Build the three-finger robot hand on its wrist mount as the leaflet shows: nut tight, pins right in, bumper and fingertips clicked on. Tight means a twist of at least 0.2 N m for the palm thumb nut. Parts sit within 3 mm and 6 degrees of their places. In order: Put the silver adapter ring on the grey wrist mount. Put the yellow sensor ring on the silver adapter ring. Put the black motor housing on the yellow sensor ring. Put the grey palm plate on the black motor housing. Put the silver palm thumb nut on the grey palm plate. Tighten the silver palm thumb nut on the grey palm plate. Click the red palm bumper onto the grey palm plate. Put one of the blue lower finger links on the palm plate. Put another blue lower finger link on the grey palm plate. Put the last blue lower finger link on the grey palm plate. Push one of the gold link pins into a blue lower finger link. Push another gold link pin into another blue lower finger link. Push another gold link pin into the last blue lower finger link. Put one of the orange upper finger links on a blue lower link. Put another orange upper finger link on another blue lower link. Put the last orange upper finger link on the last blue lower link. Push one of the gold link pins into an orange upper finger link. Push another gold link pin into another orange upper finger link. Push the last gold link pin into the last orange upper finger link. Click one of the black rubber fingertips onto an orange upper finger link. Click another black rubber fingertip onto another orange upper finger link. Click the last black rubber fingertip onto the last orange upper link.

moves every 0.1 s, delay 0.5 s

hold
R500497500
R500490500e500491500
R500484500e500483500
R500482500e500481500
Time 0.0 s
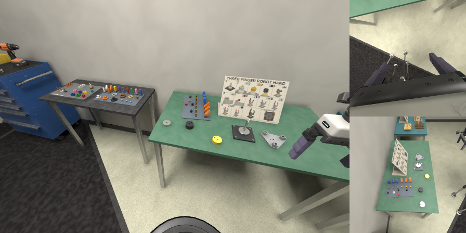C540 R591578295500600500598500480110e576546211

R500488500e500486500
hold
R500499500
hold
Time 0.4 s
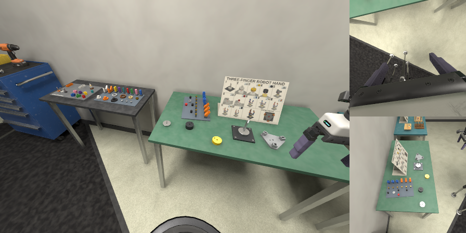C540 R591577295500600500598500480110e576546211

hold
hold
hold
Re506510502
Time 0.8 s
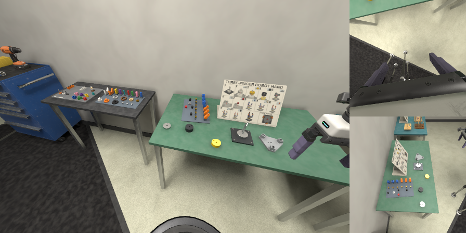C540 R591578295500600500598500480110e576546211

Re508514504
hold
hold
hold
B501501499
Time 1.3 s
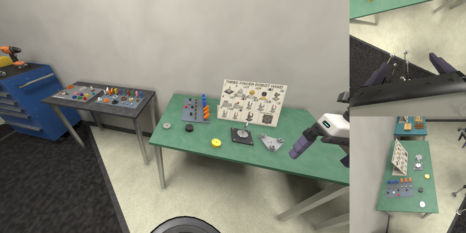C540 R591578295500600500598500480110e576546211

B505504497
B511509494
B518515491
B524520487
B530524484
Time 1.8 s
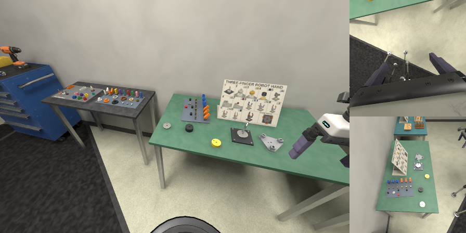C540 R591578295500600500598500480110e578550211

B535528481
B539531479
B543535477
B547537475
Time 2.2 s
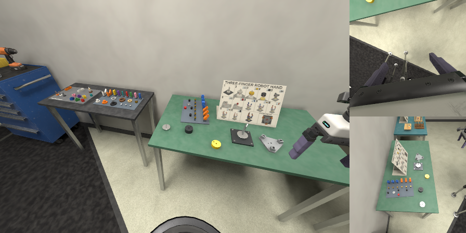C540 R591578295500600500598500480110e578550212

B550539474
B552541473
B553542472
B553542471
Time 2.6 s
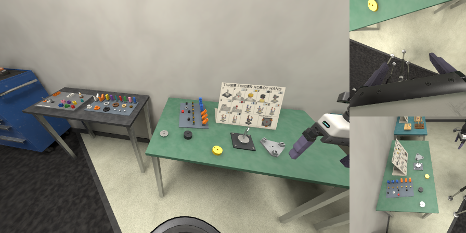C540 R591578295500600500598500480110e578550212

B552541472
B551540473
B549538474
B546536475
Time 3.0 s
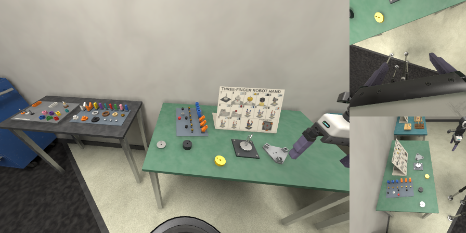C540 R591578295500600500598500480110e576550214

B542534477
B537531480
B533527483
B528522485
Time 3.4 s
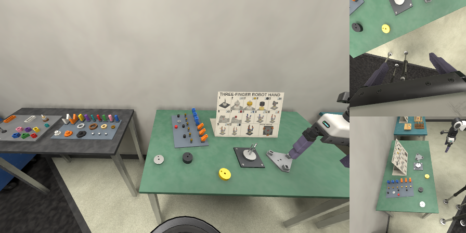C540 R591578295500600500598500480110e578550211

B522517488
B516513491
B510508495
hold
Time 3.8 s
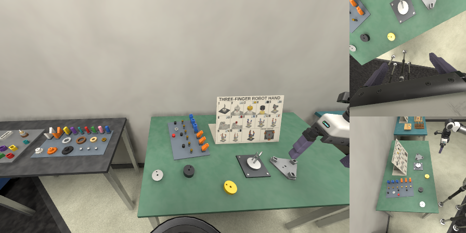C540 R591578295500600500598500480110e578549211

hold
hold
hold
hold
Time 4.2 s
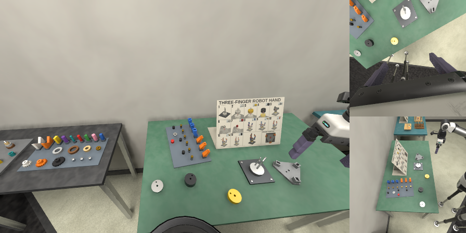C540 R591578295500600500598500480110e578549211

hold
hold
R489508501499501500464
R477516504498501501500
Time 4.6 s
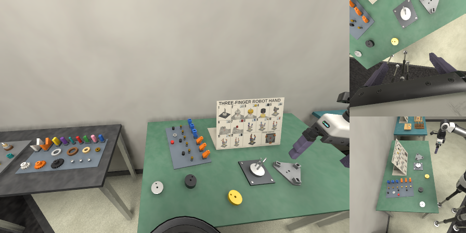C540 R591578295500600500598500480110e578550212

R465525506496502501500e502501503
R457530507495503501500e502499506
R453533507495503501500e503498510
R452533507496502502500e505500514
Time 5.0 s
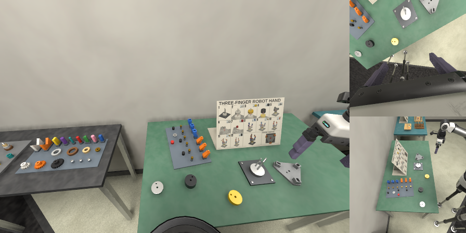C540 R591578295500600500598500480110e578550212

R452533507496502502500e506499518
R452533507495503502500e507499524
R452533508495503502500e507498529
R452533508496503502500e507499533
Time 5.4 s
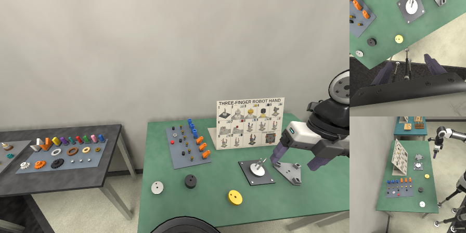C540 R577588298499600494597500477077e578550213

R453533507496503502500e509507539
R453533507496503502500e513521545
R452533508496502502500
R452533508495502502500
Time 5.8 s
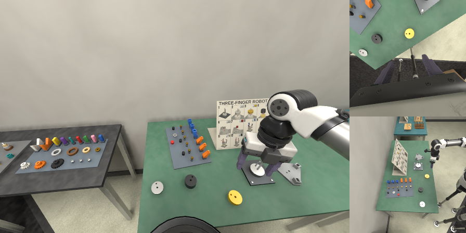C540 R559600300497599489596500474074e581549221

R452533508495503502500
R452533508496503503500
R452533508496503503500e491514556
R452532507496503502500
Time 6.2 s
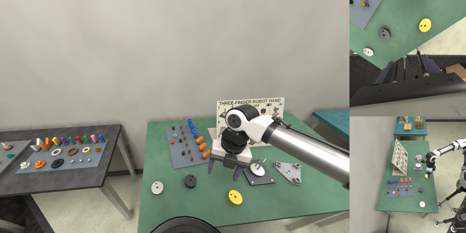C540 R536616304494598481595500469074e586553238

R453532508496503502500
R453532508496503502500
R453533508496503502500
R453532508496502502500e473526548
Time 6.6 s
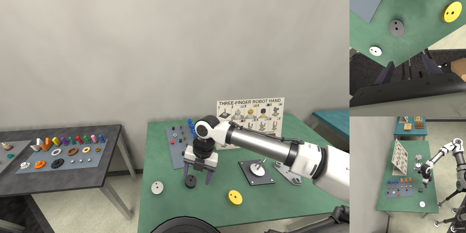C540 R516631308491596474594500465074e586559262

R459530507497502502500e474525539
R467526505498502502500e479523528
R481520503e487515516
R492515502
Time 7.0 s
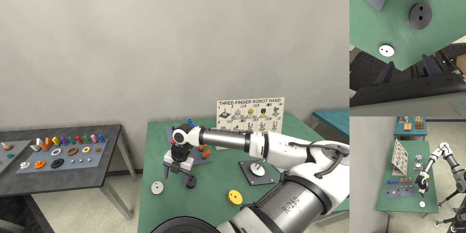C540 R495645311487594468592500461074e579567287

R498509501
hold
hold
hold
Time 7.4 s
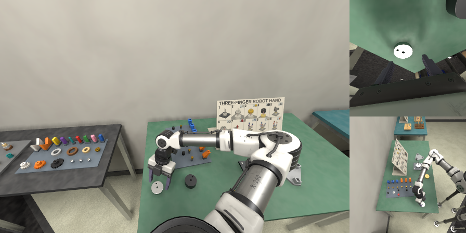C540 R479656313484592463591499459074e568578304

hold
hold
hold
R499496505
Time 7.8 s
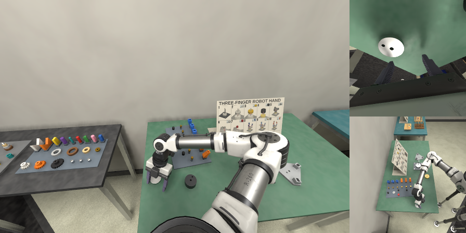C540 R475662314483591463591500458074e566581307

R497493511
R494492521
R492493528499500500500
R492497527
R494501520
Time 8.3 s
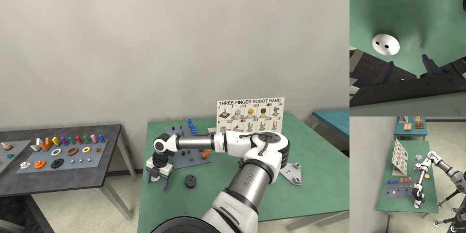C540 R475662314483591463591500458074e566581307

R497506511
R499509504e498503502
R500507501e499501501
Re499498501
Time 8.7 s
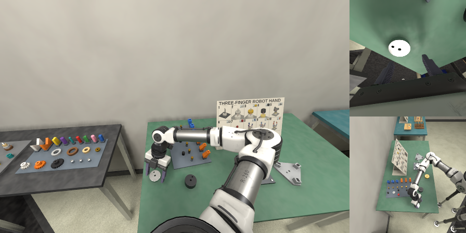C540 R473659324483591463591500458074e563581310

hold
hold
hold
hold
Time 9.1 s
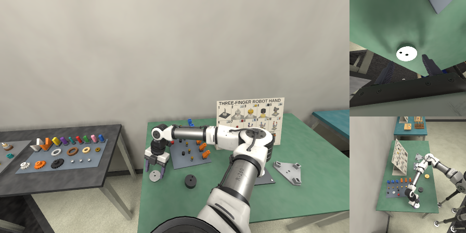C540 R472662328483591462591500458074e560583313

hold
R500494499
R500490499
R501494500501501500500
R501502500
R500507500500500500500
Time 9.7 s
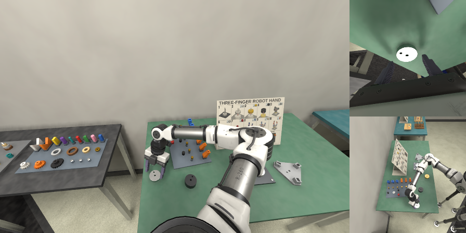C540 R472661328483591462591500458074e560581313

R500508500
R500506500
hold
hold
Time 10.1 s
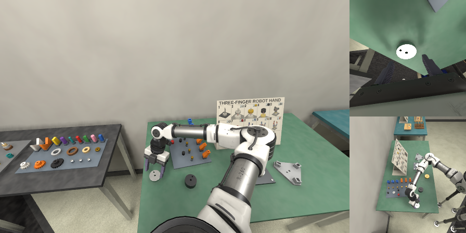C540 R472659328483591463591500458074e561580312

hold
hold
hold
hold
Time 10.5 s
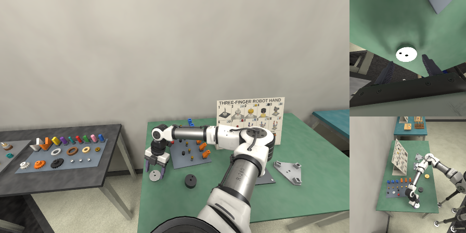C540 R472661328483591463591500458074e560582312

R500508501
R500515501
R500515501
R500511500
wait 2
R500500500500500500474
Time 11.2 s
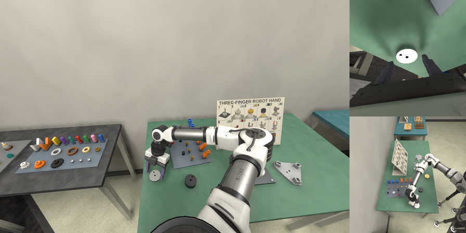C540 R472663328483591463591500458074e560583313

hold
hold
hold
hold
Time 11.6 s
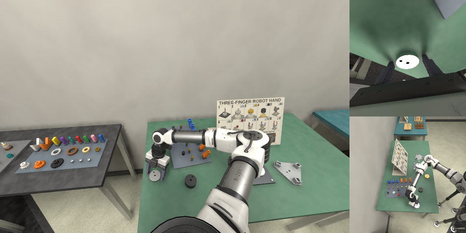C540 R472668328483591463591500458074e560586313

hold
hold
hold
R500491500
R502482500e503487498
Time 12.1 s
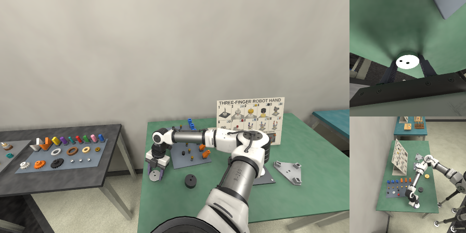C540 R472668328483591463591500458057e560586313

R512481501
R525485502500501500500
R541487504500503500500
R553486505500503500500e530486466
R558485505499503500500e529485463
R559484505499503500500e527487462
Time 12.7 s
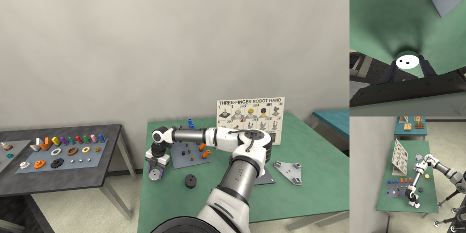C540 R472665328483591463591500458056e560583312

R559484506500503500500e523488463
R559486506500503500500e519488465
R559486506500504499500e516489466
R559485506500504499500e513490469
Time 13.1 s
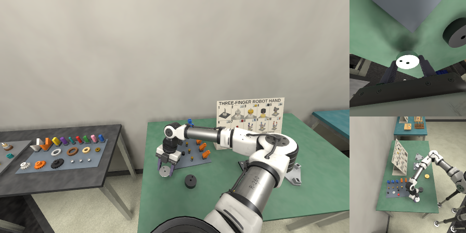C540 R488658330481591464589500455056e571578302

R559485505500503499500e510491473
R559485505500503500500e507492478
R558485505500503500500e505493482
R558485506500503499500e504494484
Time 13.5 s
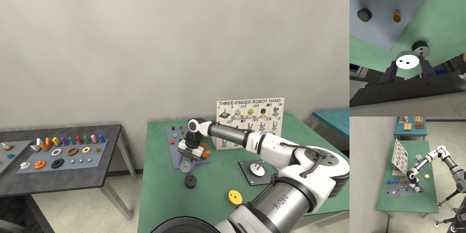C540 R513652332479591465587501451056e581574285

R559485506500503499500e502493490
R559485506500504499500e501494494
R559485506500504499500e500496498
R558485506500503500500e499497501
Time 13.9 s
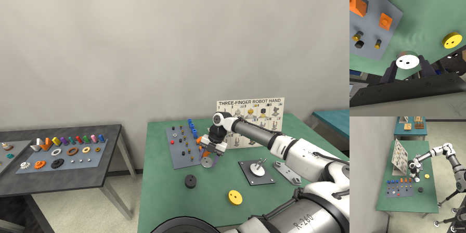C540 R539645334478591466584501446056e585569273

R558485505500503500500
R558485505500503499500
R557486506500503499500
R553487506500503499500e494502522
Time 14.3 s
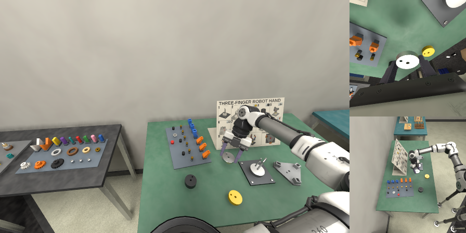C540 R564639336476591467581500442056e587567267

R543493505e493502523
R531499504500501498500e494504519
R518507503e496507511
R508511502e499508507
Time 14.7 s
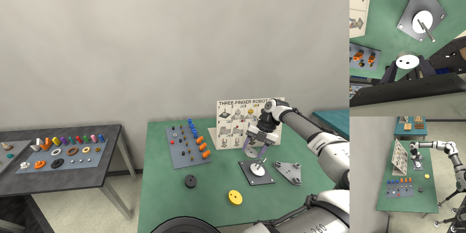C540 R590632338474591468578501438056e586567269

R502509501e500505503
Re500501501
R499500500500501500500
hold
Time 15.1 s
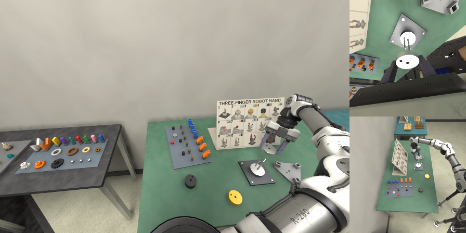C540 R609629340473591469576500435056e584568277

hold
hold
hold
R493500493499500500500
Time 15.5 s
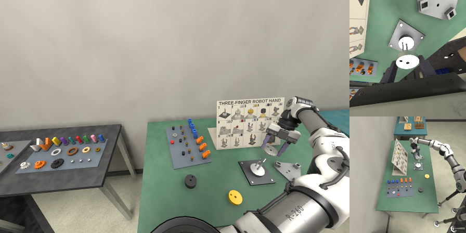C540 R611632340474591469576499435056e583571279

R487501485498500501500
R487502483
R489503486499500502500
R493505492
R497507497
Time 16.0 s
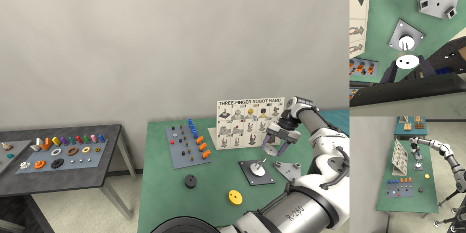C540 R611632340474591469575500434056e583571279

R500507499e500501500
R500506500e500500502
hold
hold
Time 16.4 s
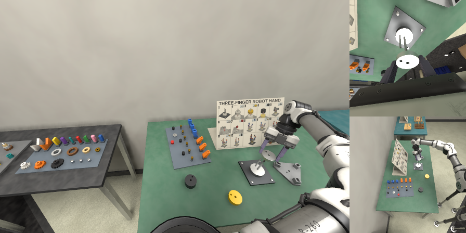C540 R605634333472590467575499434056e586570270

hold
hold
R501506500499500501500
R502513501497500502500
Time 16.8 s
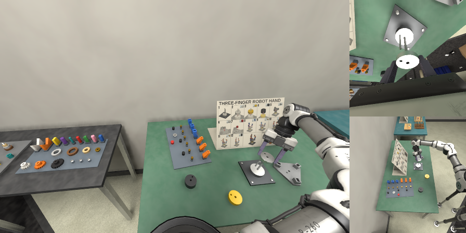C540 R605636333472590467575499434056e586571270

R501515501497500502500
R501512501498500501500
R501509501
R501507501
R502504501
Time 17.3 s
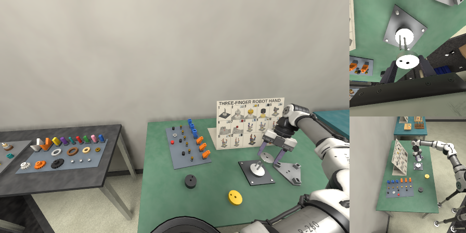C540 R605637333472590467575500434056e586571270

hold
hold
R501509500503500498500
R500519500504500496500e503501489
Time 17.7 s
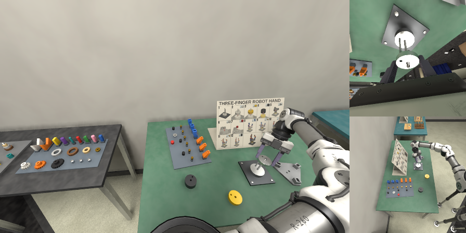C540 R605643333469588464575499434056e586576274

R500526499503500497500
R500528499
R500527500
R500523500
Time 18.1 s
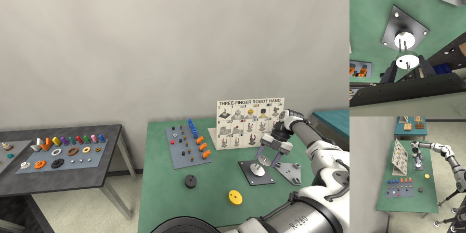C540 R605644333469588463575499434056e586576274

R500515500
R500509500
hold
hold
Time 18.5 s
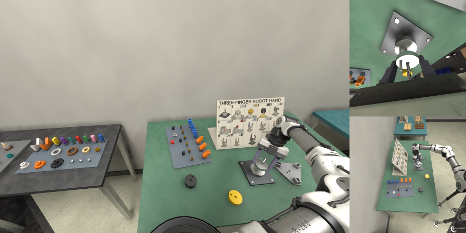C540 R605653333472590467575499434056e587579271

R500501500
hold
R500501500500500500517
hold
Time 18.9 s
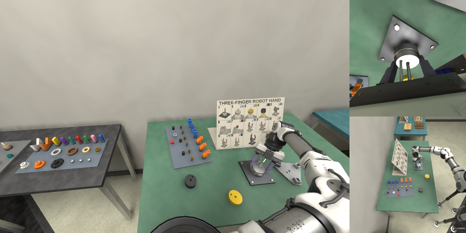C540 R605660333472590467575499434056e586584272

hold
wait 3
R500500499
hold
hold
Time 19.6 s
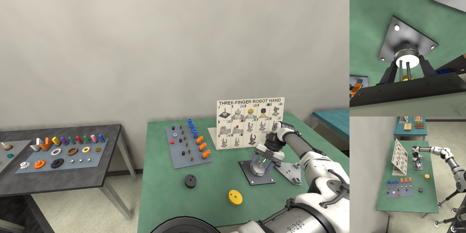C540 R605661333472590468575500434057e586584272

hold
R499488500
R497477498
R489473491503502497500e507476476
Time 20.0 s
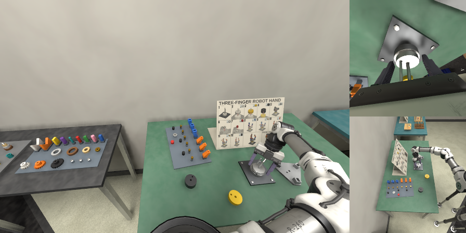C540 R605661333472590467575499434073e586584272

R478475483506504495500e509469456
R468477474508506494500
R460480468509507492500
R456489465509507491500
R455500464509507491500e495481443
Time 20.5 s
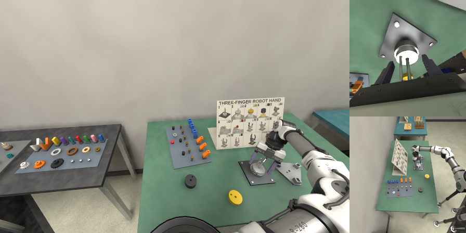C540 R604656333472590467575499434073e587581270

R457513466509507491500e493486452
R460523468509507491500
R466528473508507493500
R474528479506505494500
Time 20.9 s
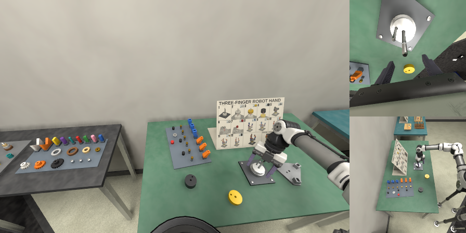C540 R591647323480596479570499429073e590569248

R485524487503503496500
R493518494
R498509498
hold
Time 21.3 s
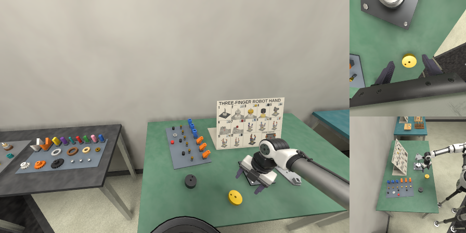C540 R573651309494600494562499422073e587563227

hold
hold
hold
hold
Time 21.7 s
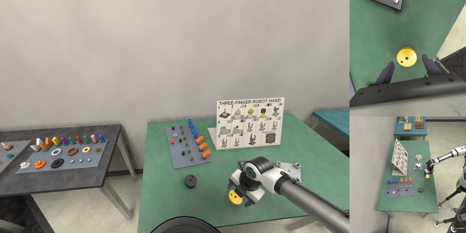C540 R566660303500600500558500418073e586567222

hold
R500509502
R500516503501501500500
R500515502e502506504
R500510500e501503504
R500505500
hold
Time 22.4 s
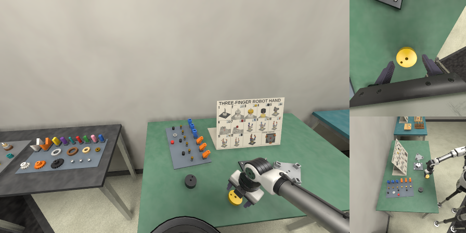C540 R566662302500600500558500419073e586567222

hold
R500500500500500500474
hold
hold
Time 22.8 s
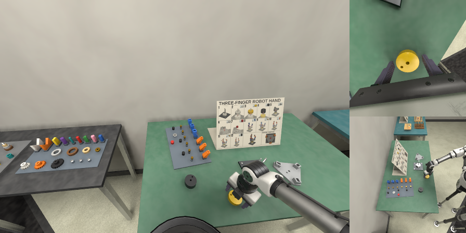C540 R566668303500600500557500418073e587570224

hold
hold
hold
hold
hold
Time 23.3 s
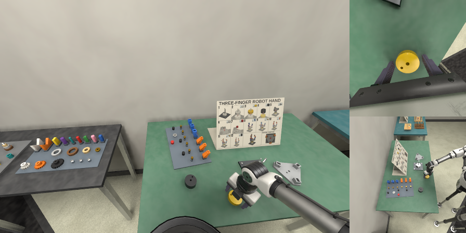C540 R566668303500600500557500418071e587571224

R500490500
R502481500500501500500
R511477499500505500500
R522477500500510500500
R536474501500516500500
R545470502500520500500e494484492
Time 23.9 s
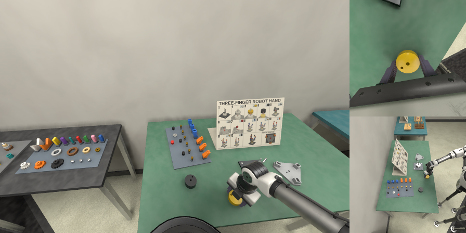C540 R566668303500600500557500418056e587571224

R549469508500522500500e496483499
R548469514500522500500
R547469520500522500500
R546470524500522499500
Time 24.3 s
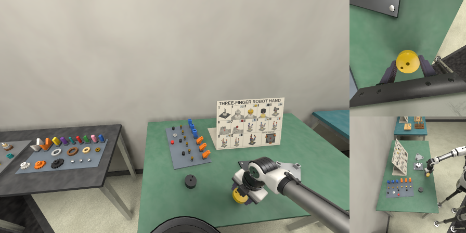C540 R570659303500600501551500414056e586566220

R544471526500522499500
R541473526500521500500e503491529
R530476528500520500500
R519482531500518499500
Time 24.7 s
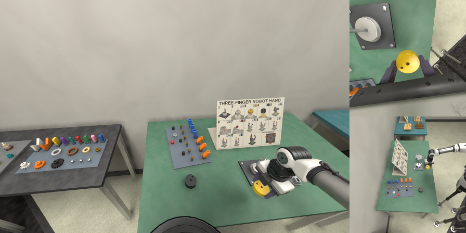C540 R590646306500600500522500402056e584560220

R508491530500514499500
R501500525500511499500
R498507515500506500500
R499510506501503500500
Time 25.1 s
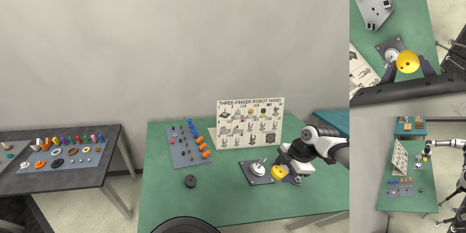C540 R609634316499600500489500401056e586557231

R500508501
hold
hold
hold
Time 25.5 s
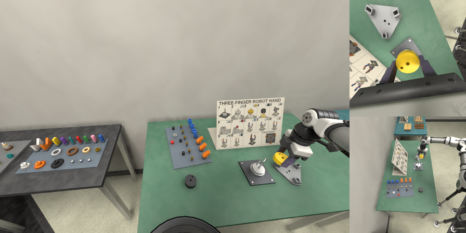C540 R614629327500600500469499405056e587557243

hold
hold
hold
R490500504e499495503
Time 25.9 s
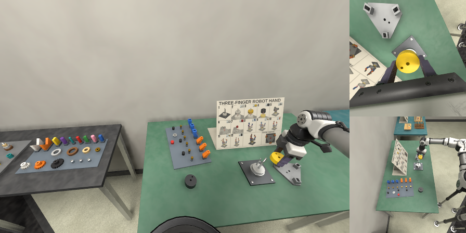C540 R614633330500600500464500407056e588559245

R481501507499499500500e498494505
R479502508e499497506
R482503507e500500505
R489504505e500500503
R496506502
R499506500
R500506500
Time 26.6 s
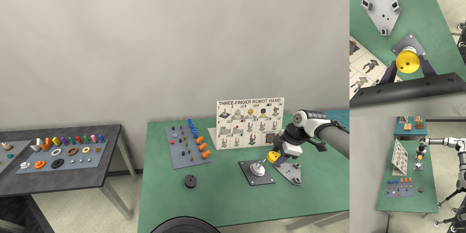C540 R610633332500600500465500406056e587558246

hold
hold
R500500499
hold
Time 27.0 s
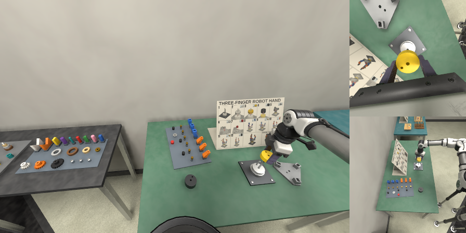C540 R605635334500600499465499406056e587558247

R500501500
R501507499501500501500
R502513499502500502500
R502514498
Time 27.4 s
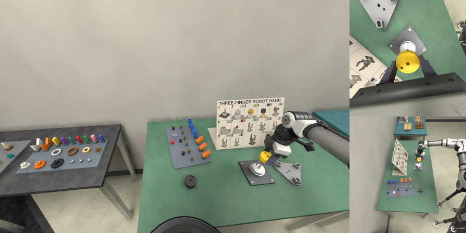C540 R605636334500600499465499406056e588559247

R501512498500500501500
R501509498
R501507498
hold
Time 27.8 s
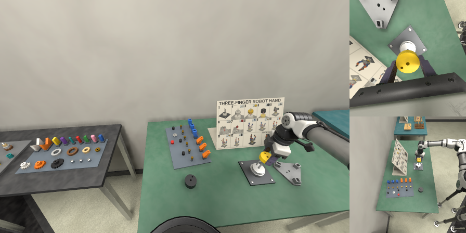C540 R605638334499600500465500406056e588560247

hold
hold
R501508499499500499500e500500504
R500516499498500497500e500501507
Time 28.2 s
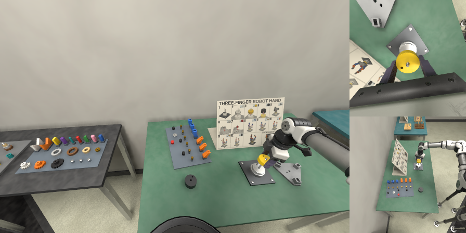C540 R605643334497600502466501406056e589564246

R500522499e501506507
R500524499
R500522499499501500500
R500517499
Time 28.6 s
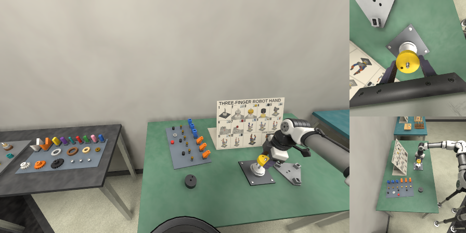C540 R605643334497600502466501406056e589564246

R500512499
R501507499
hold
hold
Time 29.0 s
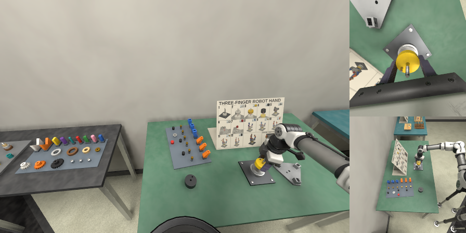C540 R605652334500600500466500406056e589567248

R500502499500500500517
hold
hold
hold
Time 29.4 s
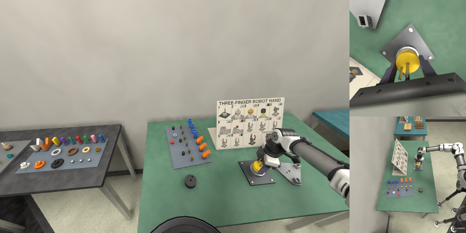C540 R605657334500600500465500406056e590570249

hold
R500500501
hold
hold
hold
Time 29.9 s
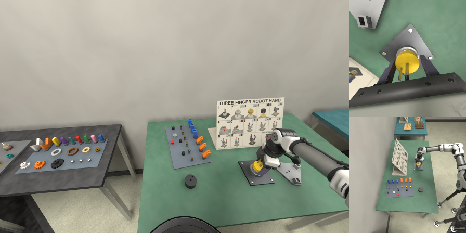C540 R605658334500600499465500406072e590570249

R499489500500499500500
R497479500500498500500
R488481502500494500500e498486499
R476490505500489500500e498489503
R459497509500482500500e498492506
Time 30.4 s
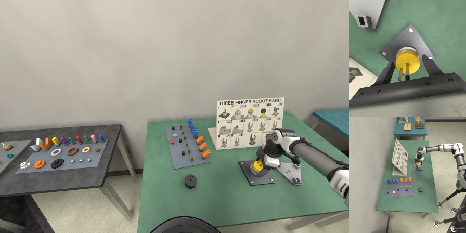C540 R605658334500600500465500406073e590570249

R447499510500476500500
R440499507500472500500
R439499503500471500500e498496512
R438500499499471500500e498495512
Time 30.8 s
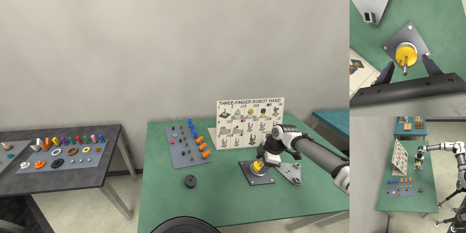C540 R602651334500600500471500404073e589567249

R439500495499472501500e498496512
R439501491500472501500e498497511
R440502488500472501500e497497514
R441504484500472500500
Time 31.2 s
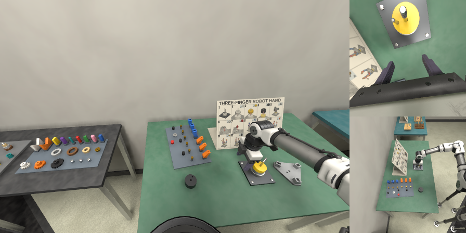C540 R579650338500600500507500400073e589564252

R443505480500472500500
R445507476499472501500
R449509474499474501500e497503518
R459510477500478500500e496502518
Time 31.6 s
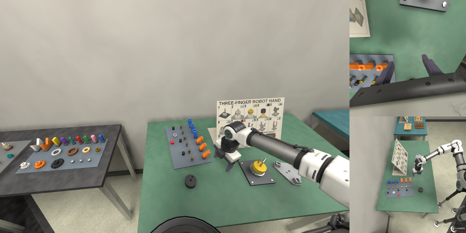C540 R552651335500600500548500412073e588562257

R469510482500483500500e496504517
R481512490499491501500
R492512496500496501500
R498508498
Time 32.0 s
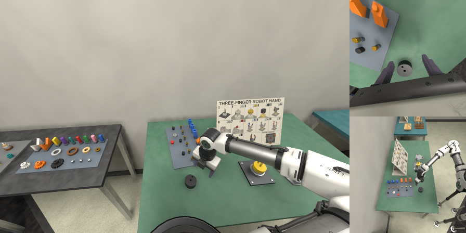C540 R528653327500600500580500440073e587563264

R500503499500500500500
hold
hold
hold
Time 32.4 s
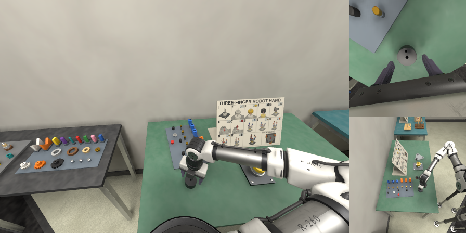C540 R517657320500600500590500457073e585565271

hold
hold
R500507502
R501513503
R501516502
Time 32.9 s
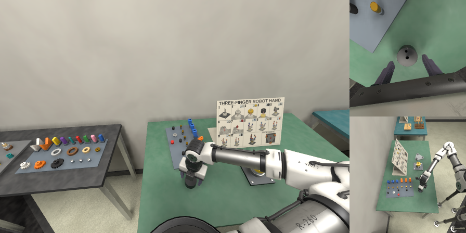C540 R517659320500600500591500458073e585566272

R500515501
R500512500
R500507500
R500503500
hold
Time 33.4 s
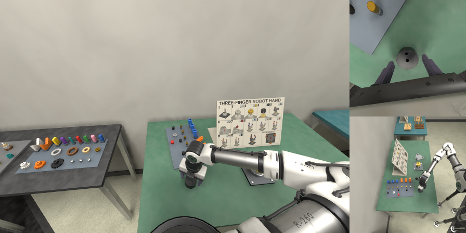C540 R517663321500600500591500458073e585568273

hold
R500500500500500500474
hold
hold
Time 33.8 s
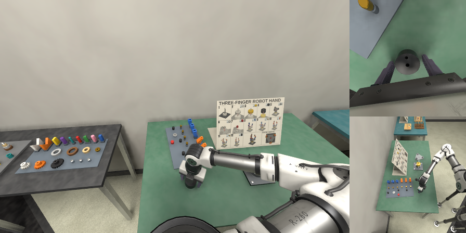C540 R517667321500600500591500458073e585572274

hold
hold
hold
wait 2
R500491500e499492499
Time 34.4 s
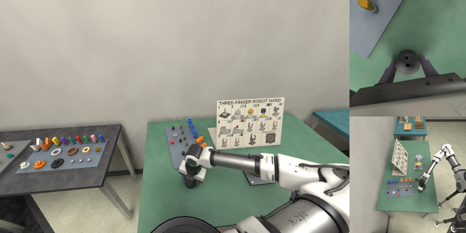C540 R517667321500600500591500458061e585572274

R502482501e499485496
R510480503500498500500e501483489
R520483505500496500500e503484482
R534483509500493500500
R545480512500490500500
R551479513500489500500
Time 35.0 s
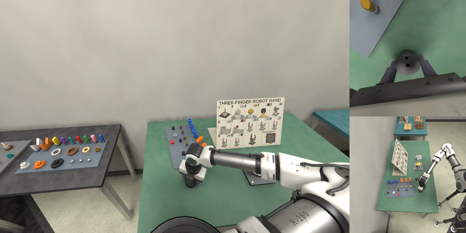C540 R517665321500600500591500458057e585571274

R552479514500490499500e502487473
R552479514500490499500e501488477
R551479514501489499500e500492481
R552479514500489500500e500495486
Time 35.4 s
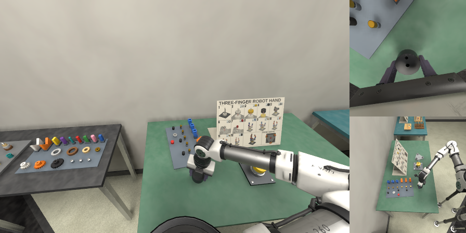C540 R525658323500600500593500464057e586564266

R552479514500489500500e500497490
R552479514500489499500e500498494
R551479513500489499500e500500498
R551479513500489500500e500501502
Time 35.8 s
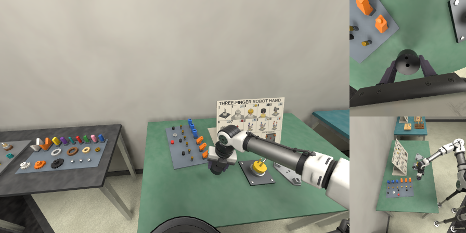C540 R550648329500600500598500481057e587559254

R551480514501489500500e501504504
R549480514501490499500e500502508
R544482512500491499500e500503511
R535489509500493499500e500503510
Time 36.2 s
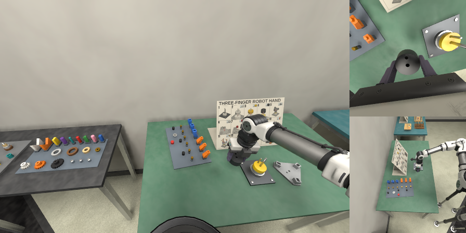C540 R573639335500600500600500497057e587558249

R524498506500495499500e500504508
R513506503500497499500e501507505
R505509502e501506503
R501507501e500501500
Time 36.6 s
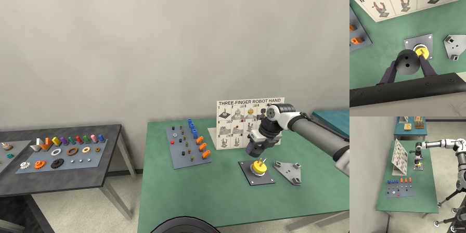C540 R592632340499600500599501511057e587559251

hold
hold
R500499500
hold
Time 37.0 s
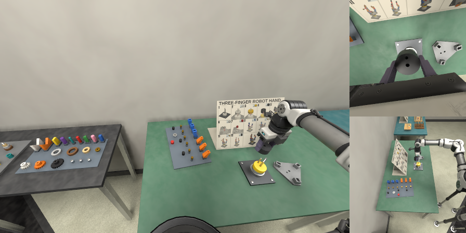C540 R603631343500600500598500519057e588561254

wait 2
R502499490
R505500480500499501500
R506501478
R504502482
R503504489
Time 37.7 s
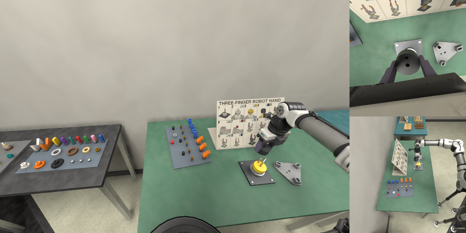C540 R603632343500600500598500519057e588561254

R501505495
R500506499
R500506500
hold
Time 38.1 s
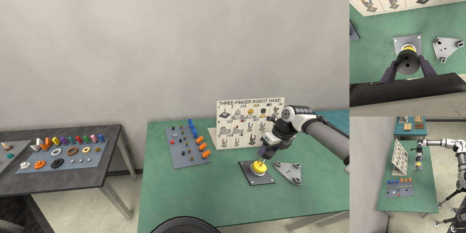C540 R605632337499600500598501520057e588562248

R500501500
hold
hold
R501506500500500501500e500501500
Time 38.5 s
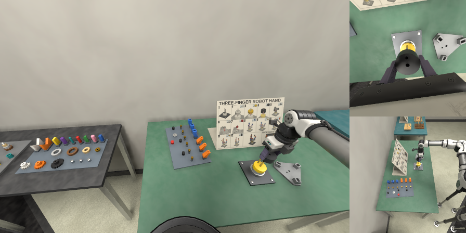C540 R605634334499600500598501520057e589563246

R501513499501500502500e501505499
R502514499
R502511499501500500500
R502509499
R502507499
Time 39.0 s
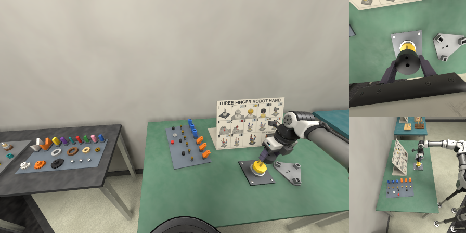C540 R605636334499600500598501520057e589563246

R502504498
hold
hold
R501508499499500499500
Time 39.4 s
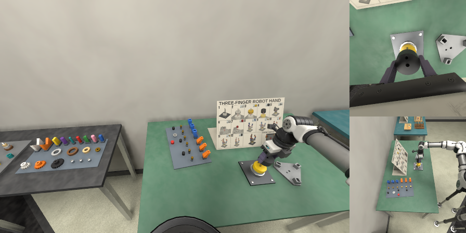C540 R605640334497600501598503520057e589566245

R500516500498500498500
R500519501
R500516500
R500512500
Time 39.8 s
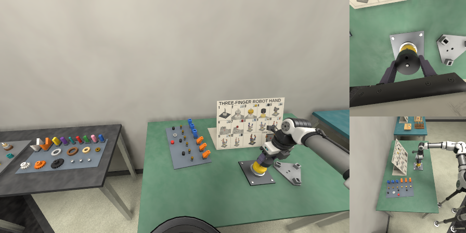C540 R605643334497600502598503520057e589567245

R500507500e500500502
hold
hold
R500501500500500500517
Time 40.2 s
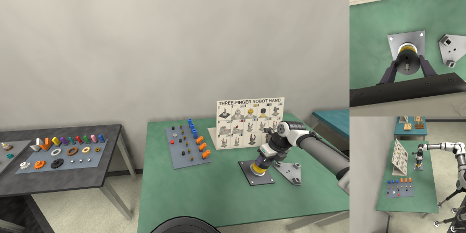C540 R605648334499600500598501520057e590570247

hold
hold
hold
hold
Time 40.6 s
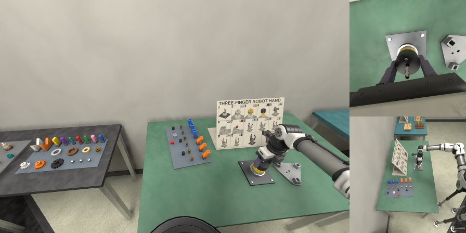C540 R605652334499600500598501520057e590571248

hold
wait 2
R500488500
R500477499500499500464
R503476495500496500500
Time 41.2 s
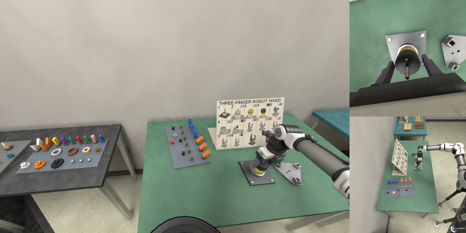C540 R605652334499600500598501520074e590571248

R507483490500492500500
R515489481500485499500
R522493474500478499500e499496479
R527495472500473500500e499499479
R531497474500472500500e499502482
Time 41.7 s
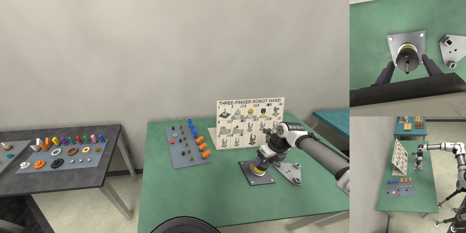C540 R605647334499600500598501520074e590569247

R536500479500472499500
R539501486500472499500
R539505493500472500500
R537512498499472500500e502512516
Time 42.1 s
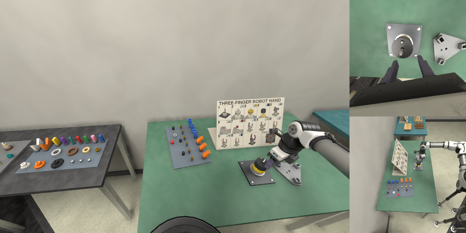C540 R611642326500600500591500541044e589566240

R535518503499472499500
R533522508500472499500
R529524510500475499500
R523523509500480499500
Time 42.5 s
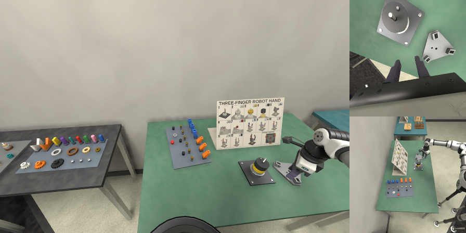C540 R626641317500600501567500574038e589569235

R514519506500488499500
R506515503500495499500
R502508501
hold
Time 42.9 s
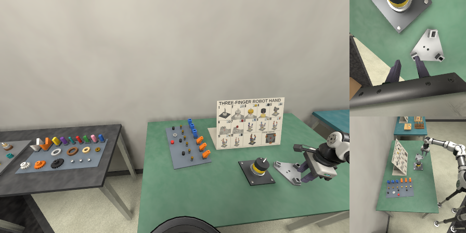C540 R641648318499600500531500595038e590577244

hold
hold
hold
hold
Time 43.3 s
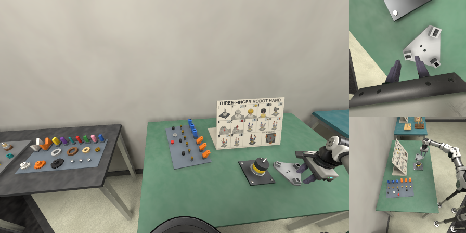C540 R648655320499600500512500599038e590583252

hold
R500509500
R499518500e500507503
R499521500e499507502
R500519501
R500515500
R500509500
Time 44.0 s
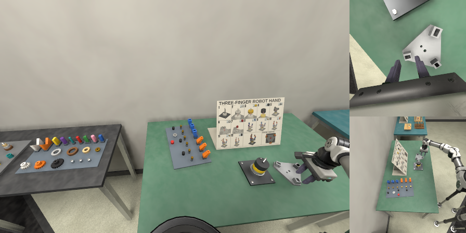C540 R648657320500600500511500599038e590584252

R500503500
R500501500
R500500500500500500475
hold
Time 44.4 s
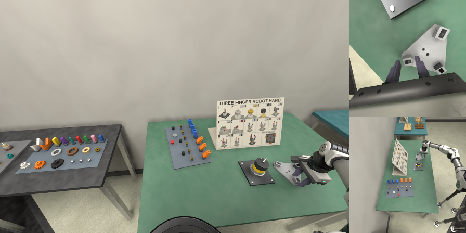C540 R648664320500600500511500599038e590587253

hold
hold
hold
hold
hold
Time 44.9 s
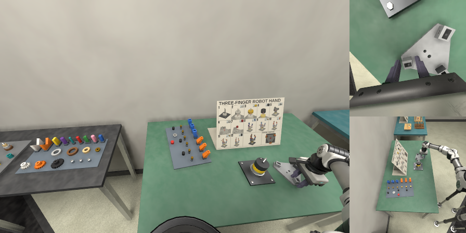C540 R648667320500600500511500599038e590589254

hold
R500490500
R499479501500502500500
R494470502501510500500
R488466504501519500500e502478489
R484462506501525500500e501473490
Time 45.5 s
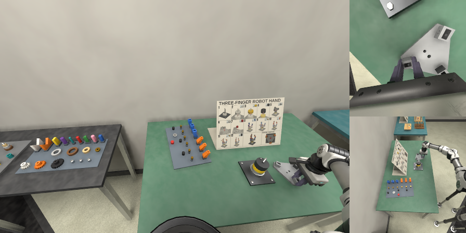C540 R648667320500600500511500599022e590589254

R482460507500528500500
R481460506500529501500
R480460507501530501500
R479463507501530500500e498476494
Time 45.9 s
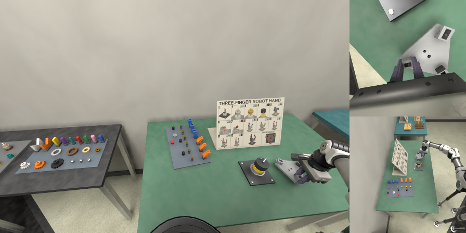C540 R647662320500600499514501599022e590585252

R477467508500530500500e497476497
R473474509500530501500e496478497
R469482511500530501500
R464489512500530500500
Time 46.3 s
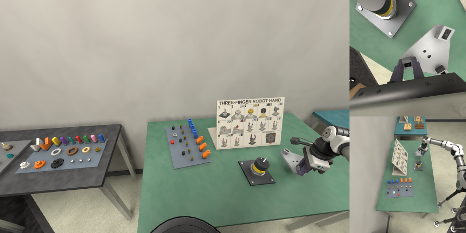C540 R639643323500600500555500584022e590574248

R461495514500530500500e497488501
R459498514501530500500e497487503
R459499515501529500500e497488505
R459499515500529501500e497490508
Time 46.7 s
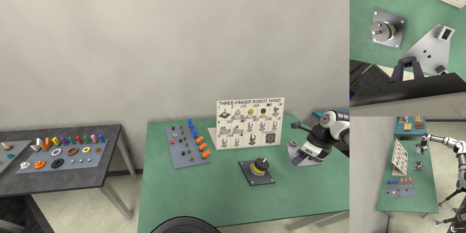C540 R631631326500600499583500556022e589564246

R460500514500529501500e496489510
R467504511500525500500e497492508
R474507508500519500500e498496508
R485510505500511500500e500501505
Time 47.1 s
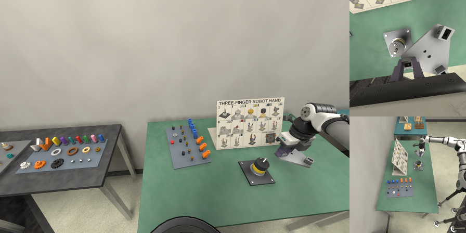C540 R613627332500600499600500509022e587558246

R494511502500505500500e501503503
R499508501e501503501
R500503500e500501501
hold
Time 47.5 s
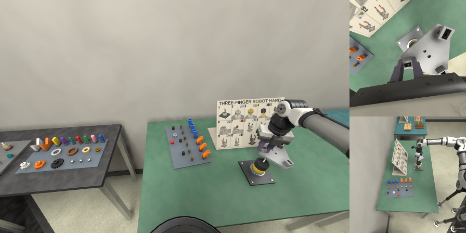C540 R597627338500600499595500468022e586554250

hold
hold
hold
hold
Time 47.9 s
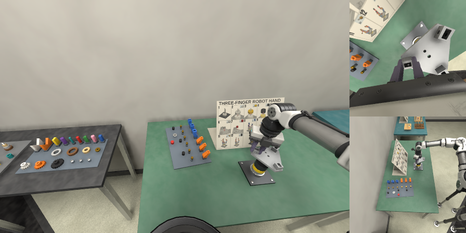C540 R592631339499600499591500458022e586555251

R500502501
R500504501
R500505501499500499500
R500505500
R500504500
R500504499
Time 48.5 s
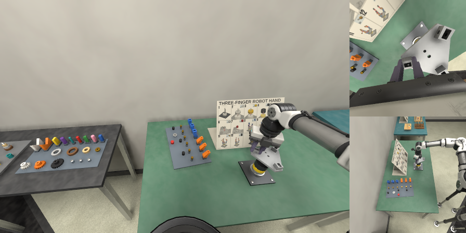C540 R592631340499600499591500458022e586555251

hold
hold
hold
R500507501499501498500
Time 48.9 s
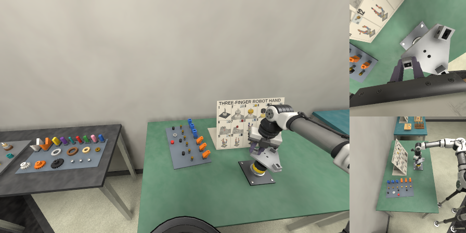C540 R592634340500600498591499458022e587556252

R499514502497501496500
R498516501497500496500
R498513501498499497500e499501509
R498510501499499499500e500502505
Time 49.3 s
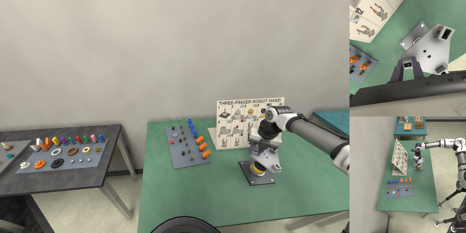C540 R592635340500600498591499458022e587557252

R499507501e500502503
R499504501
hold
hold
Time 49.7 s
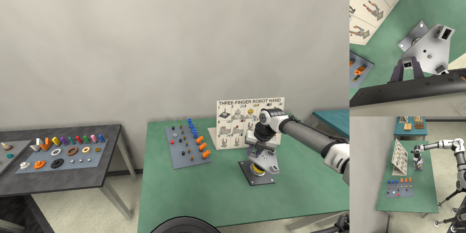C540 R592640340505600495590494458022e587558255

R499499500503499503500
R501499499504499505500
R501500499503499504500
R501501500
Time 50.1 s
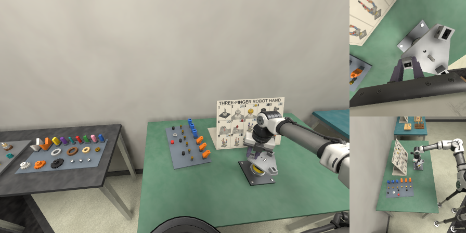C540 R592643340505600494591493458022e587558257

R500501500501500500500
hold
hold
hold
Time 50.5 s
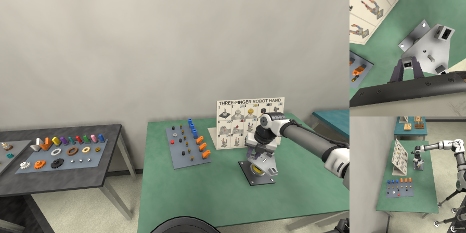C540 R592643340501600497591498459022e587560254

R500500500500500500515
hold
hold
hold
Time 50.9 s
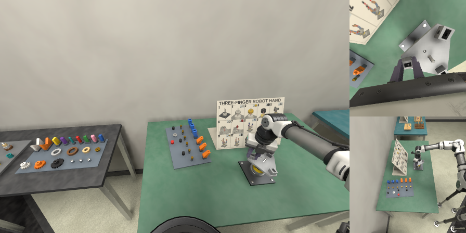C540 R592643340500600499591500459022e588561253

hold
hold
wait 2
R500488500
R498478501
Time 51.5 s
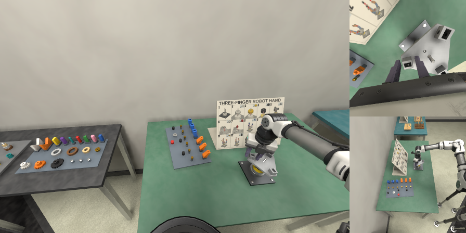C540 R592643340500600499591500459037e588561253

R491478505500498500500e496486504
R481484511499494500500
R467488520500490500500
R455490527500487501500e495496526
R450490530500486500500e492495532
R449491531500485500500e490496536
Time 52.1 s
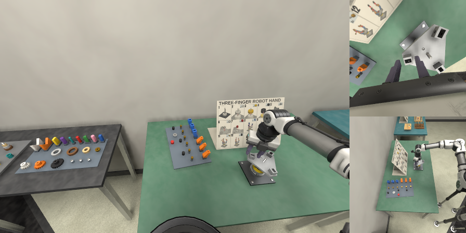C540 R592637340500600499591500459037e587559253

R448494531500485500500e489500537
R448495531500485500500e487501538
R448498531500485500500e485503539
R448500531501485501500e482504541
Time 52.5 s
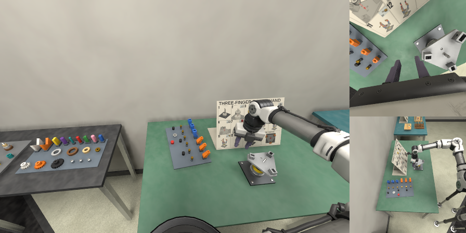C540 R577632349500600499597500474037e585556260

R448503531501485501500e480507541
R448506530500485500500e477509541
R449512530500485500500e475513541
R451519530501484500500e473516540
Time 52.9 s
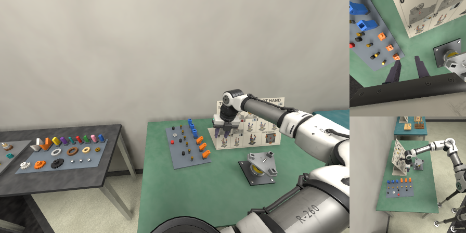C540 R557630361501600499600499494037e581555276

R454526528501484500500e472519537
R456530526501485500500e471523535
R458534526501485500500e470526532
R460537524501485500500e468526530
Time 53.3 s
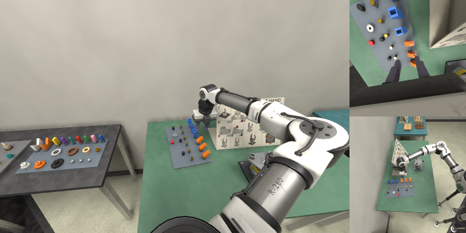C540 R532631376500600499598500519037e572557294

R466536521501487500500e470523524
R473531517501490500500
R484524510501494500500
R493517505
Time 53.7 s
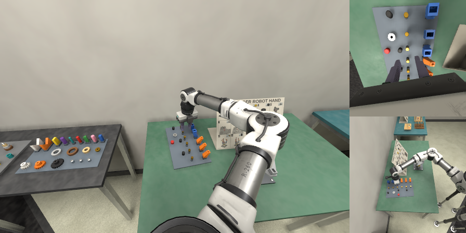C540 R513643389500600499591500541037e560566311

R499509502
R500503500500500500500
hold
hold
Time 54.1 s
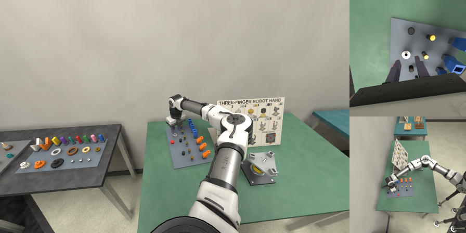C540 R499657397500600500582500557037e547576322

hold
R500500500
hold
hold
R501508498
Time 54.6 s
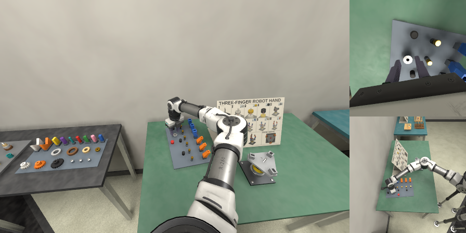C540 R498661398500600500582500557037e545579324

R501515497
R501515498500499501500
R501510499
R501505500500500500500
hold
R499500500
R499500500500500500479
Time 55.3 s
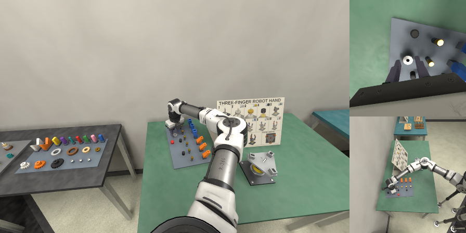C540 R499664397500600500582500557037e545581323

hold
R500500500
hold
hold
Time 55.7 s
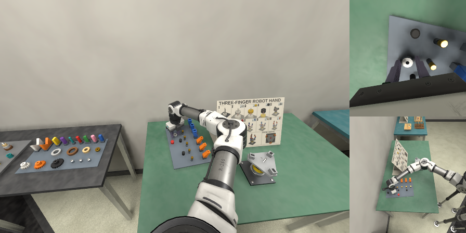C540 R499667397500600500582500558037e546583323

hold
hold
hold
R500490500e501491500
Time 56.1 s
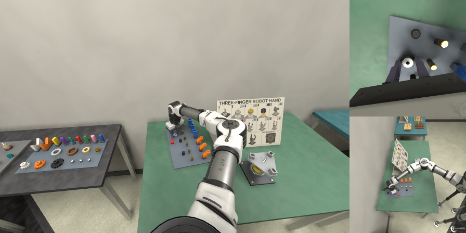C540 R499667397500600500582500558031e545583323

R502479499500499500500e504484497
R509471495500492500500e511482493
R518469489500485500500e519483488
R530468483500478500500e529480479
R540470477500473500500e535480472
R547477473499471500500e537484467
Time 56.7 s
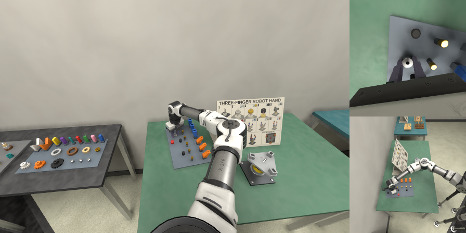C540 R499666396500600500582500558026e546582323

R550486471499472500500e536491465
R552490471499473500500e535493461
R553491470500473500500e532494460
R552490470500472500500
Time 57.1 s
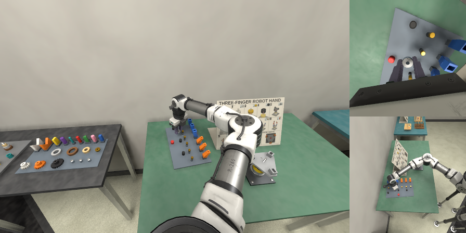C540 R506652392500600501568500573026e554573317

R552490470500472499500
R552491470499473499500e522496459
R553491470499473500500e519496459
R552490470500472500500e516496460
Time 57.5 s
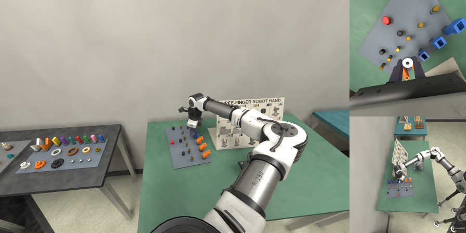C540 R527645380499600500532500595026e569568302

R552490470500472500500e514498459
R552490470500472499500e511499462
R552491470499473500500e509501463
R552490471500473500500e507501465
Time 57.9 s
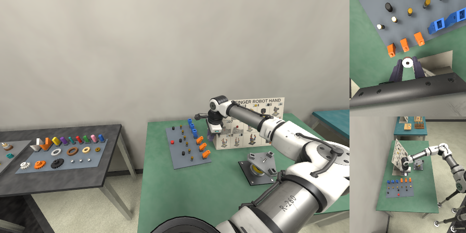C540 R546641368499600500496499600026e581567283

R552490471500472500500e505500468
R550490472500473499500e503500472
R546490474499475499500e502501478
R535495479499480499500e501501483
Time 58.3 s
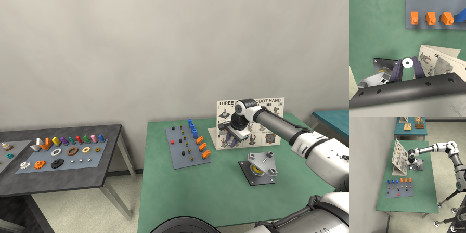C540 R572636354499600500452500588026e587566265

R525501485500485500500e501502489
R514507492500491500500
R506510497
R501508500
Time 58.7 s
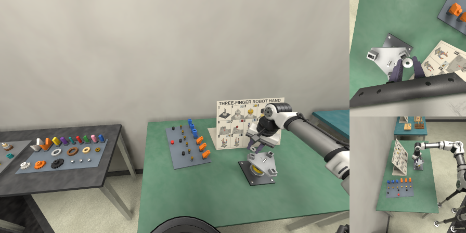C540 R591633342499600500424499565026e589566251

R500503500
hold
hold
hold
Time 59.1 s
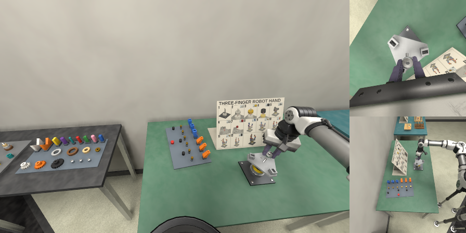C540 R605631334499600499410499543026e589567246

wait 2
R500503501500499500500
R500506501
R500508501
R500507501
hold
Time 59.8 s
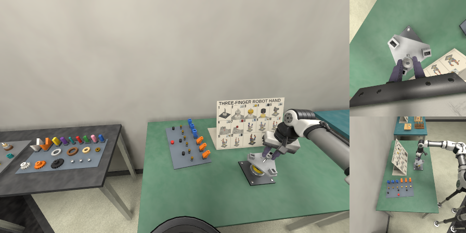C540 R605634334499600499409500542026e590569246

hold
hold
R500505500
R500509500
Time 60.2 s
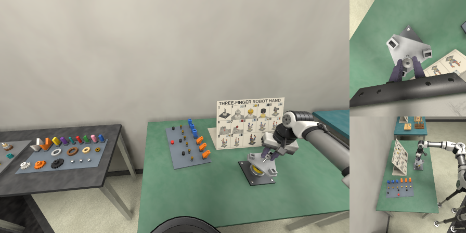C540 R605636334499600499409500541026e590570246

R500510500
R500509500
R500507500
R500505500
hold
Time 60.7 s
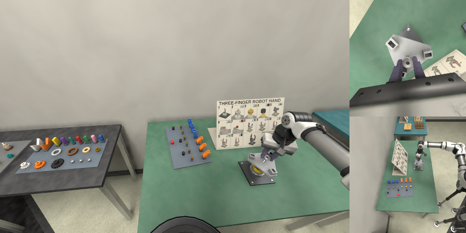C540 R605638334499600499409500541026e590571246

hold
R500501500500518500500e500497502
R500501501500536500500
R500501501500547500500e499494499
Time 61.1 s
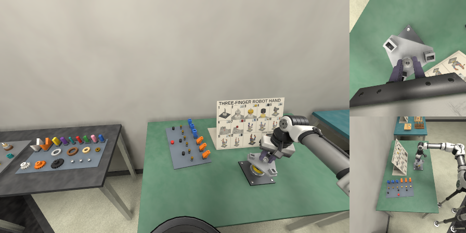C540 R605641334499600499409500541026e590573246

R500501501500553500500
R500501501500556500500e499494499
R500501501501556500500
R500501501501556500500e499494498
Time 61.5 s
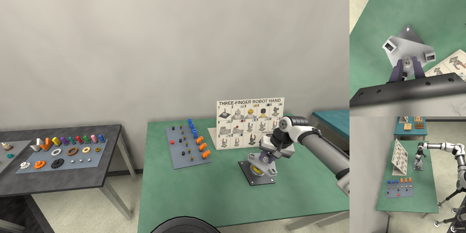C540 R605642334499600499410500543026e590573246

R500501501501556500500
R500501501501556501500e499493499
R500501501501556501500
R500501501501557500500e499493500
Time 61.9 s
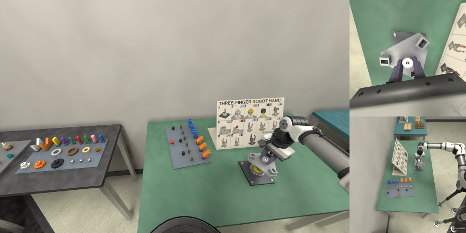C540 R605642334499600499461500592026e590571246

R500501501501557500500
R500501501501556500500e499492502
R500501502501556500500
R500501502501556500500e498491503
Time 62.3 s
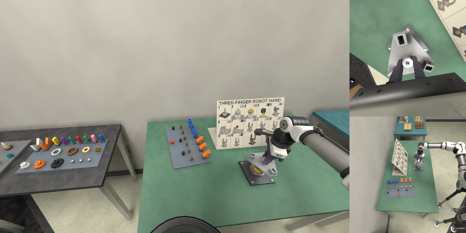C540 R605641334499600500542500591026e590568246

R500501502501556500500
R501501502501556500500e498491504
R501501502501556500500
R501501502501556500500e497489504
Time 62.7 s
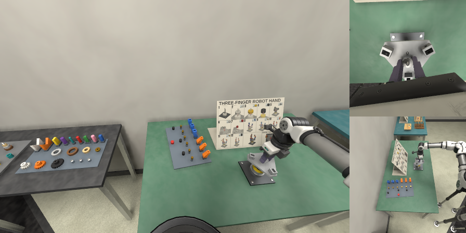C540 R605642334500600501598500519026e589565246

R501501502501556500500
R501501502501556500500e497490504
R501501502501556500500
R501501502502557500500e497490505
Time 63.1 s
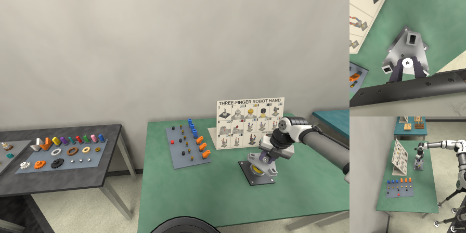C540 R605642334501600500580499440026e588561248

R501501501502557500500e499497501
R501501501501556500500
R501501501501555500500
R501501501501550500500
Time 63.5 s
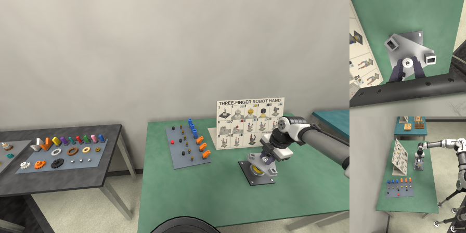C540 R605642334501600499519499402026e587557250

R501501501501542500500
R501501501501526500500
hold
hold
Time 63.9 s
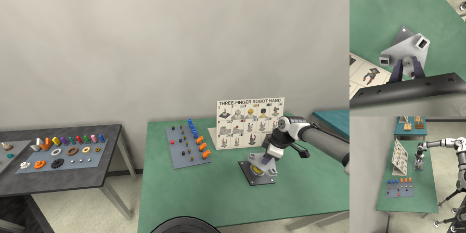C540 R605642334501600499440499420026e586555251

hold
R501501501500500499510
R501501501500500499508
hold
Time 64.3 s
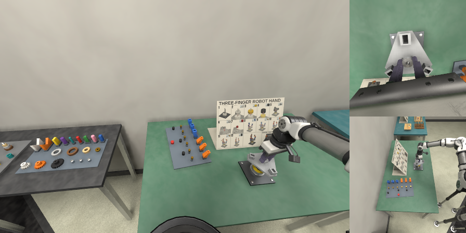C540 R605642334500600499403499478026e586553252

hold
hold
R500500500500499500500
R500500500500490500500
R500500500500474500500e501503498
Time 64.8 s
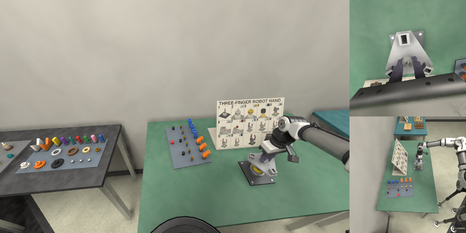C540 R605642334500600498402500480026e586553252

R500500500500460500500
R500500500500450500500e503508496
R500500500500446500500
R500500500499445499500e503510495
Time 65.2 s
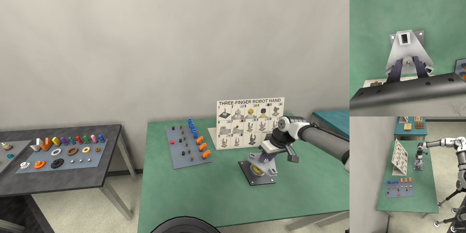C540 R605642334500600499402500479034e586553252

R500501499499445499500e503510496
R500500500500445500500e502507496
R500500500500445500500
R500500500500444500500e502509496
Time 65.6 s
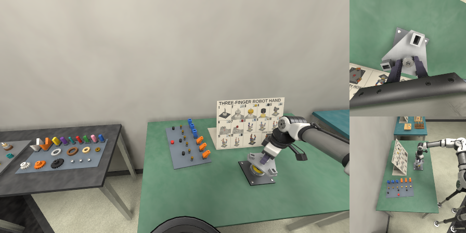C540 R605642334501600499427500432034e587556250

R500500500499444500500
R500500500499445499500e502509497
R500500500500445499500e502508498
R500501500500445500500e501505497
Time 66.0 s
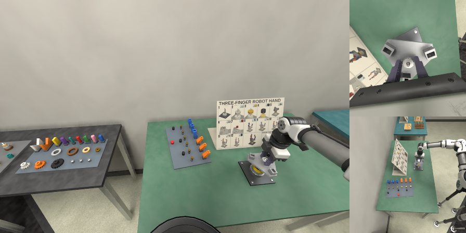C540 R605642334501600500500500400034e588560248

R500501500500445500500
R500500500500445500500e501507497
R500500500499444499500
R500500500499444499500e501507500
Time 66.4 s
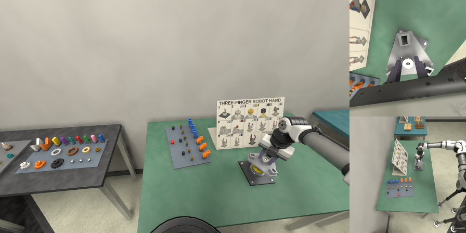C540 R605642334501600501574500432034e589564247

R499500500500445500500
R500500500500445500500e501506500
R500500500500445499500
R500500500500445499500e500502500
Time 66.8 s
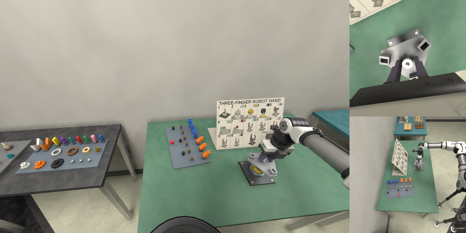C540 R605642334500600502600500508034e589567246

R500501500500445500500
R500500500499444500500e500503501
R500500500500447499500
R500500500500453499500e500501500
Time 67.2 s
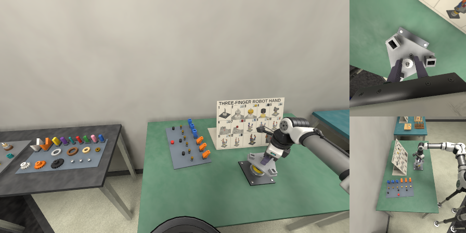C540 R605642334499600501562500578034e590571245

R500500500500467500483
R500500500500484500500
R500500500
hold
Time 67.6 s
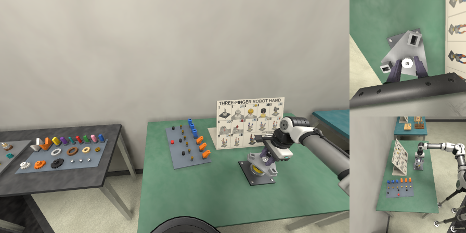C540 R605642334498600500484500599034e590572246

hold
hold
R500500500500510500500
R500500500500526500500
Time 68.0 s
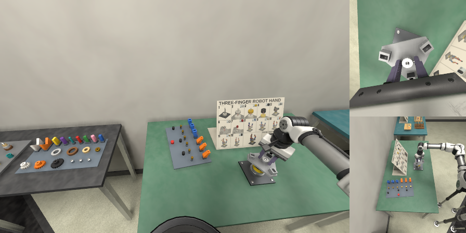C540 R605642334499600500440500580034e590573246

R500500501500541500500e500497501
R500500501500550500500
R500500501500554500500e499493499
R500500501501556501500
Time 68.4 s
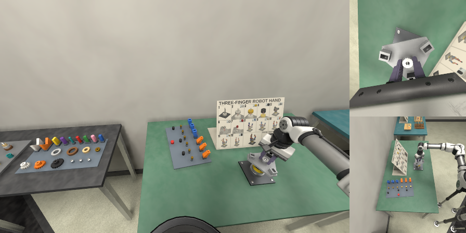C540 R605642334499600500439500579025e590573246

R500500501501556501500e499493498
R500500501501556500500
R500500501500556500500e499493501
R500500501501556500500
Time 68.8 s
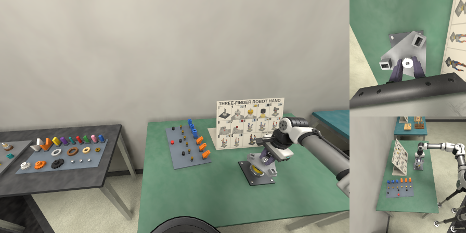C540 R605643334499600500489500599025e590573246

R500500502501556500500e499493501
R500500502501556500500
R500500502501556500500e499493503
R501500501501556500500
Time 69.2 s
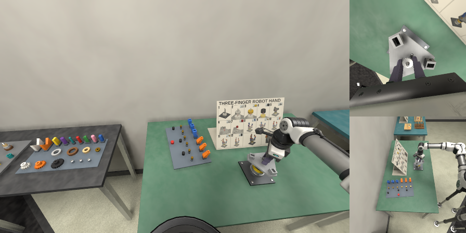C540 R605642334499600501558500582025e590570246

R501500501501556500500e498490502
R501500501501556500500
R501500501501556500500e498491504
R501500501501556501500
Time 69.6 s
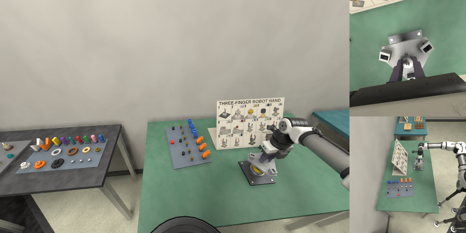C540 R605643334500600501600500502025e589567246

R501500501501556500500e498491504
R501500501501556500500
R501500501501556500500e497489503
R501500502501556500500
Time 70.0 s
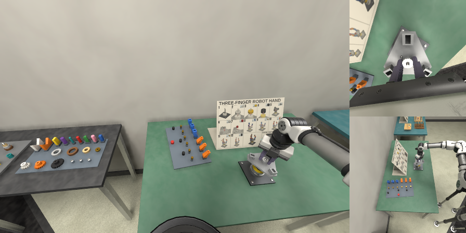C540 R605643334501600501576499435025e589564247

R501500502501556500500e497490505
R501500502501556500500
R501500501501552500500e497490504
R501500502501547500500
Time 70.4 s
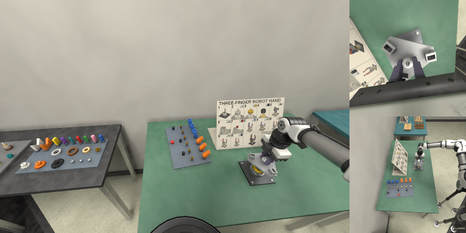C540 R605643334501600499492499400025e588561248

R501500502501534499500
R501500502501516499500
hold
hold
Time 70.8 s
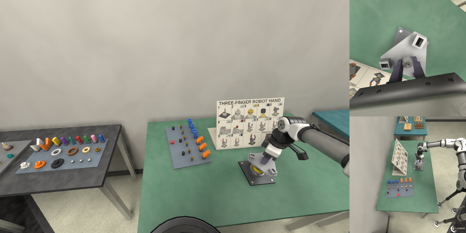C540 R605643334500600498421499438025e587557251

R501499502501500500510
R501499502501500500509
hold
hold
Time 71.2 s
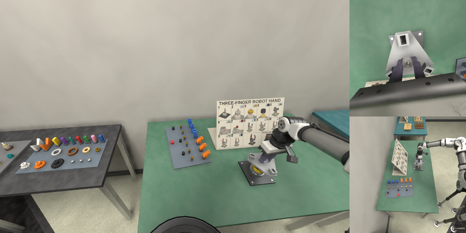C540 R605643334500600498401499483025e586554252

hold
hold
R500501499500497500500
R500501499500483499500e500500499
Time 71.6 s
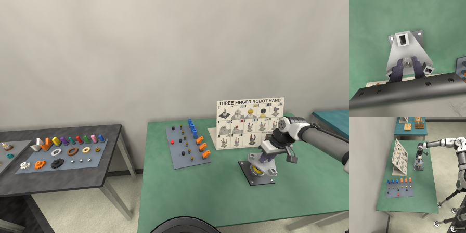C540 R605643334499600498401499484025e586554252

R500500500500466499500
R500500500499454500500
R500500500499447500500e503509496
R500500500500445500500
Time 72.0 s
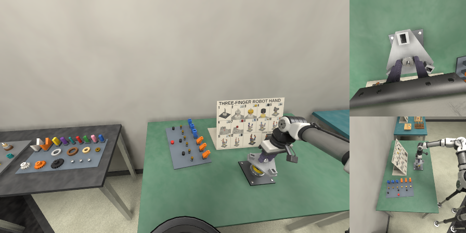C540 R605643334500600499401500484034e586554252

R500500500500444500500e502507495
R500501499500444500500
R500500500500444499500
R500500500499444499500e502508497
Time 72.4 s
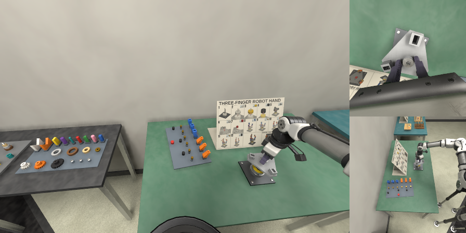C540 R605643334501600499424500435034e587556251

R500500500499444500500
R500500500500444500500e502508498
R500501500500445500500
R500500500500444499500e501505498
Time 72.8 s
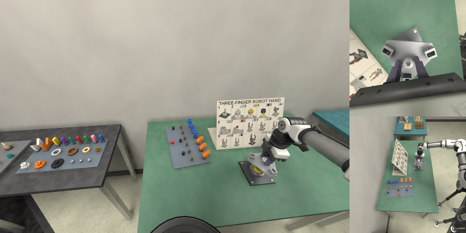C540 R605643334501600500496500400034e588560248

R500500500500444499500
R500500500499444499500e501507499
R500501500499444500500
R500500500500444500500e501506499
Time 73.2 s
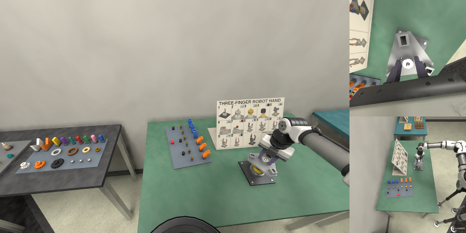C540 R605643334501600501564500423034e589564247

R500500500500445500500
R500500500500444499500e501506500
R500501500500444499500
R500500500499444499500e500502500
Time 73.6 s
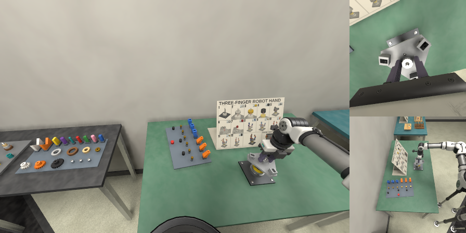C540 R605642334501600501600500495034e589567246

R500500500499444500500
R500499500500444500500e500503500
R500500500500446500500
R500500500500450499500e500502500
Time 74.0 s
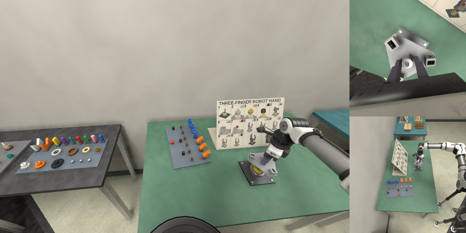C540 R605643334499600501571500571034e590570245

R500500500500458500483
R500500500500475500500
R500500500500491500500
hold
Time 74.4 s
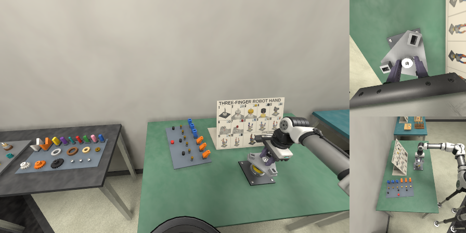C540 R605642334499600500485500599034e590572246

hold
hold
R500500500500503500500
R500500500500518500500
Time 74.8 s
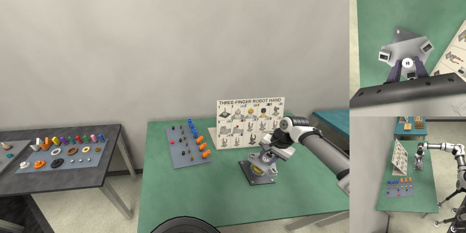C540 R605642334499600500440500580034e590573246

R500500500500534500500e500496501
R500500500500546500490
R500500501500552500500e500496501
R500500501500555500500e499493499
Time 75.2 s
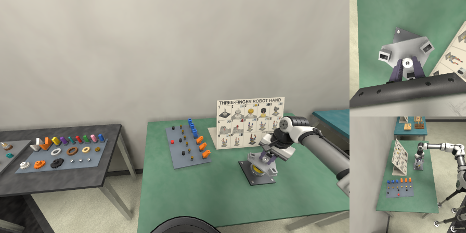C540 R605642334499600500439500579025e590573246

R500500501501556500500
R500500501501556500500e499494498
R500500502501556500500
R500500502501556500500e499493500
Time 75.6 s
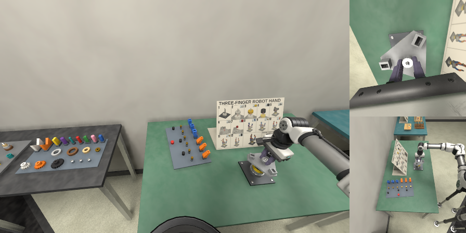C540 R605643334499600500489500599025e590573246

R500500502501556500500
R500500502501556500500e499493501
R500500502501556500500
R501500503501556500500e499493503
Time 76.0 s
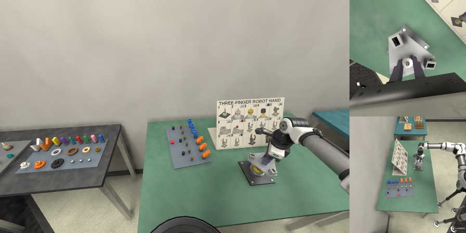C540 R605643334499600500566500575025e590570246

R501500503501556500500
R501500503501556500500e498491502
R502500503501556500500
R502500502501556499500e498491503
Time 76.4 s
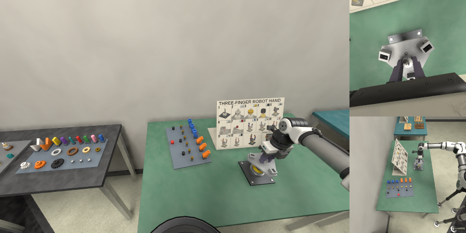C540 R605643334500600500600500502025e590568246

R502500502501556499500
R502500502501556499500e498491504
R502500502501556499500e497489504
R502500502501556499500
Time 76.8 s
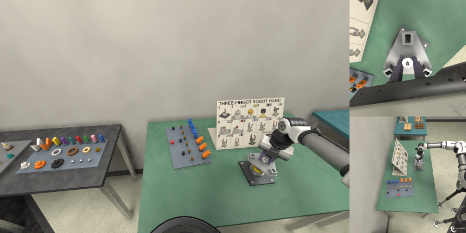C540 R605643334500600500569499427025e589565247

R502500501501556499500e497489504
R502500501501556499500
R502500501501555500500e497489504
R502500501501550500500
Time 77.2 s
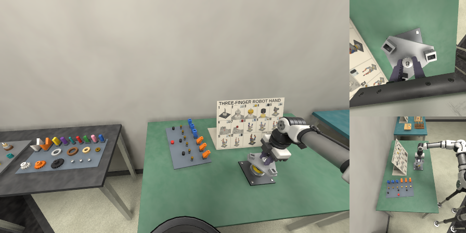C540 R605643334501600499493499400025e588562248

R502500501501542499500
R502500501501526499500
hold
hold
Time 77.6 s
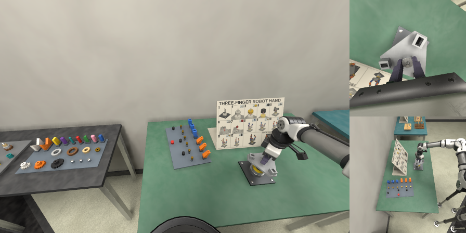C540 R605643334500600498421499438025e587558250

hold
R502500500500500499510
R502500500500500499509
hold
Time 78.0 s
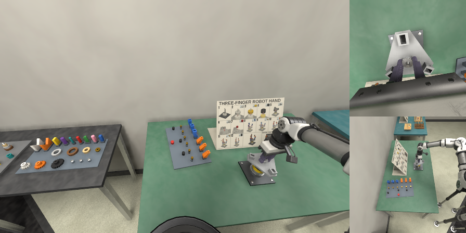C540 R605643334499600499401499484025e587555252

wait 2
R500500500500499500500
R499500500500490500500
R500500500500474500500e500501498
R500500500500459500500
R500500500500450499500
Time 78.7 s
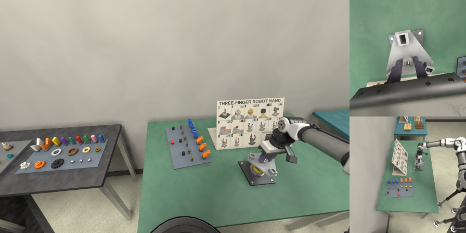C540 R605643334500600498401500485032e586555251

R500500500500445499500e503509495
R500500500499444500500
R500500500499444500500e502508497
R500501500500444500500
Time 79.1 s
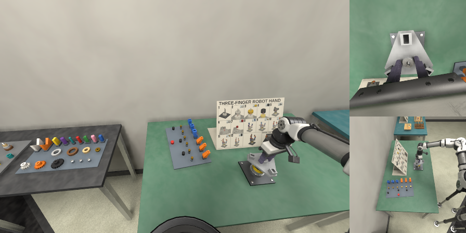C540 R605643334500600499403500474034e587556251

R500500500500444500500e502508496
R500500500500444500500
R500500500500444499500e502507497
R500501499499444499500
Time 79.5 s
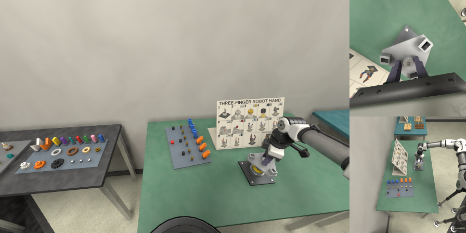C540 R605643334501600499447500415034e588559249

R500500500499444499500e501506497
R500500500500444500500
R500500500500444500500e501506497
R500501500499444500500
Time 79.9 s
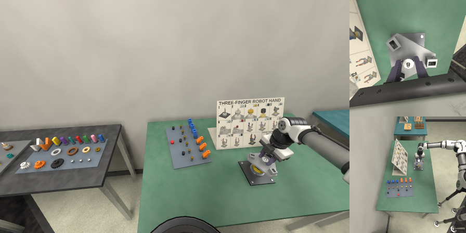C540 R605643334501600501537500407034e589563247

R500500500499444499500e501506500
R500500500500444499500
R500500500500444500500e501506500
R500500500500445500500
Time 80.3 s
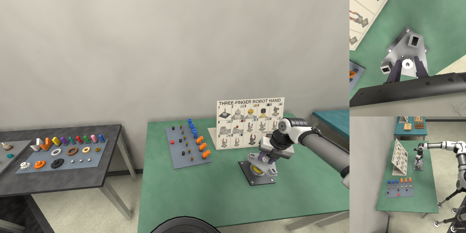C540 R605643334501600502594500465034e589567246

R500500500500445500500e500503500
R500501500500444499500
R500500501500444499500e500503501
R500500500499444500500
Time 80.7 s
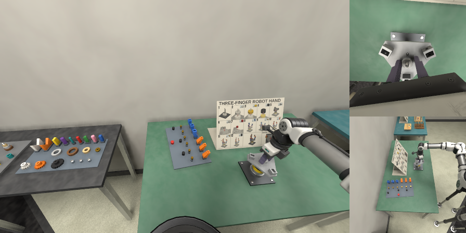C540 R605643334500600501589499546034e590570245

R500500500499447500500e500502501
R500500500500452500500
R500500500500466499483
R500500500500484499500
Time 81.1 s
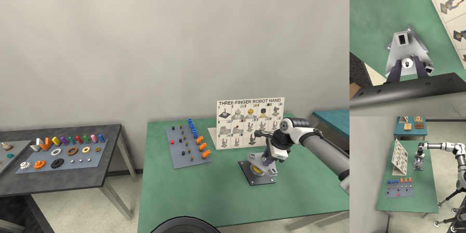C540 R606643334499600501526499597034e590572245

hold
hold
hold
hold
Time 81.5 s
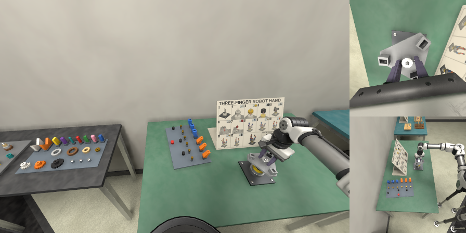C540 R605643334498600499450500587034e590573246

R500500500500510500500
R500500500500526501500e500498501
R500500500501541501500
R500500500501550500500e500496500
R500500501501554500500e499492498
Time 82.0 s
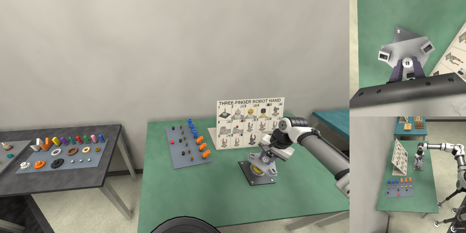C540 R605643334499600499439500579025e590574246

R500500501501555500500
R500500501501556500500e500497500
R500500502501556500500e499494499
R500500502501556500500
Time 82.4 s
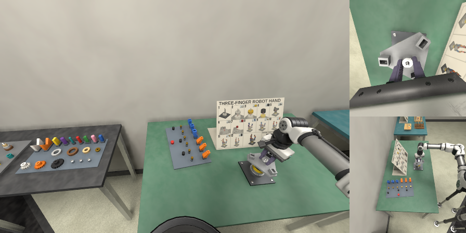C540 R606643334499600500469500595025e590574246

R500500502501556500500e499494499
R500500503501556500500
R500500503501556500500e499493501
R501500503501556500500
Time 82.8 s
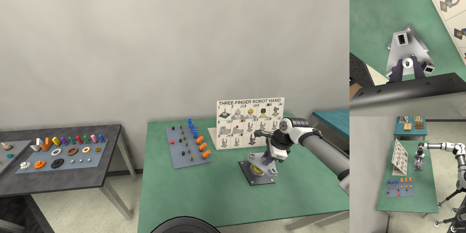C540 R606643334499600500548500588025e590571246

R501500503501556500500e499493503
R502500503502556500500
R502500503502556499500e498490502
R502500503501556499500
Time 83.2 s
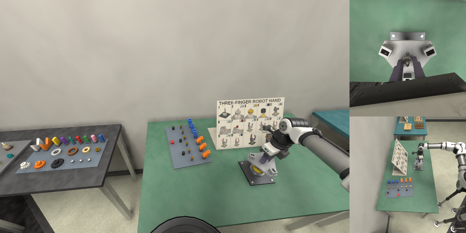C540 R605643334500600500597500523025e590569246

R503500503501556500500e498491504
R503500503501556500500
R503500502501556499500e498491504
R503500502501556499500
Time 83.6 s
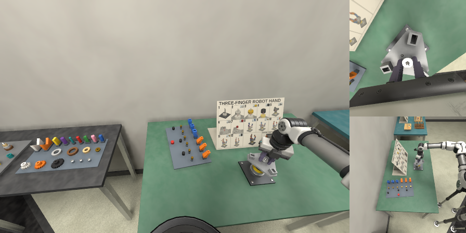C540 R605643334500600500583500444025e589566246

R503500502501556499500e497489504
R503500501501556499500
R503500501501556499500
R503500501501553499500e497490504
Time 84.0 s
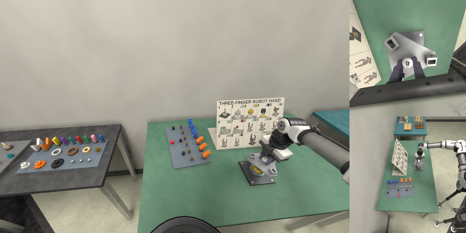C540 R605643334500600499514499401025e589563248

R503500500501547499500
R503500500501534500500
R502500500500517500500
hold
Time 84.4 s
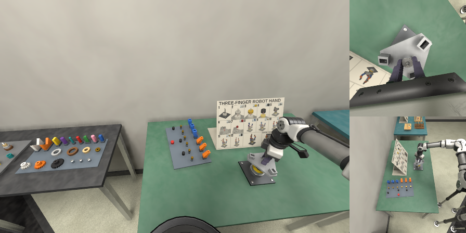C540 R605643334500600499436499423025e588559250

R502500500500500499500
hold
hold
R502500500500499499510
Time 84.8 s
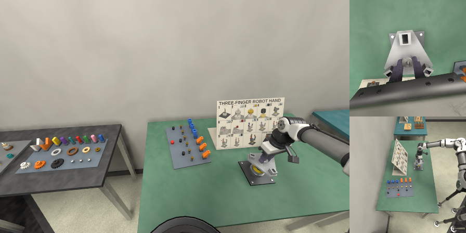C540 R605643334500600499403499475025e587556251

R502500500500499499509
hold
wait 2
R500499500500500500500
R500500500500491500500
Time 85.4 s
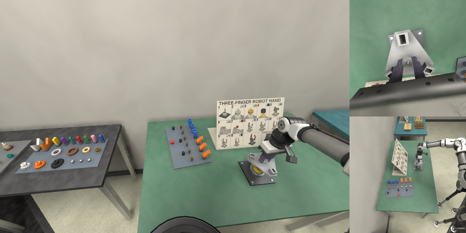C540 R605643334500600499401499483025e587556251

R500500500500474500500e501502499
R500500500500459500500
R500500500500450500500e502507495
R500501499499446499500
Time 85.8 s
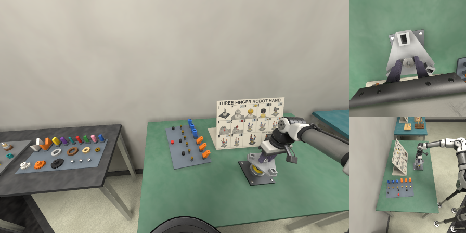C540 R605643334500600499401500483034e587556251

R500500500499444499500e502508496
R500500500500444500500
R500500500500444500500e502508495
R500501499499444500500
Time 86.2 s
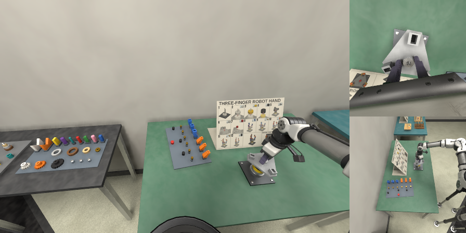C540 R605643334500600499418500443034e587557251

R500500500499444500500e502509497
R500500500500444500500e502508497
R500500500500444499500
R500500500500444499500e501506496
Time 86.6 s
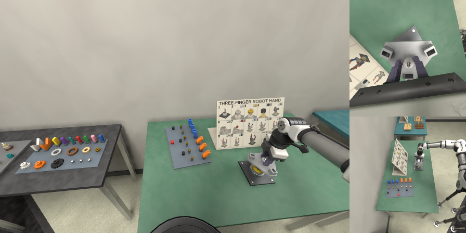C540 R605643334501600500477500403034e588561248

R500500500500444500500
R500500500499444500500e501506499
R500501500499444499500
R500500500500444499500e501505500
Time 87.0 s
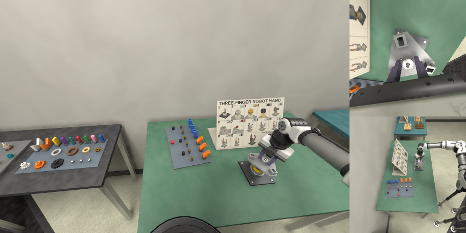C540 R606643334501600501556500417034e589565247

R500500500500445500500
R500500500500445500500e501506501
R500501500500444500500
R500500500500444499500e500503500
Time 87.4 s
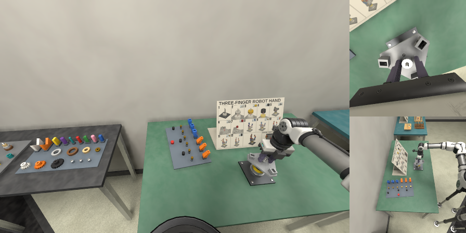C540 R606643334500600501599500486034e589568246

R500500500500444499500
R500499500499444499500e500502501
R500500500499444500500
R500501500500447500500e500502500
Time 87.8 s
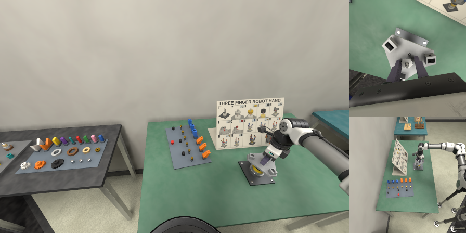C540 R606644334499600501570500571034e590571245

R500501500500453500500
R500500500500466499483
R500500500500484500500
R500500500500496500500
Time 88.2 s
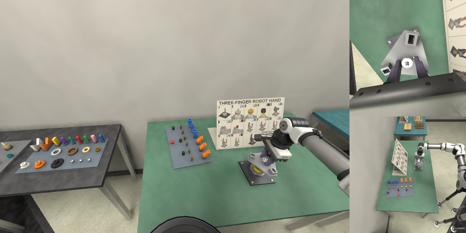C540 R606643334499600500494500600034e590573246

hold
hold
hold
hold
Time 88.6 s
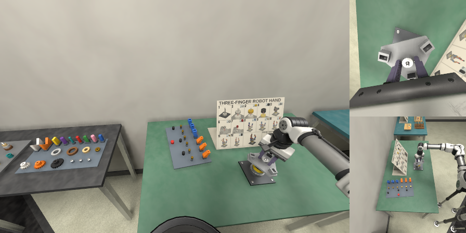C540 R606643334499600499439500579034e590574246

hold
R500500500500509500500
R500500500500526500500e500498500
R500500500500541500500
R500500500500550500500e500496500
R500500500501554501500e500494500
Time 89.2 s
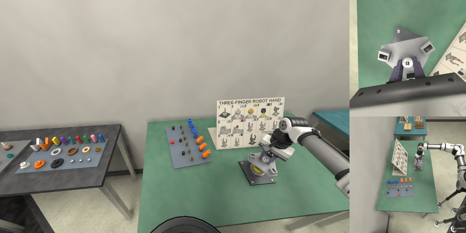C540 R606643334499600499438500579025e590574246

R500500501501555501500
R500500501501555500500e499494499
R500500502500555500500
R500500502501555500500e499494500
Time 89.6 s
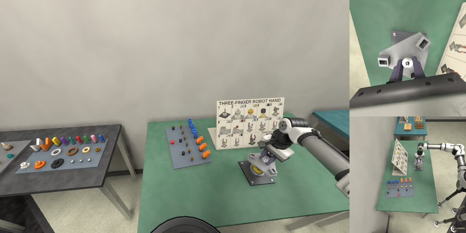C540 R606643334499600500469500595025e590574246

R500500502501556500500
R500500503501556500500e499493500
R501500503501555500500
R501500503501555500500e499493502
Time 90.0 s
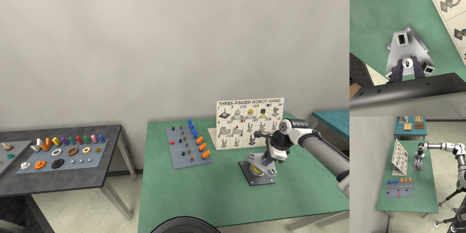C540 R606644334499600501538500593025e590572246

R501500503501556500500
R502500504501556500500e499493504
R502500503501555500500e499493505
R503500503501555499500
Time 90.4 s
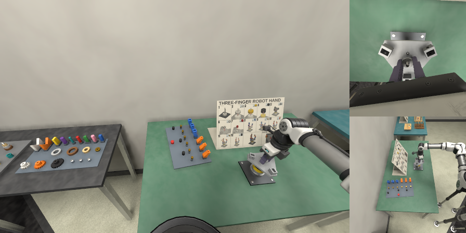C540 R605643334500600501597500525025e590569246

R503500503501556499500e498492503
R503500503501556499500
R504500503501556499500e498491504
R504500502501556499500e498490505
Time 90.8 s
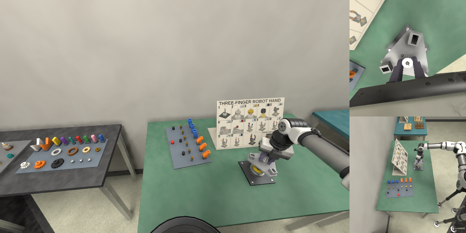C540 R605644334500600500584500446025e589566247

R504500502501556499500e497488504
R503500501501553499500
R502500502501548499500
R501500502501534499500
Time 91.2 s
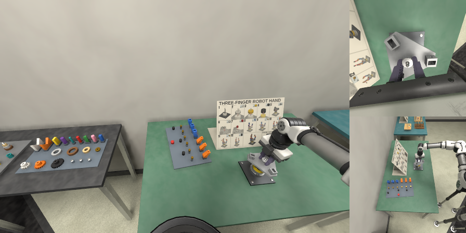C540 R605643334500600499517499402025e589563248

R501500503501516500500
R501499503501505500500
hold
hold
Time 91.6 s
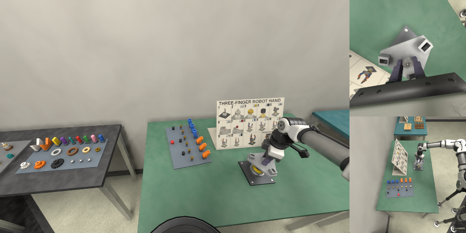C540 R605644334500600498441499419026e588559250

R501500503501501500512
hold
hold
hold
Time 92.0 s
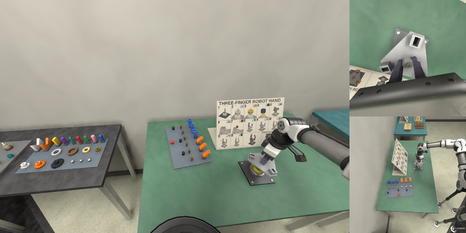C540 R605644334500600498419499441025e588559250

hold
R501500500
hold
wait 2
R500488500e497489500
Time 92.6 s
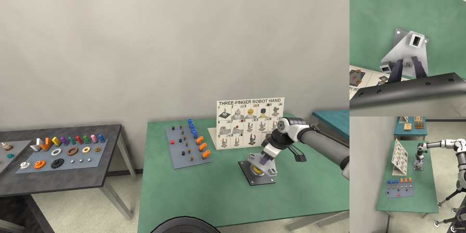C540 R605644334500600499419500442036e588559250

R499476501500499500496e496485500
R493475503
R485482506500498500500
R470488512500496500500e499498506
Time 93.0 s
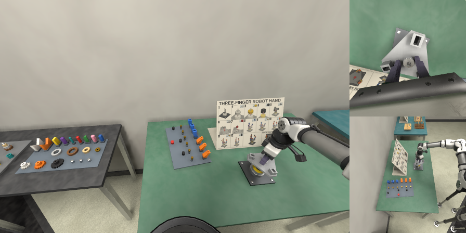C540 R606643334500600499419500442037e588559250

R456491518500495500500e500503510
R448493522500494500500
R445494523500493500500
R445495523500493500500e494494526
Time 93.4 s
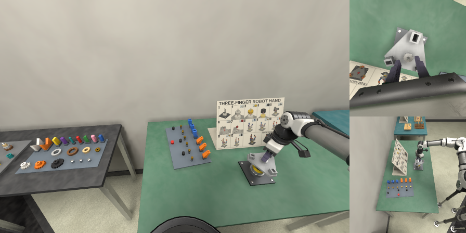C540 R604636335500600499419500441034e586554250

R445496523500493500500e492493529
R444497523500493501500e491496532
R444498523500493501500e491499532
R444499523500493501500e489501535
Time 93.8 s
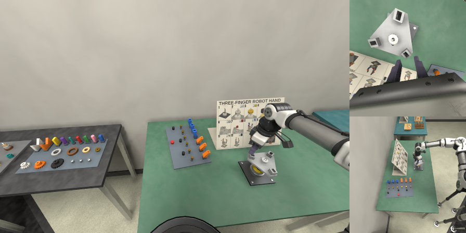C540 R588632342501600499423500436033e586554254

R445501524500493500500e486501537
R445505523500493500500e484503539
R446509523501493500500e482505539
R447515523501493501500e480509540
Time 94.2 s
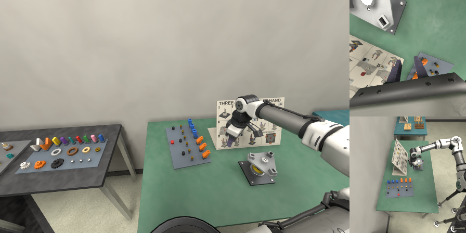C540 R567630351501600499430500429033e583551266

R448520522500493501500
R450525520500493500500
R452530520501493500500
R454533519501493501500e471516536
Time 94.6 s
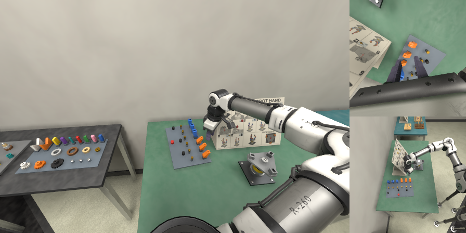C540 R540630362501600499439500421033e577552283

R457534518500493501500e469513533
R462532516500494500500e472517528
R469530513501495500500e477519522
R482524508
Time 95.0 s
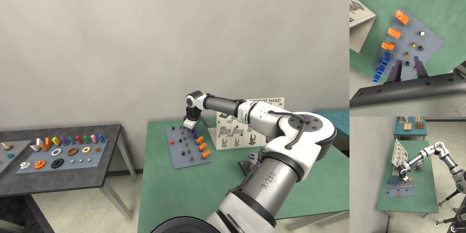C540 R521637371500600499446500416033e568558300

R493516503
R498508501
hold
hold
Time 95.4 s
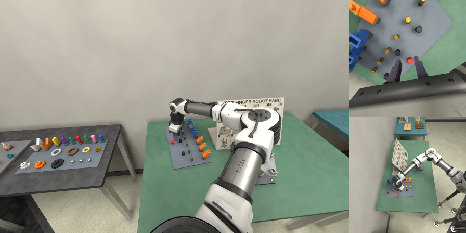C540 R502651379500600499455499411033e555566315

hold
hold
hold
hold
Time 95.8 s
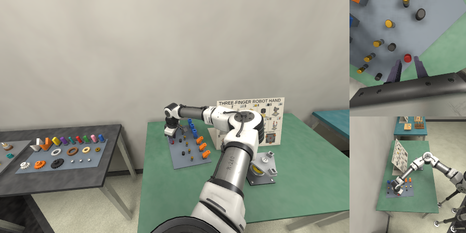C540 R495660382500600500458500409033e551570319

R500509501
R500518501
R500518500
R500511500
R500505500
hold
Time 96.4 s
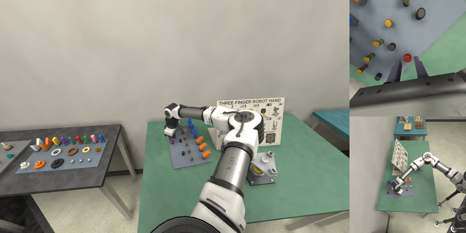C540 R495661382500600500458500409033e551570319

hold
R500500500500500500478
hold
hold
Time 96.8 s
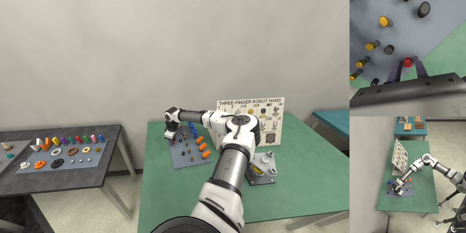C540 R495667382500600500458500409033e551575320

hold
hold
hold
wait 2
R500491500
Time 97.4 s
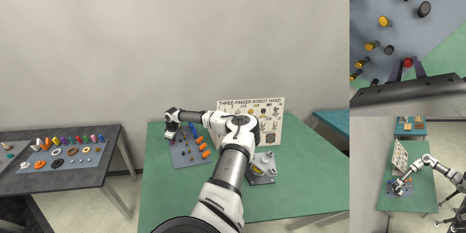C540 R495667382500600500458500409022e551575320

R502481499e503488497
R511478495e509484492
R522479490e517483485
R534477486e525481477
R543474482e531480469
R548473480e532481465
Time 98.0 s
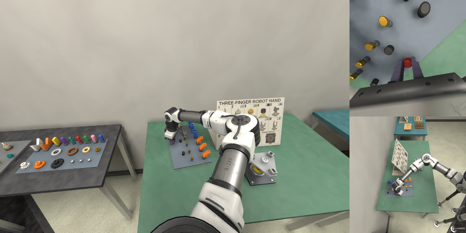C540 R495667382500600500458500409020e551574319

R549474479e529481463
R550477479e526483462
R551480479e525487460
R552483478e523489460
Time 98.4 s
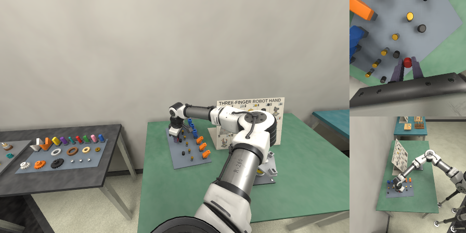C540 R503656378500600500458500409020e558566313

R553486478e520491460
R554490478e517494462
R554492477e515496462
R554492477e513497463
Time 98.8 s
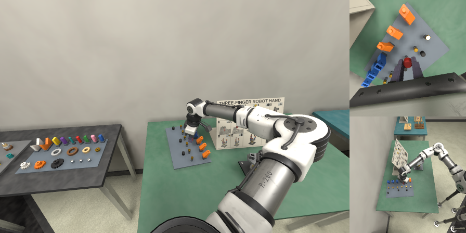C540 R524645370500600501458501409020e571558297

R554492478e511498464
R554492478e509499467
R555493477e507500469
R554493477e505500472
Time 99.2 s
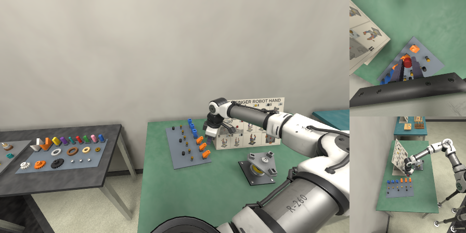C540 R547639360500600500458500409020e580555279

R554492478e504502474
R552491478e503501478
R548492479
R538496484
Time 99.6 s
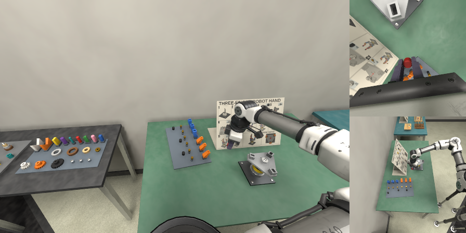C540 R570636350499600500458500409020e584554263

R527502489499500500500
R515507494
R506510498
R502507499
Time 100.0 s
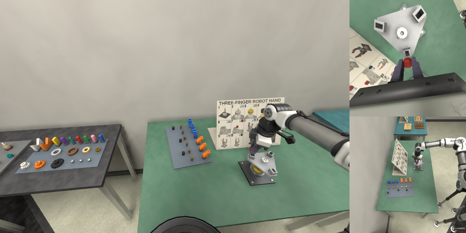C540 R590632341499600500458500409020e586554251

hold
R500501500
hold
hold
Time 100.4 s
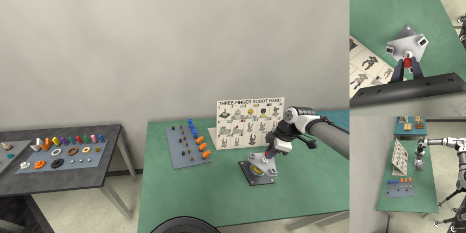C540 R605632335499600500458499409020e587557248

hold
hold
R499503499
R499507498
R500508499e500500500
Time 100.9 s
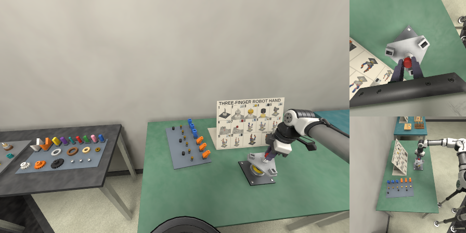C540 R606634334499600500458499409020e587558248

R500507500
hold
hold
R500500500
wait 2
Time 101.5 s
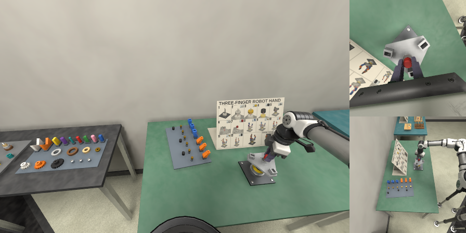C540 R605637334499600499458499409020e588559248

R500503500
R500505500
R500506500
R500505500
R500507500
R500508500
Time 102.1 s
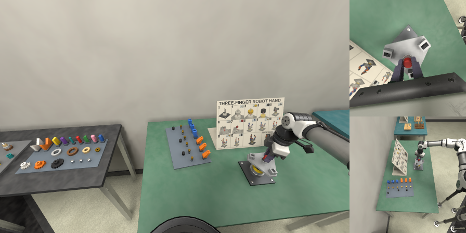C540 R605638334499600500458499409020e588559248

R500508500500500500500
hold
hold
R500505500
R500502500
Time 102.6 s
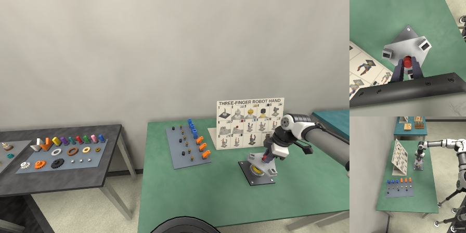C540 R606639334499600500458500409020e588560248

R500500500
R500498500
hold
hold
R500498500500500500513
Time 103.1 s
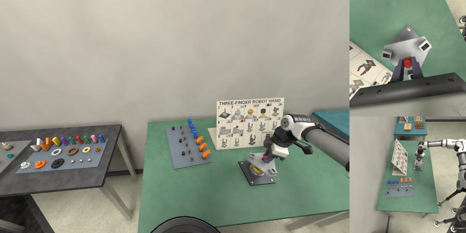C540 R606639334500600500458500409020e588560248

hold
hold
hold
R500498500
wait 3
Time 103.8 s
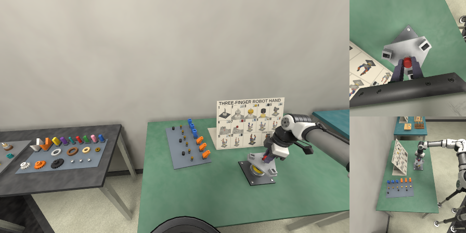C540 R605639334499600500458500409020e588560247

R499489500
R497479501
R489482505500498500500e496487503
R478492509500496500500
R463500517500493500500
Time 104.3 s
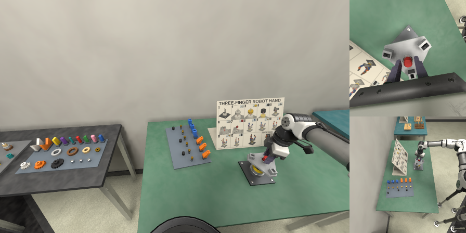C540 R605638334499600500458500409033e588559247

R451504523500491500500
R445506528500490500500e497499527
R445506530500489500500e495498533
R447506533500489500500e493501538
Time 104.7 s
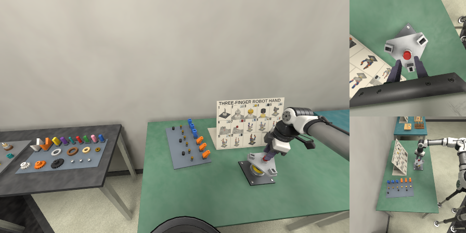C540 R602632335500600500460500408033e587556248

R449505535500490500500e491504541
R451504538500490500500e488506544
R453504541500489500500e485508546
R454505543501489500500e482510548
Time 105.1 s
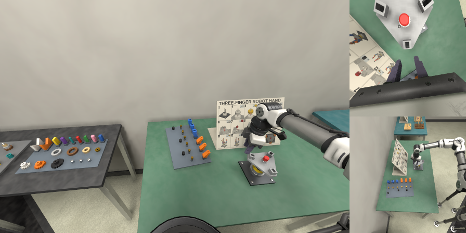C540 R584633344500600500471500404033e586555256

R456505544501490500500e478510548
R459506546500490500500e473512549
R462507548500489500500e469514548
R465508550501489500500
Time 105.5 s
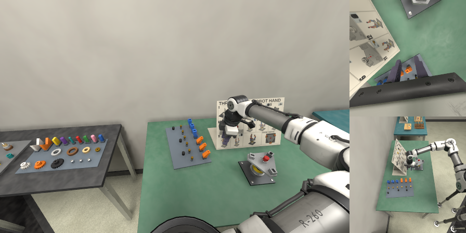C540 R560635361500600500488500401033e582556273

R468508550501490500500
R473509544501492500500
R480509535501493500500
R489511521
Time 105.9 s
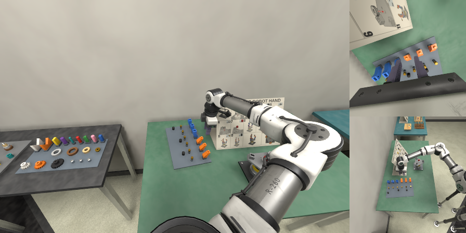C540 R544638379500600499502499400033e573561295

R496512509
R500508503501499500500
Re500499500
hold
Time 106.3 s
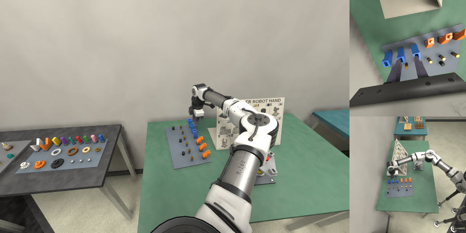C540 R529642401500600499517499402033e557569314

hold
hold
hold
hold
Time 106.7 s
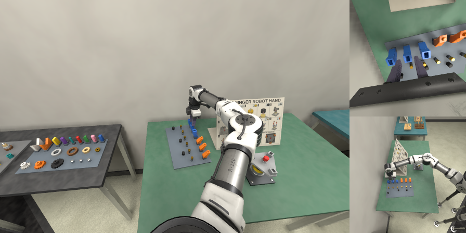C540 R527646405500600500520500402033e552573319

R499507499500501499500
R499515499
R499519499
R501518500
R500514500
R500509500
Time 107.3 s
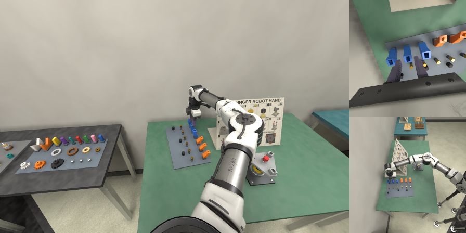C540 R527646405500600500521500402033e552573319

R500504500
hold
hold
R500500500500500500479
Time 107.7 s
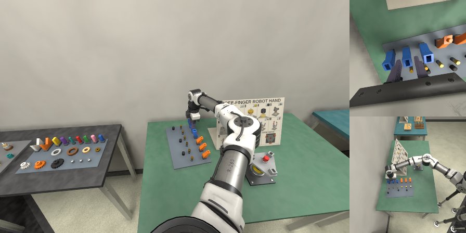C540 R527653405501600500520500402033e552577319

hold
hold
hold
hold
hold
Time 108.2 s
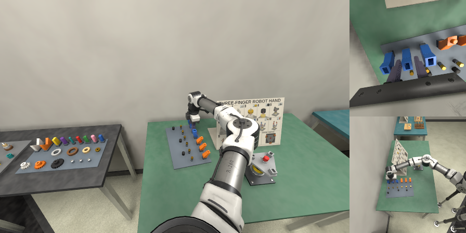C540 R527655405501600500520500402033e552578319

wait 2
R500492500e498491502
R500484500e499488501
R500477500
R501473499500501500500
R506464495500505500500
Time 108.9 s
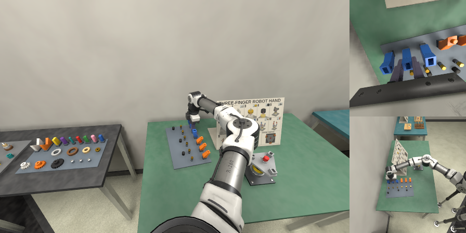C540 R527655405501600500520500402022e551578319

R511455489500508500500e511472488
R517454482500509500500
R522460476500510500500
R530475469499511501500
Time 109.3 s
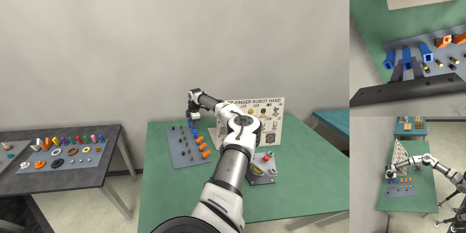C540 R527651405501600500520500402022e552574319

R537486464499510501500e530484464
R541493460499510501500e530485460
R541496459500510500500e529489458
R541497459500510500500e526491457
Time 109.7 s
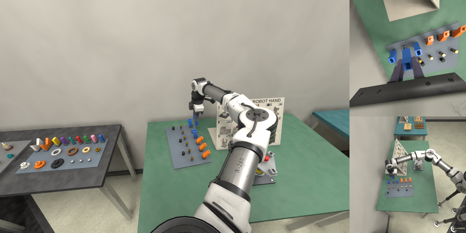C540 R531632400501600501510501401022e556564314

R542497459499510500500e522491457
R542496459499510501500e521497456
R541496459499510501500e522507455
R541497459500510500500
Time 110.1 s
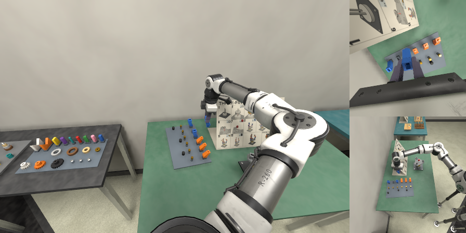C540 R546624385501600500495500400022e569556298

R541497460500509500500
R539496461499509500500
R535495465499509500500e504494465
R527498473499507500500
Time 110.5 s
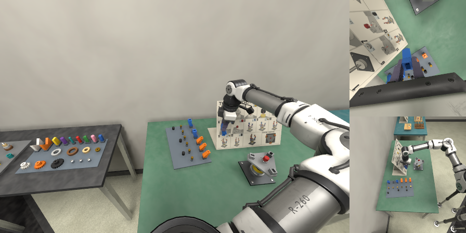C540 R564622367500600500480500402022e579553279

R518502482499505500500
R510507491
R504511496
R500508499
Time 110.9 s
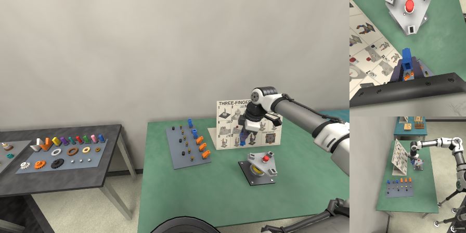C540 R581621350500600500466500406022e585555260

R500503500
hold
hold
hold
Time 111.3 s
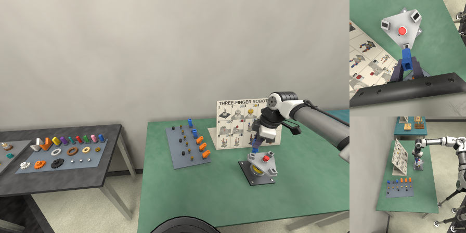C540 R589621341500600499459499409022e586554252

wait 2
R500503500500501501500
R501506500500501502500
R501508500
R500507500
R499504500
hold
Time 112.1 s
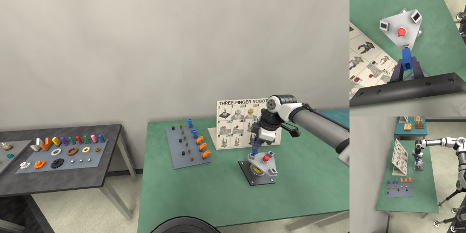C540 R589624341500600499459499409022e586555251

hold
R500504500
R500508500
R500509500
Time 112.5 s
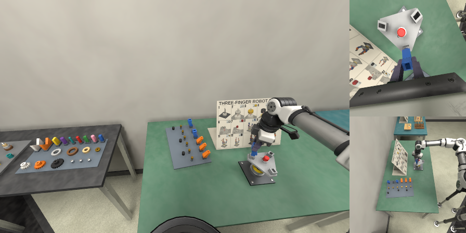C540 R590626341498600499458499409022e587557251

R500507500
R500505500e500499500
R500504500
hold
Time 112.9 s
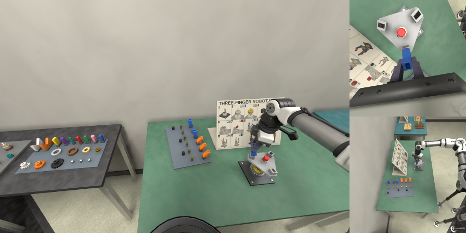C540 R590627341499600500458499409022e587558251

hold
R500501500500500500510
hold
hold
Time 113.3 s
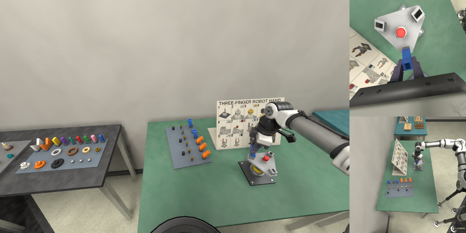C540 R590631341498600499458499409022e587559252

hold
hold
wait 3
R500488500
R499477500
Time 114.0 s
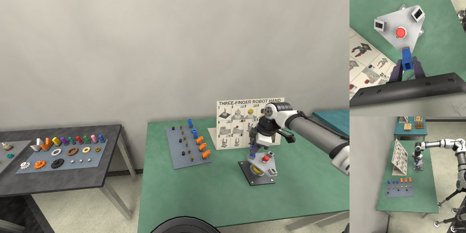C540 R590631341499600499458499409032e587559252

R496476502501499500500
R492484507501497500500
R482496516500494500500e497496515
R471504525500491500500e496499526
R462508532500489499500e495503533
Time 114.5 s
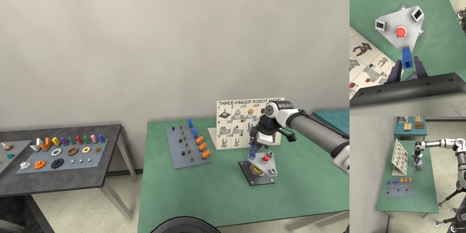C540 R590628341498600499458499409032e587558252

R458508535500488499500e493505539
R456508536500487500500e491506541
R456507537500487500500e488507542
R455508537500488500500e485507543
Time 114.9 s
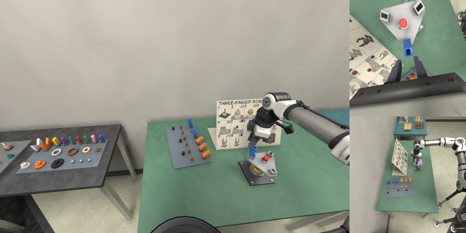C540 R584623346498600500464500407032e586555254

R456509536500488499500e482508544
R457512536501487499500e481510541
R458516535501487500500e479513540
R459521534501488500500e476515541
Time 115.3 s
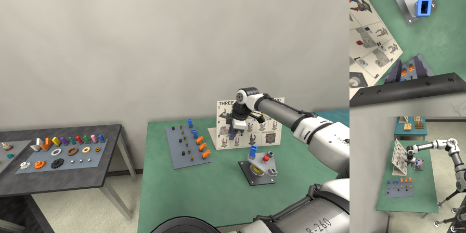C540 R566626361499600500482500402032e583557270

R461523533501488499500
R467523527501489499500
R475521521501492500500
R486518512500496500500
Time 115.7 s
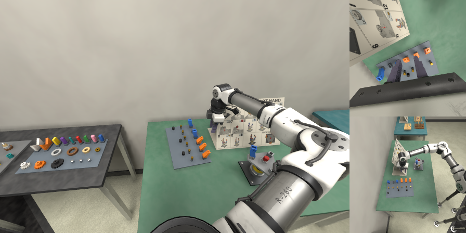C540 R548631377500600500500500400032e576561289

R494515505500498500500
R499508501
hold
hold
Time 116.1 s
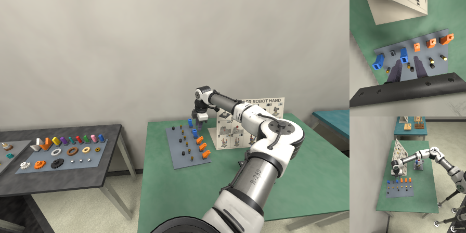C540 R534640389501600500516500401032e566568305

hold
hold
hold
hold
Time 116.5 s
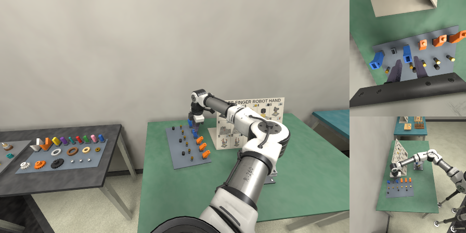C540 R530646392501600500520500402032e563572309

R499507501
R499515501e498503502
R500520500e498506503
R501518500
R500514500
R500509500
hold
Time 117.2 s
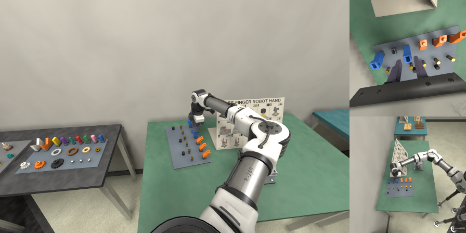C540 R530647392501600500520500402032e563573310

hold
R500500500500500500480
hold
hold
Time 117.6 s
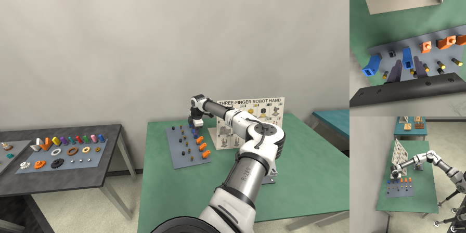C540 R529654392501600500520500402032e562576310

hold
hold
hold
hold
hold
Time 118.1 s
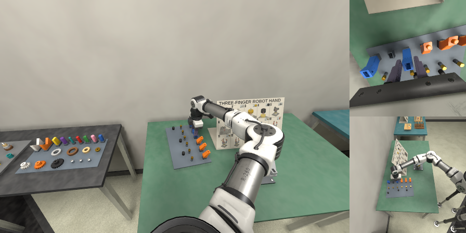C540 R529655392501600500520500402032e562576310

R500492500
R500483500
R500476499
R500472496500498500500
R499465487500492500500e508477488
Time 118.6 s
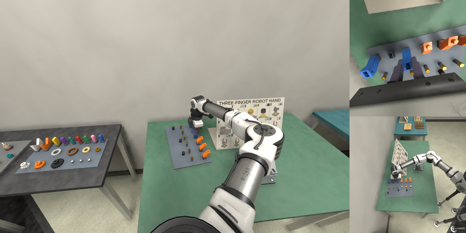C540 R529655392501600500520500402022e562576310

R499460476500486500500
R505458466500481500500
R513461461499478500500
R526472458499477500500e526483458
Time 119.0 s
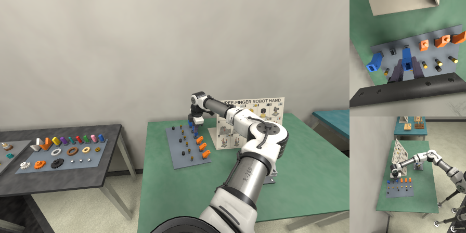C540 R529648392501600500520500402022e563574310

R537484456499478500500e527489453
R543493455499479500500e527496449
R545497456499479500500e524501448
R546497456499479500500e520501447
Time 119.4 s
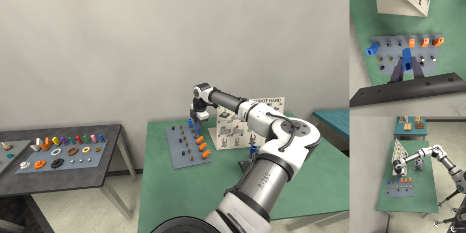C540 R531630381501600501542501409022e569564301

R546497456499480500500e516503448
R546497457499480500500e513505448
R546498457499480500500e509505449
R546497457499480500500e505503451
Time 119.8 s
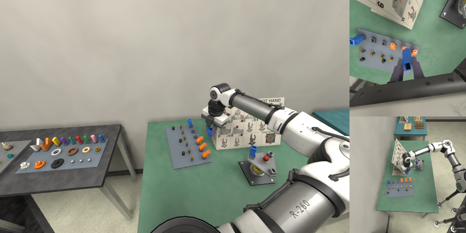C540 R544624364501600501566500425022e580559281

R546497457499480500500
R545497457499479500500
R545497458499479500500e497505456
R547495468499480499500e497504470
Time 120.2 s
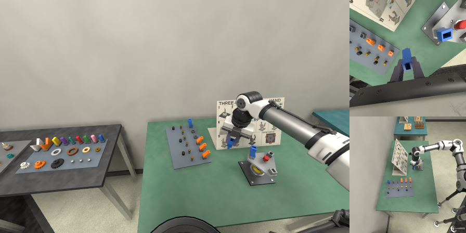C540 R566623343500600501587500451022e587560258

R547494479499481499500e498503483
R541498492500484500500e500503496
R532503499500489500500
R518508502500493499500
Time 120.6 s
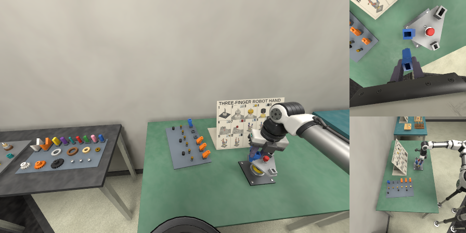C540 R585621324499600500598501480022e588563236

R508511502
R502508501500499500500
hold
hold
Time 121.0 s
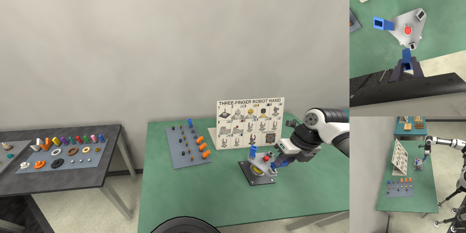C540 R603620317499600500600501505022e587565228

R500500500
hold
hold
hold
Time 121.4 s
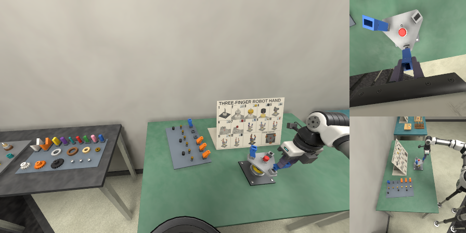C540 R607624317499600499600501510022e588567229

R500502500499500500500
R501504500498500500500
R501506500
R500506500
R500505500
R500504500
R500503500
hold
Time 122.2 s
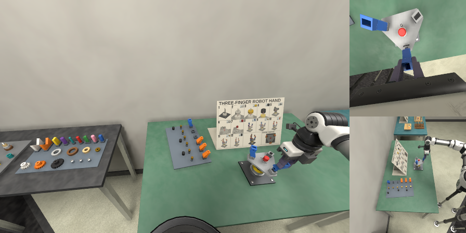C540 R607625317499600498600501510022e588568230

hold
hold
R500504500
R500507500
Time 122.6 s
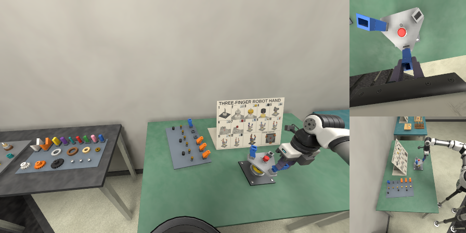C540 R607627317499600498600501510022e588569230

R500508500
R500507500
R500506500
R500504500
R500502500
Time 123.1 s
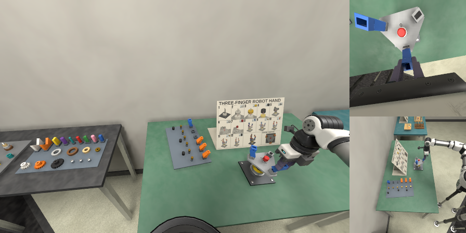C540 R607628317499600498600501510022e588569230

hold
hold
R500502500500500500510
hold
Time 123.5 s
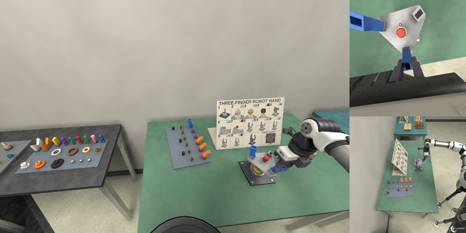C540 R607631317499600498600501510022e589571230

hold
hold
hold
R500500500
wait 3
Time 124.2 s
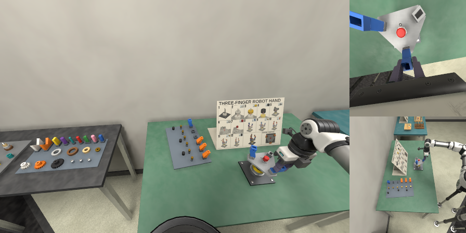C540 R607631317499600498600501510031e589572230

R500487500e499490501
R499475501e498484501
R495474506500498500500
R489480513500494500500
R479486526500489500500
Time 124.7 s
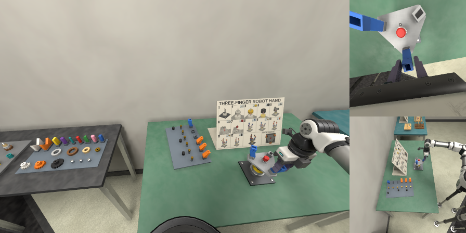C540 R607631317499600498600501510032e589572230

R469489537500484500500e502494533
R463490544500482500500e501494540
R461490546500481499500e499495544
R461491547501480500500e496495547
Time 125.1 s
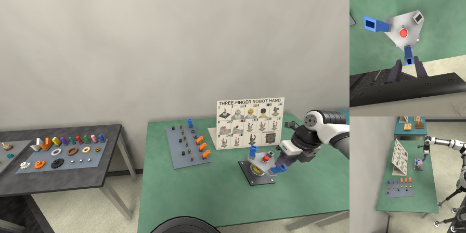C540 R606623319500600498599501512032e588567231

R460493547501480500500
R460495547501480500500
R460497548500480500500
R461499548500480500500e484500551
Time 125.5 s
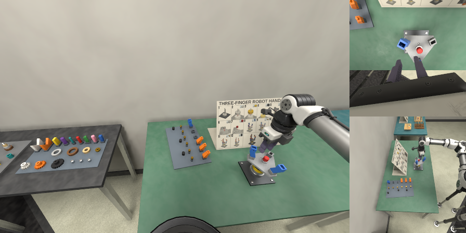C540 R592618335500600498594501535032e589565243

R460500547501480500500e481499549
R460499547501481500500e478501547
R460500547501481500500e474502548
R461501547501480500500e470503548
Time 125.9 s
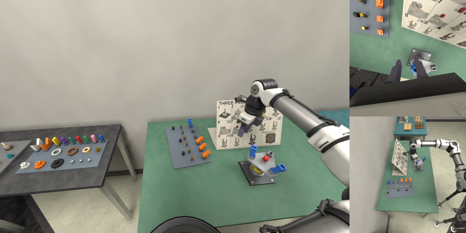C540 R576615355501600499579500561032e587563264

R461500547500480500500e465503547
R460500547500481500500e460503546
R460503547501480500500e457506543
R463512545501479500500e455510539
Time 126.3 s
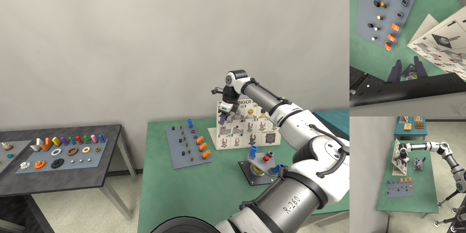C540 R561615374501600499561500579032e579564286

R467524542501478500500e455515534
R473539534501478500500e462522527
R480549525501479500500e470527521
R487550518501481500500e478526513
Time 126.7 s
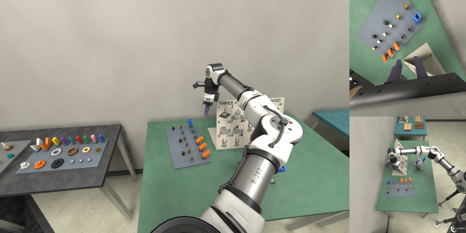C540 R542615397501600499531501595032e564565307

R491545513501485500500
R495534508501491500500
R499523503
R501511501
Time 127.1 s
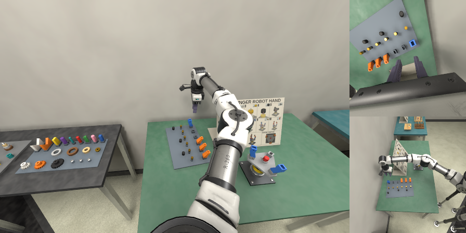C540 R528627413500600499499501600032e545572323

hold
hold
hold
hold
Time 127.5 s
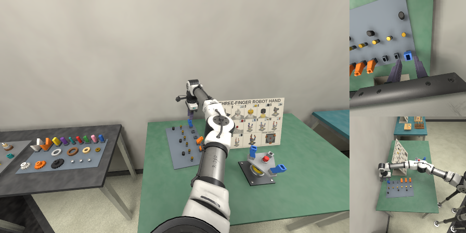C540 R524645417500600499480501598032e536582328

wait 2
R500507500500499499500
R501515500500499498500
R501519500
R500518501
R500513500
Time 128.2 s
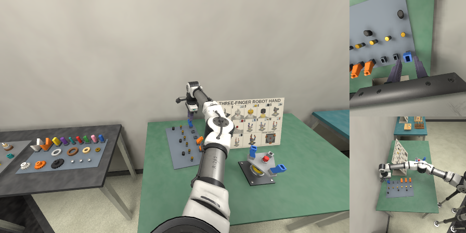C540 R524646418500600500481500598032e536583328

R500508500
R500504500
hold
hold
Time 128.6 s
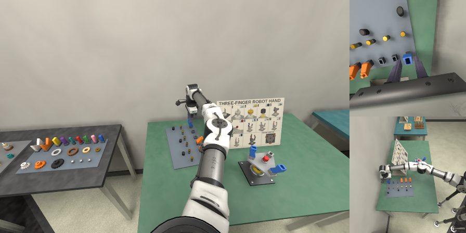C540 R525651417502600500480501598032e535586328

R500500500500501500480
hold
R500500500500500500500
hold
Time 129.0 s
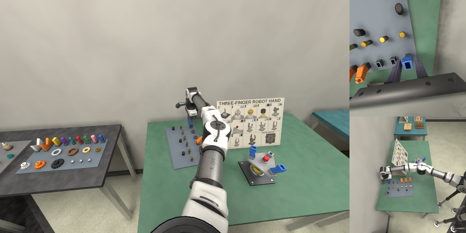C540 R525656418502600500480501598032e535588328

hold
hold
hold
hold
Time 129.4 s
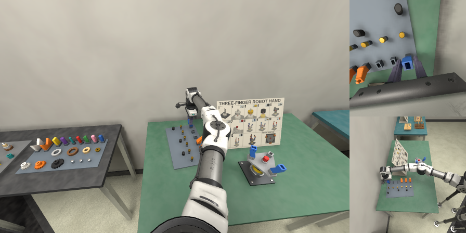C540 R525656418502600500481501598023e535588328

R500492500
R500484500
R500477499e504485499
R500474498500502500500
R501468492500510500500
R502464485500519500500
R503459479500525500500e527476485
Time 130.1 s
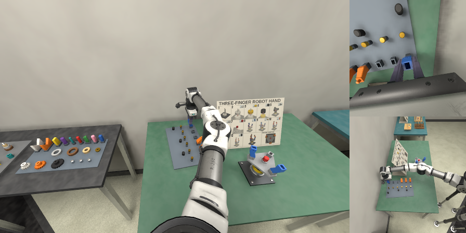C540 R525654418502600500480501598022e535588328

R505457476500528501500
R510461474500530501500
R515467473499530501500
R523476471499530501500e529486477
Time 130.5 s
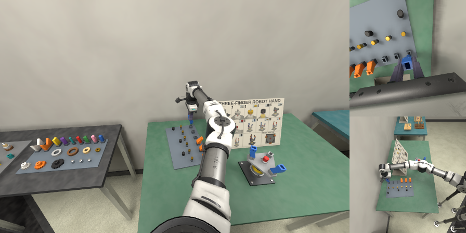C540 R525643416502600500486500599022e539581327

R530485470499530501500e531487472
R537492468500530500500
R541498467500529500500
R544499467500529501500e531498465
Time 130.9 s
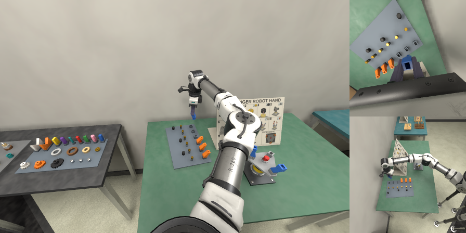C540 R527627408502600500521499598022e551571319

R544500467499530501500e527496464
R544500467499530500500e524496464
R544500467499529500500e522498463
R544500468500529500500e520498462
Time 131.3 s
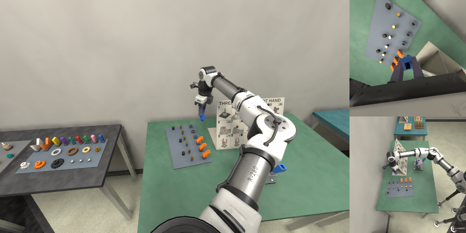C540 R539618394502600500565499576022e564566307

R544500468500530500500e517498464
R544500469500529500500e514497466
R544500470500529501500e512498467
R545501472500529501500e509497472
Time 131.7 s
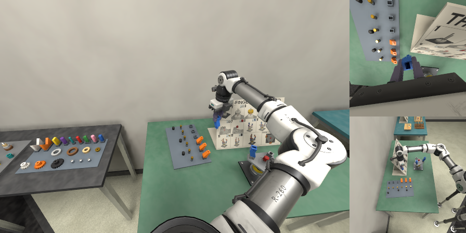C540 R558618379501600499591499540022e576565291

R547501474500529500500
R548500477500529499500
R549500479500529500500
R548501480500529500500e503501488
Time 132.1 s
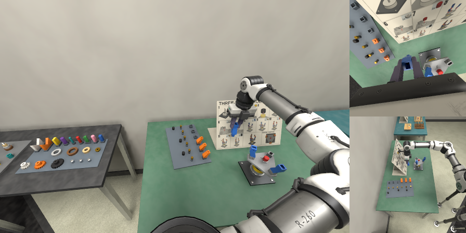C540 R577618365501600499600499497022e583564276

R546502481500527500500e502500490
R537505485500522499500e501500493
R527509489500516499500
R515511495500509500500
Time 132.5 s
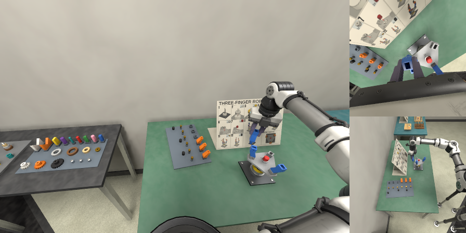C540 R596618354500600499589500455022e587564264

R506512498500504500500
R502508500
hold
R500500500
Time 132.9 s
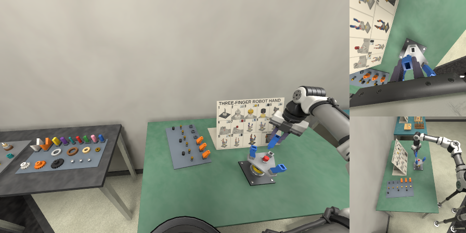C540 R614619346499600499568500427022e588564260

hold
hold
hold
hold
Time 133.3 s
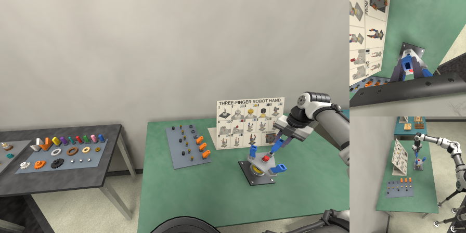C540 R619624344499600499558500419022e588567260

R499503499
R499506499
R499508499
R499507500
R500504500
R500501500
hold
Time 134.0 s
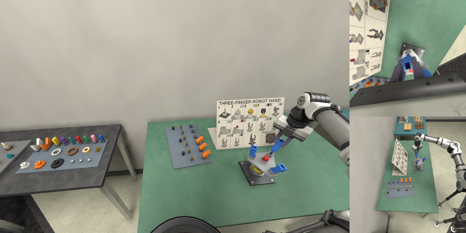C540 R619624344500600499558500419022e588567259

hold
R500504500
R500508500
R500509500
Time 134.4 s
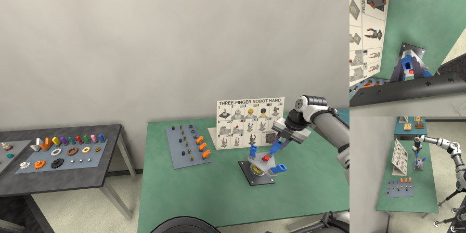C540 R619627344500600499558500419022e588568259

R500507500
R500505499
R500504499
hold
R500501500
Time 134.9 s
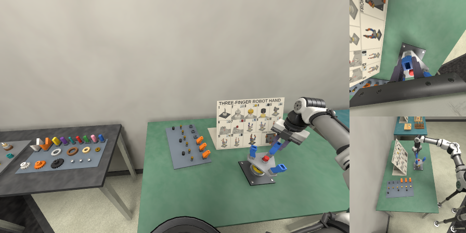C540 R619629344500600499558500419022e589569259

hold
hold
R500501500500500501511
hold
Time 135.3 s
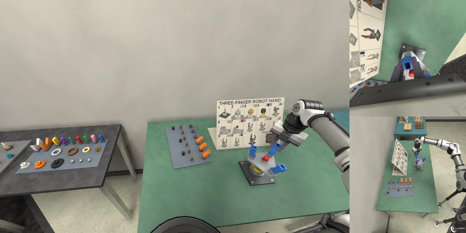C540 R619631344500600499558500419022e589571259

R500501500500500500500
hold
hold
hold
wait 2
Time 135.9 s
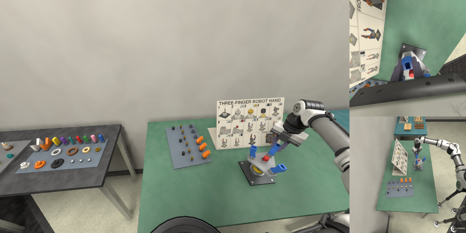C540 R619631344499600500558500419022e589571259

R500488500e499491501
R499476500500500500492e498485501
R495474500501498499500e498484496
R488481501502494498500
R475487502504488496500
R461492503506483495500
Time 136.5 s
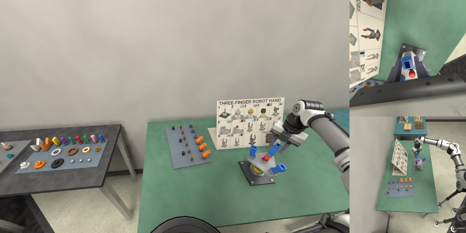C540 R619631344499600499558500419033e589571259

R450494503508479494500e501494474
R445494504509477494500e500494476
R443495504510476494500e501500478
R442497505511476495500e501504482
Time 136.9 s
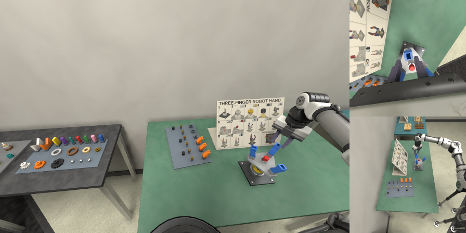C540 R617622344501600501561500421032e588565257

R441498505511476496500e501506486
R441500504511475497500e502511488
R441505504512475498500e503518490
R442511505513475500500e503524493
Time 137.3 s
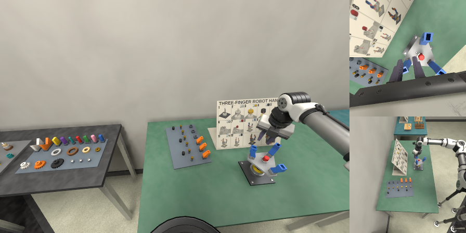C540 R597618345508599514582501443025e588562247

R445519505513474501500e503530494
R449527504512474502500e503537494
R453535503512475503500
R457540502512476504500
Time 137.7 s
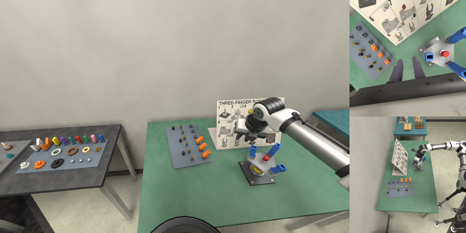C540 R572618347507594532597501476025e589565241

R459542501512476504500e496546493
R461542501511477504500e494541497
R467538500509480504500e494535498
R474533500507485503500e494528500
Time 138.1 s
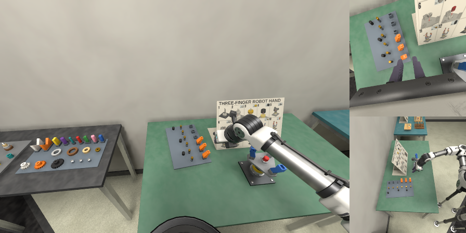C540 R551624349494587548600502509025e590577238

R485525500504491501500
R494517500502496500500
R499509500
hold
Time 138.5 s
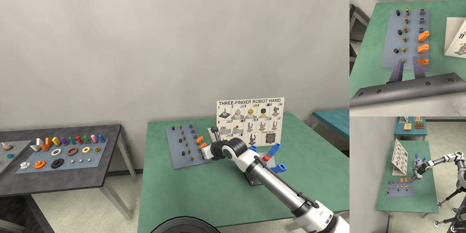C540 R530643351468576556588502548025e589597236

hold
hold
hold
hold
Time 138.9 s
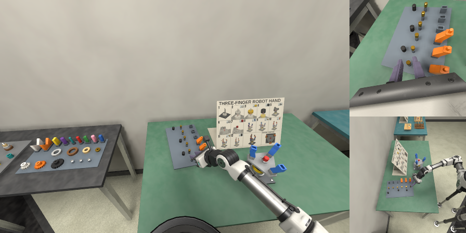C540 R522654351457571556579500561025e587606237

hold
R498507501500500501500
R496515502
R497515502
R499510500
R500505499
R500502500
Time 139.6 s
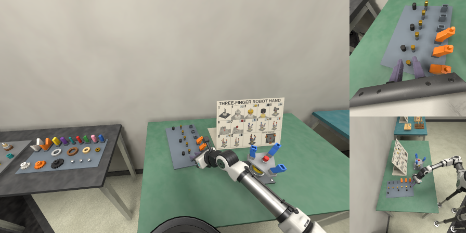C540 R522655351457571556579500561025e587606237

hold
R500500500500500500482
hold
hold
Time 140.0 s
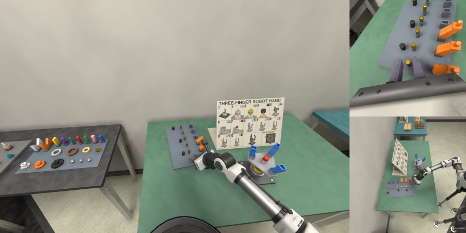C540 R521660351456570556579500561025e585610237

hold
hold
hold
hold
hold
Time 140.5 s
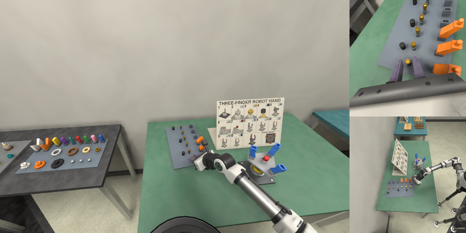C540 R521661351456570556579500561025e585610237

R500492500
R500484500
R502479500499500499500
R505478501497500498500
R517477502492500494500e510466513
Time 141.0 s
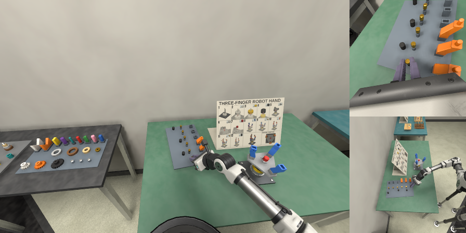C540 R521661351456570556579500561012e585610237

R529476502486500489500e511451523
R540473502482501486500e508442528
R546471502479501484500
R550474502477501483500
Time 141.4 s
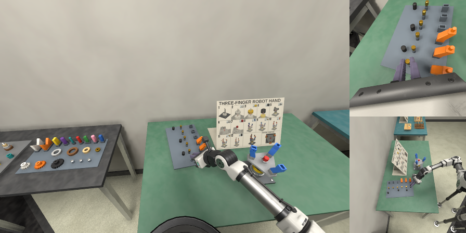C540 R522654351457571555579500561012e586607237

R553479503477501482500e493450537
R557486503477500482500e489457539
R559491502477500482500e487467539
R561496502477501482500e485478541
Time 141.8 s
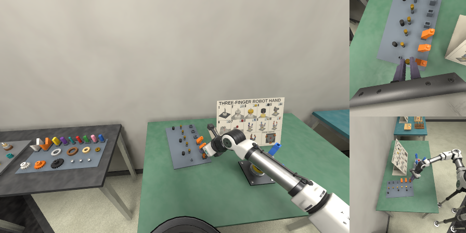C540 R536643352471588538580500560012e590588246

R563499503477501482500e483485543
R563499503477501482500e481492545
R562499503478500482500e480499544
R559502502478500482500e478507545
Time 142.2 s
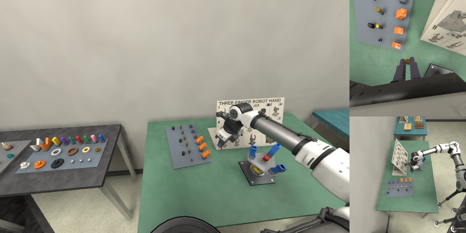C540 R556635353492599510580501560012e588567261

R553506502479500483500e477514544
R543514500482500485500
R532520497485500488500
R521520494491500493500
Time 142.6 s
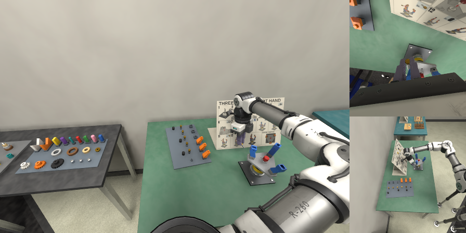C540 R585633354519594472581501558012e581560279

R513515493496499496500
R507508494
R502504497
hold
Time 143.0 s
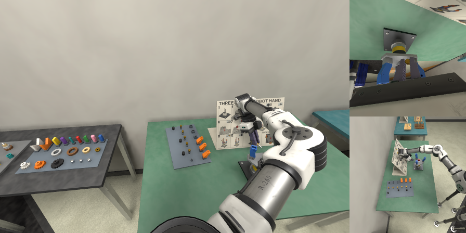C540 R605637354536577447582501558012e572566297

hold
hold
hold
hold
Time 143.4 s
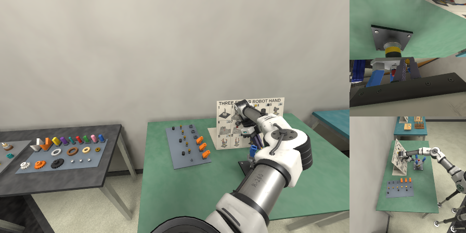C540 R609642352541571443581500558012e571572301

R502499498500501500500
R504498497
R504499496500501500500
R503500496
R503500496
R503500496
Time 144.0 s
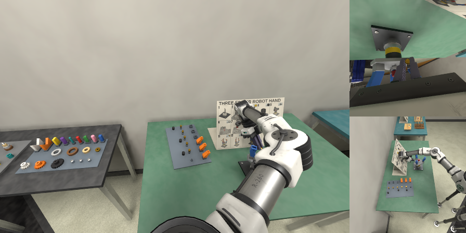C540 R609642352541571443581500558012e571572300

R502500497
hold
hold
R503500496
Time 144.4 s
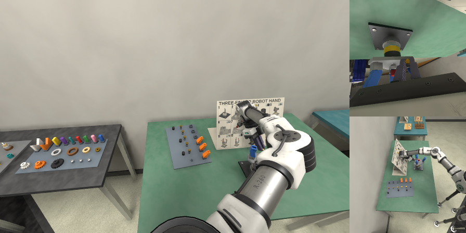C540 R611642350540571442582500557012e572572299

R506500492
R506500491
R504499494
R503499497
hold
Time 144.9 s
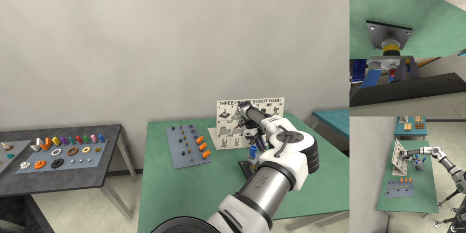C540 R612642349540571442582500557012e573571298

R501500499
hold
hold
hold
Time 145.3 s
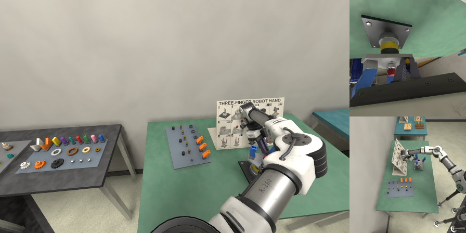C540 R614642346540571443582500557012e574570295

R500500500500500500512
hold
hold
hold
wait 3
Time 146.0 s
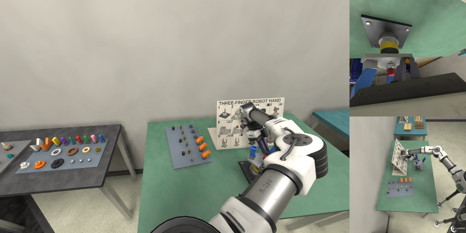C540 R614642346540572443582500557012e575570295

hold
R495491507e494493508
R488484514e490490511
R478487514499498499500
R469496510498495499500
R457500508498492498500
R446501508498491498500e492489506
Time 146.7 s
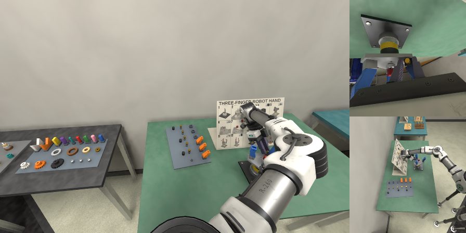C540 R614642346540572443582500557024e575570295

R440502508498490498500
R439502508497490498500e485493515
R440501508497490498500e477487521
R440501508498490498500e475488522
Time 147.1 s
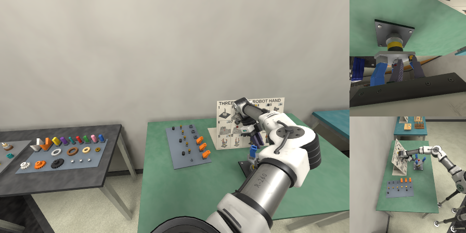C540 R605637351543570443580500560024e571567299

R440502508498490498500e476496521
R440505508498490498500e475504523
R440509508498490498500e468504526
R441513508498490498500e461500527
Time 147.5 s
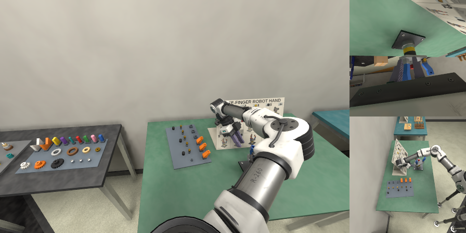C540 R581637355553567448570499571024e567563303

R443517508498490497500e459507527
R445520508498490497500e461516525
R453522507498491498500e467520520
R463520506499493498500e472518515
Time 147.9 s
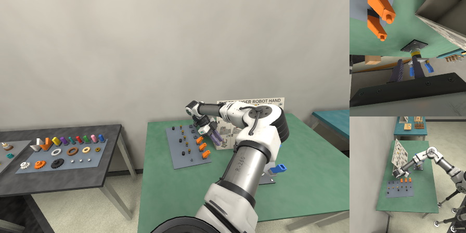C540 R559638358562564454560499580024e556561313

R477518503500496499500e482514509
R490515502500498500500
R498509501
hold
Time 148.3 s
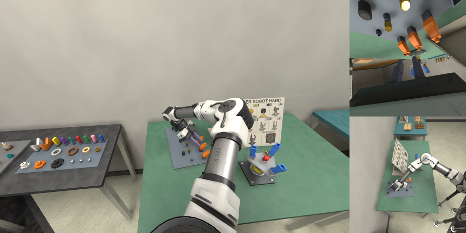C540 R531645362572559464545500589024e539564325

R500500500
hold
hold
hold
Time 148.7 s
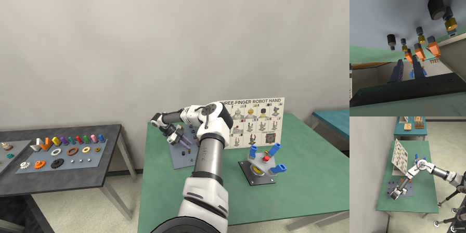C540 R520652364576557468539500592024e531571329

hold
R502508499
R504517497
R503518498
R501512499
R500506500
hold
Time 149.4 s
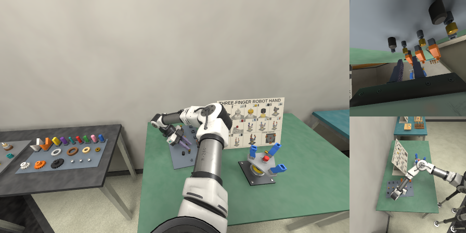C540 R520654364576558469538500592024e531571330

hold
R500500500500499500482
hold
hold
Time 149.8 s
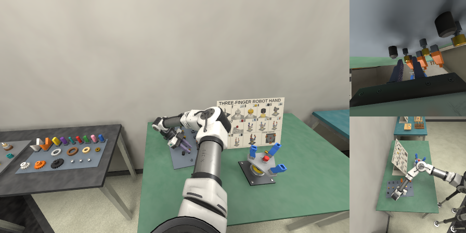C540 R521660363576557468538500592024e531576330

hold
hold
hold
hold
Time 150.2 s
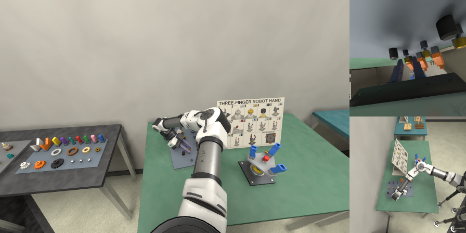C540 R521661363576557469538500593024e531576330

hold
R500492500
R500483500e502486498
R503477500501500501500e506481496
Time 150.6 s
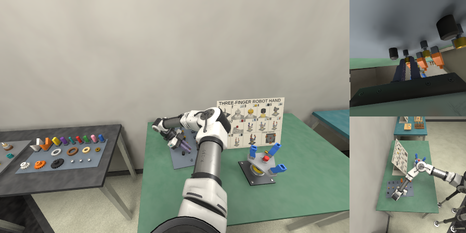C540 R521661363576557469538500593013e531576330

R507473499501500503500e513477492
R518469499502498508500e528469483
R528464499503496512500e540461472
R535460498504495515500e546459463
R537458497505495516500e547460455
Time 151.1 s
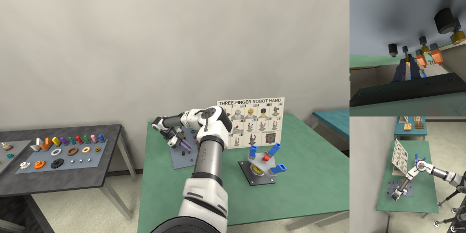C540 R521657363576558469538500593012e531573329

R539458497505495516500e547469450
R540460496504495517500e549486447
R543465494504495518500e551502444
R546470492504495518500e546508443
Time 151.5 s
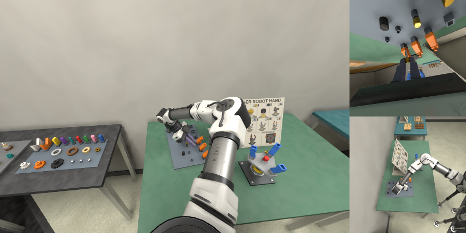C540 R526646363571564473535501594012e542560322

R549476488504495518500e537507443
R551480486503495518500e530507445
R552487484503495517500e525512449
R553492482502495517500e520515455
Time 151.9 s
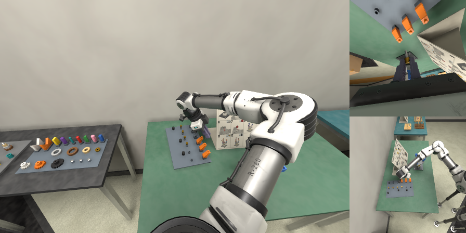C540 R542628362556581483528501596012e563548301

R553497480502495517500e517520461
R553499479502495517500e513520467
R553501478502495517500e509516475
R552501479502495517500e506515484
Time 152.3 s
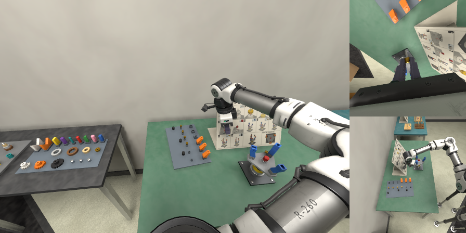C540 R562616357532594492520501598012e579550276

R552502478501494517500e504517492
R551505477501494517500e504521503
R545516475501494518500e503524508
R536529473500494519500
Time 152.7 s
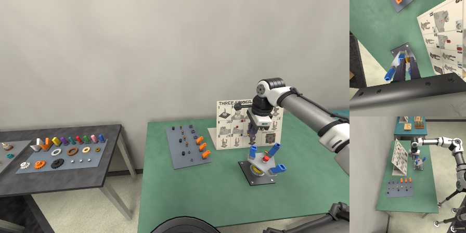C540 R587613348504600498511502599012e586558259

R524540473500494518500
R513547474499494517500
R506545478499495514500
R501538483499496511500e497522510
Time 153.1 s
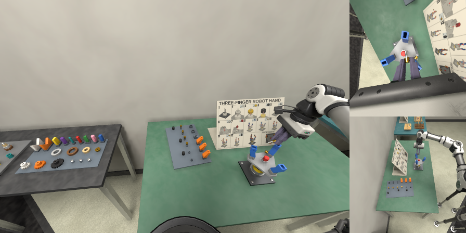C540 R610614338477597500503501600012e589566255

R496527489499498506500
R493517495499499503500
R495507498
R498502500
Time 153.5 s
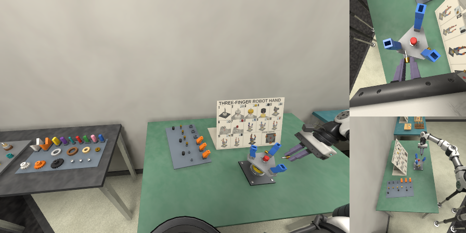C540 R620626328454589498495500600012e589580260

hold
hold
hold
hold
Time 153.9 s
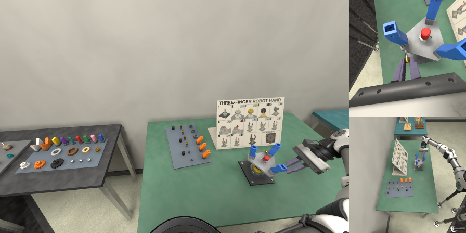C540 R620641321442581495490500600012e589587262

hold
R497500500
R495500499
R494500499500499500500
R494500500
R494500500
R495500499
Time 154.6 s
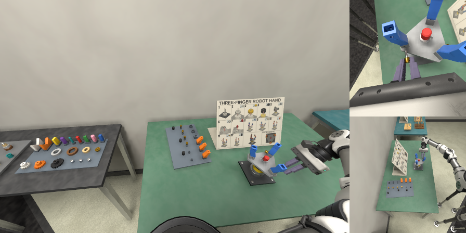C540 R619642321441581494490500600012e589587262

hold
R499500500
hold
hold
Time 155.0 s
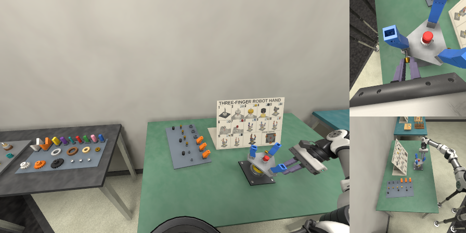C540 R617642321442581494489500599012e589588259

R495500499
R490500499
R490500499
R492500499
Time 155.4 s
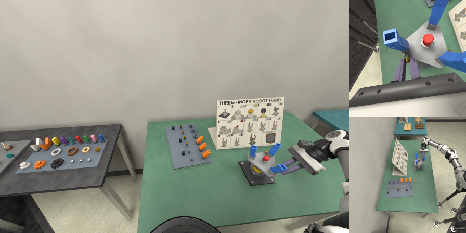C540 R615642321442581494490500599012e589588257

hold
hold
hold
hold
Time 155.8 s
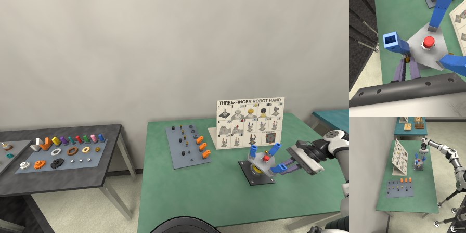C540 R614642321442581494489500599012e590588255

R500500500500500500512
hold
hold
hold
hold
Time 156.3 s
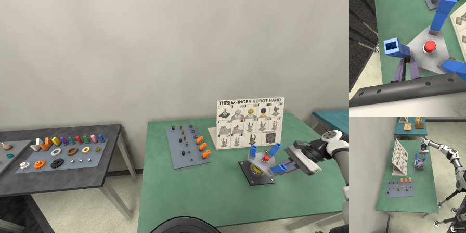C540 R611642321442581494489500599012e590589253

hold
Re500493500
Re501482501
Re501475503
hold
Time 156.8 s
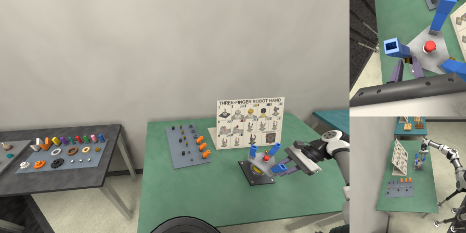C540 R611642321442581494489500599024e590589253

hold
R500500500e498470509
Re496461511
Re496471512
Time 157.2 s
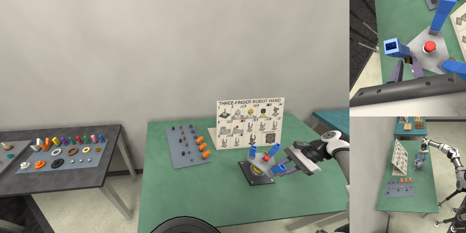C540 R611642321442581494489500599024e590586253

Re496480511
hold
R501500500
R501500500
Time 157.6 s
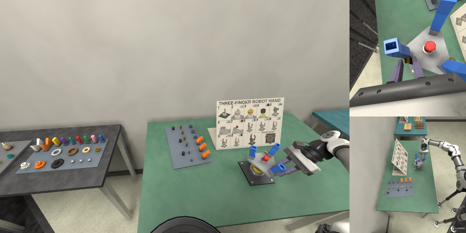C540 R611642321441581493489500599024e590577255

hold
hold
R506489501
R512479503500500499500e499503502
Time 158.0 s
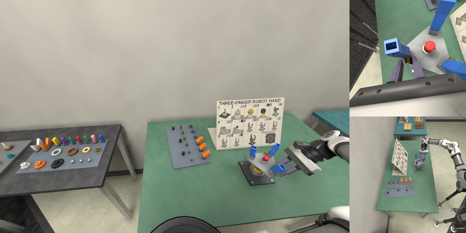C540 R611642320441581494489500599024e588568260

R510473510500502495500e499497499
R503471517501503491500
R495465526501504486500
R487463533501505483500e493468496
R475471535500506481500e495476492
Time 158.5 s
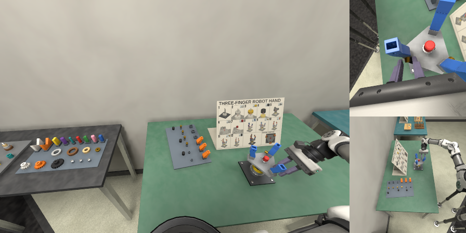C540 R612641321441581494489500599024e588568260

R465483533500506481500e496482492
R457492530499506481500e497489495
R452498529499506482500e499499503
R451501528499505483500e499504512
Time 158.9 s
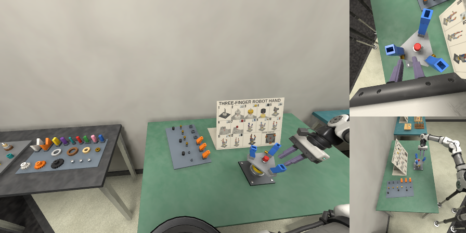C540 R615630326449586496492500600024e587561259

R451501528499505483500e496500522
R451500527498506482500e493500531
R451500527498506482500e490502539
R451503526498506482500e485502545
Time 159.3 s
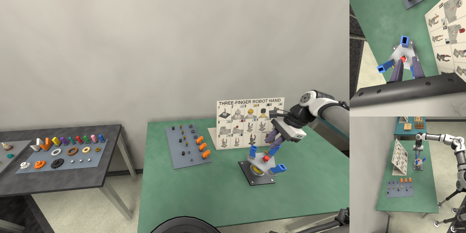C540 R603619340476597499501502600024e585553257

R451505525498506482500e478496550
R451510522497506481500e470493554
R451515520497505481500e464496557
R452521518497505481500e460504557
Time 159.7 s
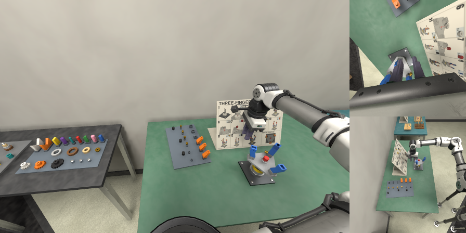C540 R582619353502600497510502600024e583553266

R454525516496506482500e454510557
R457531512495506482500e449514554
R459534509495506482500e447521549
R459536508495506482500
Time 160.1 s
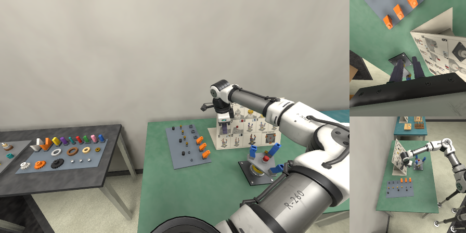C540 R562621364529595493519502598024e574552287

R460537507495505483500e441533539
R465534506496504485500e441526530
R472528505497503488500e451527521
R483522503498502493500e470525512
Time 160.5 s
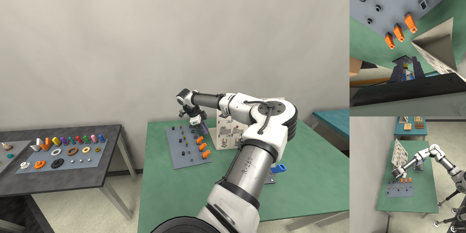C540 R539632372556581482529501596024e555556312

R493517501e486516506
R499509501
hold
R500501500500500500500
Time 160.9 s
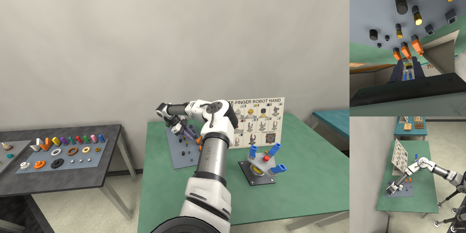C540 R523647375573562471536500593024e531569329

hold
hold
hold
hold
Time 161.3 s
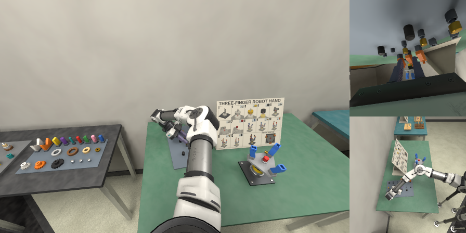C540 R518655376576557469538500592024e522576333

R500508500
R500515500
R500515499
R500510500
hold
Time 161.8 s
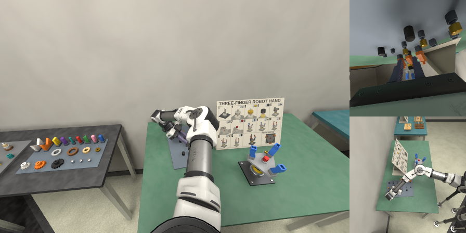C540 R518655376576557469538500592024e522577333

hold
R500500500500500501482
hold
hold
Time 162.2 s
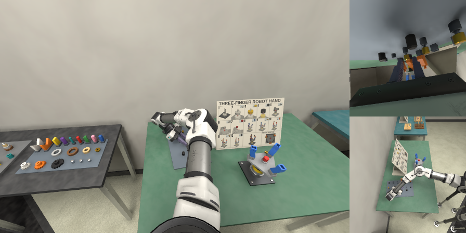C540 R518660376576557469538500592024e521580333

hold
hold
hold
hold
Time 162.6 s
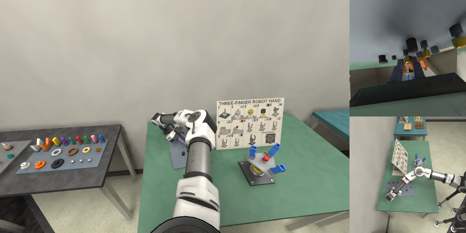C540 R518661376576557469538500592024e521581333

hold
R500492500
R500484499
R501480498501501501500
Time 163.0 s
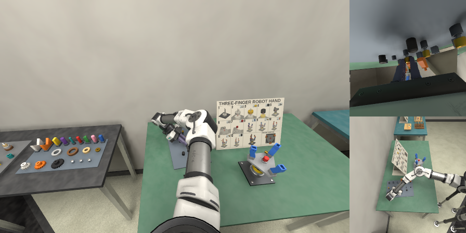C540 R518661376576558469538500592013e522581333

R503481494502503502500e511482496
R508487483505509507500e528478489
R514493472508515512500
R518496465511520516500
R519497463513522517500
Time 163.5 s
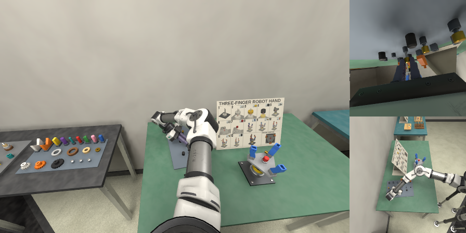C540 R518658376576558469538500593012e523578333

R521496463514522517500e564481455
R523496465515522516500e561481447
R526495467516522515500e557484440
R528495470518522514500e553488433
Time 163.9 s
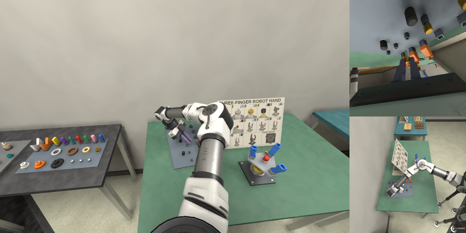C540 R521652371568565466546498589012e535569328

R530495473519522512500e546489428
R532495475520522510500
R533494476520521508500
R535493478520521507500
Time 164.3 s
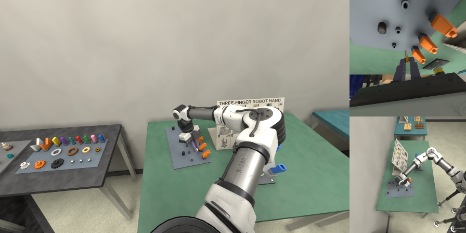C540 R530650354536587466574495567012e561562309

R537493480521521506500e515499420
R539493482522521504500e507500422
R542492485522521502500e500503428
R543492487522521500500
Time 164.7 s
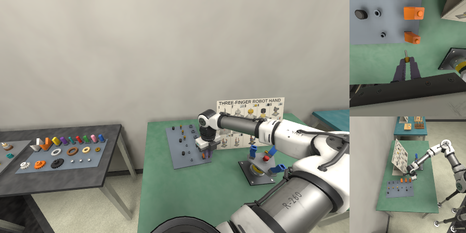C540 R542648341511598485592495538012e580557279

R545492489522521498500
R545491490521521497500
R539494493518518497500
R531497497514514497500e494519471
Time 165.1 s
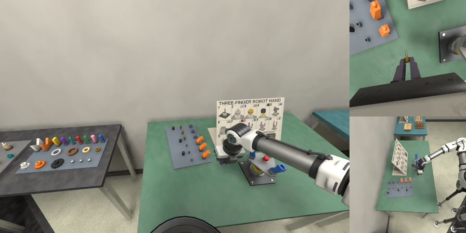C540 R558645333503599515600496505012e587556244

R521503502508508498500
R512507506504504499500
R505506505
hold
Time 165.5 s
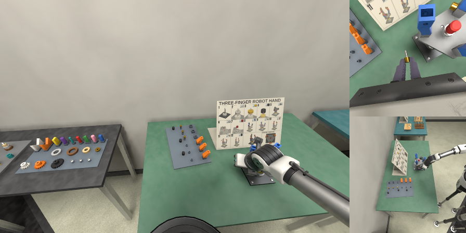C540 R577641328515589543596498473012e584561217

hold
hold
hold
hold
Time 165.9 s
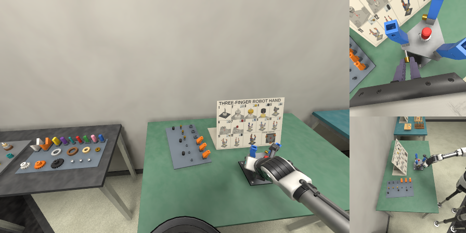C540 R587641328524582553591500459012e583569210

hold
R501500502
R502500504
R502500506
R502500506
R502500505
R502500505
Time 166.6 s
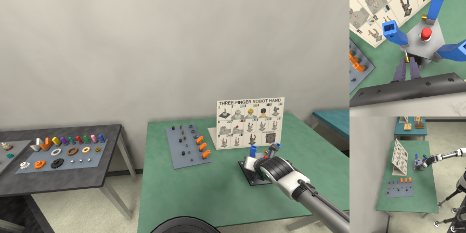C540 R587642328524581553591500459012e583569211

hold
hold
R500500500
hold
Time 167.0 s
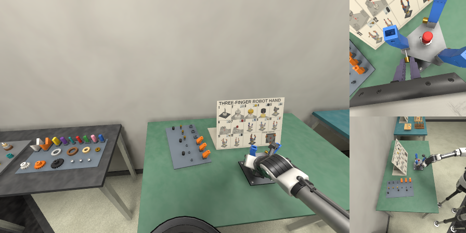C540 R588642331524581553591500459012e584570213

R500500501
R502500505
R504500509
R504500509
R503500507
hold
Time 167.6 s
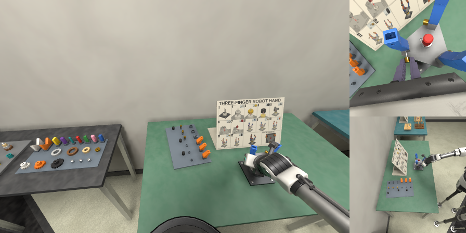C540 R589642332524581553591500459012e584570214

hold
R500499501
hold
hold
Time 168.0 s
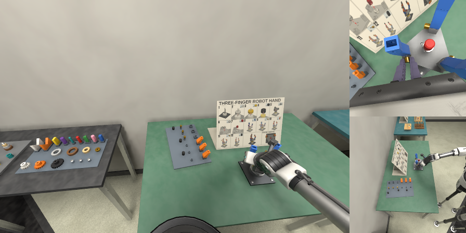C540 R590642335524582553591500459012e585570217

R501500502
hold
R501500503
hold
hold
R501500501e500498499
R500500500501500500512e499496499
Re499498500
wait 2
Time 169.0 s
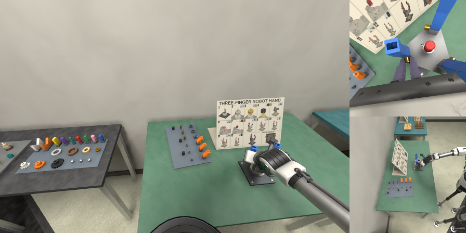C540 R590642336524582552591500459012e586570218

hold
hold
hold
hold
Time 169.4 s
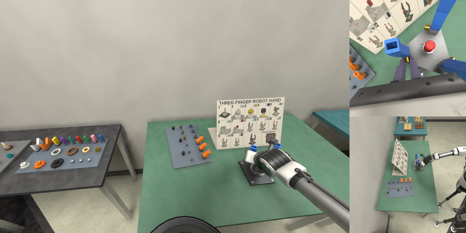C540 R590641335524581553591500459012e585569218

R497491494
R493483489499500500508
R487484491498503501500
R479492499496507503500
R466500509493513505500
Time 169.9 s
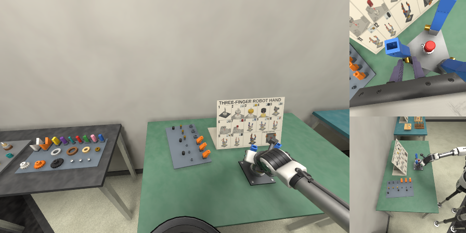C540 R590641336524581553591500459024e585569218

R454504516490517506500e513493557
R449505523489520507500e511494574
R448505528489521509500e505497580
R450504533490522510500e497503582
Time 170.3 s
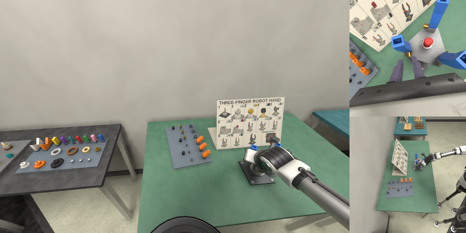C540 R587636333524582551590500457024e584565216

R454502538491522511500e490506578
R457503542492521511500e486511571
R461504545492521512500e481515566
R467507548493521512500e478519560
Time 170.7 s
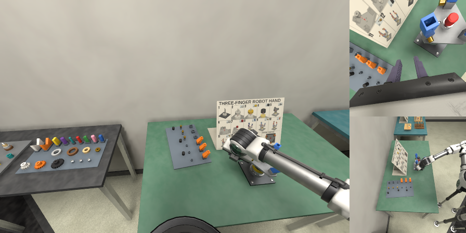C540 R567638340527591532575501434032e588564237

R473510549495520512500e477520551
R479511543496517510500e479518539
R486511533497513508500e482515529
R493512519499507505500
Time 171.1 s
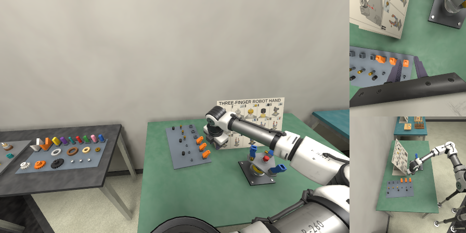C540 R548639357518598511550501414032e585566271

R498513508501503502500
R500508503
hold
R500500500
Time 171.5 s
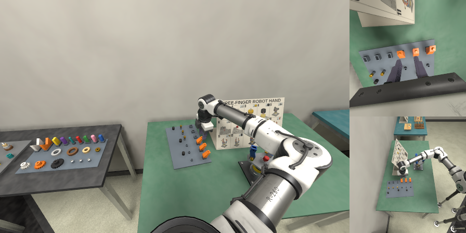C540 R538643374505600500527499404032e576574294

hold
hold
hold
hold
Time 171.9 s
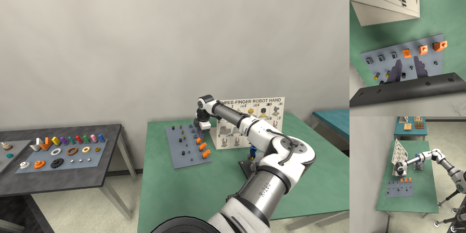C540 R536647380500600499520499402032e573578299

R499508500500499500500
R498516500500499501500
R498522500
R500523500
R500522500
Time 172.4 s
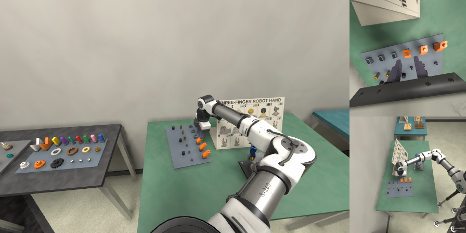C540 R536647380500600500520500402032e573578298

R500518500e499506501
R500513500
R500507500
R500504500
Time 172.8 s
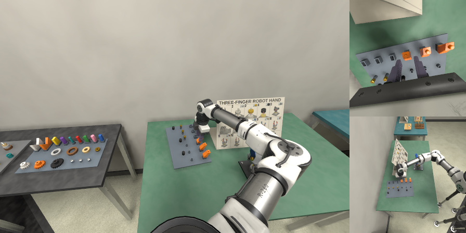C540 R535653380500600500521500402032e573581299

hold
hold
R500500500500500500480
hold
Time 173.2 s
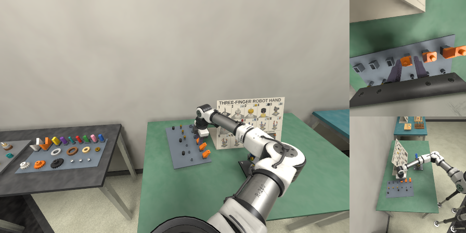C540 R535661380500600500521500402032e572585299

hold
hold
hold
hold
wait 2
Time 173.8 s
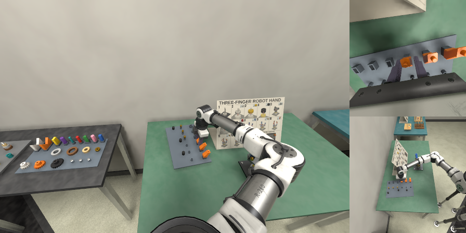C540 R535662380500600500521500402032e572585299

R500492500
R500483500
R500477499
R502475498500501500500
R511472492500504500500
R521468486500508500500e512478482
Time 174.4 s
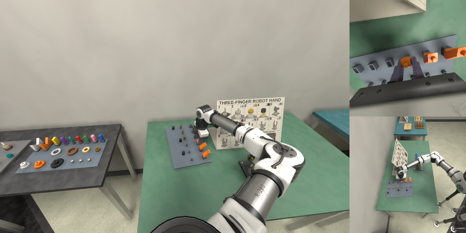C540 R535662380500600500521500402022e572585299

R530463480500512499500
R535460476500514499500
R539463473499514500500
R541467472499514500500e515480463
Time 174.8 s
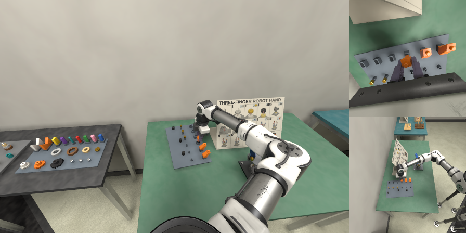C540 R536653379500600500520500402022e573581298

R543471470499514499500e513481463
R545474469500514499500e511484463
R546476469500514499500e509487462
R546477469499513499500e507488463
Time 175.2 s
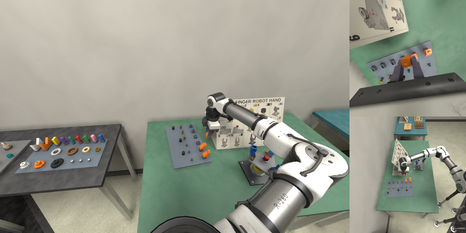C540 R545640373501600500507500400022e580572287

R543478470499513499500e504487468
R538480473499512499500
R529486480499509499500
R519494487499506500500
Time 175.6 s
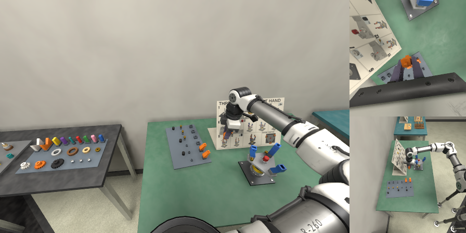C540 R566625359502600500483500401022e585565271

R510504494500504500500
R504511498
R501509499
hold
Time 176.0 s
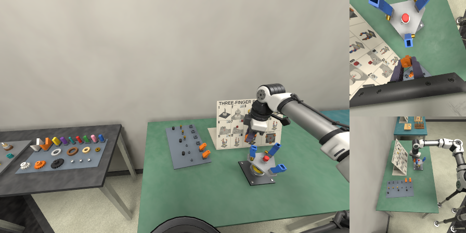C540 R584616346503600499465500406022e587560256

hold
hold
hold
hold
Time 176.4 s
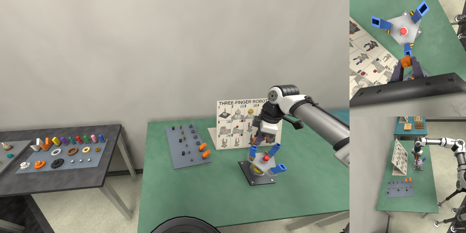C540 R589616342503600498459499409022e588561253

hold
R501502499500500502500
R502504498501501504500
R502505498501501504500
R501505499
R500505500
R500505500
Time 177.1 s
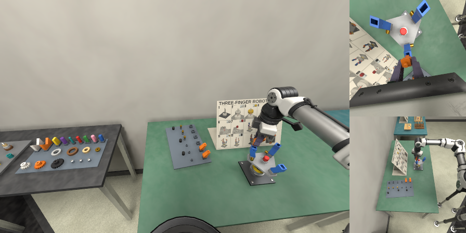C540 R589617342503600498459500409022e588561252

hold
hold
hold
R500504500
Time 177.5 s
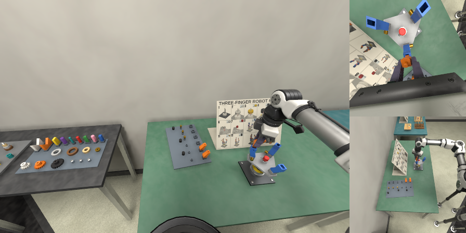C540 R590619341498600499458499409022e588564251

R500508500e500500500
R500509500
R500507500
R500506500
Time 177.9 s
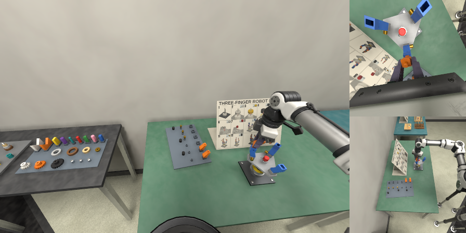C540 R590620341498600499458499409022e589564251

R500505499
hold
hold
R500502500
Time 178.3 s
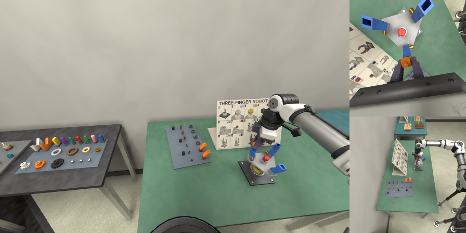C540 R590623341498600499458498409022e589565251

hold
R500502500499500500511
hold
hold
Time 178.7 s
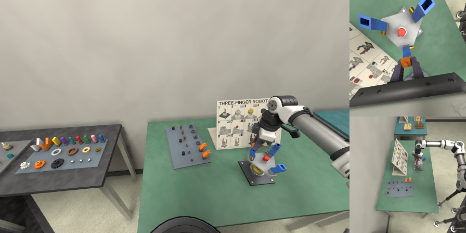C540 R590624341498600499458499409022e589566251

hold
hold
hold
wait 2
R500487500
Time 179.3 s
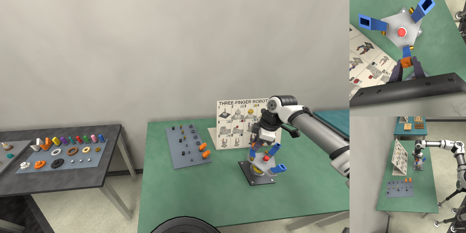C540 R590625341499600499458498409032e589566251

R500475500
R499469500
R498471500500499500500e496483501
R493482502500497500500e497488502
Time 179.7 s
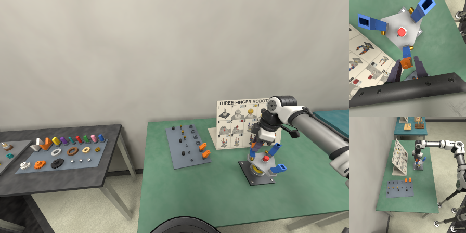C540 R590625341498600499458498409033e589566251

R486497504500495500500
R474514508501491500500
R463525510501487500500
R456531511501484499500e501513515
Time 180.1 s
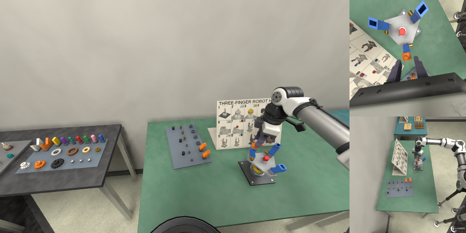C540 R589615341498600499458498409033e588562251

R453532512500483499500e500512518
R453532512500483500500e498512524
R453532512500483500500e497515526
R454532512500483500500e496516527
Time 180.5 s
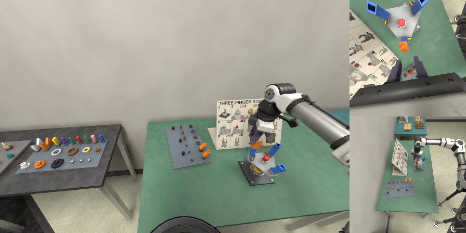C540 R581615343499600499468499405033e588561253

R455532512500483500500e494515529
R461528510500485500500
R469525507500489501500
R482520504500494500500
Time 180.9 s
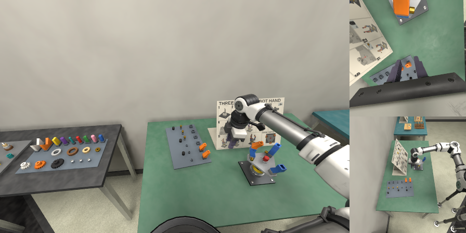C540 R561629349500600499493499400033e588566261

R492515502500497500500
R498508501
R500503500
hold
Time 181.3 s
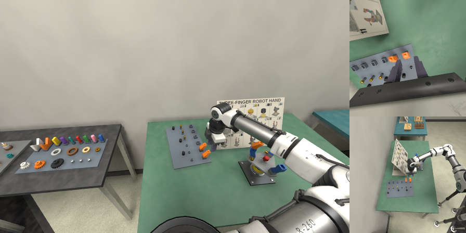C540 R545641353500600499514499401033e586573273

hold
hold
hold
hold
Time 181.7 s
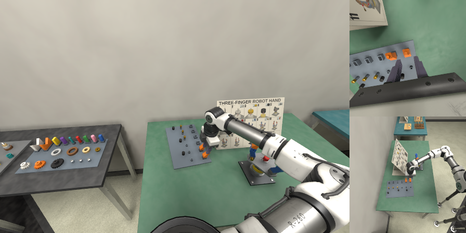C540 R540647354500600499520499402033e585577277

R500508501
R500516501501500500500
R500522500e501509502
R500523500e500508501
R500521500
R500518500
R501513500
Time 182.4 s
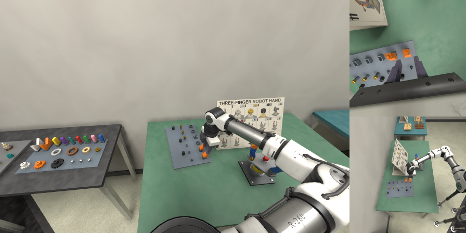C540 R540648354500600499520499402033e585577277

R500508500
R500504500
hold
hold
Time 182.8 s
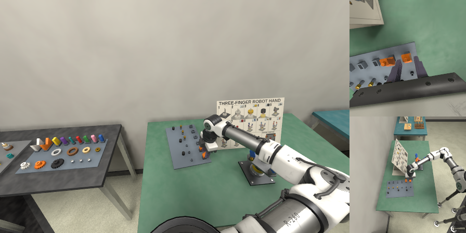C540 R540658354500600500520500402033e584582278

R500499500500500500480
hold
R500500500
hold
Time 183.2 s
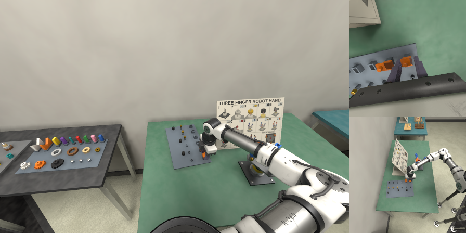C540 R540662355500600500520500402033e584584278

hold
hold
hold
hold
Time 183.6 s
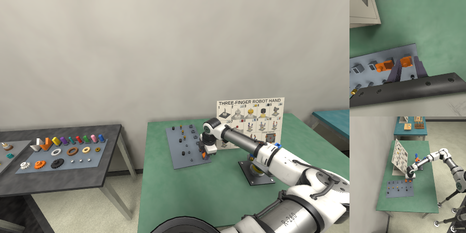C540 R540662355500600500520500402033e584584278

R500492500
R500484500
R501477500
R502475498500498500500e501485496
R510471494500492500500e504480488
R519468489500485500500
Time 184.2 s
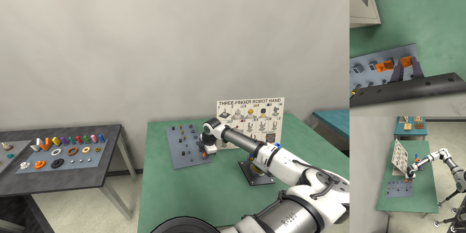C540 R540662355500600500520500402022e584584278

R528461485500478500500
R533458482500474499500
R537459479500472499500e506480465
R540462477500471499500e505484463
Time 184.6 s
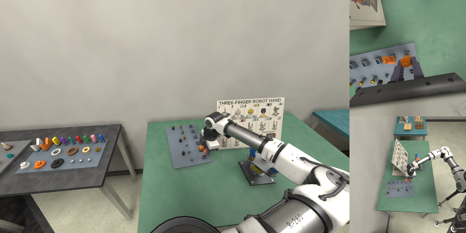C540 R541652354500600500523500403022e585579276

R544468475500471500500e504489460
R548475474500472500500e502493461
R550481473500472499500
R551486472500472499500
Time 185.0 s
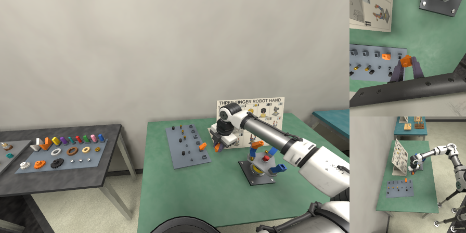C540 R553635347501600501554501416022e588571265

R551488471500472499500e499502467
R551488471500473499500e498502470
R548488473500474499500e498503476
R542489476500476499500e498503482
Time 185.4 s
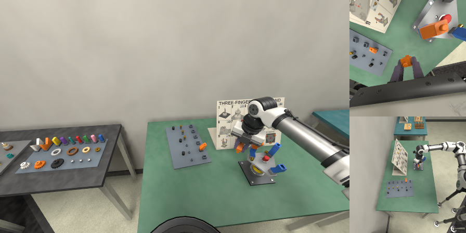C540 R573622336500600502584501445022e589566248

R532493482500481500500e498500488
R521498488500487500500
R511504494500492500500
R504510498
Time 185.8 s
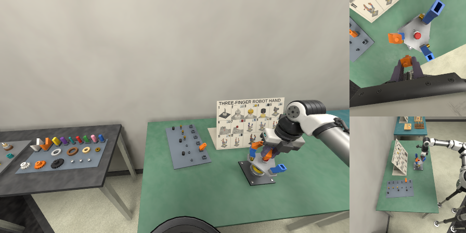C540 R594617323500600503599501483022e589568233

R501508500
hold
hold
hold
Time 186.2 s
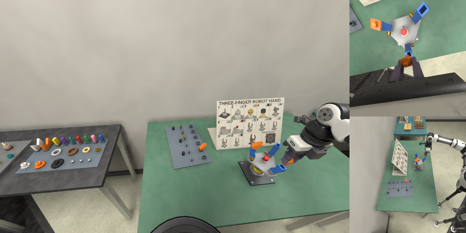C540 R606614317499600503600501507022e588569227

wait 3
R500504501499500500500
R500507502498500500500
R499508502
R499507501
R500504500
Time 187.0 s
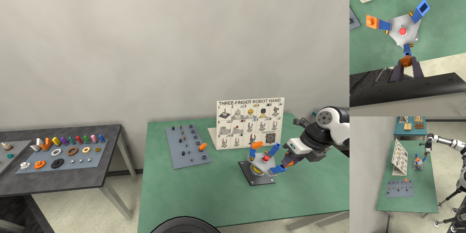C540 R607617316499600503600501509022e588571227

hold
hold
hold
R500504500
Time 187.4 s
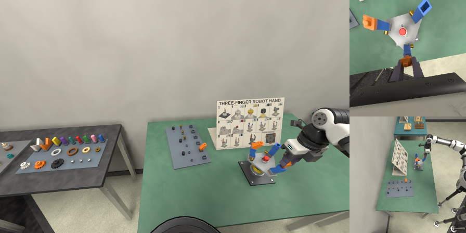C540 R607620317499600501600501510022e588572228

R500508500
R500509500
R500507500
R500506499
R500504500e500498501
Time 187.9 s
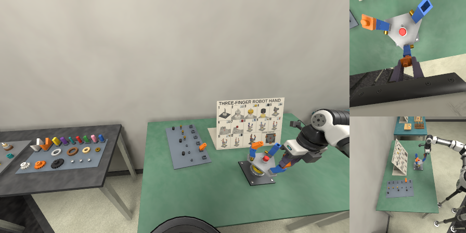C540 R607621317499600501600501509022e588572228

R500502500
hold
hold
R500502500499500500511
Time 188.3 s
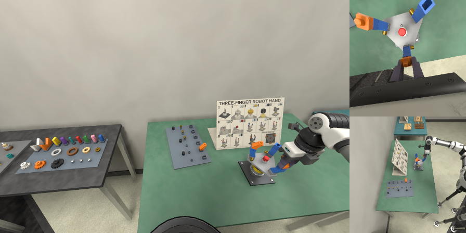C540 R607624317499600501600501509022e589574228

hold
hold
hold
hold
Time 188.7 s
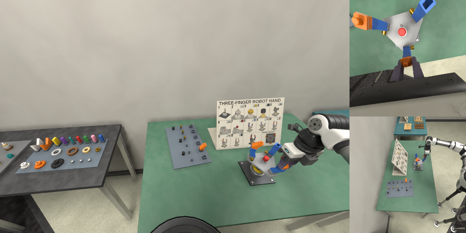C540 R607624317499600501600501509022e589574228

hold
hold
hold
R500487500
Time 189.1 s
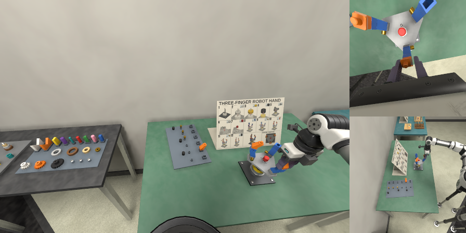C540 R607625317499600500600501509033e589573228

R499474500
R499467500500499500500
R497467502500498500500e498482504
R488473509500493500500e499484509
R477481516500488500500e500489513
R466485524500481499500e501492521
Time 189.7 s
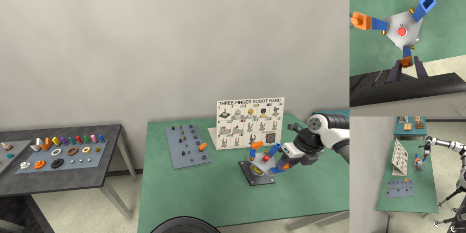C540 R607623317499600500600501509033e588573228

R458485531500476499500e501492528
R453486534500474499500e501494534
R451490534500474500500e500496536
R450494535500473500500e498496539
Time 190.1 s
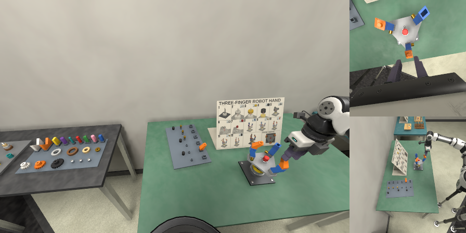C540 R605610318499600501599501514033e588566230

R451499535500473500500e496497541
R452506535500473500500e495503542
R454515533500472500500e494508542
R458526530500471500500e494514538
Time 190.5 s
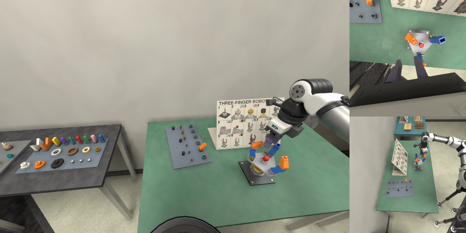C540 R591604329500600500591500541033e588562242

R462536527500472500500e494520534
R468545523500473500500e495525528
R473550520500473500500e495528524
R475551518501474500500e494528522
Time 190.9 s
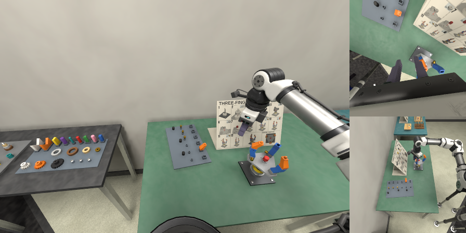C540 R567603346500600500564500577033e587562259

R475550518501475500500e492525522
R478546515500478500500e492522520
R483540512500482500500
R490529508501490500500
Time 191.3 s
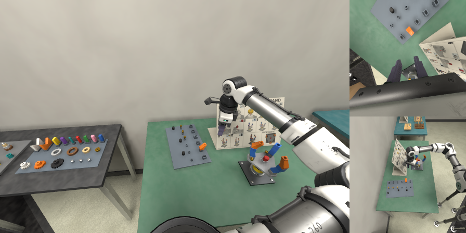C540 R552614356500600500532500595033e585570275

R496519503501496500500
R499509501
hold
hold
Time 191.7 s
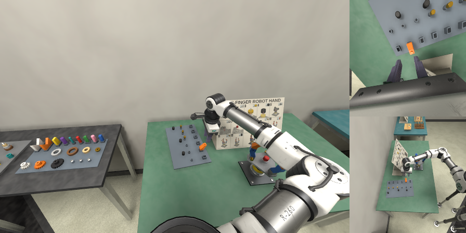C540 R540639365500600500490500599033e581581285

hold
hold
hold
hold
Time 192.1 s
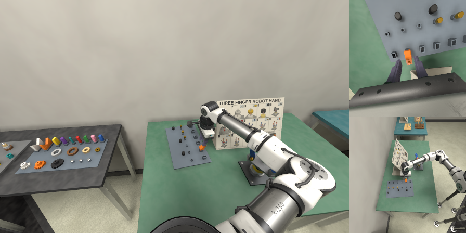C540 R538648367500600500480500598033e580586287

R500508500499500501500
R501516500
R501522500500500501500e500508499
R500523500
R500521500
R500518500
R500513500
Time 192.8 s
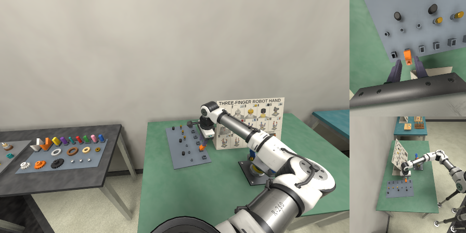C540 R538648367500600500480500598033e580587287

R500508500
hold
R500501499
R500500500500500500480
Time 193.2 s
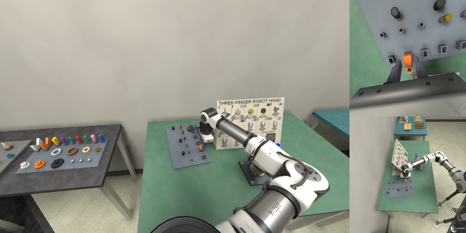C540 R538657367499600500480500598033e580591287

R500500500
R500500500
hold
hold
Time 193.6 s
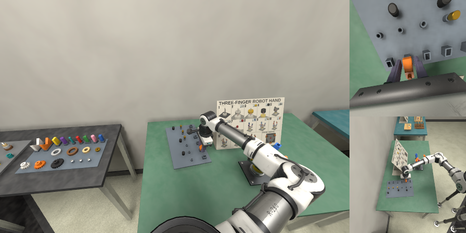C540 R538662367499600500480500598033e579593287

hold
hold
hold
R500492500
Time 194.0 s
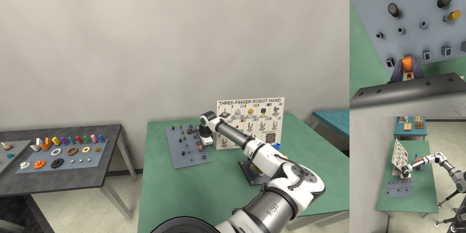C540 R538662367499600500480500598022e579593287

R500484500
R500479500
R502478500500502500500
R510481501499509500500e503489496
R519484502499516500500e503489496
R527485504500523500500e504489494
R532485504500528499500
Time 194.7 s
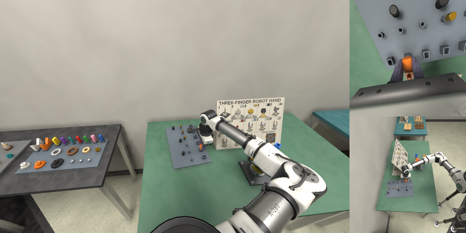C540 R538659367499600500480500598022e580592287

R534485504500529499500
R533485503500529499500
R533485502500529499500
R534485501500529499500e504490493
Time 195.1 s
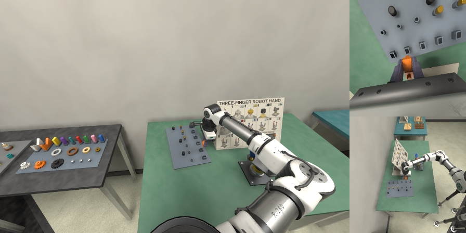C540 R542651368499600499493501600022e581588286

R533485499500529500500e503490494
R533484497500530499500e504492492
R533484494500530499500
R533485492499529500500e503491491
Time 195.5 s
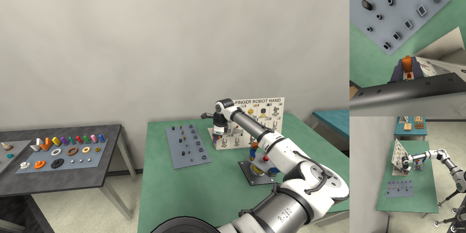C540 R556644369500600500534500594022e582584283

R532485491499529500500e503489492
R532484491499529499500e503491491
R532483491500529499500e503490492
R532486491500529500500e502492493
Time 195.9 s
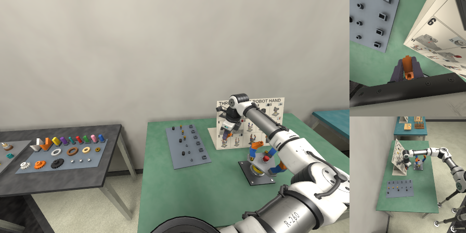C540 R568639369500600499567500574022e584581279

R532486490499529500500e501491493
R530485488499529500500
R529484485499529500500
R529484483500529500500
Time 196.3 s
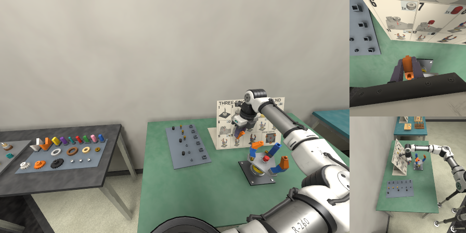C540 R584631365501600498595500533022e585577275

R528485482500529500500
R527486481499529500500e502491488
R527486480499529500500e502490490
R526486481499528500500e501491490
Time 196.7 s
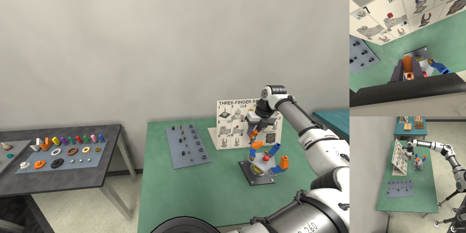C540 R598624360500600497599500489022e586573272

R522492484500524501500e501495490
R516498488500518500500
R509506493500511500500
R504510497
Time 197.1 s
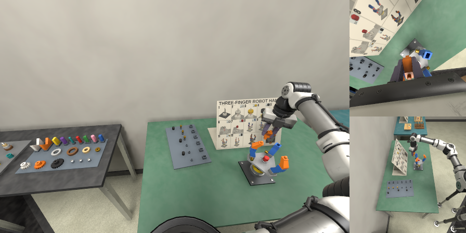C540 R610618352498600497585500448022e587570268

R502508499500501500500
hold
hold
hold
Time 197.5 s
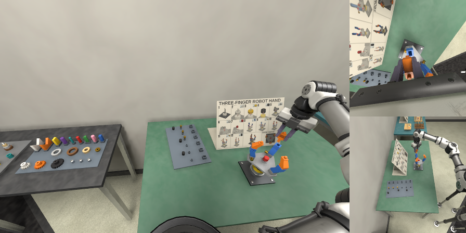C540 R619614345496600497562500421022e587568264

hold
hold
hold
R500502500500500501500
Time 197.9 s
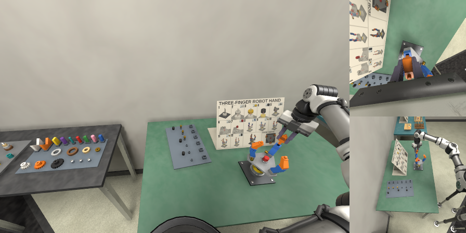C540 R620617344496600497558500419022e588570263

R500505500
R500506500
R500506500
R500505500
R500504500
R500502500
R500501500
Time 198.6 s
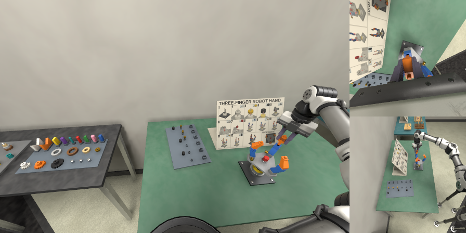C540 R620619344495600497558501419022e588570263

hold
hold
R500504500
R499508500
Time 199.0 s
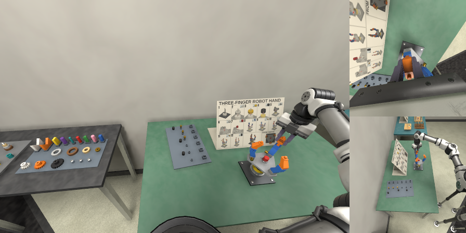C540 R620621344495600497558500419022e588572263

R499509500
R500507500
R500505499
R500504499
R500503500
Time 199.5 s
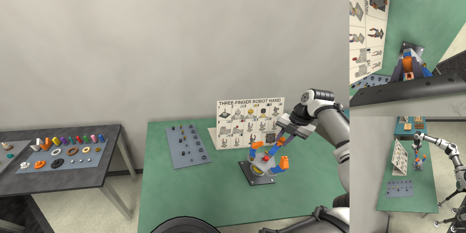C540 R620622344495600497558500419022e588572263

hold
hold
R500503500500500500511
hold
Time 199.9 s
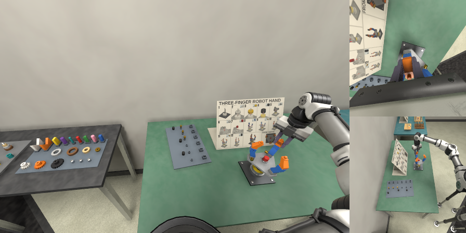C540 R620625344495600497558501419022e589574262

hold
hold
hold
hold
hold
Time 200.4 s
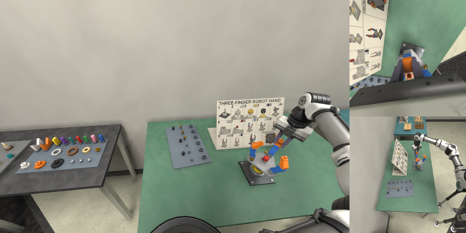C540 R620625344496600498558501419022e589574262

hold
R500486500
R500473500500500500492e498484503
R499465501e497479505
R495464502e496481503
R484466507502499497500e498483499
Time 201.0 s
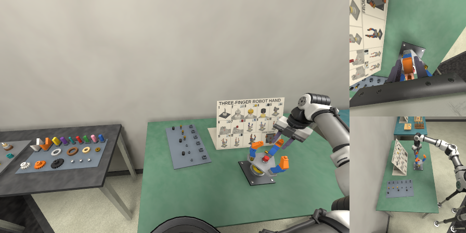C540 R620625344496600498558501419033e589574262

R471472512504497494500e499485494
R458482517505497493500e499488492
R449491521506497493500e499492495
R445497522507496493500e499495500
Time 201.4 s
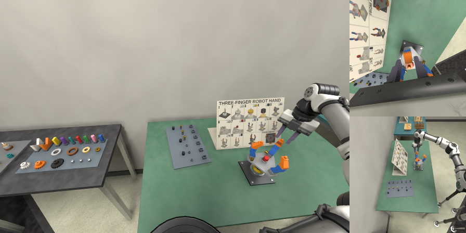C540 R620614345496600498558501419033e588569263

R444499522507496493500e498496505
R444499523507496493500e497495510
R443500523507496493500e495493515
R443502523507496493500e493494521
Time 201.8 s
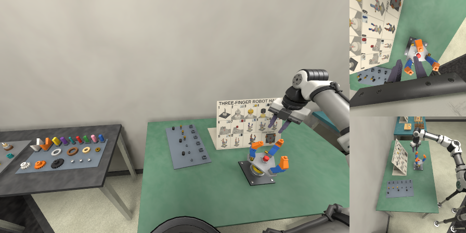C540 R609604349503600502561500421030e587563261

R445504523507497493500e492495523
R446508523507496493500e491496526
R446514522507496493500e489498529
R448521521508496493500e488502531
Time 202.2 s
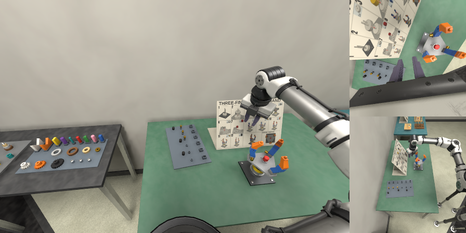C540 R585603359515598513565500424025e586560263

R451527520508496493500e487506532
R455533519508496493500e486510533
R459539517508496493500e485514533
R463543516509496493500e484517532
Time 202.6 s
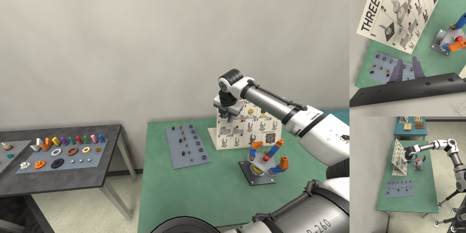C540 R558606371526593525570500428025e583558273

R466546515509496493500e483522532
R467548514508496493500e480526533
R468548513507496494500e479527531
R472545512507497495500e478527528
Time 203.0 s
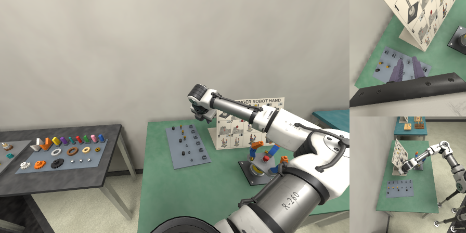C540 R540616378533587536573500432025e577560287

R477539510506497495500e481525522
R486529506504498497500e485519515
R494520502
R499509500
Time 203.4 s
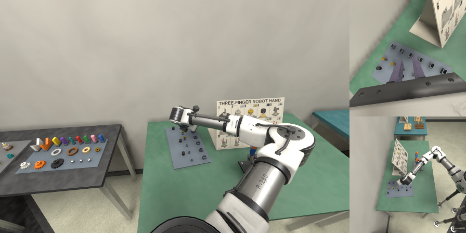C540 R523638386540577549577500437025e570568301

R500503500
hold
hold
hold
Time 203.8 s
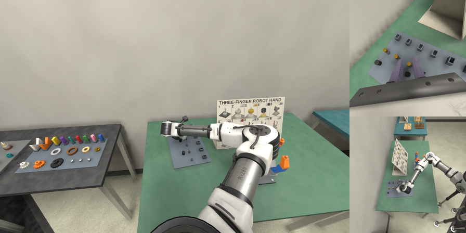C540 R515652389543571556579500439025e562578311

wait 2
R501508500500500499500
R502515500
R501515501
R500511500
hold
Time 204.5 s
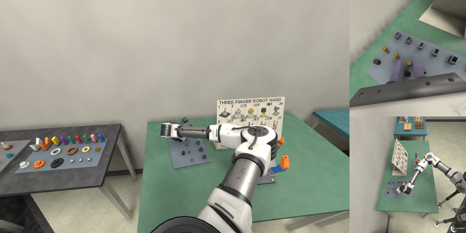C540 R514654389543571556579500439025e561579312

R500501500
hold
R500500500500500500482
hold
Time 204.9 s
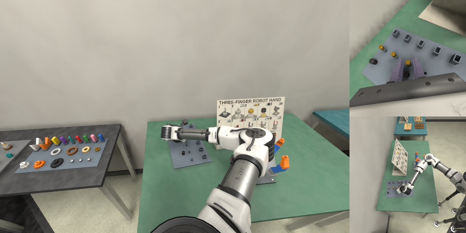C540 R515658390543571556579500439025e561582312

hold
hold
hold
hold
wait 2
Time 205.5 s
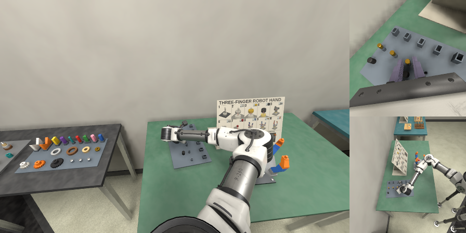C540 R515660390543571556579500439025e560584312

R500492500e501492500
R500484500e503489498
R501480500500499500500
R505481498498498501500
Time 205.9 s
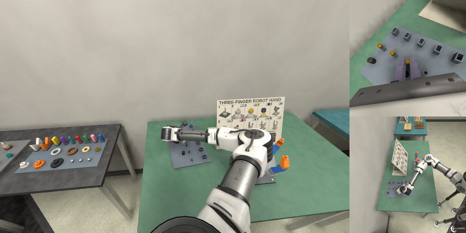C540 R515660389543571556579500439012e560584312

R515485496493494503500e518482482
R526489492488490505500e525477472
R535491488483486508500
R541491486480484509500
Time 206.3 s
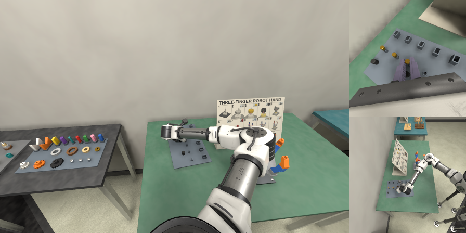C540 R515656390543571556579500439012e561581312

R545489485479483509500
R545488485479482508500e517485469
R546488484478482506500
R546487484478483504500
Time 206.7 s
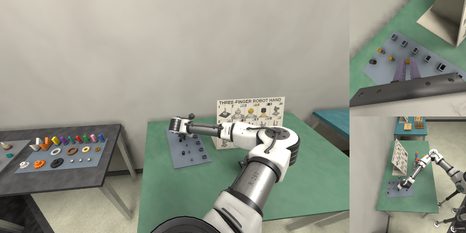C540 R523649387533580551586497449012e568574305

R546488483477483503500
R546487482477482502500
R547487482477482500500e493497512
R548486482477482498500e489494518
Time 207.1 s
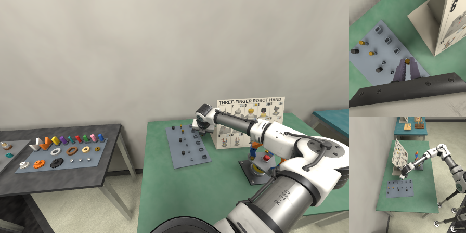C540 R542645380512595529596496474012e578567288

R549485483477482496500e486493521
R551485483477482494500e484495523
R552484483477482492500e483496523
R552484483478482491500e484497522
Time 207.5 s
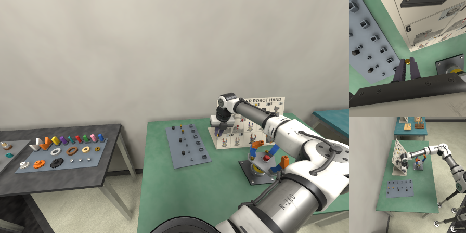C540 R562639372503600498600497500012e579566286

R552483485479482490500
R550484486480483489500
R543488487482485490500
R535493488486488492500
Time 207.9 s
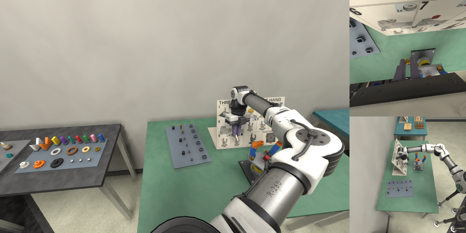C540 R580633366509595471597498524012e574564293

R523499490492493495500
R513504492497497497500
R506505496
Re499498501
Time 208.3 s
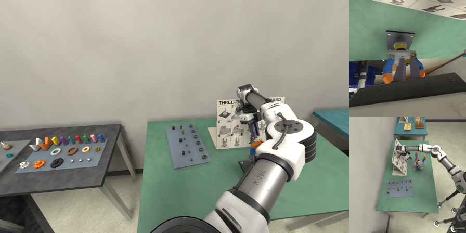C540 R604626358532578447586499551012e569564301

hold
R499499500
hold
hold
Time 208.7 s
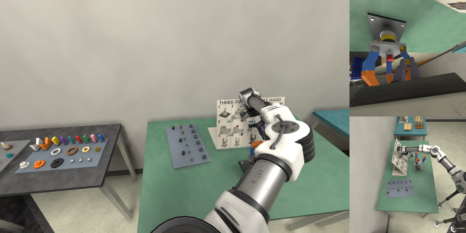C540 R612626354541571443581500558012e569565302

hold
R502499497499500500500
R503499495
R504499494
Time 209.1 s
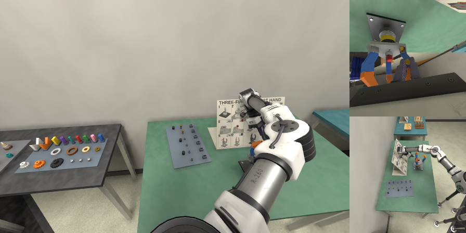C540 R613627354542571443581500559012e569565302

R504500494
R504500494
R504500495
hold
hold
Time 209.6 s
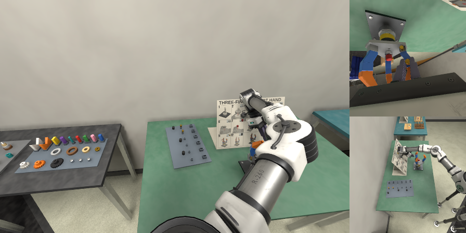C540 R613626353542570442581500559012e569564301

hold
hold
R502499497502501501500
R504499494504501503500
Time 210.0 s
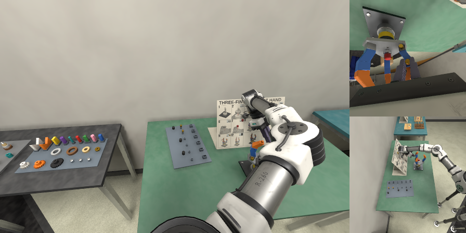C540 R615626350542570442581500559012e571563299

R505499493
R504499494502500502500
R504499496502500501500
R504499495
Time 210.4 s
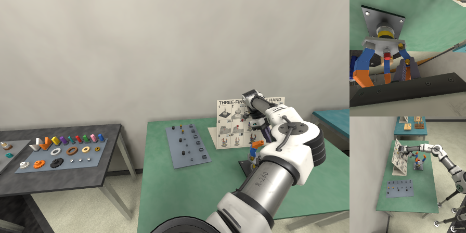C540 R615626350542570442581500559012e571563298

hold
R503499497500500500500
hold
hold
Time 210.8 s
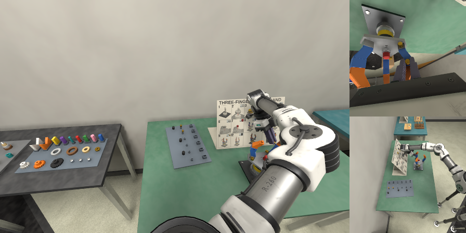C540 R617626348538575446581500558012e573562294

R502498498502501501500
R502497498504501503500
R502497498503500502500
R502497498501500500500
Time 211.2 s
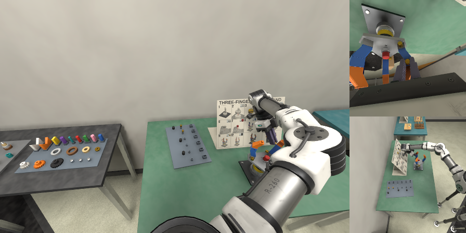C540 R617626347538576447581500558012e574561293

hold
hold
R501498499498500498500
R500498500497500497500
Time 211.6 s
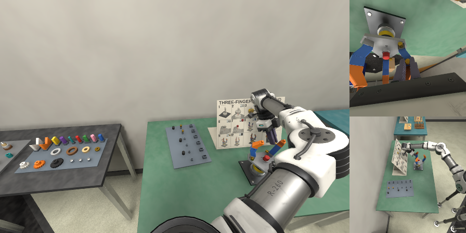C540 R617626347535579450582501558012e575561291

R500498501496500497500
R500499501497500497512
R500499501498500498500
hold
hold
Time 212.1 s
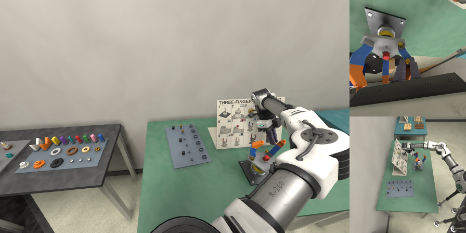C540 R617626347535579450582500558012e575561290

hold
hold
hold
hold
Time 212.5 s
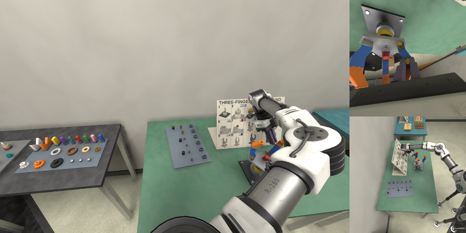C540 R617626348538576447582500558012e574562293

hold
R495503506498500499500
R492506512496500498500
R491507513496500497500
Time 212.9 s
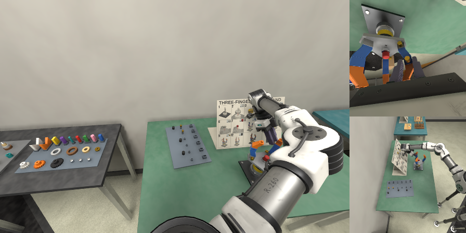C540 R617626348538575446582500558024e574562293

R492505510497500497500
R495502505
R498501502
hold
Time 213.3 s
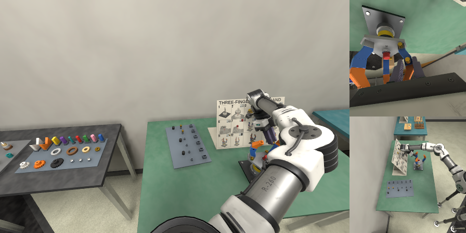C540 R616626350539574445582500558024e573562295

R500500500500500500475
hold
hold
hold
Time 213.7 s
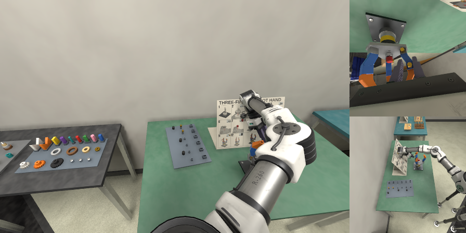C540 R613628353541571442582500558024e570566301

hold
hold
R501500500
R502500498
R503500497e500495497
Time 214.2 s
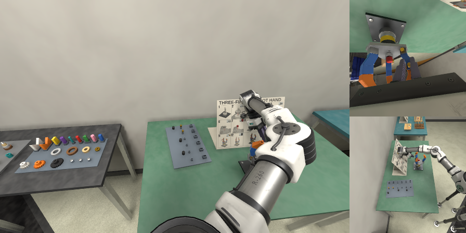C540 R613628353541571442582500558006e570566301

R503500496
R503500496
R503500496
R503500496
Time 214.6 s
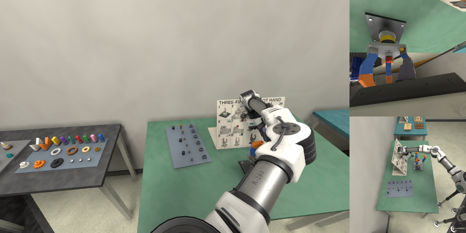C540 R613628353541571442582500558000e570566301

R503500496
R503500497
R502500498
hold
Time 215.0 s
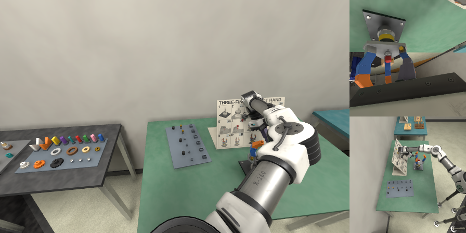C540 R615628351541570442582500558000e570565300

hold
R499500500
R498500502
R496500505
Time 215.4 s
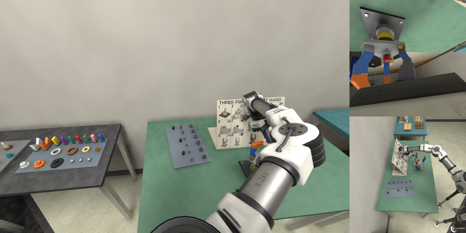C540 R616628350541571442582500558000e571564298

R494499508
R491494512
R488489515500499500525
R482489515502499502500
R475494513504498504500
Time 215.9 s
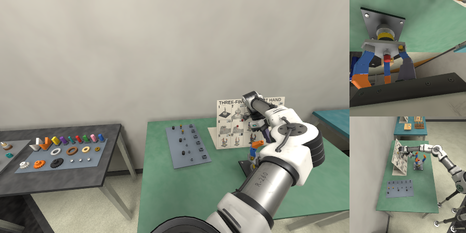C540 R615628350541571442582500558000e571564299

R463502509508497507500e506487489
R451509507512496510500e511483480
R442512507515495513500
R438513508516494514500
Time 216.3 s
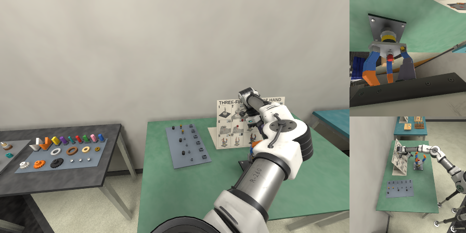C540 R611625356541571443581500558000e568565302

R437513510515494515500e512499482
R437513512515495515500e510504487
R437513514515495515500e509511491
R438513516514495516500e507514495
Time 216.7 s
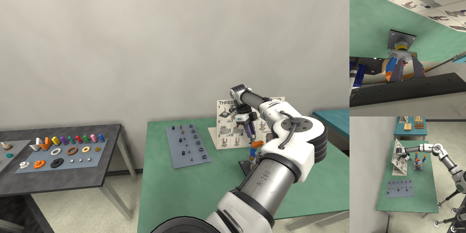C540 R593627360535582456578500563025e570560299

R438512519514494517500e505517499
R438511521514494516500e503519502
R439511522514495516500e501524506
R439511524513495517500e500528507
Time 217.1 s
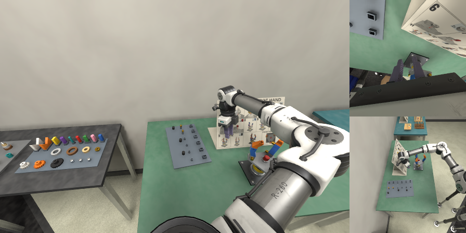C540 R570631364522594476573501569025e575559291

R440510526513494517500e497528510
R440510527513494517500e494530513
R441509528513494517500
R441509529513494518500e490535514
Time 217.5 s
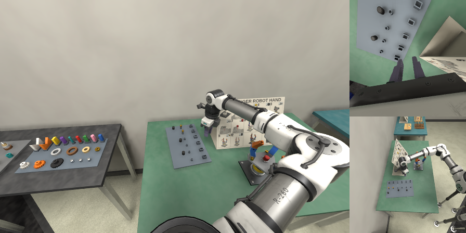C540 R544636372501600497567501575025e577566290

R443509531512494518500e485536517
R445508532512495518500e483537516
R450508530511495516500e480535517
R458506526509496513500
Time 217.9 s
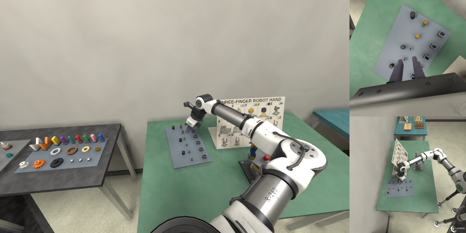C540 R518640383477596515560502580025e575577295

R470504519507497510500
R481503512505498507500
R491502506
hold
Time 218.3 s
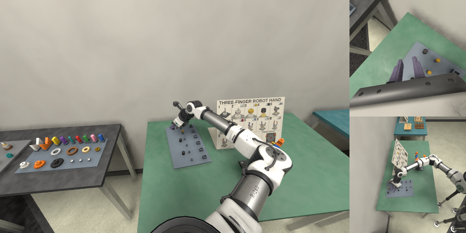C540 R491644397449581529552501586025e569592302

hold
hold
B499500495
B499500481
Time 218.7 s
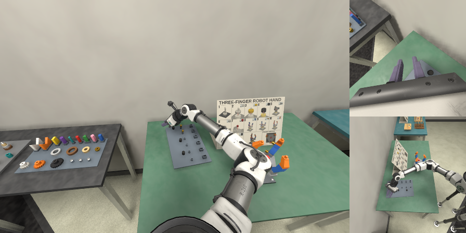C540 R480645404439572533548500588025e563602307

B498501465
B497501454
B497501455
B498500466
B499500484
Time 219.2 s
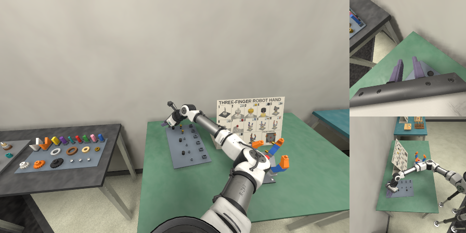C540 R480646405438571534548500588025e562603307

hold
hold
hold
R500500500
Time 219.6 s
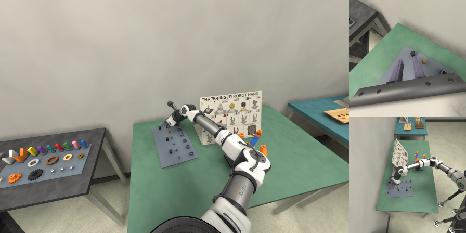C540 R480645405438571534548500588025e562603307

hold
hold
R500510500
R499519500
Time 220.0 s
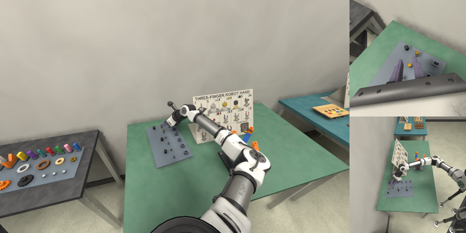C540 R480646405438571534548500588025e562603307

R499520500
R500515500
R500508500
R500503500
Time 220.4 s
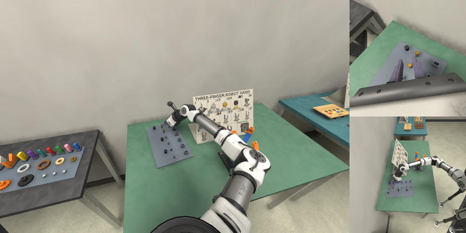C540 R479646405438571534548500588025e562603307

hold
hold
hold
hold
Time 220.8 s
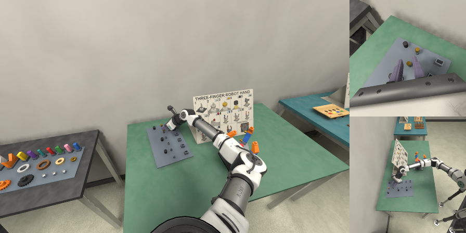C540 R479653405438571534548500588025e561607307

hold
R499508500
R499515500e498506499
R499515500e499505498
R500510500e499504499
R500506500e500503498
R500502500e500501499
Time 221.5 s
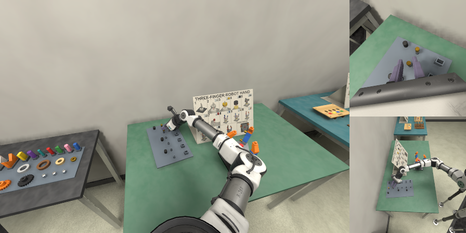C540 R479654405438571534548500588025e561608307

Re500501499
R500500500500500500482
R500500500
hold
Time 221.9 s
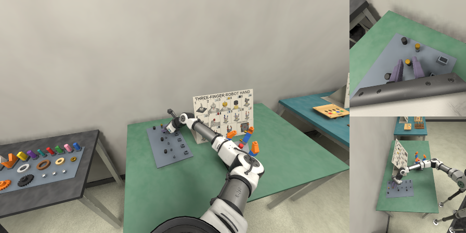C540 R479659405438571534548500588025e560610307

hold
hold
hold
hold
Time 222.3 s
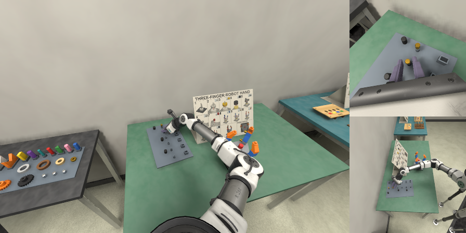C540 R479660405438571534548500588025e560611306

hold
R500492500
R500484500
R501479498500499499500e505486501
R503480494500497498500e507484500
R510485483498492493500
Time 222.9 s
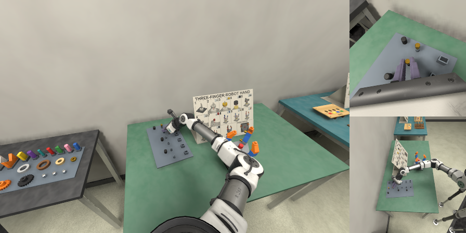C540 R479660405438571534548500588012e560611306

R517490471497486487500
R523492463496481483500
R526492459496478481500e512469495
R529491458496477480500e512465494
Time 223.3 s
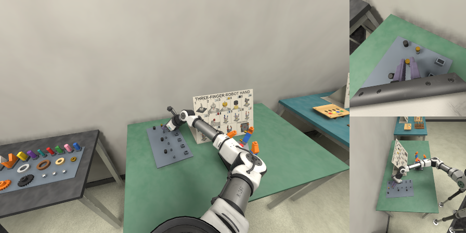C540 R479654404438571533547500588012e561608307

R531490459497477480500e511466493
R534490461499477480500e512468489
R535489463501478479500
R538489466503478479500
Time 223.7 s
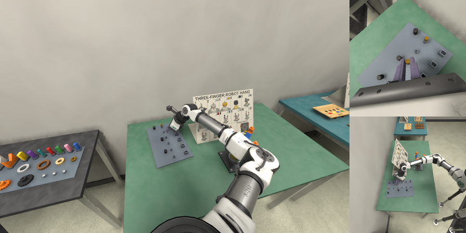C540 R485649393446582520530496595012e565599305

R539489468505478480500e515469477
R540488470507477481500e514468474
R540487472507478481500e514471471
R541486474508478481500e514471466
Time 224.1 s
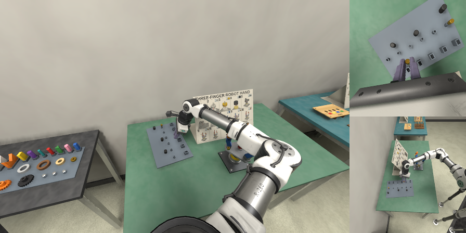C540 R499645376468595503496495600012e571585301

R541487475510478482500
R542487478511478483500
R542486481513478485500
R543486483514478486500e514487435
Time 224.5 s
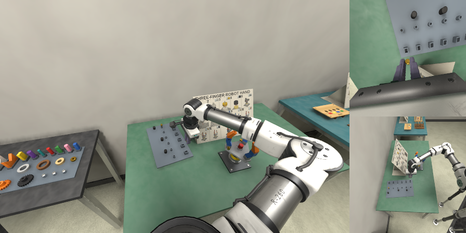C540 R517639361500600507458494591012e577571292

R542486485516479487500e510492429
R542486487516479489500
R540487488516479490500
R533490492514482492500
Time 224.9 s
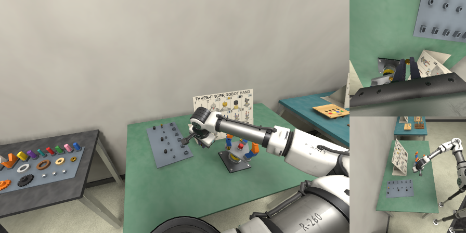C540 R532634351519596522433496574012e583561274

R525494496510487494500
R516501502506493496500
R509506506503497498500
R503506505
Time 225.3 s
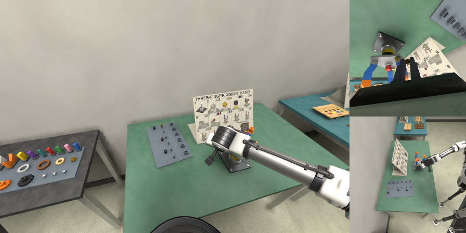C540 R553627344524581553411497545012e587558244

hold
hold
hold
hold
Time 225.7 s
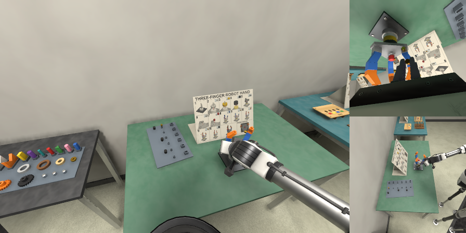C540 R562625343520572567404500529012e586562223

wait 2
R500499504501499500500
R500498508
R501498509
R501499508
R502500506
R502500505
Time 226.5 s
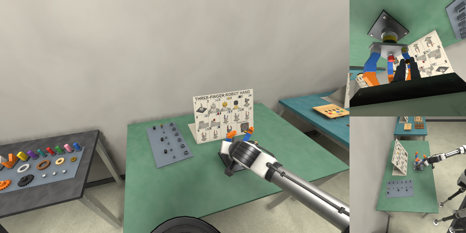C540 R562627344520571567404500528012e586564224

R501500504
hold
hold
hold
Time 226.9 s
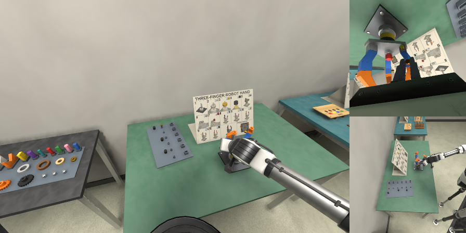C540 R563626347519571568404500528012e587564227

R501499503498500500500
R502499507496500501500
R502498508496500501500
R501499506497500501500
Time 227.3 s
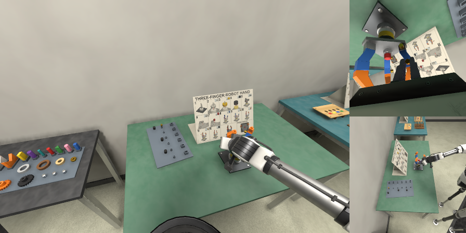C540 R563626349519571568404500528012e587564228

R502499505498500501500
R501499505
R501499504499500500500
hold
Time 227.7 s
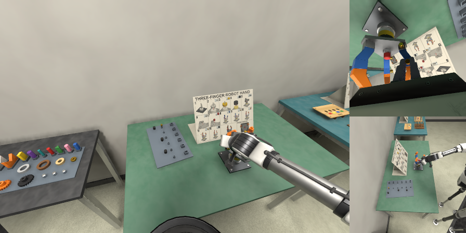C540 R564626350519573566404500528012e587562231

hold
R501499501503500499500
R500500500505500499500
R500500499505500499500
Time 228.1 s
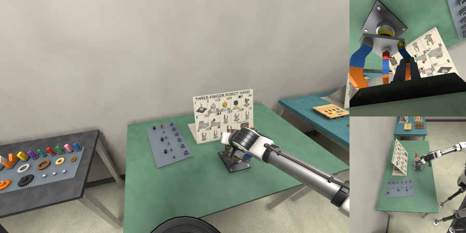C540 R564626353518576563404500528012e587560234

R499500499504500499512
R499500499
hold
hold
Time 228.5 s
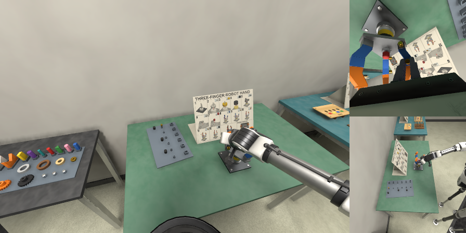C540 R564626352518575564404500528012e587559234

hold
hold
hold
hold
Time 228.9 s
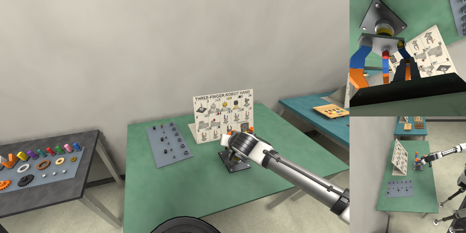C540 R564626352519572567404500528012e588563232

R498503493501500500500
R496505486
R496505485501500499500
R497504488
R498502493
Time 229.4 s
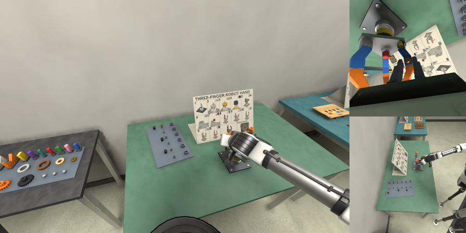C540 R564626352519572567404500528024e588563232

hold
hold
R500500500500500500475
hold
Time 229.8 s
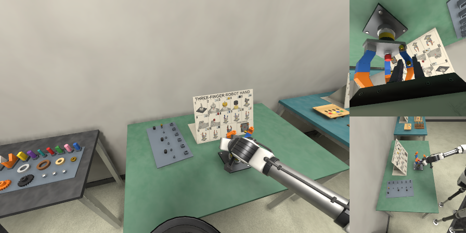C540 R563627348519571568404500528024e587565227

hold
hold
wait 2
R500500501
R501500503
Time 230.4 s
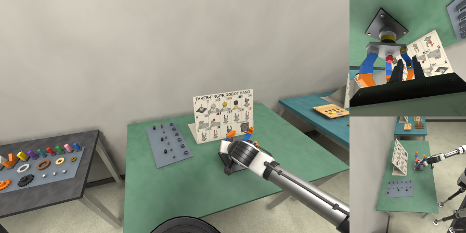C540 R562628346520571568404500528024e587565226

R501501504
R501501505
R501500505
R502499505
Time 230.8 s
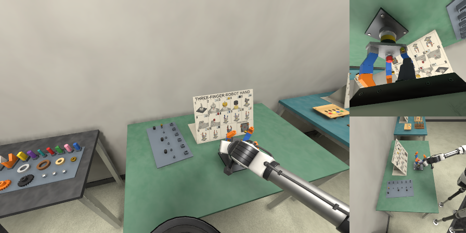C540 R562628346520571568404500528000e587565226

R502499505
R501500505
R501500504
hold
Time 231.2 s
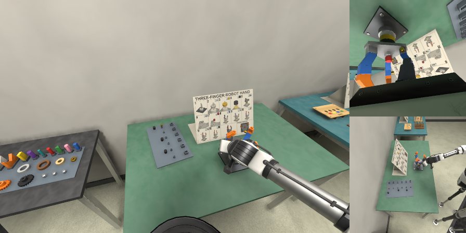C540 R563628347520571568404500528000e587565227

hold
hold
R500501500
R499501497
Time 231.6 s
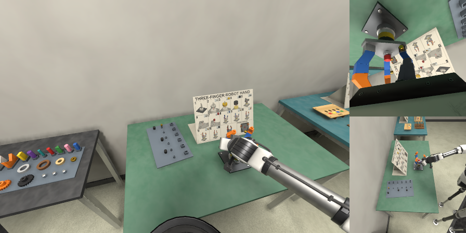C540 R563628349520571568404500528000e588565229

R498500494
R497499490
R496494485
R495489483500500500525
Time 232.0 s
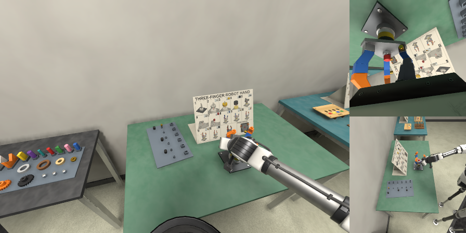C540 R563628350520571568404500528000e588565230

R491489488
R487493497501498500500
R477502513501496500500
R466509528502494500500
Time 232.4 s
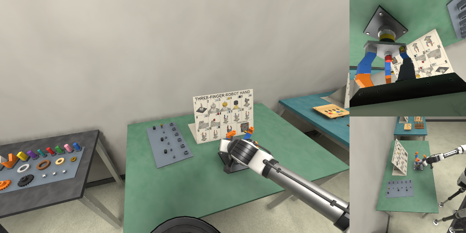C540 R562627347520571568404500528000e587565227

R458513537502492500500
R455514540503491500500
R454514540503491499500
R454514540503491499500
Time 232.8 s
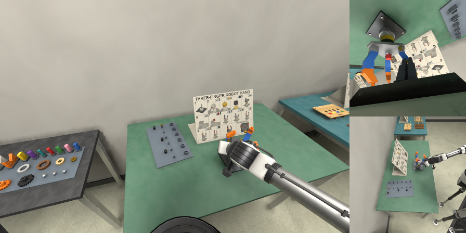C540 R558624343519570569403500526010e586562223

R453514540503491500500
R453514541503492500500
R454514540503492500500
R454514540503491500500
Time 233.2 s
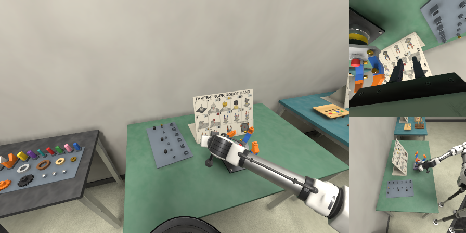C540 R540629359510568573401499514025e590570244

R454513540503491500500
R454513540503491501500
R454514540503491501500
R454514540503491500500
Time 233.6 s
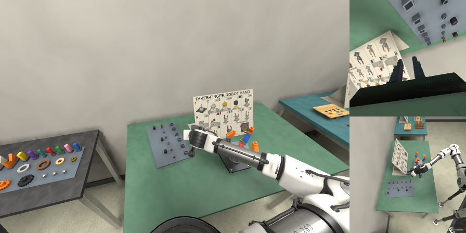C540 R520635377501565576400500502025e587579270

R454513540503491500500
R456513539503491501500
R462512533503493501500
R471512526502494501500
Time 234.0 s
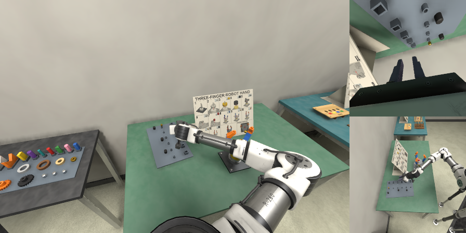C540 R503641392492562578400500490025e577586292

R483512516
R494512507
R499508502
hold
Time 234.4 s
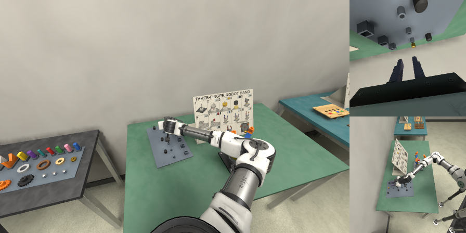C540 R483647410482559579403500477025e563592309

hold
hold
hold
hold
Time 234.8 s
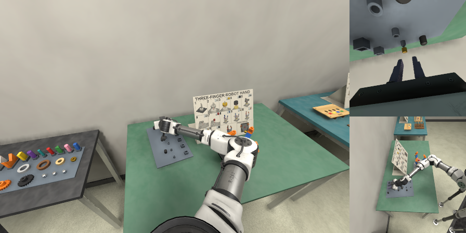C540 R474653417477558578404500472025e555596315

hold
R501508501501499500500
R501516502
R501517501
R500511501
R500505500
hold
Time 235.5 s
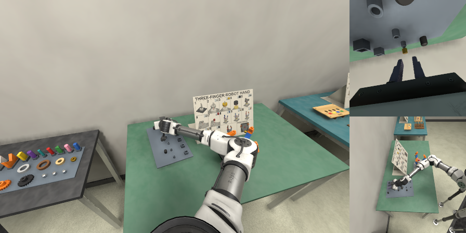C540 R474653417477557579404500472025e555597315

hold
R501500500500500500482
hold
hold
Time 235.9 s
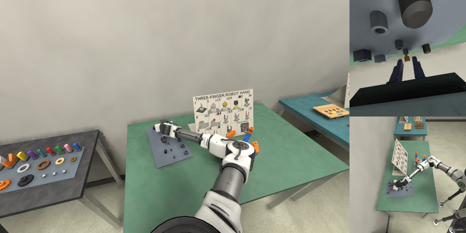C540 R475659418476557579404500471025e555601314

hold
hold
hold
hold
hold
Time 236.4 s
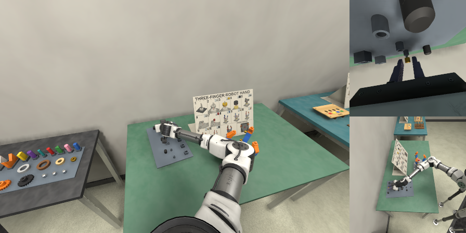C540 R475660418476557579404500471017e555601314

R500492500
R500484500
R502477499499501500500
R507474498497503500500e506478500
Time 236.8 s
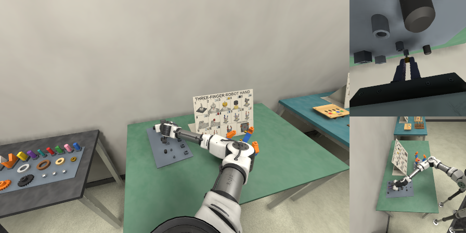C540 R475660418476557579404500471012e555601314

R519469494493507500500e509470498
R530465491489511500500e513461494
R538461488486513500500
R541459487485514500500
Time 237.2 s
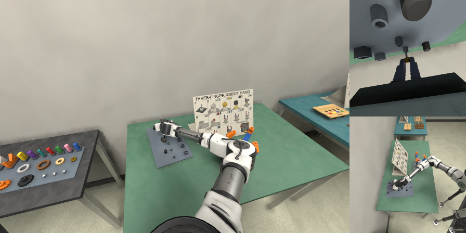C540 R475656418476557579404500471012e555599315

R542458486484515500500
R542458486484515500500
R544460484484515500500
R546462482484516501500
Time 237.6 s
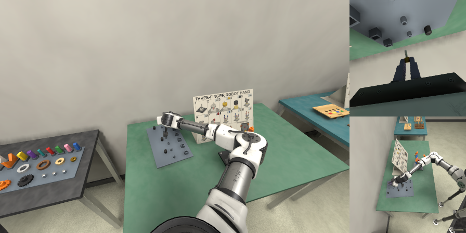C540 R483643415484564575402497481012e559586313

R548466480484516503500e508476484
R550471477484516504500e509480483
R551476475485516505500e511486482
R552481473485516506500e512491481
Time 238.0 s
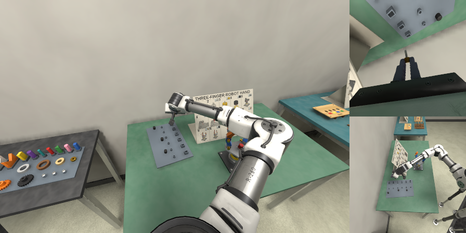C540 R500625409498579561400495503012e563568308

R554487471485515507500e514495479
R554492470486515508500e515499478
R553496469487515509500e515503479
R553499469487515510500e514505479
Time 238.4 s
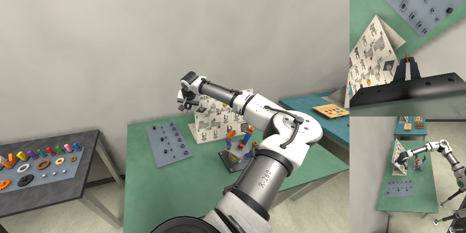C540 R518612402506590544403495524012e567558301

R552500469488515510500e513505481
R552501468488514509500e511505484
R551500468488514509500e509505486
R551500469488514510500e507506489
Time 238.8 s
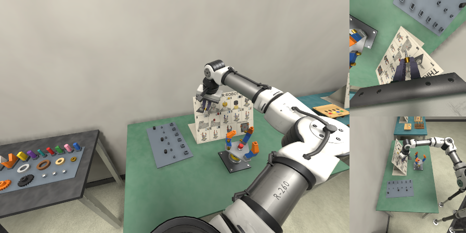C540 R543605388503598520413493549012e573556292

R551500469488515510500e505505493
R550502469488515509500
R547508467488515510500
R541517465489515512500e504508494
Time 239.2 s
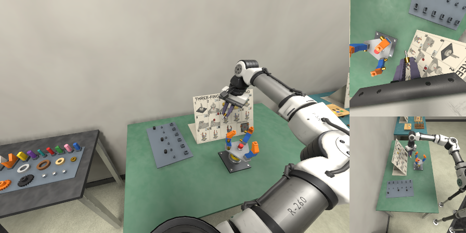C540 R565604374491600503427492568012e579558283

R530529465491516513500e508513487
R520536467493516513500e511523481
R510538471495513512500e512527479
R503533478496509509500
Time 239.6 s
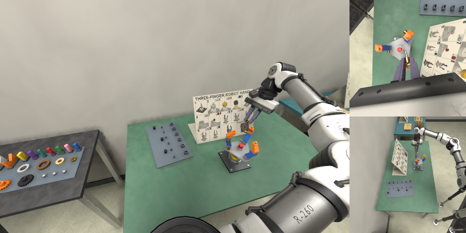C540 R584604362477597490442494582012e581561279

R497523486497505505500
R494515493499502502500
R495507498
R498502500
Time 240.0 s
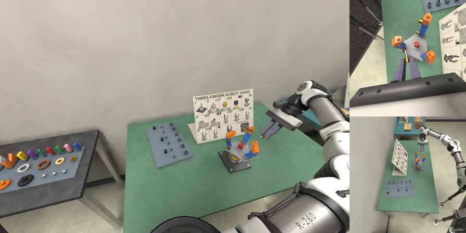C540 R600615345454587485466499594012e585568274

hold
R500500500500501500500
hold
hold
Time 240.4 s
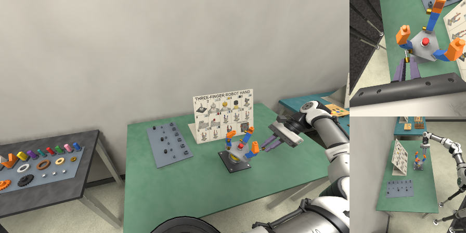C540 R600626339445582486475500597012e587575268

hold
R497500497
R494500495500500501500
R493500496
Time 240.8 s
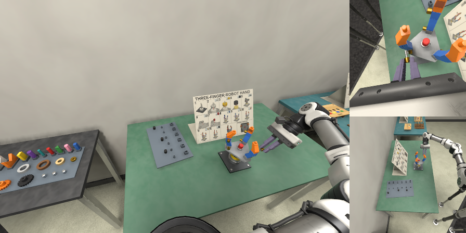C540 R599627338445582487476500597012e588576267

R492500498
R493500498
R494500498
hold
hold
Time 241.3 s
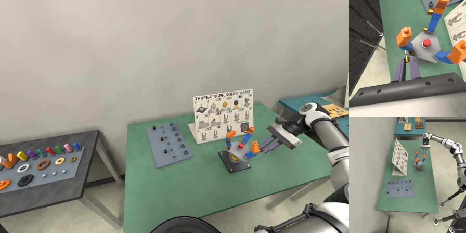C540 R597627337445582487476500597012e588576265

hold
R496499499500500498500e500493494
R493499498501500496500
R493498498501500496500
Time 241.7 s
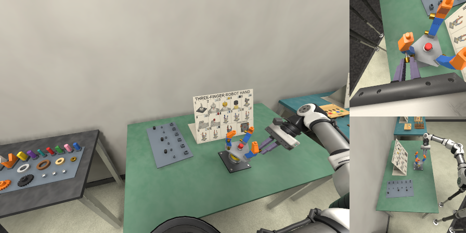C540 R595627337444582487476499597012e589576262

R494499498501500497500
R495499499500500498500
R496499499500500498500
R497499499
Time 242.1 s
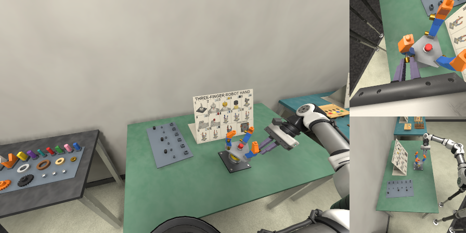C540 R593627336445582487476500597012e589575262

hold
hold
R499499500500500501500
hold
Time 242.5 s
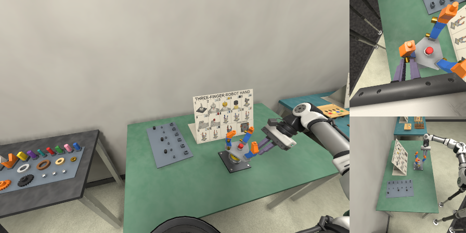C540 R591626336449585488476500597012e589573258

R500500500500500502500
R501500500499500505500
R501501500499500506512
R501501500499500503500
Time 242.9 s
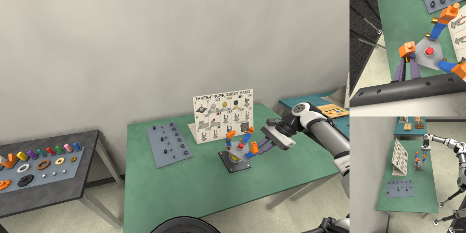C540 R590626335451586488476500597012e589573257

hold
hold
hold
hold
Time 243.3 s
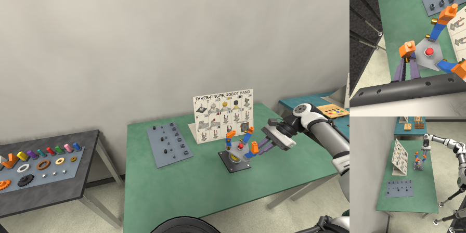C540 R590626336446583487476499597012e589574258

hold
hold
R507489502
R512478505500500500506e497488512
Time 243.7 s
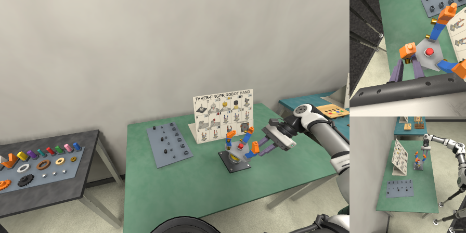C540 R591627336445583487476500597024e589575259

R507469510500501498500e495481511
R498464515501503497500e495478510
R490457521501504495500e493476510
R483454525501505494500e492474513
R471460525501506494500e492473508
R459470523501506494500e493476503
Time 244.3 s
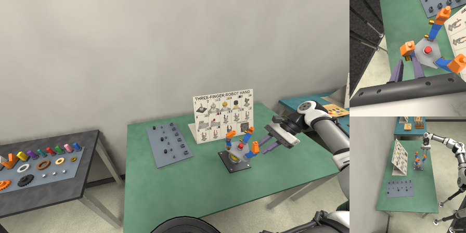C540 R593622337445583487476500597024e588573262

R450484519501506493500e495481499
R445494516501506494500e496485498
R444499514500505495500e495487501
R443500513500505495500e496495507
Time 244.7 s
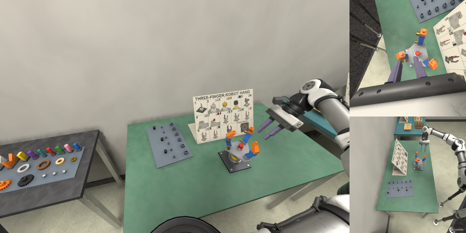C540 R590605345451586491482500598030e586562267

R442502514501505494500e496499511
R443504513501506494500e495501517
R443507512500506494500e494503521
R444512511500506494500e491499523
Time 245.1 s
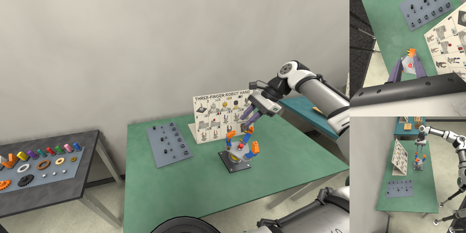C540 R570596354459591496491500600030e583554267

R446519509500505494500e489500525
R448525507500506494500e490508527
R451531506500506494500
R455536505500506494500
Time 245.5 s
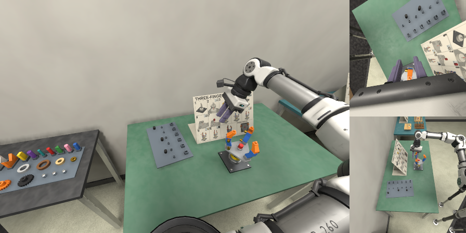C540 R548597359466594499497501600030e581552272

R459541502499506494500e483502528
R463545500499505494500e482503528
R466548499499505494500e481507529
R468550498499505494500e480511529
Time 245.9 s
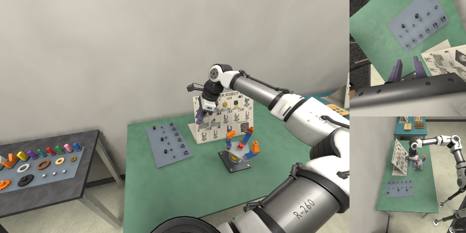C540 R522605364477597501507501600030e577553283

R470550498500505494500e477513530
R470549498500505494500e476516530
R473545498499505495500e475516528
R478540499499504496500
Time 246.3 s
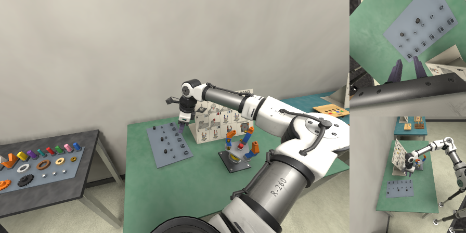C540 R506620365485599501515501599030e570555296

R487530500
R494519500501501499500
R499509500
hold
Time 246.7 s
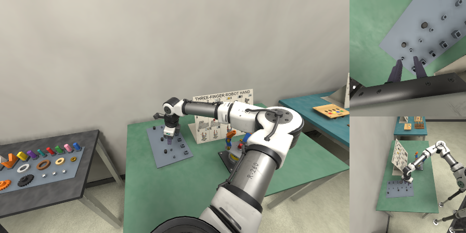C540 R490644365496600501523500597030e561561309

R500500500
hold
hold
hold
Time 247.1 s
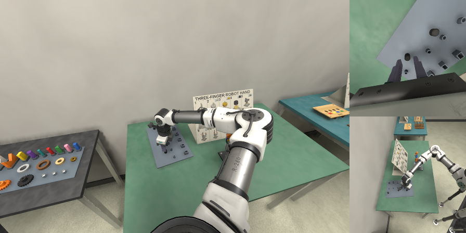C540 R484657364500600500527500596030e554567316

hold
R501507499499500500500
R502513498
R501516498e499506502
R501514499
R500510500
R500507500
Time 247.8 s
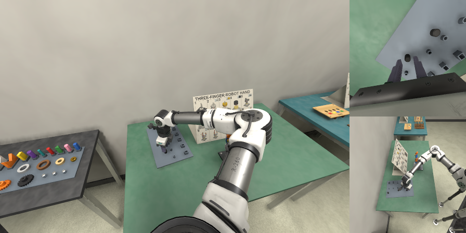C540 R484658364500600500527500596030e554567316

hold
hold
R500500500500500500478
hold
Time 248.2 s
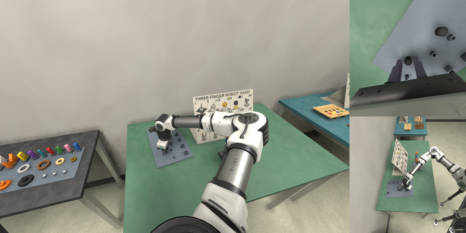C540 R484665364500600500527500596030e554570317

hold
hold
hold
hold
hold
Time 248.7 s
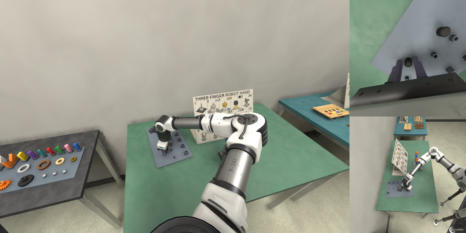C540 R484666364500600500527500596030e554572317

hold
R500490500
R503480500
R513476499e509484490
R524477497e515482484
R536473497e523482476
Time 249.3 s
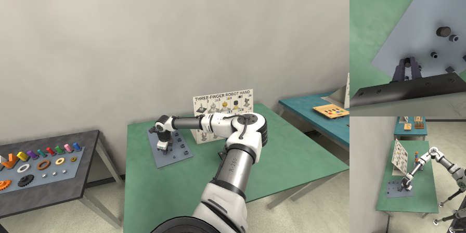C540 R484666364500600500527501596015e554572317

R545469496500500499500e526479470
R549467495e526479466
R549467495e524481465
R549467496e521482465
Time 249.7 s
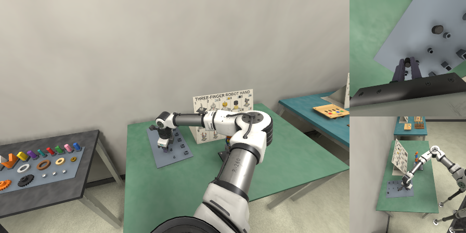C540 R487659363500600500527500596015e556567315

R550467496499500499500e522494466
R550468496e521502468
R550468496
R549468496
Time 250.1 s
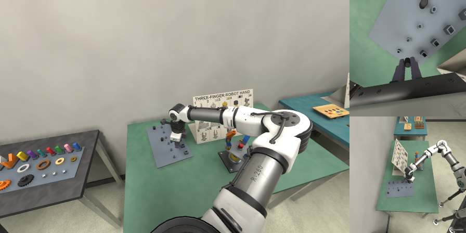C540 R502648362500600500527500596015e566559302

R549467495500500499500e511498474
R549467495e511503476
R549468496499500499500
R547469496
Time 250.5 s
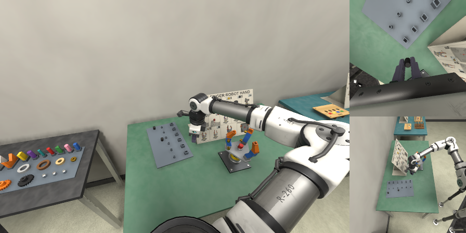C540 R526632360501600500527500596015e576555287

R542472496
R533481497500501499500e500492490
R523492498
R512503499
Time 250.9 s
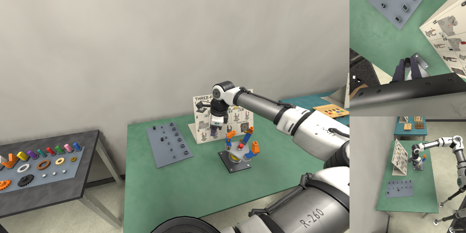C540 R547618357501600500527500596015e581554274

R505510500
R501509500
hold
hold
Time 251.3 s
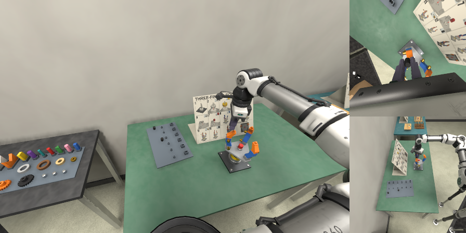C540 R565606356502600499528501596015e582552268

hold
hold
hold
hold
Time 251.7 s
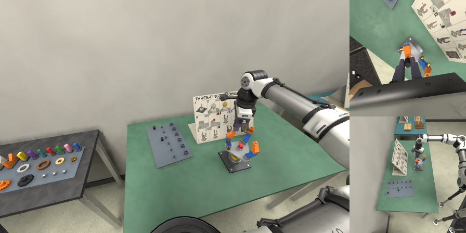C540 R568608355502600498528501596016e583553267

R501503501500499502500
R502506501501499503500
R501508500
R500506500
R500504500
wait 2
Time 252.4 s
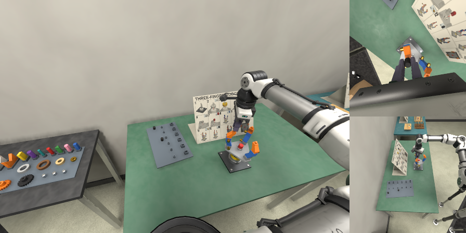C540 R568609355502600499528501596017e583554267

hold
R502502499500500501500
R504504499500500502500
R506505499500500502500
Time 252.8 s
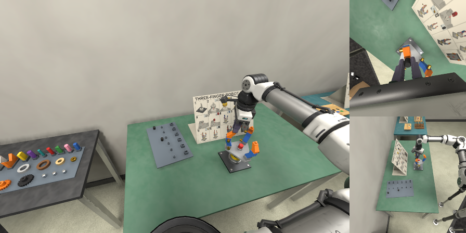C540 R569611356500600500527500596017e584556267

R505505499500500502500
R504507499501500503500
R504508499501500503500e502504496
R504509499500500503500
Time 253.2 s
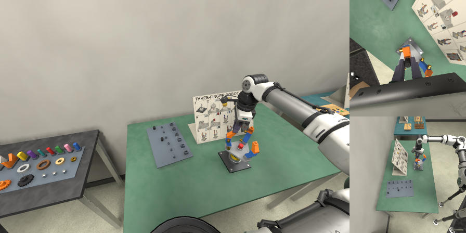C540 R569611355500600500527500596017e584556267

R504510499500501502500
hold
hold
hold
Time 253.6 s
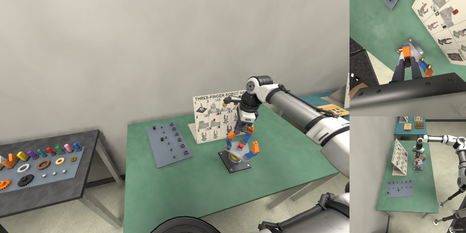C540 R571612355497600500527501596017e585558265

R500503500
R500499500
R500497500
R500496500
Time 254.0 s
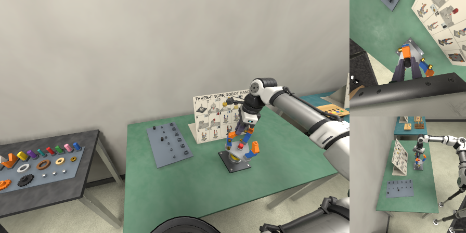C540 R572614355493600502528500596017e586559264

R500496500500500499500
hold
hold
hold
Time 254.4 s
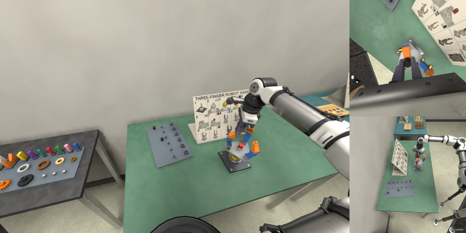C540 R572613354493600501528501596017e586559264

R501502499500500501500
R501506499
R500504500500500499500
R498500501499500498500
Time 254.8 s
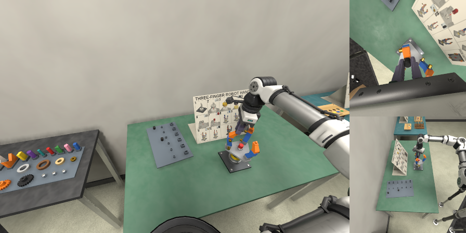C540 R572613354494600501528501596017e585559264

R497500501499500497500
R497500501499500497500
R496500501499500497500
R496500501499500497513
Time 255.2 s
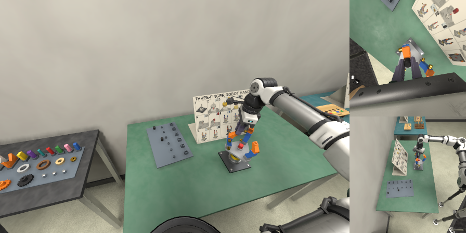C540 R572614355493600501528501596017e586560264

hold
hold
hold
hold
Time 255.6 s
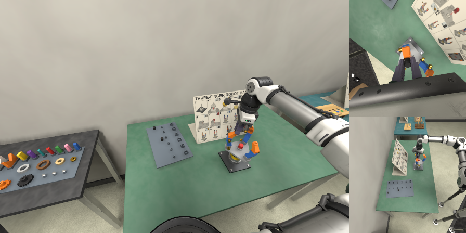C540 R571613355497600500528501596017e585558265

hold
R500488500e498492500
R498478501500499500500e496486501
R491481503
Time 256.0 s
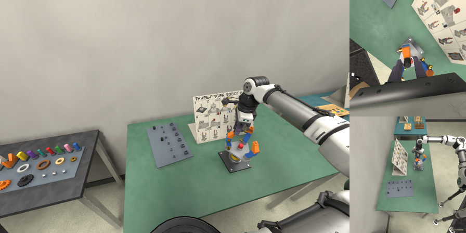C540 R570613355499600499528501596030e585557266

R483491506500498500500
R468502511500496500500
R454509515500494500500e492500524
R446511518500492500500e489500529
R444509519500492500500e486501533
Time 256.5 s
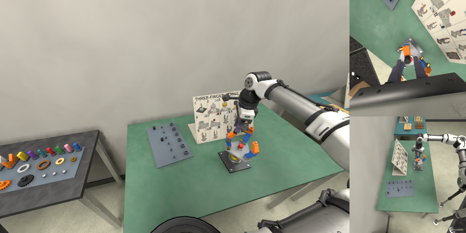C540 R569608355499600499527501596030e584555266

R443508519500492500500e484502535
R443505519500493500500e481501536
R443503519501493500500e478500536
R443504518501492500500e475500536
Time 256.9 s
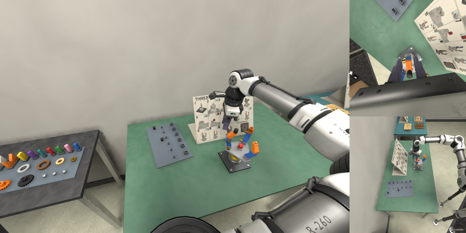C540 R557609360499600499522501598030e581554273

R444509518500492500500e473505537
R446517518500492501500e472510537
R450527517500492501500e474515533
R455535515501492500500e475519530
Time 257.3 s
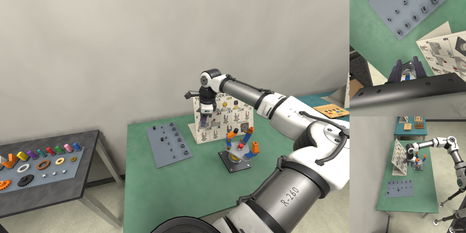C540 R530612369500600499509501600030e575554288

R461543513501492500500e476522527
R465547511500492500500e477524524
R468549511500492500500e477527522
R469549511501493500500e475528521
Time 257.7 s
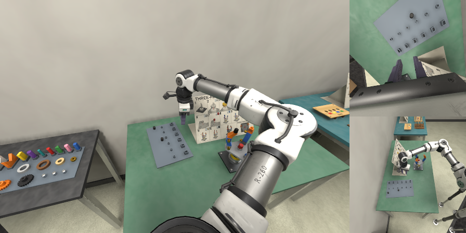C540 R509616376500600499498501600030e563556305

R472546509501494500500e477525517
R477540508501495500500
R486529505501497500500
R494520502500498500500
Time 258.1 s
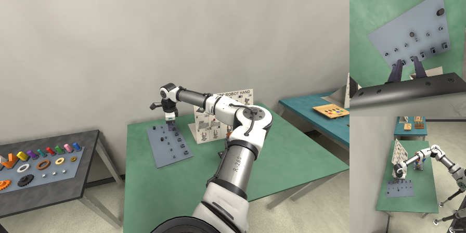C540 R489636383500600499485501599030e552565317

R499510501
R500503500
hold
hold
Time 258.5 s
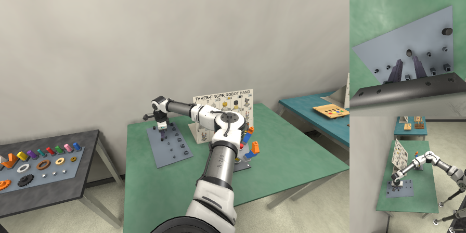C540 R478655386501600499477501597030e542576325

hold
hold
hold
R500510501501500501500
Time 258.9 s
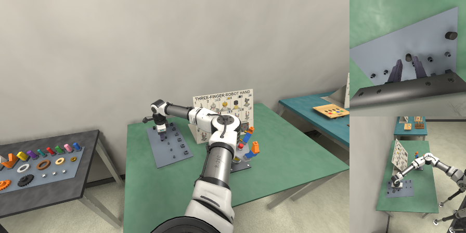C540 R477658387501600499475501597030e541580326

R501519501501501501500
R501519501
R500512501
R500506500e497500502
hold
R500500500
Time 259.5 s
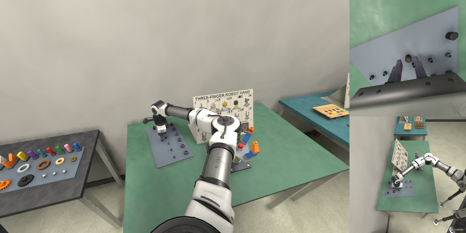C540 R477661387500600500476500597030e541581326

R500500500500500500479
R500500500
hold
hold
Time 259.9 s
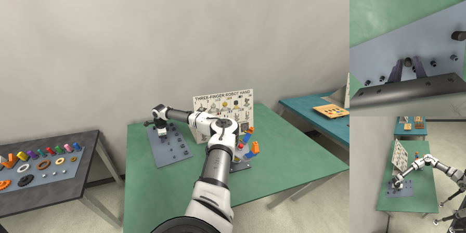C540 R478666387500600500476500597030e541584326

hold
hold
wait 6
R500491500
R503481500
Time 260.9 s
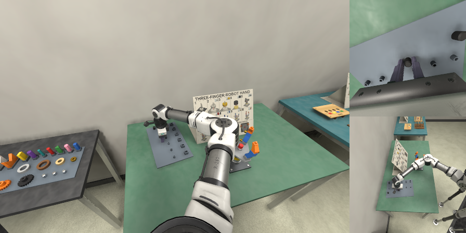C540 R478666387500600500476500597017e540583326

R514477500
R527478501
R541476502500500501500e526486485
R551472503e530482480
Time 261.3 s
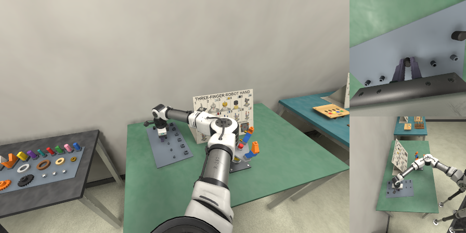C540 R478665387500600500476500597015e540583326

R555471502499500501500e530484478
R555472500e528486477
R555473498e526487477
R555473496500500500500e525489476
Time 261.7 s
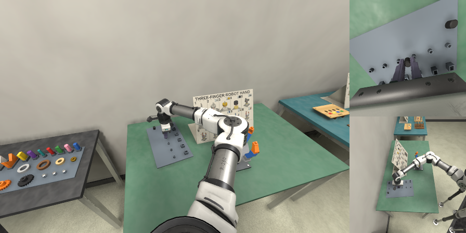C540 R486656387500600500476500597015e545579323

R556474493500500501500e525487473
R556475491e523488473
R556476489e521490473
R556477488e519492474
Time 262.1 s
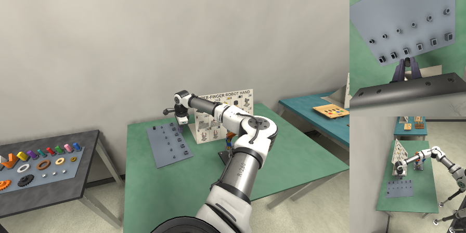C540 R509643388498600500476500597015e558572314

R555477487499500501500e517491473
R554476485e515490473
R554476483e513490475
R553476480500500500500e513491473
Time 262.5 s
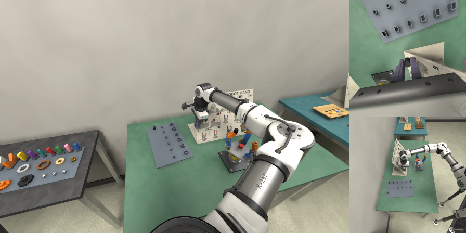C540 R533632384497600500476499597015e569567302

R552475478500500501500e512492472
R551475476e510492474
R549475476500500501500e508491475
R545478476e506491478
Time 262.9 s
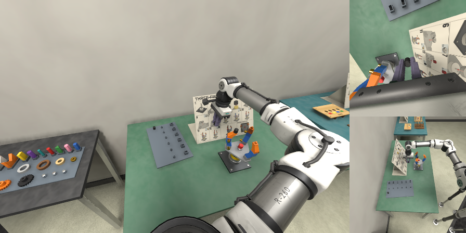C540 R557622378496600499476500597015e576563291

R536485480
R526494486500500500500
R514504493
R506510497
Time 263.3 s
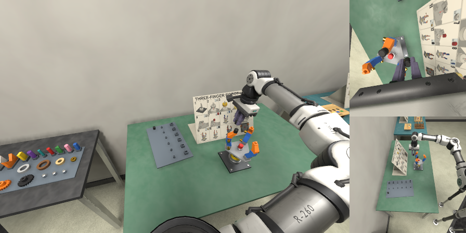C540 R576613369495600500476499597015e581560279

R502508499
hold
hold
hold
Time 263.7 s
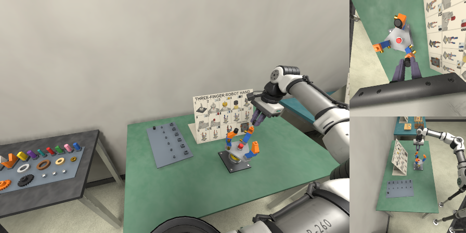C540 R592606361494600500476498597015e583558272

hold
hold
hold
R498503503501500497500
R496506506501500495500
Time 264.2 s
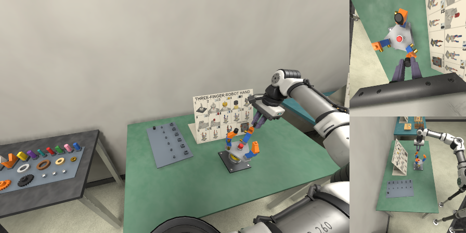C540 R594609360494600500476499597016e584559271

R496507505501500496500
R498506502
R500504500
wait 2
R499503498500500499500e500496497
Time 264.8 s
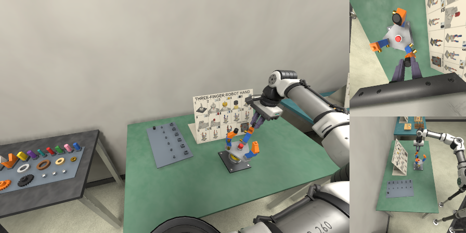C540 R593610360497600501476499597017e584559271

R497504496
R496505496501500499500
R496506497502500499500
R498508497502500498500
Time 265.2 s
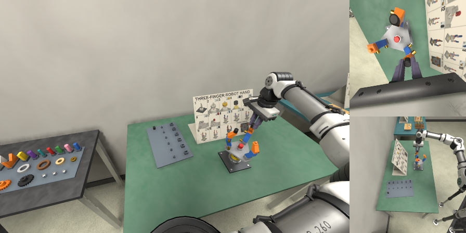C540 R592611361499600501476499597017e584560271

R498509497501500498500
R498510497501500498500
R498511498501500499500
hold
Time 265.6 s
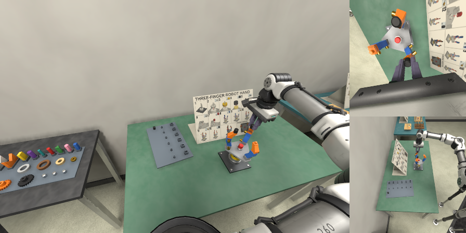C540 R591612360500600502476498597017e584558269

hold
hold
R500504500
R500500500
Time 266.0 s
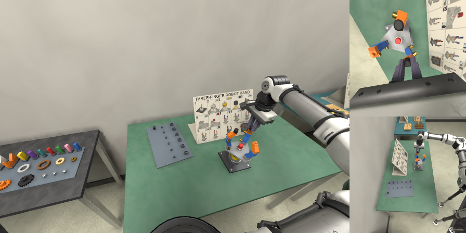C540 R590613360504600505476496597017e585559266

R500498500
R500497500
R500496500
hold
hold
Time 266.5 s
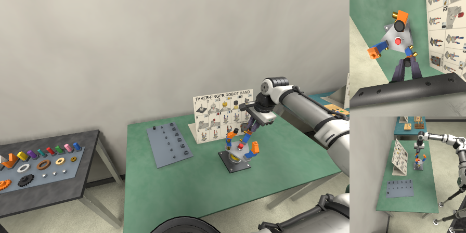C540 R590614359504600506476495597017e585559265

hold
R499503500
R499506499
R500504500
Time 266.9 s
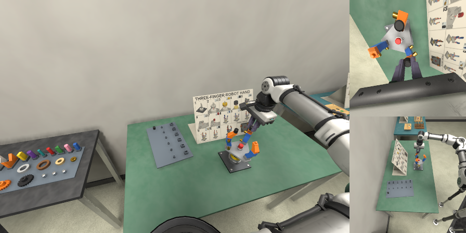C540 R590613359504600505476496597017e585558265

R502501501498500502500
R503501502497500503500
R503501502498500502500
R503501502498500502500
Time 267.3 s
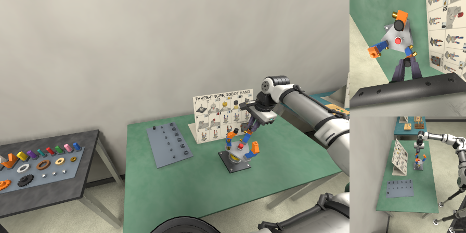C540 R590613359504600505476496597017e585559265

R502501502498500502513
hold
R501501500
hold
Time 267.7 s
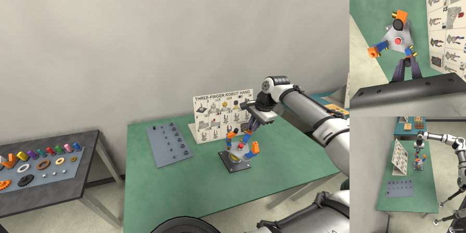C540 R590613359502600504476497597017e585559267

hold
hold
R500499500
hold
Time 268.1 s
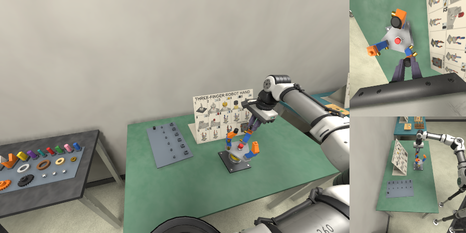C540 R591613360499600501476499597017e585560269

hold
hold
R500488500e497490502
R498478501
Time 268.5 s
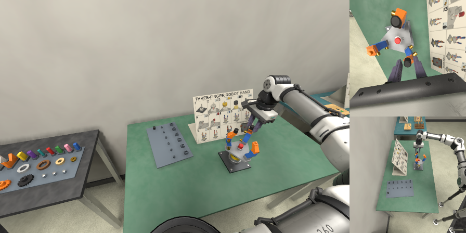C540 R591614360499600501476499597030e585560269

R490478503499501500500
R480486508499503500500
R464493515500504500500e493493514
R452497520500505500500e490492521
R445498522500505500500e488494525
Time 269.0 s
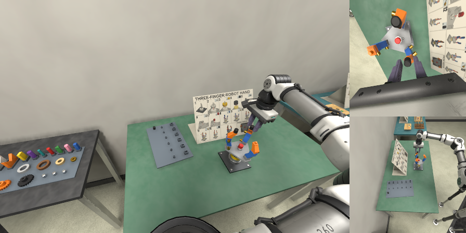C540 R591613360499600501476499597030e584559269

R443500522500505501500e487496527
R443500523500505501500e484495529
R443500523500506500500e482496530
R443500523500506500500e479496531
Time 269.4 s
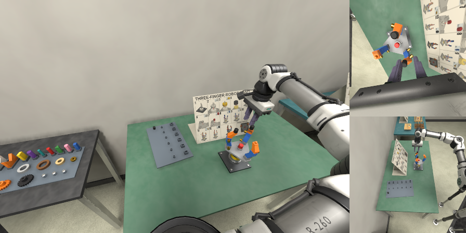C540 R583605364500600501480499598030e582554273

R444500522500505501500e477498533
R444500522500505501500e475499532
R444501522500506500500e472500533
R444503523501506500500e470501532
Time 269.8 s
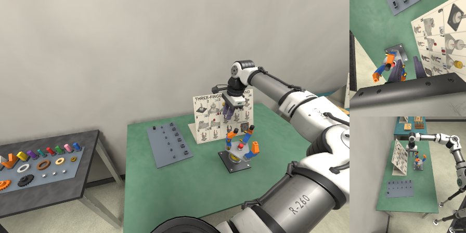C540 R559605374500600500487500599030e576552285

R444508523501506500500e468504532
R445514522500506500500e466507531
R447518521500506501500e465509530
R449524521501506501500
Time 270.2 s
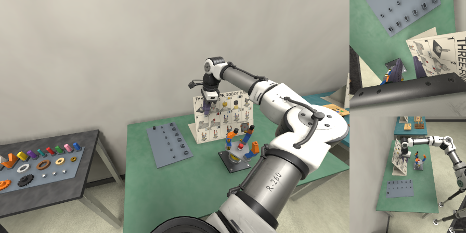C540 R535605384499600500496500600030e566551299

R452529520501506500500
R455536519500505500500
R457539518500505500500e464522521
R460543516501506500500e465521518
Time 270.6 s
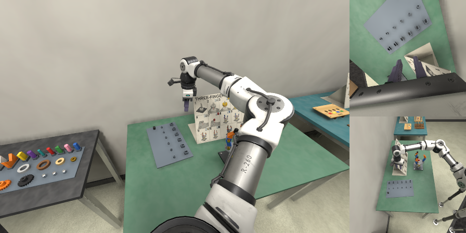C540 R511608394500600500505500600030e552553313

R463544515501506500500e465525516
R465546515501506500500e464529514
R465546515501505500500e459530513
R468543514501505500500e459528509
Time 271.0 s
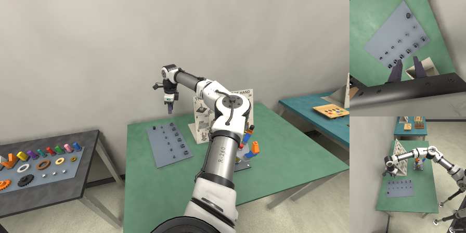C540 R490620402500600500513500599030e537561325

R474538511500504500500e463526505
R484529507e475520501
R494520504501501500500e489511500
R499509502
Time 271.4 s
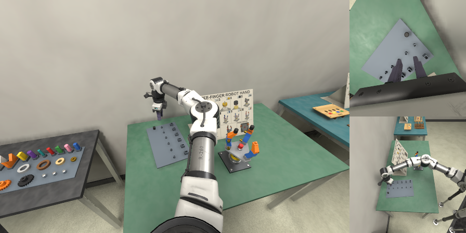C540 R473639409500600500522500597030e521572333

hold
hold
hold
hold
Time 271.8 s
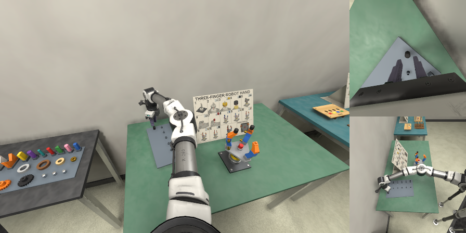C540 R462655414500600499528500596030e505582335

hold
hold
R501506499
R502513498
R501517498499499500500
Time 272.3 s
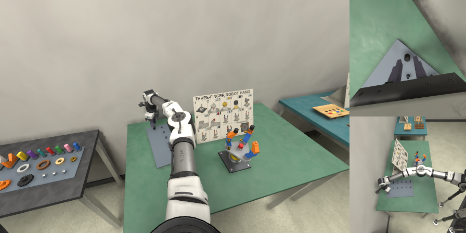C540 R462658414500600501528499596030e504583335

R500515500
R499511500500500500500
R500507500
hold
R500501500
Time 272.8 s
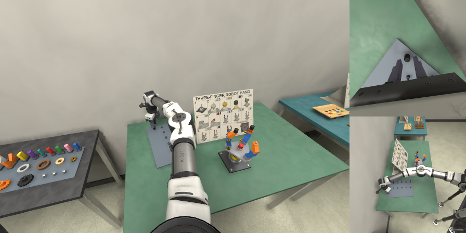C540 R462660414500600501528499596030e505585335

R500500500500500500479
hold
hold
R500500500
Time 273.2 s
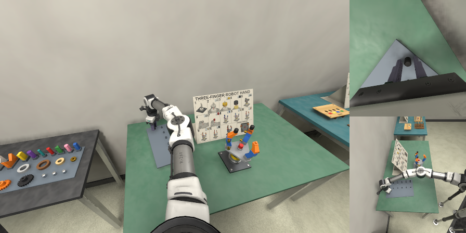C540 R462665414500600500528500596030e503588335

hold
hold
hold
hold
R500491500
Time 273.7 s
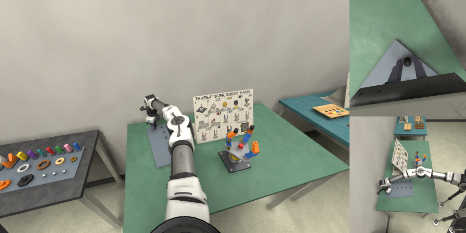C540 R462666414500600500528500596030e503588335

R502482498
R510479491
R519482482e542480497
R530482472e556477491
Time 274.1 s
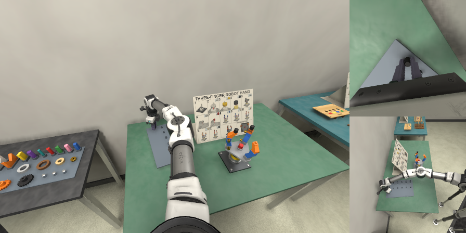C540 R462666414500600500528500596015e503588335

R537480464e563474484
R541479461e561473479
R542479461e556476475
R543478462e553479471
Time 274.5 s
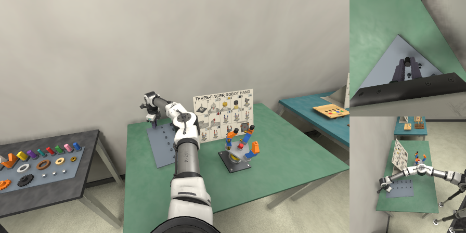C540 R464660412500600500528500596015e509584335

R544478463e549480468
R545478464e545479465
R546478465e541478462
R547478467e538481460
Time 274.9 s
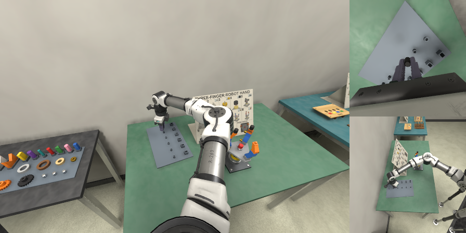C540 R481650396500600501528499596015e534573329

R548478469e535484458
R549478470e532485456
R549478471e528485455
R550478471e525487454
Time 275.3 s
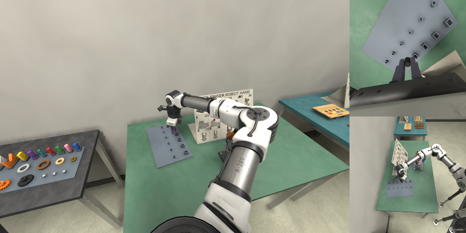C540 R497642382500600501528499596015e555564315

R550478472e525498453
R550478474e523506455
R551478476e519504455
R552478477e513498458
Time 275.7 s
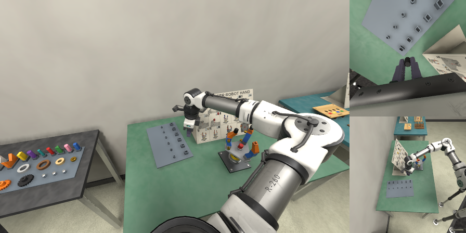C540 R520631367500600501528499596015e570556296

R553478478500500500500e509495460
R553478481e506495464
R553479482e504496468
R552480483e503497472
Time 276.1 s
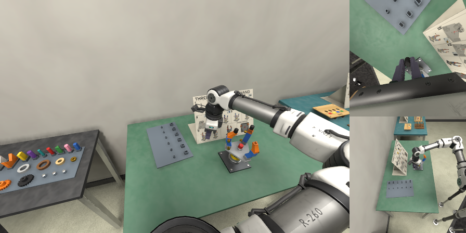C540 R541622355500600501528499596015e581555276

R550481484501500500500e502498477
R540488487e501499483
R528496491
R516505496
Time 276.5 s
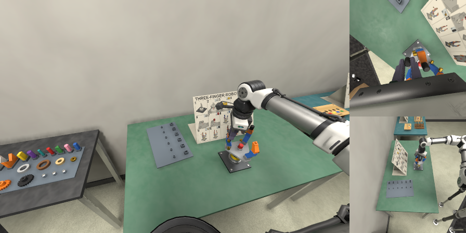C540 R561613346499600501528499596015e585553259

R507510498
R502508500
R500503500
hold
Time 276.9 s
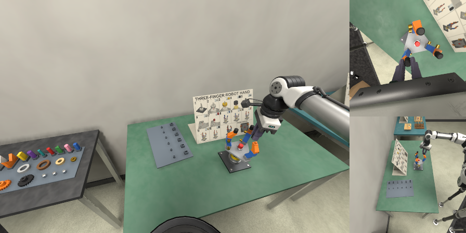C540 R583605339499600502527498596015e586553248

hold
hold
hold
hold
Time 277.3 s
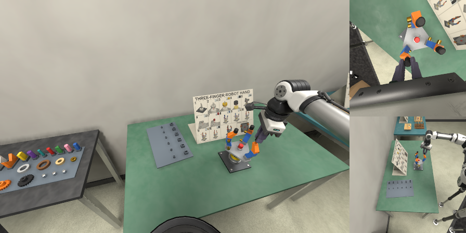C540 R586608338499600502528498596016e586555247

R500503500499500499500
R500506500498501499500
R500507500
R501507500
hold
R500502499
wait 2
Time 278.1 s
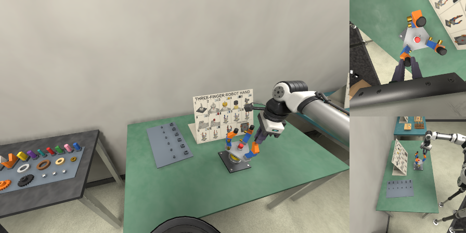C540 R586609338500600501528499596017e587555248

R499503502499500500500
R499504504498500499500
R499505505498500499500
R499506504498500499500
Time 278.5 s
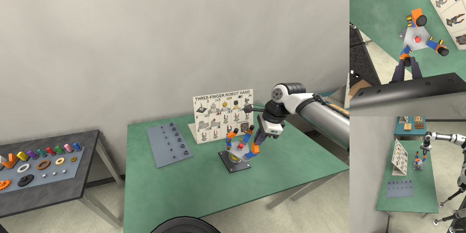C540 R586611338500600500528500596017e587556248

R499507503497500500500
R499508503497500500500e499499508
R499510503497500500500
R500510503498500499500
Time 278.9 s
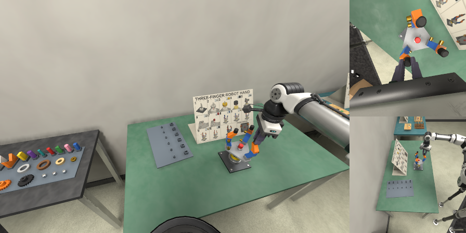C540 R586611339501600499528501596017e587556249

R500508502
R500507501499500500500
hold
hold
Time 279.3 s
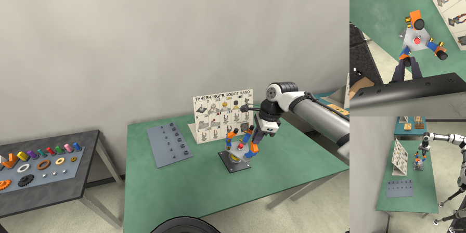C540 R585612340501600496528503596017e586555253

R501503500
R501499500501500501500
R500497500
R499496500501500500500
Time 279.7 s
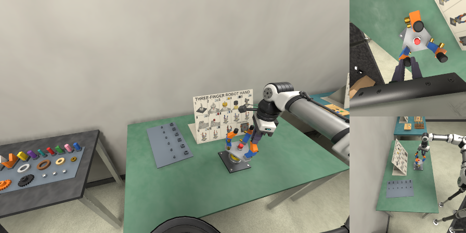C540 R585614341502600493528506596017e586555255

hold
hold
hold
R500502501
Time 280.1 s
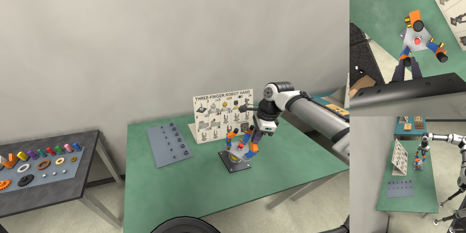C540 R585613341502600493528506596017e586555254

R500506501
R500504500
R501501498501500500500
R501500497503500501500
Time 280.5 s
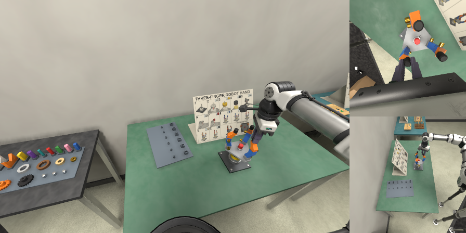C540 R585613341502600494528505596017e586555254

R501500496504500501500
R501500496503500501500
R501500497502500501513e500499491
R500500498
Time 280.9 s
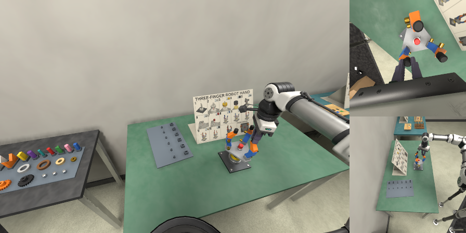C540 R585613341502600494528505596017e586556254

R500500499501500500500
hold
hold
hold
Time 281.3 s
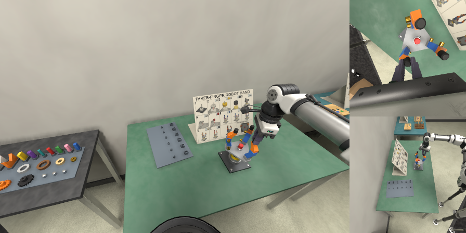C540 R585613340501600499528501596017e587557250

hold
hold
R500489500
R499477499500500500540
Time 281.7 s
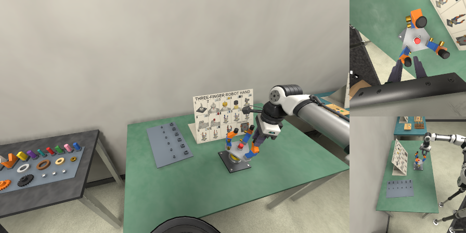C540 R585613339500600501528499596030e587556248

R495469494500500500540e495484496
R491466489500500500540e494480492
R487464485500500500540e493480488
R484464484500500500540e493482487
R484466483499500500537e495489488
R485470485e499498492
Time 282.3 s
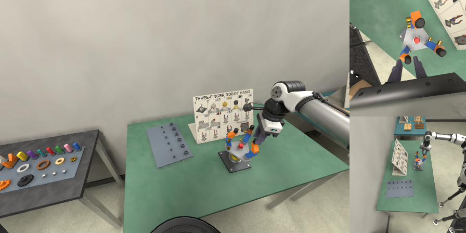C540 R585610339500600501528499596030e586554248

R490478489e501502495
R494486493
R497493496
hold
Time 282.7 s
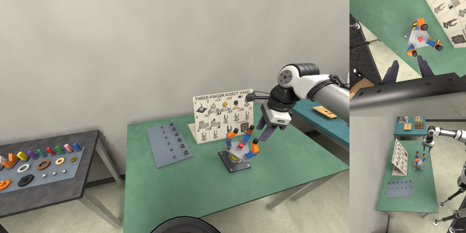C540 R580593333501600501528499596057e583546243

hold
hold
hold
hold
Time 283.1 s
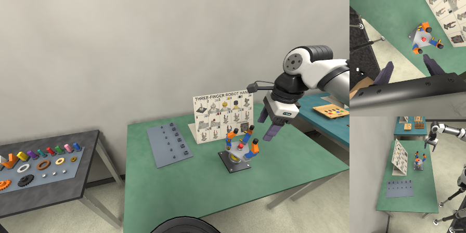C540 R575583328501600500528500596079e583545240

hold
hold
hold
hold
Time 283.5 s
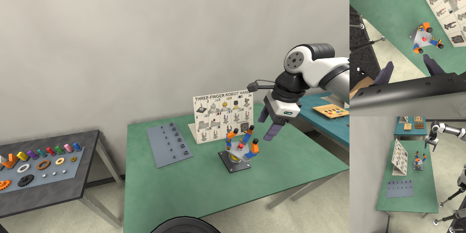C540 R575583328501600500528500596079e583545240

hold
hold
hold
hold
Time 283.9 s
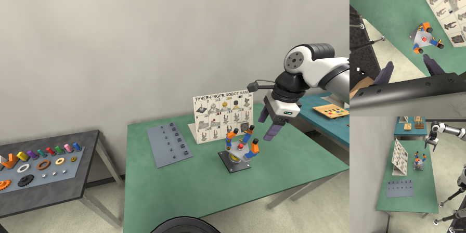C540 R575583328501600500528500596079e583545240

done
